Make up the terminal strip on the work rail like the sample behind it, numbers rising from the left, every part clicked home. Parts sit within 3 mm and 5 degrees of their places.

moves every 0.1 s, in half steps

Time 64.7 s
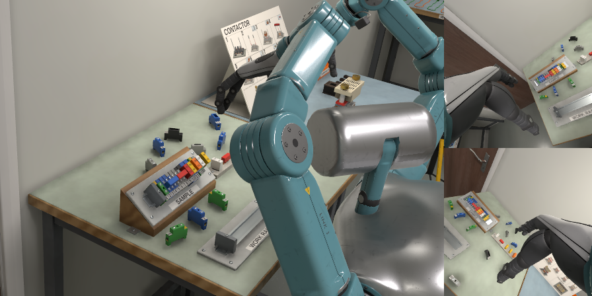C527 R564614596500600500406500535096t515488623i521606624m504606625e642612586 L527614522500600500594500465096t515512623i521394624m504394625e528595450

hold
R502494499 L502494501e496500505
R504482499e500488506 L504482499e490498512
R505466497e502474509 L505466497e491490516
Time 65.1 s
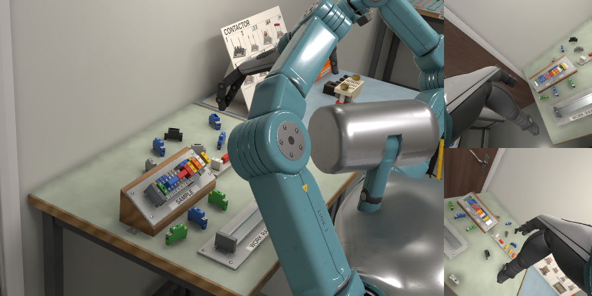C527 R565611596500600500406500535096t515488623i521606624m504606625e642611586 L528611522500600500594500465096t515512623i521394624m504394625e528595451

R504454499499500502500e502460507 L505454497499500502500e498482516
R502444499e502450501 L502444499e506472514
R500446500e501448498 L502448501e510466507
R500452500e503450497 L499452502e512464501
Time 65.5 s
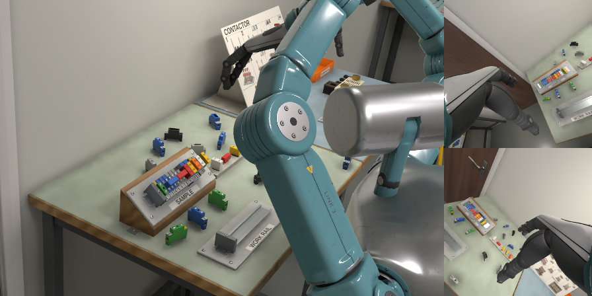C527 R566600596499600500406499535096t515488623i521606624m504606625e643601587 L529600521499600500594501465096t515512623i521394624m504394625e529589454

R500460500e504454499 L498458499e509464498
R499458502e502452499 L498458499e509464498
R498458501e502454499 L498460501e507464498
R496458501e501452498 L498460501e508464500
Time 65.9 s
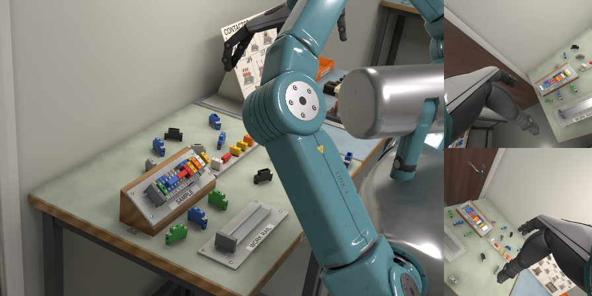C527 R565591596499600500406499535096t515488623i521606624m504606625e643590586 L528591521499600500594501465096t515512623i521394624m504394625e531581454

R496466501e501456502 L495464503e504468499
R496478501501500498500e503466505 L495476503501500498500e499472498
R495492503e500484506 L495492503
hold
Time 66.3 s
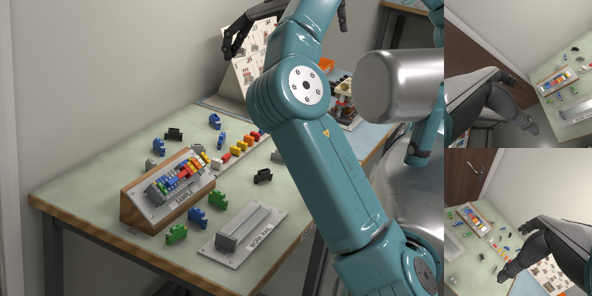C527 R565587596500600500406500535096t515488623i521606624m504606625e644583587 L527587522500600500594500465096t515512623i521394624m504394625e531576453

hold
hold
hold
hold
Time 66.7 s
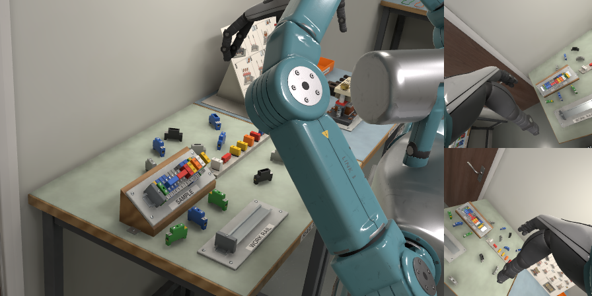C527 R564587596500600500406500535096t515488623i521606624m504606625e643584587 L527587522500600500594500465096t515512623i521394624m504394625e531576453

Ri499500500m500491500
Ri497500500m500470494
Ri495500500m501447474
Ri495500500m502448453
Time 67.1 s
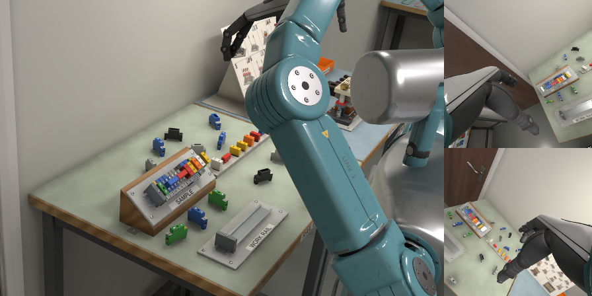C527 R564587596500600500406500535081t515488623i517605624m505563611e643584587 L527587522500600500594500465096t515512623i521394624m504394625e531576453

Rm502469456
Rm501490474
hold
Rm500499498
hold
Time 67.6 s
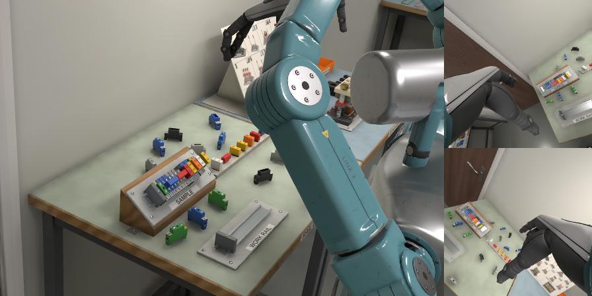C527 R564587596500600500406500535072t515488623i515605624m506544575e643584587 L527587522500600500594500465096t515512623i521394624m504394625e531576453

Rm500500499 L499500498
L491500481e491494479
L478500459e483486450
L465498434e477480419
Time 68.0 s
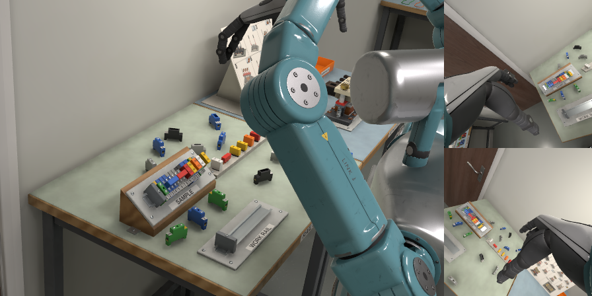C527 R564587596500600500406500535072t515488623i515605624m506544574e643584587 L524587516500600500594500465096t515512623i521394624m504394625e529575448

L455498417e479476397
L451498407e483482391
L452500405e478500400
L451500407e473514411
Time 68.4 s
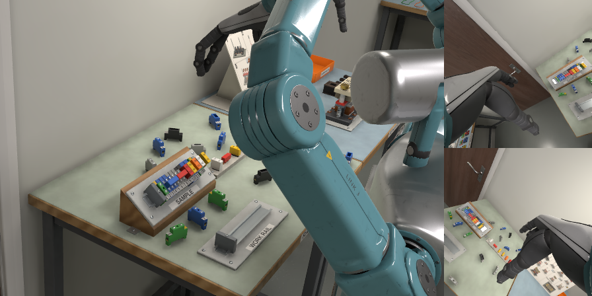C527 R564587596500600500406500535072t515488623i515605624m506544574e643584587 L514587497500600500594500465096t515512623i521394624m504394625e525572426

L449500409e476520416
L451498407e491514412
L452500405e498516412
L451498407e496524420
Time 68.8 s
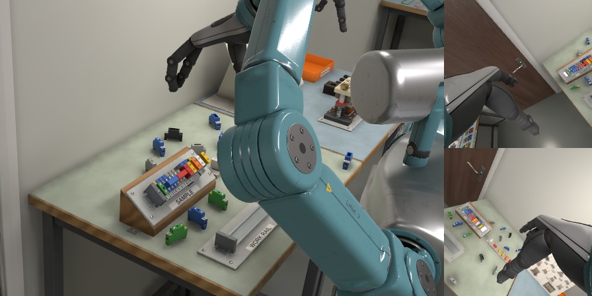C527 R565587596500600500406500535072t515488623i515605624m506544574e643584587 L504587477500600500594500465096t515512623i521394624m504394625e522576408

L451500409e495530428
L451500409
L451498407
L451498407
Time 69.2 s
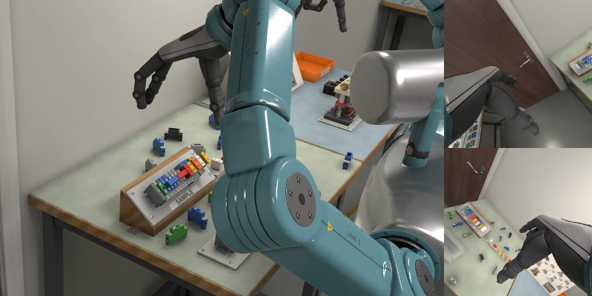C527 R564587596500600500406500535072t515488623i515605624m506544574e643584587 L494587457500600500594500465096t515512623i521394624m504394625e521583393

L451500407
L451500407e509530446
L451500409e512526451
L460500422
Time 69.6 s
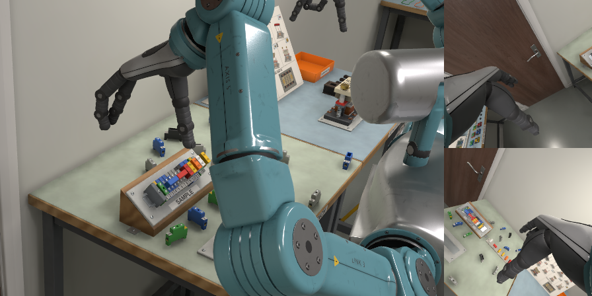C527 R565587596500600500406500535072t515488623i515605624m506544574e644583587 L484587438500600500594500465096t515512623i521394624m504394625e523589382

L469500441
L483500466
L493500488
hold
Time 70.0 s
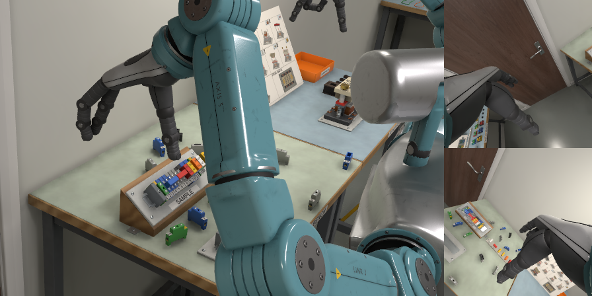C527 R564587596500600500406500535072t515488623i515605624m506544574e644583587 L481587432500600500594500465096t515512623i521394624m504394625e523592378

hold
hold
R500502500
R501510504
R502532515499502498500
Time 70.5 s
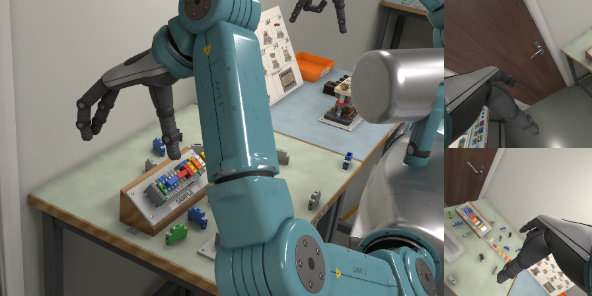C527 R565589597500600500406500535072t515488623i515605624m506544574e644584588 L481587432500600500594500465096t515512623i521394624m504394625e523592378

R503560526497502497500
R502588532495502495500
R496610528495498495500
R487628515496494493500e502588544
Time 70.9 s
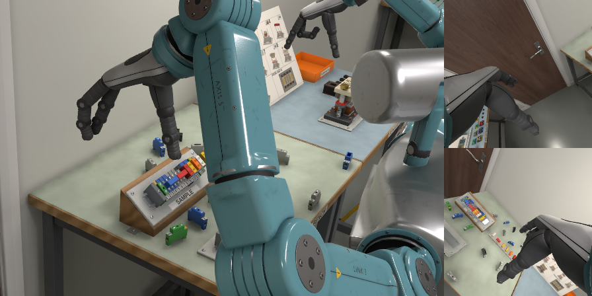C527 R564609603504600497406505535072t515488623i515605624m506544574e645596595 L481587432500600500594500465096t515512623i521394624m504394625e523592379

R474638495498488493500e492596543
R463638471499480496500e478600542
R455628446500474500500e466604538
R452612426501470502500e460600532
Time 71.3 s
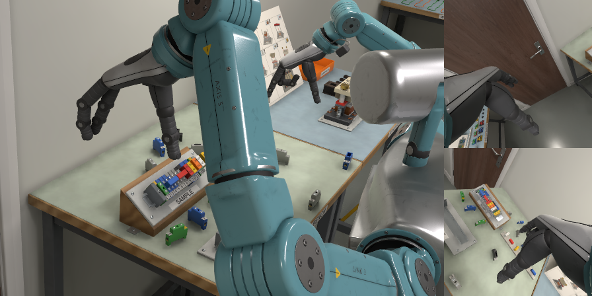C527 R556637595507600497402507520072t515488623i515605624m506544574e641617604 L481587432500600500594500465096t515512623i521394624m504394625e523592379

R453590414502468507500e452586524 Le500500500
R460570412502470509500e452574516
R468548420502474509500e456556510
R479530440500480506500
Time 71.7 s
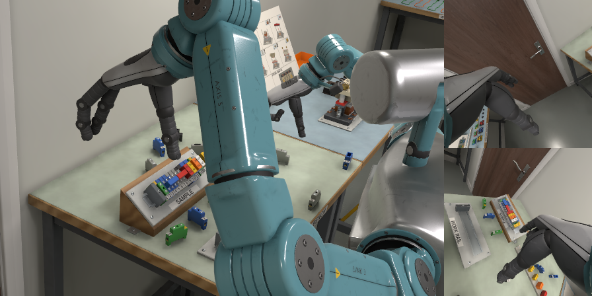C527 R549650578501600500400501500072t515488623i515605624m506544574e631633608 L481587432500600500594500465096t515512623i521394624m504394625e523592379

R488514468501488504500
R495506488
R501502498
hold
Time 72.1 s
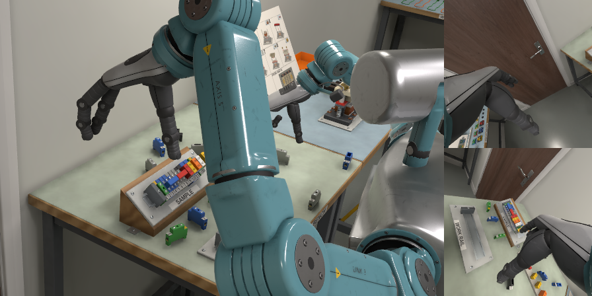C527 R548651575500600500400500496072t515488623i515605624m506544574e628636608 L481587432500600500594500465096t515512623i521394624m504394625e523592379

hold
hold
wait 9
R482508484500492500500t500503501i500491502
R458518465500484500500t500509502i500486502
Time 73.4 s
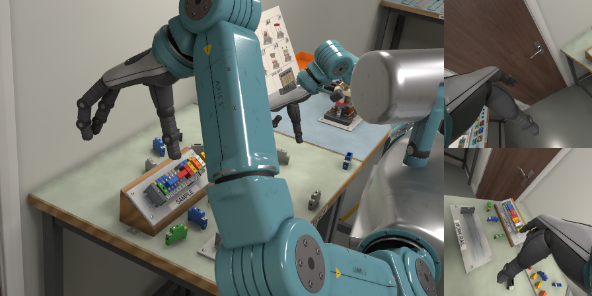C527 R547652574500600500400500495070t515488623i515604624m506544574e626638608 L481587432500600500594500465096t515512623i521394624m504394625e523592379

R430528445500472500500t500511501i500484501
R412536430500466500500t500512501i500488500
R402542419500462500500t500510500i500490500
R401544416500460500500t500510500i500495500
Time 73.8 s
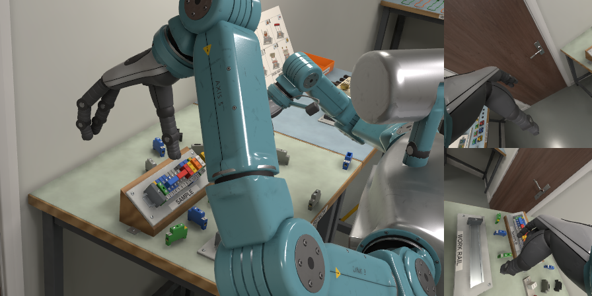C527 R530659560501600500404501472048t515502625i515586625m506544574e600651604 L481587432500600500594500465096t515512623i521394624m504394625e523592379

R399546416499460502500t500510500i500496500
R401548416499460502500t500512500i501486499m500500499
R402554419499460502500t500499500i500499500m501500500
R405558424499464502500t500500499m500500501
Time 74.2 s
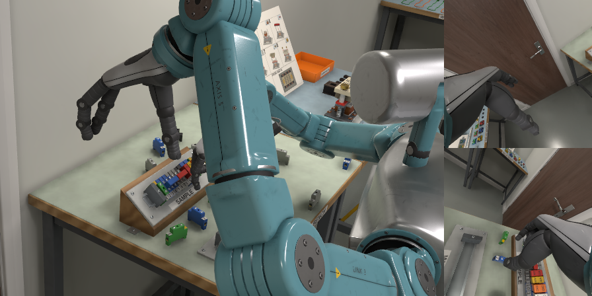C527 R509669542501600500416501445032t515513625i516575625m506544574e578658592 L481587432500600500594500465096t515512623i521394624m504394625e523592379

R424566439499472502500m500500501
R447568458499480502500
R474552480499490502500t500501500
R493528496
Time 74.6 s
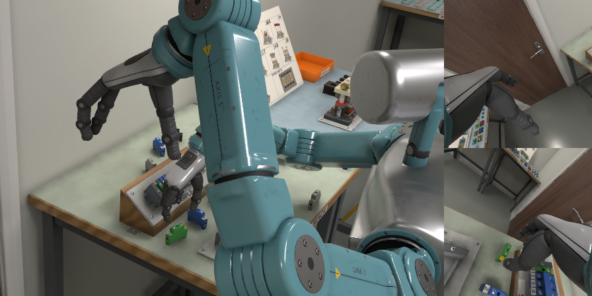C527 R497682532501600500426501433037t515511624i515582626m506544575e569663583 L481587432500600500594500465096t515512623i521394624m504394625e523592379

R499512502
hold
R500502500
hold
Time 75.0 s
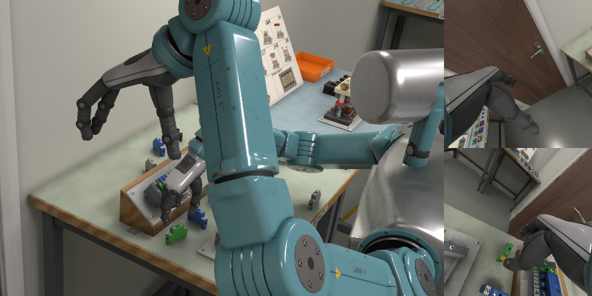C527 R497684532500600500426500433036t515512624i515582626m506544575e570664583 L481587432500600500594500465096t515512623i521394624m504394625e523592379

hold
hold
R496514499498498501500t500505500i500495500
R495528496498496501500
R497530497i500495500
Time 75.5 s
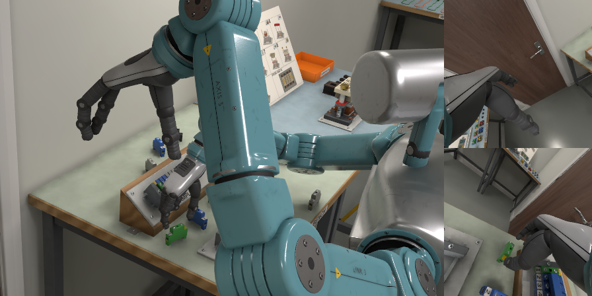C527 R497687532500600499427499432031t515515624i515578626m506544575e571665582 L481587432500600500594500465096t515512623i521394624m504394625e523592379

R499524498t500504500i500495500
R500516500t500504500i500495500
R500508500i500495500
Rt500504500i500495500
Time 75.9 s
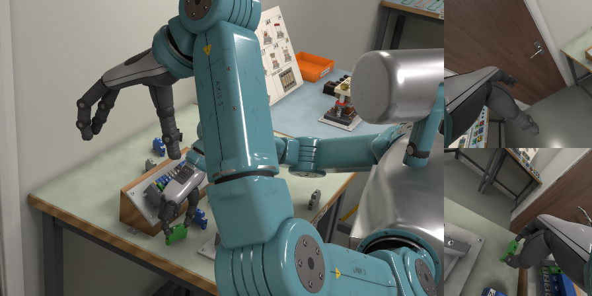C527 R496690532500600499427499431024t516519624i515573626m506544575e571667582 L481587432500600500594500465096t515512623i521394624m504394625e523592379

Rt500504500i500495500
Ri500494500
Rt500504500i500494500
Rt500505499i500494498m500500499
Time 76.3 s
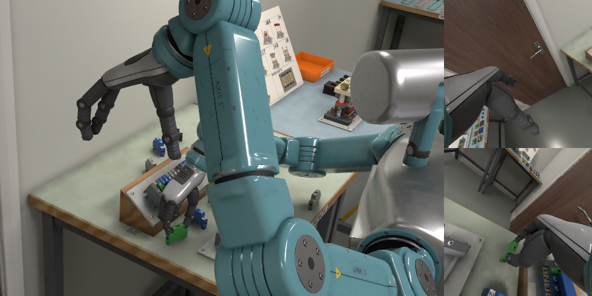C527 R496690532500600499427499431021t516521625i515569626m506544575e571667582 L481587432500600500594500465096t515512623i521394624m504394625e523592379

Rt500511498i501489497m500500497
R500498500t501516496i502484495
R504480501500494500500m500500497
R510460501500482500500m500500497
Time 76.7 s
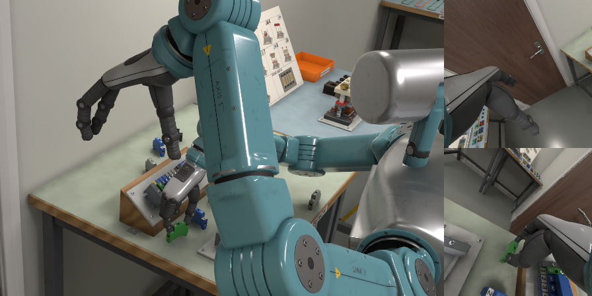C527 R497687532500600499429499429021t516520624i515569626m506544571e571666582 L481587432500600500594500465096t515512623i521394624m504394625e523592379

R525452499501456498500m500500497
R540456499501432498500m500500497
R548466499501416498500
R550474499501410498500m500500497
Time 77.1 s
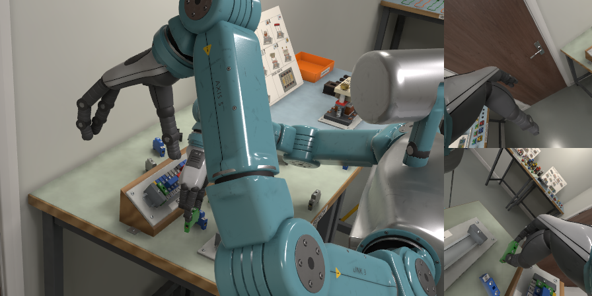C527 R505679532501600500472500404021t516520624i515569626m506544568e568660583 L481587432500600500594500465096t515512623i521394624m504394625e523592379

R551480498501410498500
R552484498501410498500e474470491
R552488498501408498500m500500497e477452500
R552490500501408498500e479436507
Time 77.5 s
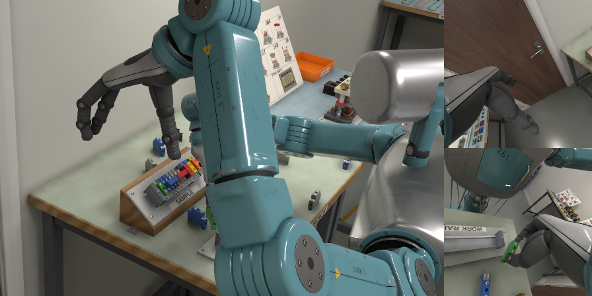C527 R516676531500600501537501407021t516520624i515569626m506544565e563654581 L481587432500600500594500465096t515512623i521394624m504394625e523592379

R551494502501410498500e480432505
R549502501501414498500m500501498e483436501
R544518500501428498500e488454499
R534534499501446498500e492474498
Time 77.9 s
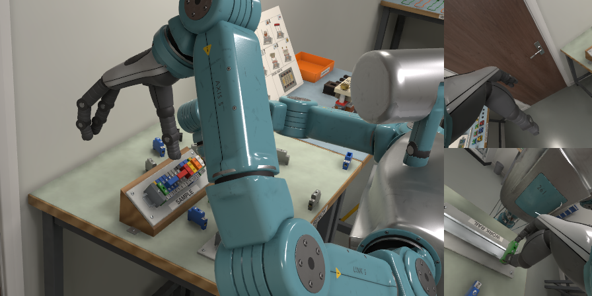C527 R526678532501600502581501442021t516520624i515569626m506545562e559641582 L481587432500600500594500465096t515512623i521394624m504394625e523592379

R518532501500470500500e496486499
R506520500500488500500e499488502
R500510500e499490502
Re499492502
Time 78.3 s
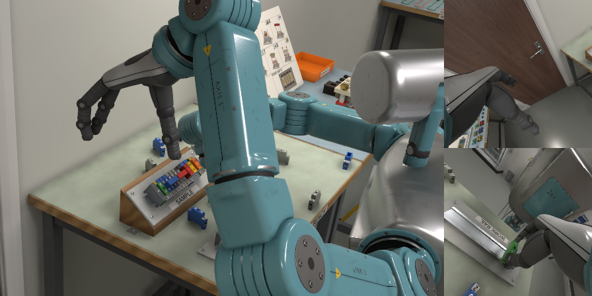C527 R528682532501600502587500450022t516520624i515569626m506545562e559638582 L481587432500600500594500465096t515512623i521394624m504394625e523592379

hold
R500500500
hold
hold
hold
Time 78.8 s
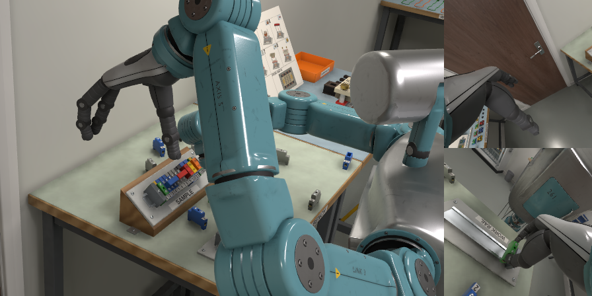C527 R528682532501600502587500450022t516520624i515569626m506545562e559638582 L481587432500600500594500465096t515512623i521394624m504394625e523592379

R493508488502500499500
R488516476504500499500
R491520479
R494518490
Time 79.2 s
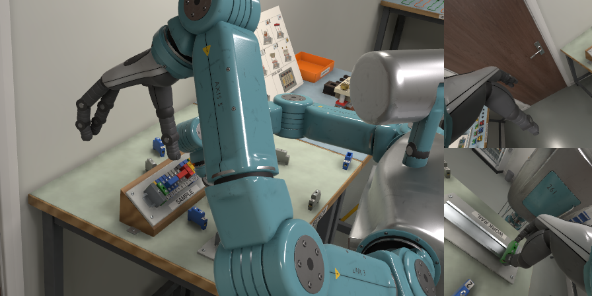C527 R526685528501600504586501450022t516520624i515569626m506545562e556639579 L481587432500600500594500465096t515512623i521394624m504394625e523592379

R498516499
R500516500
R501518498
R500520500
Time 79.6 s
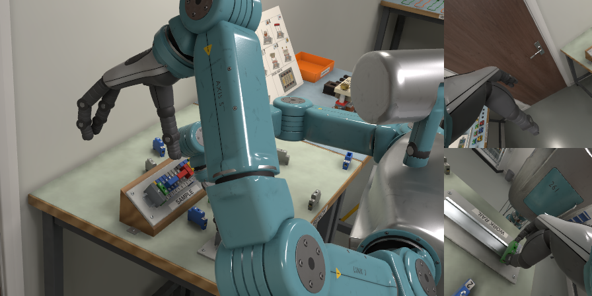C527 R526688528501600504587501450022t516520624i515569625m506545562e556641579 L481587432500600500594500465096t515512623i521394624m504394625e523592379

R498528499
R498534501
R498534501
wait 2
R497524503
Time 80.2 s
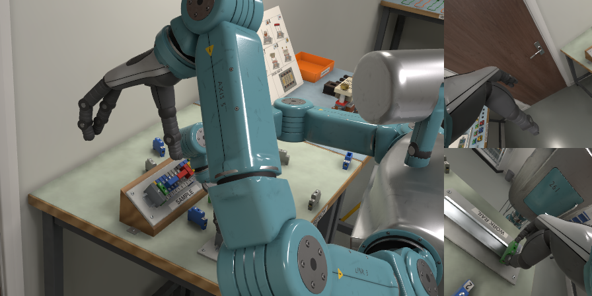C527 R526688528501600503587501450023t516519624i516568625m506545562e556641578 L481587432500600500594500465096t515512623i521394624m504394625e523592379

R497514503
R497504503
R498496501e498490499
R498496501
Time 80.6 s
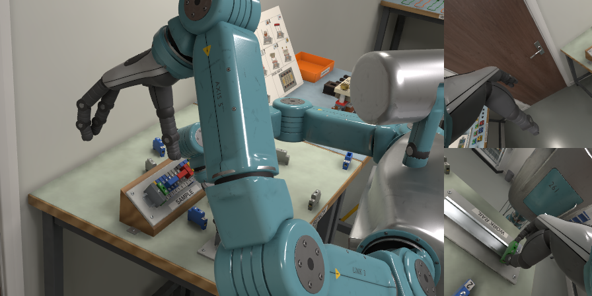C527 R526688528502600503587500450022t516520624i515569625m506545562e556641579 L481587432500600500594500465096t515512623i521394624m504394625e523592379

Rt500514498i501487497
Rt501516497i502485496
Ri502484496
hold
R500496500t500510498i501490498m500499503
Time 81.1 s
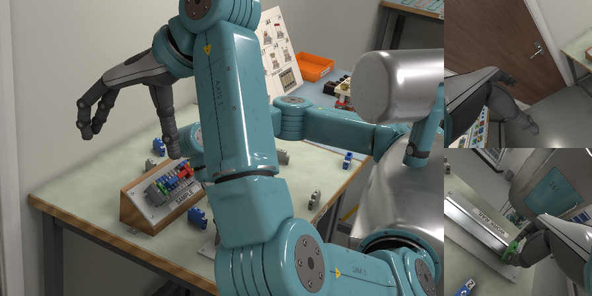C527 R526688528501600504587501450021t516521624i515570626m506545562e556640579 L481587432500600500594500465096t515512623i521394624m504394625e523592379

Rt499499500i500503500m500498507
R500496500502500499500t499491500i500511500m500500508
R500496500t499488500i500514500m500501507
R500482500500500500500i500510500m500500506
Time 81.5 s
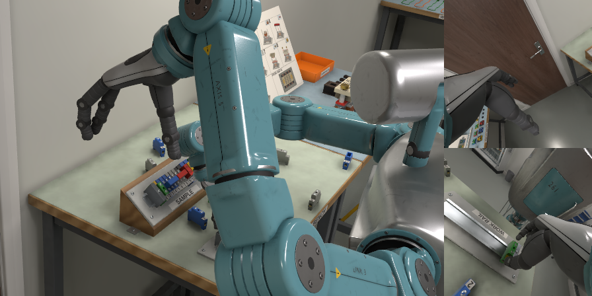C527 R526687528502600505586501450034t515513624i515580626m506544571e556640578 L481587432500600500594500465096t515512623i521394624m504394625e523592379

R496464505498502499500t500496500
R479454529498510499500e505456512
R456456554498518501500e505450512
R439468576497524503500e504468507
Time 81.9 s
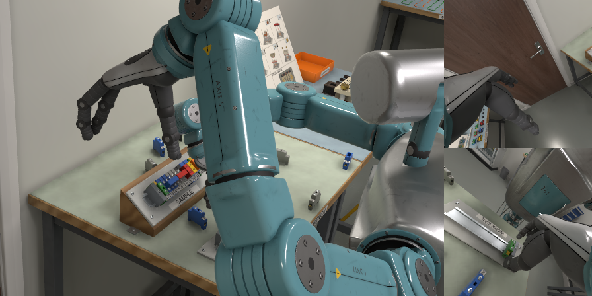C527 R519677536501600503582501442037t515511624i515582626m506543574e556632580 L481587432500600500594500465096t515512623i521394624m504394625e523592379

R435488584497526503500e498490499
R445514570497522503500e495504495
R462534547498514501500e494514492
R481534524500508500500
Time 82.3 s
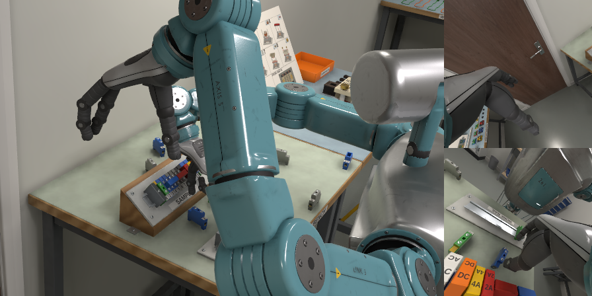C527 R509681548501600500573499431037t515511624i515582626m506543574e556633579 L481587432500600500594500465096t515512623i521394624m504394625e523592379

R493522509
R499510502
R500506500
hold
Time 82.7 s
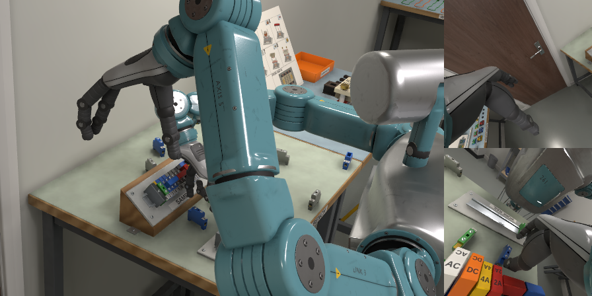C527 R509683549500600501572500431037t515511624i515582626m506543574e556634579 L481587432500600500594500465096t515512623i521394624m504394625e523592379

hold
hold
R498516499499498502500t500504500i500498500
R496530501499496502500t500506500i500495500
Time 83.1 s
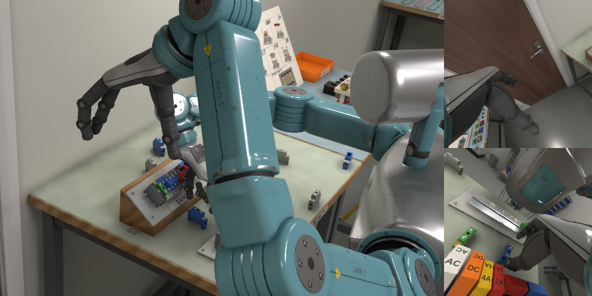C527 R509685549500600500573500432034t515513624i515581626m506543574e556635579 L481587432500600500594500465096t515512623i521394624m504394625e523592379

R496532501
R496526501500498500500t500504500i500495500
R498516501t500504500i500495500
R498508501i500495500
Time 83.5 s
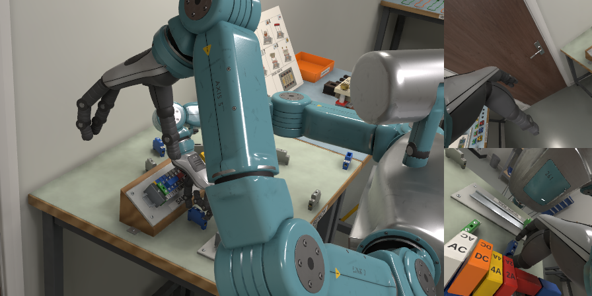C527 R508690549500600500574500432026t515518625i515575626m506543574e555637577 L481587432500600500594500465096t515512623i521394624m504394625e523592379

Rt500504500i500494500
Rt500504500i500494500
Rt500504500i500494500
Rt500505500i500494500
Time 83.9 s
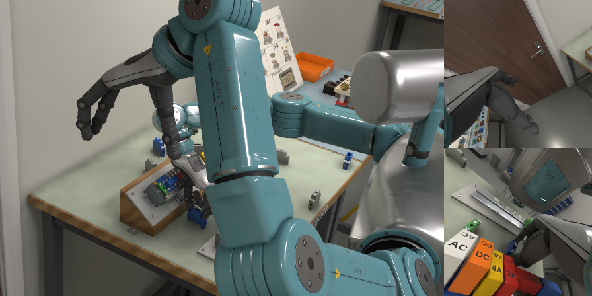C527 R508690549500600500574500432020t515521625i515569626m506543574e555637577 L481587432500600500594500465096t515512623i521394624m504394625e523592379

Rt500502499i500497499
Rt501508498i501491497m500500498
R500498500t501514497i502486496m500500497
R502480499t501516497i502484496m500500497
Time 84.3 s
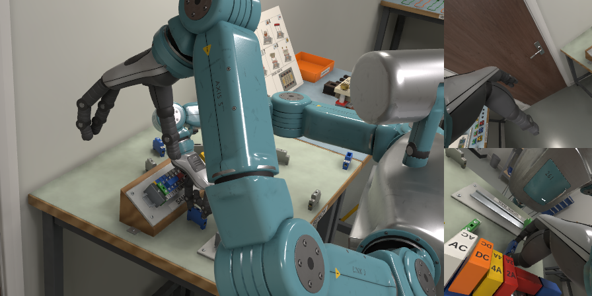C527 R508689549500600500574500432016t515524624i516566625m507543572e555637577 L481587432500600500594500465096t515512623i521394624m504394625e523592379

R508460494500498500500t501515497m500500497
R530444475500492500500t501515496i502485496m500500497
R552440454501484498500m500500497e516470523
R573450439502478499500m500500497e518474524
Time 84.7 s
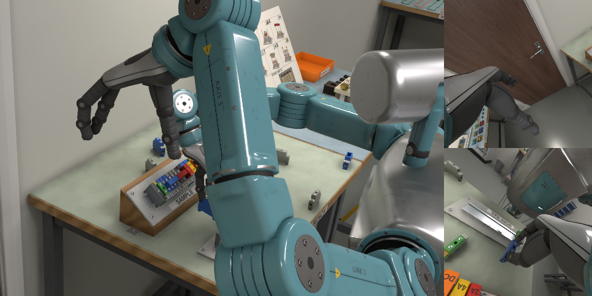C527 R515678543500600501579501439015t515524624i515566625m507543568e557633581 L481587432500600500594500465096t515512623i521394624m504394625e523592379

R582468431502476499500e515486519
R568502442501480498500m500500497
R546530461499486498500
R522534481499494498500m500500497
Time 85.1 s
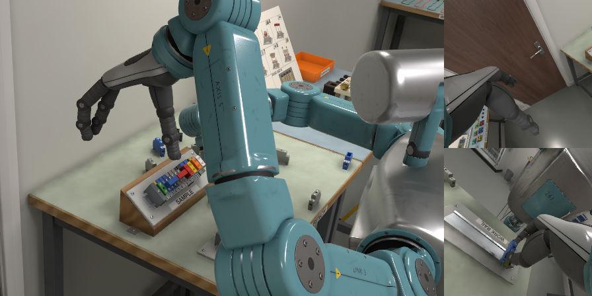C527 R528679532500600502586501449015t515524624i515566625m507543565e559633583 L481587432500600500594500465096t515512623i521394624m504394625e523592379

R508522494
R501510498
R500504500m500501499
R500502500
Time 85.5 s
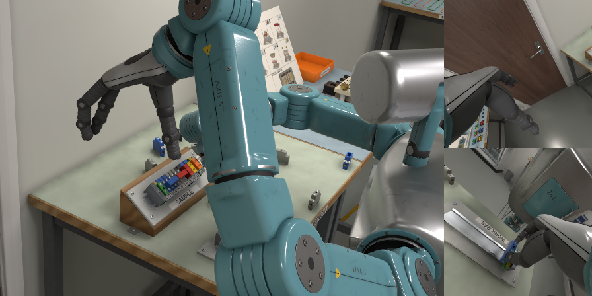C527 R528682532500600502586501449015t515524624i515566625m507544563e560635583 L481587432500600500594500465096t515512623i521394624m504394625e523592379

hold
hold
hold
R495508496505498495500
R490518491510498493500
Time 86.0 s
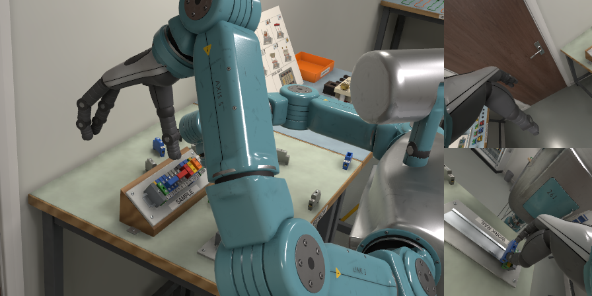C527 R528682532502600503586500450016t515524624i515566625m507544563e559635582 L481587432500600500594500465096t515512623i521394624m504394625e523592379

R490522491508500494500
R495520495
R499518498
R498516499
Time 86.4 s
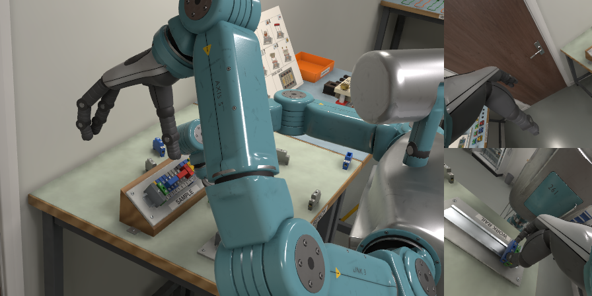C527 R527687531504600507586499450016t515524624i515566625m507544563e556637579 L481587432500600500594500465096t515512623i521394624m504394625e523592379

R498518499
R500520500
R500528500
R499534502
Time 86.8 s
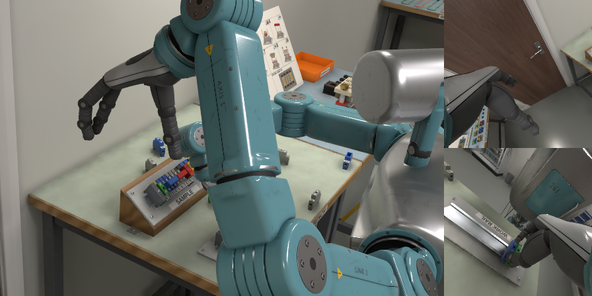C527 R527688530504600507586500450016t516524624i516565625m507544563e556638579 L481587432500600500594500465096t515512623i521394624m504394625e523592379

R498536501
hold
hold
R499526504e500504500
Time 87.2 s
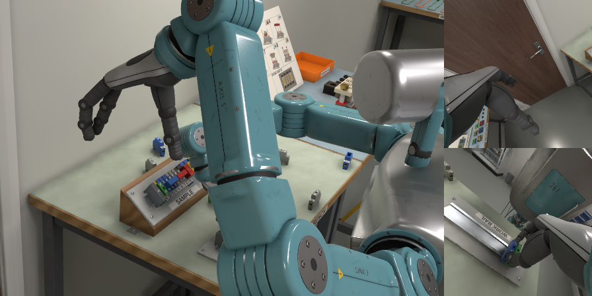C527 R527688530504600507586500450016t516524624i516565625m507544563e556638579 L481587432500600500594500465096t515512623i521394624m504394625e523592379

R499516504
R499508502
R499500502
R499498502
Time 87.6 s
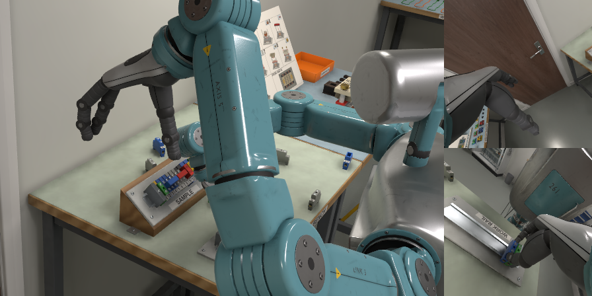C527 R527688531505600507586499450016t515524624i515566625m507544563e556637579 L481587432500600500594500465096t515512623i521394624m504394625e523592379

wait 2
Rt501507499i501492498
Rt501500500i500499500
Rt500499500i500501500
R498496501t500499500i500502500
R498476506499506502500t500498500i500502500
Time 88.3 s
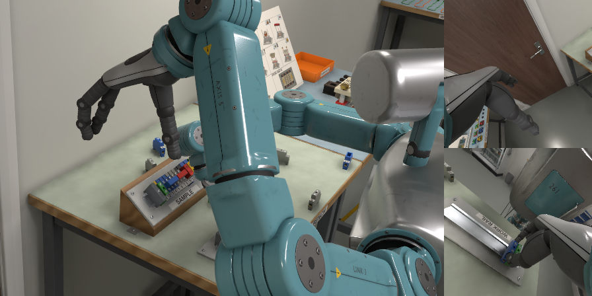C527 R527687531504600507586500449019t515523624i515569625m507544563e556637579 L481587432500600500594500465096t515512623i521394624m504394625e523592379

R498456516499516502500t500497500i500502500
R498450543500546500500t500491500i500510500m500499504
R497458570498574499500t500490500i500513500m500500506e567478571
R497466586498590501500m500500506e587480581
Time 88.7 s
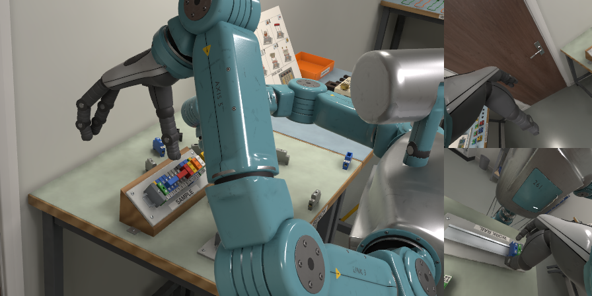C527 R526677541505600504560500420032t515514624i515579625m507544568e564633588 L481587432500600500594500465096t515512623i521394624m504394625e523592379

R497474591499594502500m500500506e597486575
R498478589499594502500m500500505e601492564
R498482589499594502500e603492554
R497484591499594502500m500500502e604492544
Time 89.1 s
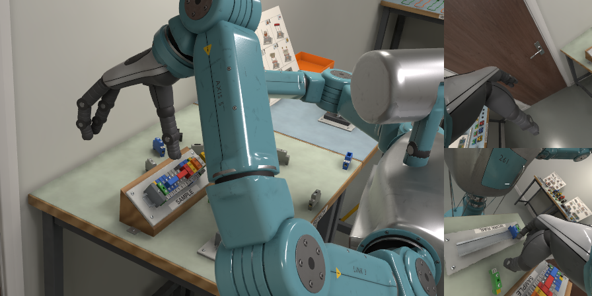C527 R525673560505600500495500400036t515512624i515582625m507544573e585630602 L481587432500600500594500465096t515512623i521394624m504394625e523592379

R497486591499594502500e599492534
R496488588499594502500e597492525
R498490589502594501500e591492517
R498492589502594501500e582492511
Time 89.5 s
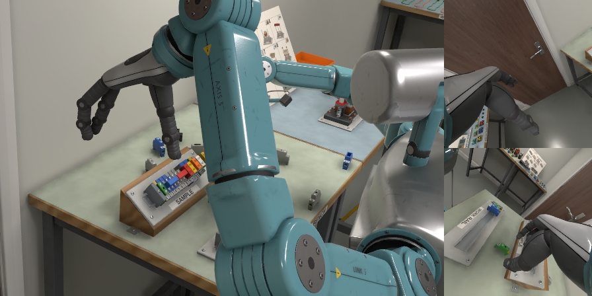C527 R524670579503600497432500426036t515511624i515582625m507544574e605629608 L481587432500600500594500465096t515512623i521394624m504394625e523592379

R498494589501594502500
R496498588501596502500
R496498588502596501500
R497500586500594500500
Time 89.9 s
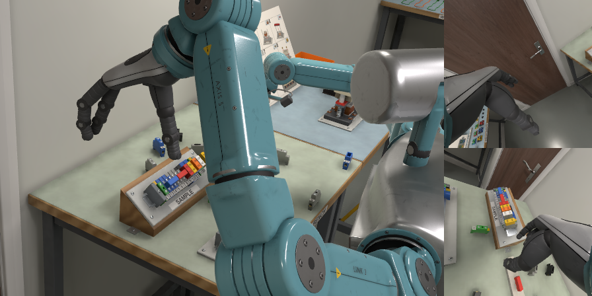C527 R524669598500600497401500487036t515511624i515582625m507544574e618628609 L481587432500600500594500465096t515512623i521394624m504394625e523592379

R497502586502594501500
R498506589502596501500
R496508588502596499500
R496512588501596498500e466494501
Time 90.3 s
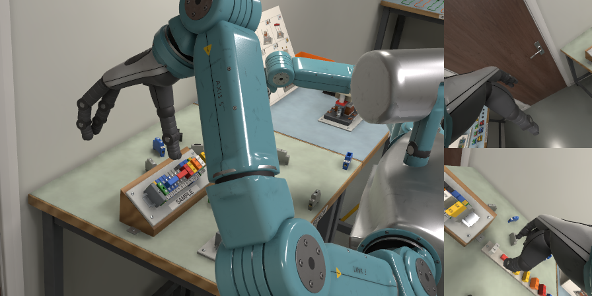C527 R523670616498600498415500553036t515511624i515582625m507544574e618628609 L481587432500600500594500465096t515512623i521394624m504394625e523592379

R496514588502596499500e454492500
R496514588502596499500
R495518586501596496500
R495522586501596496500
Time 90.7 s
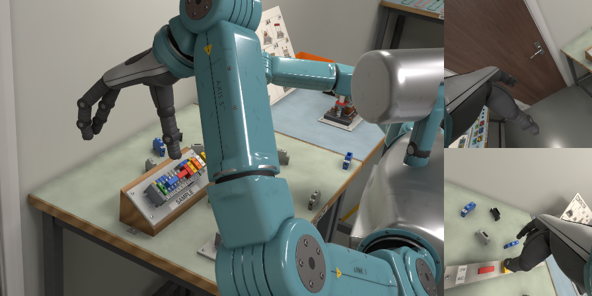C527 R522673635498600499468500595036t515511624i515582625m507544574e607627608 L481587432500600500594500465096t515512623i521394624m504394625e523592379

R495528586501594496500
R496538574501582498500e405508475
R499546556501566498500e416510472
R500536531501538498500
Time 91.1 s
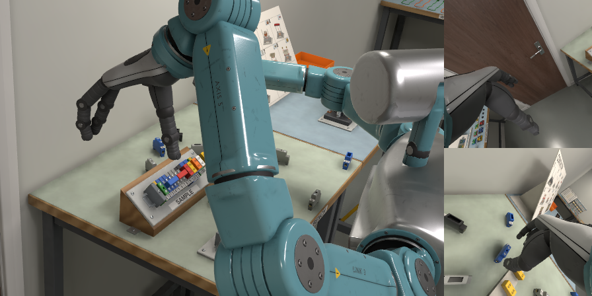C527 R521681650499600500522500598036t515511624i515582625m507544574e588629604 L481587432500600500594500465096t515512623i521394624m504394625e523592379

R500522508
R501512498
R499506498
hold
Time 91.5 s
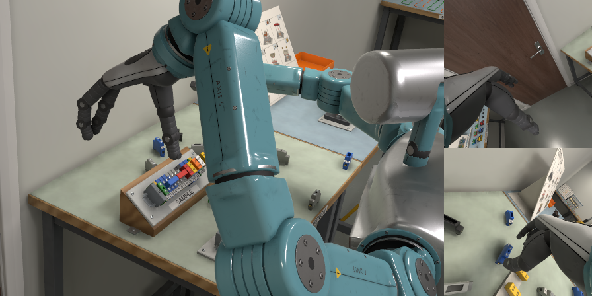C527 R521683650499600500524500597036t515511624i515582625m507544574e585630603 L481587432500600500594500465096t515512623i521394624m504394625e523592379

hold
hold
R502516499t500503500i500497500
R503530497501502498500t500505500i500495500
R502532499i500495500
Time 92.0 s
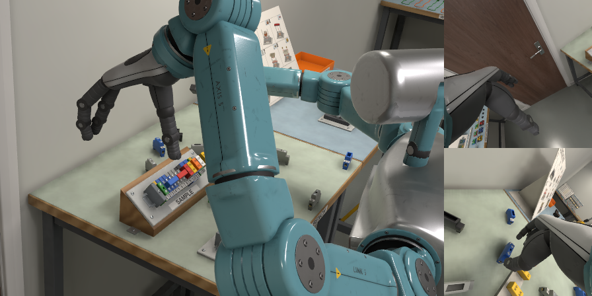C527 R522686650500600500524500597033t515514624i515580625m507544574e585631602 L481587432500600500594500465096t515512623i521394624m504394625e523592379

R501526498t500505500i500495500
R500516500i500495500
R498508499t500503500i500495500
R500504500t500503500i500495500
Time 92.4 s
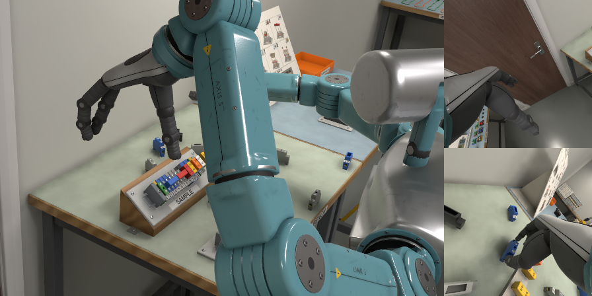C527 R521690650500600500525500597025t515518624i515574625m507544574e585633602 L481587432500600500594500465096t515512623i521394624m504394625e523592379

R500502500t500503500i500495500
Rt500503500i500495500
Rt500503501i500495500
Rt500499501i500499500
Rt500505499i501493498
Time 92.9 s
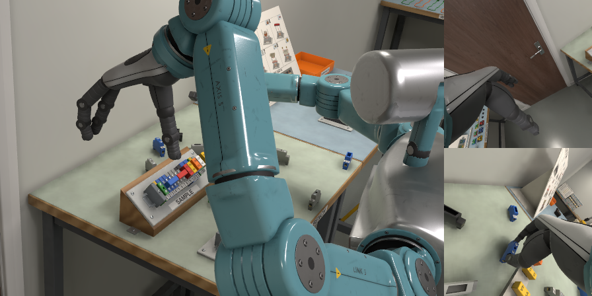C527 R521690650500600500525500597021t515520625i515569626m507544574e585633602 L481587432500600500594500465096t515512623i521394624m504394625e523592379

R501496498500498500500t501512498i502488497m500500497
R502476494500494500500t501516497i502485496
R502456486500484500500t501516496i502486496m500500497
R503444459500454500500t501515496i502486496m500500497
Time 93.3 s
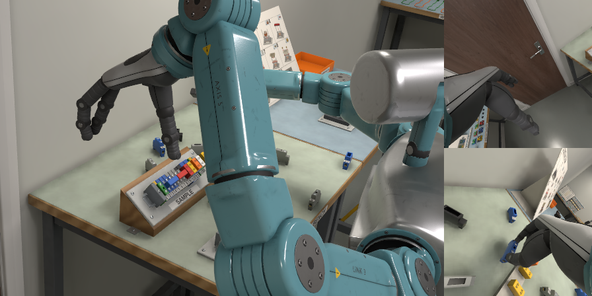C527 R522686648500600500519500598016t515524624i516565625m507544571e588631603 L481587432500600500594500465096t515512623i521394624m504394625e523592379

R504444433500426500500m500500497
R506452419499410502500t501514497m500500497
R505460414498404499500i501485496m500500497e593484516
R506466412498402499500
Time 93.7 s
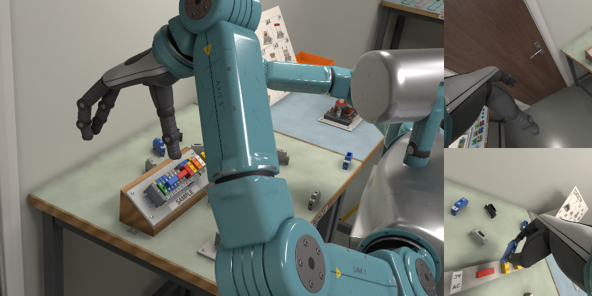C527 R523675633500600501460499592016t515524624i516565625m507544567e607628608 L481587432500600500594500465096t515512623i521394624m504394625e523592379

R506468412498404499500m500500497
R505468414498404499500
R503470414498402499500
R503474414498402501500m500501498
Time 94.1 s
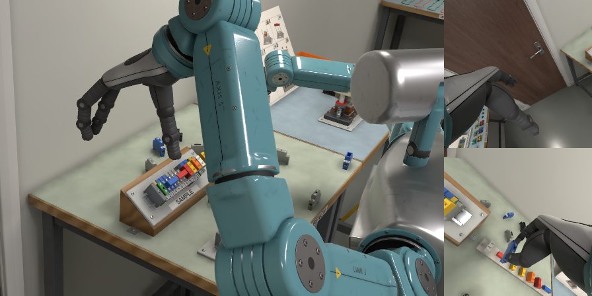C527 R524669614500600501410500545016t515524624i515565625m507544564e619627609 L481587432500600500594500465096t515512623i521394624m504394625e523592379

R505478414498402501500
R506482412498402499500
R503486414498404499500e483490501
R503490414498404499500e465492500
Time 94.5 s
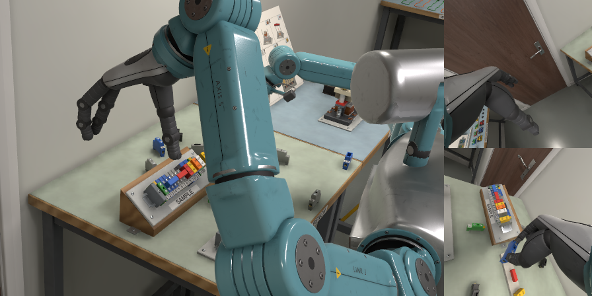C527 R526665596500600501403500476016t515524624i515565625m507545563e619627609 L481587432500600500594500465096t515512623i521394624m504394625e523592379

R503492414498402499500e450498501
R504500412498402499500e442500498
R503504414498404499500
R503506414499404498500
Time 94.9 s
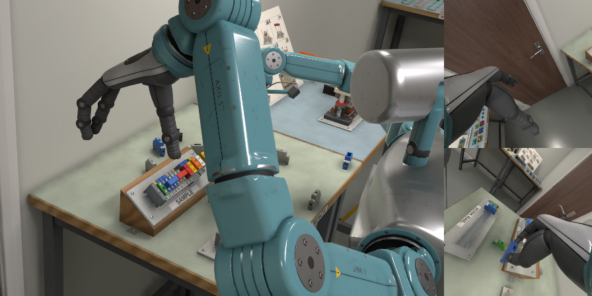C527 R527664578500600501441500419016t515524624i515565625m507545563e608626609 L481587432500600500594500465096t515512623i521394624m504394625e523592379

R504512412499402498500
R503516414500404500500
R505518414500404500500e406504472
R505518414501404498500e404502463
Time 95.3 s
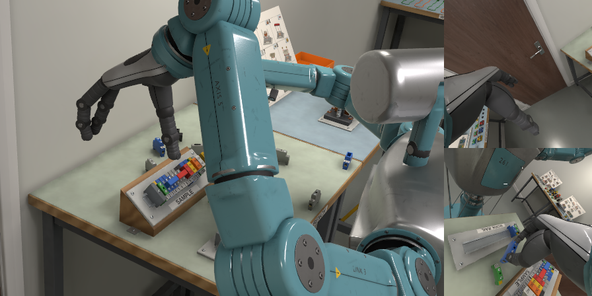C527 R528668560500600501508501400016t515524624i515565625m507545563e589628604 L481587432500600500594500465096t515512623i521394624m504394625e523592379

R505520414501404498500e399506451
R503522414500404500500e402508441
R505528416500408500500e406512434
R505544431500424500500e427520442
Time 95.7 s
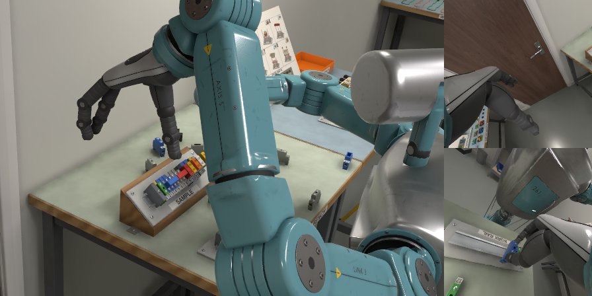C527 R529672542500600501570501429016t515524624i515565625m507545563e568630592 L481587432500600500594500465096t515512623i521394624m504394625e523592379

R504558449500446500500e450526455
R503546474500470500500
R500524492
R500510500
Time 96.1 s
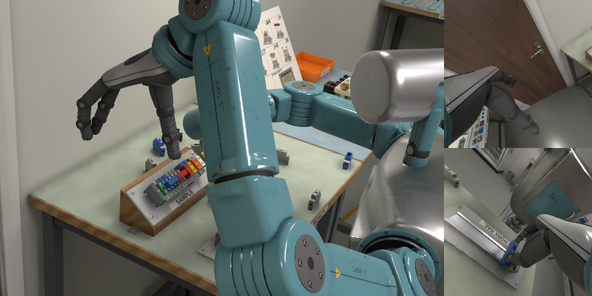C527 R530681535500600501587501450016t515524624i515565625m507545563e562634586 L481587432500600500594500465096t515512623i521394624m504394625e523592379

R499504502
R499502502
hold
R500500500
Rt500514497
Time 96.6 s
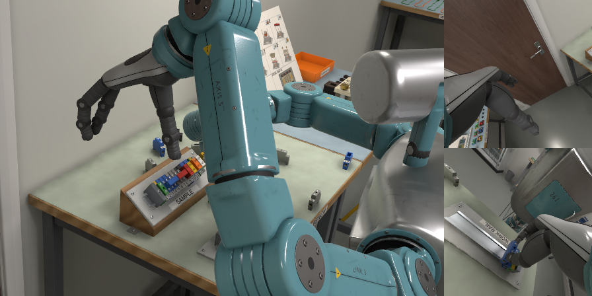C527 R530682535500600501586501450016t515524624i515565625m507545563e562634586 L481587432500600500594500465096t515512623i521394624m504394625e523592379

hold
hold
R497508495505500497500
R494516490508502494500
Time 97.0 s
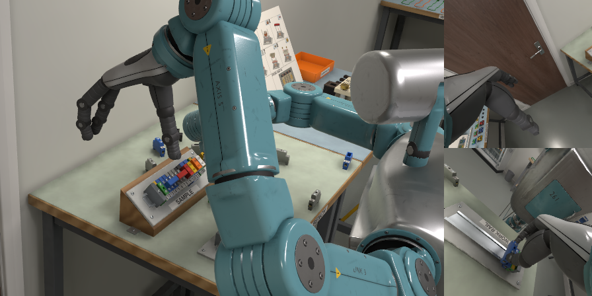C527 R530683535501600502586501449016t515523624i515565625m507545563e561634585 L481587432500600500594500465096t515512623i521394624m504394625e523592379

R494520490
R495518495502500499500
R499516498
R498516499
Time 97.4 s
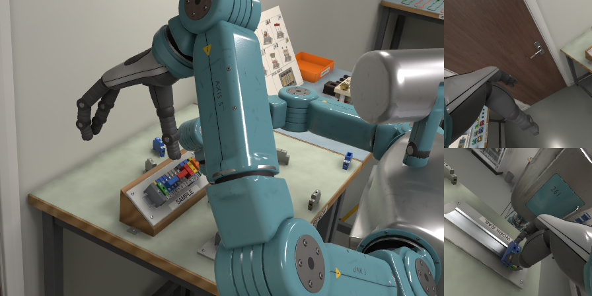C527 R529686534503600505586500449016t515523624i515565625m507545563e559636583 L481587432500600500594500465096t515512623i521394624m504394625e523592379

R498518499
R500520500
R500528500
R499534502
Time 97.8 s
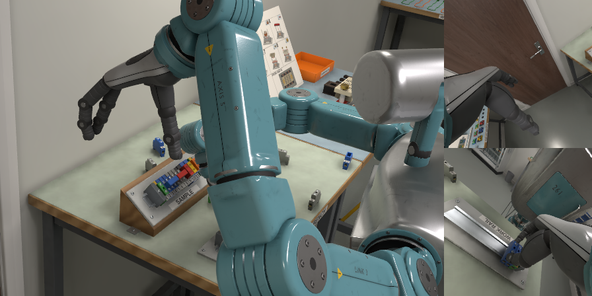C527 R529688533503600505586500449017t515523624i515564625m507545563e559637583 L481587432500600500594500465096t515512623i521394624m504394625e523592379

R498534501
hold
hold
R497524503
R497516503
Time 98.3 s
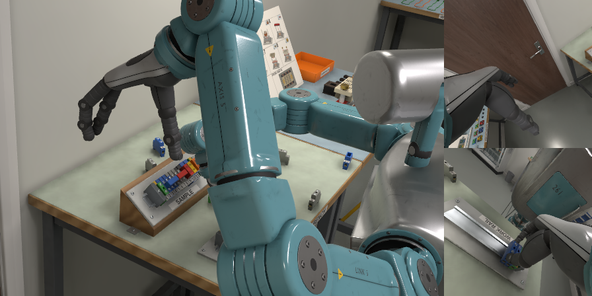C527 R529688533503600505586501449017t515523624i515564625m507545563e559637582 L481587432500600500594500465096t515512623i521394624m504394625e523592379

R497506503
R499498502
R499496502
hold
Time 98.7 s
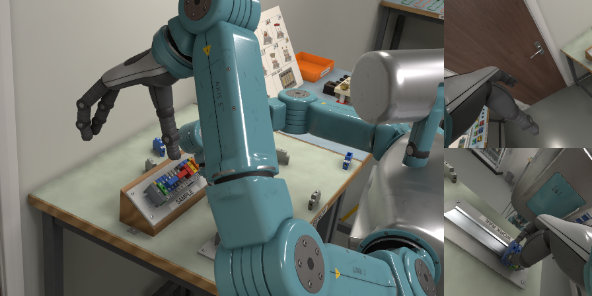C527 R529687533503600505586500449016t515524624i515565625m507545563e559637583 L481587432500600500594500465096t515512623i521394624m504394625e523592379

hold
Rt501507499i501493498
Rt501500500i500499500
R498500501t500499500i500501500
R498496501t500498500i500501500e498490499
R500474500t500498500i500501500e501480502
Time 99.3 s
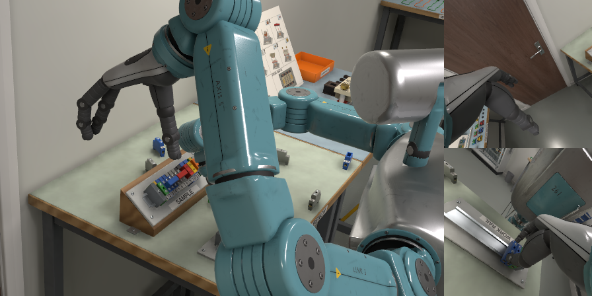C527 R529686534503600505586500449019t515522624i515568625m507545563e559637583 L481587432500600500594500465096t515512623i521394624m504394625e523592379

R500444500t500497500i500502500e501470504
R502406499498500499500t500492500i500510500m500499504e499454502
R502380499t500489500i500514500m500498507e500436500
R505366497498500501500t500492500m500498508e503414497
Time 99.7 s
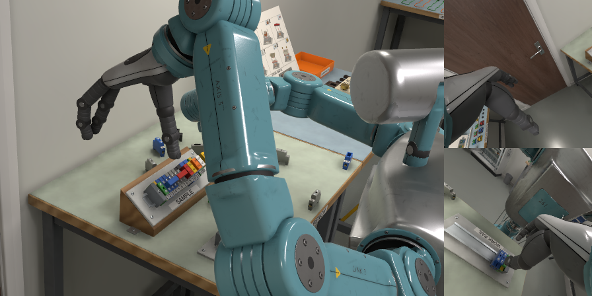C527 R529665533502600504586500449032t515514624i515579625m507543568e559627583 L481587432500600500594500465096t515512623i521394624m504394625e523592379

R510374494m499500506e507420496
R517414490495500503500m499501505
R524460488493500504500
R519488493
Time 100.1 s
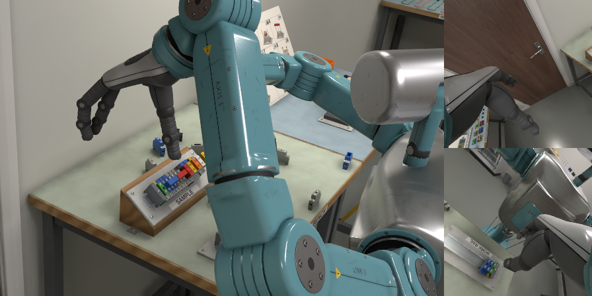C527 R533650531499600501586501449037t515511624i515582625m506544574e561616584 L481587432500600500594500465096t515512623i521394624m504394625e523592379

hold
hold
hold
R500502500
hold
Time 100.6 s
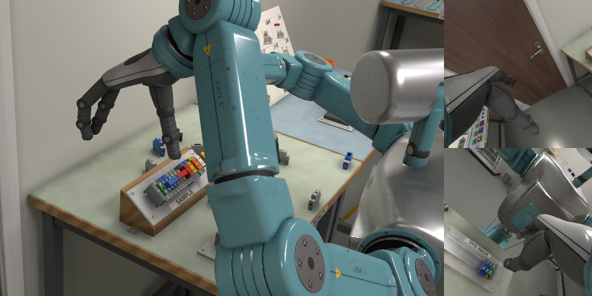C527 R533650531500600500586500449037t515511624i515582625m506544574e562616584 L481587432500600500594500465096t515512623i521394624m504394625e523592379

B500497501
B498489504
B496476509
B495464514
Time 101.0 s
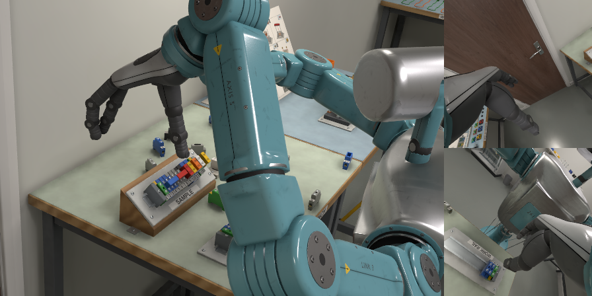C527 R535650535500600501587500451037t515511624i515582625m506544574e563616588 L485587435500600500594500467096t515512623i521394624m504394625e527592382

B494453518
B493445521
B492440524
B492438525
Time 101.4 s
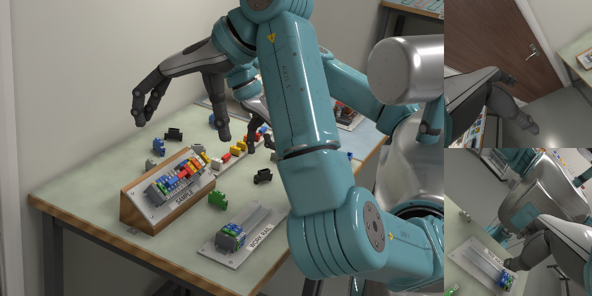C527 R542650552500600501590500456037t515511624i515582625m506544574e566616605 L499587449500600500596500473096t515512623i521394624m504394625e543592397

B492438524
B493440523
B493445521
B494453519
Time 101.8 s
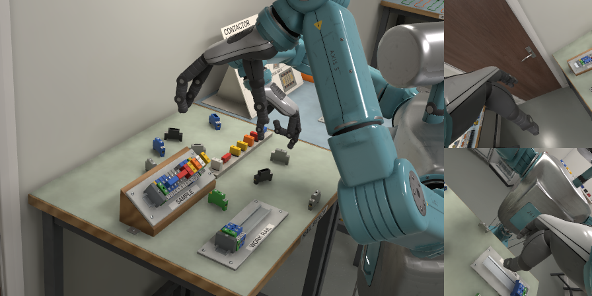C527 R549650570500600500593500463037t515511624i515582625m506544574e569616625 L512587464500600500598500480096t515512623i521394624m504394625e560592415

B495463515
B497474510
B498486505
hold
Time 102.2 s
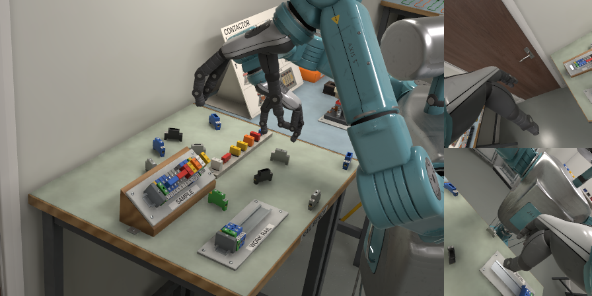C527 R551650577500600500594500465037t515511624i515582625m506544574e569616634 L517587470500600500598500482096t515512623i521394624m504394625e568592425

hold
hold
hold
hold
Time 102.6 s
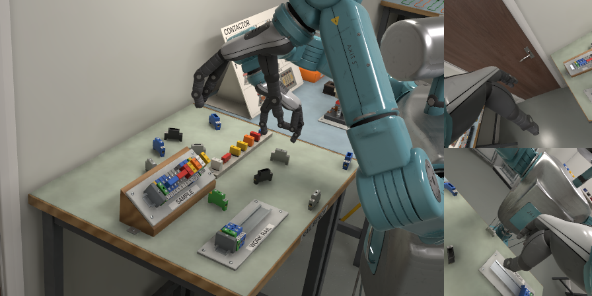C527 R550650576500600500594500465037t515511624i515582625m506544574e569616634 L517587469500600500598500482096t515512623i521394624m504394625e568592424

hold
hold
R489504509500518500500
R476508520500538500500
R458514532500560500500
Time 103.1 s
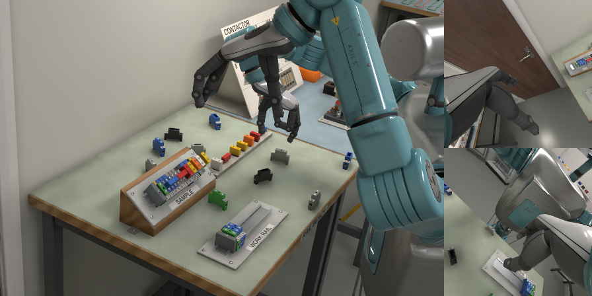C527 R548650578500600501588500453037t515511624i515582625m506544574e571617636 L517587469500600500598500482096t515512623i521394624m504394625e568592425

R447516541500578500500e533506545
R441520546500590500500e544504552
R439518547499594502500e546506550
R437518547499594502500e545508546
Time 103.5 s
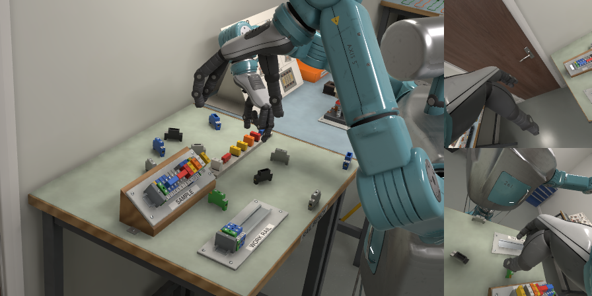C527 R536654587500600501545500410037t515511624i515582625m506544574e579618646 L517587469500600500598500482096t515512623i521394624m504394625e568592424

R436520549499594502500e544506542
R436520549499594502500e546502538
R439520547499594502500e539496530
R439520547501594502500
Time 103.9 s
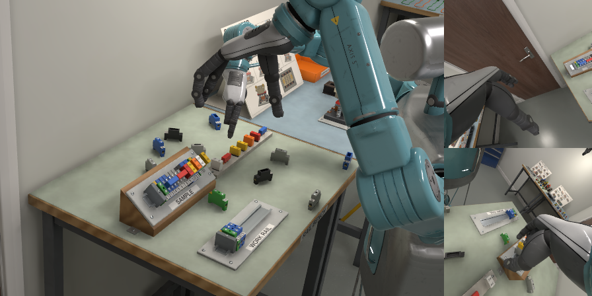C527 R523659597501600500477500403037t515511624i515582625m506544574e587619654 L517587469500600500598500482096t515512623i521394624m504394625e568592425

R437522547501594502500
R437522547499594502500
R439520547499594502500
R439520547502594501500e496476493
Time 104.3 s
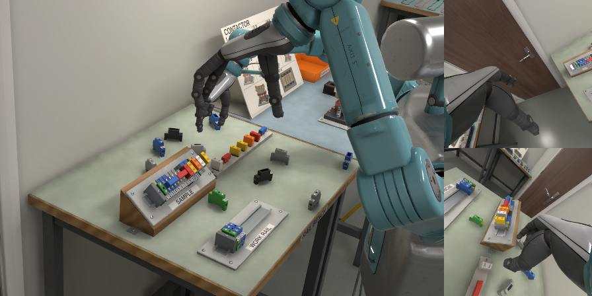C527 R510663608501600500420501439037t515511624i515582625m506544574e591617656 L517587469500600500598500482096t515512623i521394624m504394625e568592424

R438522545502594501500e479470479
R436524544501594502500
R437522547501596502500
R437524547502596501500
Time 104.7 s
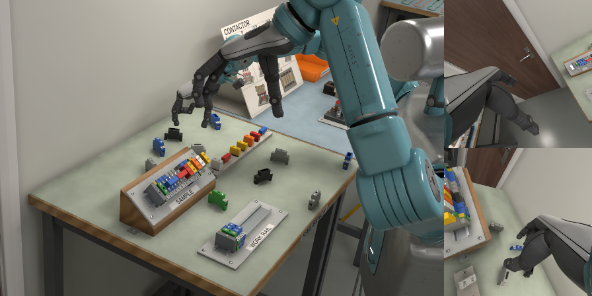C527 R496668617501600499400501504037t515511624i515582625m506544574e585613651 L517587469500600500598500482096t515512623i521394624m504394625e568592425

R435526546504596501500
R435532546504594501500e428508424
R438538545504592501500e424520408
R448546537502580501500e427538405
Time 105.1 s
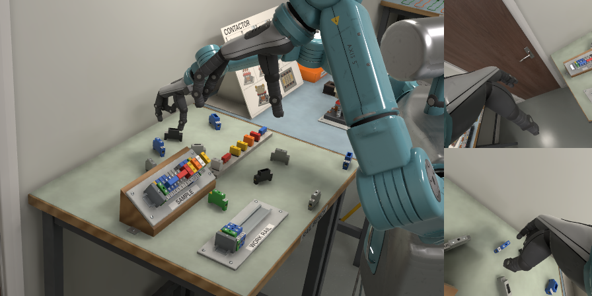C527 R483674628500600499425501566037t515511624i515582625m506544574e570615635 L517587469500600500598500482096t515512623i521394624m504394625e568592425

R461554528502562501500
R477542514502536501500
R493524502
R501510498
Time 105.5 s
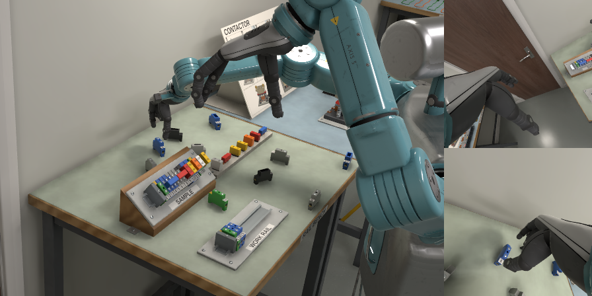C527 R477682632500600499448500585037t515511624i515582625m506544574e563623623 L516587469500600500598500482096t515512623i521394624m504394625e568592425

hold
R499504498
hold
hold
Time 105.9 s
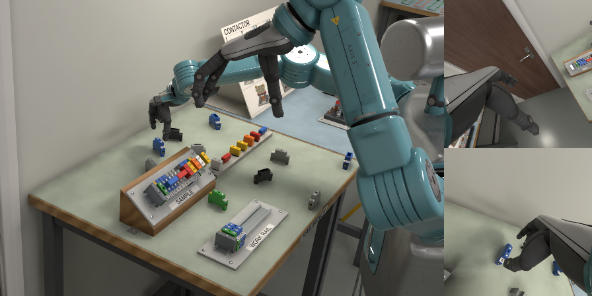C527 R477683631500600500447500585037t515511624i515582625m506544574e562623623 L517587469500600500598500482096t515512623i521394624m504394625e568592425

hold
R502514499t500503500i500497500
R503528497t500506500i500495500
R503532497
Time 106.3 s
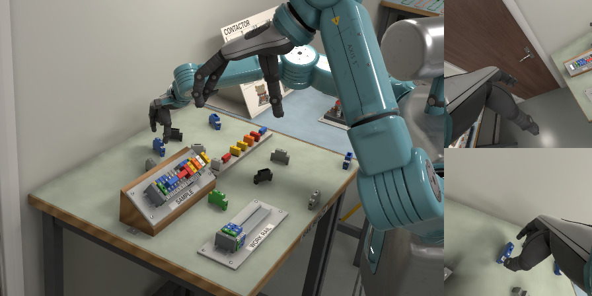C527 R478686631500600500447500585033t515513624i515580625m506544574e562625623 L517587469500600500598500482096t515512623i521394624m504394625e568592424

R501524498t500504500i500495500
R501516498t500504500i500495500
Ri500495500
R500502500t500504500i500495500
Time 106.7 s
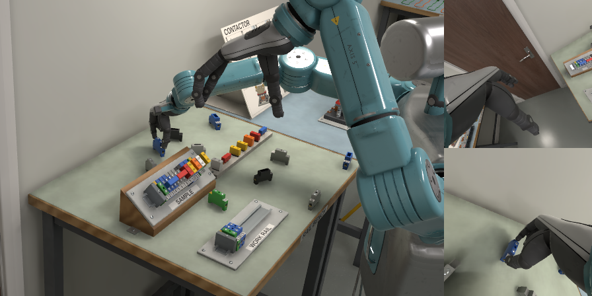C527 R478690631500600500447500585025t515518624i515574625m506544574e562627623 L517587469500600500598500482096t515512623i521394624m504394625e568592424

Rt500504500i500495500
Rt500504500i500495500
Rt500504500i500494500
Rt500504500i500497500
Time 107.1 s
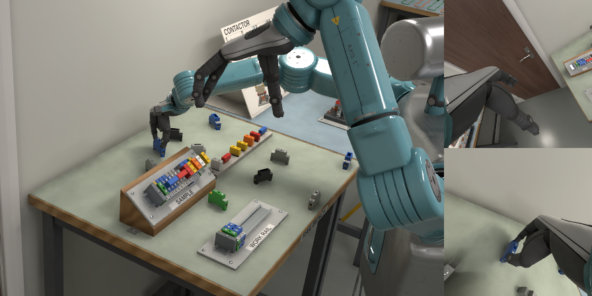C527 R478690631500600500447500585019t515522624i515570626m506544574e562627623 L517587469500600500598500482096t515512623i521394624m504394625e568592424

Rt501504499i501494499
R500498500t501507499i501492498m500500497
R504478495500498500500
R508456486t500508498i500492498m500500497
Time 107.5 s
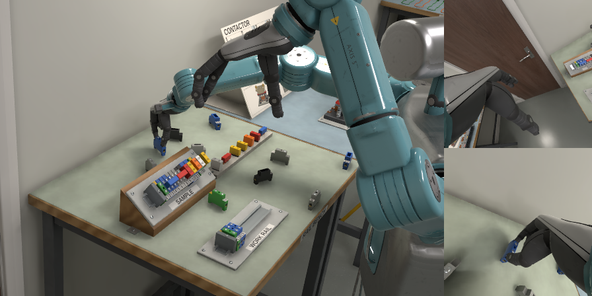C527 R478687630500600500447500585016t515524624i516567625m506544571e562626624 L516587469500600500598500482096t515512623i521394624m504394625e568592424

R522432460500494500500t501509498i501492498m500500497e515444519
R537420434500490500500t500510498i501491498m500500497
R549416416500486500500i502489498m500500497
R553420409498486499500t500511498i501488497m500500497
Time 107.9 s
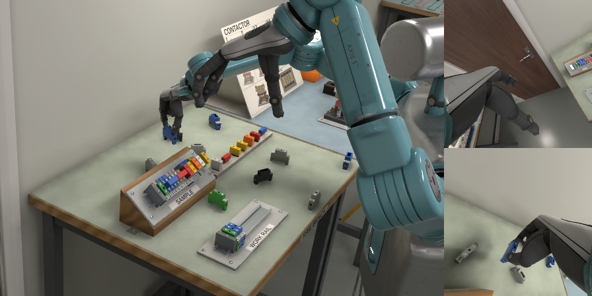C527 R486671616499600500440499580016t515524624i516567625m506544568e566613628 L517587469500600500598500482096t515512623i521394624m504394625e568592425

R556426404498486499500t501513497i501487496m500500497
R557432400498486499500t502515497i502486496e515446492
R559444394499484498500t501516496i502485496m500501498e513450485
R562456389499482498500e505460476
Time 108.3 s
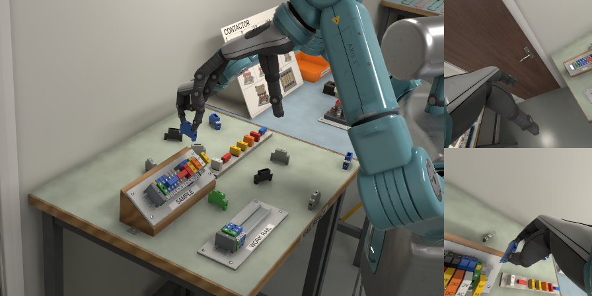C527 R499658595499600499432500573015t515525624i515566625m506544565e570602627 L517587469500600500598500482096t515512623i521394624m504394625e568592424

R565476387498482499500t501517496m500501498e500468471
R565492385498482499500
R565512385498484499500
R563532387498484499500
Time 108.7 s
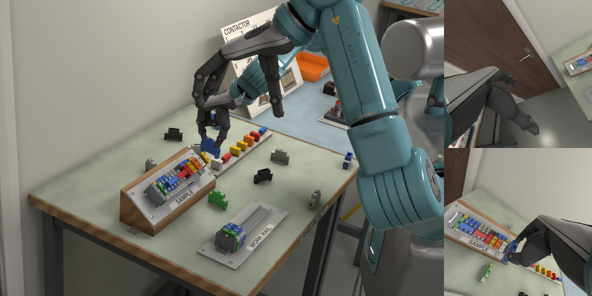C527 R513657571498600498423500564015t515525624i515567625m506545563e569597620 L517587469500600500598500482096t515512623i521394624m504394625e568592425

R561548393499484498500
R558558396499484498500e474512437
R557566400498484499500
R554572405498484499500
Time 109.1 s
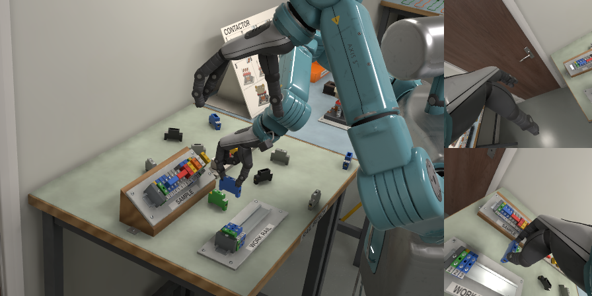C527 R525670549499600498416500554015t515525624i515567625m506545563e563600607 L517587469500600500598500482096t515512623i521394624m504394625e568592424

R542574425498488499500
R529568450498492499500
R515548475e485546481
R507526491e489538501
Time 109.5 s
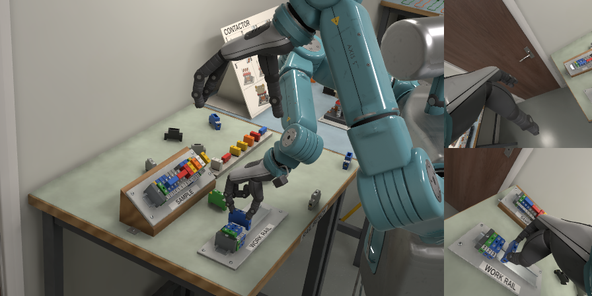C527 R531682540500600497414501550015t515525624i515567625m506545563e559609597 L517587469500600500598500482096t515512623i521394624m504394625e568592424

R500510500
R499504502
hold
hold
hold
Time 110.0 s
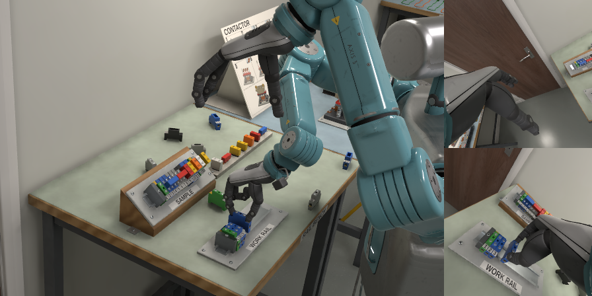C527 R531683540500600497414501550015t515525624i515567625m506545563e558612598 L517587469500600500598500482096t515512623i521394624m504394625e568592424

R497506489497500503500e496516499
R495510480494500507500e492534498
R495512482e492538498
R496512491e495530496
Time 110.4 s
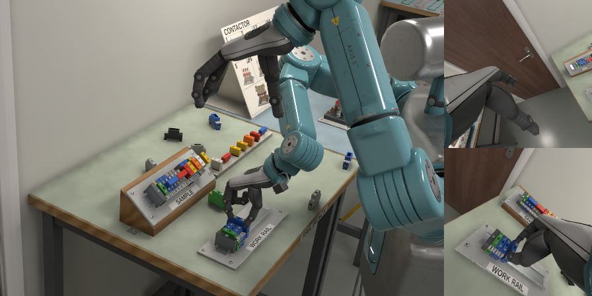C527 R530685537497600494414500550015t515525624i515567625m506545563e557617597 L516587469500600500598500482096t515512623i521394624m504394625e568592425

R499512498e496524499
R501514498e497524503
R498518499e498528501
R500520500e498528501
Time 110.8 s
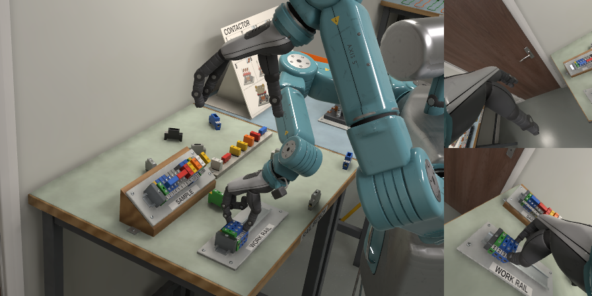C527 R530687536497600494414500550015t515525624i515566625m506545563e557622597 L517587469500600500598500482096t515512623i521394624m504394625e568592425

R500526500e498532501
R499534502e498534501
R499534502501500498500
R500532500
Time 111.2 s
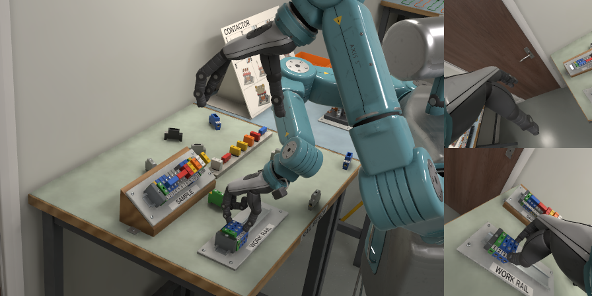C527 R530688536495600493414499551016t514525624i515566625m506545563e556625598 L517587469500600500598500482096t515512623i521394624m504394625e568592425

R500524500
R500514500
R500506500
R502498501e501484496
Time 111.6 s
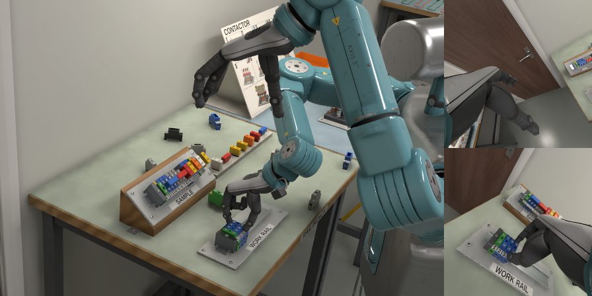C527 R530687536496600494414500551016t514525624i515566625m506545563e556625598 L517587469500600500598500482096t515512623i521394624m504394625e568592425

R502496501e501482496
R500496500
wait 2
Rt501508498i502492498
Rt500501500i500500501
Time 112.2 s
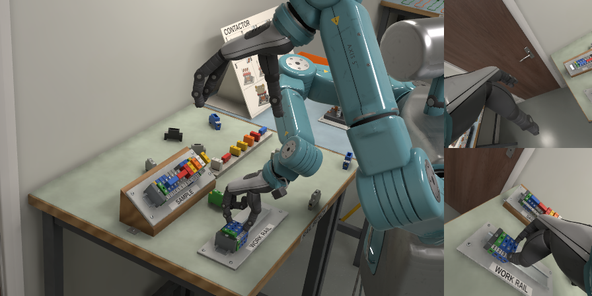C527 R530687537496600494414500550016t515525624i515567625m506545563e556623598 L517587469500600500598500482096t515512623i521394624m504394625e568592425

Rt500499500i500501500
R499494502t500499500i500501500
R497476503t500498500i500502499
R491452510500502500500t500498500i500503500
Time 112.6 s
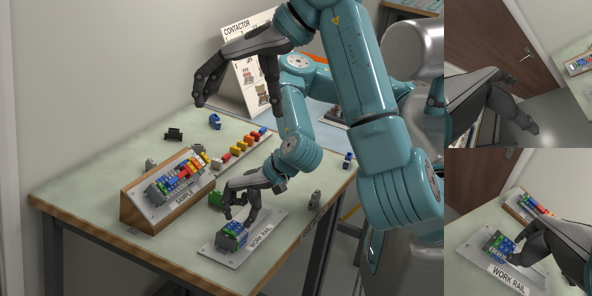C527 R529683537496600494414500551019t515523624i515569625m506545563e557622598 L517587469500600500598500482096t515512623i521394624m504394625e568592425

R471434536501508498500t500492500i500509500m500499504
R449424563502514499500t500488500i500513500m500499507
R434426581502518499500t500491500m500498508e516458552
R427432590502520499500m500500506e518462549
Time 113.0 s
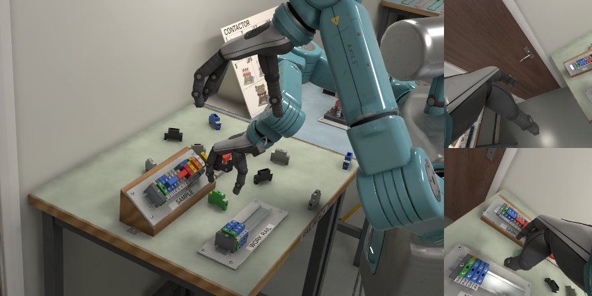C527 R518668551497600496420500559035t514512625i515582626m506543571e559614607 L517587469500600500598500482096t515512623i521394624m504394625e568592425

R421446596502520499500m500500504e517472544
R418462600502522499500t501499500
R415480603502522499500m500500502
R415500603502522499500
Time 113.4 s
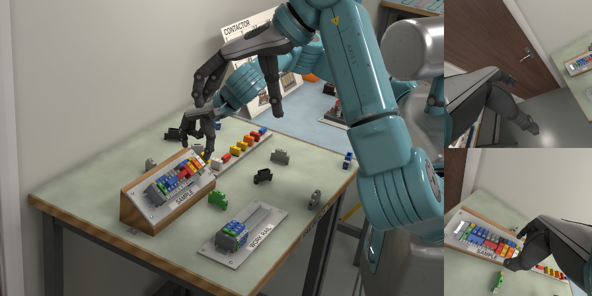C527 R501661572498600497430501571037t515511625i515583625m506543574e561611614 L517587469500600500598500482096t515512623i521394624m504394625e568592424

R418522601502522499500
R418540600502522499500
R420556594502520499500
R426566587502520499500
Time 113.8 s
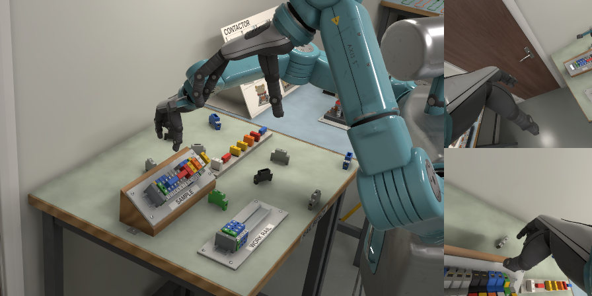C527 R483670592500600499442501581037t515511625i515583625m506544574e560618614 L517587469500600500598500482096t515512623i521394624m504394625e568592424

R441572571504516501500
R459572549504510501500
R479552523501504502500
R492530506e496510493
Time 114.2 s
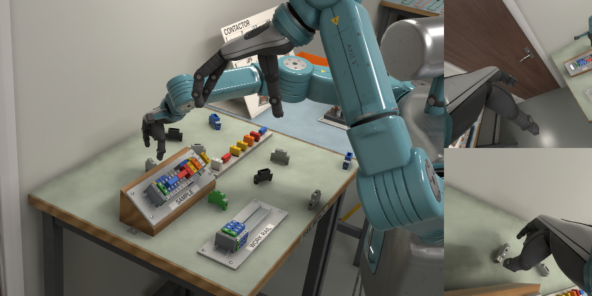C527 R476682601500600500448500585037t515511625i515583625m506544574e557627608 L516587469500600500598500482096t515512623i521394624m504394625e568592424

R498512499
hold
R501502498
hold
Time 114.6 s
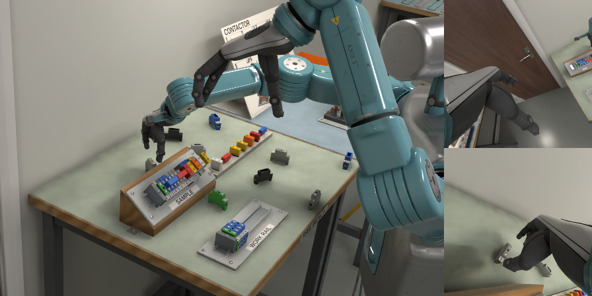C527 R476683601500600500447500585037t515511625i515583625m506544574e557627608 L517587469500600500598500482096t515512623i521394624m504394625e568592425

hold
hold
R499514498501502498500t500505500i500495500
R499528498501504498500
R499532496500504500500i500495500
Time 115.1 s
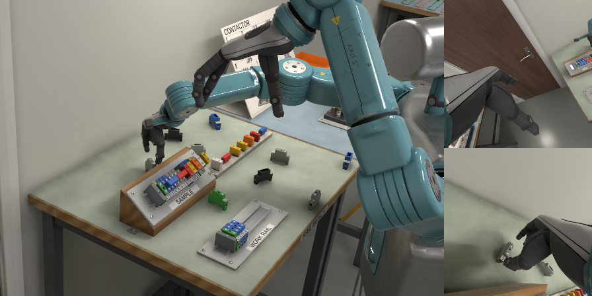C527 R476686601501600500449500586032t515514625i515579625m506544574e557629606 L517587469500600500598500482096t515512623i521394624m504394625e568592425

R499526498t500504500i500495500
R500516500t500504500i500495500
R500510500i500495500
Rt500504500i500494500
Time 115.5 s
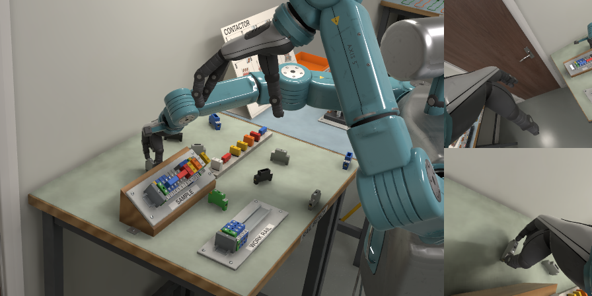C527 R476690601500600500449500586025t515518625i515574626m506544574e557631605 L517587469500600500598500482096t515512623i521394624m504394625e568592425

Rt500504500i500494500
Rt500504500i500494500
Rt500505500i500494500
Rt500503499i501496499
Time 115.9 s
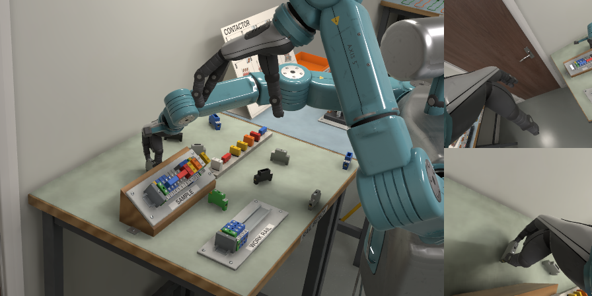C527 R476690601500600500449500586020t515521625i515570626m506544574e557632605 L517587469500600500598500482096t515512623i521394624m504394625e568592425

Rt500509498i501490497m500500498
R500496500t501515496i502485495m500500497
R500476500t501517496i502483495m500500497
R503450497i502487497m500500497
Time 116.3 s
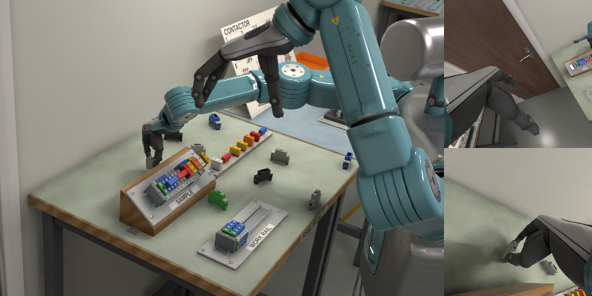C527 R476687601500600500449500586016t515524624i516565624m506544571e557631605 L517587469500600500598500482096t515512623i521394624m504394625e568592425

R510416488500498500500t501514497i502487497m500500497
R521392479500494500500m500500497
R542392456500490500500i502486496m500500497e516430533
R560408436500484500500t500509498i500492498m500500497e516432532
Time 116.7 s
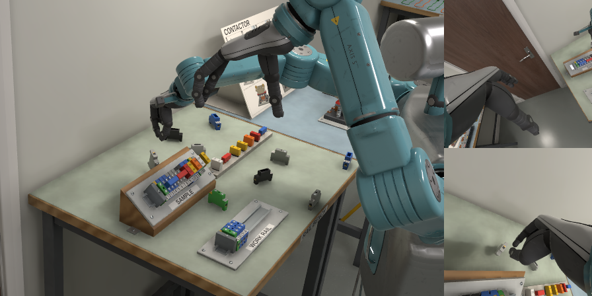C527 R482666594499600500445500583000t516537621i518553621m506544568e559619610 L517587469500600500598500482096t515512623i521394624m504394625e568592425

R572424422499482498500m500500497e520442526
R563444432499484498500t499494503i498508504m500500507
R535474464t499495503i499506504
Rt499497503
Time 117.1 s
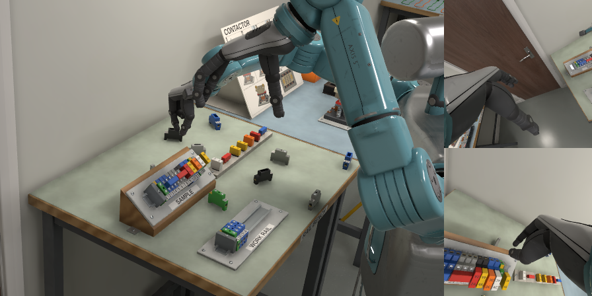C527 R492656583500600500437500578002t515534624i516558625m506543573e562610614 L517587469500600500598500482096t515512623i521394624m504394625e568592424

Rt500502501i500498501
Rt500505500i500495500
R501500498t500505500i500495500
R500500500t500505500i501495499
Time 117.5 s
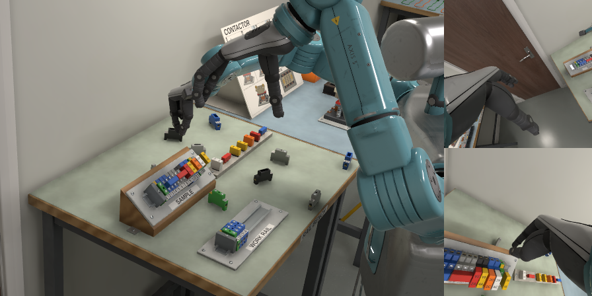C527 R492656583500600500438500578000t515538624i516554626m506544574e562610614 L517587469500600500598500482096t515512623i521394624m504394625e568592424

R498500501500494500500t500496500i499506499
R495500505502480499500t500489500i499513500
R491502510503460497500t500484500i499518500
R484504514503436497500t500484500i499517500
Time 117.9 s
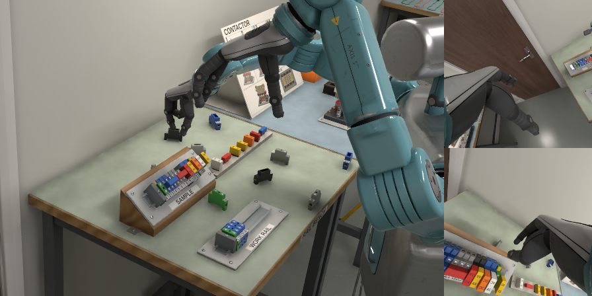C527 R491657584502600502423500563013t515527624i516566625m506544574e562610617 L517587469500600500598500482096t515512623i521394624m504394625e568592424

R479510517505418497500
R478522519507408498500e523518560
R478534519509406498500
R478544519508406500500
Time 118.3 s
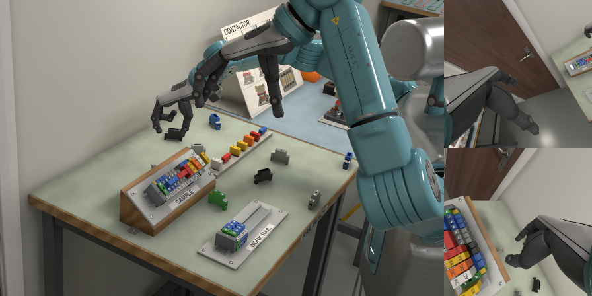C527 R486662588500600508400500503025t515519624i515575625m506544574e567615629 L517587469500600500598500482096t515512623i521394624m504394625e568592425

R478552519508406500500
R478558521508408502500
R480562519507414504500
R483570516507428506500
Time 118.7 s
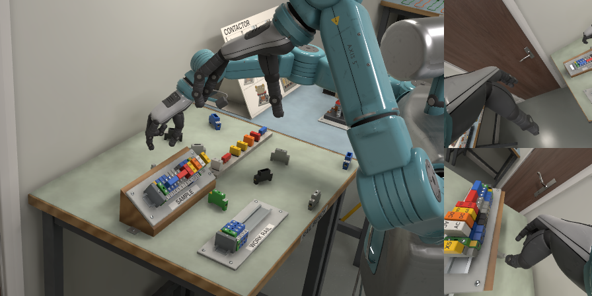C527 R481674592492599511418500443025t515519624i515575625m506544574e568626634 L517587469500600500598500482096t515512623i521394624m504394625e568592425

R488574513505444505500e493550490
R494556507503466503500
R498528501
R500510500
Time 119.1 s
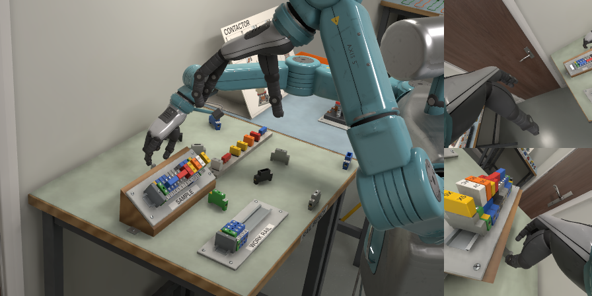C527 R480684594488599511431500427025t515519624i515575625m506544574e567634633 L517587469500600500598500482096t515512623i521394624m504394625e568592425

R500504500
hold
hold
hold
R499518504t500505500i500496500
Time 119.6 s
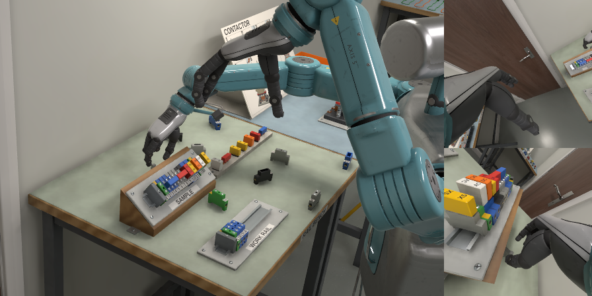C527 R480684594488599511431500427025t515519624i515575625m506544574e567634632 L517587469500600500598500482096t515512623i521394624m504394625e568592424

R496534505
R494540507t500505500
R495532505t500504500i500496500
R498520501t500504500i500496500
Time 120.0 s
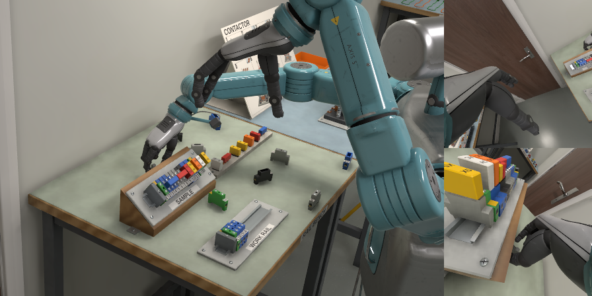C527 R479691595488599511431500427018t515524624i515571625m506544574e567638631 L517587469500600500598500482096t515512623i521394624m504394625e568592424

R500510500t500504500
R500504500t500504500i500496500
Rt500504500i500496500
Rt500504500i500496500
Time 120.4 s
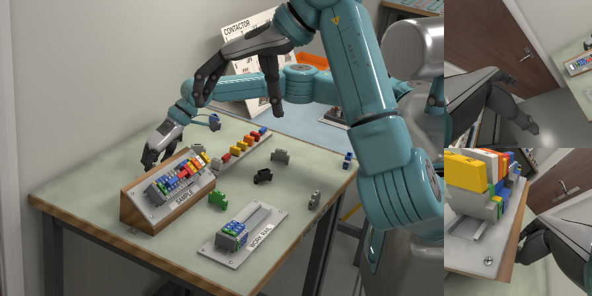C527 R479693595488599511431500427011t515529624i515566625m506544574e567639631 L517587469500600500598500482096t515512623i521394624m504394625e568592424

Rt500504500i500496500
Rt500504500i500496500
Rt499504500i500496500
Rt499504500i500496500
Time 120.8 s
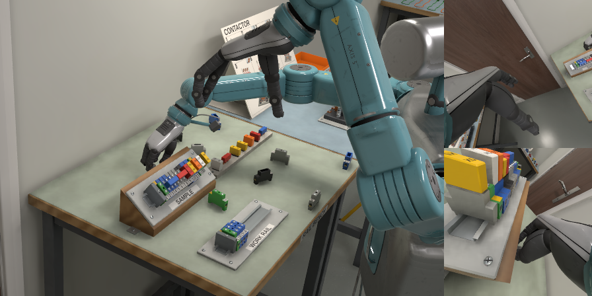C527 R479693595488599511431500427004t515534624i515562625m506544574e567639631 L517587469500600500598500482096t515512623i521394624m504394625e568592424

Rt500504500i501496500
R500496500t500504500i500495500
R498484501t501503499i501497499
R496466505t501509497i501491497m500500497
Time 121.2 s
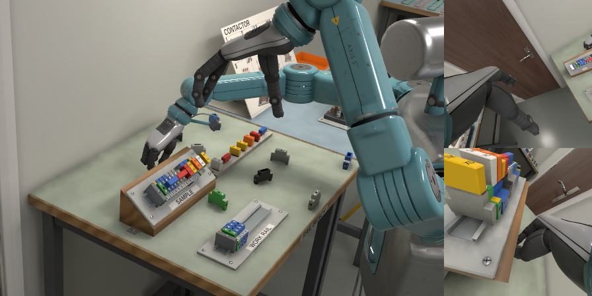C527 R479691595488599511431500427001t515535625i516559626m506544574e567638631 L517587469500600500598500482096t515512623i521394624m504394625e568592424

R498446514500498500500t502515494i503486494
R502432523m500500497
R511422536502496501500t501516495i502485495m500500497e512458524
R525420544500492500500t501515495m500500497e519456535
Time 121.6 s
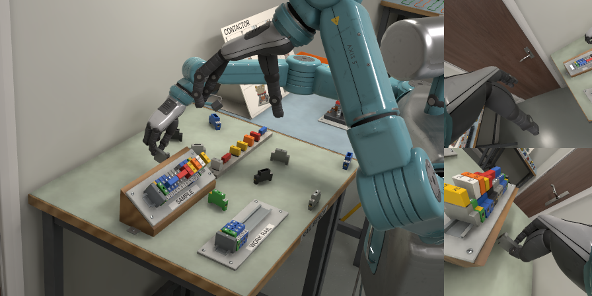C527 R479678600488599511432500426000t515537624i516558625m506544571e568632634 L517587469500600500598500482096t515512623i521394624m504394625e568592425

R553434542497474495500m500500497
R579456530493456488500i503485494m500500497
R593482518489442480500
R599498509490434476500m500500497
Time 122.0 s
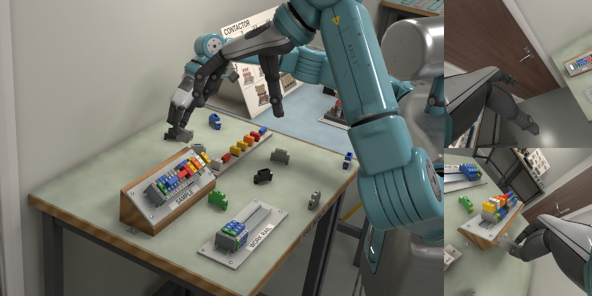C527 R494668606493600504455500411000t515537624i516558625m507544567e574629642 L517587469500600500598500482096t515512623i521394624m504394625e568592424

R601510501491430474500
R601516495493432473500m500500497
R598522492497434472500e495508495
R596524490502434471500e494506492
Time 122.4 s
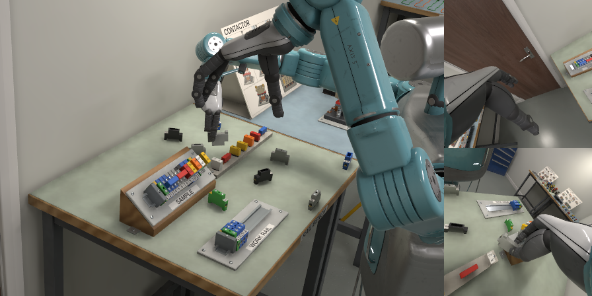C527 R515671606509600500503500400000t515537624i517558625m507544564e575632643 L517587469500600500598500482096t515512623i521394624m504394625e568592424

R597524488504434470500m500501499e494512490
R599526486509436469500e494514492
R601526489513438468500e495504495
R602526491517440468500e497488497
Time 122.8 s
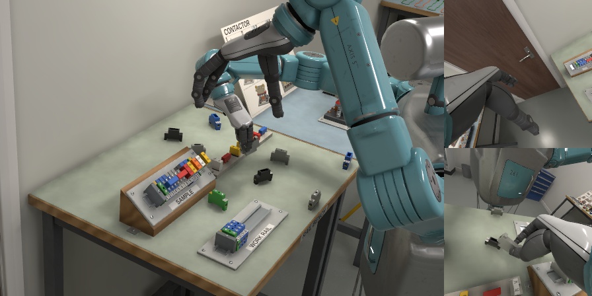C527 R537675605526595515547501412000t515537624i517558625m507545563e574633642 L517587469500600500598500482096t515512623i521394624m504394625e568592424

R602526493522446467500e493476494
R602526493526452466500t503515495e491470489
R602528498533460464500e486464482 L500500500
R603528504540470461500e482478476
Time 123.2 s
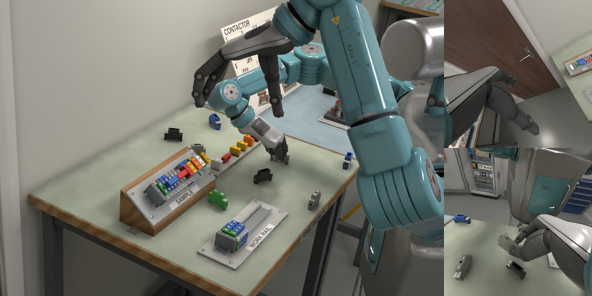C527 R558680605538582543575500434000t515537624i517558625m507545563e573627641 L517587469500600500598500482096t515512623i521394624m504394625e568592424

R599530511547482459500e482504476
R593532516551490458500e483528479
R584534517550494462500e486538482
R571534514542496468500e490542485
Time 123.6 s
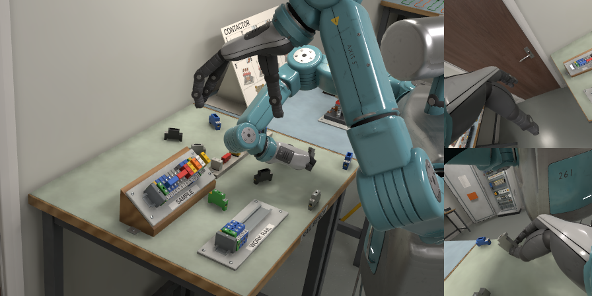C527 R579685609551549571581500442000t515537624i517558625m507545563e569631636 L517587469500600500598500482096t515512623i521394624m504394625e568592424

R545526509526498480500e493530488
R520516503513500491500
R506508502
hold
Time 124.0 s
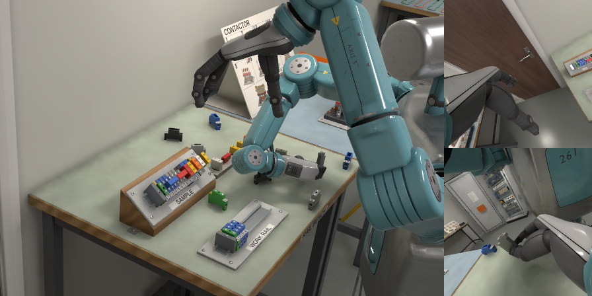C527 R585688611554534577582500442000t515537624i517558625m507545563e568635634 L517587469500600500598500482096t515512623i521394624m504394625e568592424

R500502500
hold
hold
hold
R501516502503500505500
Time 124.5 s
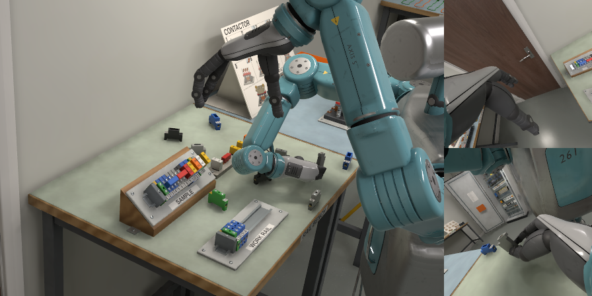C527 R585689611554534577582500442000t515537624i517558625m507545563e569635635 L517587469500600500598500482096t515512623i521394624m504394625e568592424

R503530505506500508500
R505532505504500507500
R503526505
R501518502
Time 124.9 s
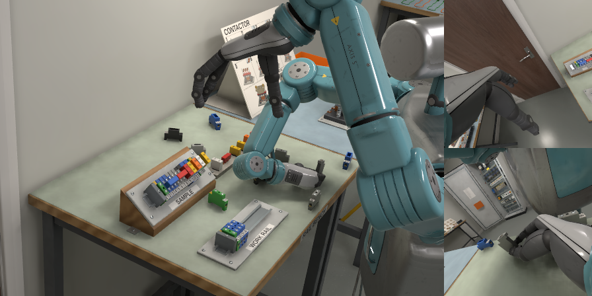C527 R586695612553535577581505442000t515537624i517558625m507545563e569638634 L517587469500600500598500482096t515512623i521394624m504394625e568592424

R500514500
R499508498
R497506497498500501500
R497506497495500505500
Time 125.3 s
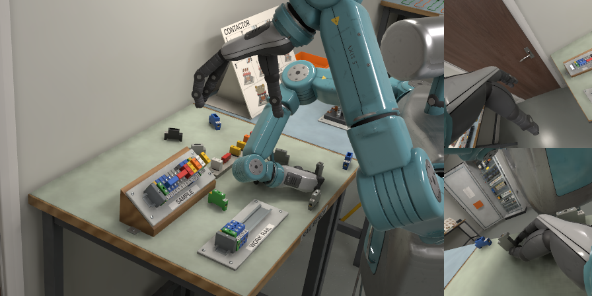C527 R585697611553536577581505442000t516537624i517558625m507545563e569639634 L517587469500600500598500482096t515512623i521394624m504394625e568592424

R499506498495500505500
R501504498495500503500
R500504500
hold
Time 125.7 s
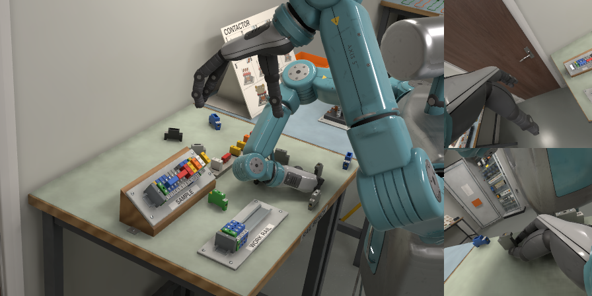C527 R585697611552538576581505442000t517537624i517558625m507545563e569639634 L517587469500600500598500482096t515512623i521394624m504394625e568592424

hold
R500500500
hold
hold
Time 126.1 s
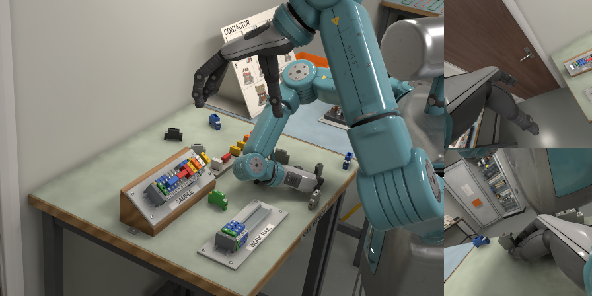C527 R585697611552538576581505442000t517537624i517558625m507545563e569639634 L517587469500600500598500482096t515512623i521394624m504394625e568592424

hold
R500500500
hold
hold
hold
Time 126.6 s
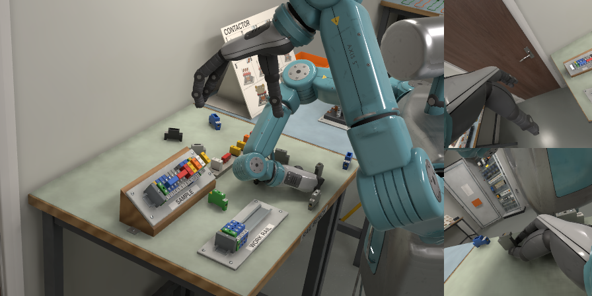C527 R585697611552539576581505442000t517537624i517558625m507545563e569639634 L517587469500600500598500482096t515512623i521394624m504394625e568592424

Ri501487495
Rt500507498i500494498
R500502500t500499500i501500500
Ri501501500
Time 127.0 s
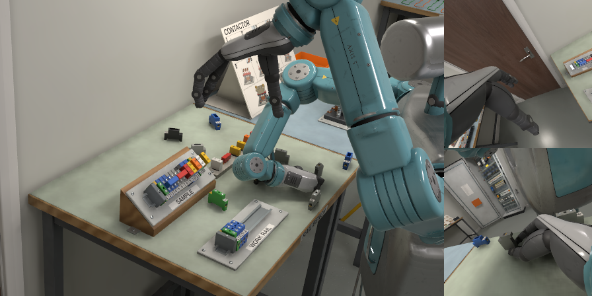C527 R585697611552539576581505442002t516535625i517559625m507545563e569639634 L517587469500600500598500482096t515512623i521394624m504394625e568592424

Rt500498500i500501500
Rt500498500i499502500
Rt500497500i500503500
Rt499490500i499509500m500501503
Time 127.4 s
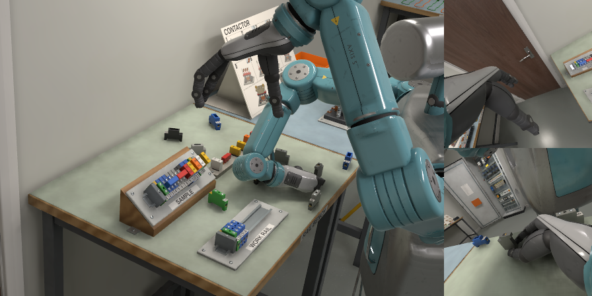C527 R585697611552539576581505442006t516532625i517562625m507545563e569639634 L517587469500600500598500482096t515512623i521394624m504394625e568592424

Rt499490500i499509500m500498507
Rm500498508
Rm500499507
Rm500500505
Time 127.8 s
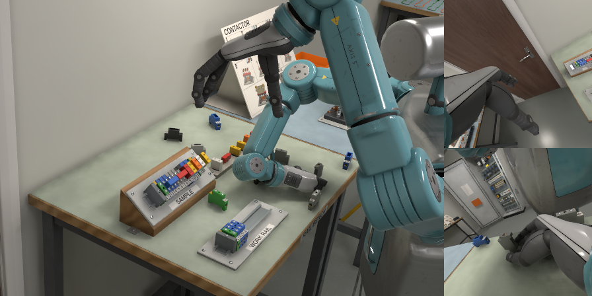C527 R585697611552539576581505442018t515524625i516570625m507543572e569639634 L517587469500600500598500482096t515512623i521394624m504394625e568592424

Rm500500502
Rm500500502
hold
R499496502495498503500
R501488502485496508500
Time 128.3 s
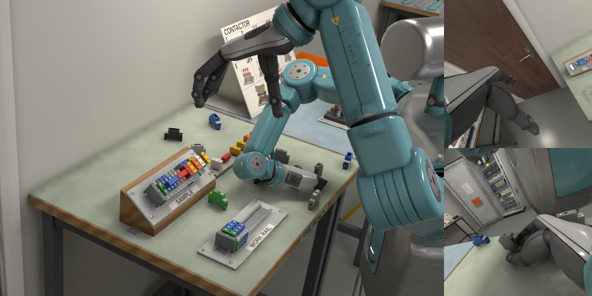C527 R585697611551541576582505443018t515523625i516570625m507543574e569639635 L516587469500600500598500482096t515512623i521394624m504394625e568592424

R503480503470494519500
R507472506456494525500
R508470508448494529500
R507474510443494532500e573462572
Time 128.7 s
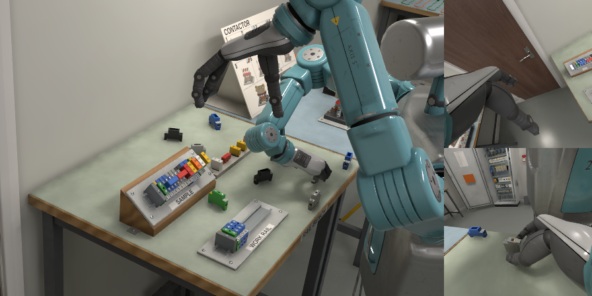C527 R586693612537572559584502445018t515523625i516570625m507543574e578632646 L517587469500600500598500482096t515512623i521394624m504394625e568592424

R507480510443496534500e586470572
R507484510443498534500e596482566
R507490510445498534500
R507494510445498534500
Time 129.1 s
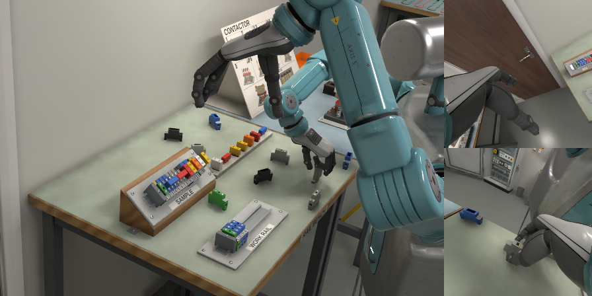C527 R586691613514596523585501447018t515523625i516570625m507543574e598627661 L517587469500600500598500482096t515512623i521394624m504394625e568592424

R509498513445500534500
R509500513445500534500
R507500510452500530500
R504500507464500523500
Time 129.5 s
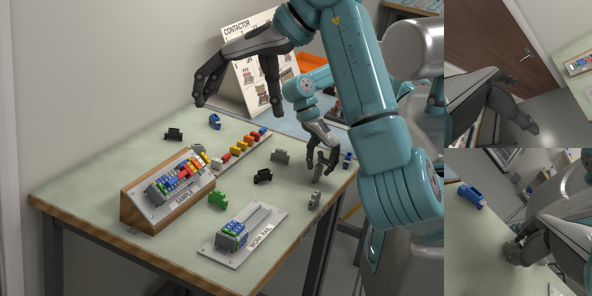C527 R587690614491599486585500447018t515523625i516570625m507543574e623630669 L517587469500600500598500482096t515512623i521394624m504394625e568592424

R503502505477500514500
R501502502488500507500
hold
hold
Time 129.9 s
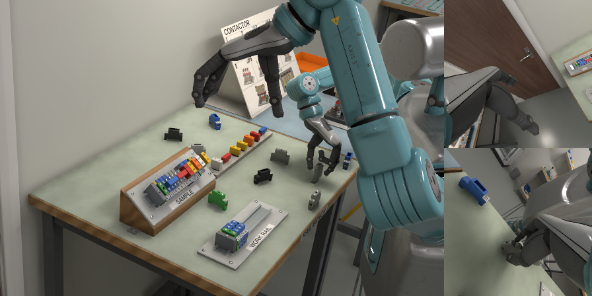C527 R587691614486597478585500447018t515523625i516570625m507543574e630630669 L517587469500600500598500482096t515512623i521394624m504394625e568592424

hold
Rt500504500i500497500
Rt500506500i500495500
hold
Rt500505500i500495500
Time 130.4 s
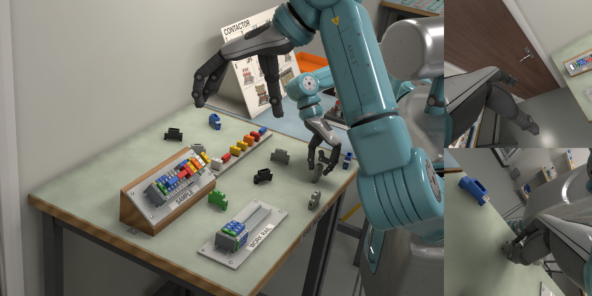C527 R587691614486597479585500447012t515528625i516566625m507543574e629630669 L517587469500600500598500482096t515512623i521394624m504394625e568592424

Rt500505500i500495500
Rt500505500i500495500
Rt500505500i500495500
Rt499505500i500495500
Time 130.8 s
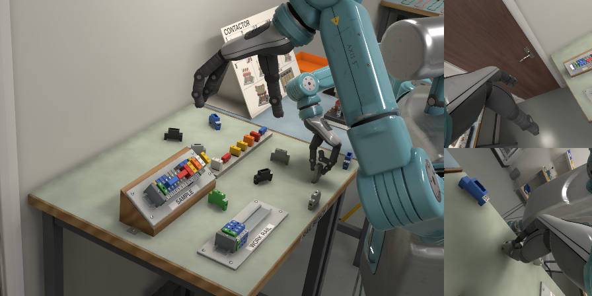C527 R587691614486597479585500447004t516533625i516561626m507543574e629630669 L517587469500600500598500482096t515512623i521394624m504394625e568592424

Rt499505500i500495500
Rt500502499i500498499
Rt501507497i501493497m500500499
Rt502513495i502487495m500500497
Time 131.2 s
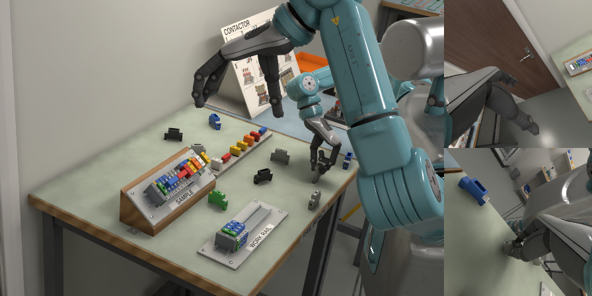C527 R587691614486597479585500447001t515535625i516559625m507543574e629630669 L517587469500600500598500482096t515512623i521394624m504394625e568592424

Rt502516494i503485494
Rm500500497
Rm500500497
Rm500500497
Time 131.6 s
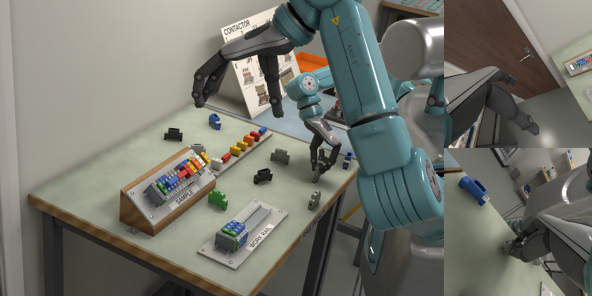C527 R587691614486597479585500447000t515536624i517558625m507544571e629630669 L517587469500600500598500482096t515512623i521394624m504394625e568592424

Rm500500497
R500498500
R499492498510500494500m500500497
R499486498520500489500
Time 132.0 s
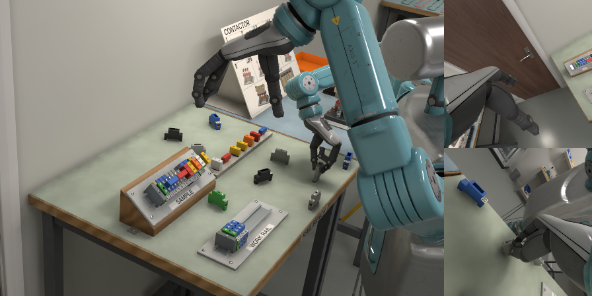C527 R587690613489598483585500447000t515537624i517558625m507544567e628630669 L517587469500600500598500482096t515512623i521394624m504394625e568592424

R495484495531500480500m500500497
R496488493541500474500e414484488
R494494492545500471500m500501497e402482481
R493498494546500469500e398484471
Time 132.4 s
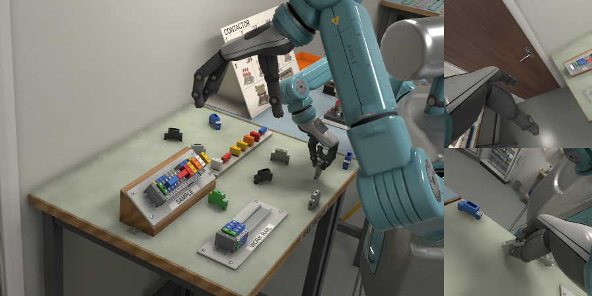C527 R587688613507599512585500447000t515537624i517558625m507544564e612627666 L517587469500600500598500482096t515512623i521394624m504394625e568592425

R496500493546500469500
R496504493548500470500
R496508493548500470500
R496510493546500469500
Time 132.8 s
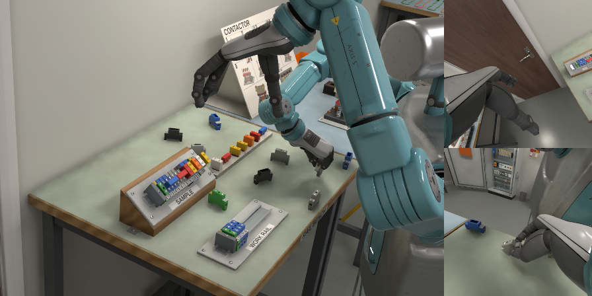C527 R587688613528585545585500447000t515537624i517558625m507545563e591627657 L517587469500600500598500482096t515512623i521394624m504394625e568592425

R496510493545500471500
R497510495543500473500
R499510498535500479500e451514453
R499508498525500484500t503514495e465508463
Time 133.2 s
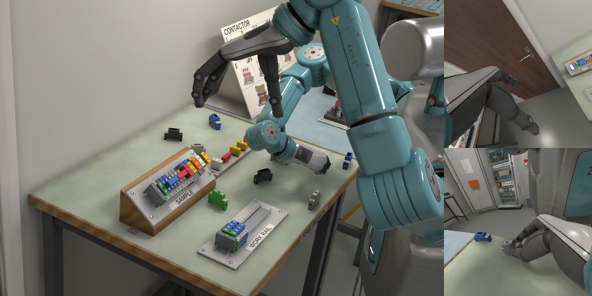C527 R587689613542562566585500447000t515537624i517558625m507545563e578630646 L516587469500600500598500482096t515512623i521394624m504394625e568592425

R499504498515500492500e479506478
R500502500
hold
R500500500500500500500
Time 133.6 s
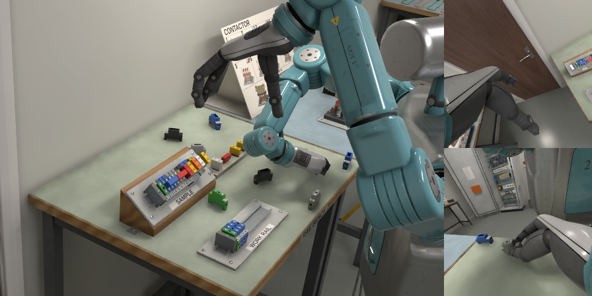C527 R587690613543558569585500447000t516536624i517558625m507545563e575631644 L517587469500600500598500482096t515512623i521394624m504394625e568592425

hold
hold
hold
hold
R500508500501500498500
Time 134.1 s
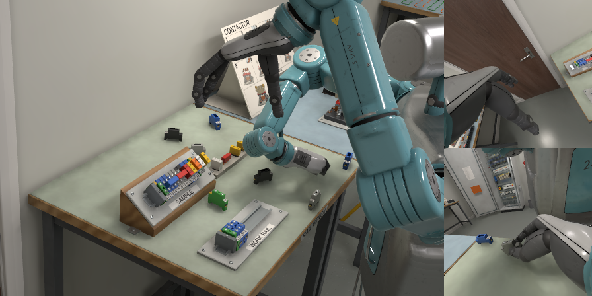C527 R587690613543558569585500447000t516536624i517558625m507545563e575631644 L517587469500600500598500482096t515512623i521394624m504394625e568592425

R500514500
R500516500
R499514498498500501500
R498512493495500505500
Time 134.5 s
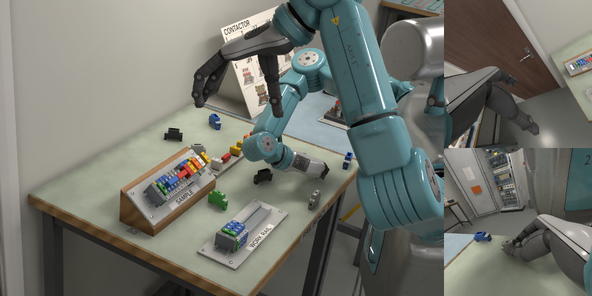C527 R586693613543558569585499447000t516536624i517558625m507545563e575633643 L517587469500600500598500482096t515512623i521394624m504394625e568592425

R496510493492500506500
R495510495492500506500
R497508495493500504500
R499506498495500503500
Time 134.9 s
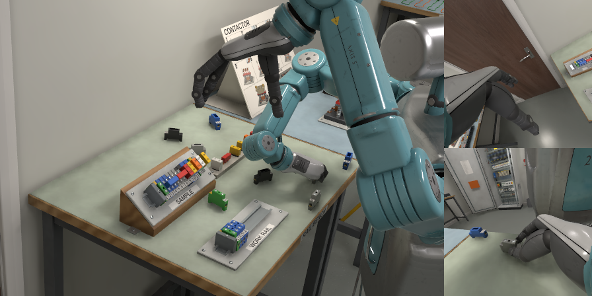C527 R586695611541563566585500447000t517536624i517558625m507545563e575634643 L517587469500600500598500482096t515512623i521394624m504394625e568592425

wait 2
R500500500t501511496i501489496
Rt500504499i500496499
Rt500499500i500501500
Rt500499500i500501500
R500500500t500498500i500502500
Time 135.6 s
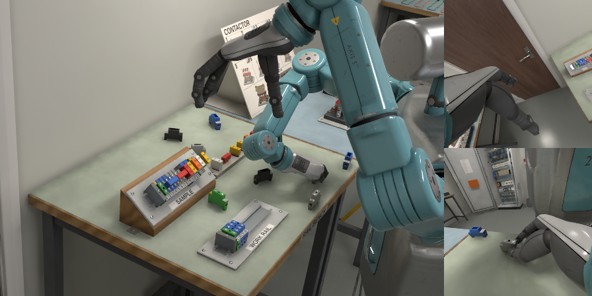C527 R586695611541564565585500447003t517534624i517559625m507545563e575634643 L517587469500600500598500482096t515512623i521394624m504394625e568592425

Rt500498500i500502500
Rt500494500i500506500m500500502
R500496500t499489500i499512500
R500474500498504501500t499484500i499516500m500498507
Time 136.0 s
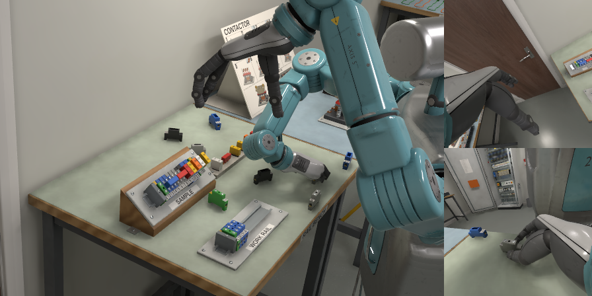C527 R586694611541564565585500447015t516526624i516568625m507545565e575634644 L517587469500600500598500482096t515512623i521394624m504394625e568592425

R499450502495514505500t499483500i499517500m500498508
R500440508486542513500m499499507e562458559
R501444513477570523500m499501505e600460580
R500456515475584530500
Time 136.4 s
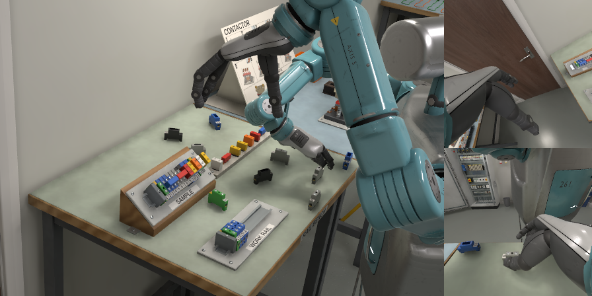C527 R586683612551576539560501420035t516512624i516582625m506543573e588626655 L517587469500600500598500482096t515512623i521394624m504394625e568592424

R502466515478586533500
R506474516485588537500
R508478515491588539500
R509484511499588541500
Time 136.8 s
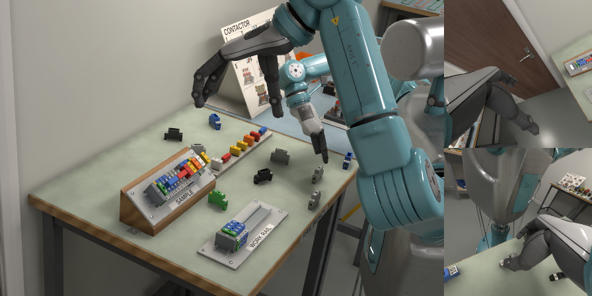C527 R586678613540592500500500400036t516512624i516582625m506544574e622627668 L517587469500600500598500482096t515512623i521394624m504394625e568592425

R508494508504586538500
R509514507507574533500
R507530504508558525500e614532472
R504530501506534514500e564524479
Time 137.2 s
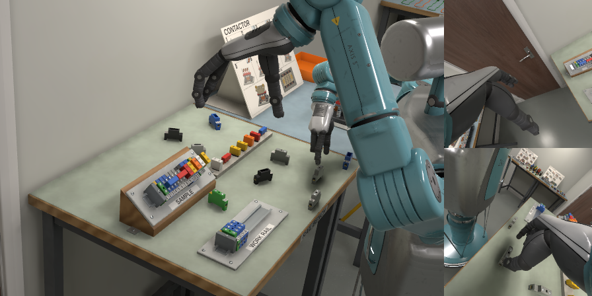C527 R587682614516598491452500412036t516512624i516582625m506544574e653633666 L517587469500600500598500482096t515512623i521394624m504394625e568592425

R500520500
R499510502
R499506502
R500502500
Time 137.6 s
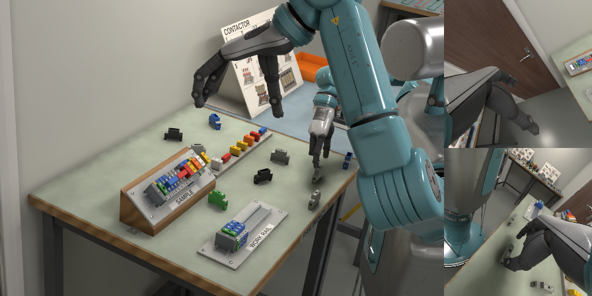C527 R587684614515599491451500413036t516512624i516582625m506544574e656635665 L517587469500600500598500482096t515512623i521394624m504394625e568592424

hold
hold
hold
R500514500t500506500i500495500
R499528498501502498500
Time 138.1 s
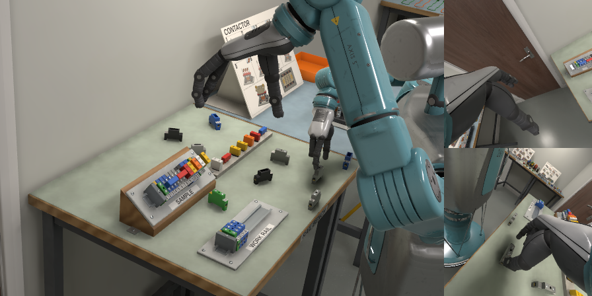C527 R587686614515599492451500413033t516514624i516580625m506544574e656635665 L517587469500600500598500482096t515512623i521394624m504394625e568592424

R499530498i500495500
R500524500t500504500i500495500
R502516501t499503500
R500508500t499503500i499496500
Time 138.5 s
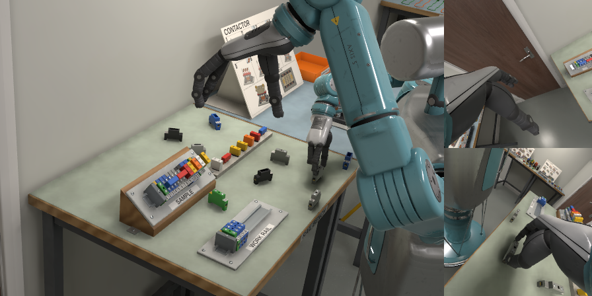C527 R587690614516598492450500413025t515519624i516574625m506544574e655634665 L517587469500600500598500482096t515512623i521394624m504394625e568592424

Rt500504500i500496500
Rt500504500i500496500
Rt500504500i500495500
Rt500504500i500495500
Rt500501500i500499500
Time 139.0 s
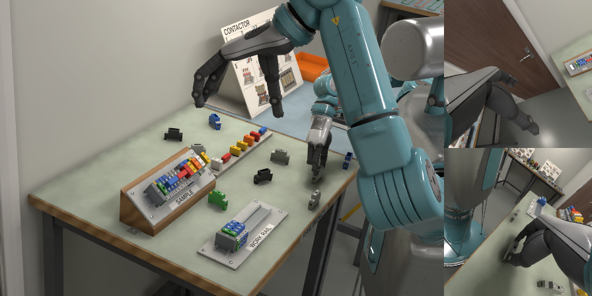C527 R587690614515598492450500413020t515522625i515571626m506544574e655634665 L517587469500600500598500482096t515512623i521394624m504394625e568592424

Rt501507499i501494499m500500499
R498498499t501513497i501488497m500500497
R493478494500502500500t501516496i501484496
R481456486500506500500m500500497
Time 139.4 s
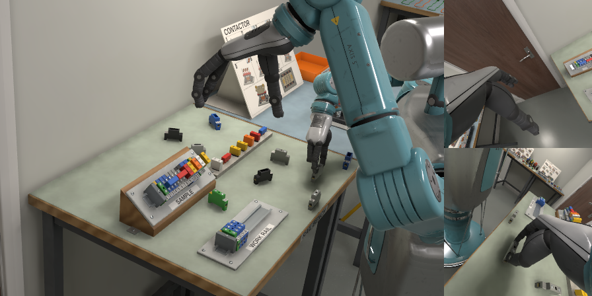C527 R586687613515598491449500414020t515522625i515571626m506544571e654634666 L517587469500600500598500482096t515512623i521394624m504394625e568592424

R450448463500512500500i502484496m500500497
R419450440500520500500m500500497
R399458424498526499500m500500497
R395466416498530501500
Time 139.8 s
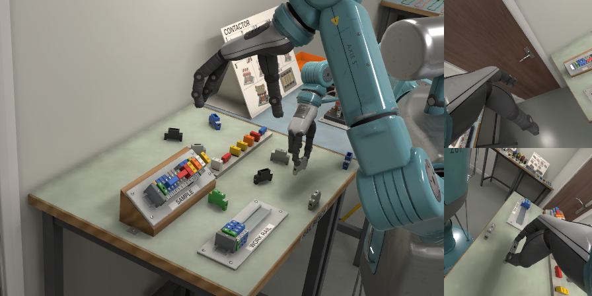C527 R569677600515598489437501423020t515522625i515571626m506544568e636629669 L516587469500600500598500482096t515512623i521394624m504394625e568592424

R398474411499538502500m500500497e360452490
R406478407499546502500
R420484409500554500500m500500497
R436490411499558502500e380478454
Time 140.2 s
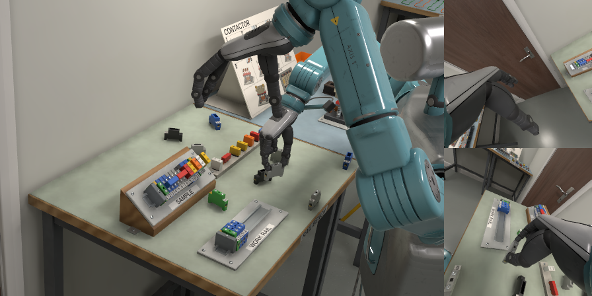C527 R551673581511598486415502448020t515522625i515571626m506544564e607619664 L516587469500600500598500482096t515512623i521394624m504394625e568592425

R445494414499562502500m500501498e379500443
R451496409497570503500
R452498405497576503500
R454502396499584504500
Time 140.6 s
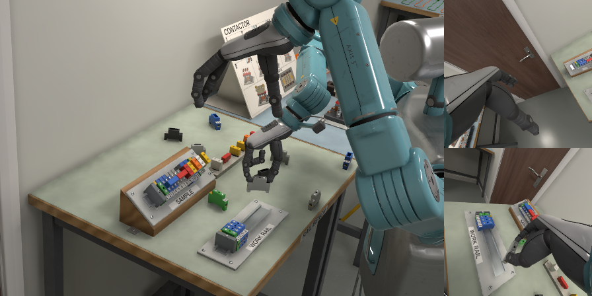C527 R540673561502598482400501496021t515522625i515571626m506545563e580617647 L516587469500600500598500482096t515512623i521394624m504394625e568592425

R456510390499592502500e371490314
R462526400499584502500e405504322
R470542423501566502500
R483542458502538501500
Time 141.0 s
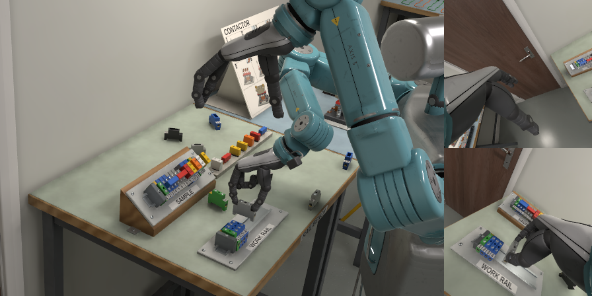C527 R533679542491598484412500548021t515522625i515571626m506545563e559618612 L517587469500600500598500482096t515512623i521394624m504394625e568592424

R494526484500516500500
R500512500
R501506502499500502500
hold
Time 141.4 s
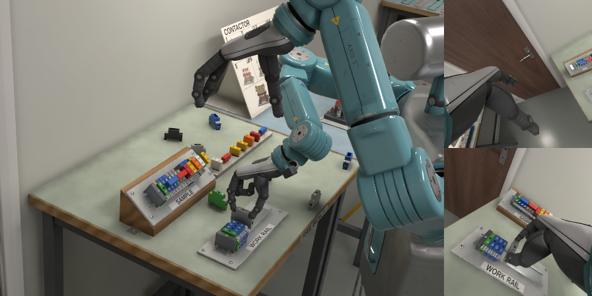C527 R532681541490598484414500551021t515522625i515571626m506545563e558621608 L517587469500600500598500482096t515512623i521394624m504394625e568592424

hold
hold
R497508495498498501500
R496518493496498501500
R496522493
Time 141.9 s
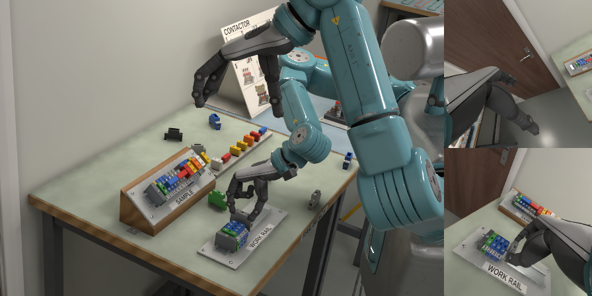C527 R532683540490598482414500550021t515522625i515571626m506545563e558623608 L517587469500600500598500482096t515512623i521394624m504394625e568592424

R497522495
R499520496
R499518498
R500518500
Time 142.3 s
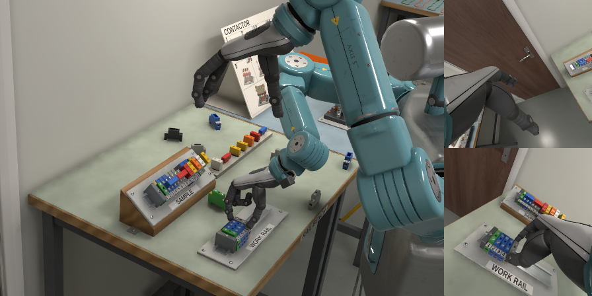C527 R531687540490598482413500550021t515522625i515571626m506545563e557625607 L517587469500600500598500482096t515512623i521394624m504394625e568592424

R500520500
R500528500
R502534501
R502534501
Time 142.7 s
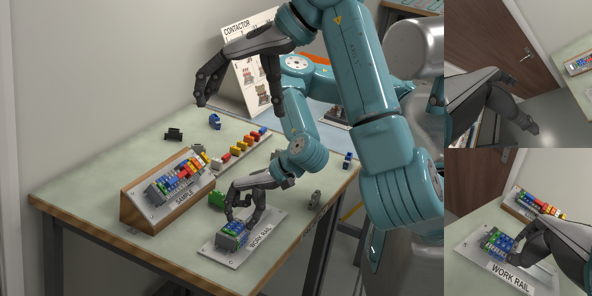C527 R531688540488598481414499550021t515521624i516570625m506545563e557626607 L517587469500600500598500482096t515512623i521394624m504394625e568592424

hold
R502524501e499504498
R502514501e499498496
R502506499
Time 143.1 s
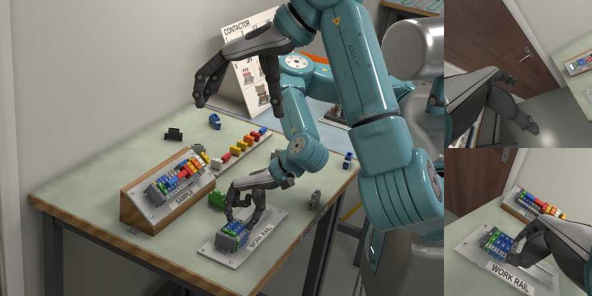C527 R531688540489598482413500550021t515521624i516570625m506545563e557625607 L517587469500600500598500482096t515512623i521394624m504394625e568592424

R502498499
R502496501
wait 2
R500500500
hold
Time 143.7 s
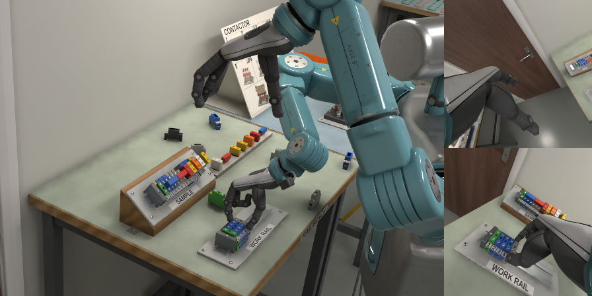C527 R531688540490598482413500550021t515522624i516571626m506545563e557625607 L517587469500600500598500482096t515512623i521394624m504394625e568592424

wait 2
R502498501500500500500t501515497i501486497
Rt500507499i500494499m500499504
R502496501t500495500i500506500m500498508
R501494502t500489500i500511500m500499507
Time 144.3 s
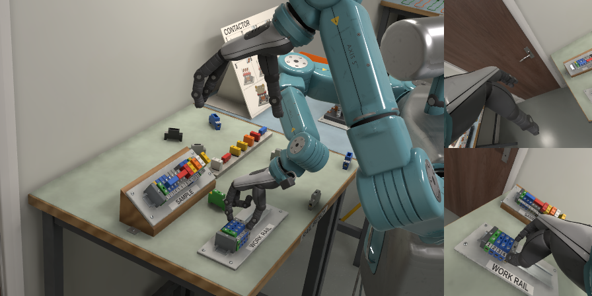C527 R532687540490598482413500550022t515521624i516573626m506543568e557625607 L517587469500600500598500482096t515512623i521394624m504394625e568592424

R503476503500494500500t500488500i500512500m500500506
R507462506500482500500t500492500i500508500m500500505
R515460514502454501500t500497500i500502500
R525472524502428499500m500500502e532472594
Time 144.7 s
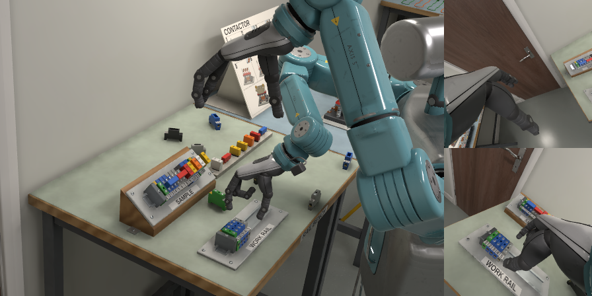C527 R534680542494598481404499529037t515511624i516583626m506543574e559621613 L517587469500600500598500482096t515512623i521394624m504394625e568592424

R530480527504412499500e543478606
R532486528504408499500e552486604
R532492528504406499500e556490595
R534496528504406499500e555488578
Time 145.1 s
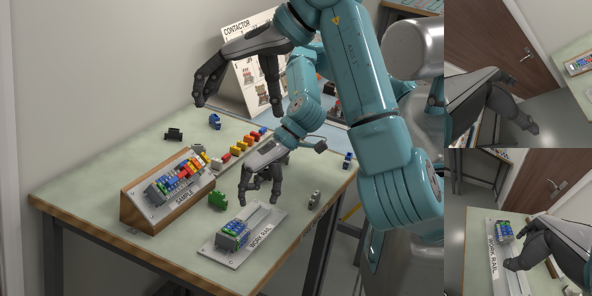C527 R541678548506599485407500463037t515511624i516582626m506543574e569617634 L517587469500600500598500482096t515512623i521394624m504394625e568592424

R530498525504412501500e547488561
R526498524502418501500e538482542
R525498522502422501500e527486528
R525496522501424502500e517504519
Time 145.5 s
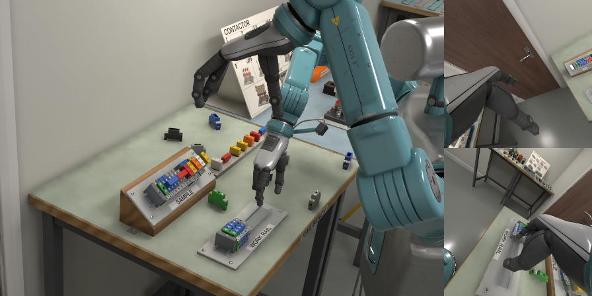C527 R547677553512599492443500418037t515511624i516582626m506543574e577614644 L517587469500600500598500482096t515512623i521394624m504394625e568592425

R525498522501422504500e507550519
R531500523501416504500e501564513
R534502526501408502500e492556500
R536498527501404504500e485536487
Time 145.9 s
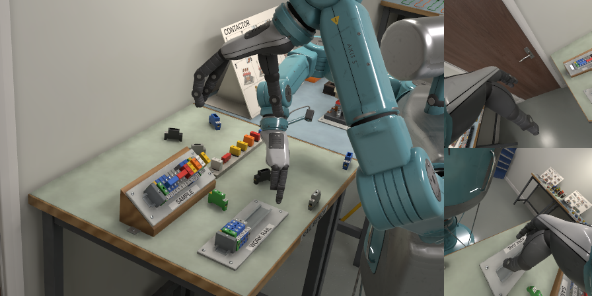C527 R554677559511599500501500400037t515511624i516582626m506543574e578624646 L517587469500600500598500482096t515512623i521394624m504394625e568592424

R537500525499404504500e479526479
R536500527499404504500e473518472
R536500527499404504500e470512467
R536500529499404504500e470508465
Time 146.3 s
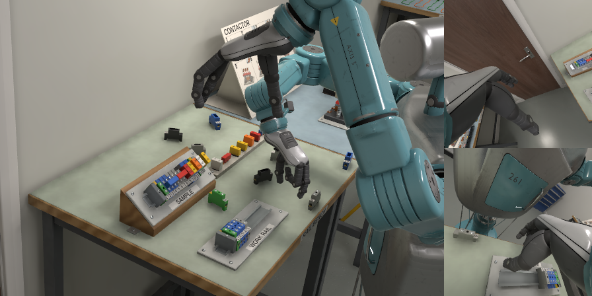C527 R561677564506600504565499424037t515511624i516582626m506543574e573629642 L516587469500600500598500482096t515512623i521394624m504394625e568592425

R536500529499404504500e473502463
R536500529499404504500e475498464
R536500529499406502500e476488466
R536500529499406502500e478490467
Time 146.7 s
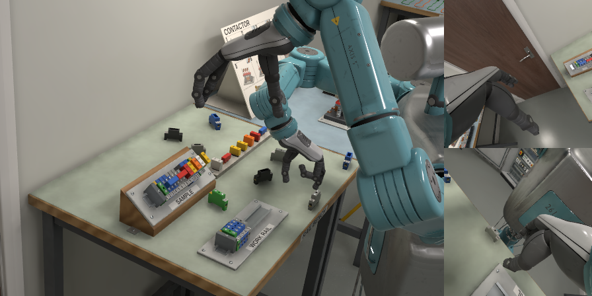C527 R568677571501600505598500482037t515511624i516582626m506543574e568628635 L517587469500600500598500482096t515512623i521394624m504394625e568592425

R534500528498406501500e481486470
R534500528496406499500e485460471
R536502529498406499500e490432470
R534504528498406499500e494426469
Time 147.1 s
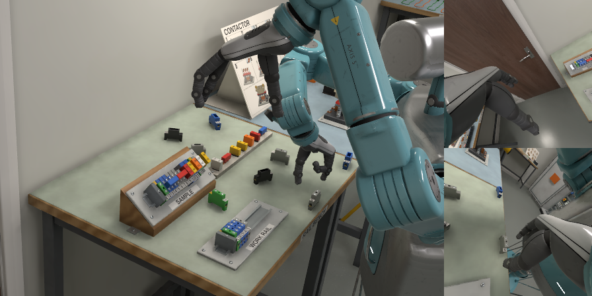C527 R575677576498600502587501549037t515511624i516582626m506543574e565620629 L517587469500600500598500482096t515512623i521394624m504394625e568592425

R534510528497410497500e498436470
R528520527499422498500e496468478
R521528521499438498500e493498481
R512526510499466498500
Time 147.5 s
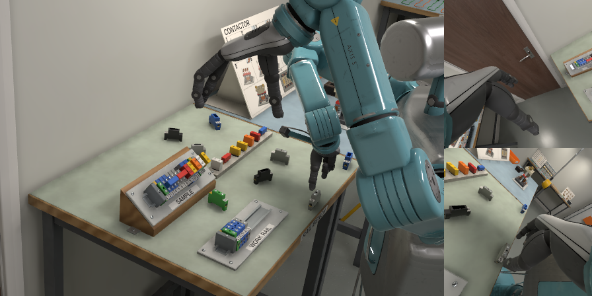C527 R581681581500600500551500586037t515511624i516582626m506543574e565613624 L516587469500600500598500482096t515512623i521394624m504394625e568592425

R506516502
R500508500500500500500
R498504499
hold
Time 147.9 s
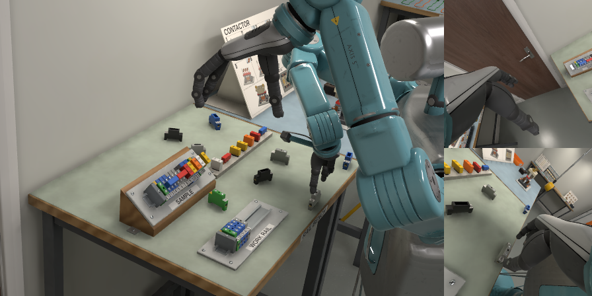C527 R581683581500600500550500587037t515511624i516582626m506543574e564614624 L517587469500600500598500482096t515512623i521394624m504394625e568592425

hold
hold
R500516500t500503500i500497500
R498530501500498500500t500505500i500496500
R499532502i500495500
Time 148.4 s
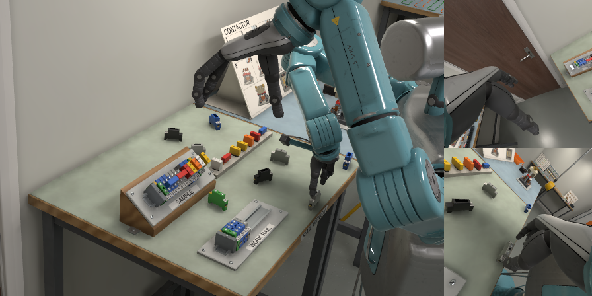C527 R581686581500600500549500587033t515513625i516580626m506543574e563617623 L517587469500600500598500482096t515512623i521394624m504394625e568592425

R500526500t500504500i500495500
R500516500t500504500i500494500
R500508500t500504500i500494500
Rt500504500i500494500
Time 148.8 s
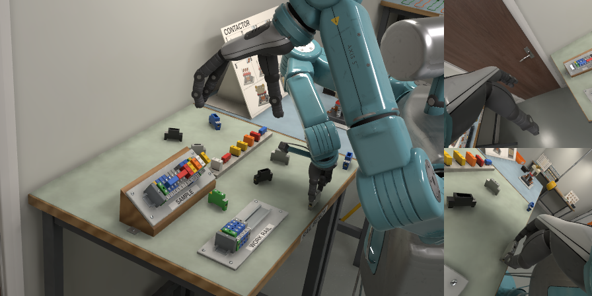C527 R581690582500600500549500587025t516518625i516573626m506543574e563619623 L517587469500600500598500482096t515512623i521394624m504394625e568592425

Rt499504500i499494500
Rt499504500i499494500
Rt500505500i500493500
Rt500501500i500497500
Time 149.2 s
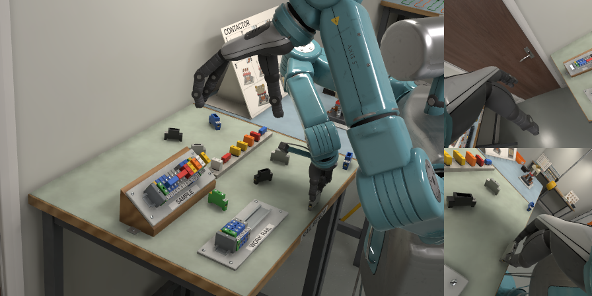C527 R581690581500600500549500587020t515520625i515569626m506543574e563619623 L517587469500600500598500482096t515512623i521394624m504394625e568592425

Rt501507499i501492498m500500499
R498498499500502500500t501513497i502486496m500500497
R495482496500510500500t501517496i502482494
R491466493500524500500m500500497
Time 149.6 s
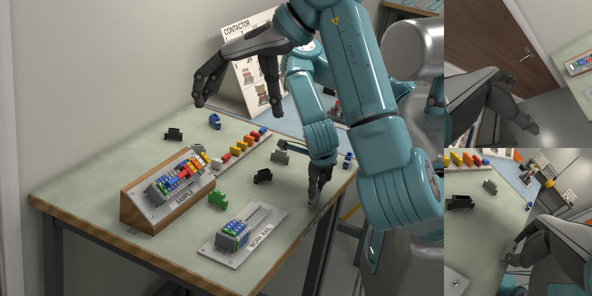C527 R580688581500600500553500585020t515520625i515567626m506543572e563619623 L517587469500600500598500482096t515512623i521394624m504394625e568592425

R483462487500550500500t501518496m500500497e512476516
R474470480500574500500t501517496i502485496m500500497e513486520
R469478477500588500500m500500497e514490523
R468482474500592500500m500500497
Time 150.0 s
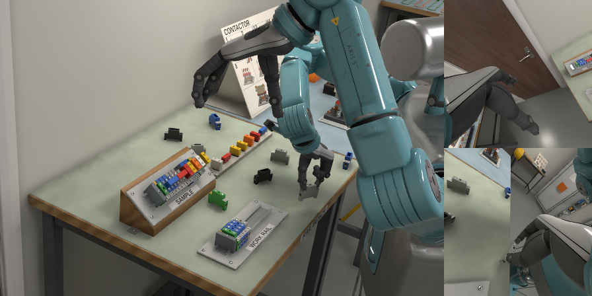C527 R575682577500600500589500545016t515523624i515564625m506543568e566615627 L516587469500600500598500482096t515512623i521394624m504394625e568592424

R468484474500592500500m500500497
R468488474500592500500e519502535
R466490474500594500500m500500497e523494536
R466492474499594502500e527496539
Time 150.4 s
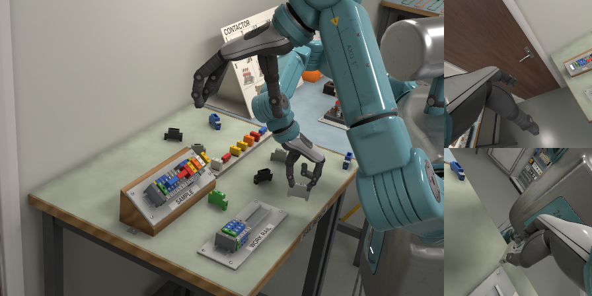C527 R568679571500600501597500478016t515523624i515564625m506543565e569615634 L516587469500600500598500482096t515512623i521394624m504394625e568592425

R467492476499592502500e530494540
R469492477498592501500m500501499e533490538
R468492474498592499500e533486536
R468494474500594500500e534484534
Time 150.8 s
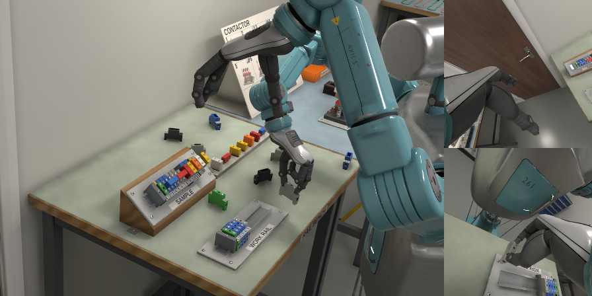C527 R561677566500600500562500421016t515523624i515565625m506544563e576613641 L517587469500600500598500482096t515512623i521394624m504394625e568592424

R468494474499594502500e532474526
R470492475499594502500e530458512
R468492474500592500500e524436496
R468494474498588501500e518414472
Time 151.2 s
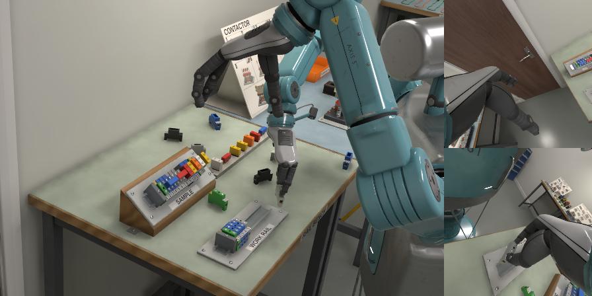C527 R554676560500600501499501400016t515523624i515565625m506544563e581604644 L517587469500600500598500482096t515512623i521394624m504394625e568592425

R477496479498570501500e512412456
R485498486500548500500
R489498489500536500500
R488498490500534500500
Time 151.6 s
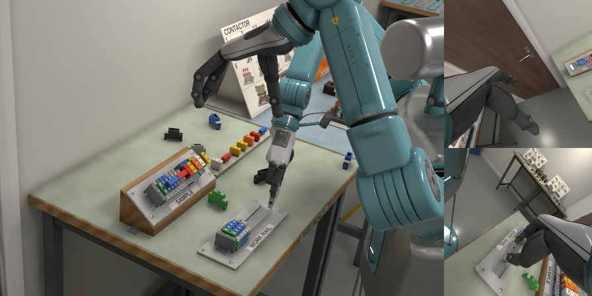C527 R551676557500600500464500407016t515523624i515565625m506544563e583587634 L516587469500600500598500482096t515512623i521394624m504394625e568592425

R486496490499536502500e516406390
R499502489501528496500e506450433
R502502492501524496500e491526526
R488498499499526502500e483562568
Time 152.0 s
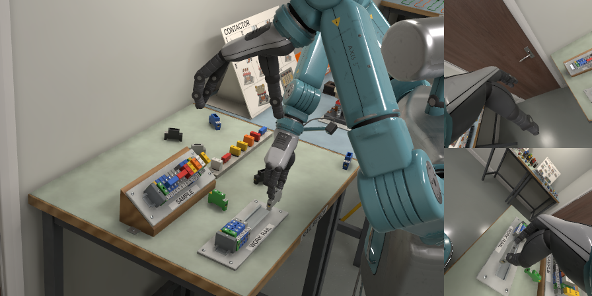C527 R550676555501600501446502416016t515523624i515565625m506544563e584579624 L517587469500600500598500482096t515512623i521394624m504394625e568592424

R480494498498526506500e485552552
R488496492499522502500e486536527
R492498492500522500500e487526515
R491500495500522500500
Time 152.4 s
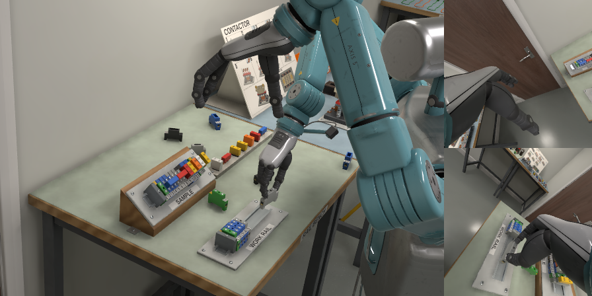C527 R547675554500600501432501426016t515523624i515565625m506544563e581588631 L517587469500600500598500482096t515512623i521394624m504394625e568592425

R491498495499522502500t502516497m500501499
R493498494500522500500
R485498487500544500500
R475500478500572500500e462502444
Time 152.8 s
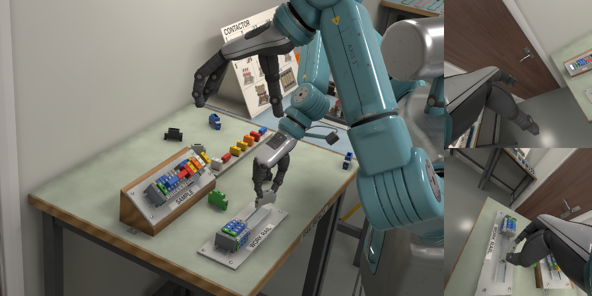C527 R544675552500600501415501447017t515523625i515565625m506545562e578590629 L517587469500600500598500482096t515512623i521394624m504394625e568592425

R468500472499590502500e453498414
R466500472499594502500e451512409
R466502474499594502500e452524404
R467508476499594502500e460522397
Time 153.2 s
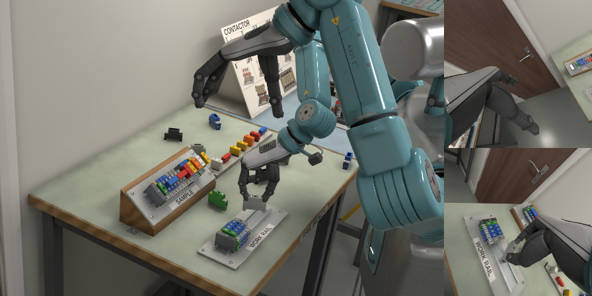C527 R537675547500600500401500512017t516523625i515565625m506545562e568592611 L516587469500600500598500482096t515512623i521394624m504394625e568592425

R473518478499582502500e468526406
R478530481499566502500e468550431
R486530490500540500500e472556465
R494522498e483540493
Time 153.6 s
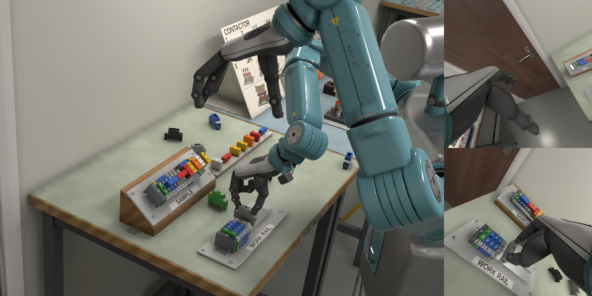C527 R533681543500600500414500551017t516523625i515565625m506545562e562601596 L516587469500600500598500482096t515512623i521394624m504394625e568592424

R500510500e491524502
R500504500e495516505
Re497510503
hold
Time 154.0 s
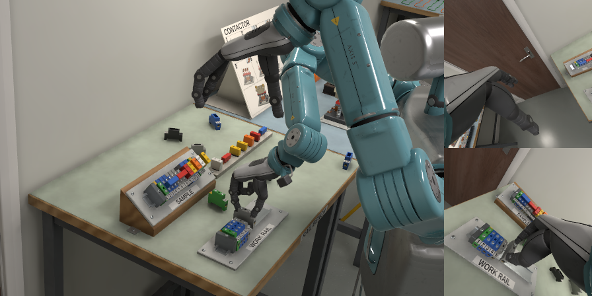C527 R533682543500600500414500550017t516523625i515565625m506545562e560605597 L516587469500600500598500482096t515512623i521394624m504394625e568592425

hold
hold
R501508498496500505500
R499518496494500507500
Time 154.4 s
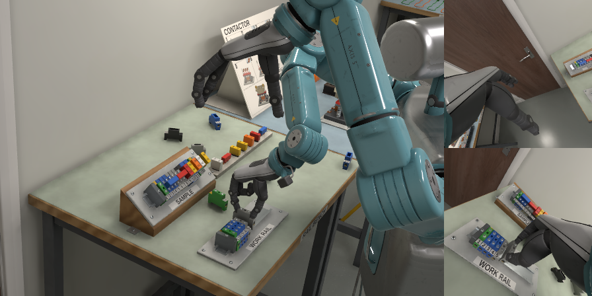C527 R533683543498600499414499550017t516523625i515565625m506545562e560605597 L517587469500600500598500482096t515512623i521394624m504394625e568592425

R499520496495500505500
R499516496e493524502
R499514498e492530506
R498516499e493530504
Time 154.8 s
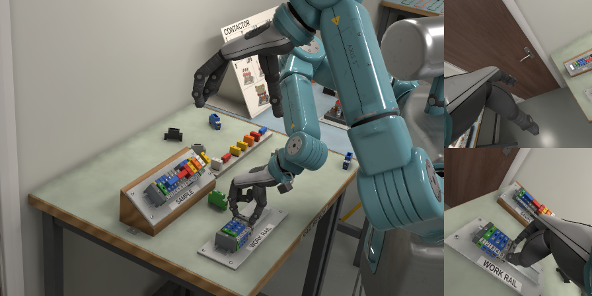C527 R533686542496600497413498550017t516523625i515565625m506545562e559610598 L517587469500600500598500482096t515512623i521394624m504394625e568592424

R498518499
R500520500
R500526500
R501532502e494530500
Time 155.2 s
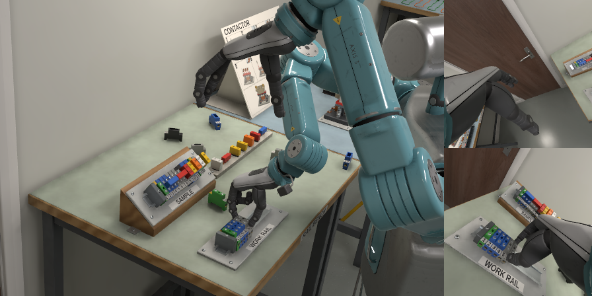C527 R533687542496600497414498550016t514523624i515565625m506545562e558612598 L517587469500600500598500482096t515512623i521394624m504394625e568592424

R501532502
hold
R502524501e496520493
R502514501e496518499
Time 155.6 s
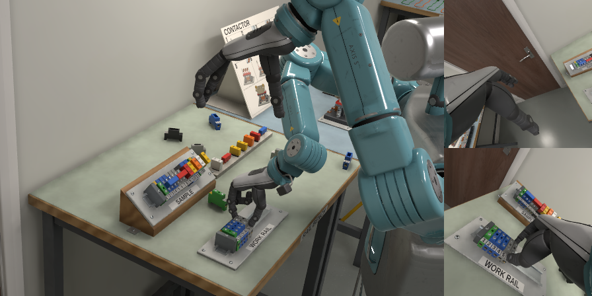C527 R532687542496600496414499550017t514523624i515564625m506545562e558615600 L517587469500600500598500482096t515512623i521394624m504394625e568592424

R501504502e498510499
R502496501
R502496501
hold
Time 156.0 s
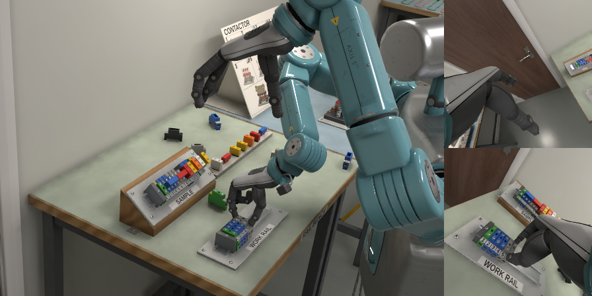C527 R533687542496600497413498550017t515523625i515565625m506545562e558615600 L517587469500600500598500482096t515512623i521394624m504394625e568592425

hold
Rt500508498i501492498
Rt499500500i500499500
R500496500t500499500i500501500
R502494501502498501500t500498500i500502500
R503478505502494501500t500498500i500502500
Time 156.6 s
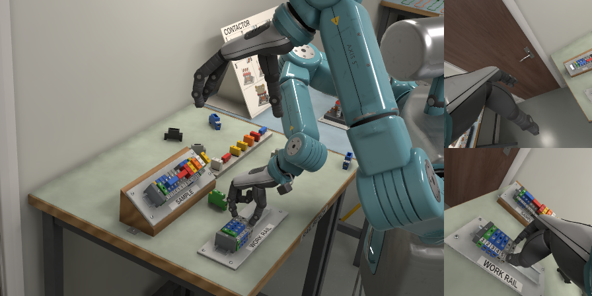C527 R533686542496600498413498550020t515521625i515567626m506545562e558615600 L517587469500600500598500482096t515512623i521394624m504394625e568592425

R504460514500484500500t500497500i500502500
R511458543501458498500t500493500i500509500m500499504
R522468571501430498500t500489500i500514500m500498507e545466637
R528480587501414498500t500492500m500499508e569478663
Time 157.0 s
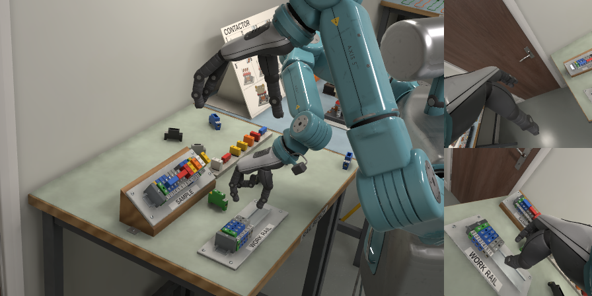C527 R535679551497600497403498522029t515515625i515575626m506544566e563609616 L516587469500600500598500482096t515512623i521394624m504394625e568592425

R531488588501408498500t500496500m500499507e592498669
R531494588502408499500m500500505e610508657
R530498587502410499500e620502629 Le500502500
R525500575501422498500m500500502e606494588
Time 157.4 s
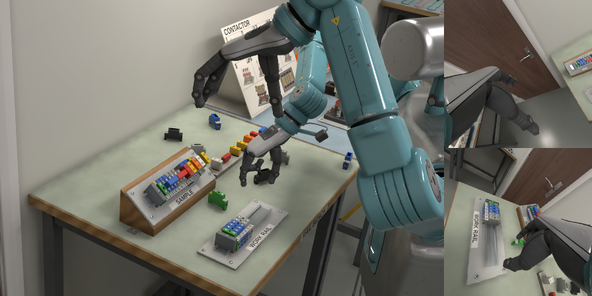C527 R542677569500600498409499458036t515511625i515582626m506543573e584608648 L517587469500600500598500482096t515512623i521394624m504394625e568592424

R518498561500434500500e582498556
R516498554500442500500
R516498554502444501500e552506529
R516500554502444501500
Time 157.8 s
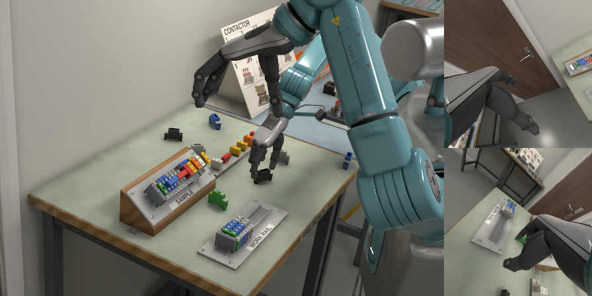C527 R546677582501600498436499423036t515511625i515582626m506543574e599609659 L517587469500600500598500482096t515512623i521394624m504394625e568592425

R515500552502442501500
R519500557502438499500
R524500569502426499500
R526500578500416500500e510526509
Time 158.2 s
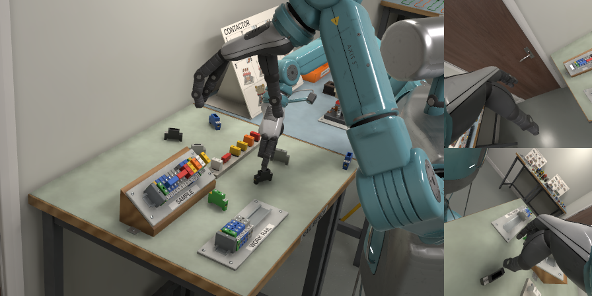C527 R549677594501600500477500403036t515511625i515582626m506543574e606617663 L517587469500600500598500482096t515512623i521394624m504394625e568592425

R529500583500410500500e498514501
R530498585502406501500e487510496
R530500587502406501500e477502492
R529502589502406499500
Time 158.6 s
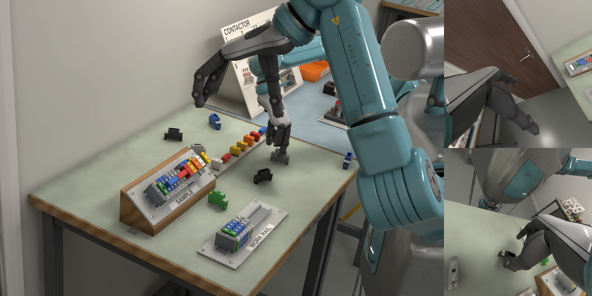C527 R555676612500600499541499409036t515511625i515582626m506543574e605619663 L517587469500600500598500482096t515512623i521394624m504394625e568592424

R531504590502404499500
R528510585502408501500
R523522573504422501500e492504498
R518530555504442499500e494504498
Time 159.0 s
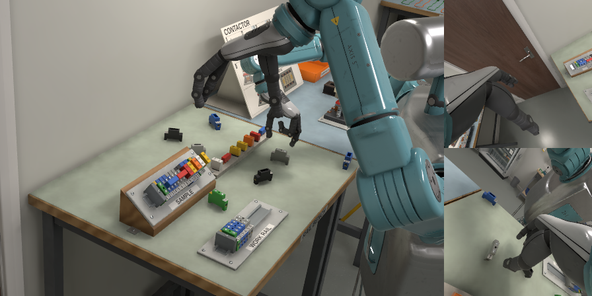C527 R561679630499600499587500450036t515511625i515582626m506543574e602620663 L517587469500600500598500482096t515512623i521394624m504394625e568592425

R508526529504468499500e496504499
R501516511e496504499
R499510502e498502499
Re500500500
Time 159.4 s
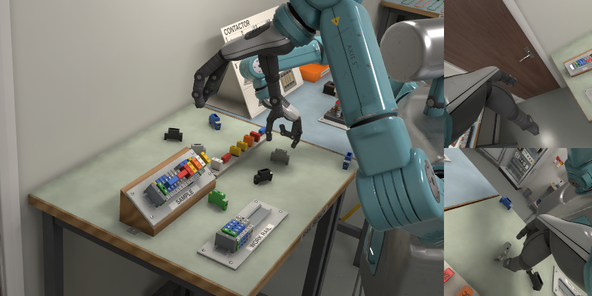C527 R562683633500600500593500463036t515511625i515582626m506543574e602621662 L517587469500600500598500482096t515512623i521394624m504394625e568592425

hold
hold
hold
R504516501i500499500
R510530501t500504500i500495500
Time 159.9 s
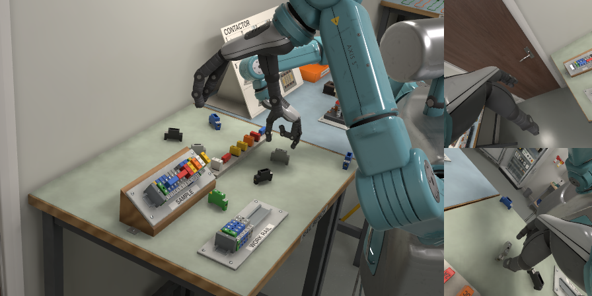C527 R562684634500600501593501463036t515511625i515582626m506543574e602622662 L517587469500600500598500482096t515512623i521394624m504394625e568592425

R508534500
R504528501t500504500i500495500
R500518500500498500500t500504500i500494500
R500508500t500504500i500494500
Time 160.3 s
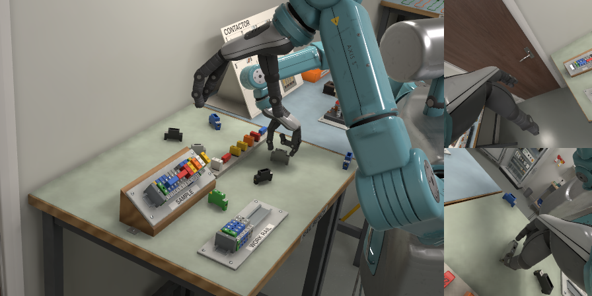C527 R563690634500600501593500463029t515515625i515575626m506543574e602624663 L517587469500600500598500482096t515512623i521394624m504394625e568592425

Rt500504500i500493500
Rt500505500i500493500
Rt500505500i500493500
Rt500505500i500493500
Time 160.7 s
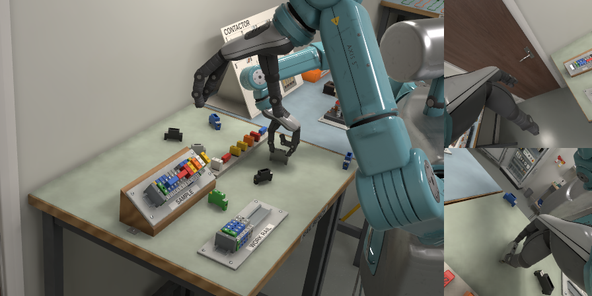C527 R563690634500600501593500463021t515519625i515568626m506543574e602624663 L517587469500600500598500482096t515512623i521394624m504394625e568592425

R500502500t500502499i500497499
Rt500507499i501491498m500500499
R499498498500502500500t501514497i502486496m500500497
R496480493500508500500t501518496i503482494
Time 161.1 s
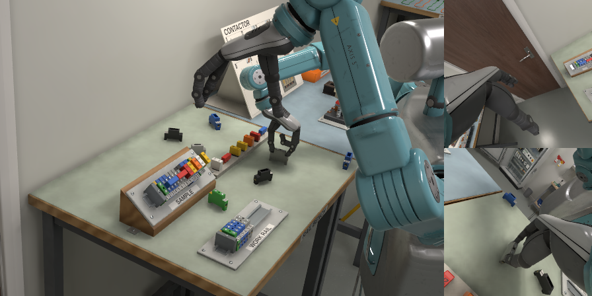C527 R563690633500600501593500462021t515519625i515567626m506543572e602624663 L517587469500600500598500482096t515512623i521394624m504394625e568592425

R492460483500520500500t501519496m500500497
R487452459500546500500m500500497e504480499
R479456434500572500500m500500497e506480500
R473466420500586500500m500500497e513488504
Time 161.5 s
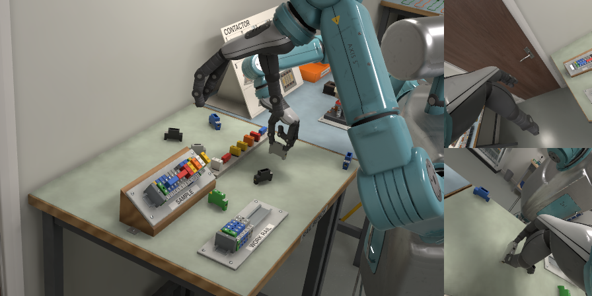C527 R560680623500600501572501430021t515519625i515567626m507543569e603621663 L517587469500600500598500482096t515512623i521394624m504394625e568592424

R472474415500592500500e521496508
R470478415498594499500m500500497e524494509
R470480415498594499500e526492509
R472482415500594500500m500500497e519488505
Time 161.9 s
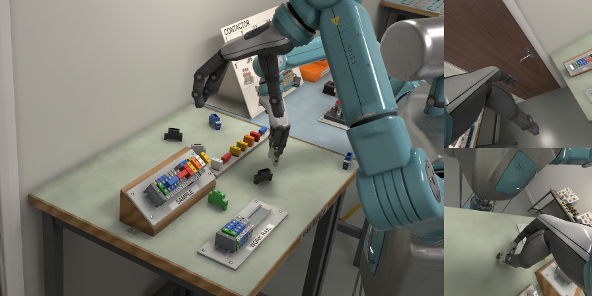C527 R554676605501600501513501401021t515519625i515567626m507543566e606619664 L517587469500600500598500482096t515512623i521394624m504394625e568592425

R471486417499594502500e510484501
R474490422499586502500e500474494
R476492429498578501500m500501498e489464489
R477492435498572501500
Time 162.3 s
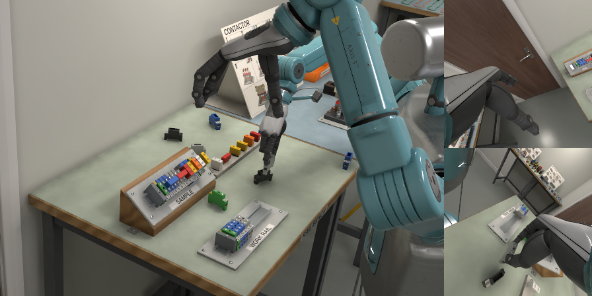C527 R549674590502600501454502411022t515519625i515567626m507544563e606613663 L517587469500600500598500482096t515512623i521394624m504394625e568592425

R479494440499566502500
R483496443499560502500e458470474
R483498443499560502500e442498469
R480498438498566499500e423516462
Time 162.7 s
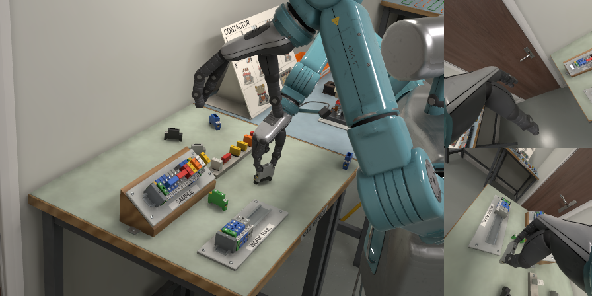C527 R545673578502600501420502440022t515519625i515567626m507544563e597607657 L517587469500600500598500482096t515512623i521394624m504394625e568592424

R477498435498572501500e406522444
R472498428499580502500e391512415
R473502420499588502500e383490378
R470504415498594501500e391480349
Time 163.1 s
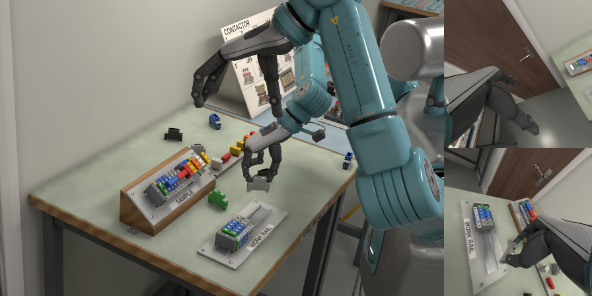C527 R539673562502600499400502495022t515519625i515567626m507544563e575609639 L516587469500600500598500482096t515512623i521394624m504394625e568592425

R472510415499594502500
R477526427499582502500
R481540441499564502500
R489538464499540502500
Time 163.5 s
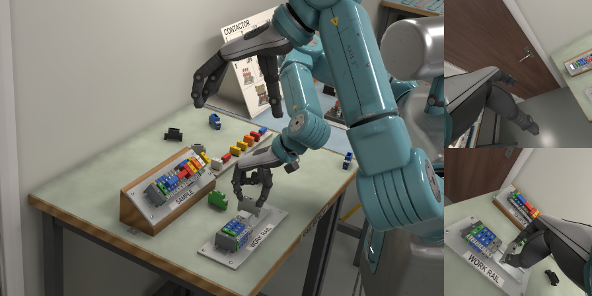C527 R535679547500600498412501547022t515519625i515567626m507544563e560611609 L516587469500600500598500482096t515512623i521394624m504394625e568592424

R496526486500518500500
R498514499500504500500
hold
R500502500
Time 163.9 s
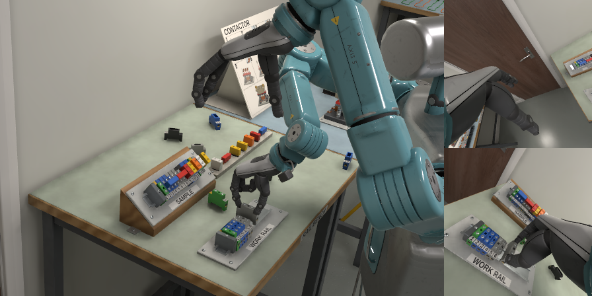C527 R534682547500600498414501551022t515519625i515567626m507544563e559614605 L517587469500600500598500482096t515512623i521394624m504394625e568592424

hold
hold
R499508496498500501500
R498518493495500503500
R498520493
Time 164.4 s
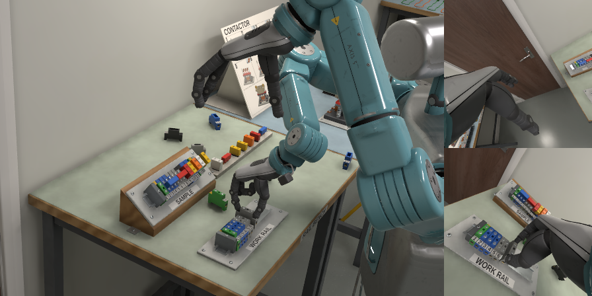C527 R534684546499600496414501551022t515519625i515567626m507544563e558615605 L517587469500600500598500482096t515512623i521394624m504394625e568592424

R497518495e498504493
R499516498
R498516499
R500516500
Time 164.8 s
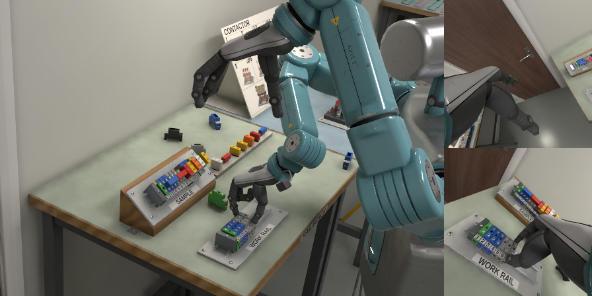C527 R534687545499600496414501551022t515519625i515567626m507544563e558617603 L517587469500600500598500482096t515512623i521394624m504394625e568592425

R500520500
R500526500
R501532498
R502532499
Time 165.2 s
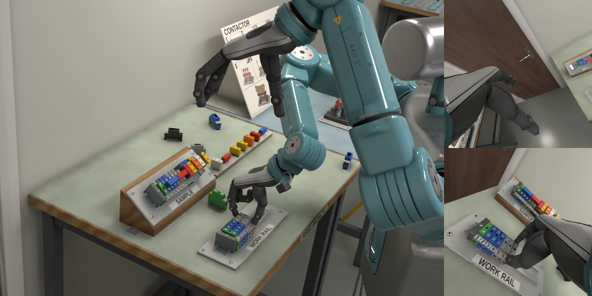C527 R533688545497600496414500551023t513518625i515566625m507544563e558618603 L517587469500600500598500482096t515512623i521394624m504394625e568592425

R504530499
R502522499
R504512499
R504504499
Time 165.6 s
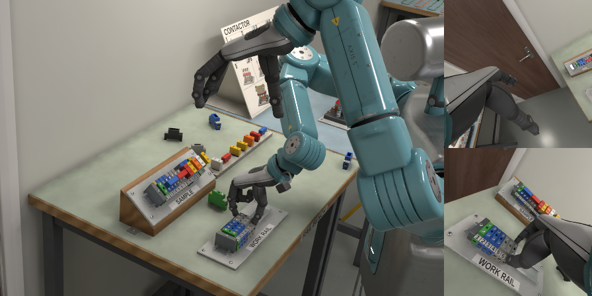C527 R533688545498600497414500551022t514518625i515567625m507544563e558618603 L517587469500600500598500482096t515512623i521394624m504394625e568592424

R502496499
R502494499
hold
hold
R500500500500500500500
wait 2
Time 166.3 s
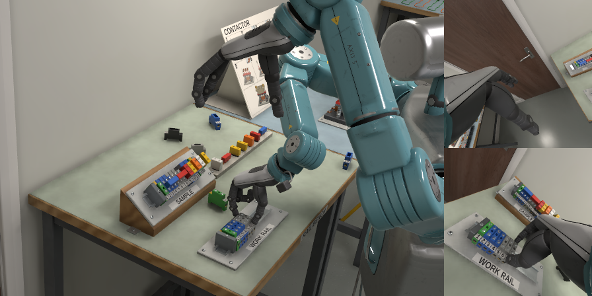C527 R534688545499600496414501551022t514519625i515568626m507544563e558618603 L517587469500600500598500482096t515512623i521394624m504394625e568592425

hold
R502498501t502517496i502483495
R502496501499500498500t502509498i501493498m500500504
Rt501498500i500507500m500499506
Rt501491500i500515500m500497509
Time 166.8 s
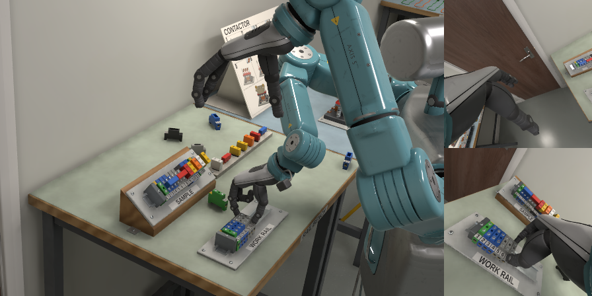C527 R534687545500600496414502551021t515520624i516569625m507544567e558617604 L517587469500600500598500482096t515512623i521394624m504394625e568592425

Rt500489500i499519500m500500504
R500496500i500510500m500501506
R501478502500498500500t500497500
R504460514500492500500
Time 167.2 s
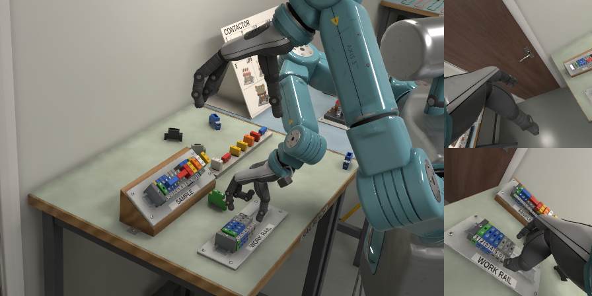C527 R534684546500600496413502550037t515511624i515583625m507544574e558616605 L517587469500600500598500482096t515512623i521394624m504394625e568592425

R513456551500472500500
R522464591502452501500
R530480616502438501500e577478663
R534492624502434499500e607492673
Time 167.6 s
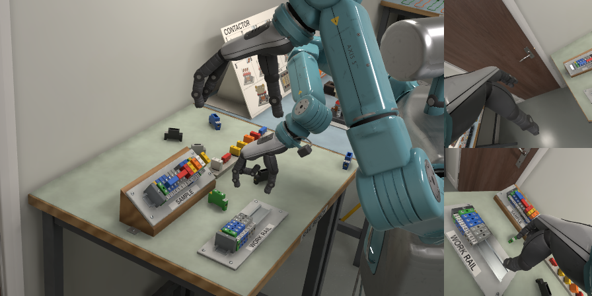C527 R539678565501600497401501516037t515511624i515583625m507544574e567611629 L516587469500600500598500482096t515512623i521394624m504394625e568592425

R536498624502432499500e637510669
R534500624502432501500
R532502617502438501500
R528502608502442501500e656528581 Le500500500
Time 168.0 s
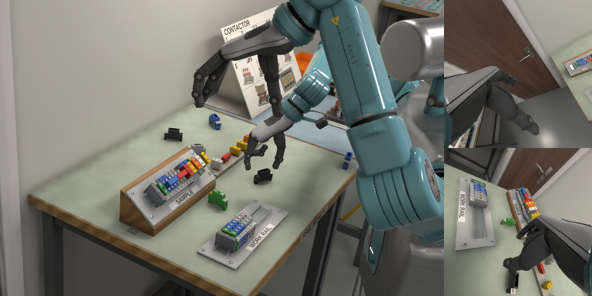C527 R546678590501600499405501469037t515511624i515583625m507544574e599615660 L517587469500600500598500482096t515512623i521394624m504394625e568592425

R525510594502448501500e629530553
R520526578501456502500e597536531
R513534556501470502500
R505526526502486501500
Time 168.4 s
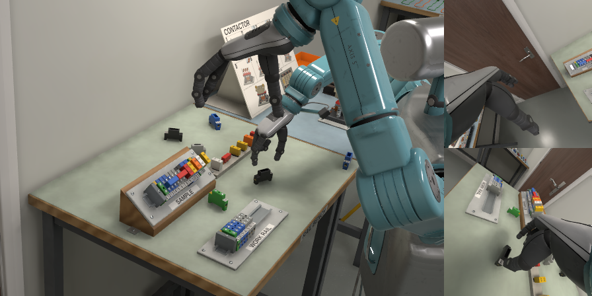C527 R549683604500600499417499445037t515511624i515583625m507544574e620622668 L517587469500600500598500482096t515512623i521394624m504394625e568592425

R502514507
R500506500
R500504500
hold
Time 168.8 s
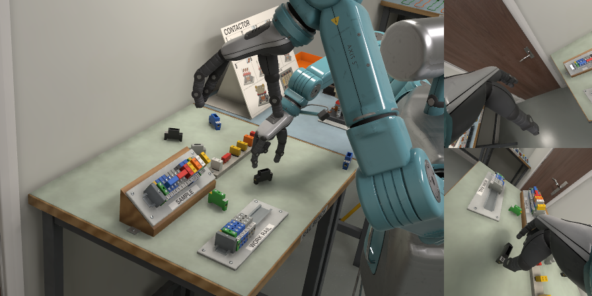C527 R550684605500600500417500444037t515511624i515583625m507544574e621623668 L517587469500600500598500482096t515512623i521394624m504394625e568592425

hold
hold
R498514501t500506500i500495500
R498528501
R500532500i500495500
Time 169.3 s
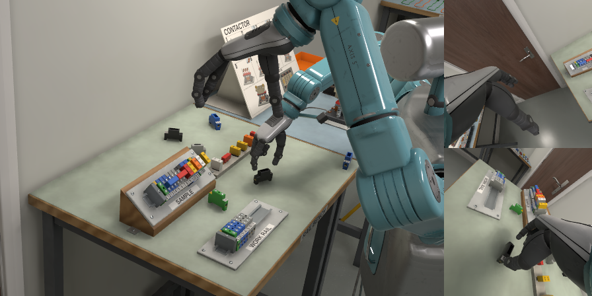C527 R549687605500600500417500444031t515515624i515579625m507544574e620624668 L517587469500600500598500482096t515512623i521394624m504394625e568592425

R500526500t500504500i500495500
R500516500t500503500i500495500
R500508500t500504500i500495500
Rt500504500i500495500
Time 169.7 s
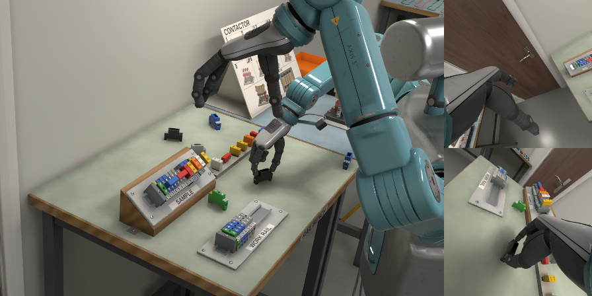C527 R549691605500600500417500444025t515519624i515574625m507544574e619625668 L517587469500600500598500482096t515512623i521394624m504394625e568592425

Rt500504500i500495500
R500500500t500504500i500495500
Rt500504500i500495500
Rt500505499i500495499m500500499
Rt500506498i500493498m500500497
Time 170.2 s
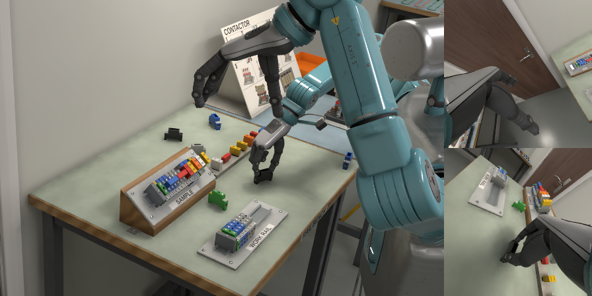C527 R549691605500600500417500444019t515523625i515569626m507544574e619625668 L517587469500600500598500482096t515512623i521394624m504394625e568592425

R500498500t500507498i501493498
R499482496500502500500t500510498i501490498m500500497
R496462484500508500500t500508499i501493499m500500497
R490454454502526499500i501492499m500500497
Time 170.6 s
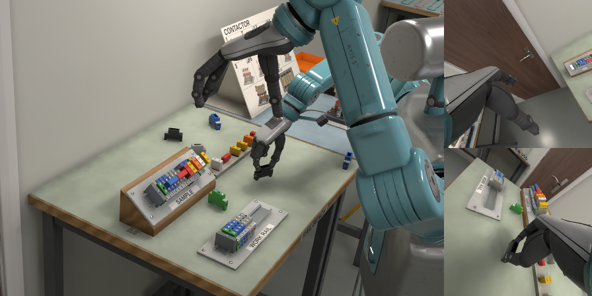C527 R549686603500600500414500449016t515524624i515567625m507544570e618624668 L517587469500600500598500482096t515512623i521394624m504394625e568592425

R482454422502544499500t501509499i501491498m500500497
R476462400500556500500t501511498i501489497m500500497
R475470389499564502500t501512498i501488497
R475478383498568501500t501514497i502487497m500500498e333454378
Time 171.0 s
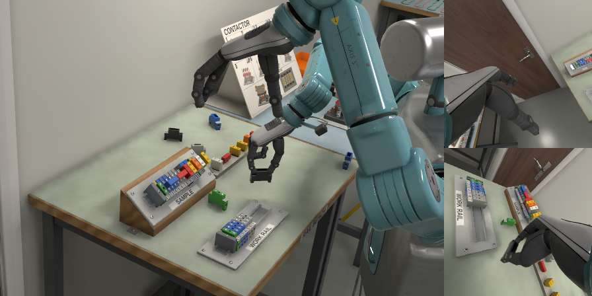C527 R544678581501600501401501487011t515528624i515563624m507544567e593615657 L517587469500600500598500482096t515512623i521394624m504394625e568592425

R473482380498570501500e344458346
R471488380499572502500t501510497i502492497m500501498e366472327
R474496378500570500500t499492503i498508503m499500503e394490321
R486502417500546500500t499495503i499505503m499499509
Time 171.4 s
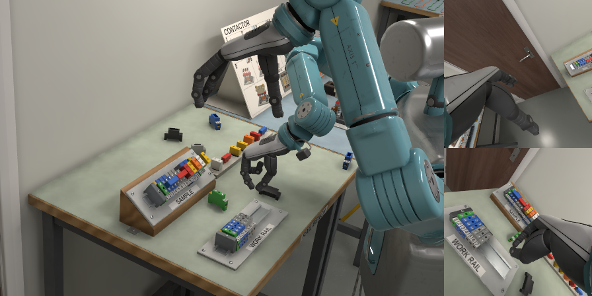C527 R539676557501600500407501536001t516535623i517557624m506544567e565609622 L516587469500600500598500482096t515512623i521394624m504394625e568592425

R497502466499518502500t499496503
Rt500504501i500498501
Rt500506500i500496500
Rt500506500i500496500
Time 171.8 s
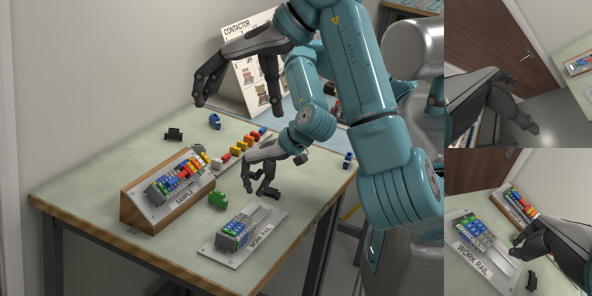C527 R539677555500600500408500539000t515537625i516557626m506543574e562609616 L517587469500600500598500482096t515512623i521394624m504394625e568592425

Rt500506500i501495500
Rt500505500i501495500
R499500502500498500500t500496500i500502500
R503500505504484499500t500489499i499510499
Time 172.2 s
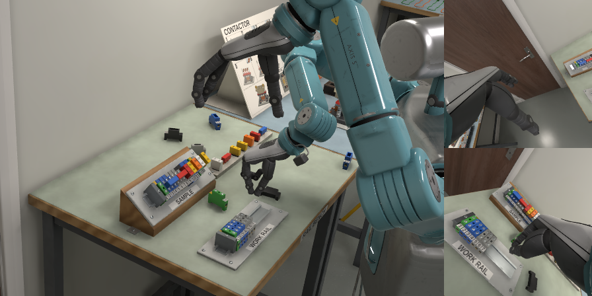C527 R539677555500600500407500538000t515539625i517554626m506543574e562609616 L517587469500600500598500482096t515512623i521394624m504394625e568592425

R505500512507468498500t499484499i498516499
R511500522513446497500t500482500i499519500
R513500527518428497500t500481500i499519500
R516500532521418500500t500485500i499514500e541484570
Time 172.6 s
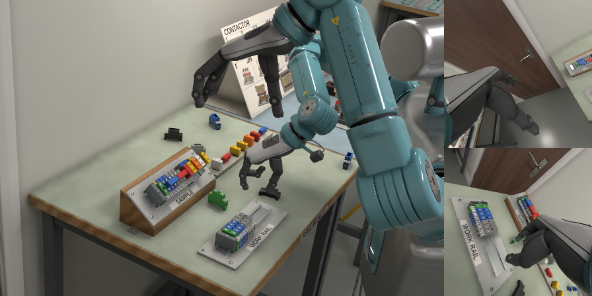C527 R541677560500599511400500496027t515518625i515577625m506543575e566608625 L517587469500600500598500482096t515512623i521394624m504394625e568592425

R517502534522414504500i500508500e548486574
R520502533521412506500e553494577
R519504535519414507500e561502579
R519504535517414513500i500501500e568506577
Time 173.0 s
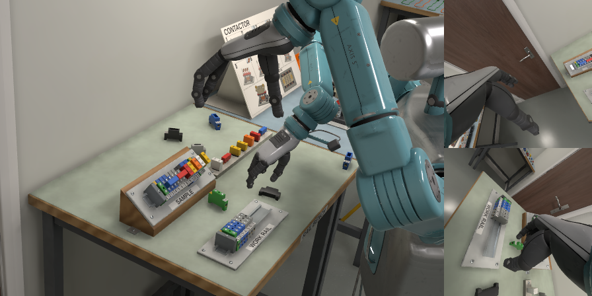C527 R544677568484597520422500437036t515511624i515582625m506543575e577607641 L517587469500600500598500482096t515512623i521394624m504394625e568592424

R521506537517412515500e575508573
R520508539514412516500e582504569
R521508537510416517500e582496556
R517506530506432516500e563488534
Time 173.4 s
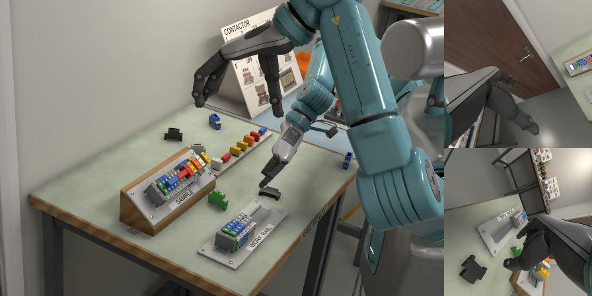C527 R548679575461591511472500404036t515511624i515582625m506543575e594607655 L517587469500600500598500482096t515512623i521394624m504394625e568592425

R511504522503452511500
R508504517502462509500
R508506515502462509500
R505504518502464509500e519474499
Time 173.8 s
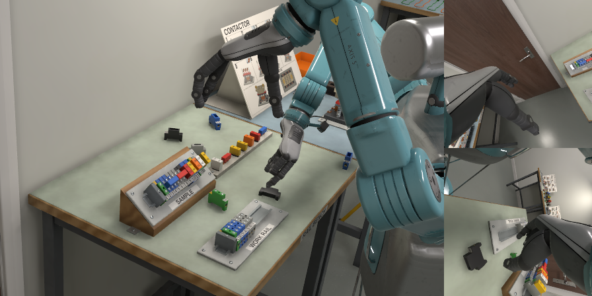C527 R549679579453588499501500400036t515511624i515582625m506543575e601603657 L517587469500600500598500482096t515512623i521394624m504394625e568592424

R503502518500466508500e524514517
R504504516500466508500e526560532
R506506514498466508500e528574535
R508504517498466508500e527568528
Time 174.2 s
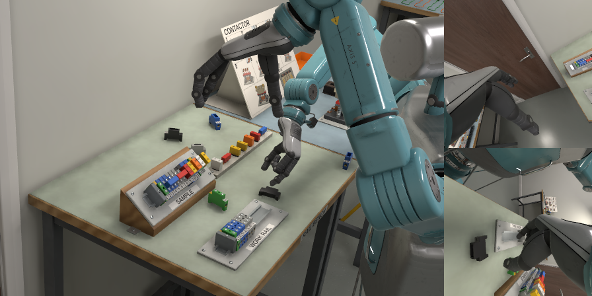C527 R550680582450585487524499403036t515511624i515582625m506543575e606611662 L517587469500600500598500482096t515512623i521394624m504394625e568592425

R508504517500464508500e523560521 Le500500500
R509508526497450512500e522564517
R511514534494432515500
R511518541487420517500
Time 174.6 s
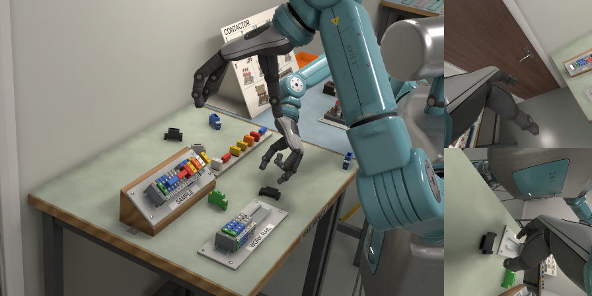C527 R552682587453580464561500421036t515511624i515582625m506543575e611624666 L517587469500600500598500482096t515512623i521394624m504394625e568592425

R510520540483414516500
R509530536484422514500
R506542529487436511500
R503540518492458506500
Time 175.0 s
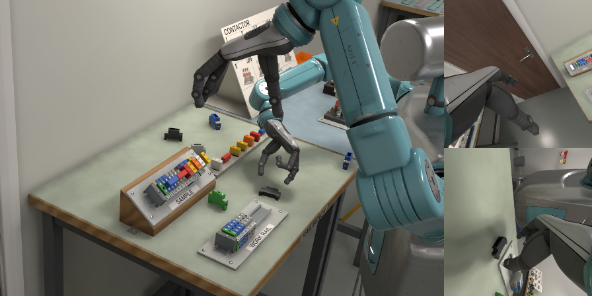C527 R555688593473571435592500461036t515511624i515582625m506543575e604631664 L517587469500600500598500482096t515512623i521394624m504394625e568592425

R500526506e480524490
R499512502502496501500e497520497
R502506501
R500504500
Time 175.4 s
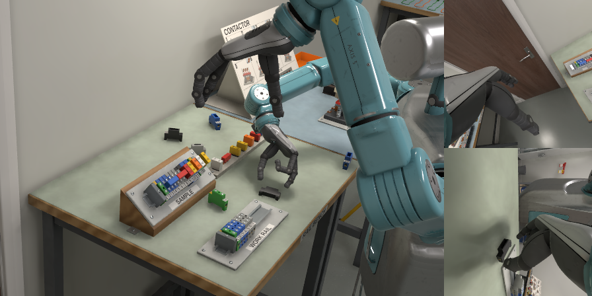C527 R555691593475571434594500465036t515511624i515582625m506543575e602635663 L517587469500600500598500482096t515512623i521394624m504394625e568592424

Re502508501
hold
hold
hold
hold
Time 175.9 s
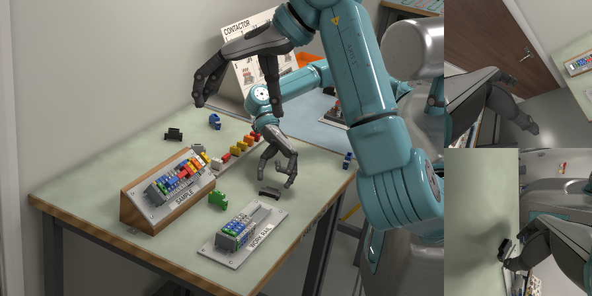C527 R555691593475571434594500465036t515511624i515582625m506543575e602636663 L517587469500600500598500482096t515512623i521394624m504394625e568592425

R500514500t500504500i500496500
R502526499t500505500i500495500
R502530499501500498500t500505500i500495500
R500524500t500504500i500495500
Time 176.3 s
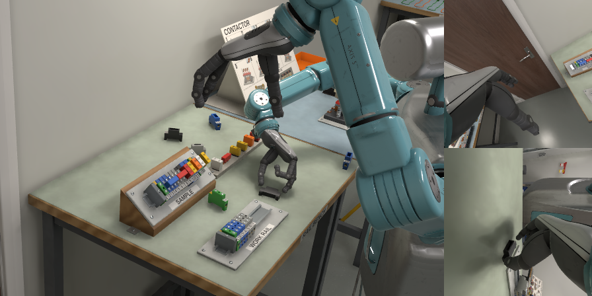C527 R555695593475571434594500465030t515515624i515578625m506543575e601637662 L517587469500600500598500482096t515512623i521394624m504394625e568592425

R500516500t500504500i500495500e501516498
R500508500i500495500e504516499
Rt500504500i500495500
Rt501504500i500495500
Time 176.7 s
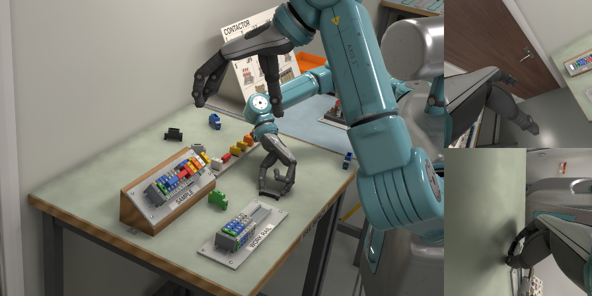C527 R555697593476571434594499465025t514518624i515573625m506543574e601640662 L517587469500600500598500482096t515512623i521394624m504394625e568592424

Rt501504500i500495500
Rt501505500i500495500
Ri500494500
Rt501501500i500494500
R500498500t501505499i501493498m500500499
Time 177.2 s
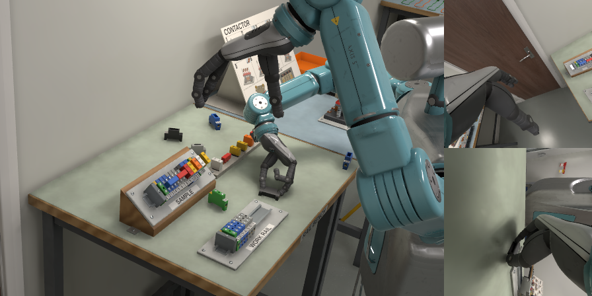C527 R555697593476571434594499465020t514521625i515570626m506543574e602640662 L517587469500600500598500482096t515512623i521394624m504394625e568592424

R500476500t502512498i502488497m500500497
R498452499504500499500t502515497i502486496
R500440494530502488500t501510498i501491498m500500497
R500442485558506477500t501509498i501493498m500500497e446444479
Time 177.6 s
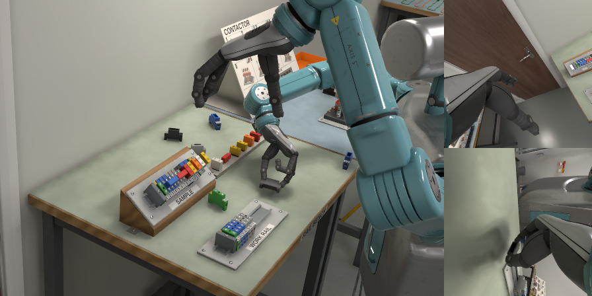C527 R555690593478577441593499464021t515520625i515569626m506543571e601636662 L517587469500600500598500482096t515512623i521394624m504394625e568592424

R498458479578510468500t501510498i501491498m500500497e416438458
R496478478585510464500t501512498i501489497m500500497e396442433
R493492479586512460500t501513498i501487497m500500497e385452407
R493498479587512458500t500508498i500492498m500500497e388464390
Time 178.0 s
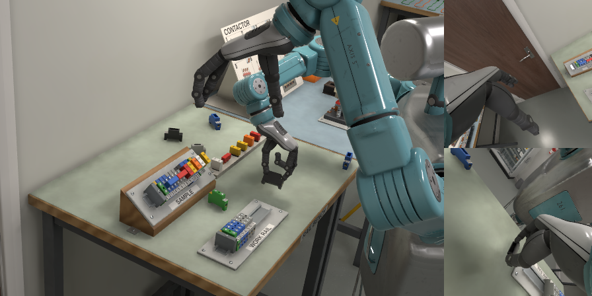C527 R555685591498600496591500458021t515520625i515569626m506543568e580624649 L517587469500600500598500482096t515512623i521394624m504394625e568592424

R496504478587512456500m500500497e398482376
R495508480583510457500t500509498m500500497e411502367
R495514482573508462500t501511498i502490498m500501498e434520380
R498520485557508468500t501513498i502488497m500501498e455534402
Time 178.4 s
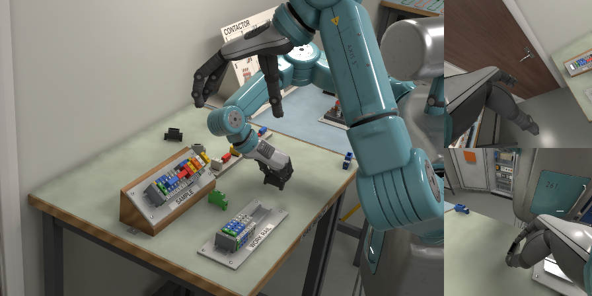C527 R555685589528581551587500451021t515520624i515569625m506544564e562624623 L517587469500600500598500482096t515512623i521394624m504394625e568592425

R498520491532504482500t501514498i502487497m500501499
R499516498512502495500t501509499i501491498m500501499
R502508501502500501500i501492499
R502504501i501492498
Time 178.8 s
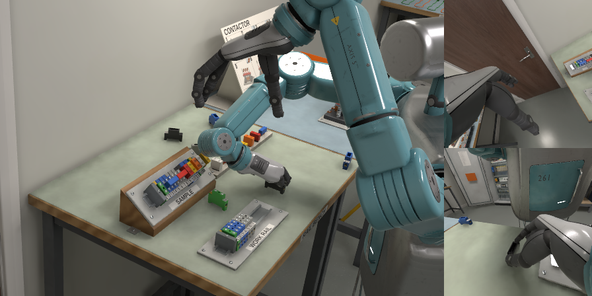C527 R556688588536570562586501449022t515521625i515569626m506545563e559628615 L517587469500600500598500482096t515512623i521394624m504394625e568592425

R500502500
Rm500500501
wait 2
R500504500495500503500
R500508500493498504500
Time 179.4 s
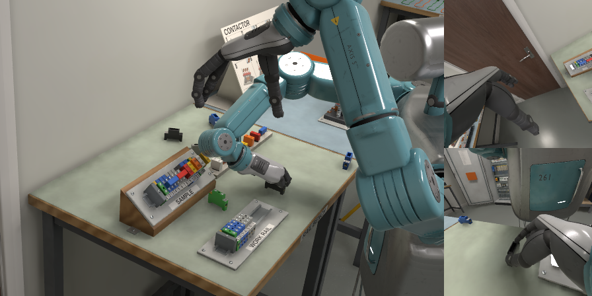C527 R556689588535571561586501449022t515521625i516570625m506545564e559628616 L517587469500600500598500482096t515512623i521394624m504394625e568592425

R502512501493498504500
R502512499
R500508500
R498506499
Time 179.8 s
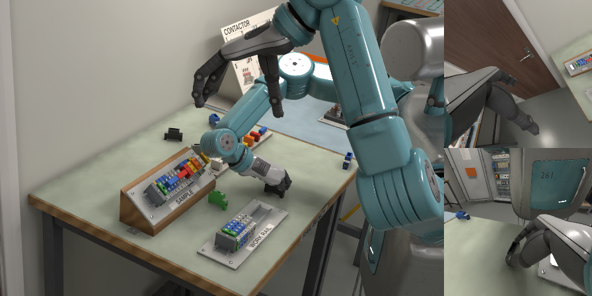C527 R556691588533574559586501450022t515521625i516570625m506545564e560629617 L517587469500600500598500482096t515512623i521394624m504394625e568592425

R500504500
hold
R500502500
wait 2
Rt500508499i500493499m500499501
R502500501502502499500t500501500i500501500m500499504
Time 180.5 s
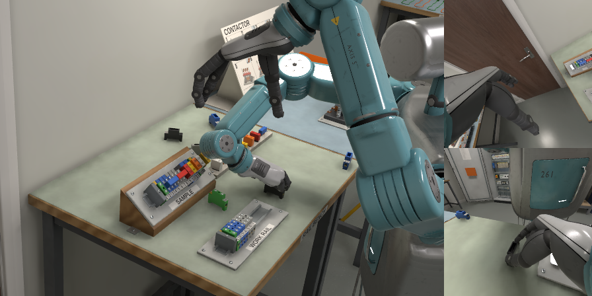C527 R556692588533574559586501450022t516520625i516569625m506545564e560629616 L517587469500600500598500482096t515512623i521394624m504394625e568592425

Rt499494500i499510500m500498508
R502500501500500500500t500491500i500513500m500499509
Rm500500506
Rt500495500m500501503
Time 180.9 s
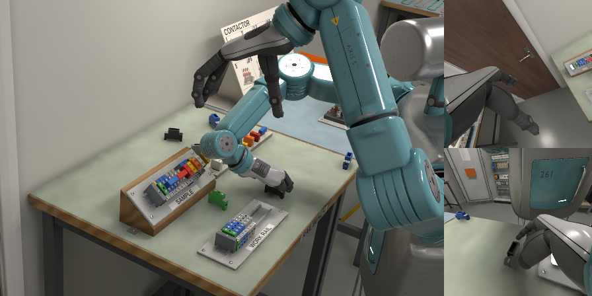C527 R556692588534573559586501449033t515514625i515581626m506543573e560629617 L517587469500600500598500482096t515512623i521394624m504394625e568592425

hold
R498498499m500500501
R500482500
R500464500495500503500
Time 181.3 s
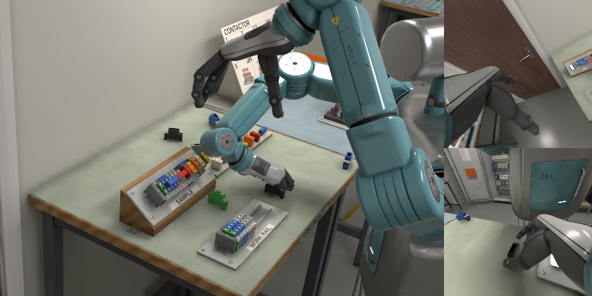C527 R556689588534574559586501449036t515512625i515582626m506544574e560629617 L516587469500600500598500482096t515512623i521394624m504394625e568592425

R503454505473500515500e521456550
R506458510451500528500e542452587
R506472514438500537500e561470609
R506488514435500538500e571494609
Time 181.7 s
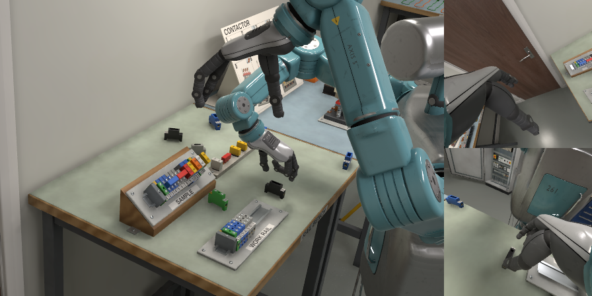C527 R556683589516595528586501449036t515511625i515582626m506544574e568620633 L517587469500600500598500482096t515512623i521394624m504394625e568592424

R505498512441500533500e574508598
R506502510453500526500
R502508507473500515500
R499512502
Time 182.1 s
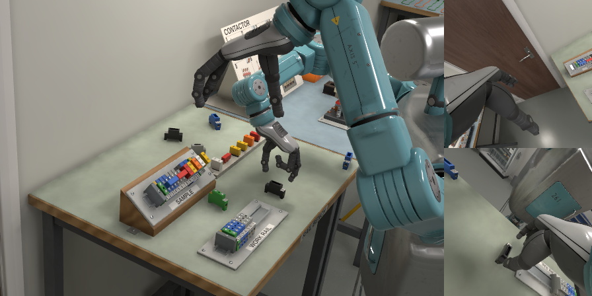C527 R556684590500600500586500449036t515511625i515582626m506544574e580623649 L517587469500600500598500482096t515512623i521394624m504394625e568592425

hold
R500506500
hold
hold
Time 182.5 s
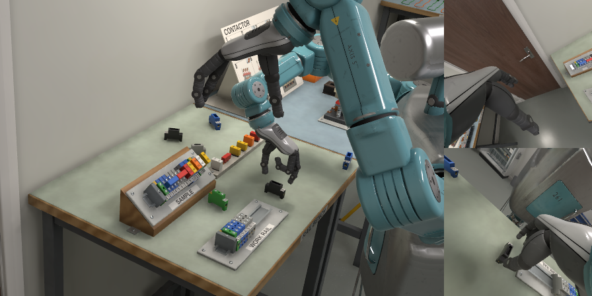C527 R556685590500600500586500449036t515511625i515582626m506544574e580624649 L517587469500600500598500482096t515512623i521394624m504394625e568592425

hold
R500512500500502500500t500502500i500498500
R501526502t500504500i500495500
R501530502500502500500
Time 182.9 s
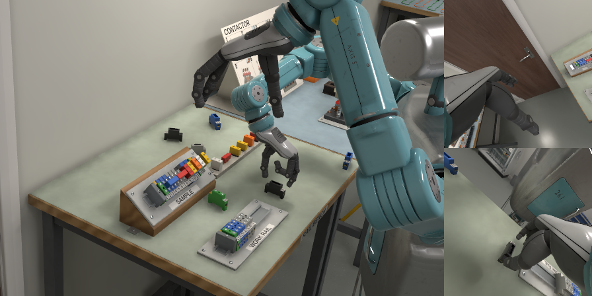C527 R556688590500600500586500449033t515514625i515579626m506544574e580625649 L517587469500600500598500482096t515512623i521394624m504394625e568592425

R500524500t500504500i500495500
R500514500t500504500i500495500
R500506500t500504500i500495500
Rt500504500i500494500
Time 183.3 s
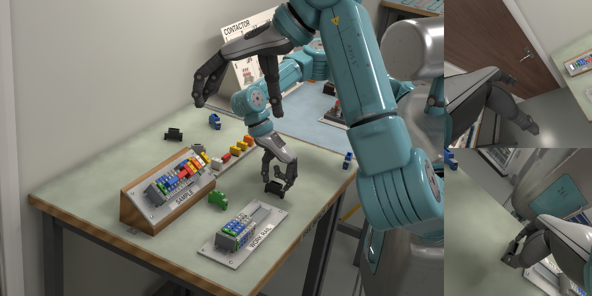C527 R557691590500600500586500448025t516518625i515574626m506544574e580627649 L517587469500600500598500482096t515512623i521394624m504394625e568592425

R500502500t500504500i500494500
Rt500505500i500494500
Rt500505500i500494500
Rt500505500i500499500
Rt500506498i500493498m500500499
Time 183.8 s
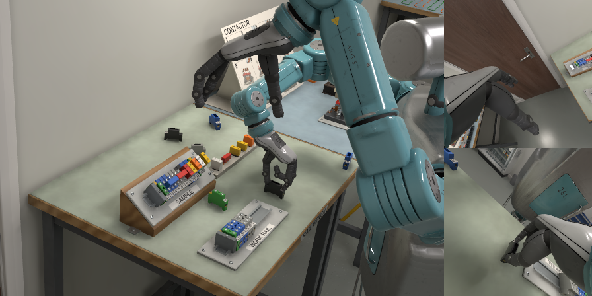C527 R557691590500600500586500448020t516521625i515570626m506544574e580627649 L517587469500600500598500482096t515512623i521394624m504394625e568592425

R500498500t500512497i501487497m500500497
R499480496t501517496i502482495
R494458486m500500497e491476489
R478448454m500500497e471470469
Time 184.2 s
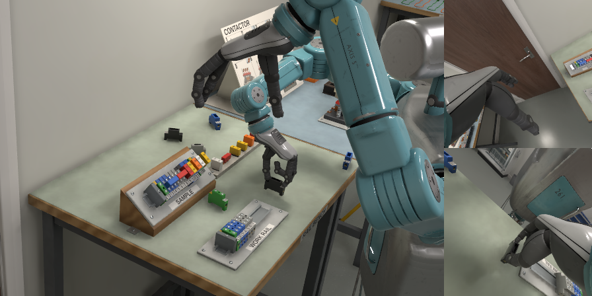C527 R556687589500600500586500448020t515521625i515569626m506544571e580625648 L517587469500600500598500482096t515512623i521394624m504394625e568592425

R462448421m500500497e446474439
R451458399m500500497e434482417
R448468390501498498500e435486405
R447478385m500500497e439494393
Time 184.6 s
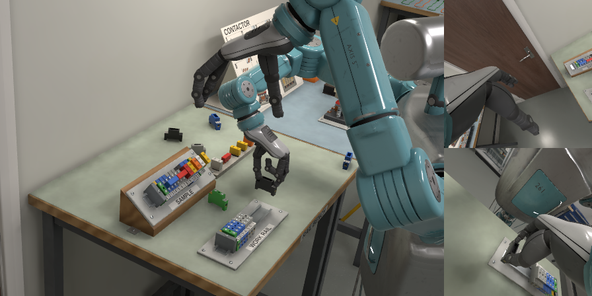C527 R547678569501600501586500449020t515521625i515569626m506544568e567620632 L517587469500600500598500482096t515512623i521394624m504394625e568592425

R448490390e447502392
R459514410499500502500m500500497e461516408
R470534438e475522433
R484534468499500502500m500501498
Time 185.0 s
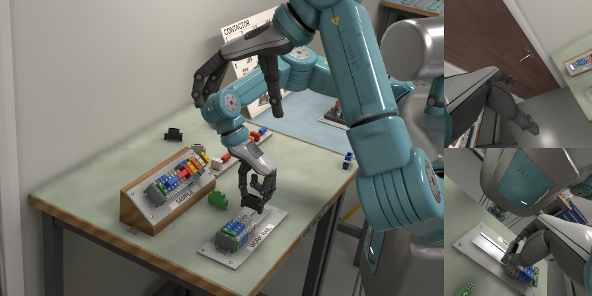C527 R538680550501600501586500449020t515521625i515569626m506544565e559623612 L517587469500600500598500482096t515512623i521394624m504394625e568592425

R494522490
R500512500
hold
R499502502
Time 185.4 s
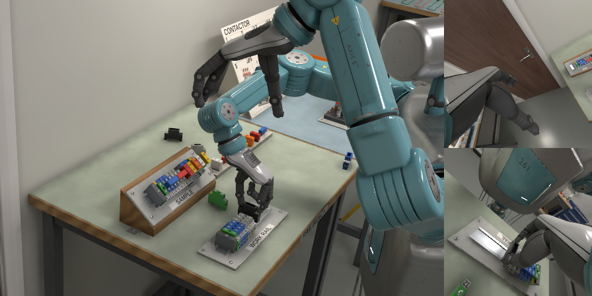C527 R538683549501600501586500449021t515521625i515569626m506545564e558624611 L517587469500600500598500482096t515512623i521394624m504394625e568592425

hold
hold
hold
R499508496504500499500
R496516491507498498500
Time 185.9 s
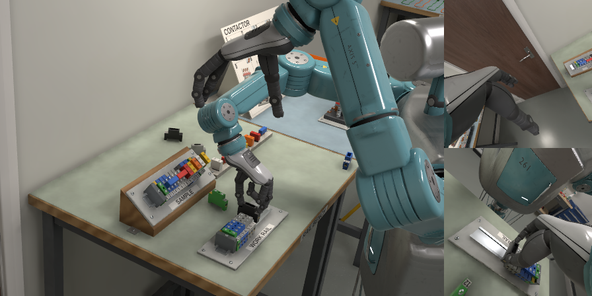C527 R537683549501600502586500449021t515521625i515569626m506545564e558625610 L517587469500600500598500482096t515512623i521394624m504394625e568592425

R496520491
R496518493
R499516498
R501514498
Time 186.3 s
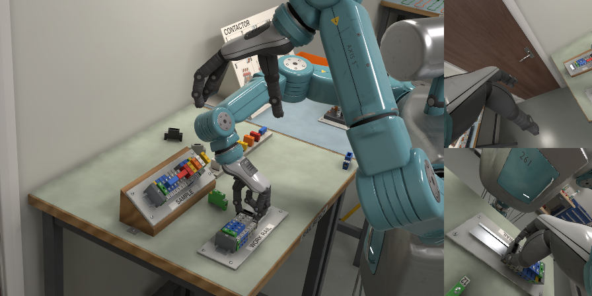C527 R537687547502600504587501450021t515521625i515570626m506545564e557627607 L517587469500600500598500482096t515512623i521394624m504394625e568592425

R500516500
R498520499
R499526502
R499532502
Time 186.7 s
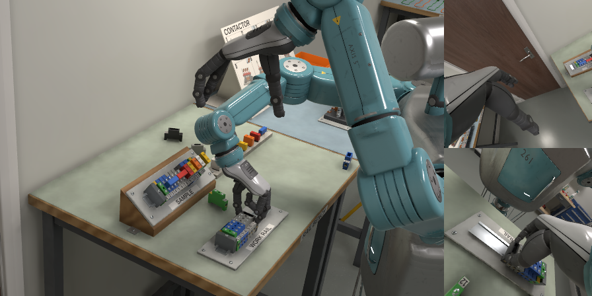C527 R537689547501600504587501450021t515521625i515569626m506545564e557628607 L517587469500600500598500482096t515512623i521394624m504394625e568592425

R497532503
R497530503
R497522503
R497512503
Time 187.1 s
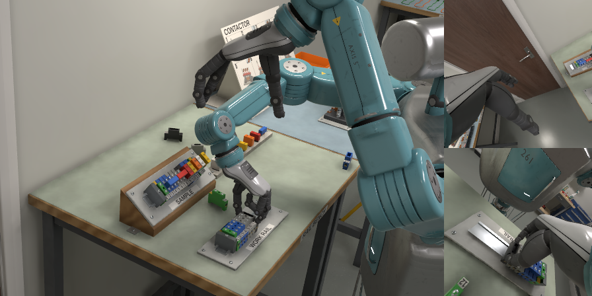C527 R537689547502600503587500450021t516520625i515569625m506545564e557629607 L517587469500600500598500482096t515512623i521394624m504394625e568592425

R497504503e501492498
R497496503
R499494502
hold
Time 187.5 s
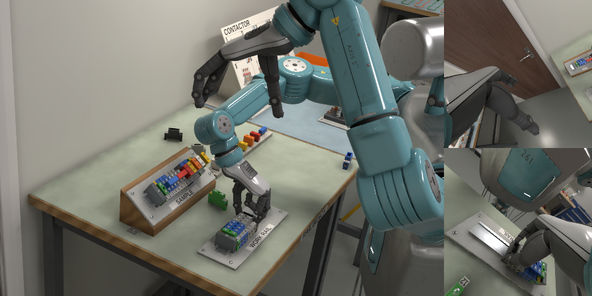C527 R537689547502600504587500450021t515521625i515570626m506545564e557628607 L516587469500600500598500482096t515512623i521394624m504394625e568592424

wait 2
R499496502m500500499
Rt501511497i502489497m500500502
R498496501502502501500t500499499i501502499m500500506
R499494504t500491500i500511500m500497509
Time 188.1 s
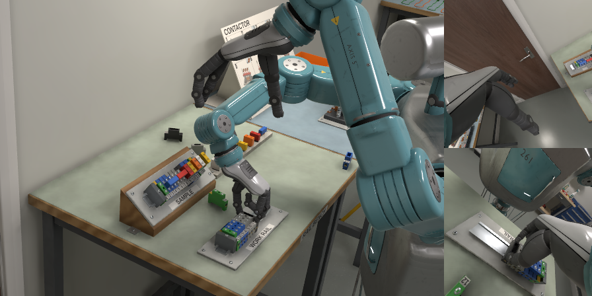C527 R537688547502600505586501449019t516523624i516569625m506544567e557627607 L517587469500600500598500482096t515512623i521394624m504394625e568592424

R498478506500504500500t500487500i500514500m500499508
R496460515499510502500m500500506
R485456552499534502500t500495500i500504500m500501503
R474464592498560501500t500499500e534476607
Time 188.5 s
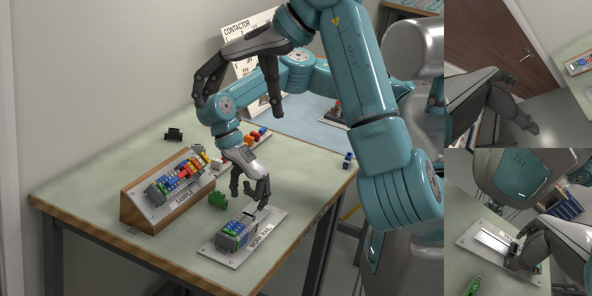C527 R534681555501600504576502435037t515511624i515582625m506544574e559624613 L517587469500600500598500482096t515512623i521394624m504394625e568592424

R466478619498576499500e554478625
R465488625498582499500e567486623
R465492625499584502500e573490610
R464496627499584502500e577492596
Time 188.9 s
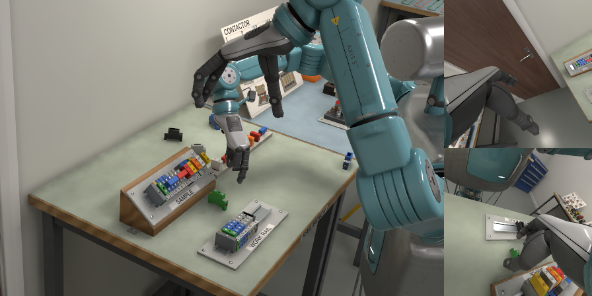C527 R527678581502600502526501403036t515511624i515582626m506544575e572620639 L517587469500600500598500482096t515512623i521394624m504394625e568592425

R462496627499584502500e579494582
R461498624499584502500e571494566
R457498623499584502500
R453496622501584502500
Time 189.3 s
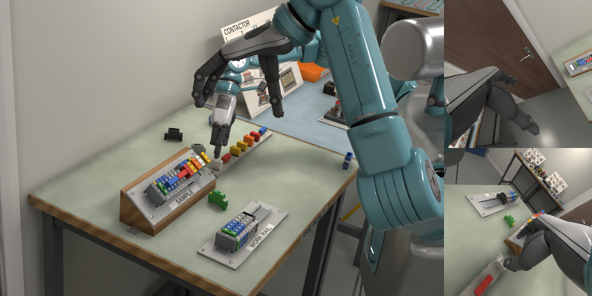C527 R518677607502600500465500406036t515511624i515582626m506544575e587619654 L517587469500600500598500482096t515512623i521394624m504394625e568592424

R448498620501584502500
R442498617501584502500e527490516
R434498610501584502500e508484502
R427498606501584502500e491478489
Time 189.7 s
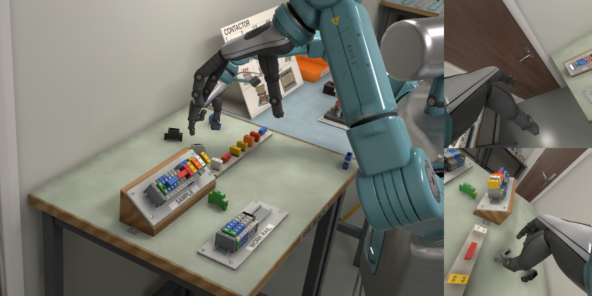C527 R505677632501600499417500444036t515511624i515582626m506544575e593617657 L517587469500600500598500482096t515512623i521394624m504394625e568592425

R419502602502582501500
R415506595504578501500
R425520576504566501500
R443528557503552503500
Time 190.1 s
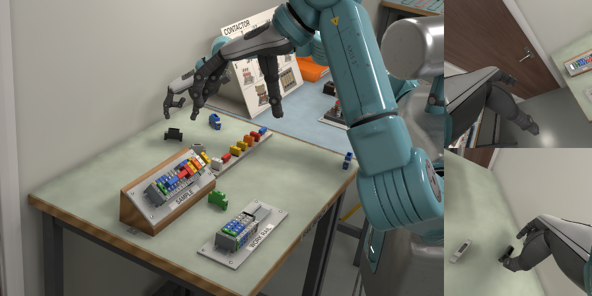C527 R489679650500600500400500493036t515511624i515582626m506544575e584616651 L516587469500600500598500482096t515512623i521394624m504394625e568592424

R469528531501530502500
R487520509502510501500
R496512499
hold
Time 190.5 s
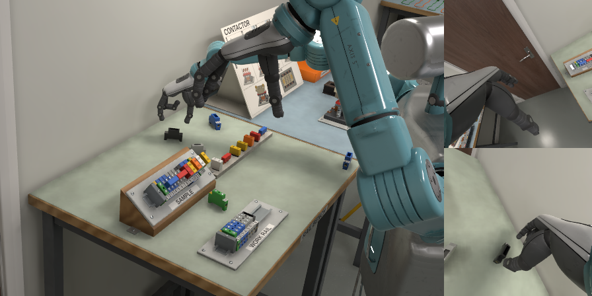C527 R486683653500600501400500502036t515511624i515582626m506544575e580619648 L517587469500600500598500482096t515512623i521394624m504394625e568592424

hold
hold
hold
R501518498t500505500i500495500
R499534496498498499500
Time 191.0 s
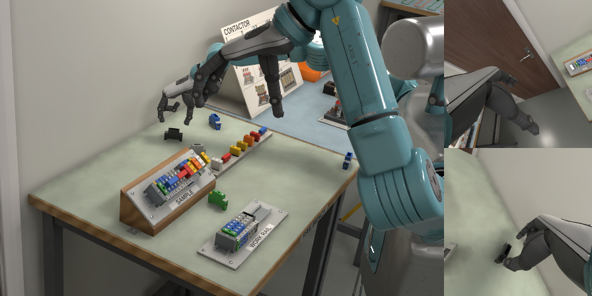C527 R486685652500600501400500501033t515513624i515580626m506544575e580619648 L517587469500600500598500482096t515512623i521394624m504394625e568592424

R499540496t500505500i500495500
R501532498t500504500i500495500
R500520500t500504500i500495500
R500510500i500494500
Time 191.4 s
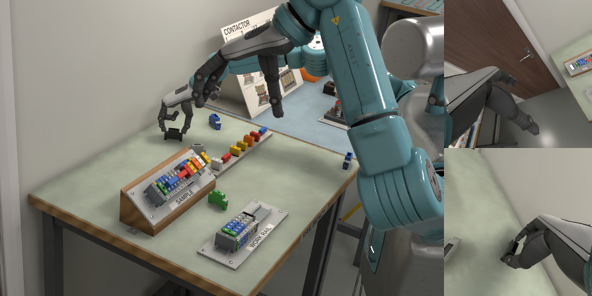C527 R486691652500600500400500501025t516518624i515574626m506544575e579623648 L517587469500600500598500482096t515512623i521394624m504394625e568592424

Rt500504500i500494500
Rt500504500i500494500
Ri500494500
Rt500504500i500494500
Rt500505499i501494498m500500499
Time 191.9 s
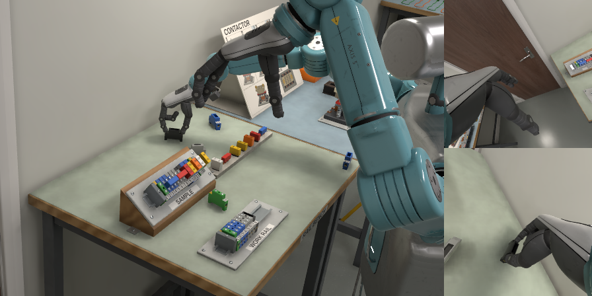C527 R486691652500600500400500501021t516520625i515569626m506544575e579623647 L517587469500600500598500482096t515512623i521394624m504394625e568592424

Rt500511498i501488497m500500497
R501498498500498500500t501517496i502483495
R504480493500494500500m500500497
R509458484500486500500m500500497
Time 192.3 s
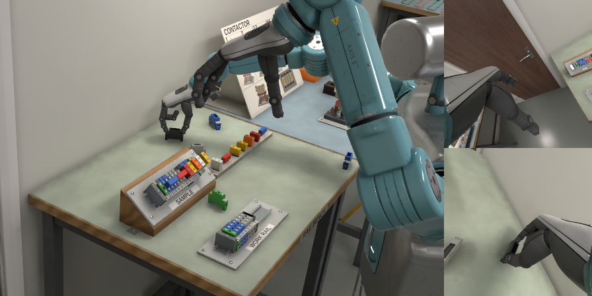C527 R487690651500600500400500499021t515520625i515569626m506544572e580623648 L516587469500600500598500482096t515512623i521394624m504394625e568592424

R525440455500466500500m500500497
R540434424500442500500m500500497
R550438404498428499500
R554444395499420498500m500500497
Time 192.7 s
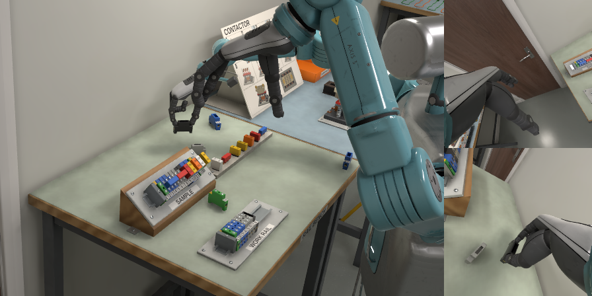C527 R494677637500600500407500464021t515520625i515569626m506544568e586618653 L517587469500600500598500482096t515512623i521394624m504394625e568592424

R558450390499418498500e509490505
R560454388498416499500m500500497e497490497
R561462386498414499500e487492488
R560470384498412499500m500501497
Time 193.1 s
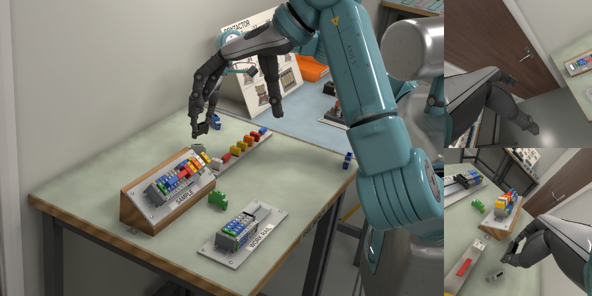C527 R506667615500600500444500417021t515520625i515569626m507544565e587616653 L517587469500600500598500482096t515512623i521394624m504394625e568592424

R563482380499412498500
R563494380499412498500
R560504382499410498500e451504453
R562512382499410498500e445506443
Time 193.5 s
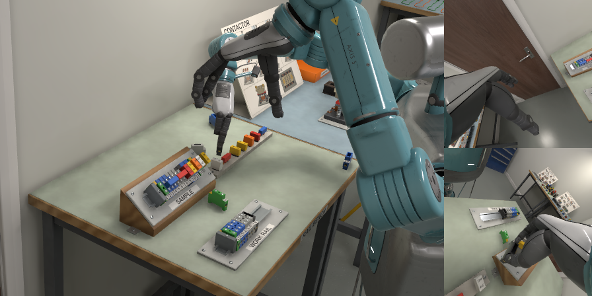C527 R520665590500600500505500400021t515520625i515569626m507545563e578617645 L517587469500600500598500482096t515512623i521394624m504394625e568592424

R562520382500412500500e442510434
R562528384498414499500e441514423
R561536386499416498500e441520413
R557542393501420498500e447520406
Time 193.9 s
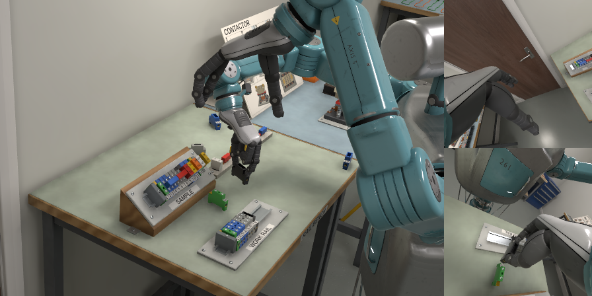C527 R533671566501600500563499423021t515520625i515569626m507545563e566620629 L517587469500600500598500482096t515512623i521394624m504394625e568592425

R545552413500436500500
R532554438498454499500
R517542469498476499500
R505524491
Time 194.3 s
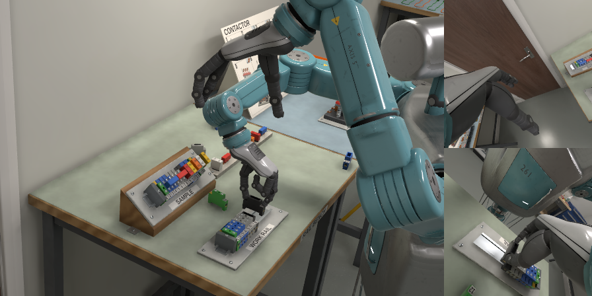C527 R540681552501600500587499450021t515520625i515569626m507545563e560626616 L517587469500600500598500482096t515512623i521394624m504394625e568592425

R500510500
R500504500
hold
hold
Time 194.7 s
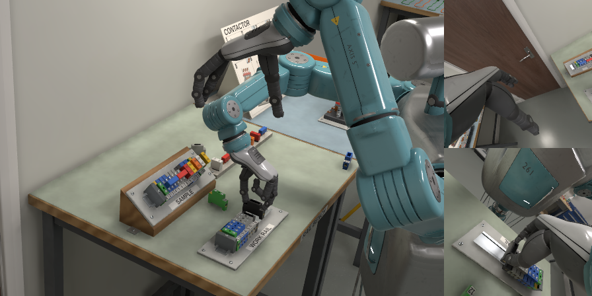C527 R540683552501600500587499450021t515520625i515569626m507545563e559627615 L517587469500600500598500482096t515512623i521394624m504394625e568592425

hold
R495508495504502499500
R490518491508502500500
R490522491506500500500
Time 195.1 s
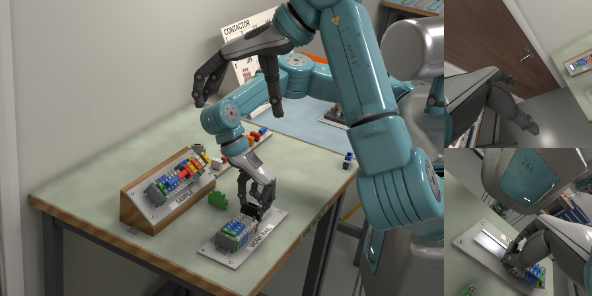C527 R539685551501600503586501449021t515520625i515569626m507545563e559627613 L517587469500600500598500482096t515512623i521394624m504394625e568592425

R495522495
R499520498
R499516498
R499516498
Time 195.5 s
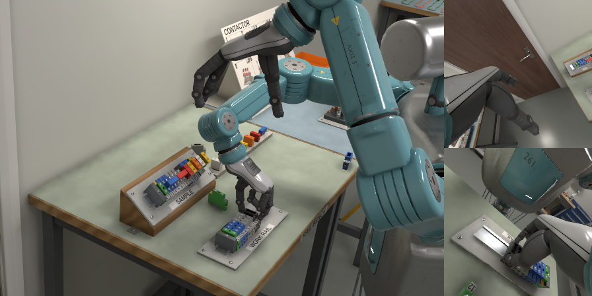C527 R539688550501600503586500450021t516520625i515569626m507545563e558630611 L517587469500600500598500482096t515512623i521394624m504394625e568592425

R500520500e499504498
R499528502
R499534502
R498534501
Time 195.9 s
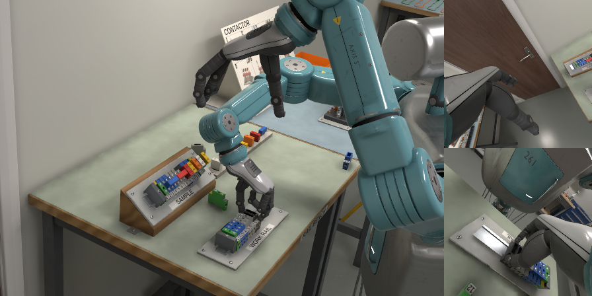C527 R539689550501600503586500450022t516519624i515568625m507545563e558629611 L517587469500600500598500482096t515512623i521394624m504394625e568592425

R497532503
R497524503
R497516503
R497506503
R497498503
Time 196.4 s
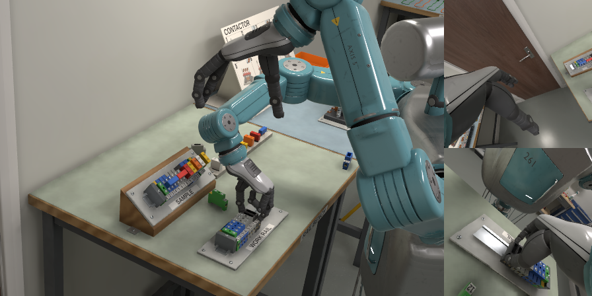C527 R539689550502600503587500450022t516519624i515568625m507545563e558630611 L517587469500600500598500482096t515512623i521394624m504394625e568592425

R498496501
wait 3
R499498502i503484495
Rt500510498i501490497m500500502
Rt500499500i501503500m500498507
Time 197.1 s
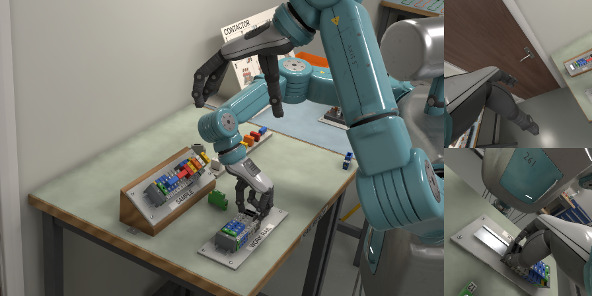C527 R539689550502600503586500450021t516521624i515569626m507545563e558630611 L517587469500600500598500482096t515512623i521394624m504394625e568592425

R499494502t500492500i500512500m500499507
R503478503502502501500t500490500i500513500m500500506
R511462511500506500500m500500506e506474522
R534458541500518500500t500496500e527466574
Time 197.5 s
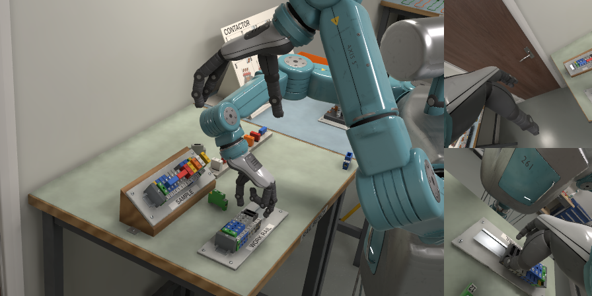C527 R540684551501600504585501448035t515512624i515581626m507544571e559627613 L516587469500600500598500482096t515512623i521394624m504394625e568592425

R559464573499532502500t500499500i500501500e550468618
R576476592498542501500e575476641
R583488598498546499500e595484641
R585494599499546498500e613492631
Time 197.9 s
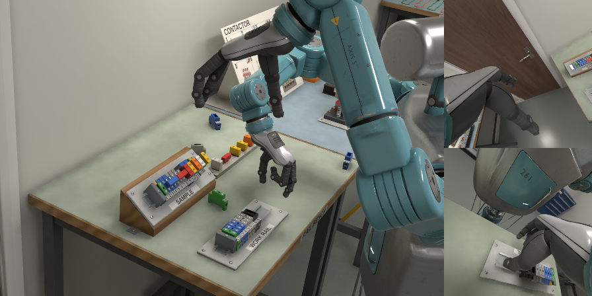C527 R554679569500600503568502427036t515511624i515583626m507543574e573621640 L517587469500600500598500482096t515512623i521394624m504394625e568592425

R585496599498546499500
R585498599500544500500
R585498599500544500500
R583498598500546500500
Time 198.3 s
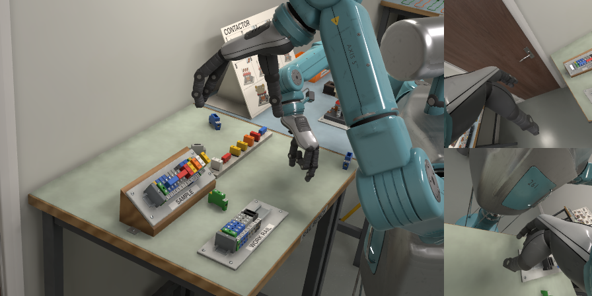C527 R571678589500600501540501409036t515511624i515583626m507543574e603623663 L517587469500600500598500482096t515512623i521394624m504394625e568592425

R585500599501546498500
R584500600501544498500
R582498600500544500500
R582498600500544500500e691548462
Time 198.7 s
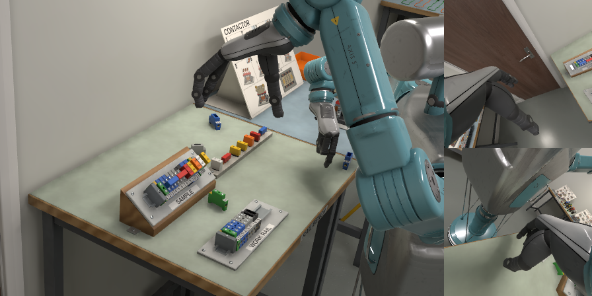C527 R588678610500600500508500400036t515511624i515583626m507543574e645631668 L517587469500600500598500482096t515512623i521394624m504394625e568592425

R582500600500546500500e673550438
R582504602500546500500e651548420
R582508600502544499500e624538414
R570520584502536499500
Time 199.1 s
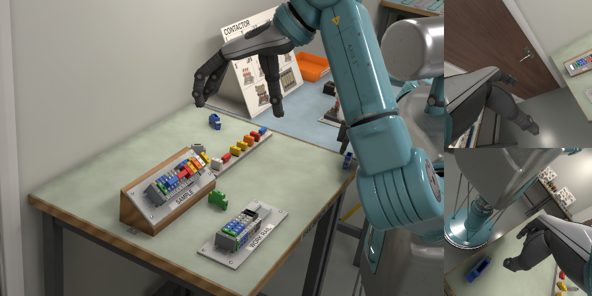C527 R606678631499600500475500403036t515511624i515583626m507543574e678641653 L517587469500600500598500482096t515512623i521394624m504394625e568592425

R552530565502526499500
R529528537501514498500
R511518513501506498500
R501510504
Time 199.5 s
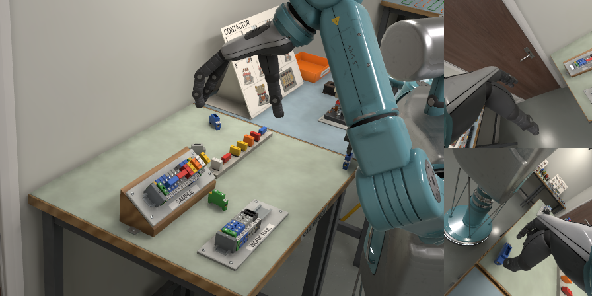C527 R613683639499600500463500407036t515511624i515583626m507543574e686642645 L517587469500600500598500482096t515512623i521394624m504394625e568592425

hold
R500502500
hold
hold
hold
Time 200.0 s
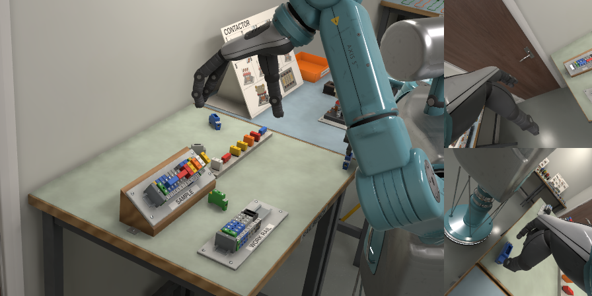C527 R613684639500600501463500407036t515511624i515583626m507543574e686642645 L517587469500600500598500482096t515512623i521394624m504394625e568592425

R498514499500498500500t500505500i500495500
R499530498
R499532498t500505500i500495500
R500526500t500504500i500495500e498506499
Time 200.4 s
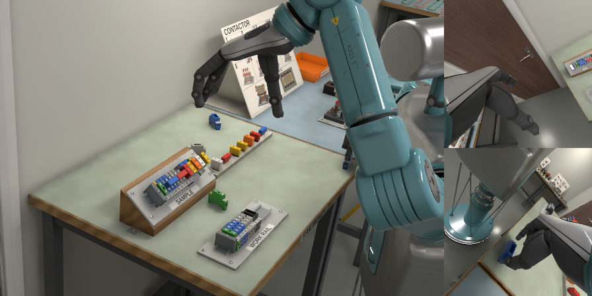C527 R612689639500600500464500407029t515516624i515577626m507543574e686642645 L517587469500600500598500482096t515512623i521394624m504394625e568592425

R500516500t500504500i500495500e498506499
R500508500500500500500i500494500e498506499
R500504500t500504500i500494500
Rt500504500i500494500
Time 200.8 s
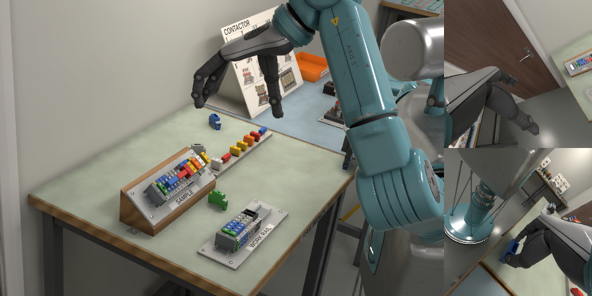C527 R612691639500600500464500407023t515519625i515572626m507543574e686643645 L516587469500600500598500482096t515512623i521394624m504394625e568592425

Rt500499500i500497500
Rt500506499i501493499m500500499
Rt501512498i502488497m500500497
Rt501517496i502483495
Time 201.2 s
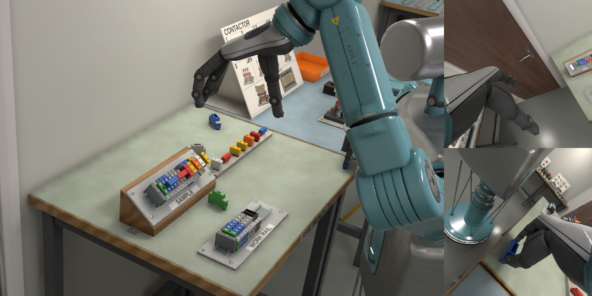C527 R612691639500600500464500407023t515518625i516571626m507543572e686643645 L517587469500600500598500482096t515512623i521394624m504394625e568592425

R498496499m500500497
R494478492500496500500m500500497
R485460481500490500500i502484496m500500497
R458452451500476500500m500500497
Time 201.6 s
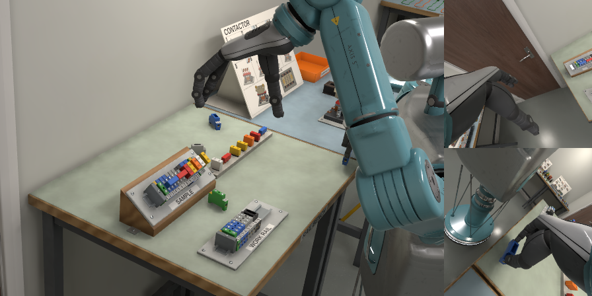C527 R610685636500600501468500405024t515518624i515571626m507543569e684642647 L517587469500600500598500482096t515512623i521394624m504394625e568592425

R432452423499462498500
R417460404499454498500m500500497e371472590
R412470398500450500500
R413476397499450502500m500500497
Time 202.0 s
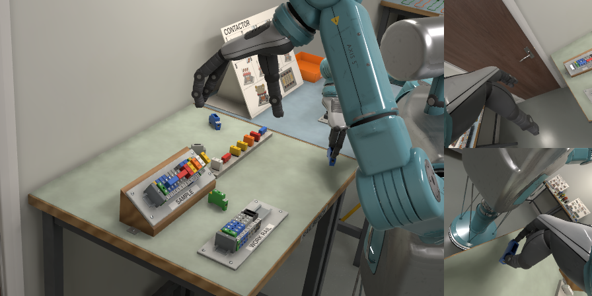C527 R593678616501600501502501400024t515518624i515571626m507543566e658636664 L517587469500600500598500482096t515512623i521394624m504394625e568592425

R411480396498450499500
R409484395498450499500
R407488393498450501500m500501498e291440477
R409490394498448501500e301450446
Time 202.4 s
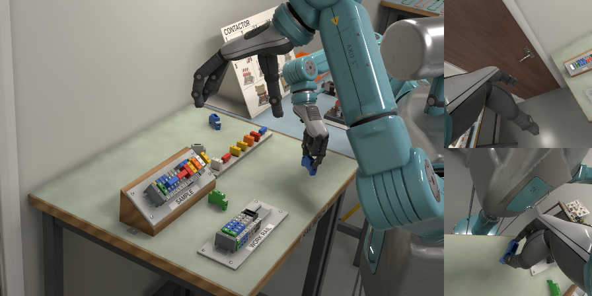C527 R574674594501600501538500408024t515518624i515571626m507544563e615623667 L516587469500600500598500482096t515512623i521394624m504394625e568592425

R409494395499448502500e316462421
R407498393499450502500
R407502393499450502500
R409508394498448501500e369508368
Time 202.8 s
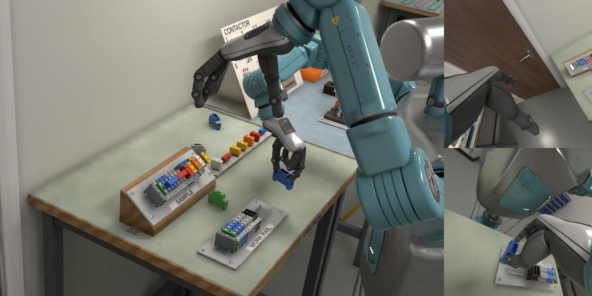C527 R556674572501600502569500428024t515518624i515571626m507544563e579618646 L517587469500600500598500482096t515512623i521394624m504394625e568592425

R410516398498450501500e392512360
R426530415499460502500e421522374
R447542437499470502500e448532402
R469538469499484502500e474524445
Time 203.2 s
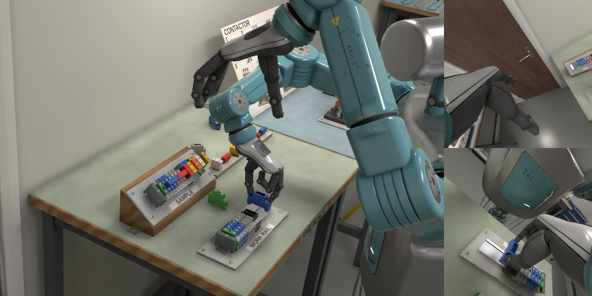C527 R543681555501600501586500449024t515518624i515571626m507544563e561622620 L517587469500600500598500482096t515512623i521394624m504394625e568592425

R486524492
R498510501
hold
R500502500
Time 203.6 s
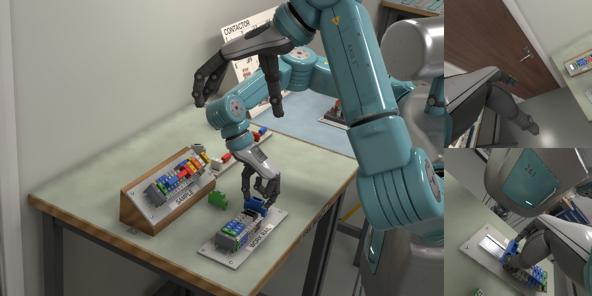C527 R542683555500600501586500450024t515518624i515571626m507544563e560624618 L517587469500600500598500482096t515512623i521394624m504394625e568592425

hold
hold
hold
R497508497
R494518492502500501500
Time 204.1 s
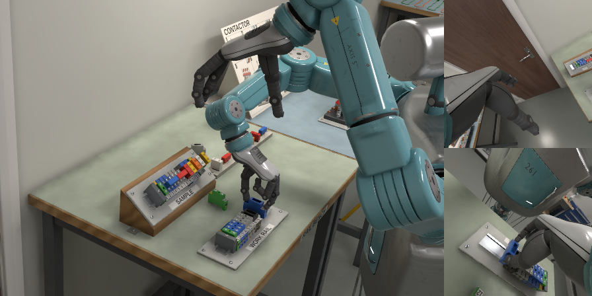C527 R541684554500600501586500450024t515518624i515571626m507544563e560624618 L517587469500600500598500482096t515512623i521394624m504394625e568592425

R494520492
R495518495
R499516498
R499516498
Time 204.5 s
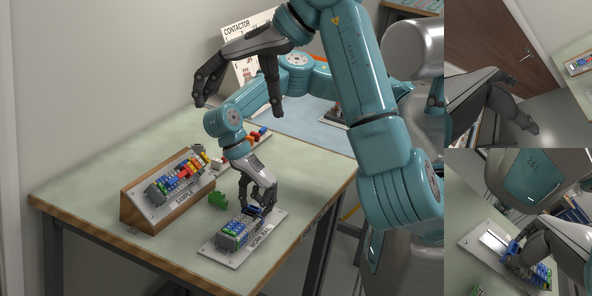C527 R541688553500600502586501450024t515518624i515571626m507544563e559627616 L517587469500600500598500482096t515512623i521394624m504394625e568592425

R498518499
R500520500
R499528502
R499534502
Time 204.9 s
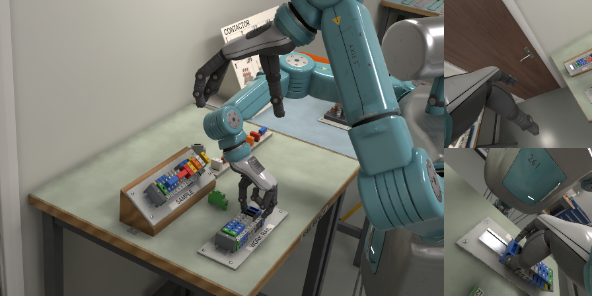C527 R541689553500600501586501450025t516517624i516570625m507544563e559628616 L517587469500600500598500482096t515512623i521394624m504394625e568592425

R497534503
R497532503
R497524503e497504495
R497514503
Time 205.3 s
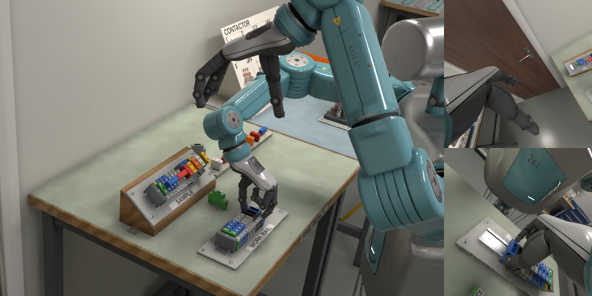C527 R541689553500600501586500450025t516517624i516570625m507544563e559628615 L517587469500600500598500482096t515512623i521394624m504394625e568592424

R497506503
R497498503
R498496501
hold
hold
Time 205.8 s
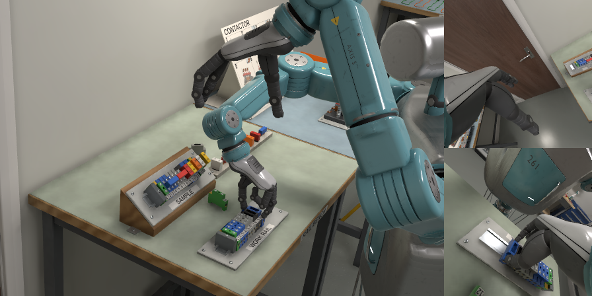C527 R541689553500600502586501450024t516519624i516571626m507544563e559627615 L517587469500600500598500482096t515512623i521394624m504394625e568592425

hold
R499496502502500501500t500515498i501486497m500501501
Rt500506499i500496499m500500505
Rt500494501i500507500m500499509
R499494502500502500500t500489501i500511500m500500508
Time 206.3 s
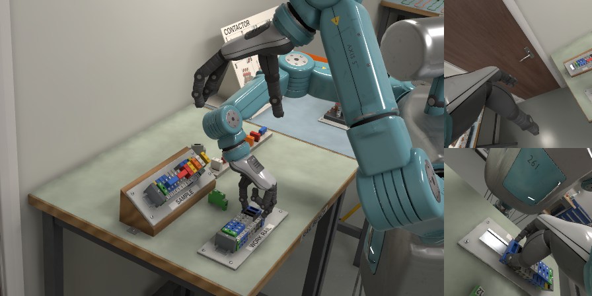C527 R540688553500600503586501450021t515522624i515572625m507544567e559627615 L517587469500600500598500482096t515512623i521394624m504394625e568592425

R500478506500506500500t500488501i500512500m499500506
R497460518500516500500t500493500i500506500m499500504
R489458553499546502500t500498500e531468573
R483468589499574502500m500500501e557470614
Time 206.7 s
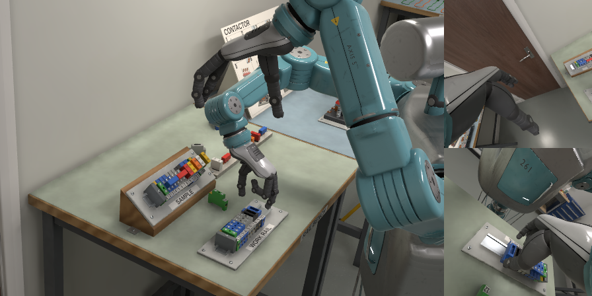C527 R539682558500600503577502437037t515511625i515582626m506544574e562623623 L517587469500600500598500482096t515512623i521394624m504394625e568592425

R481478611500590500500e577478625
R478486614498594499500e589488619
R479494612498596501500e596488604
R479498612499594502500
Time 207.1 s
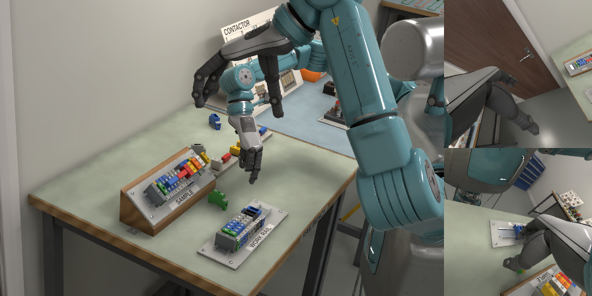C527 R535678582501600501520501402036t515511625i515582626m506544574e580619648 L517587469500600500598500482096t515512623i521394624m504394625e568592425

R478496614500594500500
R478498614500596500500
R479498612499596502500e589488546
R479498612499594502500
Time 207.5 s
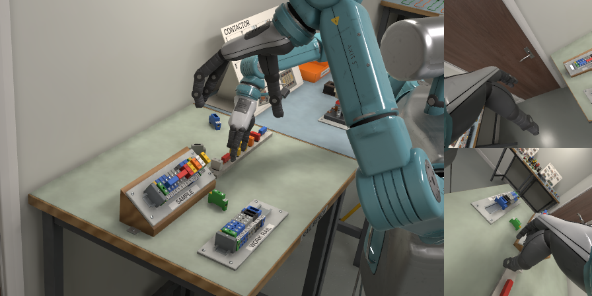C527 R530678606501600500453501412036t515511625i515582626m506544574e600618661 L517587469500600500598500482096t515512623i521394624m504394625e568592425

R479496612500594500500
R479498612500596500500
R479498612502596501500
R479498612502596501500
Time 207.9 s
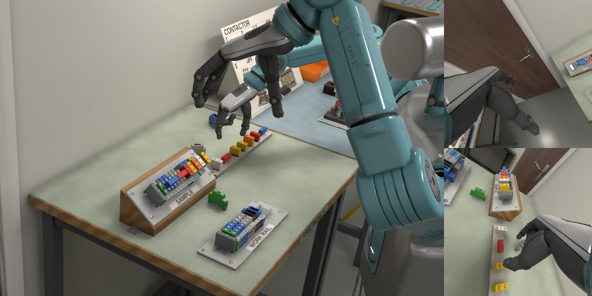C527 R526677629501600499407500462036t515511625i515582626m506544574e613618666 L517587469500600500598500482096t515512623i521394624m504394625e568592424

R476498614502596501500
R476498614502596501500
R476500614502596501500
R476500614504596501500
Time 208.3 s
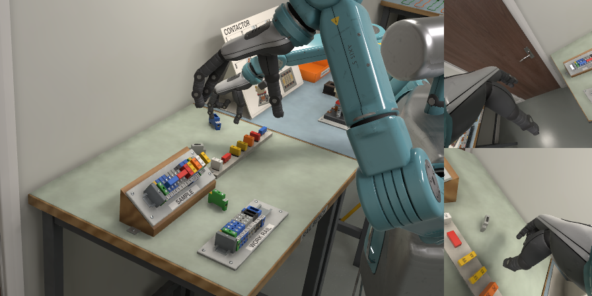C527 R521677653500600499405500530036t515511625i515582626m506544574e614618666 L517587469500600500598500482096t515512623i521394624m504394625e568592424

R478502614504598501500
R477506610502596499500
R479518596502582499500
R483528574502564499500
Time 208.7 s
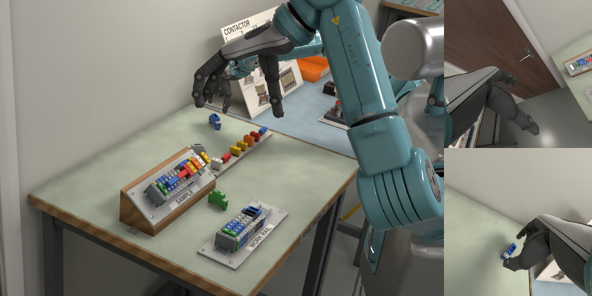C527 R516679676499600500443500582036t515511625i515582626m506544574e603617662 L517587469500600500598500482096t515512623i521394624m504394625e568592424

R493528542502538501500
R496520513
hold
R499504498501500498500
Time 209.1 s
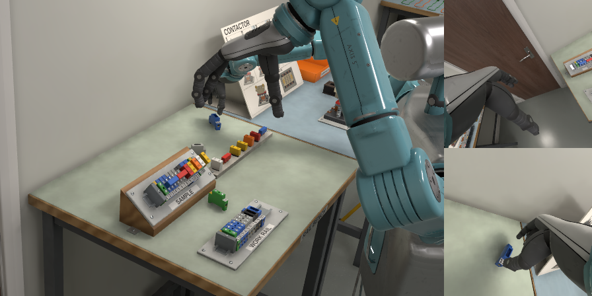C527 R515683682499600501458499591036t515511625i515582626m506544574e598619660 L517587469500600500598500482096t515512623i521394624m504394625e568592425

hold
R500502500
hold
hold
hold
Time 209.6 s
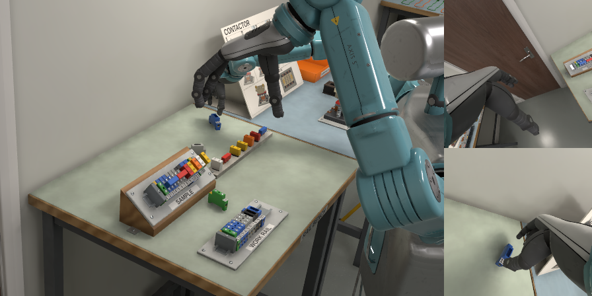C527 R515683682500600501458499591036t515511625i515582626m506544574e598619660 L517587469500600500598500482096t515512623i521394624m504394625e568592425

R506518502t500504500i500496500
R509534505
R509538505498498499500i500495500
R504530501t500504500i500495500
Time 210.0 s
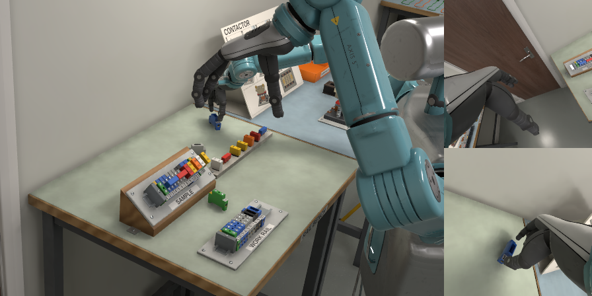C527 R517689682500600500457500590031t515515625i515578626m506544574e598621661 L517587469500600500598500482096t515512623i521394624m504394625e568592424

R500518500t500504500i500494500
R498508499t500504500i500494500
R500502500t500505500i500494500
Rt500505500i500494500
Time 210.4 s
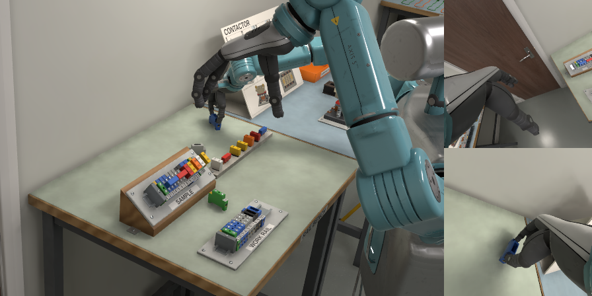C527 R516691682500600500457500590023t516519625i515572626m506544574e598622661 L517587469500600500598500482096t515512623i521394624m504394625e568592424

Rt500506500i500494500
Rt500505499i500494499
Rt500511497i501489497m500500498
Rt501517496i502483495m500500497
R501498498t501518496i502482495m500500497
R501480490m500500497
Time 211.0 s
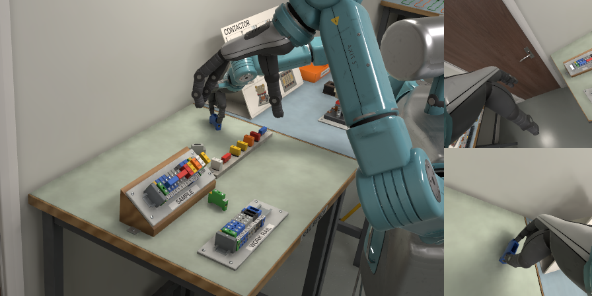C527 R517691682500600500457500590023t515519625i515571626m506544571e598622661 L517587469500600500598500482096t515512623i521394624m504394625e568592424

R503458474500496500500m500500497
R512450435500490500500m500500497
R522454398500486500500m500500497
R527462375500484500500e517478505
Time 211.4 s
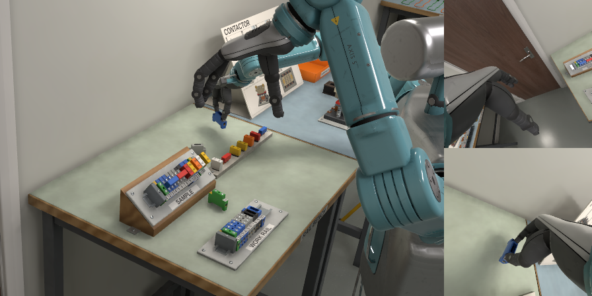C527 R520681666499600500451500587008t516529623i516561623m506544567e602619662 L517587469500600500598500482096t515512623i521394624m504394625e568592425

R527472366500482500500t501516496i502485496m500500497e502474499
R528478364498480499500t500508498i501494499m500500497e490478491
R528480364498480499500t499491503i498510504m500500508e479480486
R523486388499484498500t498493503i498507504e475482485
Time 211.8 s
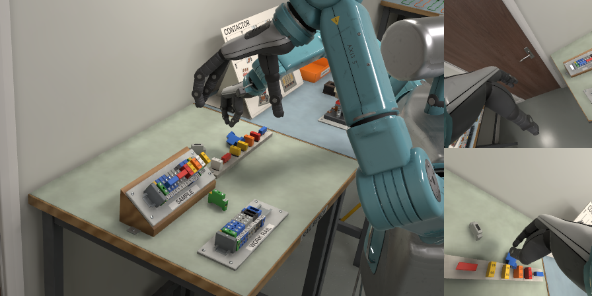C527 R526676638499600500439499579001t516534622i516558624m506543569e601614661 L517587469500600500598500482096t515512623i521394624m504394625e568592425

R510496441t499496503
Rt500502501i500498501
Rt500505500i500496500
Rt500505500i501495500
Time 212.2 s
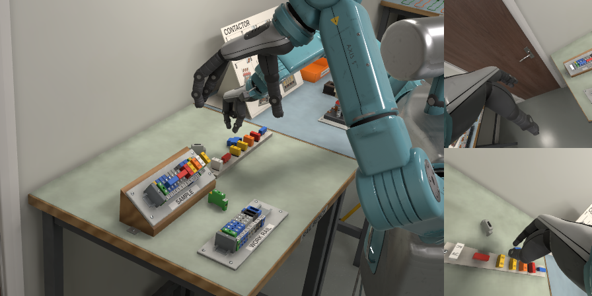C527 R527676634500600500438500578001t515535624i516558625m506544574e599613660 L517587469500600500598500482096t515512623i521394624m504394625e568592425

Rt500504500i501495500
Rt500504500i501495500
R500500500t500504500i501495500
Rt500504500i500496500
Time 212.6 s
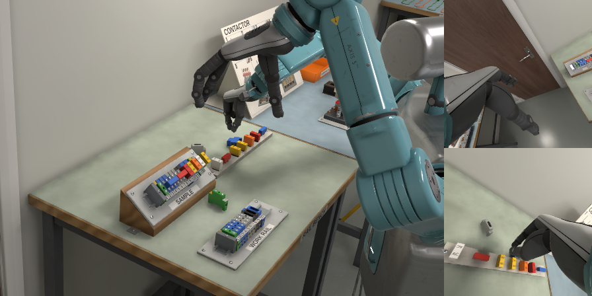C527 R527676634500600500438500578000t515539624i517553626m506544574e599613660 L517587469500600500598500482096t515512623i521394624m504394625e568592425

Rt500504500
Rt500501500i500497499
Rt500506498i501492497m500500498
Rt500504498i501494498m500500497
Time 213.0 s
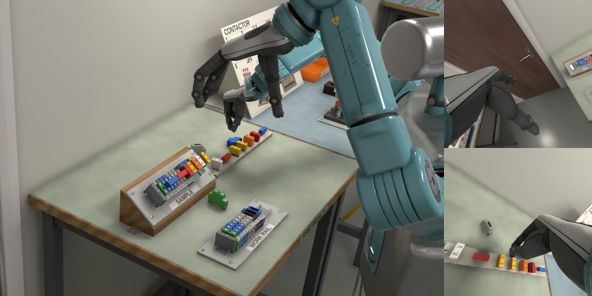C527 R527676634500600500438500578000t515540624i517551625m506544573e599613660 L517587469500600500598500482096t515512623i521394624m504394625e568592425

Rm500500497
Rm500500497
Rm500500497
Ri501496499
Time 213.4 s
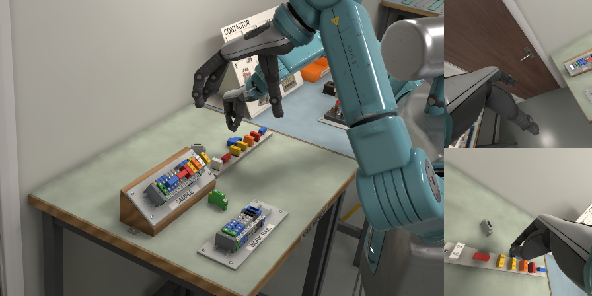C527 R527676634500600500438500578000t515540624i517551625m506544569e599613660 L517587469500600500598500482096t515512623i521394624m504394625e568592425

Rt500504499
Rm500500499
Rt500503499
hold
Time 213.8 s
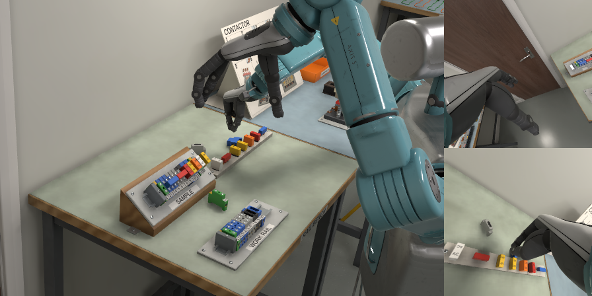C527 R527676634500600500438500578000t515539624i517551625m506544568e599613660 L517587469500600500598500482096t515512623i521394624m504394625e568592425

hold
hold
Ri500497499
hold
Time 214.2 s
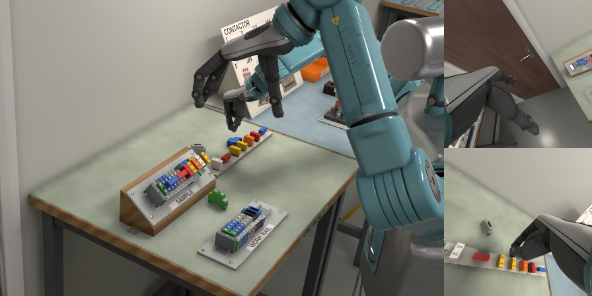C527 R527676634500600500438500578000t515539624i517550625m506544568e599613660 L517587469500600500598500482096t515512623i521394624m504394625e568592425

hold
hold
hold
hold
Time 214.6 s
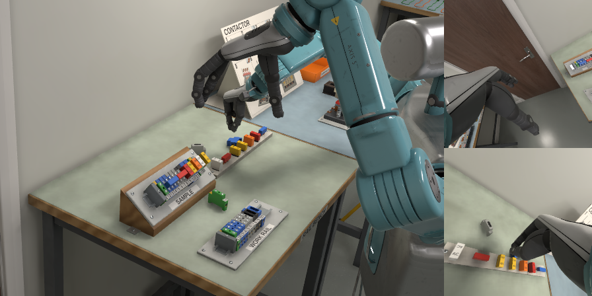C527 R527676634500600500438500578000t515539624i517550625m506544568e599613660 L517587469500600500598500482096t515512623i521394624m504394625e568592425

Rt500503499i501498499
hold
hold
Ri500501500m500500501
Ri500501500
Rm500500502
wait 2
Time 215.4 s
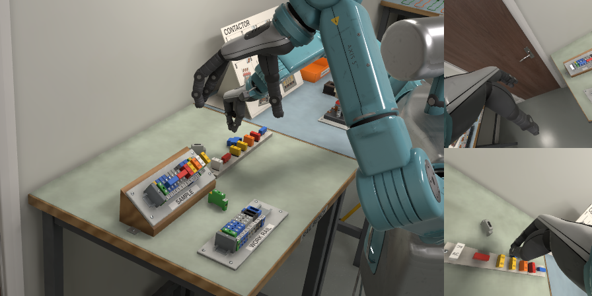C527 R527676634500600500438500578000t515538624i518549625m506544570e599613660 L517587469500600500598500482096t515512623i521394624m504394625e568592425

Rt500504499
hold
Rt500503498
Ri500502500
Ri500501500
R501500504
R502502521500496500500t500495500i499511502m500500501
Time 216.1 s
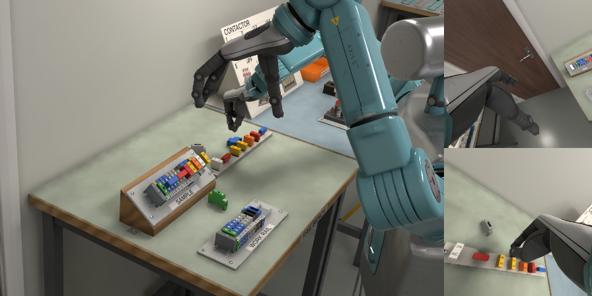C527 R527676635500600500437500578000t515537624i518549625m506544570e599613660 L517587469500600500598500482096t515512623i521394624m504394625e568592425

R507504543500492500500t500481501i498527503m500500503
R512506570500486500500t500473500i498534501m500500504
R514508589500482500500t500477500i498530499
R514508589502482501500i499515497
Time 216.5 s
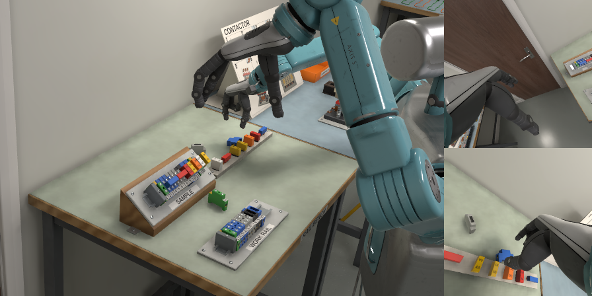C527 R529677650500600500430500571035t515512624i516581627m506544574e610617665 L517587469500600500598500482096t515512623i521394624m504394625e568592424

R512506574502486501500t500495500
R505504547500490500500t500499500
R502502523
R502500509i500499500
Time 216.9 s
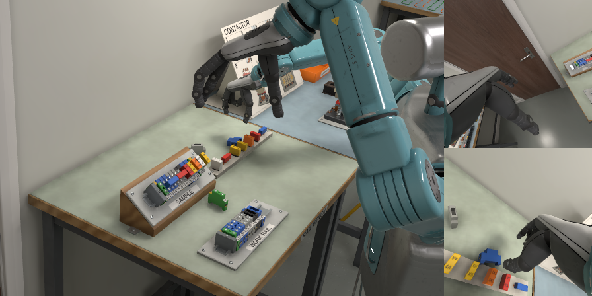C527 R530678659500600500425500566039t515510624i515584626m506544574e617621667 L517587469500600500598500482096t515512623i521394624m504394625e568592424

R501500502t500501500
hold
Rt500501500
R500500500
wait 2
R497500497504512495500e478486496
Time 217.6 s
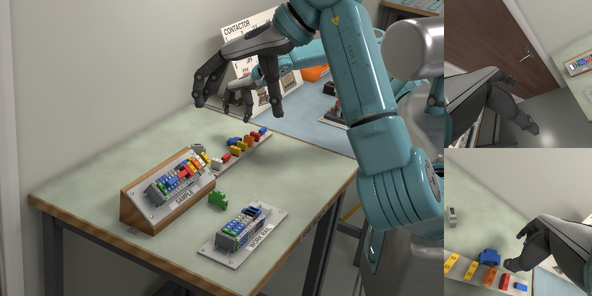C527 R530678659501600500426500567037t515511624i515583626m506544574e618621667 L517587469500600500598500482096t515512623i521394624m504394625e568592425

R495500495508528488500
R491500489508546477500
R487504488509562469500e388466454
R485508487506570464500e375470436
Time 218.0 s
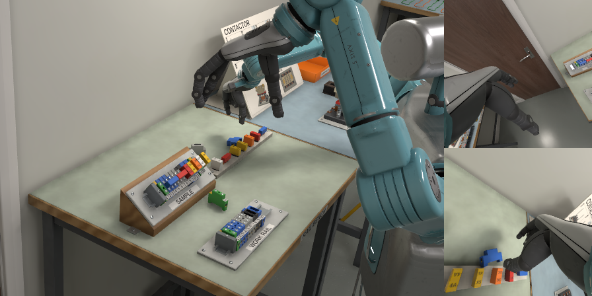C527 R529679657519598502456506589037t515511624i515583626m506544574e602615661 L517587469500600500598500482096t515512623i521394624m504394625e568592424

R487512488503572461500
R488514490498572462500
R488522490493568465500
R490538491491556473500
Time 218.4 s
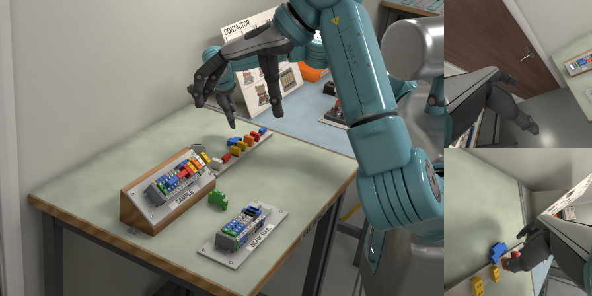C527 R527682654542589484508515599037t515511624i515583626m506544574e579617646 L517587469500600500598500482096t515512623i521394624m504394625e568592424

R493550496491542479500
R498542501495524488500
R499524502499510498500
R499510502
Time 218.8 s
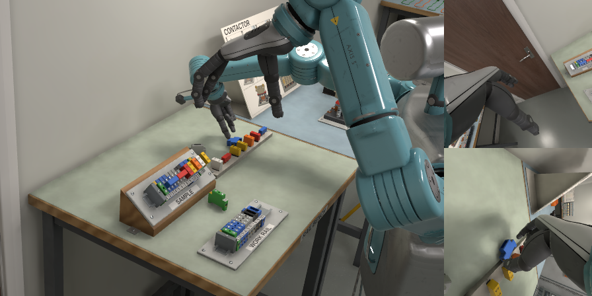C527 R527689653545586474524517596037t515511624i515583626m506544574e570626637 L517587469500600500598500482096t515512623i521394624m504394625e568592424

hold
hold
R500500500
R500500500
hold
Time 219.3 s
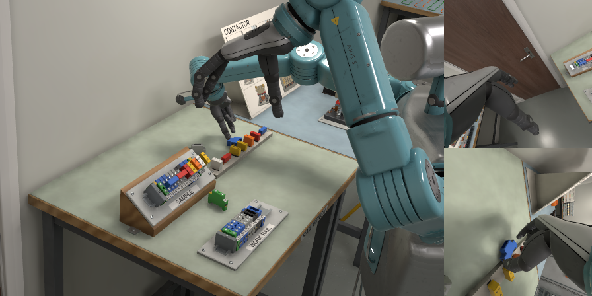C527 R527690653544586474524517596037t515511624i515583626m506544574e570626638 L517587469500600500598500482096t515512623i521394624m504394625e568592424

hold
R500514500501500498500t500503500i500499499
R500528500501502498500t500505500i500496499
R500532500i500496500
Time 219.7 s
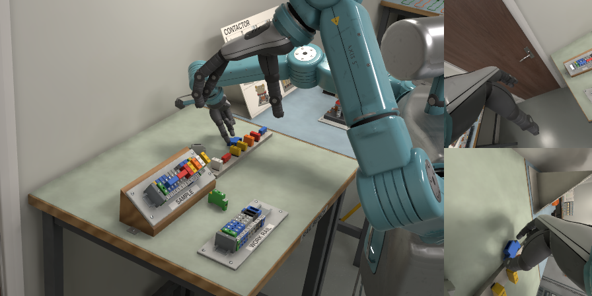C527 R527694653545585474525516596033t515514624i515580625m506544574e570628636 L517587469500600500598500482096t515512623i521394624m504394625e568592424

R500526500t500504500i500495500
R500516500t500504500i500495500
R500508500i500495500
Rt500504500i500495500
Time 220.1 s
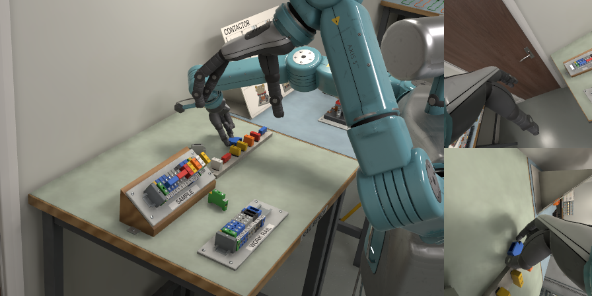C527 R527696654545586474525516596027t515518624i514577625m506544574e569630636 L517587469500600500598500482096t515512623i521394624m504394625e568592424

hold
Rt500504500i501495500
Ri501495500
Rt500503500i501495500
Rt500503500i501495500
Rt500503500i501495500
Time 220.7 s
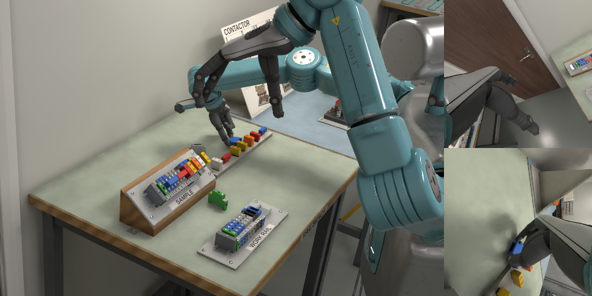C527 R527696654545586475525515596021t515523624i514574625m506544574e569630636 L517587469500600500598500482096t515512623i521394624m504394625e568592424

Rt500503500i501494500
Rt500503500i501494500
R500500500500500500500t500503500i501494500
Rt500503500i501494500
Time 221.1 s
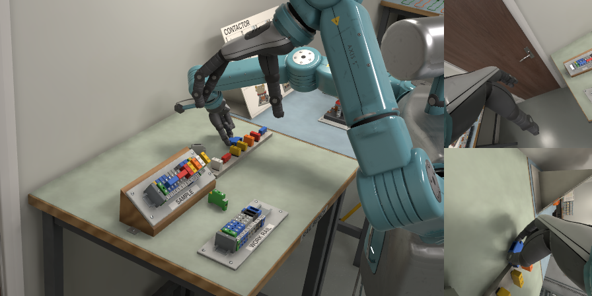C527 R527696654545586475525515596016t515525624i515570626m506544574e569630636 L517587469500600500598500482096t515512623i521394624m504394625e568592424

Rt500501500i501497499
Rt500503499i500496499m500500498
Rt500502499i500498499
Rt500501500i500500501m500500499
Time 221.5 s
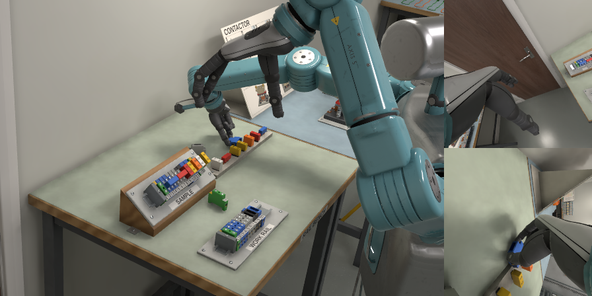C527 R527696654545586475525515596016t515525624i515569625m506544573e569630636 L517587469500600500598500482096t515512623i521394624m504394625e568592424

Rt500499500i500501500m500500501
Rt500499500i500502500
Rt500498500i500503500
Rt500497500i500504500
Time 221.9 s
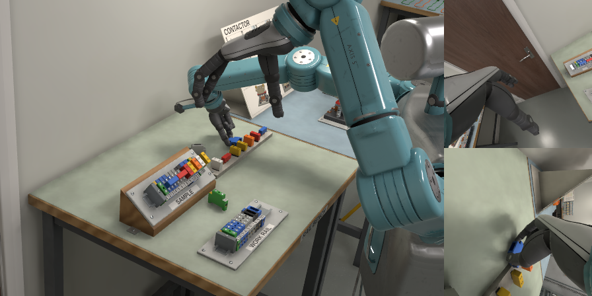C527 R527696654545586475525515596019t515523624i515570626m506544574e569630636 L517587469500600500598500482096t515512623i521394624m504394625e568592424

Rt500493500i500509500
Rt500488500i500515499
Rt500490500i500516499
Rt500494500i500513499m500500501
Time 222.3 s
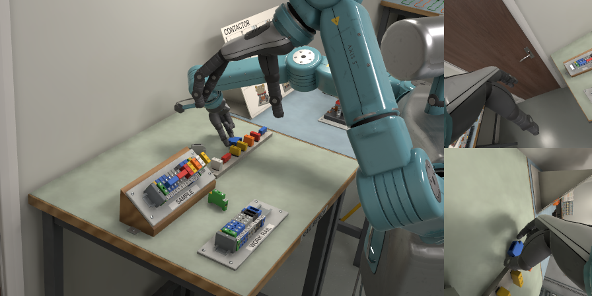C527 R527696654545586475525515596036t515512624i515583625m506544574e569630636 L517587469500600500598500482096t515512623i521394624m504394625e568592424

hold
Ri501505500
Ri501502501
hold
Ri501500501
R500498500498500499500i501499500
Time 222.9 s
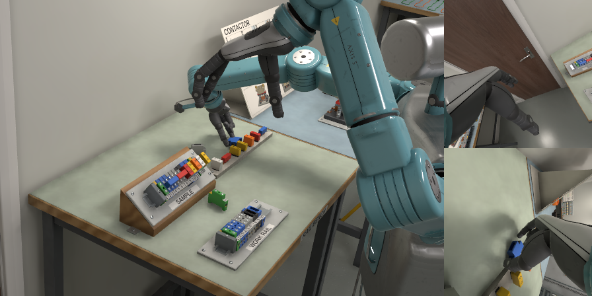C527 R527696654545586475525515596039t515511624i515586625m506544575e569630636 L517587469500600500598500482096t515512623i521394624m504394625e568592424

R500490500i501499500
R501480498i501498500
R501474498i500497500
R500478500
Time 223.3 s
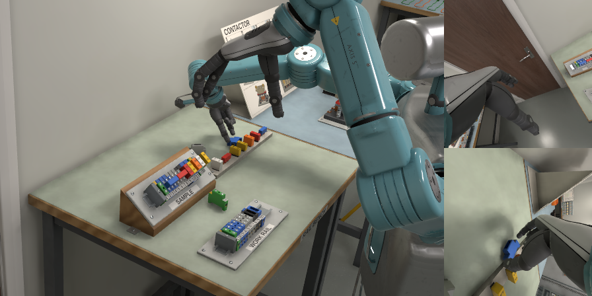C527 R527691653545586474525516596038t515511624i516584625m506544575e570628636 L517587469500600500598500482096t515512623i521394624m504394625e568592424

R499484502i499498500
R500494500498500499500
R500498500
hold
hold
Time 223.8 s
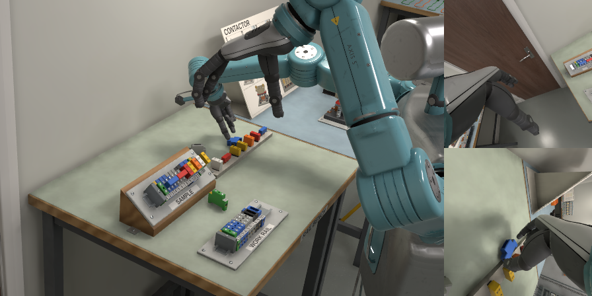C527 R527690653545585474525517595037t515511624i515583625m506544575e570627637 L517587469500600500598500482096t515512623i521394624m504394625e568592424

hold
R500514500t500503500i500496500
R500528500501498502500t500504500i500495500
R500530500t500504500i500495500
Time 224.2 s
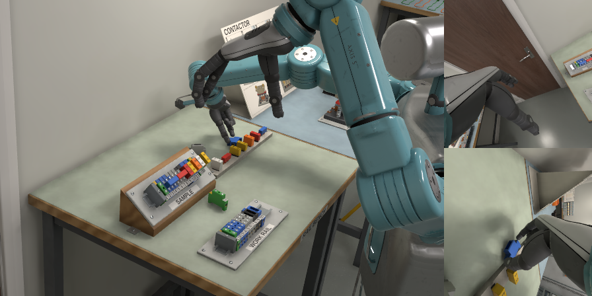C527 R527694654545586474524516596032t515514624i515579625m506544575e570629637 L517587469500600500598500482096t515512623i521394624m504394625e568592424

R499524502t500504500i500495500
R500516500t500504500i500495500
R500508500t500504500i500495500
R501506498t500504500i500495500
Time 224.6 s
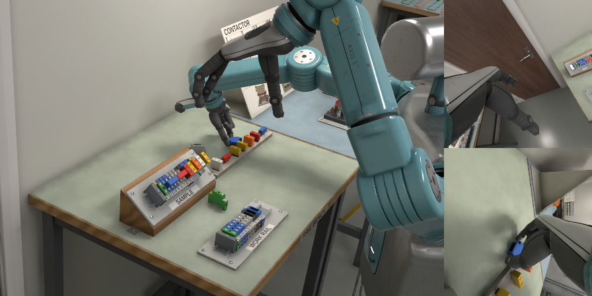C527 R527696654544586475524516596026t515518624i514575625m506544575e570630636 L517587469500600500598500482096t515512623i521394624m504394625e568592424

R501506498498500499500t501504500i501495500
Rt500504500i501494500
Rt500504500
Rt500504500i501494500
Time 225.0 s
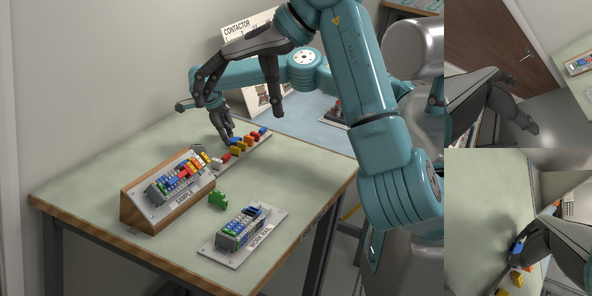C527 R527696654545586475524516596020t515523624i514572626m506544574e570631636 L517587469500600500598500482096t515512623i521394624m504394625e568592424

Rt500504500i501494500
Rt500504500i501494500
R500500500500500500500t500504500i501493500
Rt500501500i501496500
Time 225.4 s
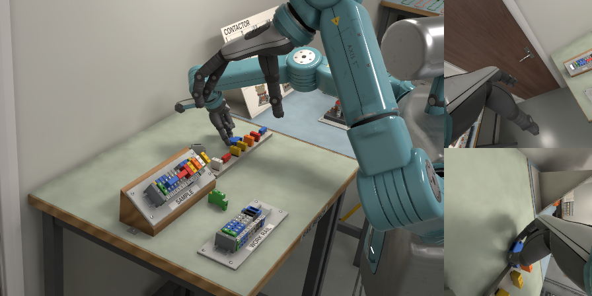C527 R527696654545586475524515596016t515525625i515569626m506544574e569631636 L517587469500600500598500482096t515512623i521394624m504394625e568592424

Rt500504499i501495499m500500498
Rm500500497
R500500500500500500500t501507499i501493499m500500497
Rm500500497
Rt500506499m500500497
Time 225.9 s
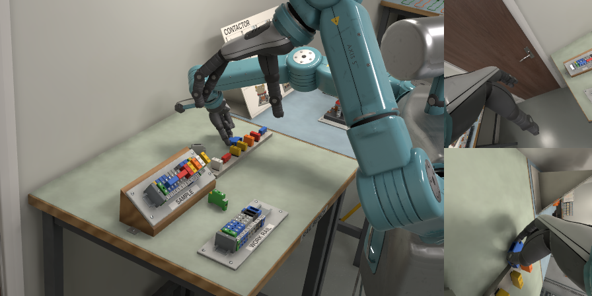C527 R527696654545586475524515596016t515525625i515568626m507544571e570631636 L517587469500600500598500482096t515512623i521394624m504394625e568592424

Rm500500497
Rt500505499i500495499m500500499
Rt500502500i500498500m500500501
Rt500499500i500501500m500500502
Rt500499500i500501500
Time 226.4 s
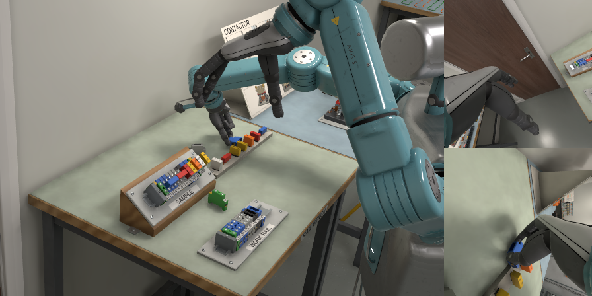C527 R527696654545586475524515596017t515524625i515569626m507544570e570630636 L517587469500600500598500482096t515512623i521394624m504394625e568592424

Rt500498500i500502500
Rt500498500i500503500
Rt500495500i500507500
Rt500490500i500513499m500500502
Rt500488499i501517498
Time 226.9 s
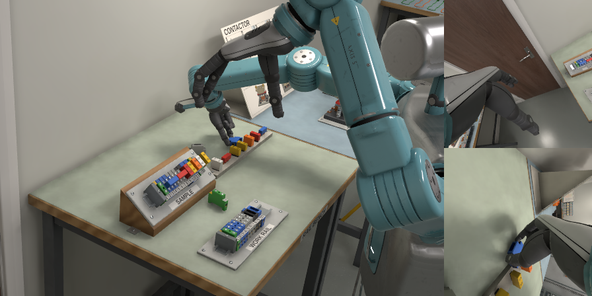C527 R527696654545586475524515596025t515519625i515574626m507544571e570630636 L517587469500600500598500482096t515512623i521394624m504394625e568592424

Rt500492499i501515498m500500503
Ri501511499
hold
Ri500503500
Ri501501500
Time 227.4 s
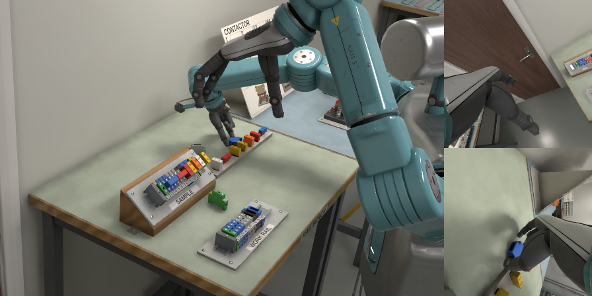C527 R527696654545586475524515596040t515511624i515587624m507544574e569630636 L517587469500600500598500482096t515512623i521394624m504394625e568592424

Ri501500500
R500498500i501499501
R499490498498500501500i500498501
R499480498i500497501
R501476498i499496500
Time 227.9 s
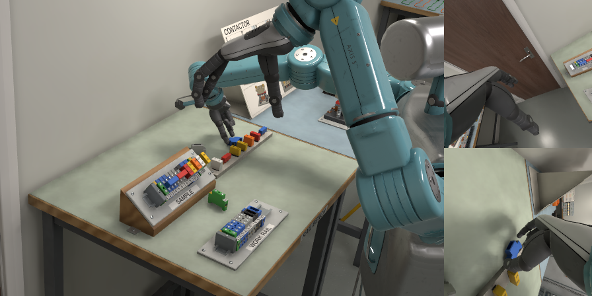C527 R527693654544586474524516596039t515511624i516585625m507544574e570629637 L517587469500600500598500482096t515512623i521394624m504394625e568592424

R502478501
R500484500i500498500
R500492500
Ri500499500
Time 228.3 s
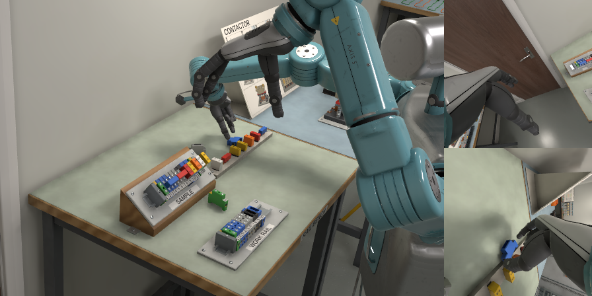C527 R527690654544586474524516596037t515511624i515582625m507544574e570627638 L517587469500600500598500482096t515512623i521394624m504394625e568592424

hold
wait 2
R500514500498502499500t500505500i500495500
R501526502499502498500
R501530502i500495500
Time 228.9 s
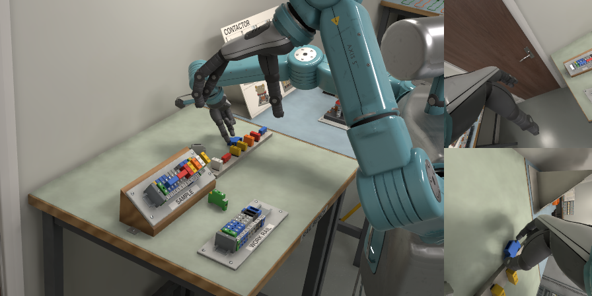C527 R527694654545585473525517595031t515515624i515578625m507544574e570629637 L517587469500600500598500482096t515512623i521394624m504394625e568592424

R500524500500502500500t500504500i500495500
R500516500
R500508500t500503500i500495500
Rt500503500i500496500
Rt500503500i500496500
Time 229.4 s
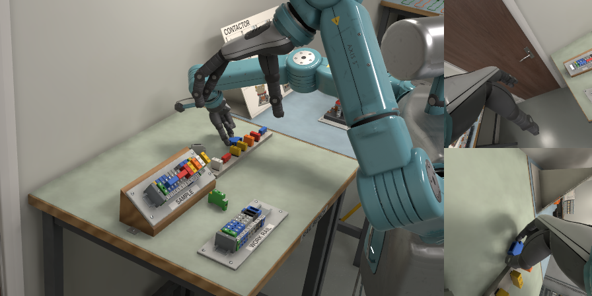C527 R527696654545585473526516595025t515519624i514574625m507544574e569631636 L517587469500600500598500482096t515512623i521394624m504394625e568592424

Rt500504500i501495500
Ri501495500
Rt500504500i501495500
Ri501500500
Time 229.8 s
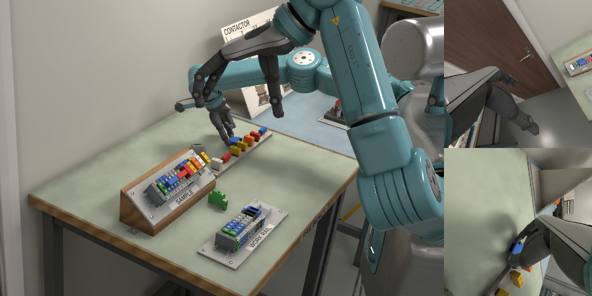C527 R527696654545585473526516595021t515522624i514572625m507544574e569631636 L517587469500600500598500482096t515512623i521394624m504394625e568592424

R499500498t500504499i501494499
R501478498t501510498i502488497m500500497
R501452498499496502500t501514497i502483496
R502444486503488511500t500508498i501491498m500500497
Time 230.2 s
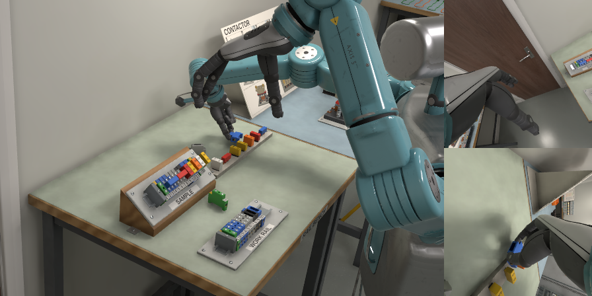C527 R527690654544586474524516596015t515525624i515567624m507544571e570628638 L516587469500600500598500482096t515512623i521394624m504394625e568592424

R506450473506478522500t500505499i500496499m500500497e547442553
R508456465507472527500m500500497e554446552
R511462460506468531500t501508499i501494499m500500497e559456550
R512470449501458540500t501509498i502491498m500500497
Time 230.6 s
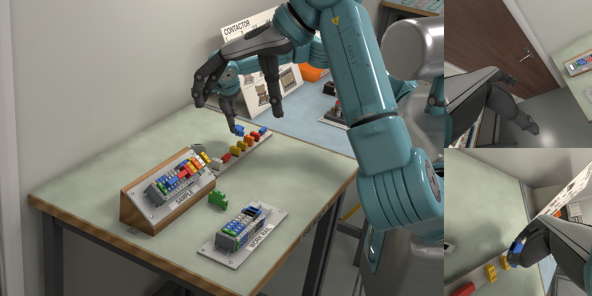C527 R528682646528595487499514599016t515525624i515568625m507544568e581618648 L516587469500600500598500482096t515512623i521394624m504394625e568592424

R514478442499450548500t501510498i502490498m500500497
R518482435493444554500t501511497i502488497m500500497
R519486431486438558500t501513497i501487497m500500497
R520492429475434559500
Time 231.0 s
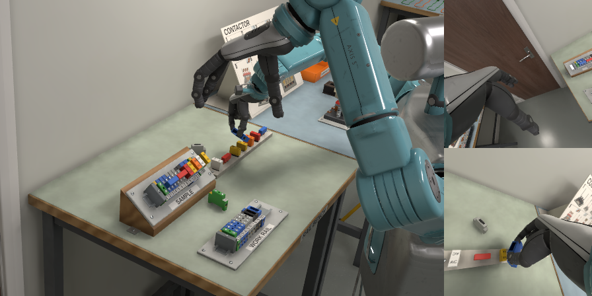C527 R530678633493599485453510588015t516526624i516567625m507544564e600617661 L517587469500600500598500482096t515512623i521394624m504394625e568592424

R518496430468432555500t501514497i501486497m500501498
R515502432461430551500
R513504433456430546500
R511506445459442536500
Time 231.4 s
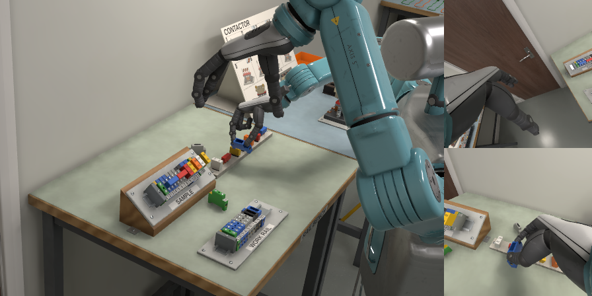C527 R533677617476583450415507552015t516526624i515567625m507545563e624627669 L517587469500600500598500482096t515512623i521394624m504394625e568592424

R507508458464454525500
R506512464466458517500
R503512468469462514500
R500510477474472509500
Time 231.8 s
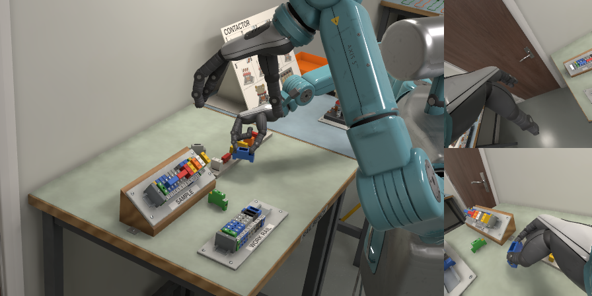C527 R534679609485566427403504524015t516526624i515567625m507545563e630630669 L517587469500600500598500482096t515512623i521394624m504394625e568592424

R499508481479478507500t501510498i502489497
R499510481482478505500t501506499i501494499
R499508481482478505500t500505499
R502508480480478505500i500495499
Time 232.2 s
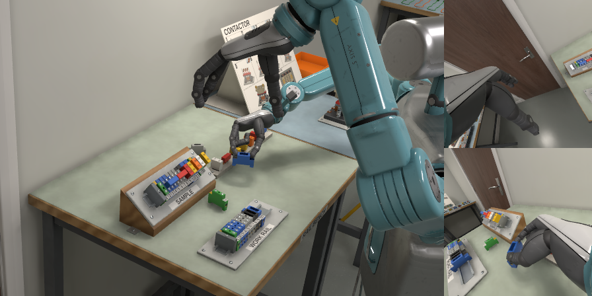C527 R535680605494555417400503509016t515525624i515568626m507545563e626632669 L517587469500600500598500482096t515512623i521394624m504394625e568592424

R502508478480478505500m500500501
R501518475478474504500
R499538466472466503500e454566485
R498546468470470502500e456580479
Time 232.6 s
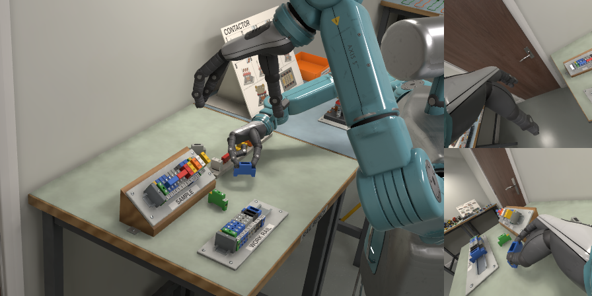C527 R535685598512540409401501487016t515525624i515568625m507545564e619641667 L517587469500600500598500482096t515512623i521394624m504394625e568592424

R500536484481484501500e478558483
R501518496t501506499i501493498e496526493
R502508499i501494499e501510496
Re502506499
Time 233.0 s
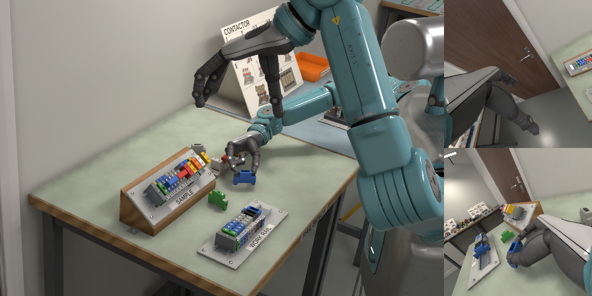C527 R536689597515535408401500483016t515525624i515568625m507545564e616649665 L517587469500600500598500482096t515512623i521394624m504394625e568592424

hold
hold
hold
hold
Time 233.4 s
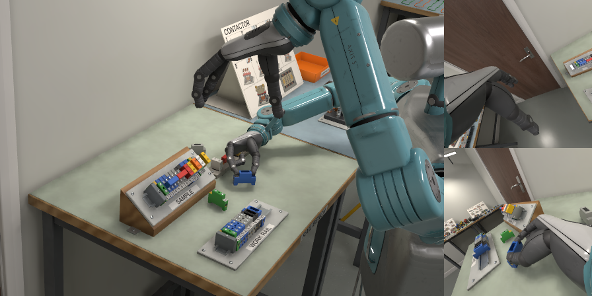C527 R536689597515535408401500483016t515525624i515568626m507545564e616650665 L517587469500600500598500482096t515512623i521394624m504394625e568592424

hold
hold
hold
R501504502512500503500e508500502
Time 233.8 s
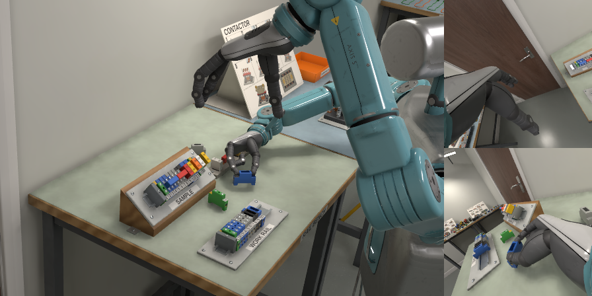C527 R536689597515536408401500483016t515525624i515568626m507545564e616650665 L517587469500600500598500482096t515512623i521394624m504394625e568592424

R503508503519502505500
R504510501513502504500
R502508501506500502500e505508497
R500510500e501512496
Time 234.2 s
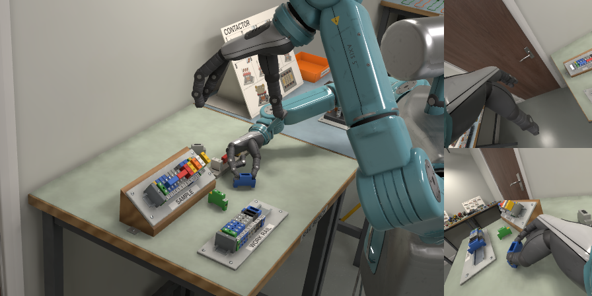C527 R536691598514544411401498484016t516525624i515568626m507545564e618650665 L517587469500600500598500482096t515512623i521394624m504394625e568592425

Re501512496
R500504500
R500504500
hold
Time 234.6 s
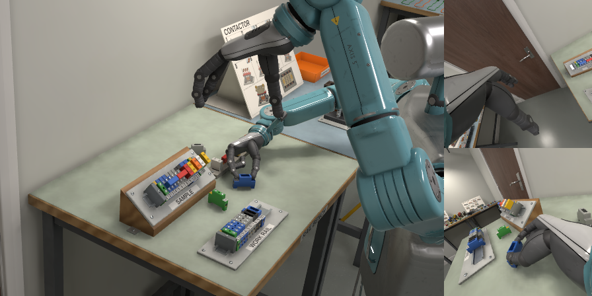C527 R536692598514544411401498484016t516525624i515568626m507545564e618651665 L517587469500600500598500482096t515512623i521394624m504394625e568592424

R500502500
Rt500507498i501492498
Rt499509498i501491497m500500499
Rt499510498i501489497
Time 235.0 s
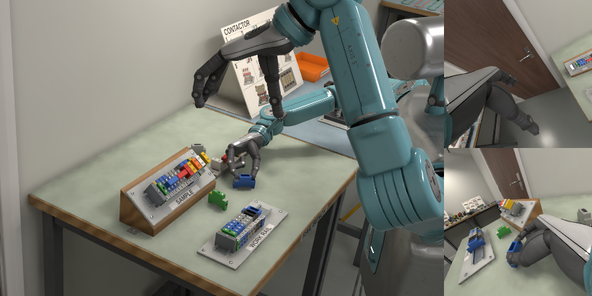C527 R536692598514544411401498484016t516525624i515567625m507545563e618651664 L517587469500600500598500482096t515512623i521394624m504394625e568592424

Rt500508498i501492498
Rt500503500i500497500m500500501
R500500500501502498500t500499500i500501500m500500501e504508499
Rt500498500i500502500
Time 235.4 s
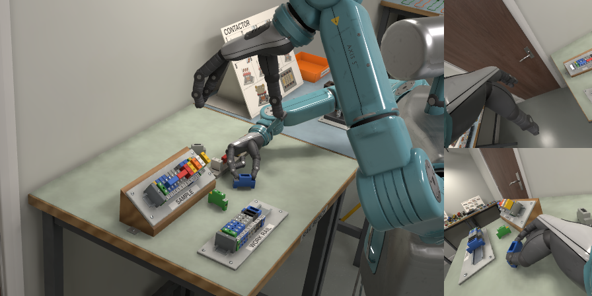C527 R536692598514544411401499485018t516524624i515568625m507545564e619652664 L517587469500600500598500482096t515512623i521394624m504394625e568592424

Rt500498500i500502500
Rt500498500i500503500
Rt500494500i500507500m500499502
Rt499489500i500514500m500499505
R501498498t499489500i500515500m500500506
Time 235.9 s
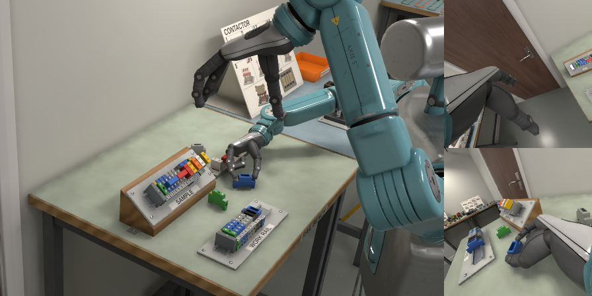C527 R536692598513544411401499485027t516518624i515576625m507544566e619652664 L517587469500600500598500482096t515512623i521394624m504394625e568592425

R501480498502500501500t499493500i500510500m500500506
R501460498508500502500i500502500m499500505
R501456496530498504500i500498500m499499504
R500460492552498506500i500497500
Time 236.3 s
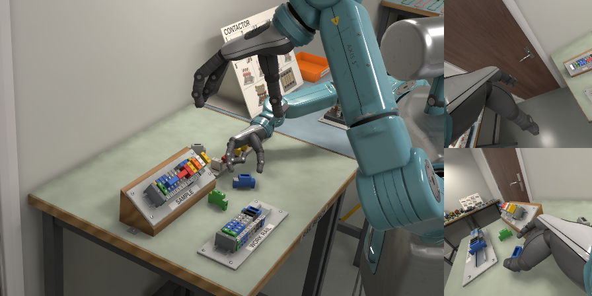C527 R536686597513552416401499484038t515511624i515584625m506544573e619647666 L517587469500600500598500482096t515512623i521394624m504394625e568592425

R501470490564500508500
R501482490568500511500m500500501
R501490490570500511500
R499494487576500511500
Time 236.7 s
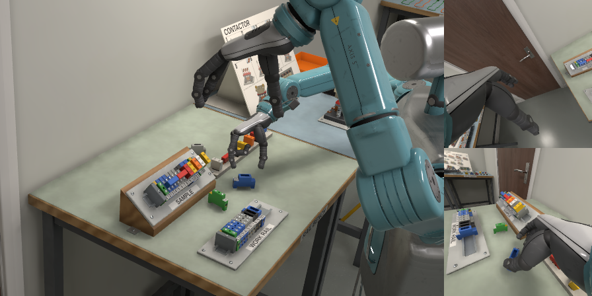C527 R537683596509586450401500483037t515511624i515582625m506543574e615638667 L517587469500600500598500482096t515512623i521394624m504394625e568592425

R497496487578500511500
R497498489570500511500
R498502491553500511500
R499508496529500506500
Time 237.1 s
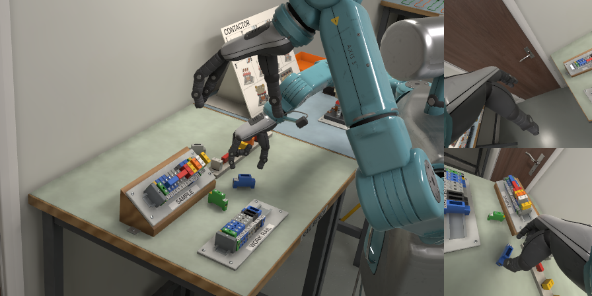C527 R536683595501600496401500483037t515511624i515582625m506543574e601637662 L516587469500600500598500482096t515512623i521394624m504394625e568592425

R500510500
R501508502
R500504500
R500502500
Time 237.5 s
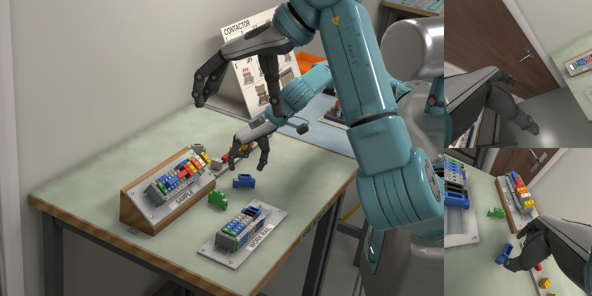C527 R536685595500600500401500483037t515511624i515582625m506543574e600637662 L517587469500600500598500482096t515512623i521394624m504394625e568592425

hold
hold
R500514500t500501500i500499500
R500528500500502500500t500505500i500495500
R500530500
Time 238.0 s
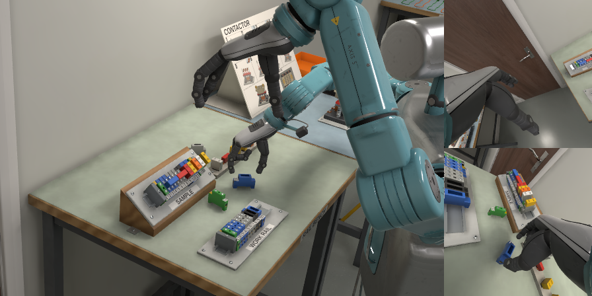C527 R536688595500600500401500484035t515512624i515581625m506543574e600639661 L517587469500600500598500482096t515512623i521394624m504394625e568592425

R500524500i500495500
R500516500t500504500i500495500
R500508500i500495500
Rt500504500i500495500
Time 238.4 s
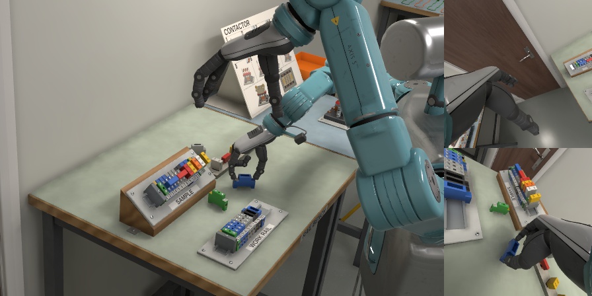C527 R536691596500600500401500484027t515517624i515575625m506543574e600641661 L517587469500600500598500482096t515512623i521394624m504394625e568592425

Rt500504500i500495500
Rt500504500i500495500
Rt500504500i500495500
Rt500505499i500495499m500500499
Rt501511498i501489497m500500497
R500498500498498499500t501516497i502484496
R499478496498490499500m500500497
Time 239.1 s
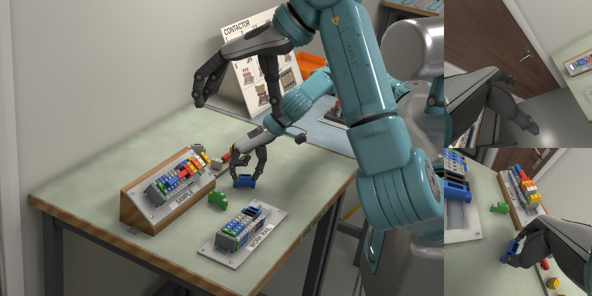C527 R536691595500600500401500483023t515519624i515572625m506544572e601640661 L517587469500600500598500482096t515512623i521394624m504394625e568592425

R501456488500476500500m500500497
R506452473500448500500m500500497
R507460458500422500500m500500497
R507470452500406500500
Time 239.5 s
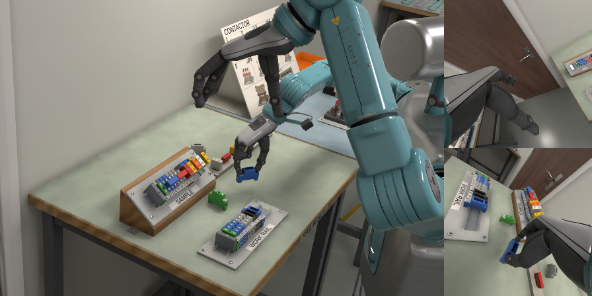C527 R537682590501600500413501451023t515519625i516572625m506544568e600636662 L517587469500600500598500482096t515512623i521394624m504394625e568592425

R508476448500402500500m501500497
R508482448498402499500
R510484449498400499500m500500497
R511486447500400500500
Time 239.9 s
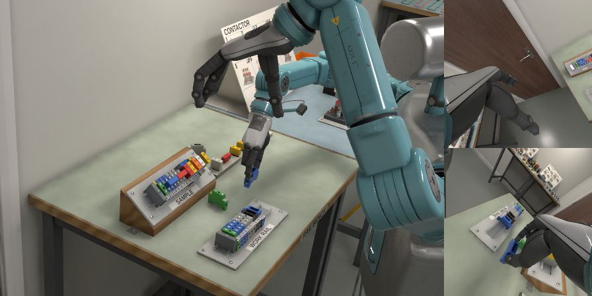C527 R539678580501600500466500406023t515519625i516572625m507544565e591636657 L517587469500600500598500482096t515512623i521394624m504394625e568592425

R511488447500400500500e423504441
R511490447500400500500m500501498e420500430
R510492449500400500500e421502420
R510498449500402500500e424502408
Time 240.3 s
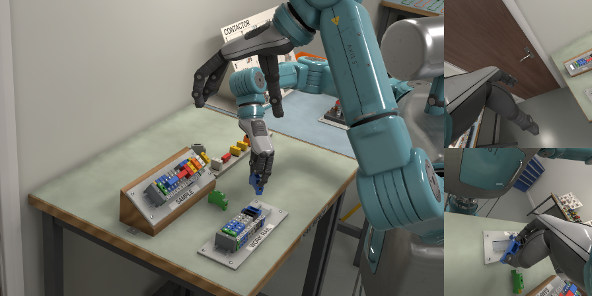C527 R541676569501600500538500407024t515519625i516572625m506544563e574637642 L517587469500600500598500482096t515512623i521394624m504394625e568592425

R508504450500404500500e433500404
R508520457499418502500
R507534467499436502500
R503532482502464501500
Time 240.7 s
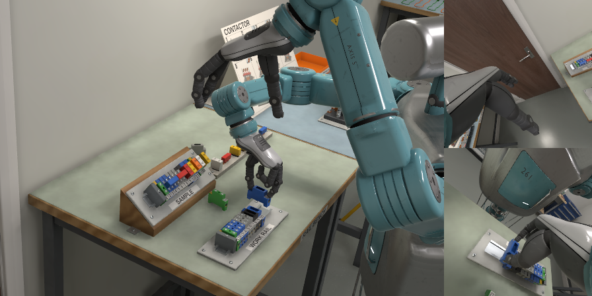C527 R543680559500600500583500445024t515519625i516572625m506545563e563639624 L517587469500600500598500482096t515512623i521394624m504394625e568592424

R502520494
R500510500
R500504500
R500502500
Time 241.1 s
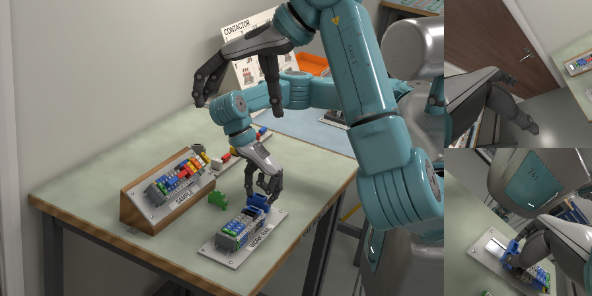C527 R543682559500600501586500449024t515519625i516572625m506545563e563640622 L517587469500600500598500482096t515512623i521394624m504394625e568592424

hold
hold
hold
R497508495
R494516490502500501500
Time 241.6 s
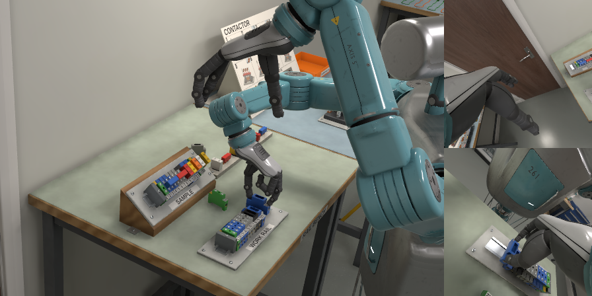C527 R543684558500600501586501449024t515519625i516572625m506545563e563641622 L517587469500600500598500482096t515512623i521394624m504394625e568592424

R496522491
R497520495
R499518498
R499516498
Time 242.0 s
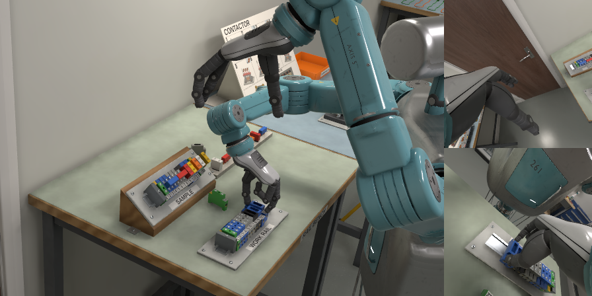C527 R542688557500600502586501449024t515519625i516572625m506545563e562643620 L517587469500600500598500482096t515512623i521394624m504394625e568592424

R498518499
R500520500
R500526500
R499532502
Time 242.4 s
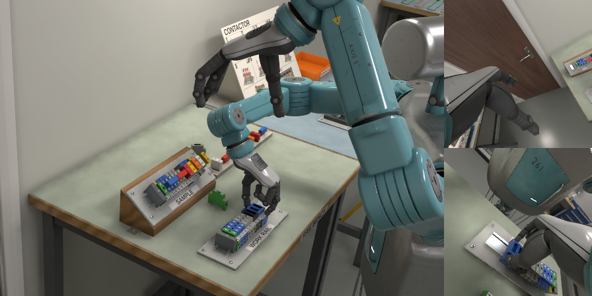C527 R543689557500600501586501449024t515519625i516571625m506545563e563644620 L517587469500600500598500482096t515512623i521394624m504394625e568592424

R498532501
hold
R497522503
R497514503
R497504503e498492501
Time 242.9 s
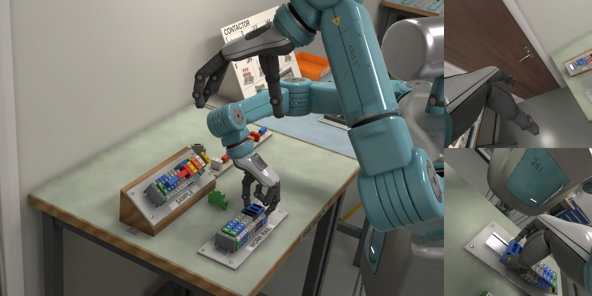C527 R543689557500600501586500449024t515519625i516571625m506545563e563644620 L517587469500600500598500482096t515512623i521394624m504394625e568592424

R498496501
R499496502
R500496500
hold
hold
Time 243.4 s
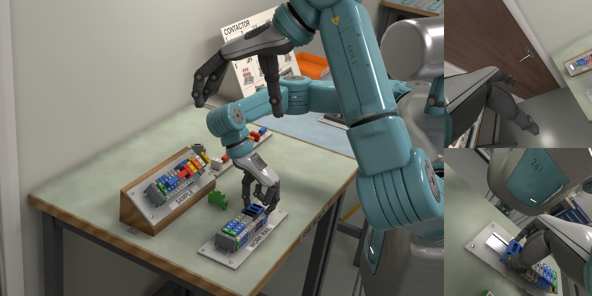C527 R542689557500600502586501449024t515520625i516572626m506545563e562643620 L517587469500600500598500482096t515512623i521394624m504394625e568592425

R500500500
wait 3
R499498502502500501500
Rt501512497i501488497m500500502
R499496502t500502499i500499499m500499506
R499494502t500493500i500508500m500499509
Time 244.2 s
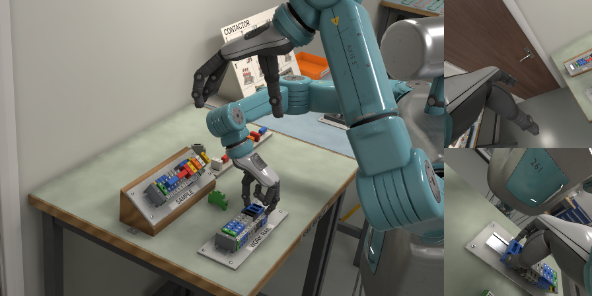C527 R542689557500600502586501449021t515522624i516572625m506544565e562642620 L517587469500600500598500482096t515512623i521394624m504394625e568592425

R499476504t500489500i500510500m500501507
R499458512497502503500t500489500m500500506
R493450548487506509500t500495500
R482456586475510516500
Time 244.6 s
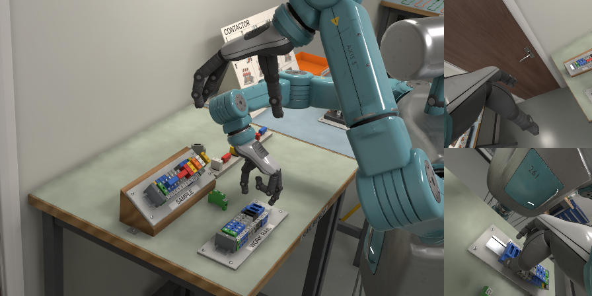C527 R541681561497600499585502448036t515511624i516582625m506544573e564640625 L517587469500600500598500482096t515512623i521394624m504394625e568592425

R456472596467514520500m500500501
R431490576464516523500e543508562
R423516537472512519500e517514521
R434534506482508512500e496518491
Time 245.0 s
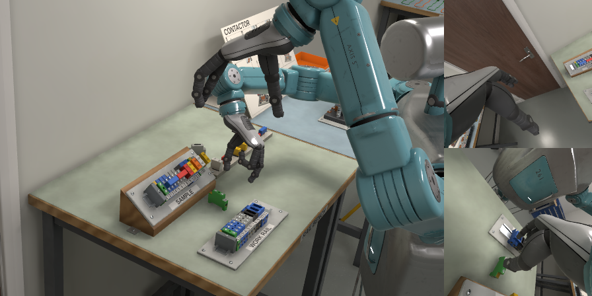C527 R529678576481595477579501439037t515511624i516582625m506544574e572641639 L517587469500600500598500482096t515512623i521394624m504394625e568592425

R462534494492504506500
R487522496
hold
R500504500
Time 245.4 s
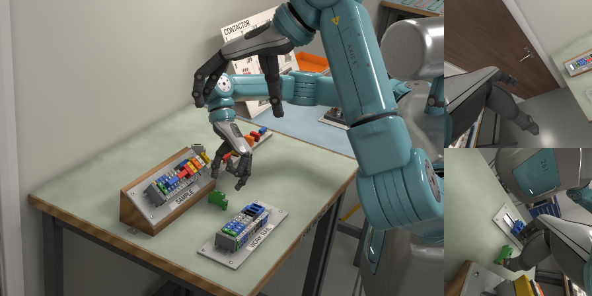C527 R524683575478594473578500438037t515511624i516582625m506544574e571644637 L517587469500600500598500482096t515512623i521394624m504394625e568592425

hold
hold
hold
R496520493497498503500t500505500i500495500
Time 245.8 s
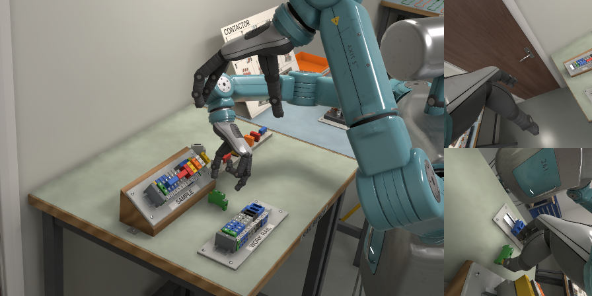C527 R523684575478594473578501438037t515511624i516582625m506544574e571644637 L517587469500600500598500482096t515512623i521394624m504394625e568592425

R489536487492498506500
R486536484t500505500i500495500
R485522486t500504500i500495500
R491510489t500504500i500495500
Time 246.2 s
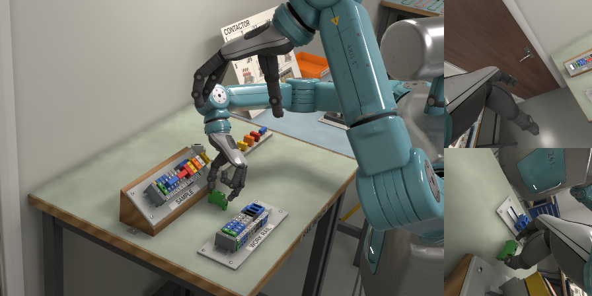C527 R521690571476592470579500438028t515517624i516575625m506544574e570648634 L517587469500600500598500482096t515512623i521394624m504394625e568592425

R493504494t500504500i500495500
Rt500504500i500495500
Rt500504500i500496500
Rt500504500i500495500
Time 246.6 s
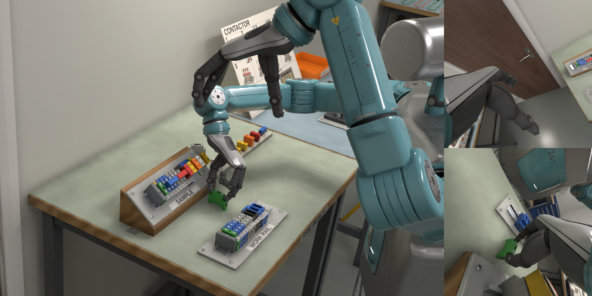C527 R520690571476592470579500438021t515521624i516570625m506544574e570648633 L517587469500600500598500482096t515512623i521394624m504394625e568592425

Rt500504500i500495500
Rt499500500i500498500
Rt500506499i500494499m500500499
R502500501t501512498i501489497m500500497
R514488502t502517496i502484495
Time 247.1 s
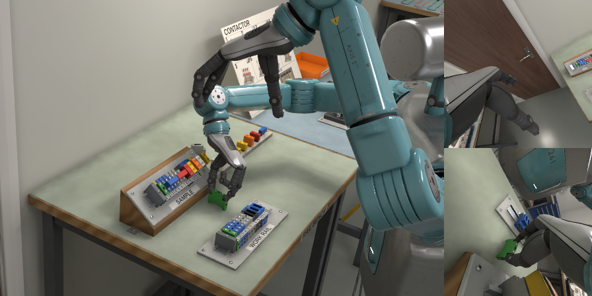C527 R521690571476592470579500438020t515521625i515569626m506544572e570648633 L517587469500600500598500482096t515512623i521394624m504394625e568592425

R527470499500498500500m500500497
R541444493500496500500t501517496m500500497
R555430482500492500500m500500497
R575442469501486498500m500500497e511476522
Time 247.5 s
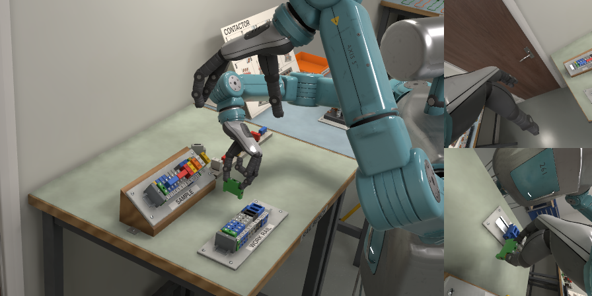C527 R530678568477592469581501441020t516522625i515569625m506544569e572645638 L517587469500600500598500482096t515512623i521394624m504394625e568592425

R590468461502482499500
R578504466501484498500m500500497
R555530476501490498500
R528534489501494498500
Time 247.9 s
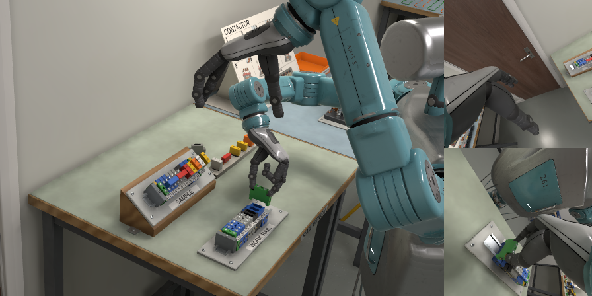C527 R545680562480593469586501449020t516522625i515569625m506544566e574645640 L517587469500600500598500482096t515512623i521394624m504394625e568592425

R509522496m500500497
R500512500
hold
Rm500501499
hold
R500500500
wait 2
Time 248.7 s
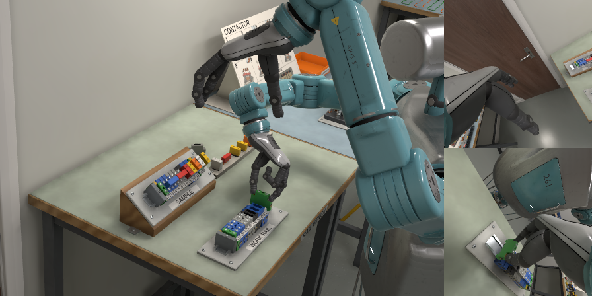C527 R545682562481593468587501450020t516522625i515569625m506545563e575647640 L517587469500600500598500482096t515512623i521394624m504394625e568592425

R500510494
R497518489502500501500
R496520491
R497518495
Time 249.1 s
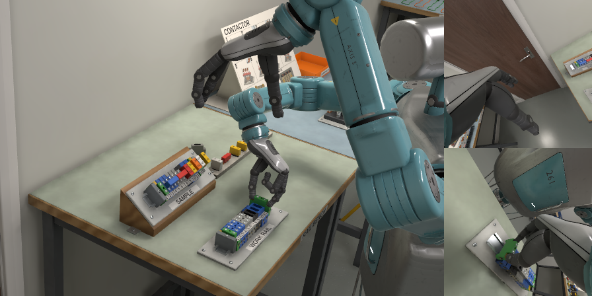C527 R545685560481593469587501450020t516522625i515569625m506545563e574648639 L517587469500600500598500482096t515512623i521394624m504394625e568592425

R499518498
R499516498
R499516498
R500522500t501514497i502486497
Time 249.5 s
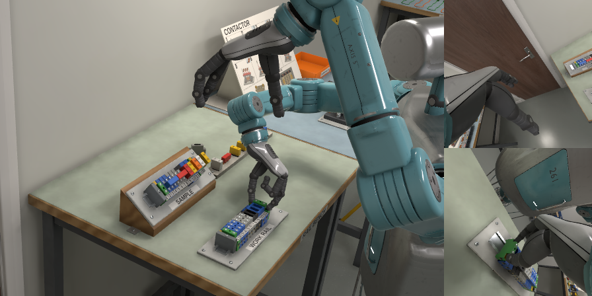C527 R545687560480593469587502450019t515522624i515568625m506545563e574650638 L517587469500600500598500482096t515512623i521394624m504394625e568592425

R500530500t502516496i502485496
R498536499e502510499
R499536498
hold
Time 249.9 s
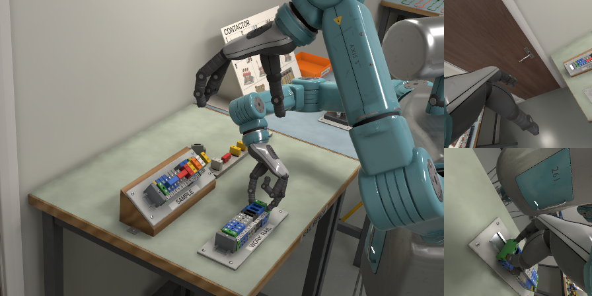C527 R545688560479593469586503450020t513522624i515569625m506545563e575649639 L517587469500600500598500482096t515512623i521394624m504394625e568592425

R499526498
R498518499
R498508499
R499500498
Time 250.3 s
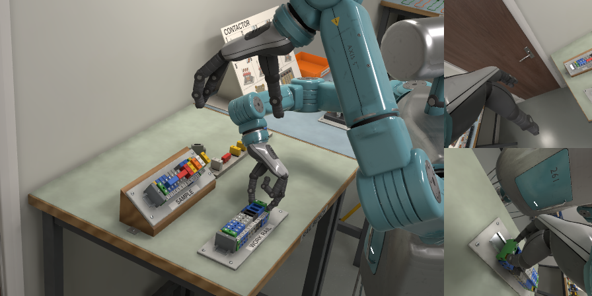C527 R545688560480593469587502450019t514522624i515569625m506545563e575649639 L517587469500600500598500482096t515512623i521394624m504394625e568592425

R499498498
hold
hold
Rt502513498i502487497m500500501
R498498499499500498500t501503500i501497499m500499505
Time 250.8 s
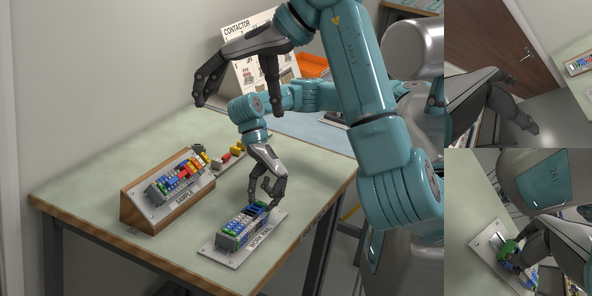C527 R545688560480593469587502450019t515523624i516569625m506545563e574649638 L517587469500600500598500482096t515512623i521394624m504394625e568592425

Rt501493501i500509500m500499509
R500494500t500489500i499513500m500501508
R498476506500506500500t500487500i499514500m500500506
R491458516502516499500t500493500i500507500m500500504
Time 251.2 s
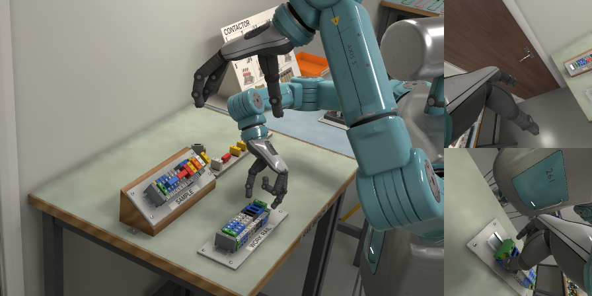C527 R544684561480593470585501448036t515512624i515582625m506544573e574648639 L517587469500600500598500482096t515512623i521394624m504394625e568592425

R473456544505546495500i500502500
R457466573509576490500e544468558
R447480591508590488500e555468563
R444490594506594487500
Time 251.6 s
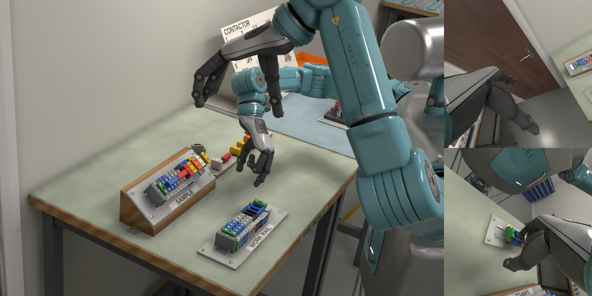C527 R535678577475596487546500411037t515511625i515583625m506544574e582642649 L517587469500600500598500482096t515512623i521394624m504394625e568592425

R442496594504596485500
R442498596504596485500
R442498596500596485500
R442498596498596485500e535480524
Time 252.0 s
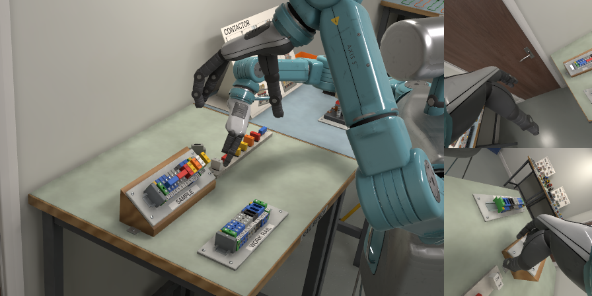C527 R523677598484599504478500403037t515511625i515582625m506544574e591639657 L517587469500600500598500482096t515512623i521394624m504394625e568592425

R441500598496596486500e526480518
R441500598493596488500e520486512
R441502598491596489500e512490508
R442506596490594491500
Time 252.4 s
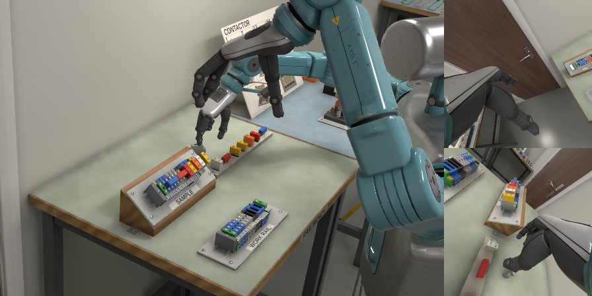C527 R511678619497600505420501440037t515511625i515582625m506544574e596636660 L517587469500600500598500482096t515512623i521394624m504394625e568592424

R451520584489582495500
R463532564490564497500
R480532536496536499500
R490522512
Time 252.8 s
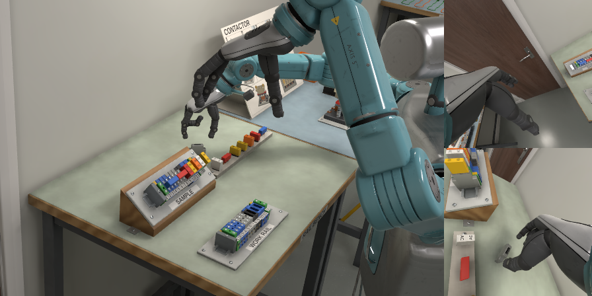C527 R504683630500600500403500474037t515511625i515582625m506544574e595637659 L517587469500600500598500482096t515512623i521394624m504394625e568592425

R498512499
R501504498500500500500
R501502498
hold
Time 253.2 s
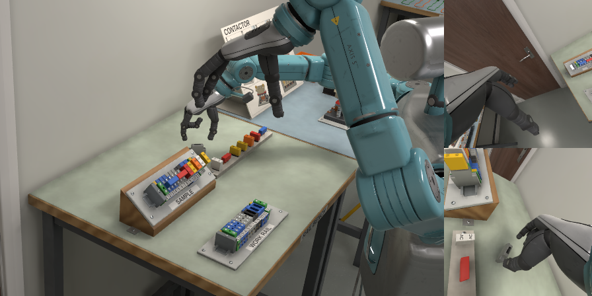C527 R504684630500600500403500475037t515511625i515582625m506544574e595637659 L517587469500600500598500482096t515512623i521394624m504394625e568592425

hold
hold
R502512499t500506500i500495500
R502524499
R502528499i500495500
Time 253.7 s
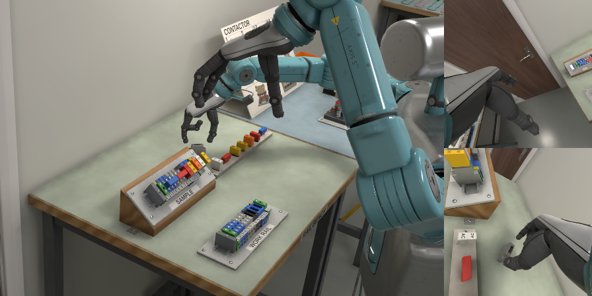C527 R504686630500600500403500475032t515515625i515579626m506544574e596638659 L517587469500600500598500482096t515512623i521394624m504394625e568592425

R502524499t500504500i500495500
R500516500t500504500i500495500
Rt500504500i500494500
R500502500t500504500i500495500
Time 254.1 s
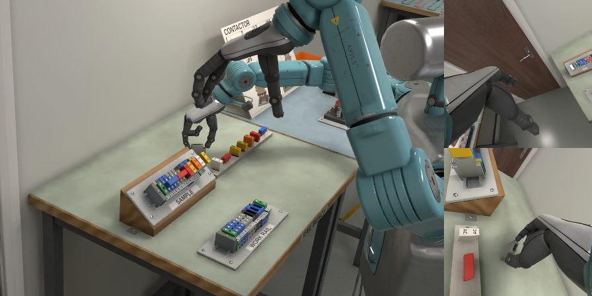C527 R504690630500600500403500475024t515519625i515573626m507544574e596640659 L517587469500600500598500482096t515512623i521394624m504394625e568592425

Rt500504500i500494500
Rt500505500i500494500
Rt500505500i500494500
Rt499500500i500499500
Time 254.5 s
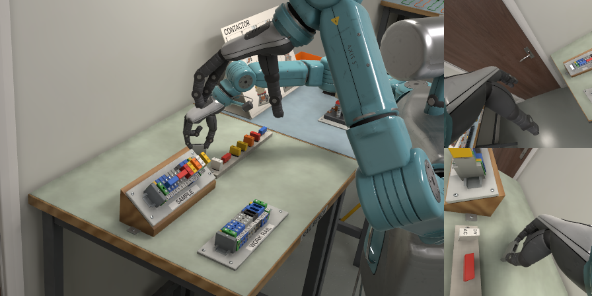C527 R504690629500600500403500475018t516523625i515568626m507544574e596640659 L517587469500600500598500482096t515512623i521394624m504394625e568592425

Rt500506498i501493498m500500499
R500498500t501512497i502487496m500500497
R501476498t501517496i502484495
R505448491502502501500m500500497
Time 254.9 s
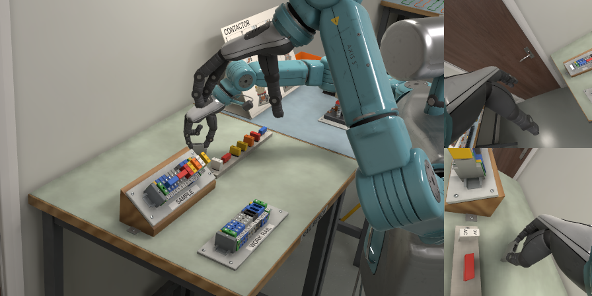C527 R504688629500600500403500475016t515524624i516566625m507544572e596639659 L517587469500600500598500482096t515512623i521394624m504394625e568592425

R520428464502512501500i502485496m500500497e508464508
R541426435501522498500m500500497e505466505
R559452407499532498500m500500497e501478502
R570482391500538500500
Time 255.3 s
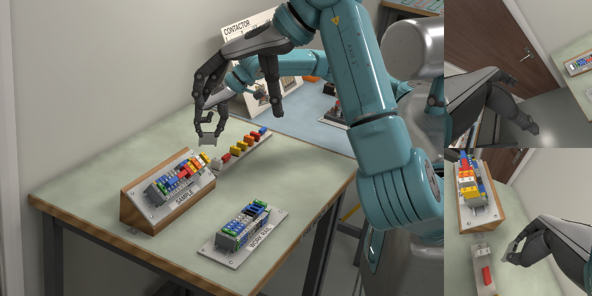C527 R512675617501600500401501489016t515524624i516566625m507544569e597633660 L517587469500600500598500482096t515512623i521394624m504394625e568592425

R575500382500542500500m500500497
R575500380498542499500
R575500380498542499500
R575502380498542499500m500500497e407500426
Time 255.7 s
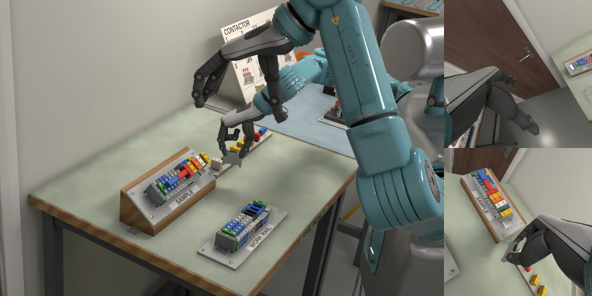C527 R528675592500600500402500519016t515524624i516566625m507544566e586634653 L517587469500600500598500482096t515512623i521394624m504394625e568592425

R575502380499542498500e397480402
R574504384499540498500e399452380
R562520403499534498500e420446386
R545536429501526498500e445456406
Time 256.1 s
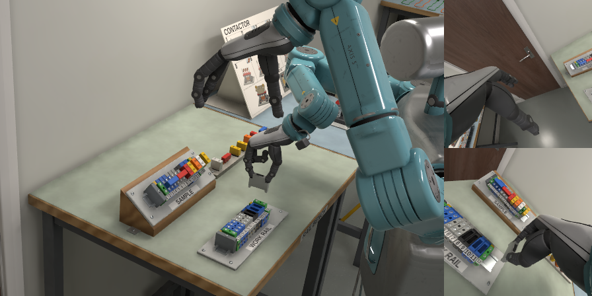C527 R543676569500600499411500545016t515524624i516566625m507544563e566626631 L517587469500600500598500482096t515512623i521394624m504394625e568592425

R525534463e473472442
R508522488e491482479
R501512498498502499500e499486498
Re501484498
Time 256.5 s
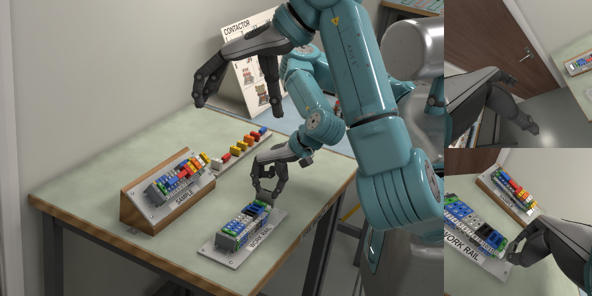C527 R547682564500600499414501550016t515524624i516566625m507544563e563622623 L517587469500600500598500482096t515512623i521394624m504394625e568592425

R500500500
Re502482501
hold
hold
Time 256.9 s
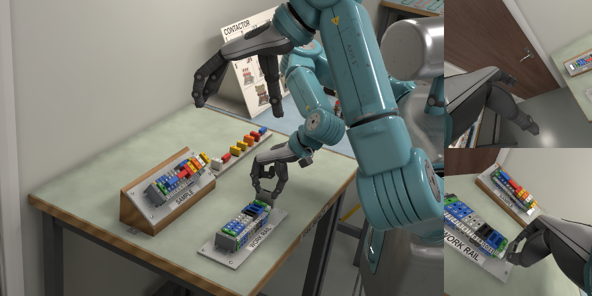C527 R547682564500600499414501550016t515524624i516566625m507544563e563619623 L517587469500600500598500482096t515512623i521394624m504394625e568592425

hold
R497508497498502501500e499500496
R492518492495502503500e497500489
R492520492497502503500e496494486
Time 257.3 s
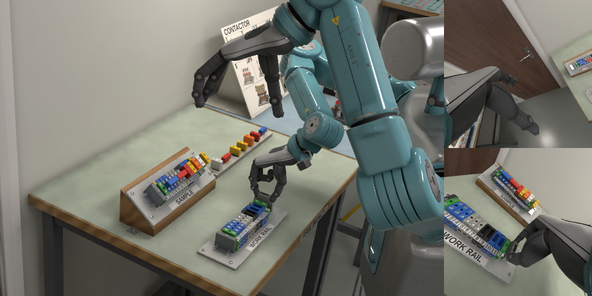C527 R546684563499600497414501551016t515524624i516566625m507544563e563619622 L517587469500600500598500482096t515512623i521394624m504394625e568592425

R495516495e496490491
R499512498
R500514500
R500518500
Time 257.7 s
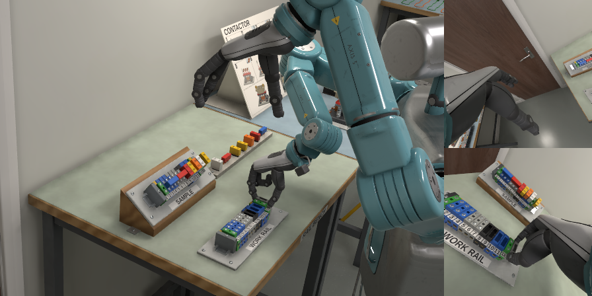C527 R545687563498600497414500552015t515524624i515566625m507544563e562618620 L517587469500600500598500482096t515512623i521394624m504394625e568592425

R501522498
R502526499
R502534501
R502534501
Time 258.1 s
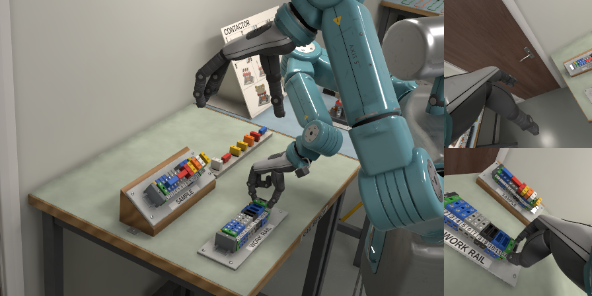C527 R545688563497600497415499552015t514524624i515566625m507544563e562619620 L517587469500600500598500482096t515512623i521394624m504394625e568592424

hold
R502524501
R502514501
R502506499
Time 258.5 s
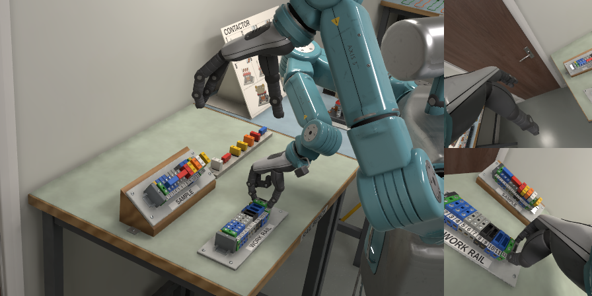C527 R545687563498600497415500552016t515524624i515566625m507544563e562619621 L517587469500600500598500482096t515512623i521394624m504394625e568592424

R502498499
R502496499
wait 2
Rt501507499i501492498
R502496501t500499500i500499500
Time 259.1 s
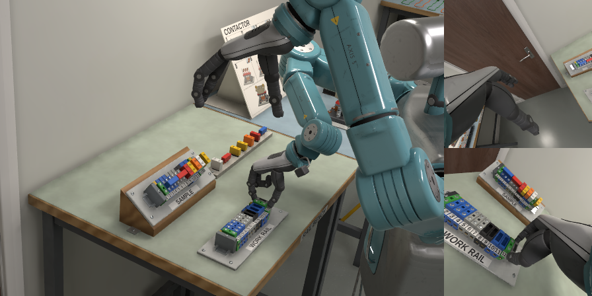C527 R545687563498600497414500552016t515524624i515567626m507544563e562619620 L517587469500600500598500482096t515512623i521394624m504394625e568592425

Rt500499500i500501500
R500494500t500498500i500501500
R499478504500496500500t500498500i500501500
R496462513500486500500t500497500i500502500
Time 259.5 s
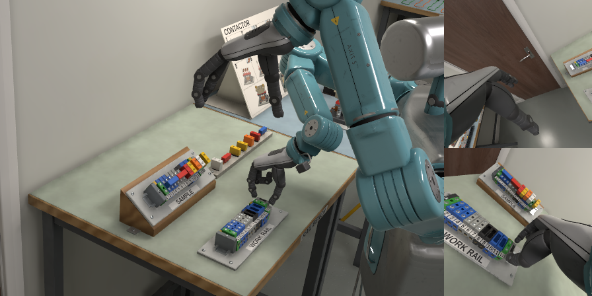C527 R545684563498600497413500550019t515522624i515569626m507544563e562618621 L517587469500600500598500482096t515512623i521394624m504394625e568592425

R490462543500460500500t500492500i500509500m500499504e549466584
R484472572501432498500t500490500i500512500m500500506e589474633
R478484592501416498500m500500506e626496658
R478492594500414500500m499500506e641518641
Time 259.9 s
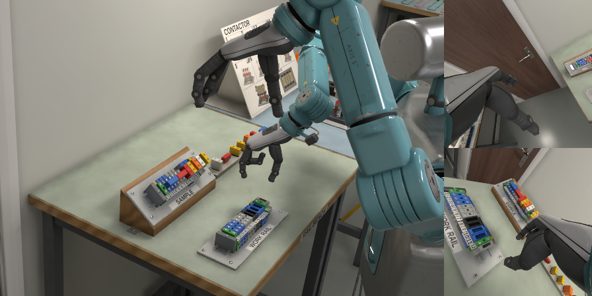C527 R541679579501600497400501503034t515513624i515580626m507544569e579613645 L517587469500600500598500482096t515512623i521394624m504394625e568592425

R481498584500420500500m499500505e628516600
R483498574500428500500e604508565
R485498568500432500500m500500502e581508544
R488500565499436502500e560510529
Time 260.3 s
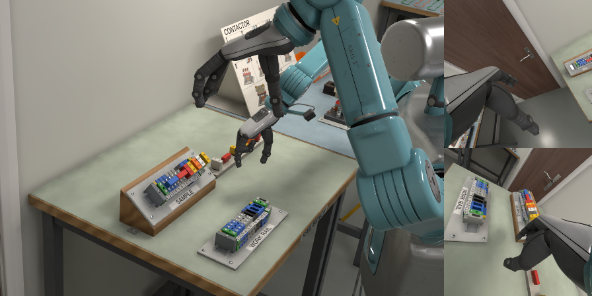C527 R538678594503600498412501453035t515512624i515581626m506543574e602616662 L517587469500600500598500482096t515512623i521394624m504394625e568592425

R490500564499438502500
R493500562501438502500
R495502563502438501500
R499502564502438501500e501514502
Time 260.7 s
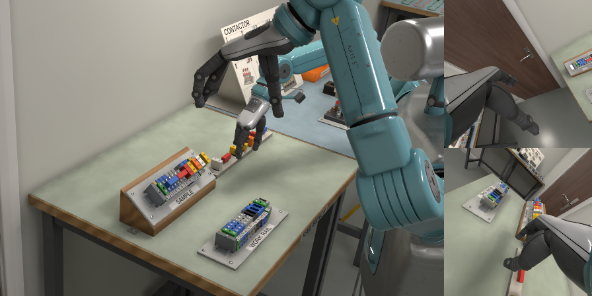C527 R536679608502600499440501420035t515512624i515581626m506543574e609620665 L517587469500600500598500482096t515512623i521394624m504394625e568592425

R501500569500432500500e490508497
R505498578499420502500
R511500586499412502500
R516502590499410502500
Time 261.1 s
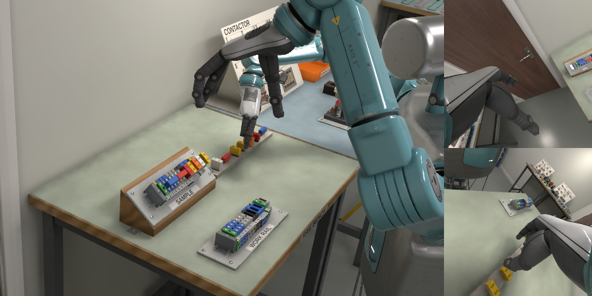C527 R538679625501600499493499400035t515512624i515581626m506543574e605622664 L517587469500600500598500482096t515512623i521394624m504394625e568592424

R518502590500408500500
R522502591502408501500e444500476
R526502592502408501500e451498476
R526504592502408501500e459498476
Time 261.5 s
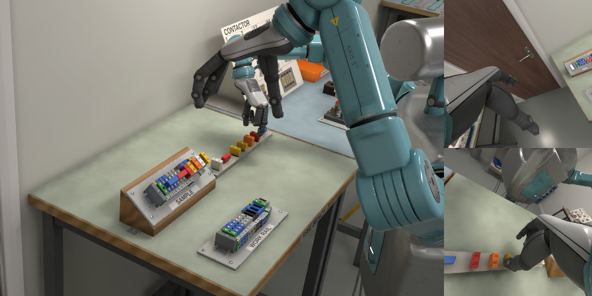C527 R542679644500600498555499417035t515512624i515581626m506543574e595623660 L516587469500600500598500482096t515512623i521394624m504394625e568592425

R526512586502416501500e466500480
R521524572502428499500
R515530552504448499500
R505524526504474499500
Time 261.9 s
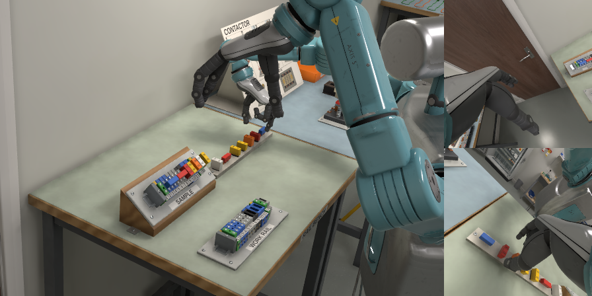C527 R546683658500600498586499449035t515512624i515581626m506543574e590625656 L516587469500600500598500482096t515512623i521394624m504394625e568592425

R502516509
hold
R500504500
hold
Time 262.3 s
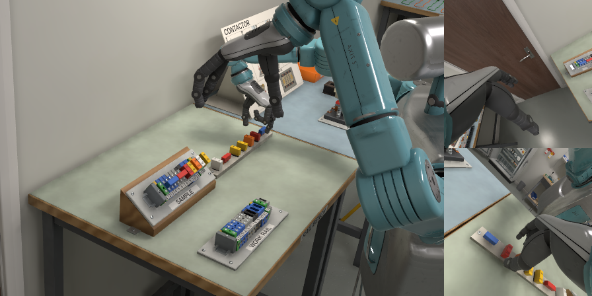C527 R546685658500600499586499450035t515512624i515581626m506543574e590626656 L517587469500600500598500482096t515512623i521394624m504394625e568592425

hold
hold
R500514500502498501500t500505500i500495500
R500528500
R500532500t500505500i500495500
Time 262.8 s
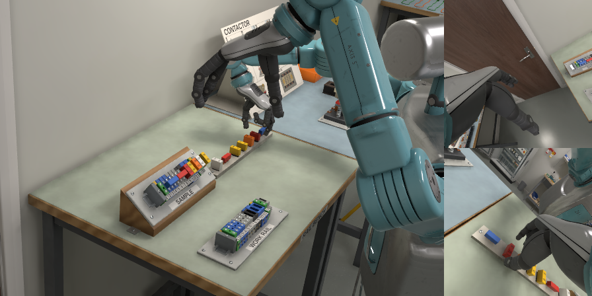C527 R546688658500600500587500450030t515515624i515578626m506543574e590627656 L517587469500600500598500482096t515512623i521394624m504394625e568592424

R500526500t500504500i500494500
R500516500t500504500i500494500
R500508500t500504500i500493500
Rt500504500i500493500
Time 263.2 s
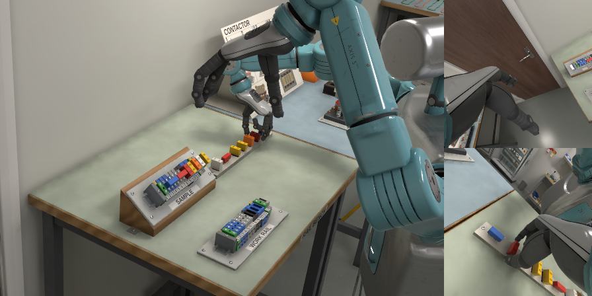C527 R546692658500600500587500450023t515519624i515571626m506543574e589629656 L517587469500600500598500482096t515512623i521394624m504394625e568592425

Rt500504500i500493500
Rt500504500i500493500
Rt500504500i500493500
Rt500501500i500497499
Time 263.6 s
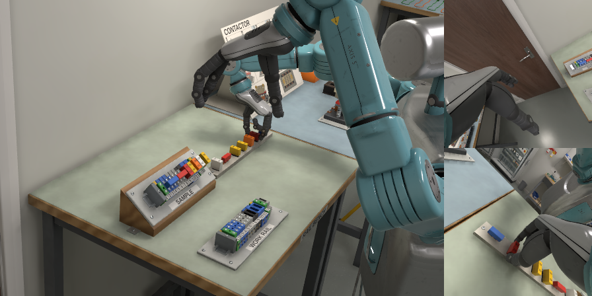C527 R546692658500600500587500450016t515523625i515565626m506543574e589629656 L517587469500600500598500482096t515512623i521394624m504394625e568592425

Rt500506499i501492498
R498496499t501512497i502486495m500500497
R498478499t501517496i502483494
R498454493m500500497
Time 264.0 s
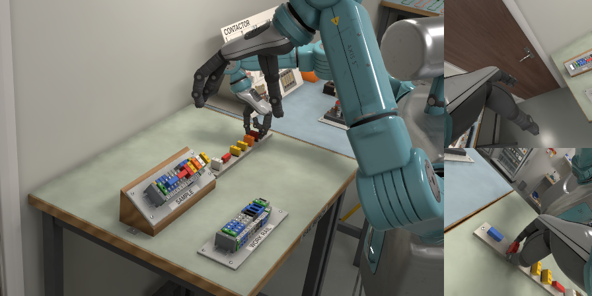C527 R546690658500600500587500450015t515523624i515563625m506544572e589628656 L517587469500600500598500482096t515512623i521394624m504394625e568592425

R499432466m500500497e509466505
R496424434m500500497e510456501
R492438404m500500497
R489460385500500500500
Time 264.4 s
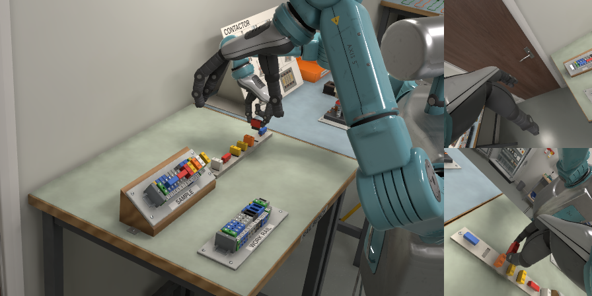C527 R545676646500600501587501450015t515523624i515563625m506544569e590621656 L517587469500600500598500482096t515512623i521394624m504394625e568592425

R488480374m500500497
R488492372e469490477
R489498370500500500500e461488468
R487500370m500500497e458494463
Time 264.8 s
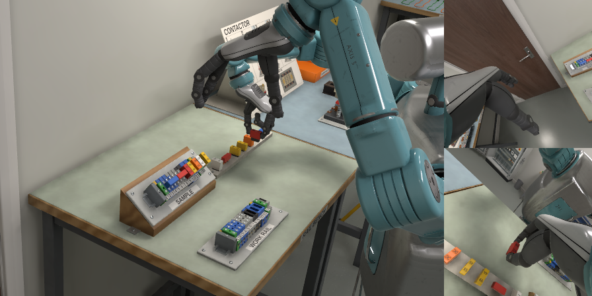C527 R543673619500600502587501451015t515523624i515563625m506544566e584618651 L517587469500600500598500482096t515512623i521394624m504394625e568592425

R487502368e452496455
R487504370e450498449
R487502370498502501500m500501499e448498442
R487500370e448496433
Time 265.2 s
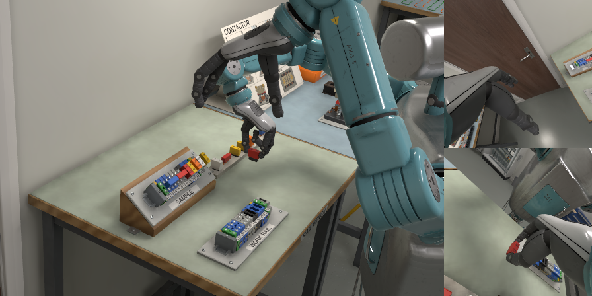C527 R541673592499600502587501450015t515523624i515563625m506544563e574617640 L517587469500600500598500482096t515512623i521394624m504394625e568592425

R487502370e447494423
R487502370500500500500
R487506370
R488510374e461510408
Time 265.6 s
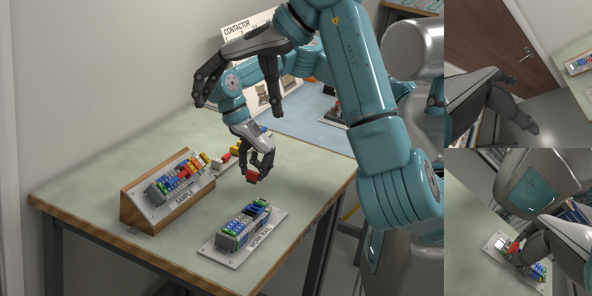C527 R538674564500600503587502450015t515523624i515563625m506545563e563618622 L516587469500600500598500482096t515512623i521394624m504394625e568592425

R490524395499502502500e471512419
R493532421e480516436
R495528457
R497518487
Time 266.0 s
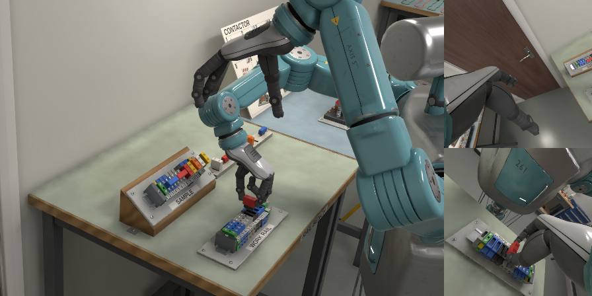C527 R537679547499600503586502450015t515523624i515563625m506545563e558620608 L517587469500600500598500482096t515512623i521394624m504394625e568592425

R500510500
R499506502
hold
hold
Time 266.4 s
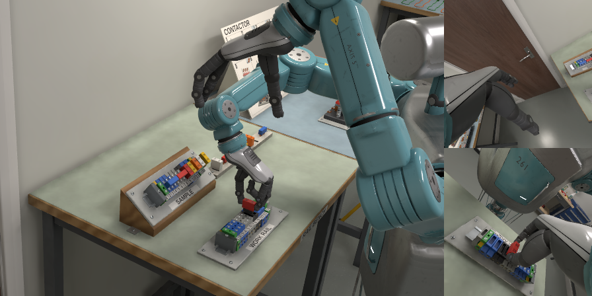C527 R537680547499600502586502449015t515523624i515563625m506545563e558621608 L517587469500600500598500482096t515512623i521394624m504394625e568592424

hold
R502502501499498504500
R504506501498498508500
R504508499
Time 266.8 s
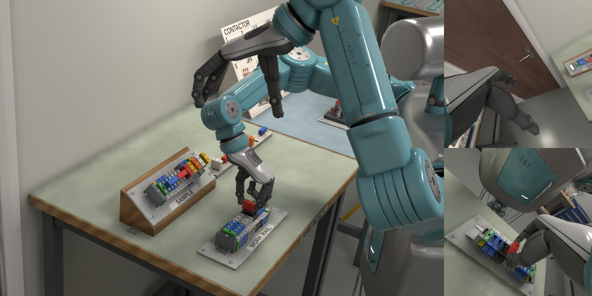C527 R537681547496600501587505450015t515523624i515563625m506545563e558621609 L517587469500600500598500482096t515512623i521394624m504394625e568592424

R502508499
R500510500i502486496
R498510499
R500510500
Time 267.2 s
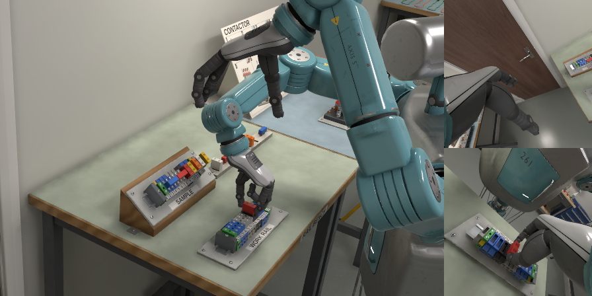C527 R537683547495600501587505450015t515524624i515563626m506545563e558622610 L517587469500600500598500482096t515512623i521394624m504394625e568592424

R500512500
hold
hold
hold
R499510502t502524492i504477491
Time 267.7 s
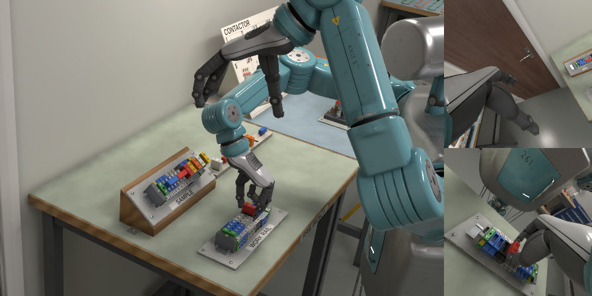C527 R537683547495600501586505450015t515524624i515563626m506545563e558623610 L517587469500600500598500482096t515512623i521394624m504394625e568592424

R499512502t503531489i505470487
R499518502t503531488i506470486
R500522500t504532488i506468485
R499526502
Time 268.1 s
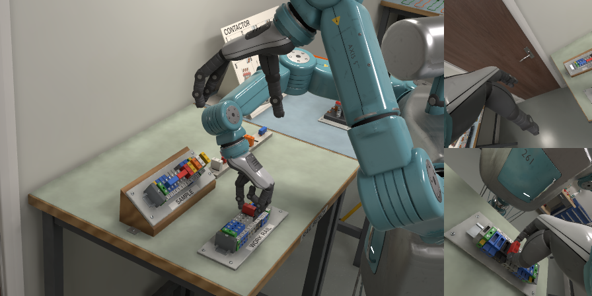C527 R537684547495600501586505450014t515525624i515563625m506545563e558623610 L517587469500600500598500482096t515512623i521394624m504394625e568592424

R499530502
hold
hold
hold
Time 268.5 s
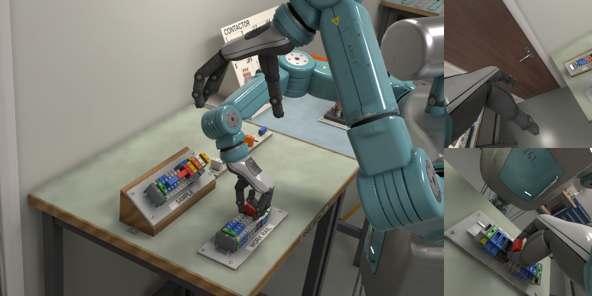C527 R537687547495600501586505450012t515526623i515563625m506545563e558625610 L517587469500600500598500482096t515512623i521394624m504394625e568592424

Rt503528490i506470486
R498508501t502526492i505472488
R499504502t502524493i505474489
R499502502t502523493i504475490
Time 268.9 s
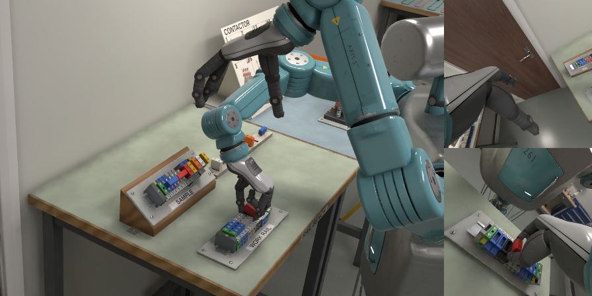C527 R537687547495600501587505450012t515526624i515562625m506545563e558625610 L517587469500600500598500482096t515512623i521394624m504394625e568592424

Rt502522494i504476491
R498502501
Rt502520494
Ri502477491
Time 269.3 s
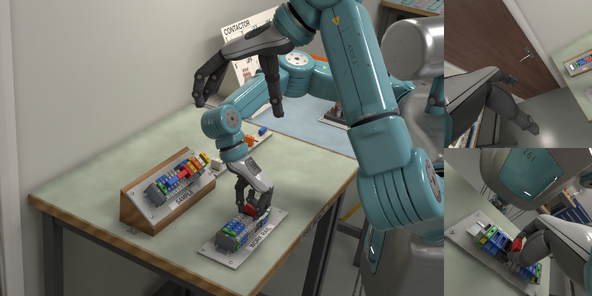C527 R537686547495600501586505450012t515527624i517563626m506545563e558625610 L517587469500600500598500482096t515512623i521394624m504394625e568592424

Rt501515496i501482494
R497502503t501505499i500494498
R495502503t500499500i499500500
Rt500498500i501501500
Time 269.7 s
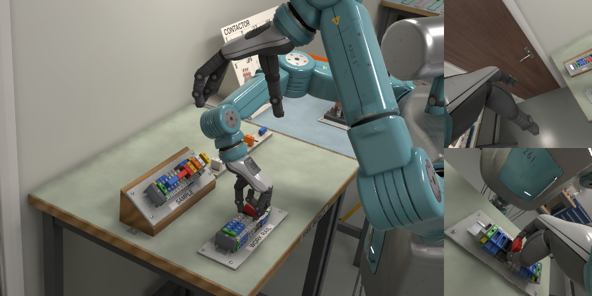C527 R537686547496600501587504450014t515526624i517566626m506545563e558625609 L517587469500600500598500482096t515512623i521394624m504394625e568592424

R498502501t500498500i501501500
R498496501t500497500i500501500
R498488501501500498500t500495500i500506499m500500502e501488498
R498476499499500496500t500494500i499509499m500499506e501484496
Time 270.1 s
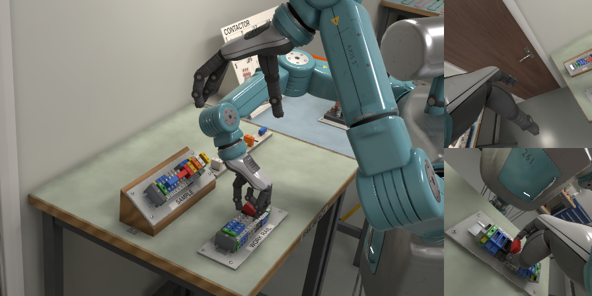C527 R536685547496600501587504450020t515522624i517569626m506545564e558624609 L517587469500600500598500482096t515512623i521394624m504394625e568592425

R500468500499500496500i498507499
R498466501499500496500t500498501i498503500m500500506
R493468504499500496500t500500501m500500506
R481478509499500496500
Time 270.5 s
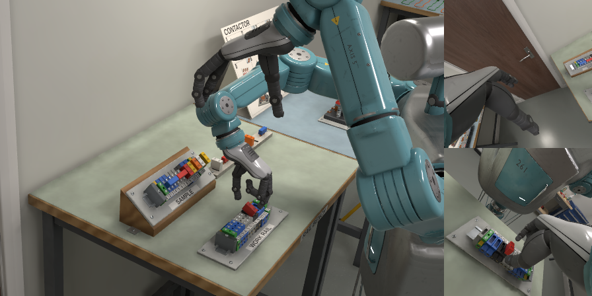C527 R535678547500600501587501450025t515519624i515575625m506544572e558621608 L517587469500600500598500482096t515512623i521394624m504394625e568592425

R473490515
R472500517
R480502513m500500501
R490502506
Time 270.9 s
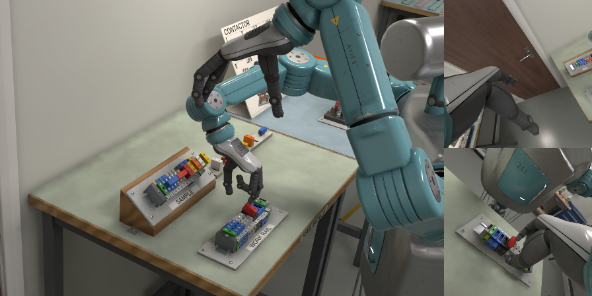C527 R530678550501600500587500450025t515519625i515575626m506544574e558622606 L517587469500600500598500482096t515512623i521394624m504394625e568592424

R496502501
hold
hold
hold
R512488493507498512500t500495500i500505500e507466510
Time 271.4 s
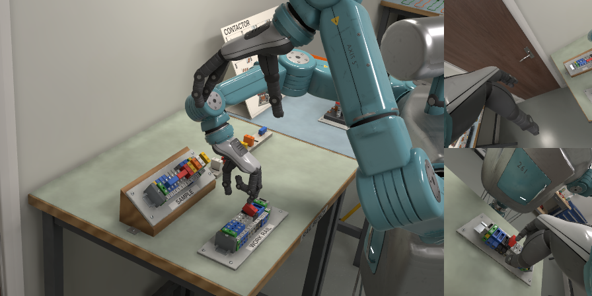C527 R530678550500600501587500450025t515519625i515575626m506544574e557623606 L517587469500600500598500482096t515512623i521394624m504394625e568592424

R525478486515498527500t500493500i500507500e510444515
R539486478522496539500e515432513
R544506477525494544500e515440504
R532516484516496532500e507466496
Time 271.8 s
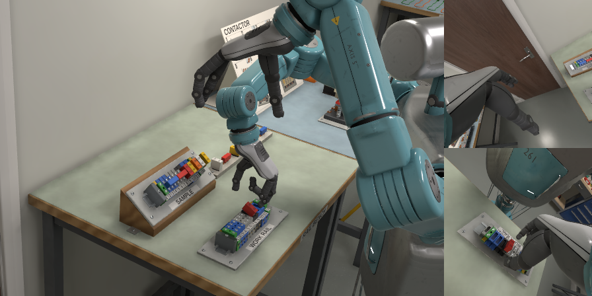C527 R536676547474596514584529455034t515513625i515581625m506544574e560610608 L517587469500600500598500482096t515512623i521394624m504394625e568592425

R512514493505498512500e501492496
R500510500e499502498
hold
hold
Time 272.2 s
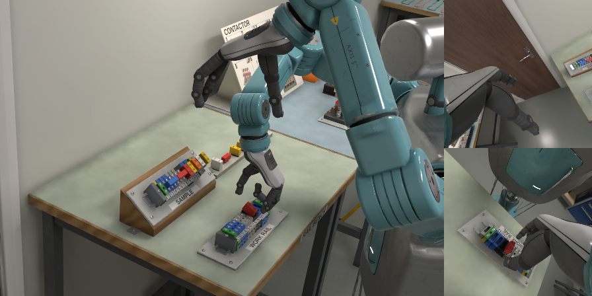C527 R537678546469594516583535456035t515513625i515581625m506544574e560609607 L516587469500600500598500482096t515512623i521394624m504394625e568592425

hold
hold
R500514500t500505500i500497500
R502526501t500507500i500495500
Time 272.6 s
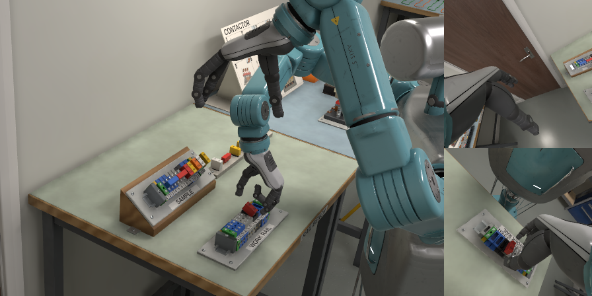C527 R537680546469594516583535456032t515515625i515580626m506544574e560609607 L517587469500600500598500482096t515512623i521394624m504394625e568592425

R502530501
R500524500t500505500i500495500
R500516500t500504500i500495500
Rt500504500i500495500
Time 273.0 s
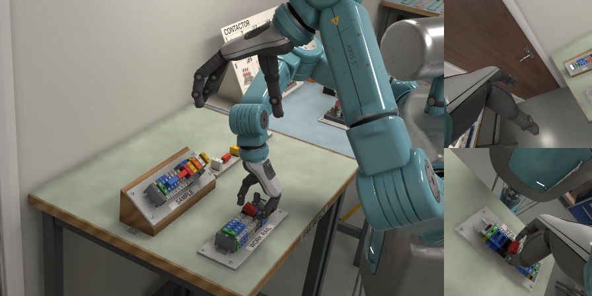C527 R537684547469594516583535456023t515521625i515574626m506544574e559612607 L517587469500600500598500482096t515512623i521394624m504394625e568592425

Rt500504500i500495500
R500500500t500504500i500495500
Rt500505500i500495500
Rt500505500i500495500
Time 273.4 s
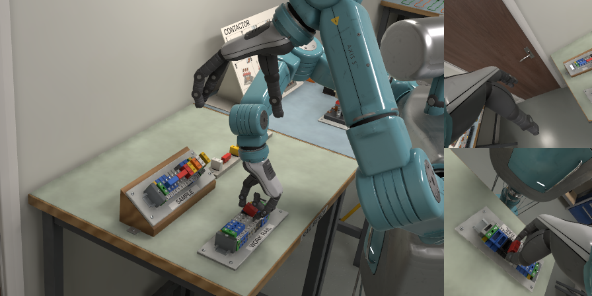C527 R537684547469594516583535456016t515525625i515569626m506544574e559613607 L517587469500600500598500482096t515512623i521394624m504394625e568592425

Rt500505500i500494500
Rt500504499i500495499
Rt500511497i501489497m500500498
Rt502520494i503481494m500500497
Rt503526491i504475491m500500497
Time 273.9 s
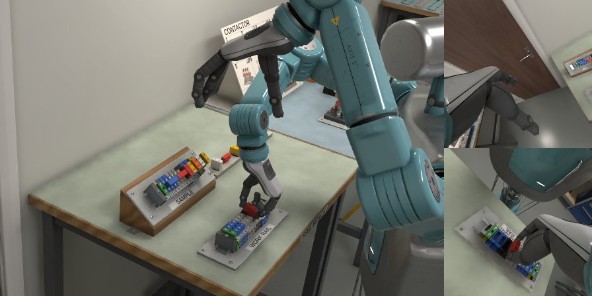C527 R537684547469594516583535456013t515527624i516566626m506544572e559613607 L517587469500600500598500482096t515512623i521394624m504394625e568592425

R500498500m500500497
R500494500t503527491i504474490m500500497
R500490500t502526491m500500497
R500488500i503473490m500500497
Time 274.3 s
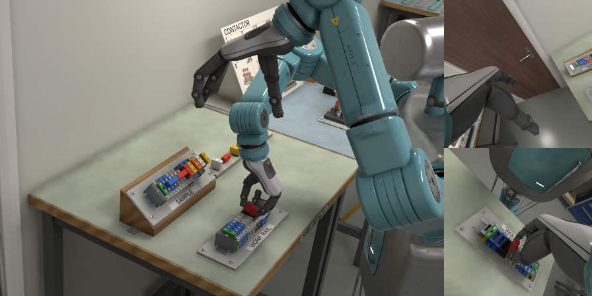C527 R537683546469594516583535456012t514528624i519566626m506544569e559612607 L516587469500600500598500482096t515512623i521394624m504394625e568592425

R499488502
R499490502t505526491m500500497
R500494500
Rt507526491m500500497
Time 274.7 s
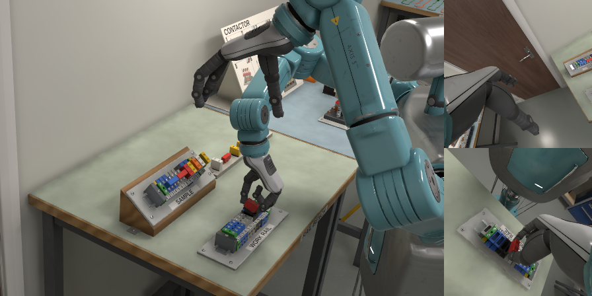C527 R537681547469594516583535456012t513528624i518566626m507544565e560611608 L517587469500600500598500482096t515512623i521394624m504394625e568592425

hold
hold
R500482500501502498500t505524492i501476491m500501498
R498466499497502495500t504522493i500478492e504486501
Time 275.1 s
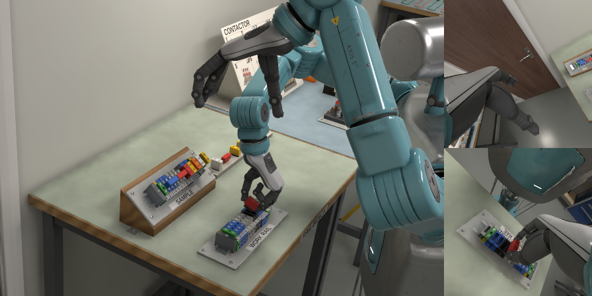C527 R537679547470594516583534456013t516528625i518566626m507544563e560611608 L517587469500600500598500482096t515512623i521394624m504394625e568592425

R493468502486504477500t503520494i500480493e500508508
R490482506476508460500i501481494
R490506507473508457500t501519494i503482494
R492522506478506467500t501518495i503483495
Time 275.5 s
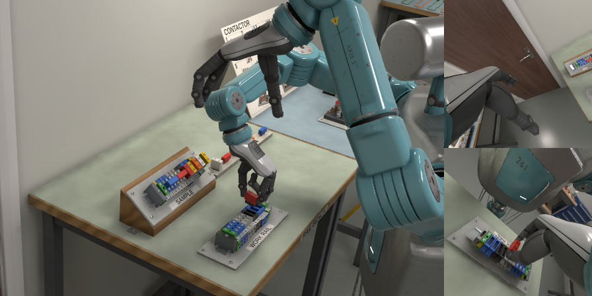C527 R537677547496600501586504449013t518527625i515566625m507545562e559617610 L516587469500600500598500482096t515512623i521394624m504394625e568592425

R495526503488504482500
R498518499
R500510500t500517495
R500504500500500500500
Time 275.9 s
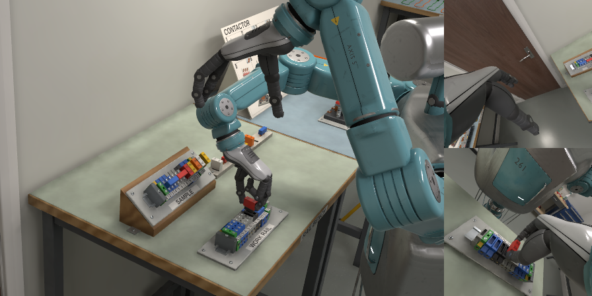C527 R536680547501600498585499447013t517527625i515566625m507545562e558623610 L517587469500600500598500482096t515512623i521394624m504394625e568592425

R500502500
hold
hold
R500506500499488502500
R500512500498478501500
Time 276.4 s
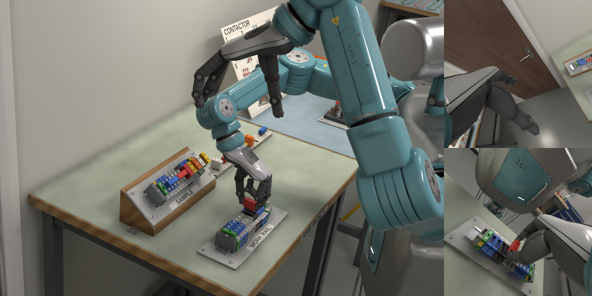C527 R536681547501600498587499450013t517527625i515566626m507545562e558623609 L517587469500600500598500482096t515512623i521394624m504394625e568592425

R499512498
R498510499500494500500
R500510500
R502510501e500498500
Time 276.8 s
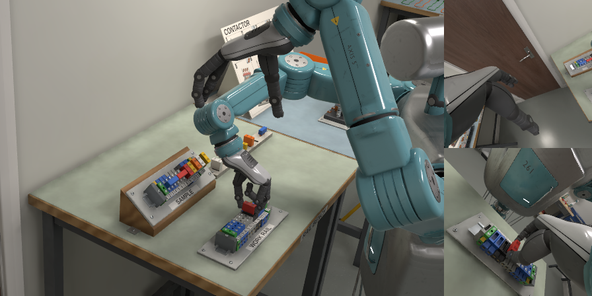C527 R536683547501600497590498457013t517527625i515566625m507545562e557625607 L517587469500600500598500482096t515512623i521394624m504394625e568592425

R500510500t499517495
R500512500
hold
hold
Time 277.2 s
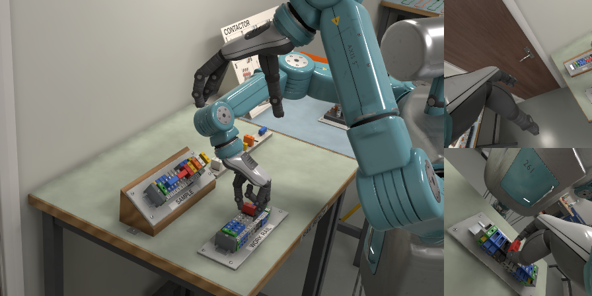C527 R536684547501600497590498457013t516527624i515566625m507545562e557625607 L517587469500600500598500482096t515512623i521394624m504394625e568592425

R500510500t500520494i503480494m500500501
R498514499t502530489i505471488
R498516501t502532487i506469486
R499516502t502532487i506468486
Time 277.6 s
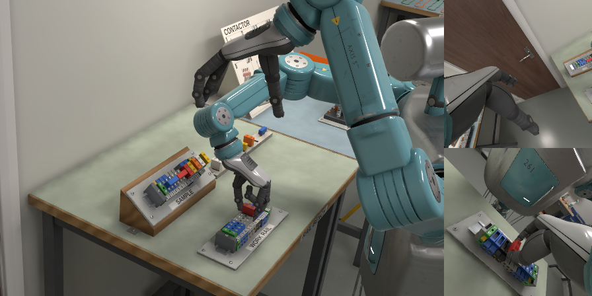C527 R536684547501600497590498457012t516528624i515566625m507545563e557625607 L517587469500600500598500482096t515512623i521394624m504394625e568592425

R499518502
R499520502
R500518500500500500500
hold
R499518502
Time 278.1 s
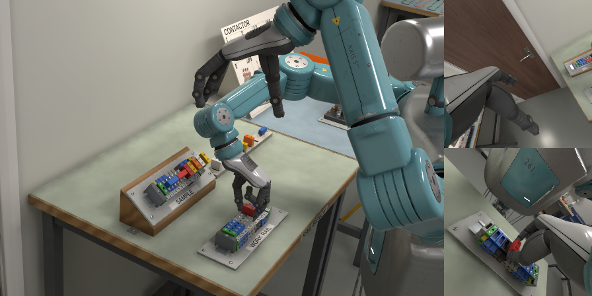C527 R536685547500600497590498456012t516528624i515566625m507545563e557626607 L517587469500600500598500482096t515512623i521394624m504394625e568592425

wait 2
R500512500t502529490i505471489m500500499
R500508500t502527491i505473490
R500504500t501525491i504475491
R501502502t500524492i502476491
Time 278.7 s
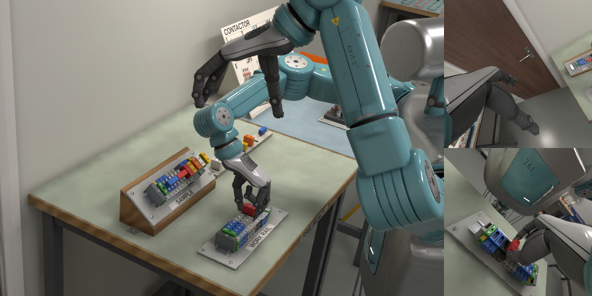C527 R536684547500600497590498456013t518528624i517566626m507545562e557626607 L517587469500600500598500482096t515512623i521394624m504394625e568592425

R501502502
Rt501523493i503477492
Ri504478493
hold
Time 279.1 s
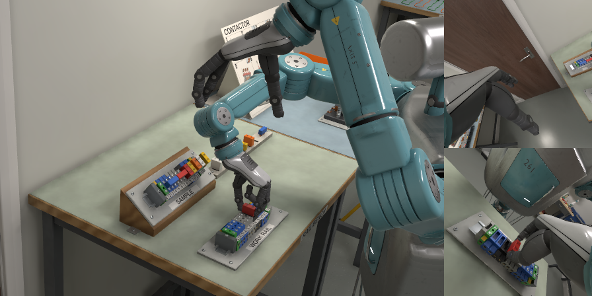C527 R536684547500600497590498456013t516527624i515566625m507545562e557626607 L517587469500600500598500482096t515512623i521394624m504394625e568592425

Rt501517495i503484495
R500502500t500506499i500494499
R499500502t499499500i499500500
Rt500498500i500501500
R498500499t500498500i500501500
R498496499t500498500i500502500
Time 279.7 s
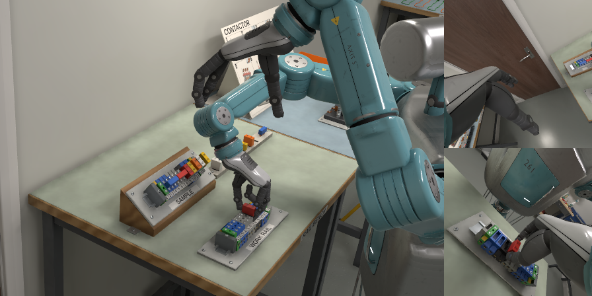C527 R536684547501600497590498457016t516525625i515569626m507545562e557626607 L517587469500600500598500482096t515512623i521394624m504394625e568592425

R500490500502500501500t500494500i500505500m500499502
R500482500t499495500i500506500m500499506
R501476498504500501500i500503500m500499509
R498474499m500500508e500478492
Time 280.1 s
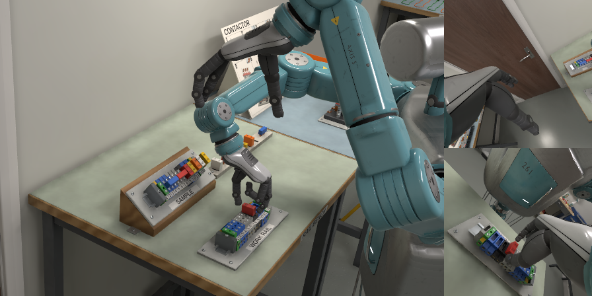C527 R536681547500600499590499456023t516520625i515574626m507543568e557624607 L517587469500600500598500482096t515512623i521394624m504394625e568592425

R493476502504500501500m500500506
R483484508
R474494511
R473500513m500500501
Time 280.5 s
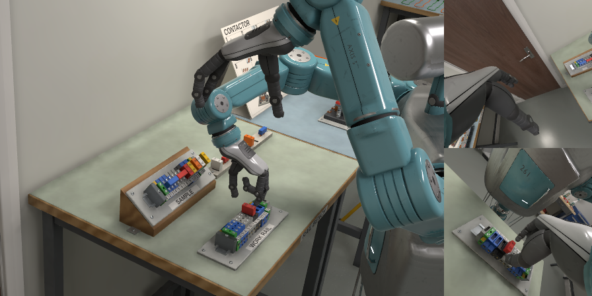C527 R533677548499600500590501456024t515520625i515574626m507543573e557621605 L517587469500600500598500482096t515512623i521394624m504394625e568592424

R479502509
hold
R496502501
hold
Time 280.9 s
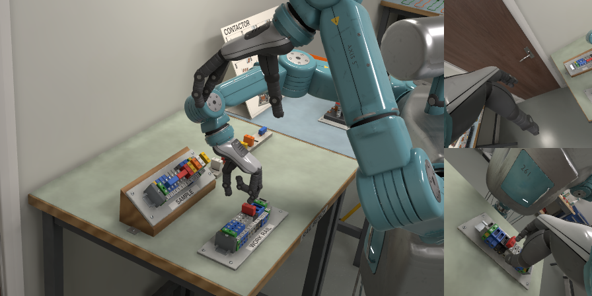C527 R530678549500600500590500456024t515520625i515574626m507543574e557622604 L517587469500600500598500482096t515512623i521394624m504394625e568592424

hold
hold
R499502502501500498500
R497506503
R498512501
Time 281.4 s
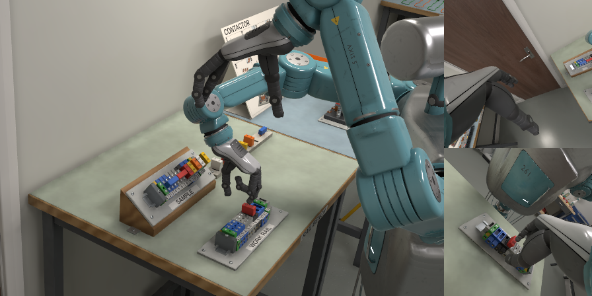C527 R530678550500600500590500456024t515520625i515574626m507543574e557623603 L517587469500600500598500482096t515512623i521394624m504394625e568592424

R498516499
R500520500
R500528500
R498536501
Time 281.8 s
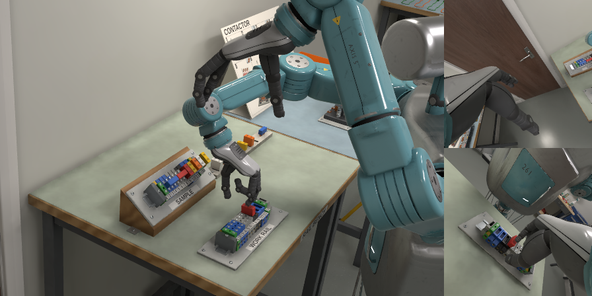C527 R530680550501600500590499456022t515520625i515570625m507543574e557624603 L517587469500600500598500482096t515512623i521394624m504394625e568592424

R498542501
R498538501i500503501
R495534503i500504501e499504502
R495522503
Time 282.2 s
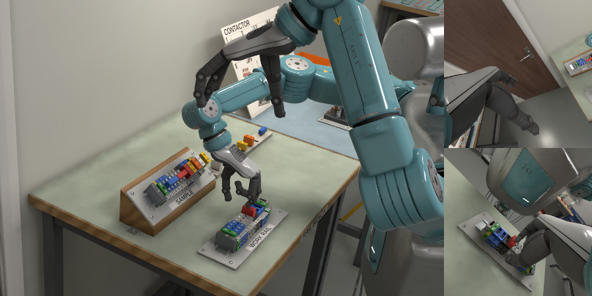C527 R530681550503600499590497457022t515520625i515570624m507543574e557625602 L517587469500600500598500482096t515512623i521394624m504394625e568592424

R495510503i500506502
R496496501
R498486501
R500484500
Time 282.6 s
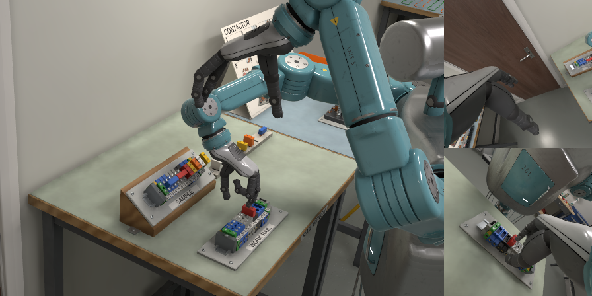C527 R529680550501600500590499456025t515520625i515576626m507543574e557624603 L516587469500600500598500482096t515512623i521394624m504394625e568592425

R500488500i500498500
hold
Ri500498499
hold
hold
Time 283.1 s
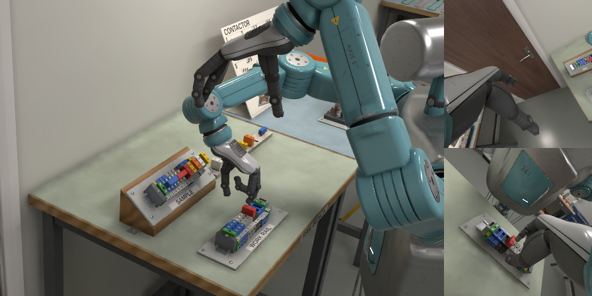C527 R529678550500600501590500456023t515520625i515574625m507543574e557623603 L517587469500600500598500482096t515512623i521394624m504394625e568592425

R502492521t500498500i500503500
R502486546500502500500t500493500i500508500
R501486584i500507500e517484567
R502494611500504500500e528486587
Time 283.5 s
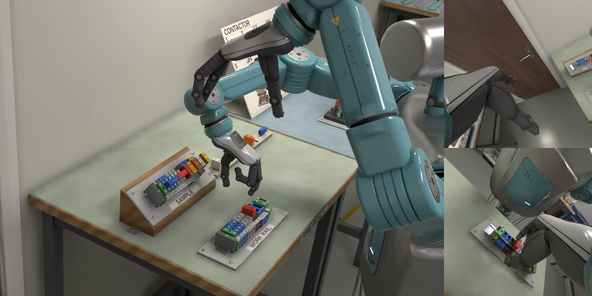C527 R529676559500600500590500456031t515515625i515580625m507543574e559621611 L517587469500600500598500482096t515512623i521394624m504394625e568592425

R504498628t500497500e534492593
R504502632500504500500e536498587
R504504634e537500577
R504504634501504498500e541504570
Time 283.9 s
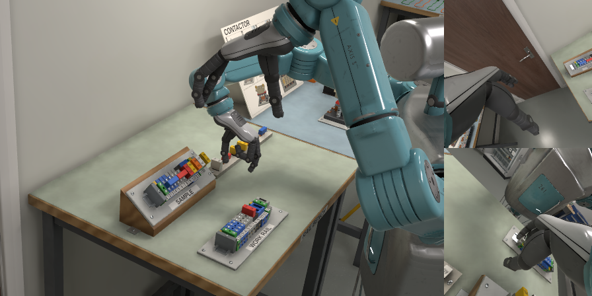C527 R530676587500600500588500453035t515512625i515581625m507543574e566620630 L517587469500600500598500482096t515512623i521394624m504394625e568592425

R504504634e538504558
R504506632500504500500e535506551
R503508632502504501500e534506543
R504516628502504501500e526514534
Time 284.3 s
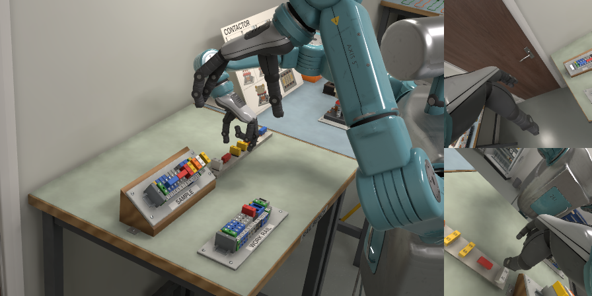C527 R531677615500600500587500450035t515512625i515581625m507543574e574621641 L517587469500600500598500482096t515512623i521394624m504394625e568592424

R503530607e515518521
R503542578500502500500e507520510
R501534542
R498522514
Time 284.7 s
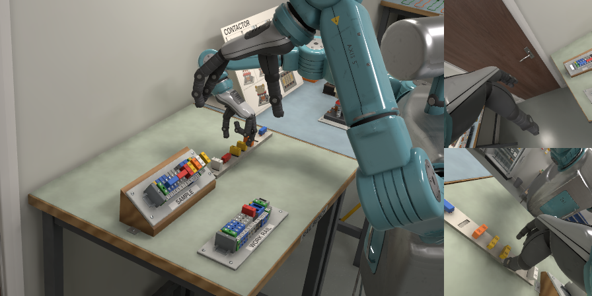C527 R531684632500600499586500449035t515512625i515581625m507543574e576625644 L517587469500600500598500482096t515512623i521394624m504394625e568592424

R498510499
R501506498
hold
hold
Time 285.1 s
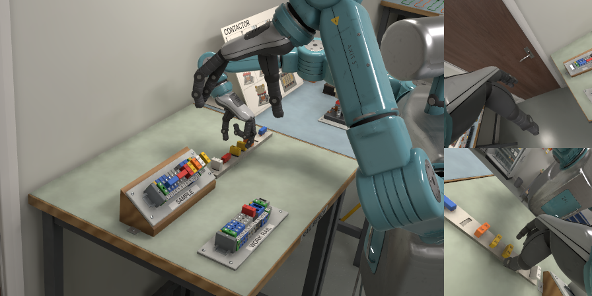C527 R531685633500600500586500449035t515512625i515581625m507543574e576626644 L517587469500600500598500482096t515512623i521394624m504394625e568592424

hold
R499514498502500501500t500506500i500495500
R501526498
R501530498502498499500i500495500
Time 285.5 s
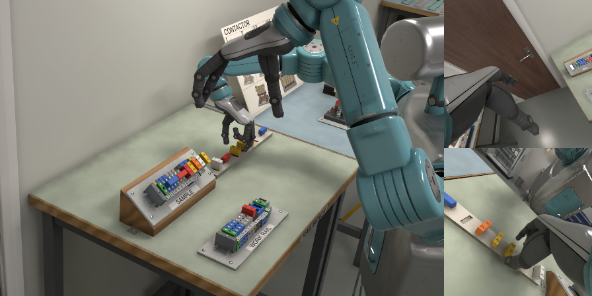C527 R531689632500600501586501449028t515517625i515577625m507543574e576627644 L517587469500600500598500482096t515512623i521394624m504394625e568592424

R500524500t500505500i500495500
R500516500500500500500i500495500
R500508500t500504500i500496500
Rt500504500i500496500
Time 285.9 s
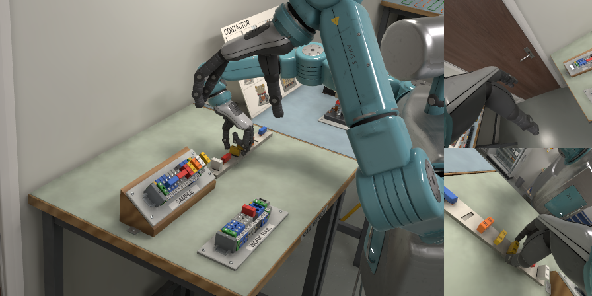C527 R531692632500600501586500449021t515521625i515572625m507543574e575629644 L517587469500600500598500482096t515512623i521394624m504394625e568592424

Rt500505500i500496500
Rt500505500i500496500
Rt500505500i500496500
Rt500505500i500495500
Rt500503499i500498499
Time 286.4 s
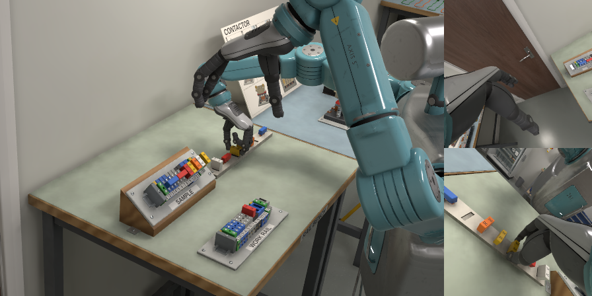C527 R531692632500600501586500449015t516526625i515568626m507543574e575629644 L517587469500600500598500482096t515512623i521394624m504394625e568592424

R500496500t500509498i501492498m500500498
R501478498t501515496i502487496m500500497
R500456492t501516495i502485496m500500497
R503440461t501516496i502484496m500500497
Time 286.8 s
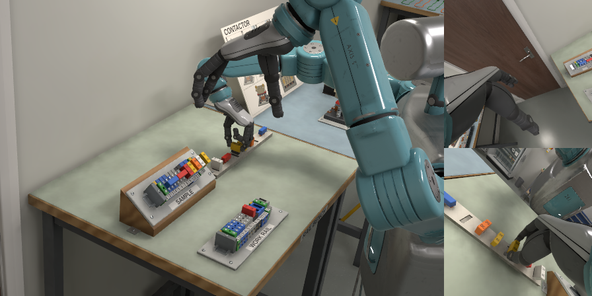C527 R531687632500600501586501449013t516528624i515567625m507543571e576627644 L517587469500600500598500482096t515512623i521394624m504394625e568592424

R507436425m500500497e499460498
R508444396t501515496m500500497
R510454384m500500497
R509462378e480480474
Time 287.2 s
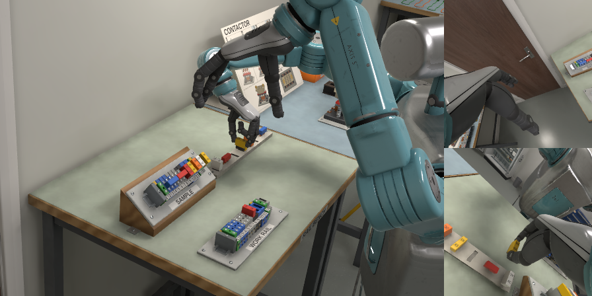C527 R533676612500600501586501450013t515527624i515567625m507544568e575620643 L517587469500600500598500482096t515512623i521394624m504394625e568592425

R510468376499500498500m500500497e475480464
R510476374e471484456
R510482374m500500497e467486449
R508488374e466490443
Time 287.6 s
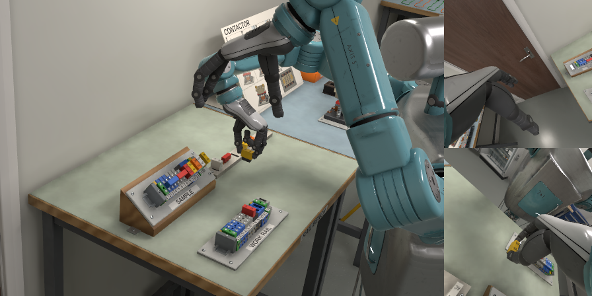C527 R535670586501600502586500450013t515527624i515567625m507544565e569616633 L517587469500600500598500482096t515512623i521394624m504394625e568592425

R508494374e463496433
R511502372m500501499e464500428
R511512379e465506424
R508530405e474516439
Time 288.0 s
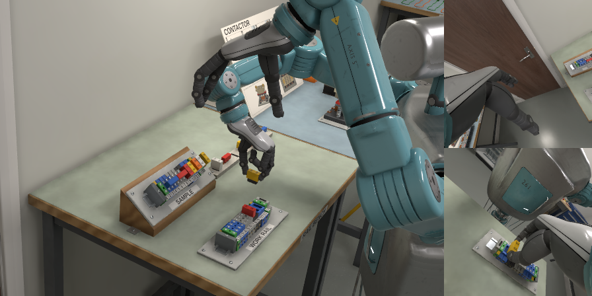C527 R538670559501600502586500450013t515527624i515567625m507544563e562616618 L517587469500600500598500482096t515512623i521394624m504394625e568592425

R505546437e481526457
R502542471e489522478
R500524492
R500510500
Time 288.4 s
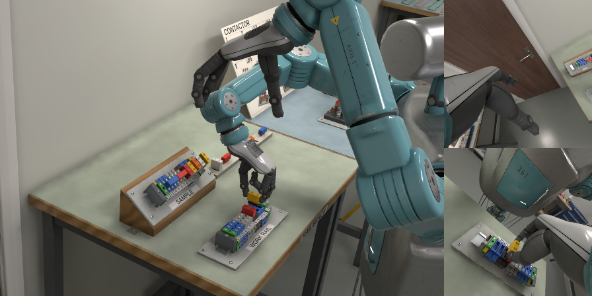C527 R539678551501600501586500450013t515527624i515567625m507545563e559620612 L517587469500600500598500482096t515512623i521394624m504394625e568592425

R499504502
hold
hold
R500500500
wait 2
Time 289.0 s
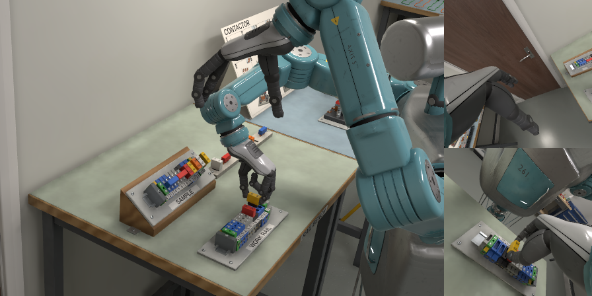C527 R538678551501600501586500450013t515527624i515567625m507545563e559620613 L517587469500600500598500482096t515512623i521394624m504394625e568592424

R498508499498500499500
R496514499
R496514499499500498500
R499510498
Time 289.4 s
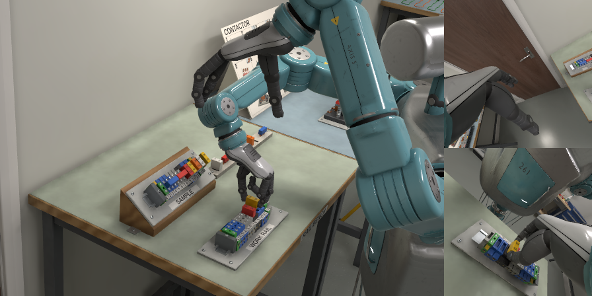C527 R538681551502600500586498450013t515527624i515567625m507545563e559622612 L517587469500600500598500482096t515512623i521394624m504394625e568592424

R501510498
R501510498
R500510500
R500510500
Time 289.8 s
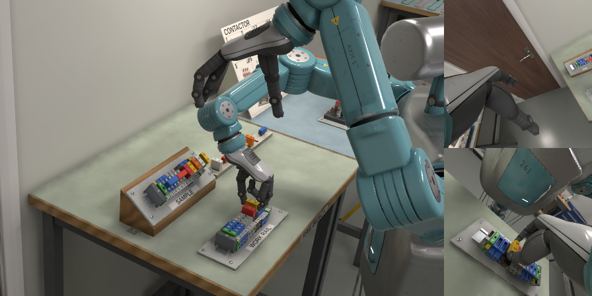C527 R538683550502600500586498450013t515527624i515567625m507545563e559623612 L517587469500600500598500482096t515512623i521394624m504394625e568592424

R500510500
R500510500
hold
R499508502
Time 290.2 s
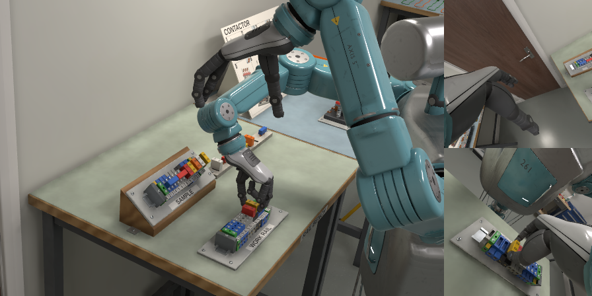C527 R538683550502600500586498449013t515527624i515567625m507545563e559624612 L517587469500600500598500482096t515512623i521394624m504394625e568592424

hold
hold
R500508500t502519494i503481494
R499510502t503529490i505472489
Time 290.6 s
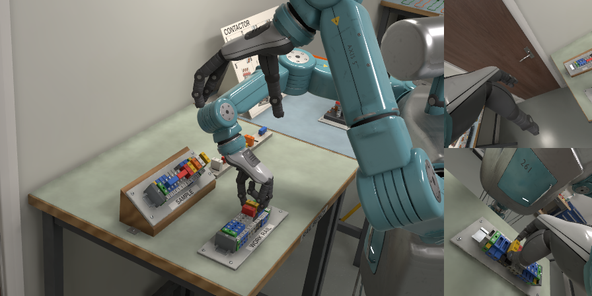C527 R538684550502600499586498449013t516528624i516567625m507545563e559624612 L517587469500600500598500482096t515512623i521394624m504394625e568592424

R499512502t503531488i505470487
R499514502t503531488i502469487
R501516504i496469486
R499518502i502470487
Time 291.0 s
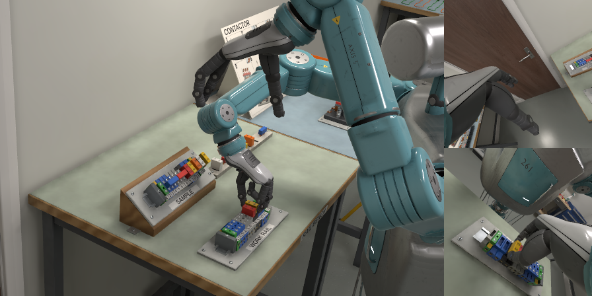C527 R538684551502600499586498449012t515528624i516566625m507545563e559625612 L517587470500600500598500482096t515512623i521394624m504394625e568592425

hold
hold
hold
hold
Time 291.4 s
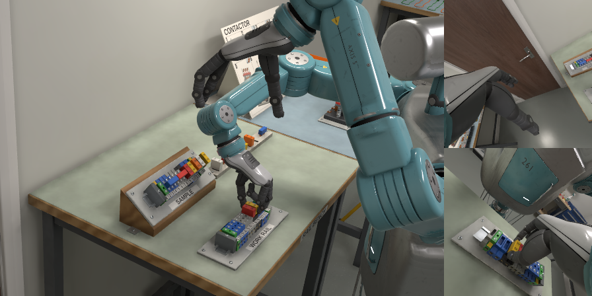C527 R538685551502600500586498449012t515528624i517566625m507545563e559625612 L517587469500600500598500482096t515512623i521394624m504394625e568592424

hold
R500508500t503525492i502477492
R501506498t501509498i500492498
R501502498t500499500i500501500
R501498498t500499500i500501500
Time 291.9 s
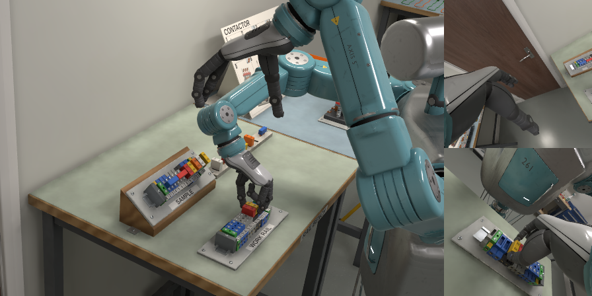C527 R538685550502600500586498450015t515526625i517568625m507545563e559625612 L517587469500600500598500482096t515512623i521394624m504394625e568592425

R500494500t500499500i500502500
R500488500t500499500i500502500e502484501
R500482500t500494500i500506500m500500502e502482501
R500480500t500491499i499507500m500499506
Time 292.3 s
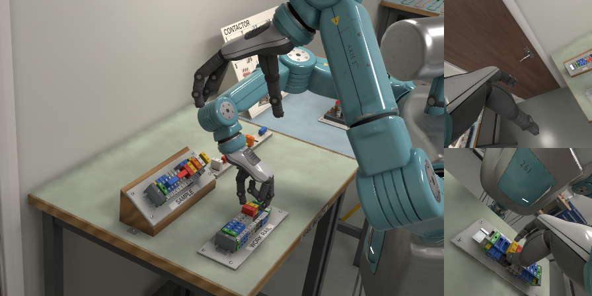C527 R538682550502600500586498450020t515523625i517572625m507544564e559623612 L517587469500600500598500482096t515512623i521394624m504394625e568592425

R500486500t500493500m500498507
Rt500497500i498502500m500499507
Ri499500500m499500505
Rm499501504
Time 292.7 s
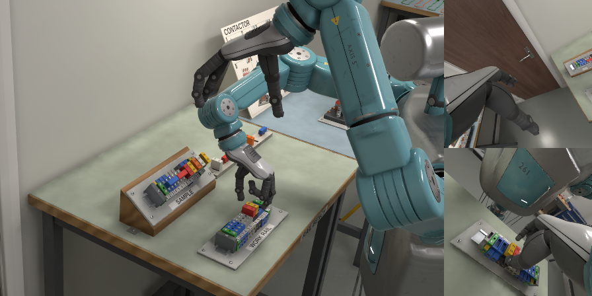C527 R538681550502600500586498450027t515518624i515576625m506543572e559622612 L517587469500600500598500482096t515512623i521394624m504394625e568592425

R499500504t500498500i500502500
R500494521t500495500i500505500
R502486546
R503484584e523490565
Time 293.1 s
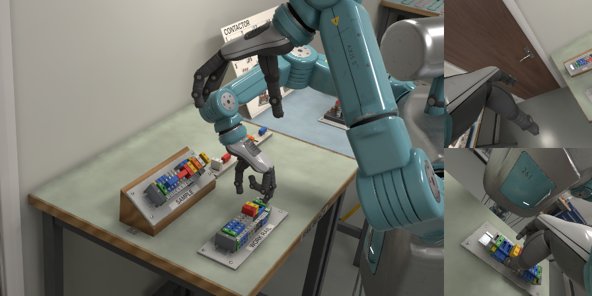C527 R538679557502600500586498450033t515514624i515580625m506544574e560621616 L517587469500600500598500482096t515512623i521394624m504394625e568592425

R504490613499500502500e535488583
R505494630e545488590
R506496635e549496584
R506500635e548502574
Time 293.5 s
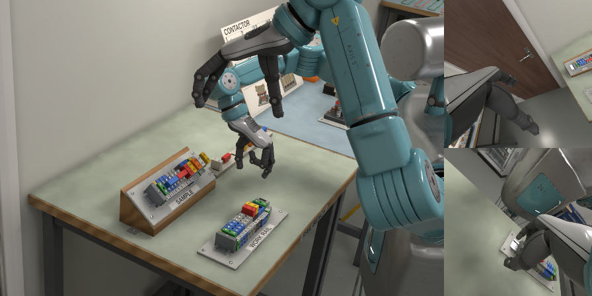C527 R539678584501600499586499449034t515513624i515580625m506544574e569620634 L517587469500600500598500482096t515512623i521394624m504394625e568592425

R506502635e550502566
R506500635502502501500e546500557
R506500635e546502550
R506500635502500501500e541502540
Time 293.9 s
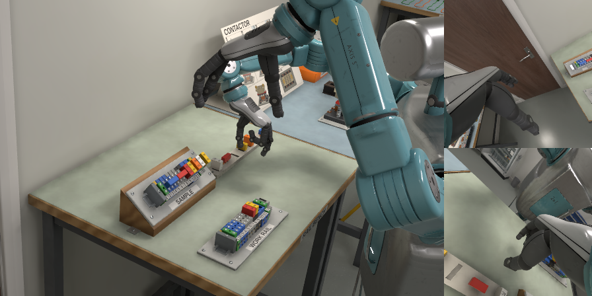C527 R540678613500600499586499449034t515513624i515580625m506544574e579620647 L517587469500600500598500482096t515512623i521394624m504394625e568592425

R503502636
R504504634
R505510630502500501500
R504518613e510510509
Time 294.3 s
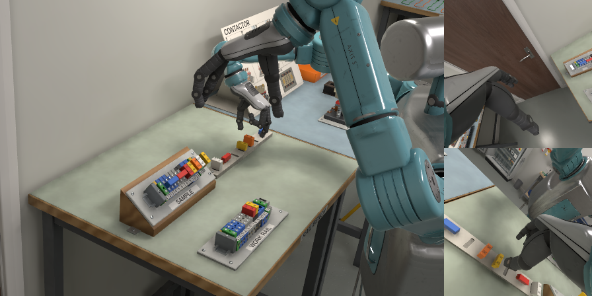C527 R541679641500600499586500449034t515513624i515580625m506544574e586622653 L517587469500600500598500482096t515512623i521394624m504394625e568592425

R502528588e498512501
R501526548e496510499
R500518516
R498510501
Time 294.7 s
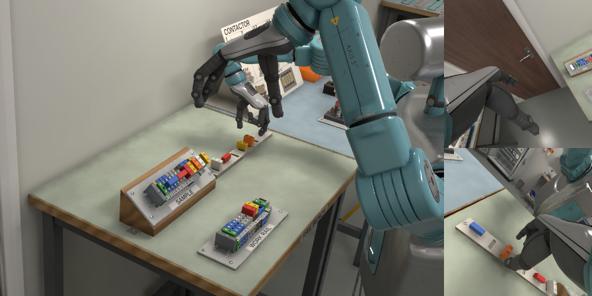C527 R541684650500600500586500449034t515513624i515580625m506544574e586624653 L517587469500600500598500482096t515512623i521394624m504394625e568592425

hold
hold
hold
hold
R501514498502504501500t501506500i500495500
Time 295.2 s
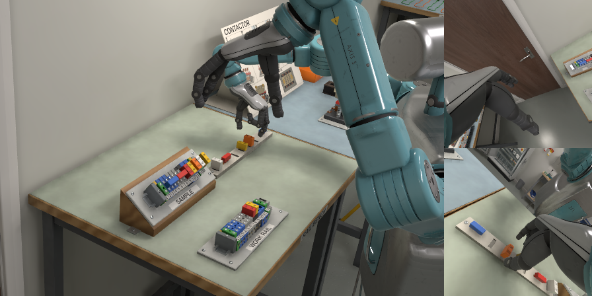C527 R541684650500600500586500449034t515513624i515580625m506544574e586625653 L517587469500600500598500482096t515512623i521394624m504394625e568592425

R499528498502508501500
R501532498t500506500i500495500
R500526500500504500500t500505500i500495500
R500516500i500495500
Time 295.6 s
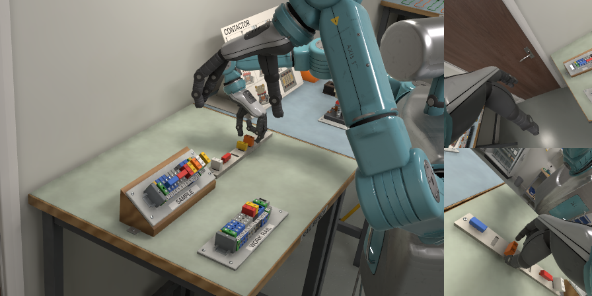C527 R541690650500600501584501445025t515519624i515575625m506544574e586627653 L517587469500600500598500482096t515512623i521394624m504394625e568592425

R500508500t500504500i500495500
Rt500504500i500495500
Rt500504500i500495500
Rt500505500i500495500
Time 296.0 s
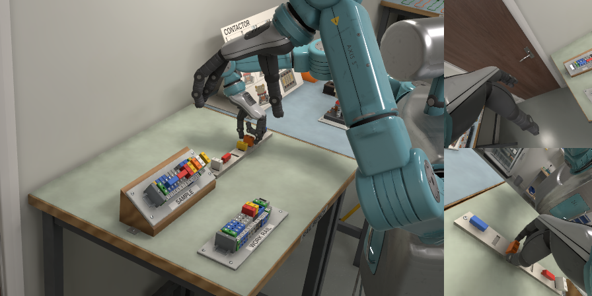C527 R541691650500600501584501445018t515524625i516569626m506544574e585628653 L517587469500600500598500482096t515512623i521394624m504394625e568592425

Rt500505500i500495500
Rt500505500i500495500
Rt500503499i500496499
R500496500t501509497i501490497m500500498
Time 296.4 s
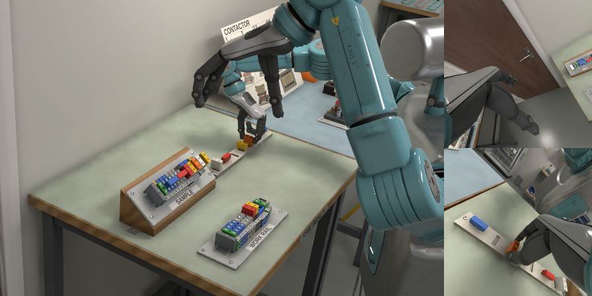C527 R541691650500600501584501445014t515526625i515567626m506544574e585628653 L517587469500600500598500482096t515512623i521394624m504394625e568592425

R499478498t501515496i502485495m500500497
R498454491t501516495i502485495
R499436460t501516496i502485496m500500497
R500428425500498500500m500500497e504460499
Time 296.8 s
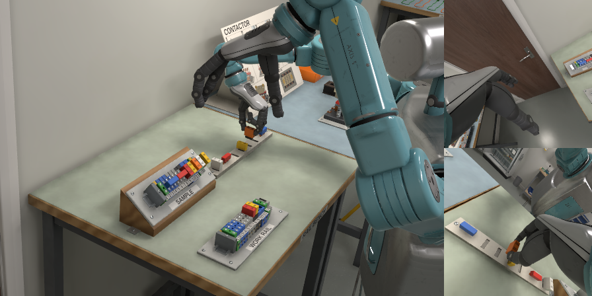C527 R541681644499600501584501445013t515527624i516565625m506544570e586624654 L517587469500600500598500482096t515512623i521394624m504394625e568592425

R500432398m500500497e496460493
R499442385498498499500i502485495m500500497e487468486
R499450379e477476479
R497454377499498498500m500500497e473478472
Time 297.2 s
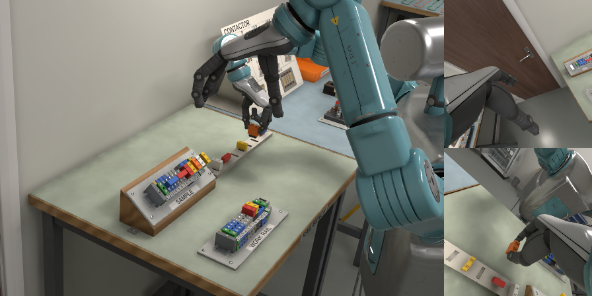C527 R541668620499600501585501447013t515527624i516565625m506544567e585617651 L516587469500600500598500482096t515512623i521394624m504394625e568592425

R498462375e463478463
R498472373498498499500m500500497e460482458
R497482370e458482451
R497494368498498499500e456488444
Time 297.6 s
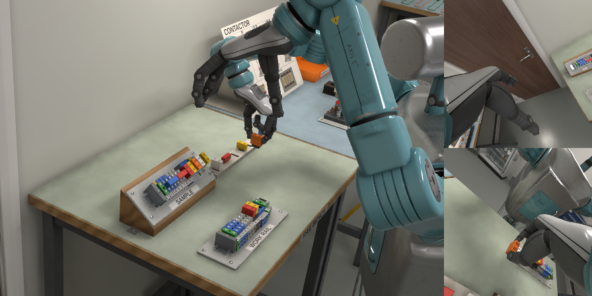C527 R541663593500600501585500448013t515527624i515565625m506544564e576613642 L517587469500600500598500482096t515512623i521394624m504394625e568592424

R497506368m500501499e450494434
R497516368498498499500e451504430
R499522371e453508424
R499530377498498499500e458512422
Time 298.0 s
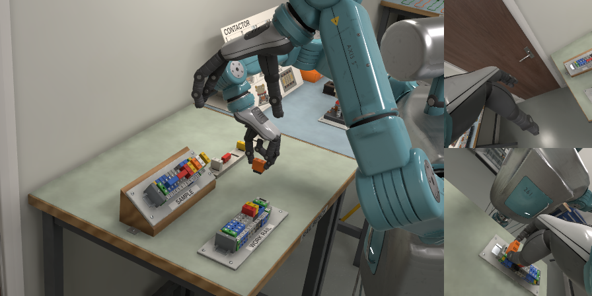C527 R541666566501600501586500449013t515527624i515565625m506545563e566612627 L517587469500600500598500482096t515512623i521394624m504394625e568592425

R498544404
R497558437
R497546472
R500526492
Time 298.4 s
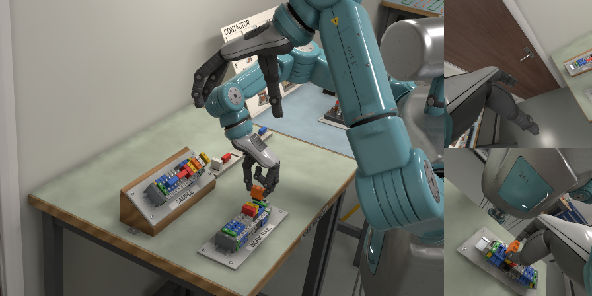C527 R541676554501600501586499450013t515527624i515565625m506545563e561618616 L516587469500600500598500482096t515512623i521394624m504394625e568592425

R500510500
R499504502
R499502502
R500502500
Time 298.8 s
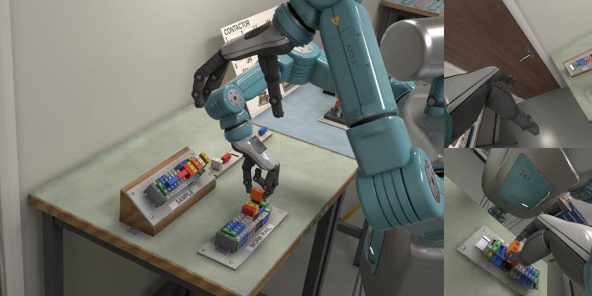C527 R541677554501600500586499450013t515527624i515565625m506545563e561619617 L517587469500600500598500482096t515512623i521394624m504394625e568592425

hold
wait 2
R498506499499500502500
R499514498
R499516498499500502500
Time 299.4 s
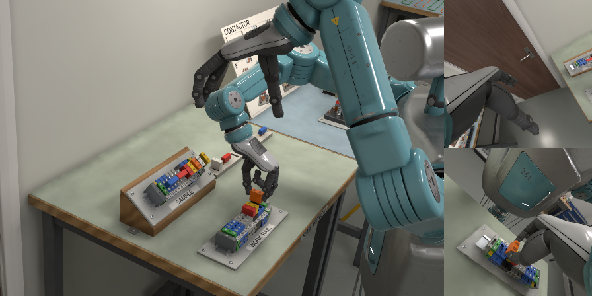C527 R540678554500600500586500449013t515527624i515565625m506545563e560619617 L517587469500600500598500482096t515512623i521394624m504394625e568592425

R499516498
R499512498
R501510498
R500508500
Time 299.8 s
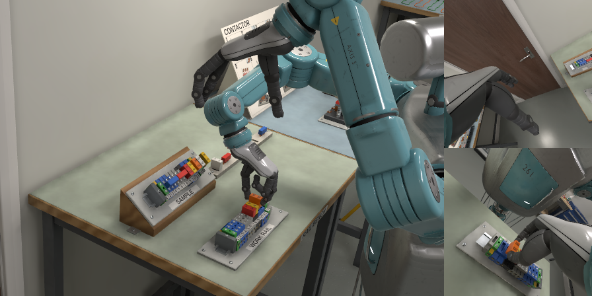C527 R540681553499600500586500450013t515527624i515565625m506545563e560621616 L517587469500600500598500482096t515512623i521394624m504394625e568592425

R500508500
R500508500
R500510500
hold
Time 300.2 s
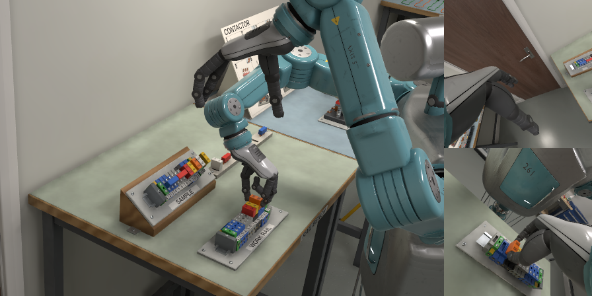C527 R540682553499600500586500450013t515527624i515565625m506545563e560622616 L517587469500600500598500482096t515512623i521394624m504394625e568592425

hold
R498510501t502520494i503482494e501496498
R498512501t503529489i505473489
R499516502t503532488i505471488
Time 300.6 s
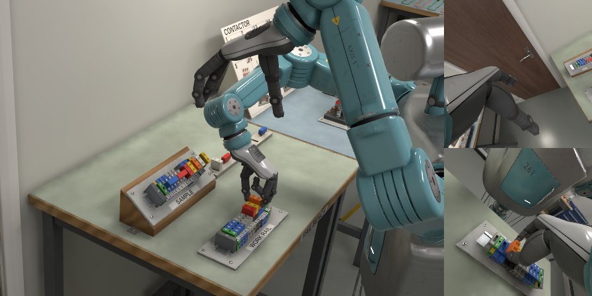C527 R540682553499600500586500450012t515527624i515565625m506545563e560621616 L517587469500600500598500482096t515512623i521394624m504394625e568592425

R499522502i506470488
R499528502i506470487
R499532502
hold
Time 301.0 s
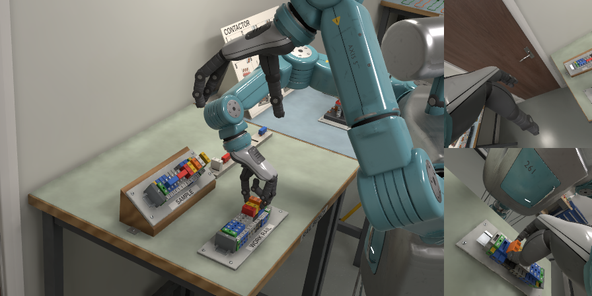C527 R540683553499600499586500449012t515528624i515565625m506545563e560622616 L517587469500600500598500482096t515512623i521394624m504394625e568592425

hold
R499520502
hold
hold
hold
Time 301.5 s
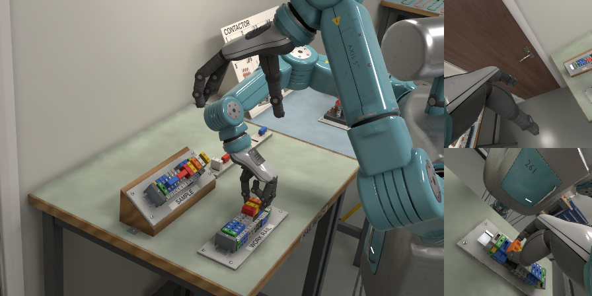C527 R540684553499600499586500449012t515527624i515565625m506545563e560622616 L517587469500600500598500482096t515512623i521394624m504394625e568592425

R499516502t502517495i503484495
R500510500t500499500i500499500
R500506500i500501500
R500500500t500499500i500502500
R499492502t500499500i500502500
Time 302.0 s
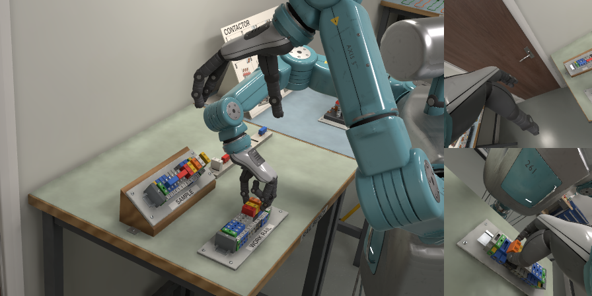C527 R540684553499600500586500450016t515525624i515567625m506545563e560622616 L516587469500600500598500482096t515512623i521394624m504394625e568592425

R500486500t500498500i500502500
R500480500t500492500i500508500m500499504
R500476500t500494500m500500506
R500484500i500505500m500500506
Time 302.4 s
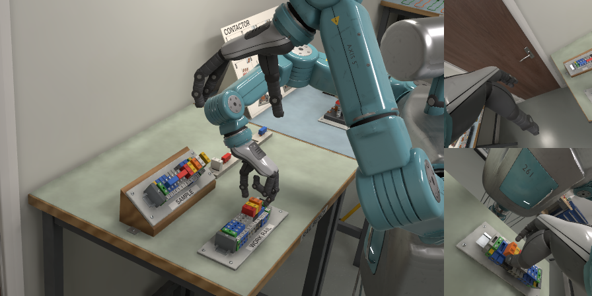C527 R540680553499600500586501449025t515519624i515574625m506544567e560621616 L517587469500600500598500482096t515512623i521394624m504394625e568592425

Rm500500506
R500500500m500499505
Rm500499504
R499500502t500497500i500503500m500500502
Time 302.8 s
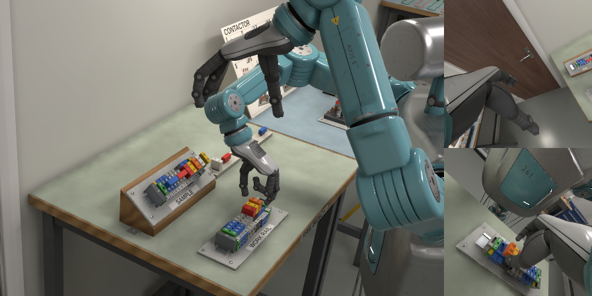C527 R540680553499600500586500450026t515518624i515575625m506543573e560620617 L517587469500600500598500482096t515512623i521394624m504394625e568592425

R493494517t500494500i500506500m500500501
R485488537m500500501e506492516
R473490567e514488531
R466496592
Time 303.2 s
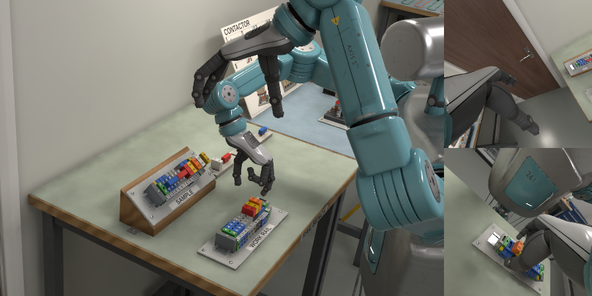C527 R536678564499600500586500449034t515513624i515581625m506543574e562619620 L517587469500600500598500482096t515512623i521394624m504394625e568592425

R460498607
R458500611
R458500613e510504524
R456500612e505500512
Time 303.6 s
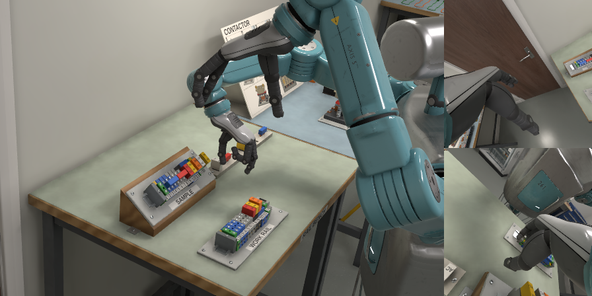C527 R527678587500600499586500449034t515513624i515581625m506543574e565621628 L517587469500600500598500482096t515512623i521394624m504394625e568592425

R456500612
R459506609502500499500
R466520590
R476532564
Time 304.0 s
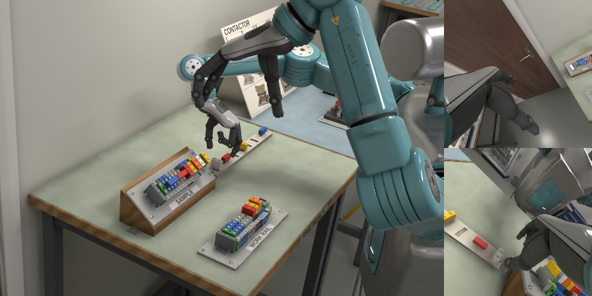C527 R519680608501600499586499449034t515513624i515581625m506543574e564624627 L517587469500600500598500482096t515512623i521394624m504394625e568592425

R486530534
R493520510
R498512499
hold
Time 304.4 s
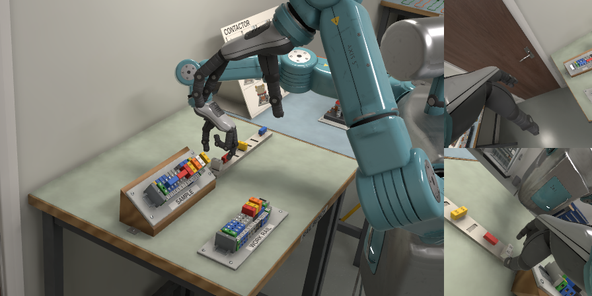C527 R518684610500600500586500449034t515513624i515581625m506543574e563627624 L517587469500600500598500482096t515512623i521394624m504394625e568592425

hold
hold
hold
R501514498t500506500i500495500
R502528499
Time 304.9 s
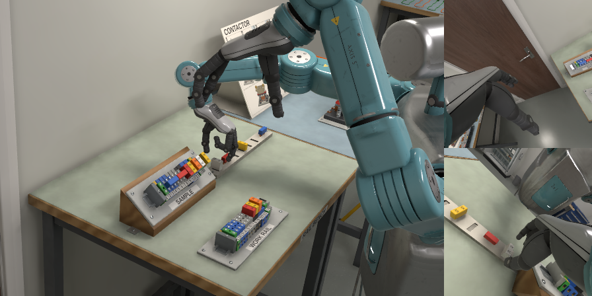C527 R518686610500600500586500449031t515515624i515579625m506543574e563628625 L517587469500600500598500482096t515512623i521394624m504394625e568592425

R502532501499500502500
R500526500t500504500i500496500
R500518500t500504500i500496500
Ri500496500
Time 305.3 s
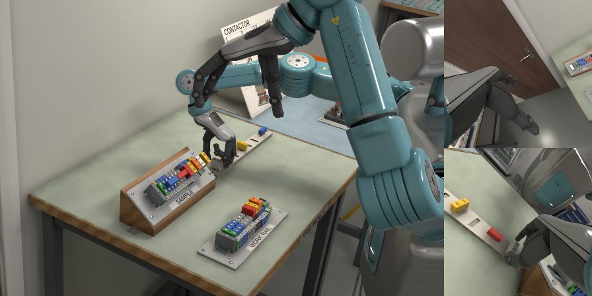C527 R518691610499600500586501449023t515520624i515574625m506543574e563631625 L517587469500600500598500482096t515512623i521394624m504394625e568592425

Rt500504500i500496500
R500502500t500504500i500496500
Rt500504500i500496500
Rt500504500i500496500
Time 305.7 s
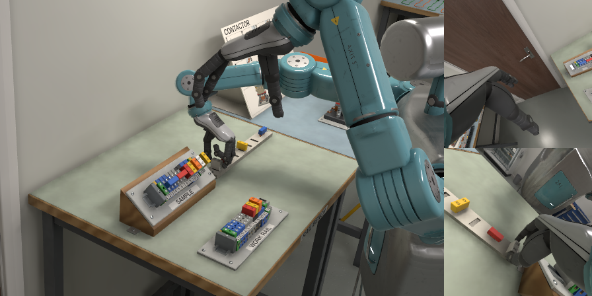C527 R518691610499600500586501449017t515524624i515569625m506543574e563631625 L517587469500600500598500482096t515512623i521394624m504394625e568592425

Rt500504500i500496500
Rt500504500i500496500
R500496500t500501500i500499500
R501476498t501506499i501494499m500500499e499480502
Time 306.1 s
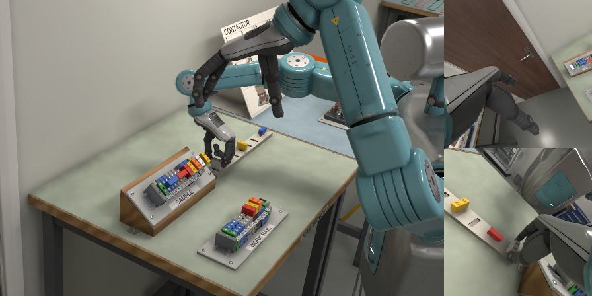C527 R518690610499600500586501449014t515526625i515568625m506543574e563631625 L517587469500600500598500482096t515512623i521394624m504394625e568592425

R505454489t501512497i501489497m500500497
R518438459t501515496i502485496
R533436426m500500497
R544442402t501516496i502484496m500500497e512454516
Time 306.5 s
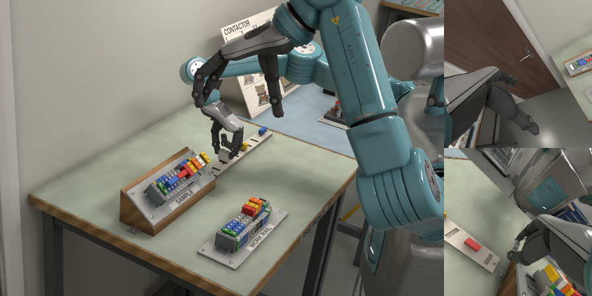C527 R523678600499600501586501450012t515528624i516566625m506543571e565623629 L517587469500600500598500482096t515512623i521394624m504394625e568592425

R549450391501500498500m500500497
R553460386m500500497
R553468384m500500497e496476484
R554478382e489478472
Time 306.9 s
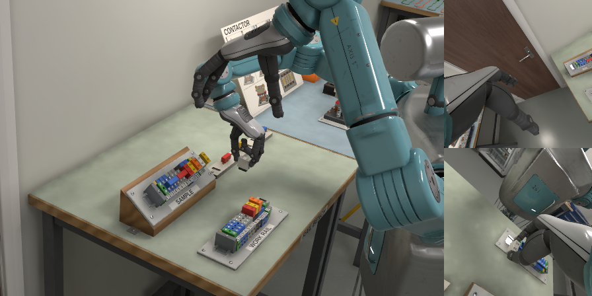C527 R534670576499600501586501450012t515528624i515566625m506544567e566616628 L517587469500600500598500482096t515512623i521394624m504394625e568592425

R551488385m500500497e485486465
R544514404e484500467
R532534432
R517534463m500501498
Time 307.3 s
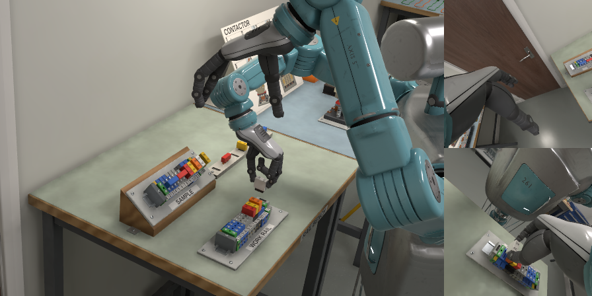C527 R543673558500600501586501450012t515528624i515566625m506544565e563615621 L517587469500600500598500482096t515512623i521394624m504394625e568592425

R504522487
R499510498498500499500
R500506500
R500502500
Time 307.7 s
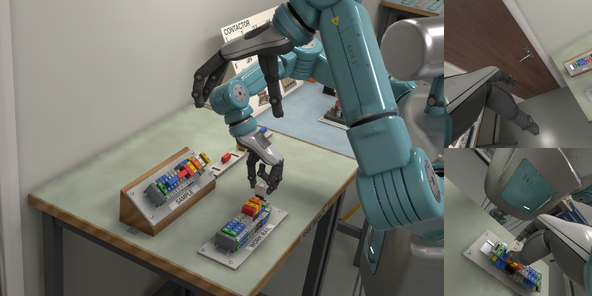C527 R543676558500600501586500450012t515528624i515566625m506545563e562617621 L517587469500600500598500482096t515512623i521394624m504394625e568592425

hold
hold
R498506499498500499500
R496514499497500497500
R494522498
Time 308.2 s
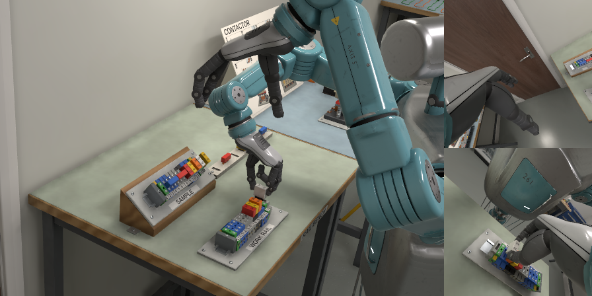C527 R542677558501600499586499450012t515528624i515566625m506545563e562618621 L517587469500600500598500482096t515512623i521394624m504394625e568592425

R496524499
R498520499
R500512500
R500508500
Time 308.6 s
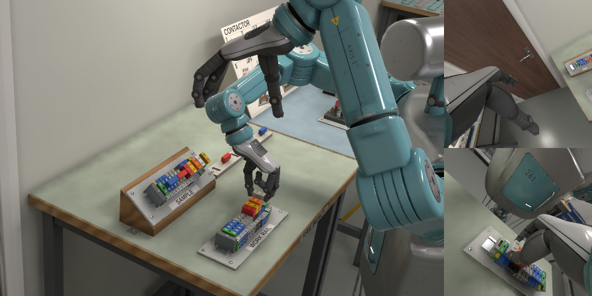C527 R542681557501600499586498450012t515528624i515566625m506545563e561621620 L517587469500600500598500482096t515512623i521394624m504394625e568592425

R500508500
R500508500
R500508500
hold
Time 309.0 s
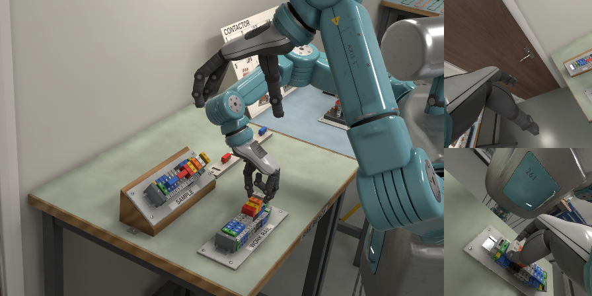C527 R542682557501600499586498450012t515528624i515566625m506545563e561622620 L517587469500600500598500482096t515512623i521394624m504394625e568592425

R500506500
hold
hold
R500508500t502523492i504477491
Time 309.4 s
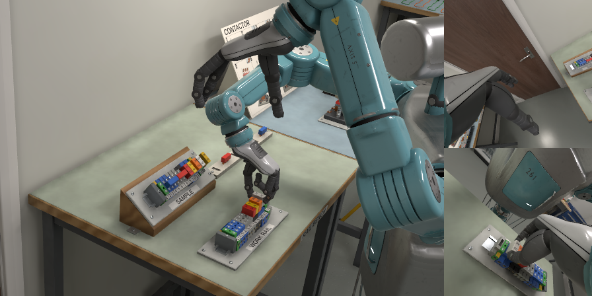C527 R542682557501600499586498450012t515528624i515566625m506545563e561622620 L517587469500600500598500482096t515512623i521394624m504394625e568592425

R500512500t503530488i505470487
R499516502t503531488i505470487e500502500
R499520502t503532487i504470487e500502500
R501526502500500500500i504469487
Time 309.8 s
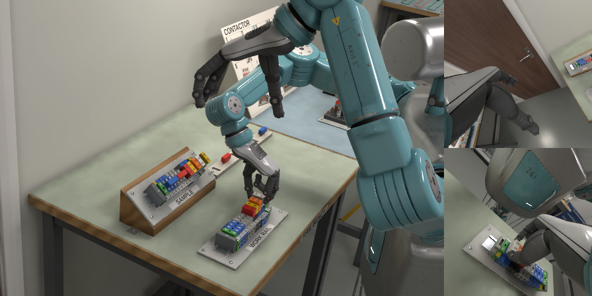C527 R542683557501600499586498450011t515529624i517566625m506545563e561621620 L517587469500600500598500482096t515512623i521394624m504394625e568592425

R499530502
hold
R499520502
hold
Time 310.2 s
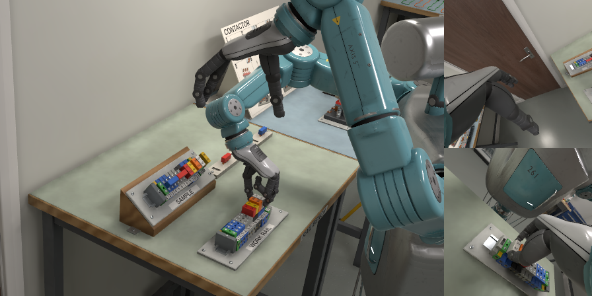C527 R542684557501600498586498450011t515529624i515566625m506545563e561622620 L517587469500600500598500482096t515512623i521394624m504394625e568592425

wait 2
R500516500t502517495i503484495
R500510500t501500500i500499500
R500504500t500499500i500501500
R500498500t500499500i500501500
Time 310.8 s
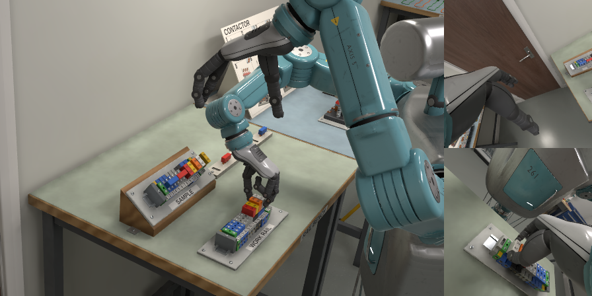C527 R542684557501600499586498450015t515526624i515568625m506545563e561622620 L517587469500600500598500482096t515512623i521394624m504394625e568592425

R500492500t500499500i500501500
R500486500t500498500i500502500
R500480500t500492500i500508500m500499504
R500478500t500492500m500500506
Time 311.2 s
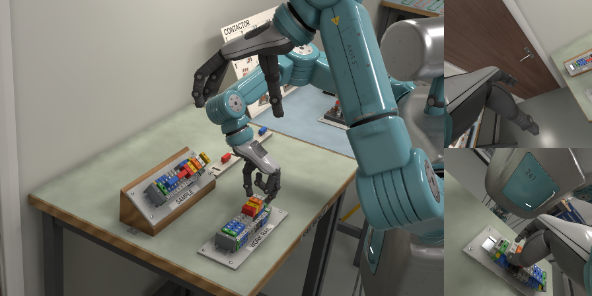C527 R542681557501600499586498450021t515522624i515573625m506544565e561621620 L517587469500600500598500482096t515512623i521394624m504394625e568592425

R500486500t500494500i500504500m500500506
Rt500498500m500500506
Rm500499505
Rm500499504
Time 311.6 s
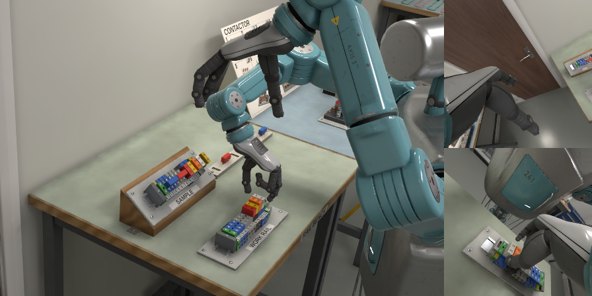C527 R542680557501600499586498450026t515518624i515575625m506543572e562620620 L517587469500600500598500482096t515512623i521394624m504394625e568592425

R499500504t500498500i500503500
R497498524t500494500i500506500e508490515
R496496551
R495496586
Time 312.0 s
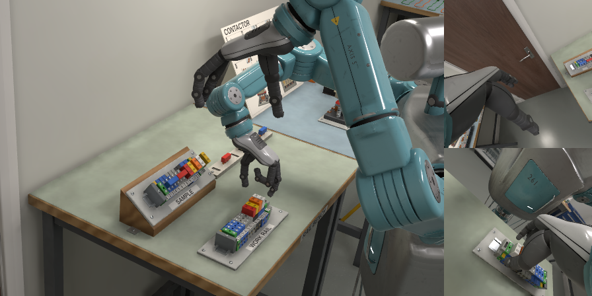C527 R541679564501600499586498450033t514513624i515580625m506543574e563619624 L517587469500600500598500482096t515512623i521394624m504394625e568592425

R493498612e537500569
R493500629502500501500e543498570
R492500633e544500564
R491500635e543500556
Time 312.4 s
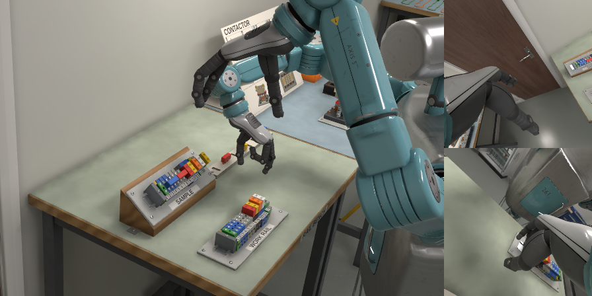C527 R539679591501600499586499449034t514512624i515581625m506543574e572619638 L517587469500600500598500482096t515512623i521394624m504394625e568592425

R491500635e537502546
R492498633502500501500e533502538
R490500632e529506531
R489500634e523508523
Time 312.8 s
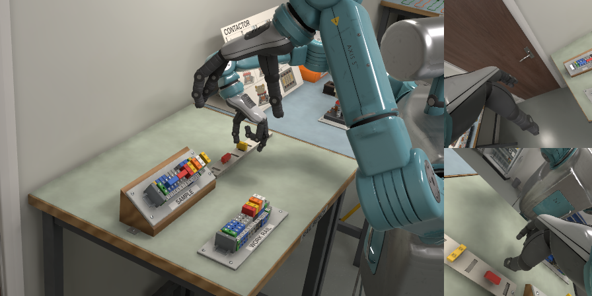C527 R537678620500600499586499449034t515512624i515581625m506543574e579620647 L517587469500600500598500482096t515512623i521394624m504394625e568592425

R490504630e515506513
R494520609504500501500
R496534582
R496532545
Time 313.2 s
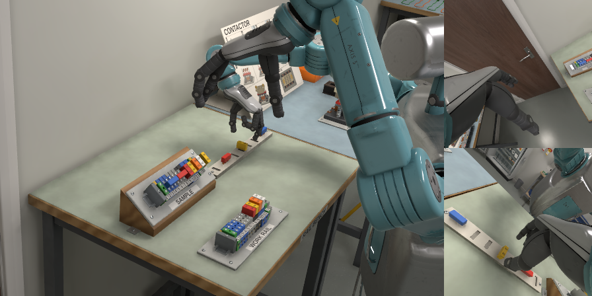C527 R536683641500600500586500449034t515512624i515581625m506543574e581623649 L517587469500600500598500482096t515512623i521394624m504394625e568592424

R496520513
R498510499
hold
R498502499
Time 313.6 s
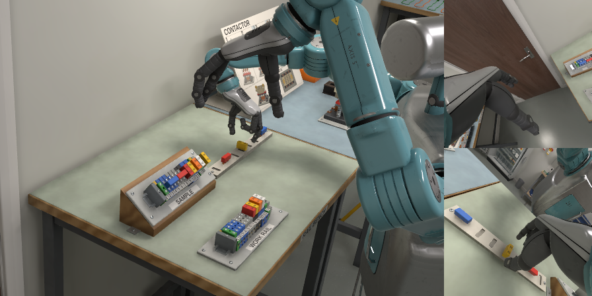C527 R536685641500600500586500449034t515512624i515581625m506543574e580625649 L517587469500600500598500482096t515512623i521394624m504394625e568592424

hold
hold
hold
R501514498500498500500t500506500i500495500
R501528496
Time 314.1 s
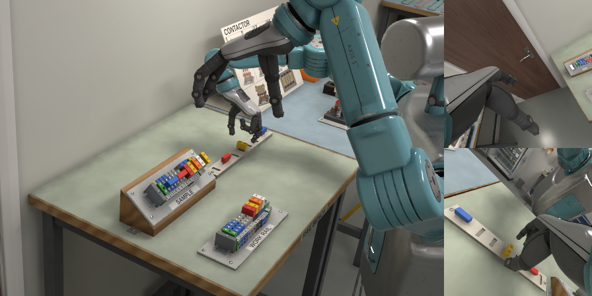C527 R536686641500600500586500450033t515513624i515580625m506543574e580625649 L517587469500600500598500482096t515512623i521394624m504394625e568592424

R503532497i500495500
R502526499t500504500i500495500
R500516500t500504500i500495500
R500508500i500495500
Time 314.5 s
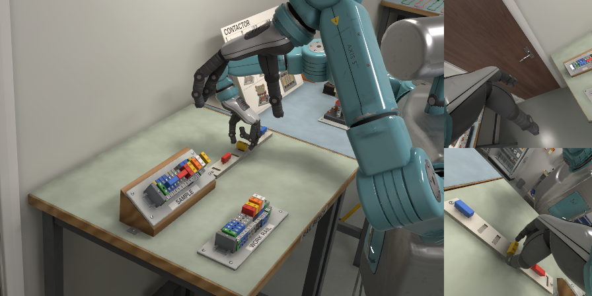C527 R536691641500600500587500450024t515519624i515573625m506543574e580628649 L517587469500600500598500482096t515512623i521394624m504394625e568592424

Rt500504500i500495500
Rt500504500i500495500
Rt500504500i500495500
Rt500504500i500495500
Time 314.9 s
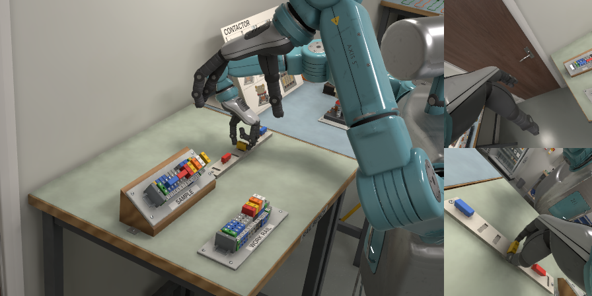C527 R536692641500600500587500450017t515524624i515568625m506543574e580628649 L517587469500600500598500482096t515512623i521394624m504394625e568592424

Rt500504500i500495500
Rt501503499i501496499
R500496500t501509498i502491497m500500498
R499476496t501514496i502486495m500500497
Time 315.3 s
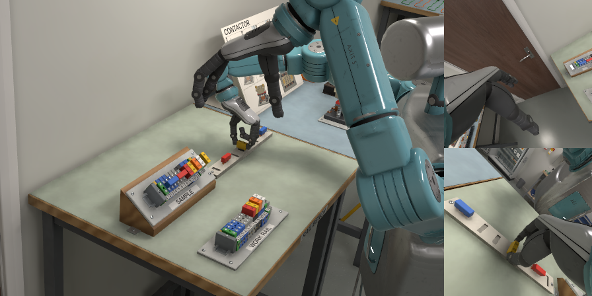C527 R536691641500600500587500450014t515525624i516565625m506543573e580628649 L517587469500600500598500482096t515512623i521394624m504394625e568592424

R500454484t501515496i502485495m500500497
R507444446t501516496m500500497e507468506
R512446406i502486496m500500497e504462501
R513456379m500500497e496468493
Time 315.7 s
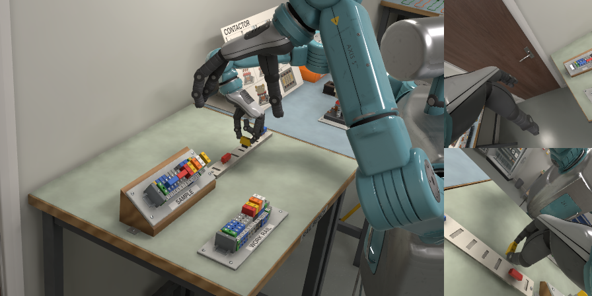C527 R538680627500600501587501450014t515525624i516565625m507543569e581622649 L517587469500600500598500482096t515512623i521394624m504394625e568592425

R514464369m500500497e486476484
R517472366e479484478
R515476365m500500497e473486470
R516480363e466484459
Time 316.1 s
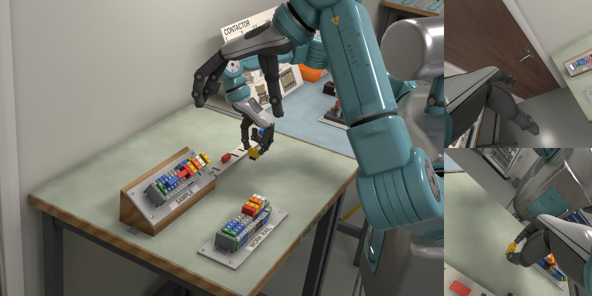C527 R541674599500600501587501450014t515525624i516565625m507543566e577617645 L517587469500600500598500482096t515512623i521394624m504394625e568592425

R516484361e458486449
R516490363m500501498e456492442
R514500367e456496436
R513518387e462506442
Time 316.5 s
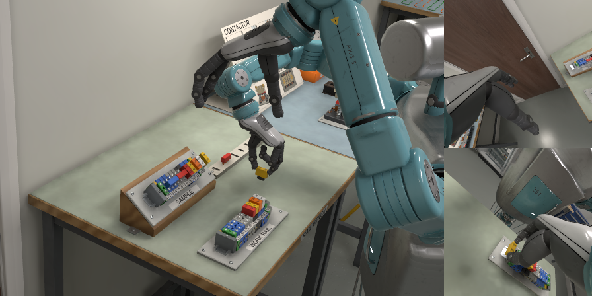C527 R545673571500600501587501450014t515525624i516565625m507544563e569615633 L517587469500600500598500482096t515512623i521394624m504394625e568592425

R511536416496500499500e470514452
R504534455e482518474
R500522485
R499510498
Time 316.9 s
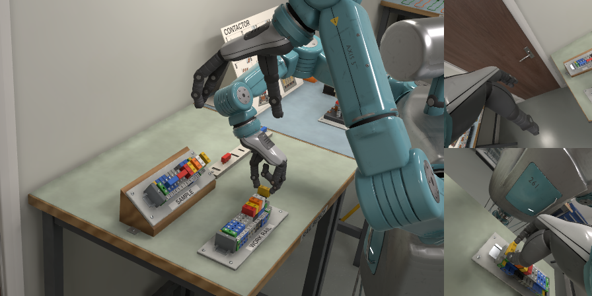C527 R546679563501600500587499450014t515525624i516565625m507544563e564618626 L516587469500600500598500482096t515512623i521394624m504394625e568592425

R500504500
hold
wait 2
R501498498504502501500
R500498494508504500500
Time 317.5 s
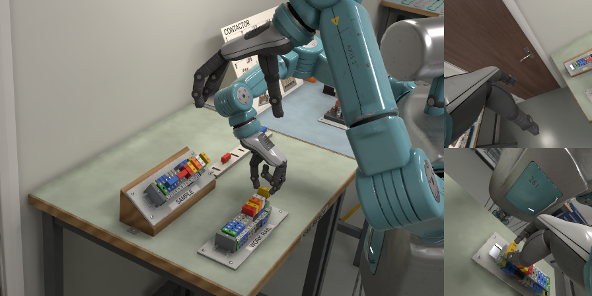C527 R546679563500600500586500449014t515525624i516565625m507544563e564618626 L517587469500600500598500482096t515512623i521394624m504394625e568592425

R500500494
R501506498
R500508500
R500510500
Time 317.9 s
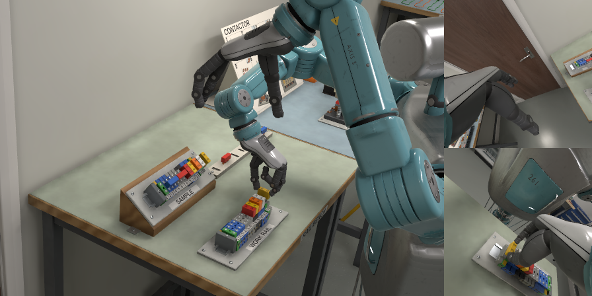C527 R546680562500600503586501448014t515525624i516565625m507544563e564618625 L517587469500600500598500482096t515512623i521394624m504394625e568592425

R500510500
R500510500
hold
hold
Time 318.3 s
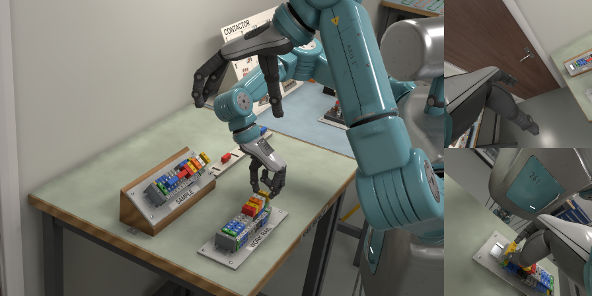C527 R546681562500600503586501449014t515525624i516565625m507544563e564619625 L517587469500600500598500482096t515512623i521394624m504394625e568592425

hold
R500502500t503524492i503478492m500501500
R500506500t504531489i505472488
R500512500i505471488
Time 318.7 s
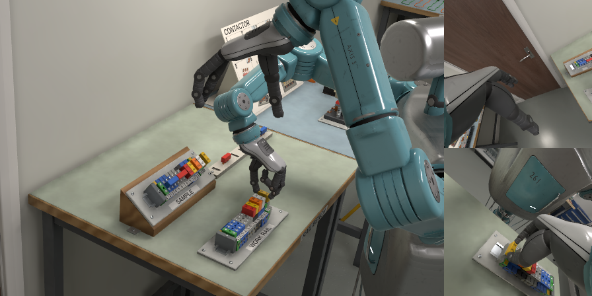C527 R546682562500600503586501449013t515526624i515565625m507545563e564619625 L517587469500600500598500482096t515512623i521394624m504394625e568592425

R500518500t504531489
R499524502
R499530502
R501530502t503531488i503471487
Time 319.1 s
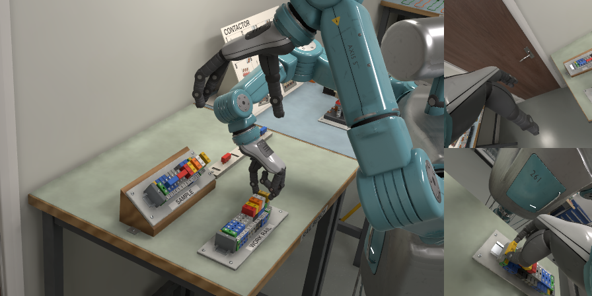C527 R545683562500600503586502448013t516526624i518564625m507545563e563620625 L517587469500600500598500482096t515512623i521394624m504394625e568592425

hold
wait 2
R499516502t501517496i501485495
R499510502t500501500i500500501
R499506502t500499500i500501500e501494498
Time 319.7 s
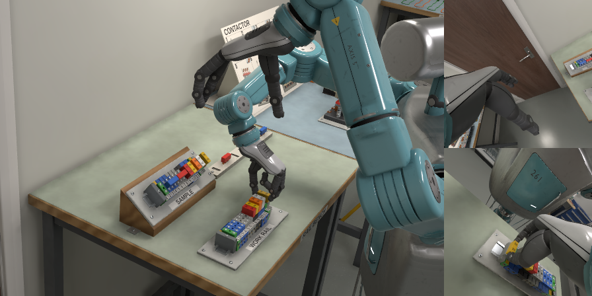C527 R546683562500600503586502449016t515524624i517565625m507545563e563620625 L517587469500600500598500482096t515512623i521394624m504394625e568592425

R500500500t501499500i501501500
R500490500t501498500i501501500
R500484500t500498500i500502500
R500478500t500494500i499508500m500499504
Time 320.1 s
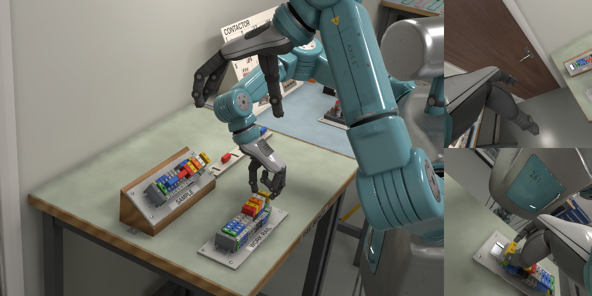C527 R546681562500600503586501449019t515522624i517567625m507545563e564619625 L517587469500600500598500482096t515512623i521394624m504394625e568592425

R500474500t500495500i499508500m500500506
R500482500i499506500m500500506
R500492500t500499500i499503500m500500506
Rm500499505
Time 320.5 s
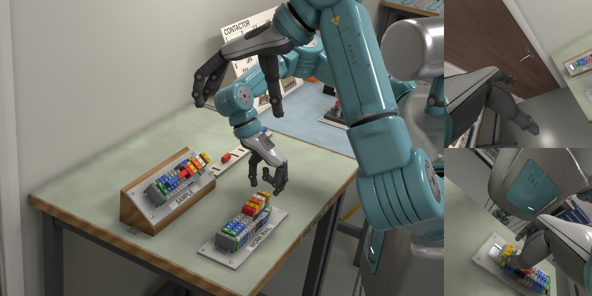C527 R546678562500600503586501449027t515518624i516575625m507544571e564617625 L517587469500600500598500482096t515512623i521394624m504394625e568592425

hold
hold
Rt500497501i500505501m499500505
Rt500488502i502515502m499504523
Rt500478501i505524501m498526544
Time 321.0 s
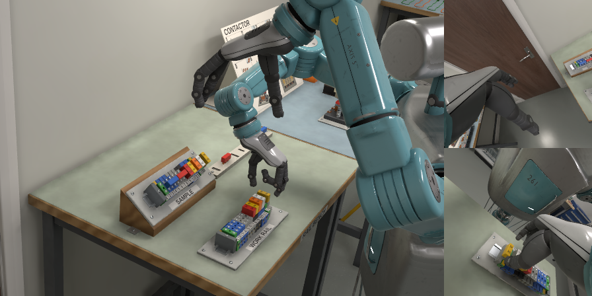C527 R546678562500600503586501449033t515514625i516581626m506543581e564617625 L517587469500600500598500482096t515512623i521394624m504394625e568592425

Rt500475498i506523498m499552545
Rt500481497i507516497m500553528
Ri504507498m503540508
Rt500496499m502519500
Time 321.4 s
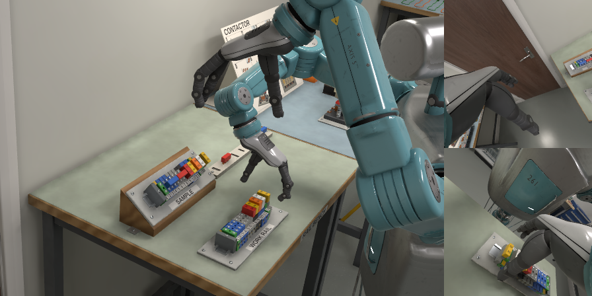C527 R546678562500600503586501449096t515489623i523604625m505598626e564617625 L517587469500600500598500482096t515512623i521394624m504394625e568592425

hold
R499500502t500502501i500497501m500496500
R495492517t500508501i500491501m500488500
R487486538t500512501i500488501m500487500
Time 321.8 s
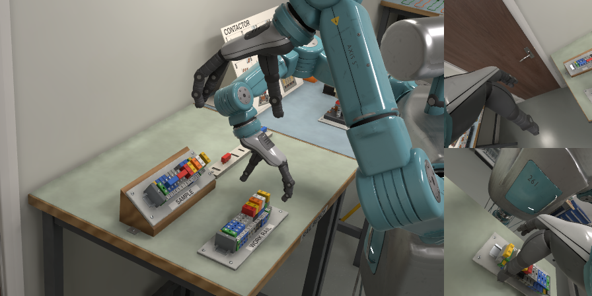C527 R545678563500600503586501449096t515490624i524602626m506600625e564617626 L517587469500600500598500482096t515512623i521394624m504394625e568592425

R476486570t500513501i500488500m500488500e516498532
R467494597498500499500i500490499m500488500e524500542
R462500612t500505499i500489500m500488500e524506542
R459502617t500503498i500488500m500488500e521508535
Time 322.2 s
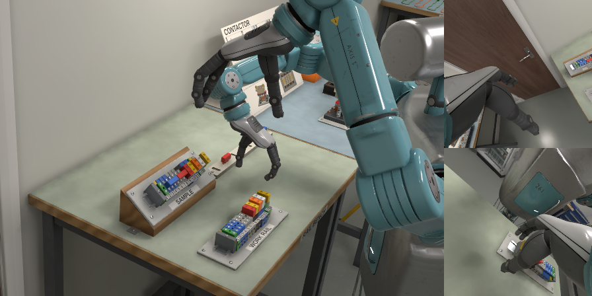C527 R539676582500600502586500449067t515503625i523587625m506584625e569617634 L517587469500600500598500482096t515512623i521394624m504394625e568592425

R459504617500498500500t500507499i500487500m500488500e516510525
R459506617t500511500i500488500m500488500e512512518
R461512618500500500500t500511500i500488500m500490500e506514510
R462520614500500500500t500511500i500495500m500495500e498520499
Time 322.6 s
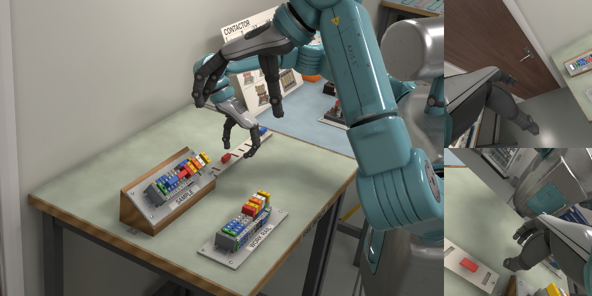C527 R530677606501600501586500449043t515513625i523572625m506570625e571620638 L517587469500600500598500482096t515512623i521394624m504394625e568592425

R468532593t500511500i500495500m500497500e490526491
R478544564500498500500t500511500e487530486
R486538534t500502500i500496500m500497500
R495522511501500502500t500501500i500499500m500499500
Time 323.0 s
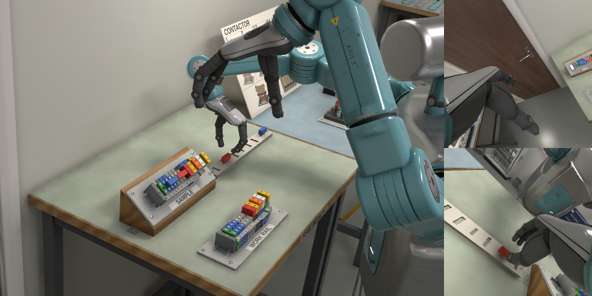C527 R525685621501600499586499449027t515524625i523567625m506567625e569626636 L516587469500600500598500482096t515512623i521394624m504394625e568592425

R500510500t500501500
Rt500508498i500497499m500498499
R498502499t500503500i500501500m500501500
Ri500501500
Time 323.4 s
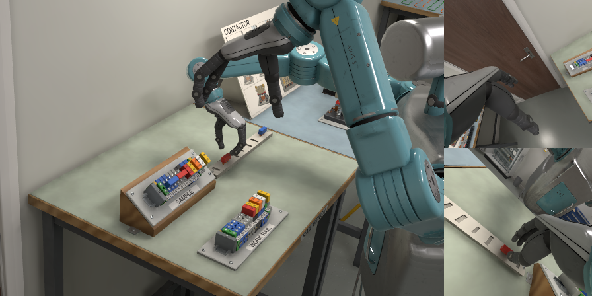C527 R525686621500600500586500449022t515528624i523565625m506565625e569626636 L517587469500600500598500482096t515512623i521394624m504394625e568592425

Rt500499501
hold
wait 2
R500514500
R499526502500498500500
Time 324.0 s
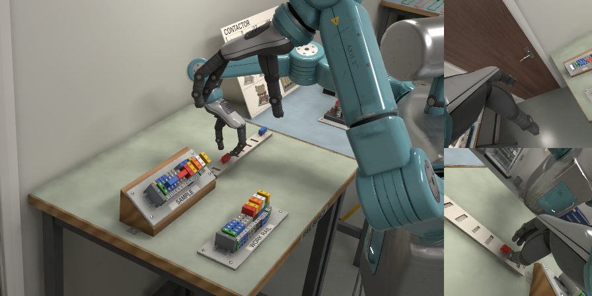C527 R525687621500600500586500449025t515527625i524567625m506567625e569627636 L517587469500600500598500482096t515512623i521394624m504394625e568592425

R499530502
R500524500
R500514500
R500506500
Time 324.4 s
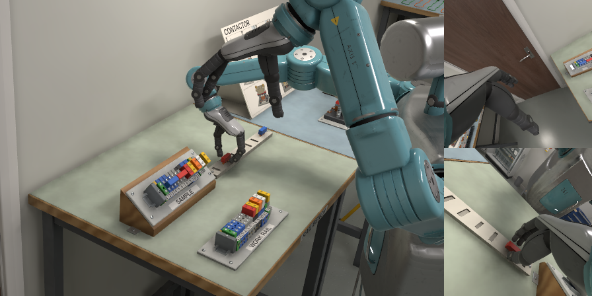C527 R525692621500600500587500450025t515527625i524567625m506567625e569629635 L517587469500600500598500482096t515512623i521394624m504394625e568592425

hold
hold
hold
R500502500t500506500i500495500m500495500
R500504500
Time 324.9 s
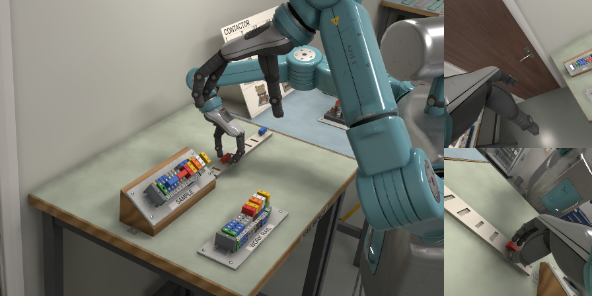C527 R525692621500600500587500450020t515529625i524565625m506565625e569630635 L517587469500600500598500482096t515512623i521394624m504394625e568592425

R500502500t500506500i500495500m500495500
Rt500505500i500495500m500495500
Rt500505500i500495500m500495500
Rt500505500i500495500m500495500
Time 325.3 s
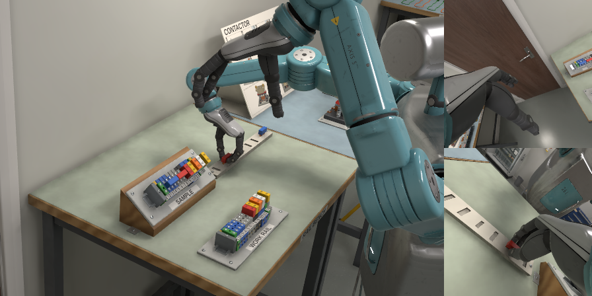C527 R525692621500600500587500450010t515534625i524559626m506559626e569630635 L517587469500600500598500482096t515512623i521394624m504394625e568592425

Rt500502500i500499500m500499500
Rt500508497i500497498m500498498
R500498500t501514495i499495498m500495497
R501480498t502517493i499493497m500493496
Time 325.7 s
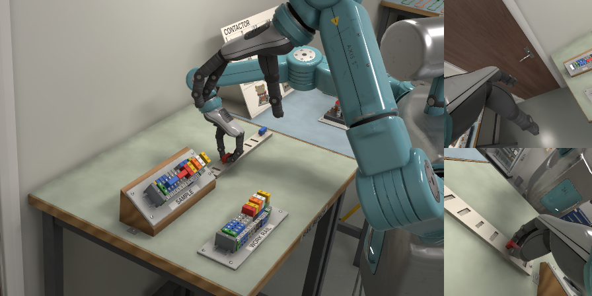C527 R525692621500600500587500450007t515536624i524559625m507559625e569630635 L517587469500600500598500482096t515512623i521394624m504394625e568592425

R501458490
R503442459501500498500t501515495i498492497m499492497e502466499
R507438425e496460491
R510446399499500498500e488466482
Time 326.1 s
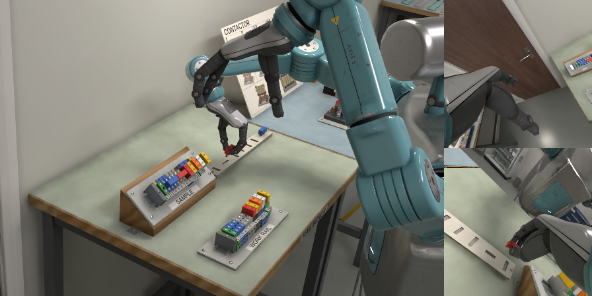C527 R526680610501600501587500450007t515536624i523559625m506558625e569623635 L517587469500600500598500482096t515512623i521394624m504394625e568592425

R511456387497500497500e486476475
R510464382497500495500e481482464
R509470378e479486457
R512478377497500497500e475490449
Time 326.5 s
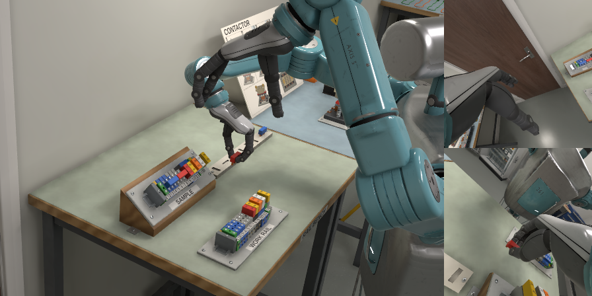C527 R528673585503600499587497450007t515536624i523559625m506558625e565619628 L517587469500600500598500482096t515512623i521394624m504394625e568592425

R512482377497500497500e474494443
R509488378497500497500e473498434
R509498378497500495500e476504429
R512506377e476510423
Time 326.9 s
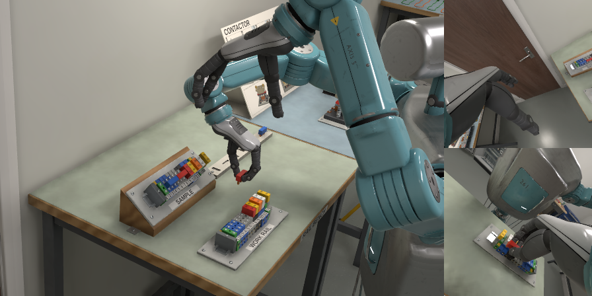C527 R531671559506600498587494450007t515537624i523559625m506558625e560618614 L516587469500600500598500482096t515512623i521394624m504394625e568592425

R512514383497500497500e478528423
R509532407
R506544435
R501536467498502499500
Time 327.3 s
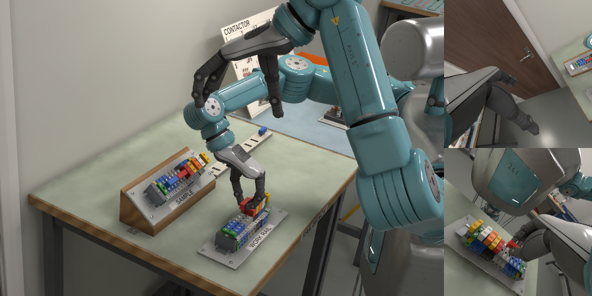C527 R533678541508600497586492450007t515537624i523559625m506558625e557624600 L517587469500600500598500482096t515512623i521394624m504394625e568592425

R501522490
R500512500
hold
hold
hold
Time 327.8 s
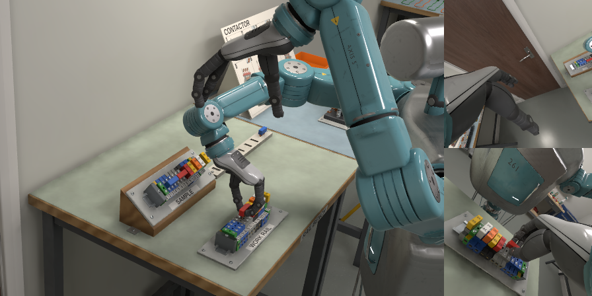C527 R533680541508600496586492450007t515537624i523559625m506558625e556627599 L517587469500600500598500482096t515512623i521394624m504394625e568592425

hold
R499502504500498506500
R500506506501496511500
R500508506502498509500
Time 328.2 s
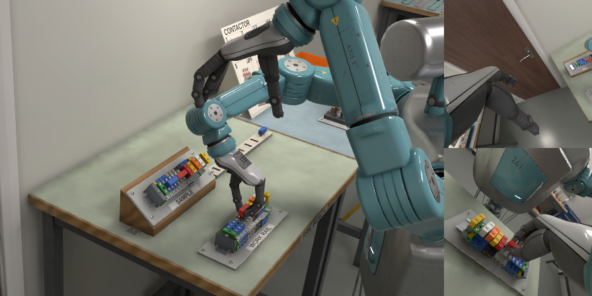C527 R533681542503600497587496451007t515537624i523559625m506558625e557626601 L517587469500600500598500482096t515512623i521394624m504394625e568592425

R501508502
R500510500
R500510500
R500510500
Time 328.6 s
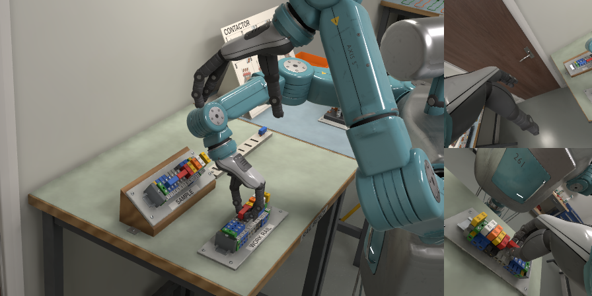C527 R533683542502600497587497451007t515537624i523559625m506558625e557627602 L517587469500600500598500482096t515512623i521394624m504394625e568592425

R500510500
R500508500
hold
hold
hold
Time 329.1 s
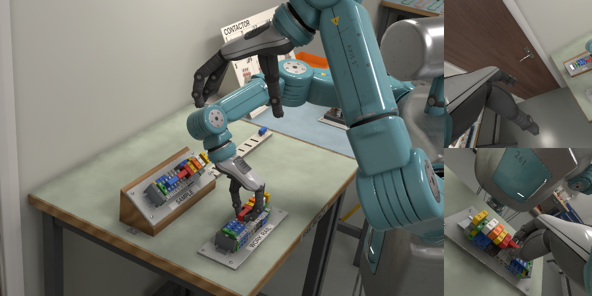C527 R533684542502600497587497451007t515537624i523559625m506558625e557627601 L517587469500600500598500482096t515512623i521394624m504394625e568592425

Rt501508498i500496499m500496499
R502500499t500501500i500499500m500499500
Rt500499500i500501500m500501500
R500498500t500499500i500502500m500502500
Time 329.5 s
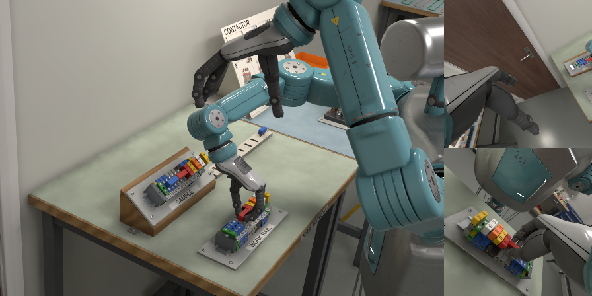C527 R533684542502600497587497451010t515534625i524560625m506559626e557627602 L517587469500600500598500482096t515512623i521394624m504394625e568592425

R500492500502500501500t500498500i500503500m500503500
R500484500503500503500t500498500i500503500m500503500
R500476500503500503500t500495500i500504500m500504500
R498474501503500503500i500502500
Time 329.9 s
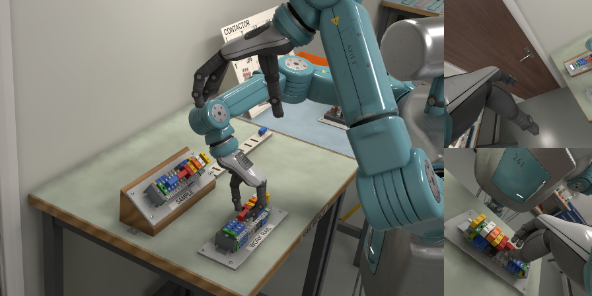C527 R533680542501600499587499451017t515531625i524563625m506563626e557625602 L517587469500600500598500482096t515512623i521394624m504394625e568592425

R490482506e501484496
R483492510e500490492
R483498510
R488502507
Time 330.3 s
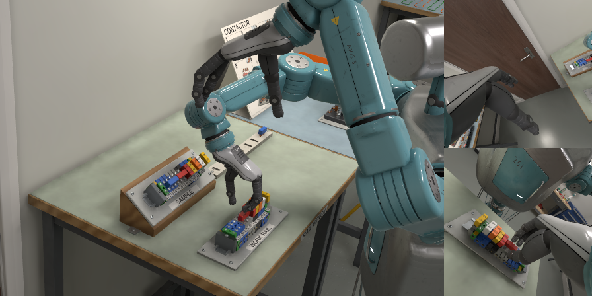C527 R530679544500600500587500451020t515529625i524564625m506565626e557623600 L517587469500600500598500482096t515512623i521394624m504394625e568592425

R493506502
R498508501
R500512500
R500514500
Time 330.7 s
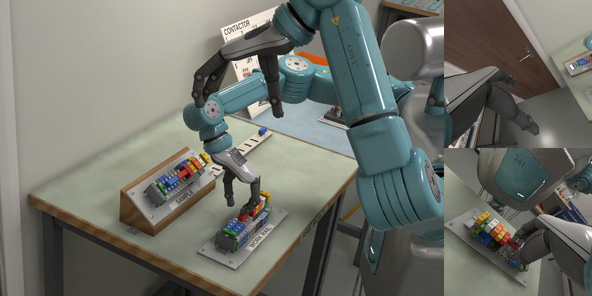C527 R530680544500600500587500451020t515529625i524564625m506564625e557625600 L517587469500600500598500482096t515512623i521394624m504394625e568592425

R500516500
R498522499i500501500
R498526501
R498530501i500503501
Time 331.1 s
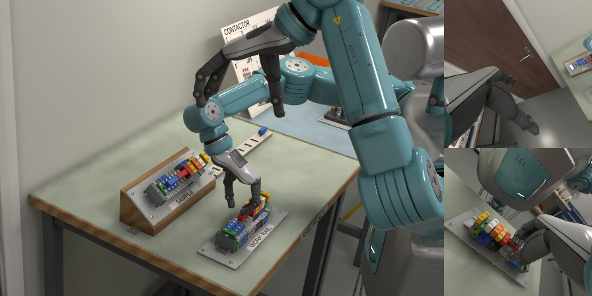C527 R530681544501600499587499451018t515529625i523562624m506562624e557626600 L517587469500600500598500482096t515512623i521394624m504394625e568592424

R496530501
R496528501i501504502m501503502
R495518503i501505502m501504502
R495508503i501506503
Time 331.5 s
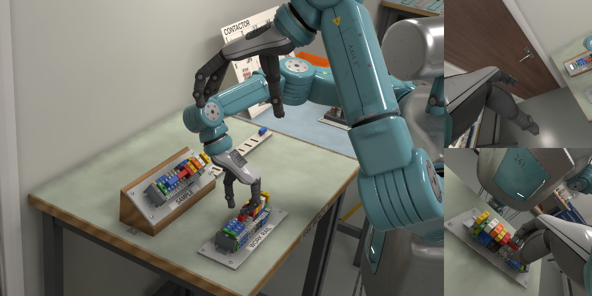C527 R530681544501600499587499451018t515529625i524562624m507563624e556626600 L517587469500600500598500482096t515512623i521394624m504394625e568592424

R496496501i500506503m500505503
R498486499i500505502m500504502
R500484500i500504501m500502501
R502488501i500499499m500498499
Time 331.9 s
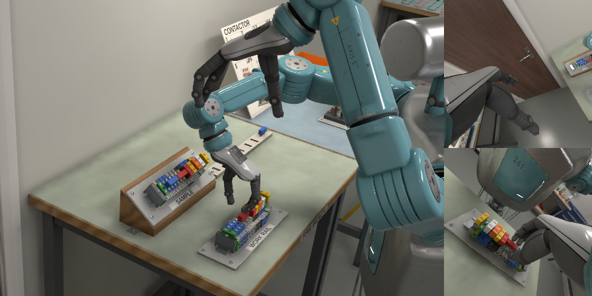C527 R529679544500600500587500451023t515529625i524568627m507567627e556625600 L517587469500600500598500482096t515512623i521394624m504394625e568592425

Ri500497499
hold
hold
R503486518t500498500i500501500m500501500e503482518
R507472541m500502500
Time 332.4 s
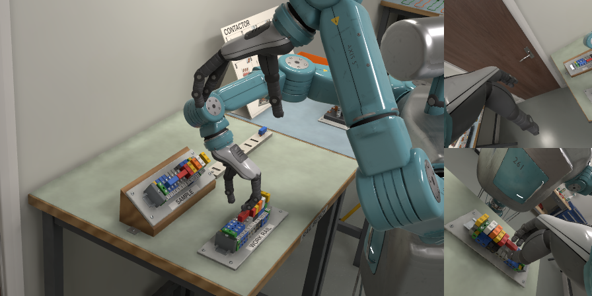C527 R530677545500600500587500451021t515529625i524565626m507565626e557623601 L517587469500600500598500482096t515512623i521394624m504394625e568592425

R515472579
R521480610500502500500e527482603
R526490630e537486612
R527496634e545492606
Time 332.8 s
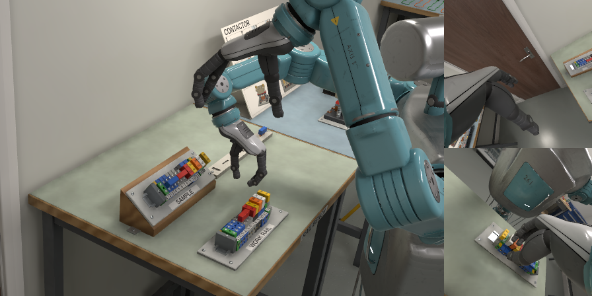C527 R533673566499600500587500450024t515527625i524566626m507567626e562619621 L517587469500600500598500482096t515512623i521394624m504394625e568592425

R527502634e552498598
R526504636e558502591
R526506636e558504581
R527506634e559502571
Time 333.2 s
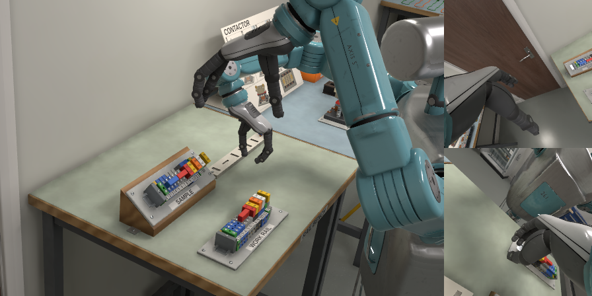C527 R539673595499600500587500450024t515527625i524566626m507567626e574619641 L517587469500600500598500482096t515512623i521394624m504394625e568592425

R527506634
R527506634
R525506634e557510547
R525508634e552502537
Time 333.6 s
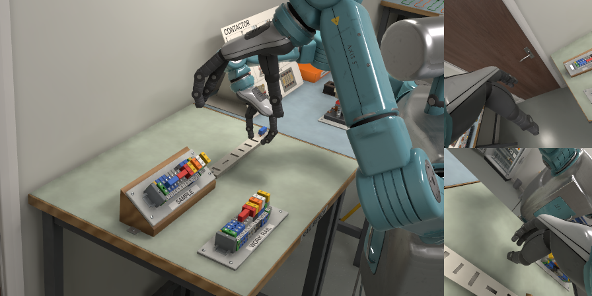C527 R544675623500600499587500450024t515527625i524566626m507567626e587621654 L517587469500600500598500482096t515512623i521394624m504394625e568592425

R525508634
R525510634502502501500
R525514634
R523520631e516500509
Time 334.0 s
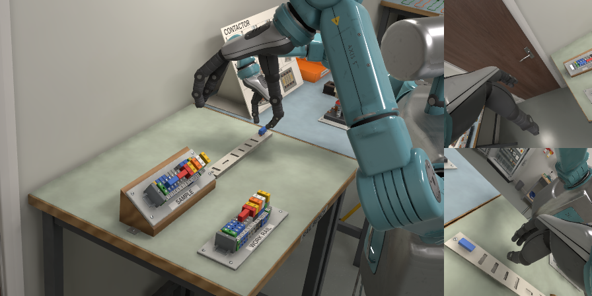C527 R550677651499600499586500449024t515527625i524566626m507567626e595623659 L517587469500600500598500482096t515512623i521394624m504394625e568592424

R519532609e502498501
R514540583
R506536545
R500522516
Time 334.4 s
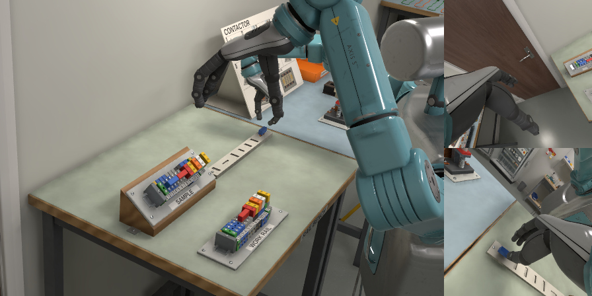C527 R553684669500600499586500449024t515527625i524566626m507567626e595624660 L517587469500600500598500482096t515512623i521394624m504394625e568592425

R498510501
hold
hold
R500502500
hold
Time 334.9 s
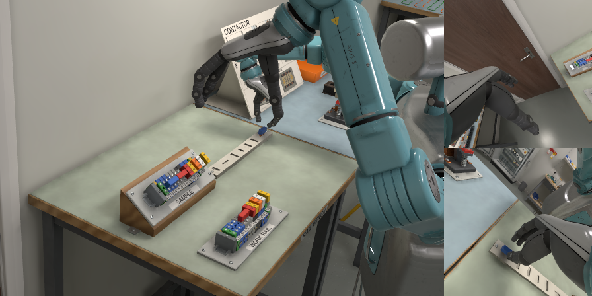C527 R553685670499600500586501449024t515527625i524566626m507567626e595625659 L517587469500600500598500482096t515512623i521394624m504394625e568592425

hold
hold
R499514498
R497528497501500498500
R496532499
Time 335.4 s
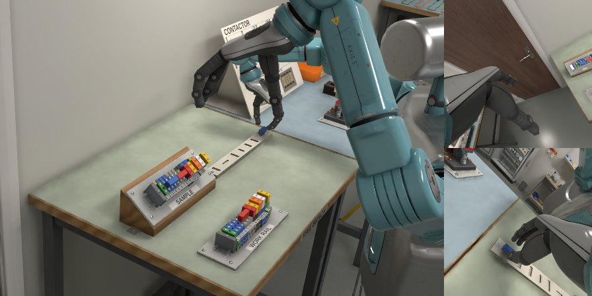C527 R553688669500600500586500449024t515527625i524566626m507567626e594626659 L517587469500600500598500482096t515512623i521394624m504394625e568592425

R498528499
R500516500
R500506500
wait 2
R500502500t500507500i500493500m500494500
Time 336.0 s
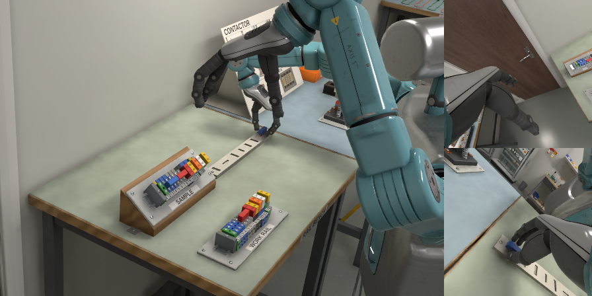C527 R553692669500600500586500449024t515527625i524566626m507567626e593628658 L517587469500600500598500482096t515512623i521394624m504394625e568592425

hold
Rt500507499i500493499m500494499
Rt500506499i500493499m500494499
Rt500505500i500494500m500494500
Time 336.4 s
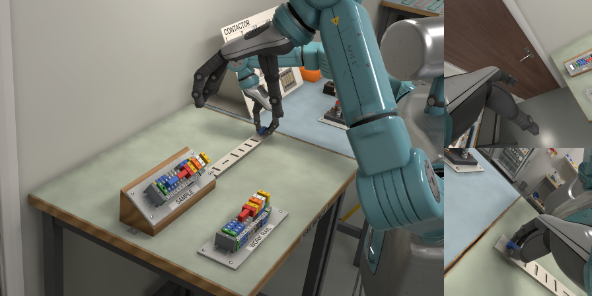C527 R553692669500600500586500449010t515534624i524559625m507560625e593628658 L517587469500600500598500482096t515512623i521394624m504394625e568592425

Rt500499500i500499500m499500500
Rt501506498i499498499m499499499
Rt501513495i498496497m499496497
R501498498t502517494i498493497m500494497
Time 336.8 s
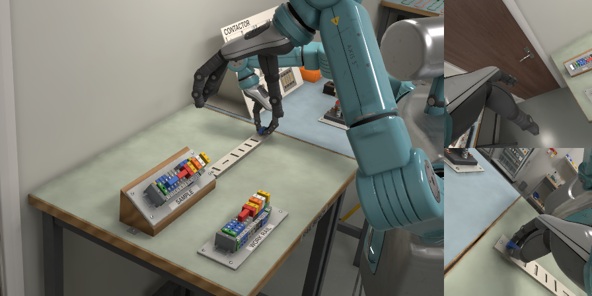C527 R553692669500600500586500449008t515535624i524558626m506559625e593628658 L517587469500600500598500482096t515512623i521394624m504394625e568592425

R500476494t502515495
R497454482i499491497m500493497
R489446443
R481448403t501514495e504470499
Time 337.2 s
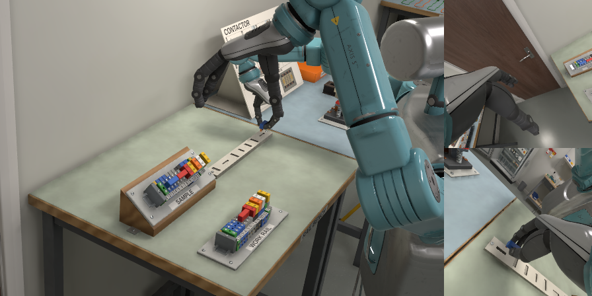C527 R552685664500600500586500449007t515536624i524557625m507559625e595625659 L517587469500600500598500482096t515512623i521394624m504394625e568592425

R478458378e490472493
R477466369500502500500e483476487
R476474364e470486481
R474476364498502499500e460486472
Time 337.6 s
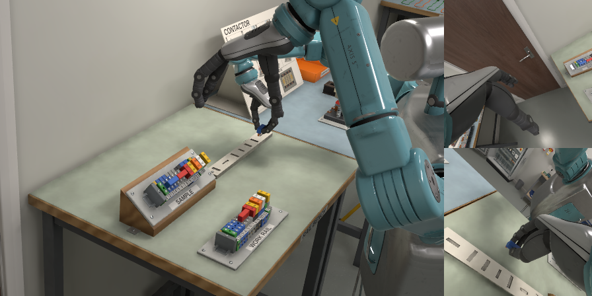C527 R547677637500600501586501449007t515536624i525557625m507559625e591620657 L517587469500600500598500482096t515512623i521394624m504394625e568592425

R474480362e450486463
R474480362498504499500e446484456
R476484362e445490451
R474488362e441490442
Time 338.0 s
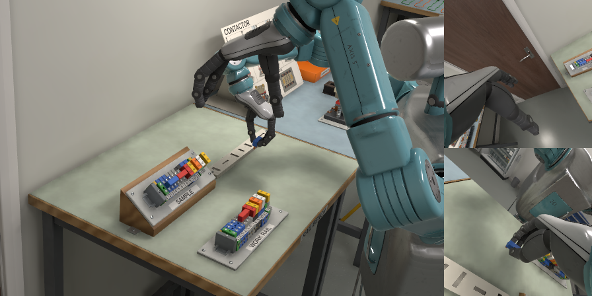C527 R542673609500600502585500447007t515536624i525557625m507559625e581617648 L517587469500600500598500482096t515512623i521394624m504394625e568592425

R474492362496502499500e438494433
R474492362e440496425
R474496362e442500417
R474500362498502501500e443502407
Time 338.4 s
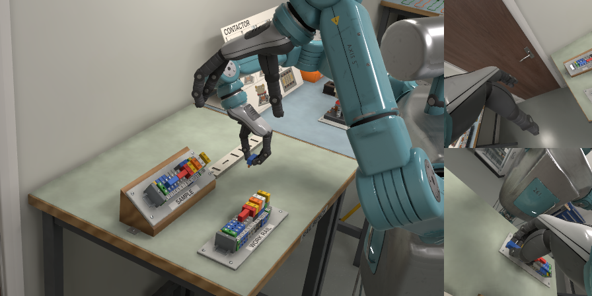C527 R537671580501600501585499447007t515536624i525557625m507559625e568616632 L517587469500600500598500482096t515512623i521394624m504394625e568592425

R474502364498504499500e452504404
R474502364e455518394
R474510362499502502500e461530387
R475518368499502502500e471530382
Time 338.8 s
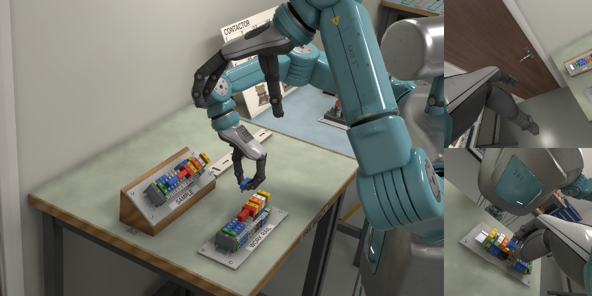C527 R532672551502600500584499445007t515536624i525557625m507559625e558619609 L517587469500600500598500482096t515512623i521394624m504394625e568592425

R479532390e482538395
R483542418e492550417
R492538456e496546453
R496522486e501528488
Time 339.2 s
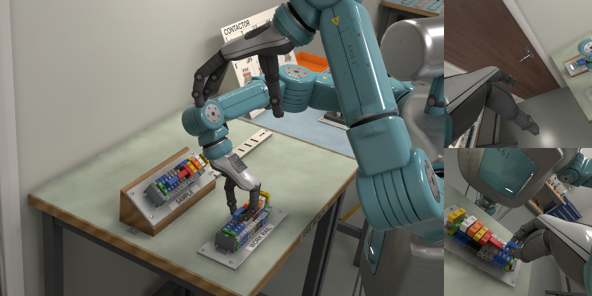C527 R529679533502600500583499445007t515536624i525557625m507559625e556628591 L517587469500600500598500482096t515512623i521394624m504394625e568592425

R498510501e499512502
R499504502
R500502500
hold
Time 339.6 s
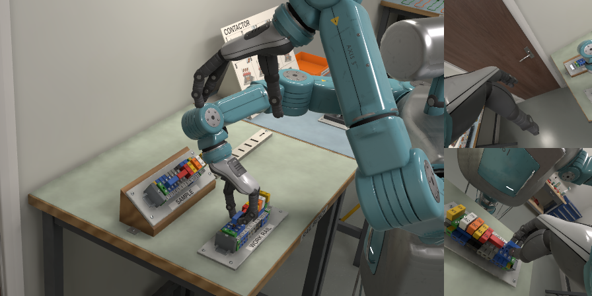C527 R529680533501600500583499445007t515536624i525557625m507559625e556630591 L517587469500600500598500482096t515512623i521394624m504394625e568592425

hold
R497504503499502498500
R496506507497504497500
R496508505
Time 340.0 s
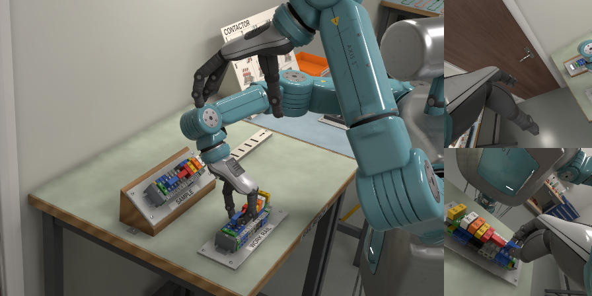C527 R528681534502600499582497443007t515536624i525557625m507559625e556630592 L517587469500600500598500482096t515512623i521394624m504394625e568592425

R499508504
R500508500
R500510500
R500510500
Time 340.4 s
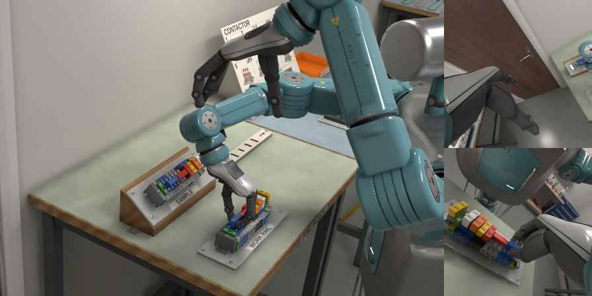C527 R528683534502600498582497443007t515536624i525557625m507559625e556631592 L517587469500600500598500482096t515512623i521394624m504394625e568592425

R500510500
R500508500
hold
R500500500
hold
Rt502511497i498494498m500495498
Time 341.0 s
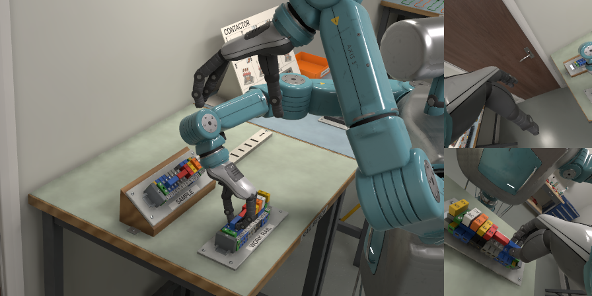C527 R528684534502600498582497443007t515536624i525557625m507559625e556632592 L517587469500600500598500482096t515512623i521394624m504394625e568592425

R501500498t501504499i499498499m500498499
R501500498501500498500t500499500i500501500m500501500
R501500498t500499500m500502500
R502498499t500498500i500502500m500502500
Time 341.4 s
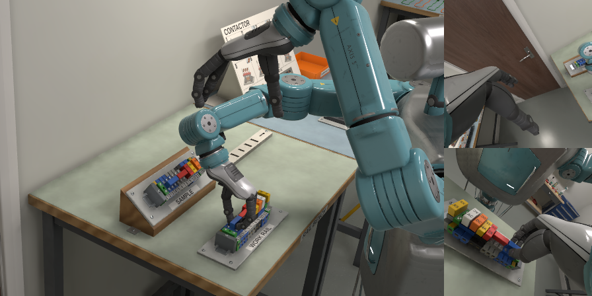C527 R528684534503600499582497443010t515534624i524558625m507560625e556632592 L517587469500600500598500482096t515512623i521394624m504394625e568592425

R502492501501500502500t500498500i500503500m500503500
R500484500t500497500i500504500m500503500
R498476499501500502500t500497499
R498474501503500503500t500498500i500503500
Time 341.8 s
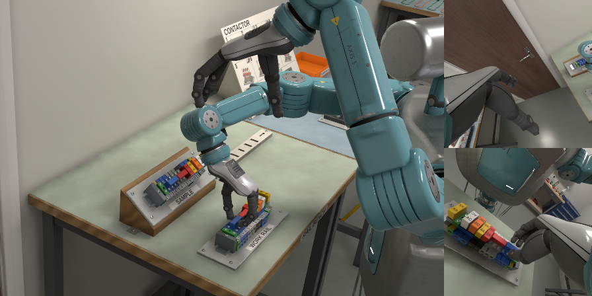C527 R528681533502600499582498443016t515531624i524562625m507563625e556631592 L517587469500600500598500482096t515512623i521394624m504394625e568592425

R492482508m500501500
R484492512499500502500
R482498512
R487500509
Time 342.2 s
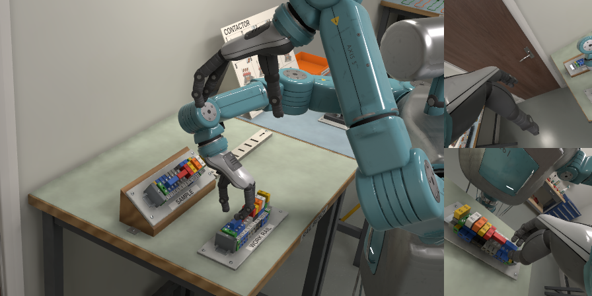C527 R526679536500600500582500443019t515530624i524564625m507564625e556629592 L517587469500600500598500482096t515512623i521394624m504394625e568592425

R495504505
R498508501
R500514500
R500516500t500499500
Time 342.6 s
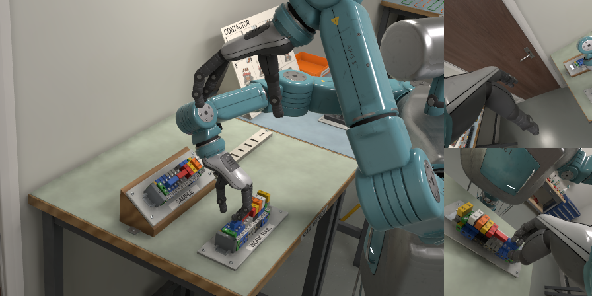C527 R525680536500600500582500443019t515530624i524564625m507564625e556630591 L517587469500600500598500482096t515512623i521394624m504394625e568592425

R500516500
R498522501i499501500e501502498
R498526501i499502501
R495532503m500503501
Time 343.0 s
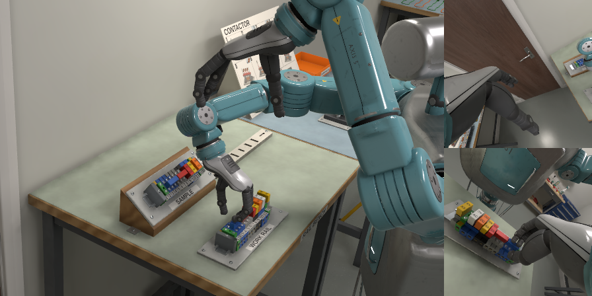C527 R526681536501600499582499443018t515529624i524562624m507562624e556630591 L517587469500600500598500482096t515512623i521394624m504394625e568592425

Ri500504502m500503502
Rm500504502
R495520503i500505502
R496508501i500506503m500505503
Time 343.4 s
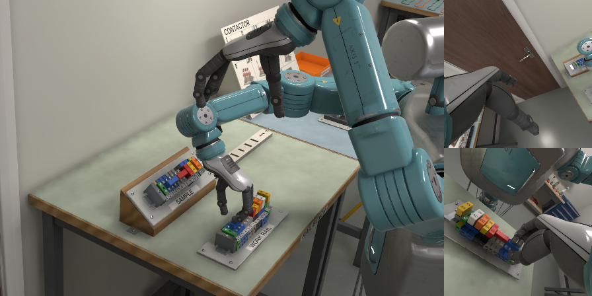C527 R526681536501600499582498443018t515529624i523562624m506562624e556630591 L517587469500600500598500482096t515512623i521394624m504394625e568592425

R496496501
R498486499i501505502m500504502
R501486498i501504501
R500490500i500499499m500499499
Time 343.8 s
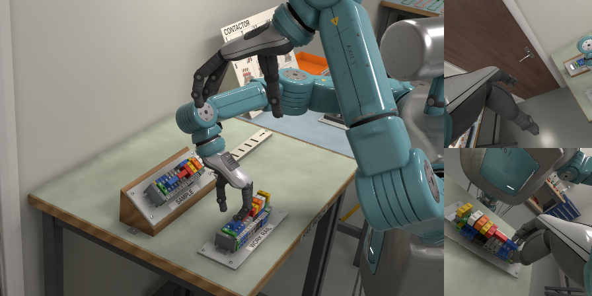C527 R525679536500600500582500443023t515529624i524568627m506567627e556629591 L517587469500600500598500482096t515512623i521394624m504394625e568592425

R498496501i500497499m500498499
hold
Rm500498499
hold
R502496501t501498500i500502499m500502499
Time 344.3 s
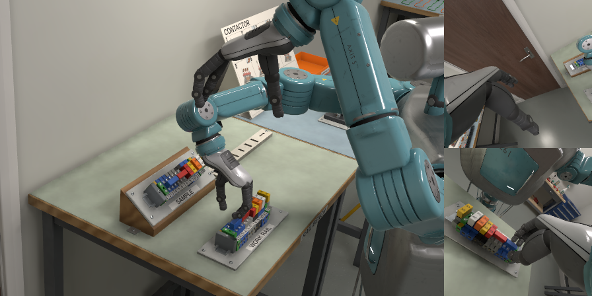C527 R525678536500600500582500443021t515529624i524565626m506564625e556628591 L517587469500600500598500482096t515512623i521394624m504394625e568592425

R506480508t501494500i500505499m500506500
R511460520i500505500
R523438544
R535424566t500499500e513454589
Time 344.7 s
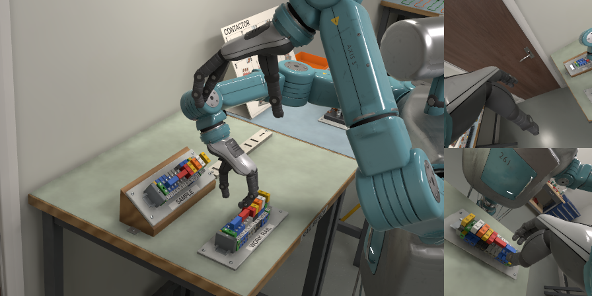C527 R527671541500600500582500443031t515523624i524570625m506570625e556625598 L517587469500600500598500482096t515512623i521394624m504394625e568592425

R543420583e520452599
R549422591e528456599
R553428594
R553432598
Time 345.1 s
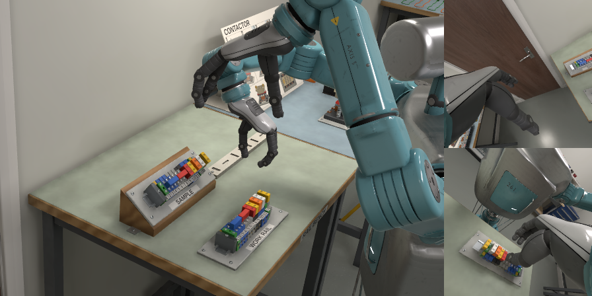C527 R537654559499600500582501443032t515523624i524570626m506570625e562615620 L517587469500600500598500482096t515512623i521394624m504394625e568592425

R555440601e549480591
R556452603e558482589
R556474605e563494586
R553494600e561508577
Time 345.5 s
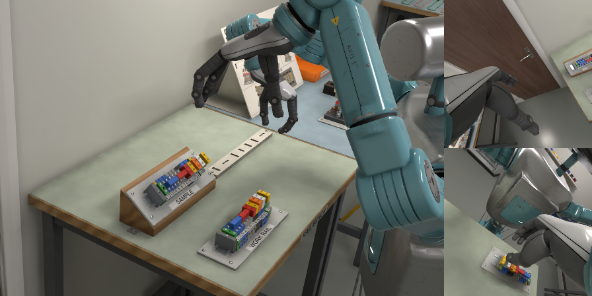C527 R549644580499600500582501443031t515523624i524570626m506570625e574612640 L517587469500600500598500482096t515512623i521394624m504394625e568592425

R540516573e548514557
R524526542
R510520517
R503508505502500499500
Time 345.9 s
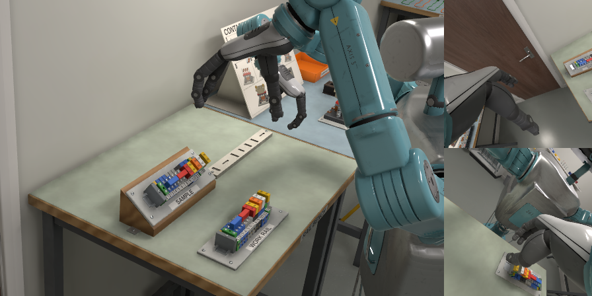C527 R554648591500600500582500443031t515523624i524570626m506570625e582615648 L516587469500600500598500482096t515512623i521394624m504394625e568592425

hold
hold
hold
hold
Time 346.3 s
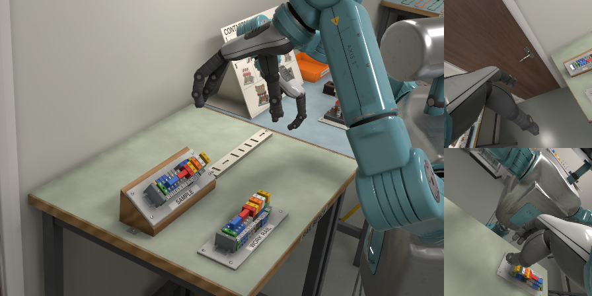C527 R554648591500600501582500443031t515523624i524570626m506570625e582615648 L517587469500600500598500482096t515512623i521394624m504394625e568592425

hold
hold
hold
hold
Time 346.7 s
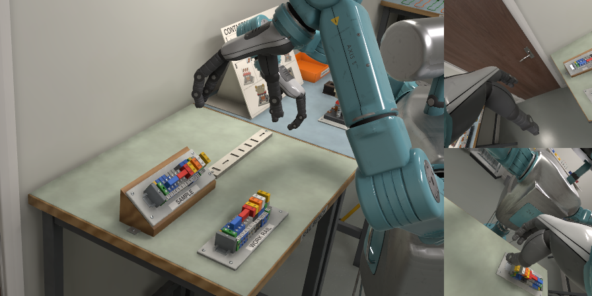C527 R554648591500600501582500443031t515523624i524570626m506570625e582615648 L517587469500600500598500482096t515512623i521394624m504394625e568592425

hold
hold
hold
hold
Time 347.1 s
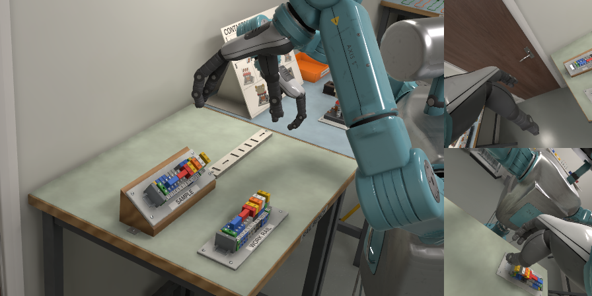C527 R554648591500600501582500443031t515523624i524570626m506570625e582615648 L517587469500600500598500482096t515512623i521394624m504394625e568592425

done
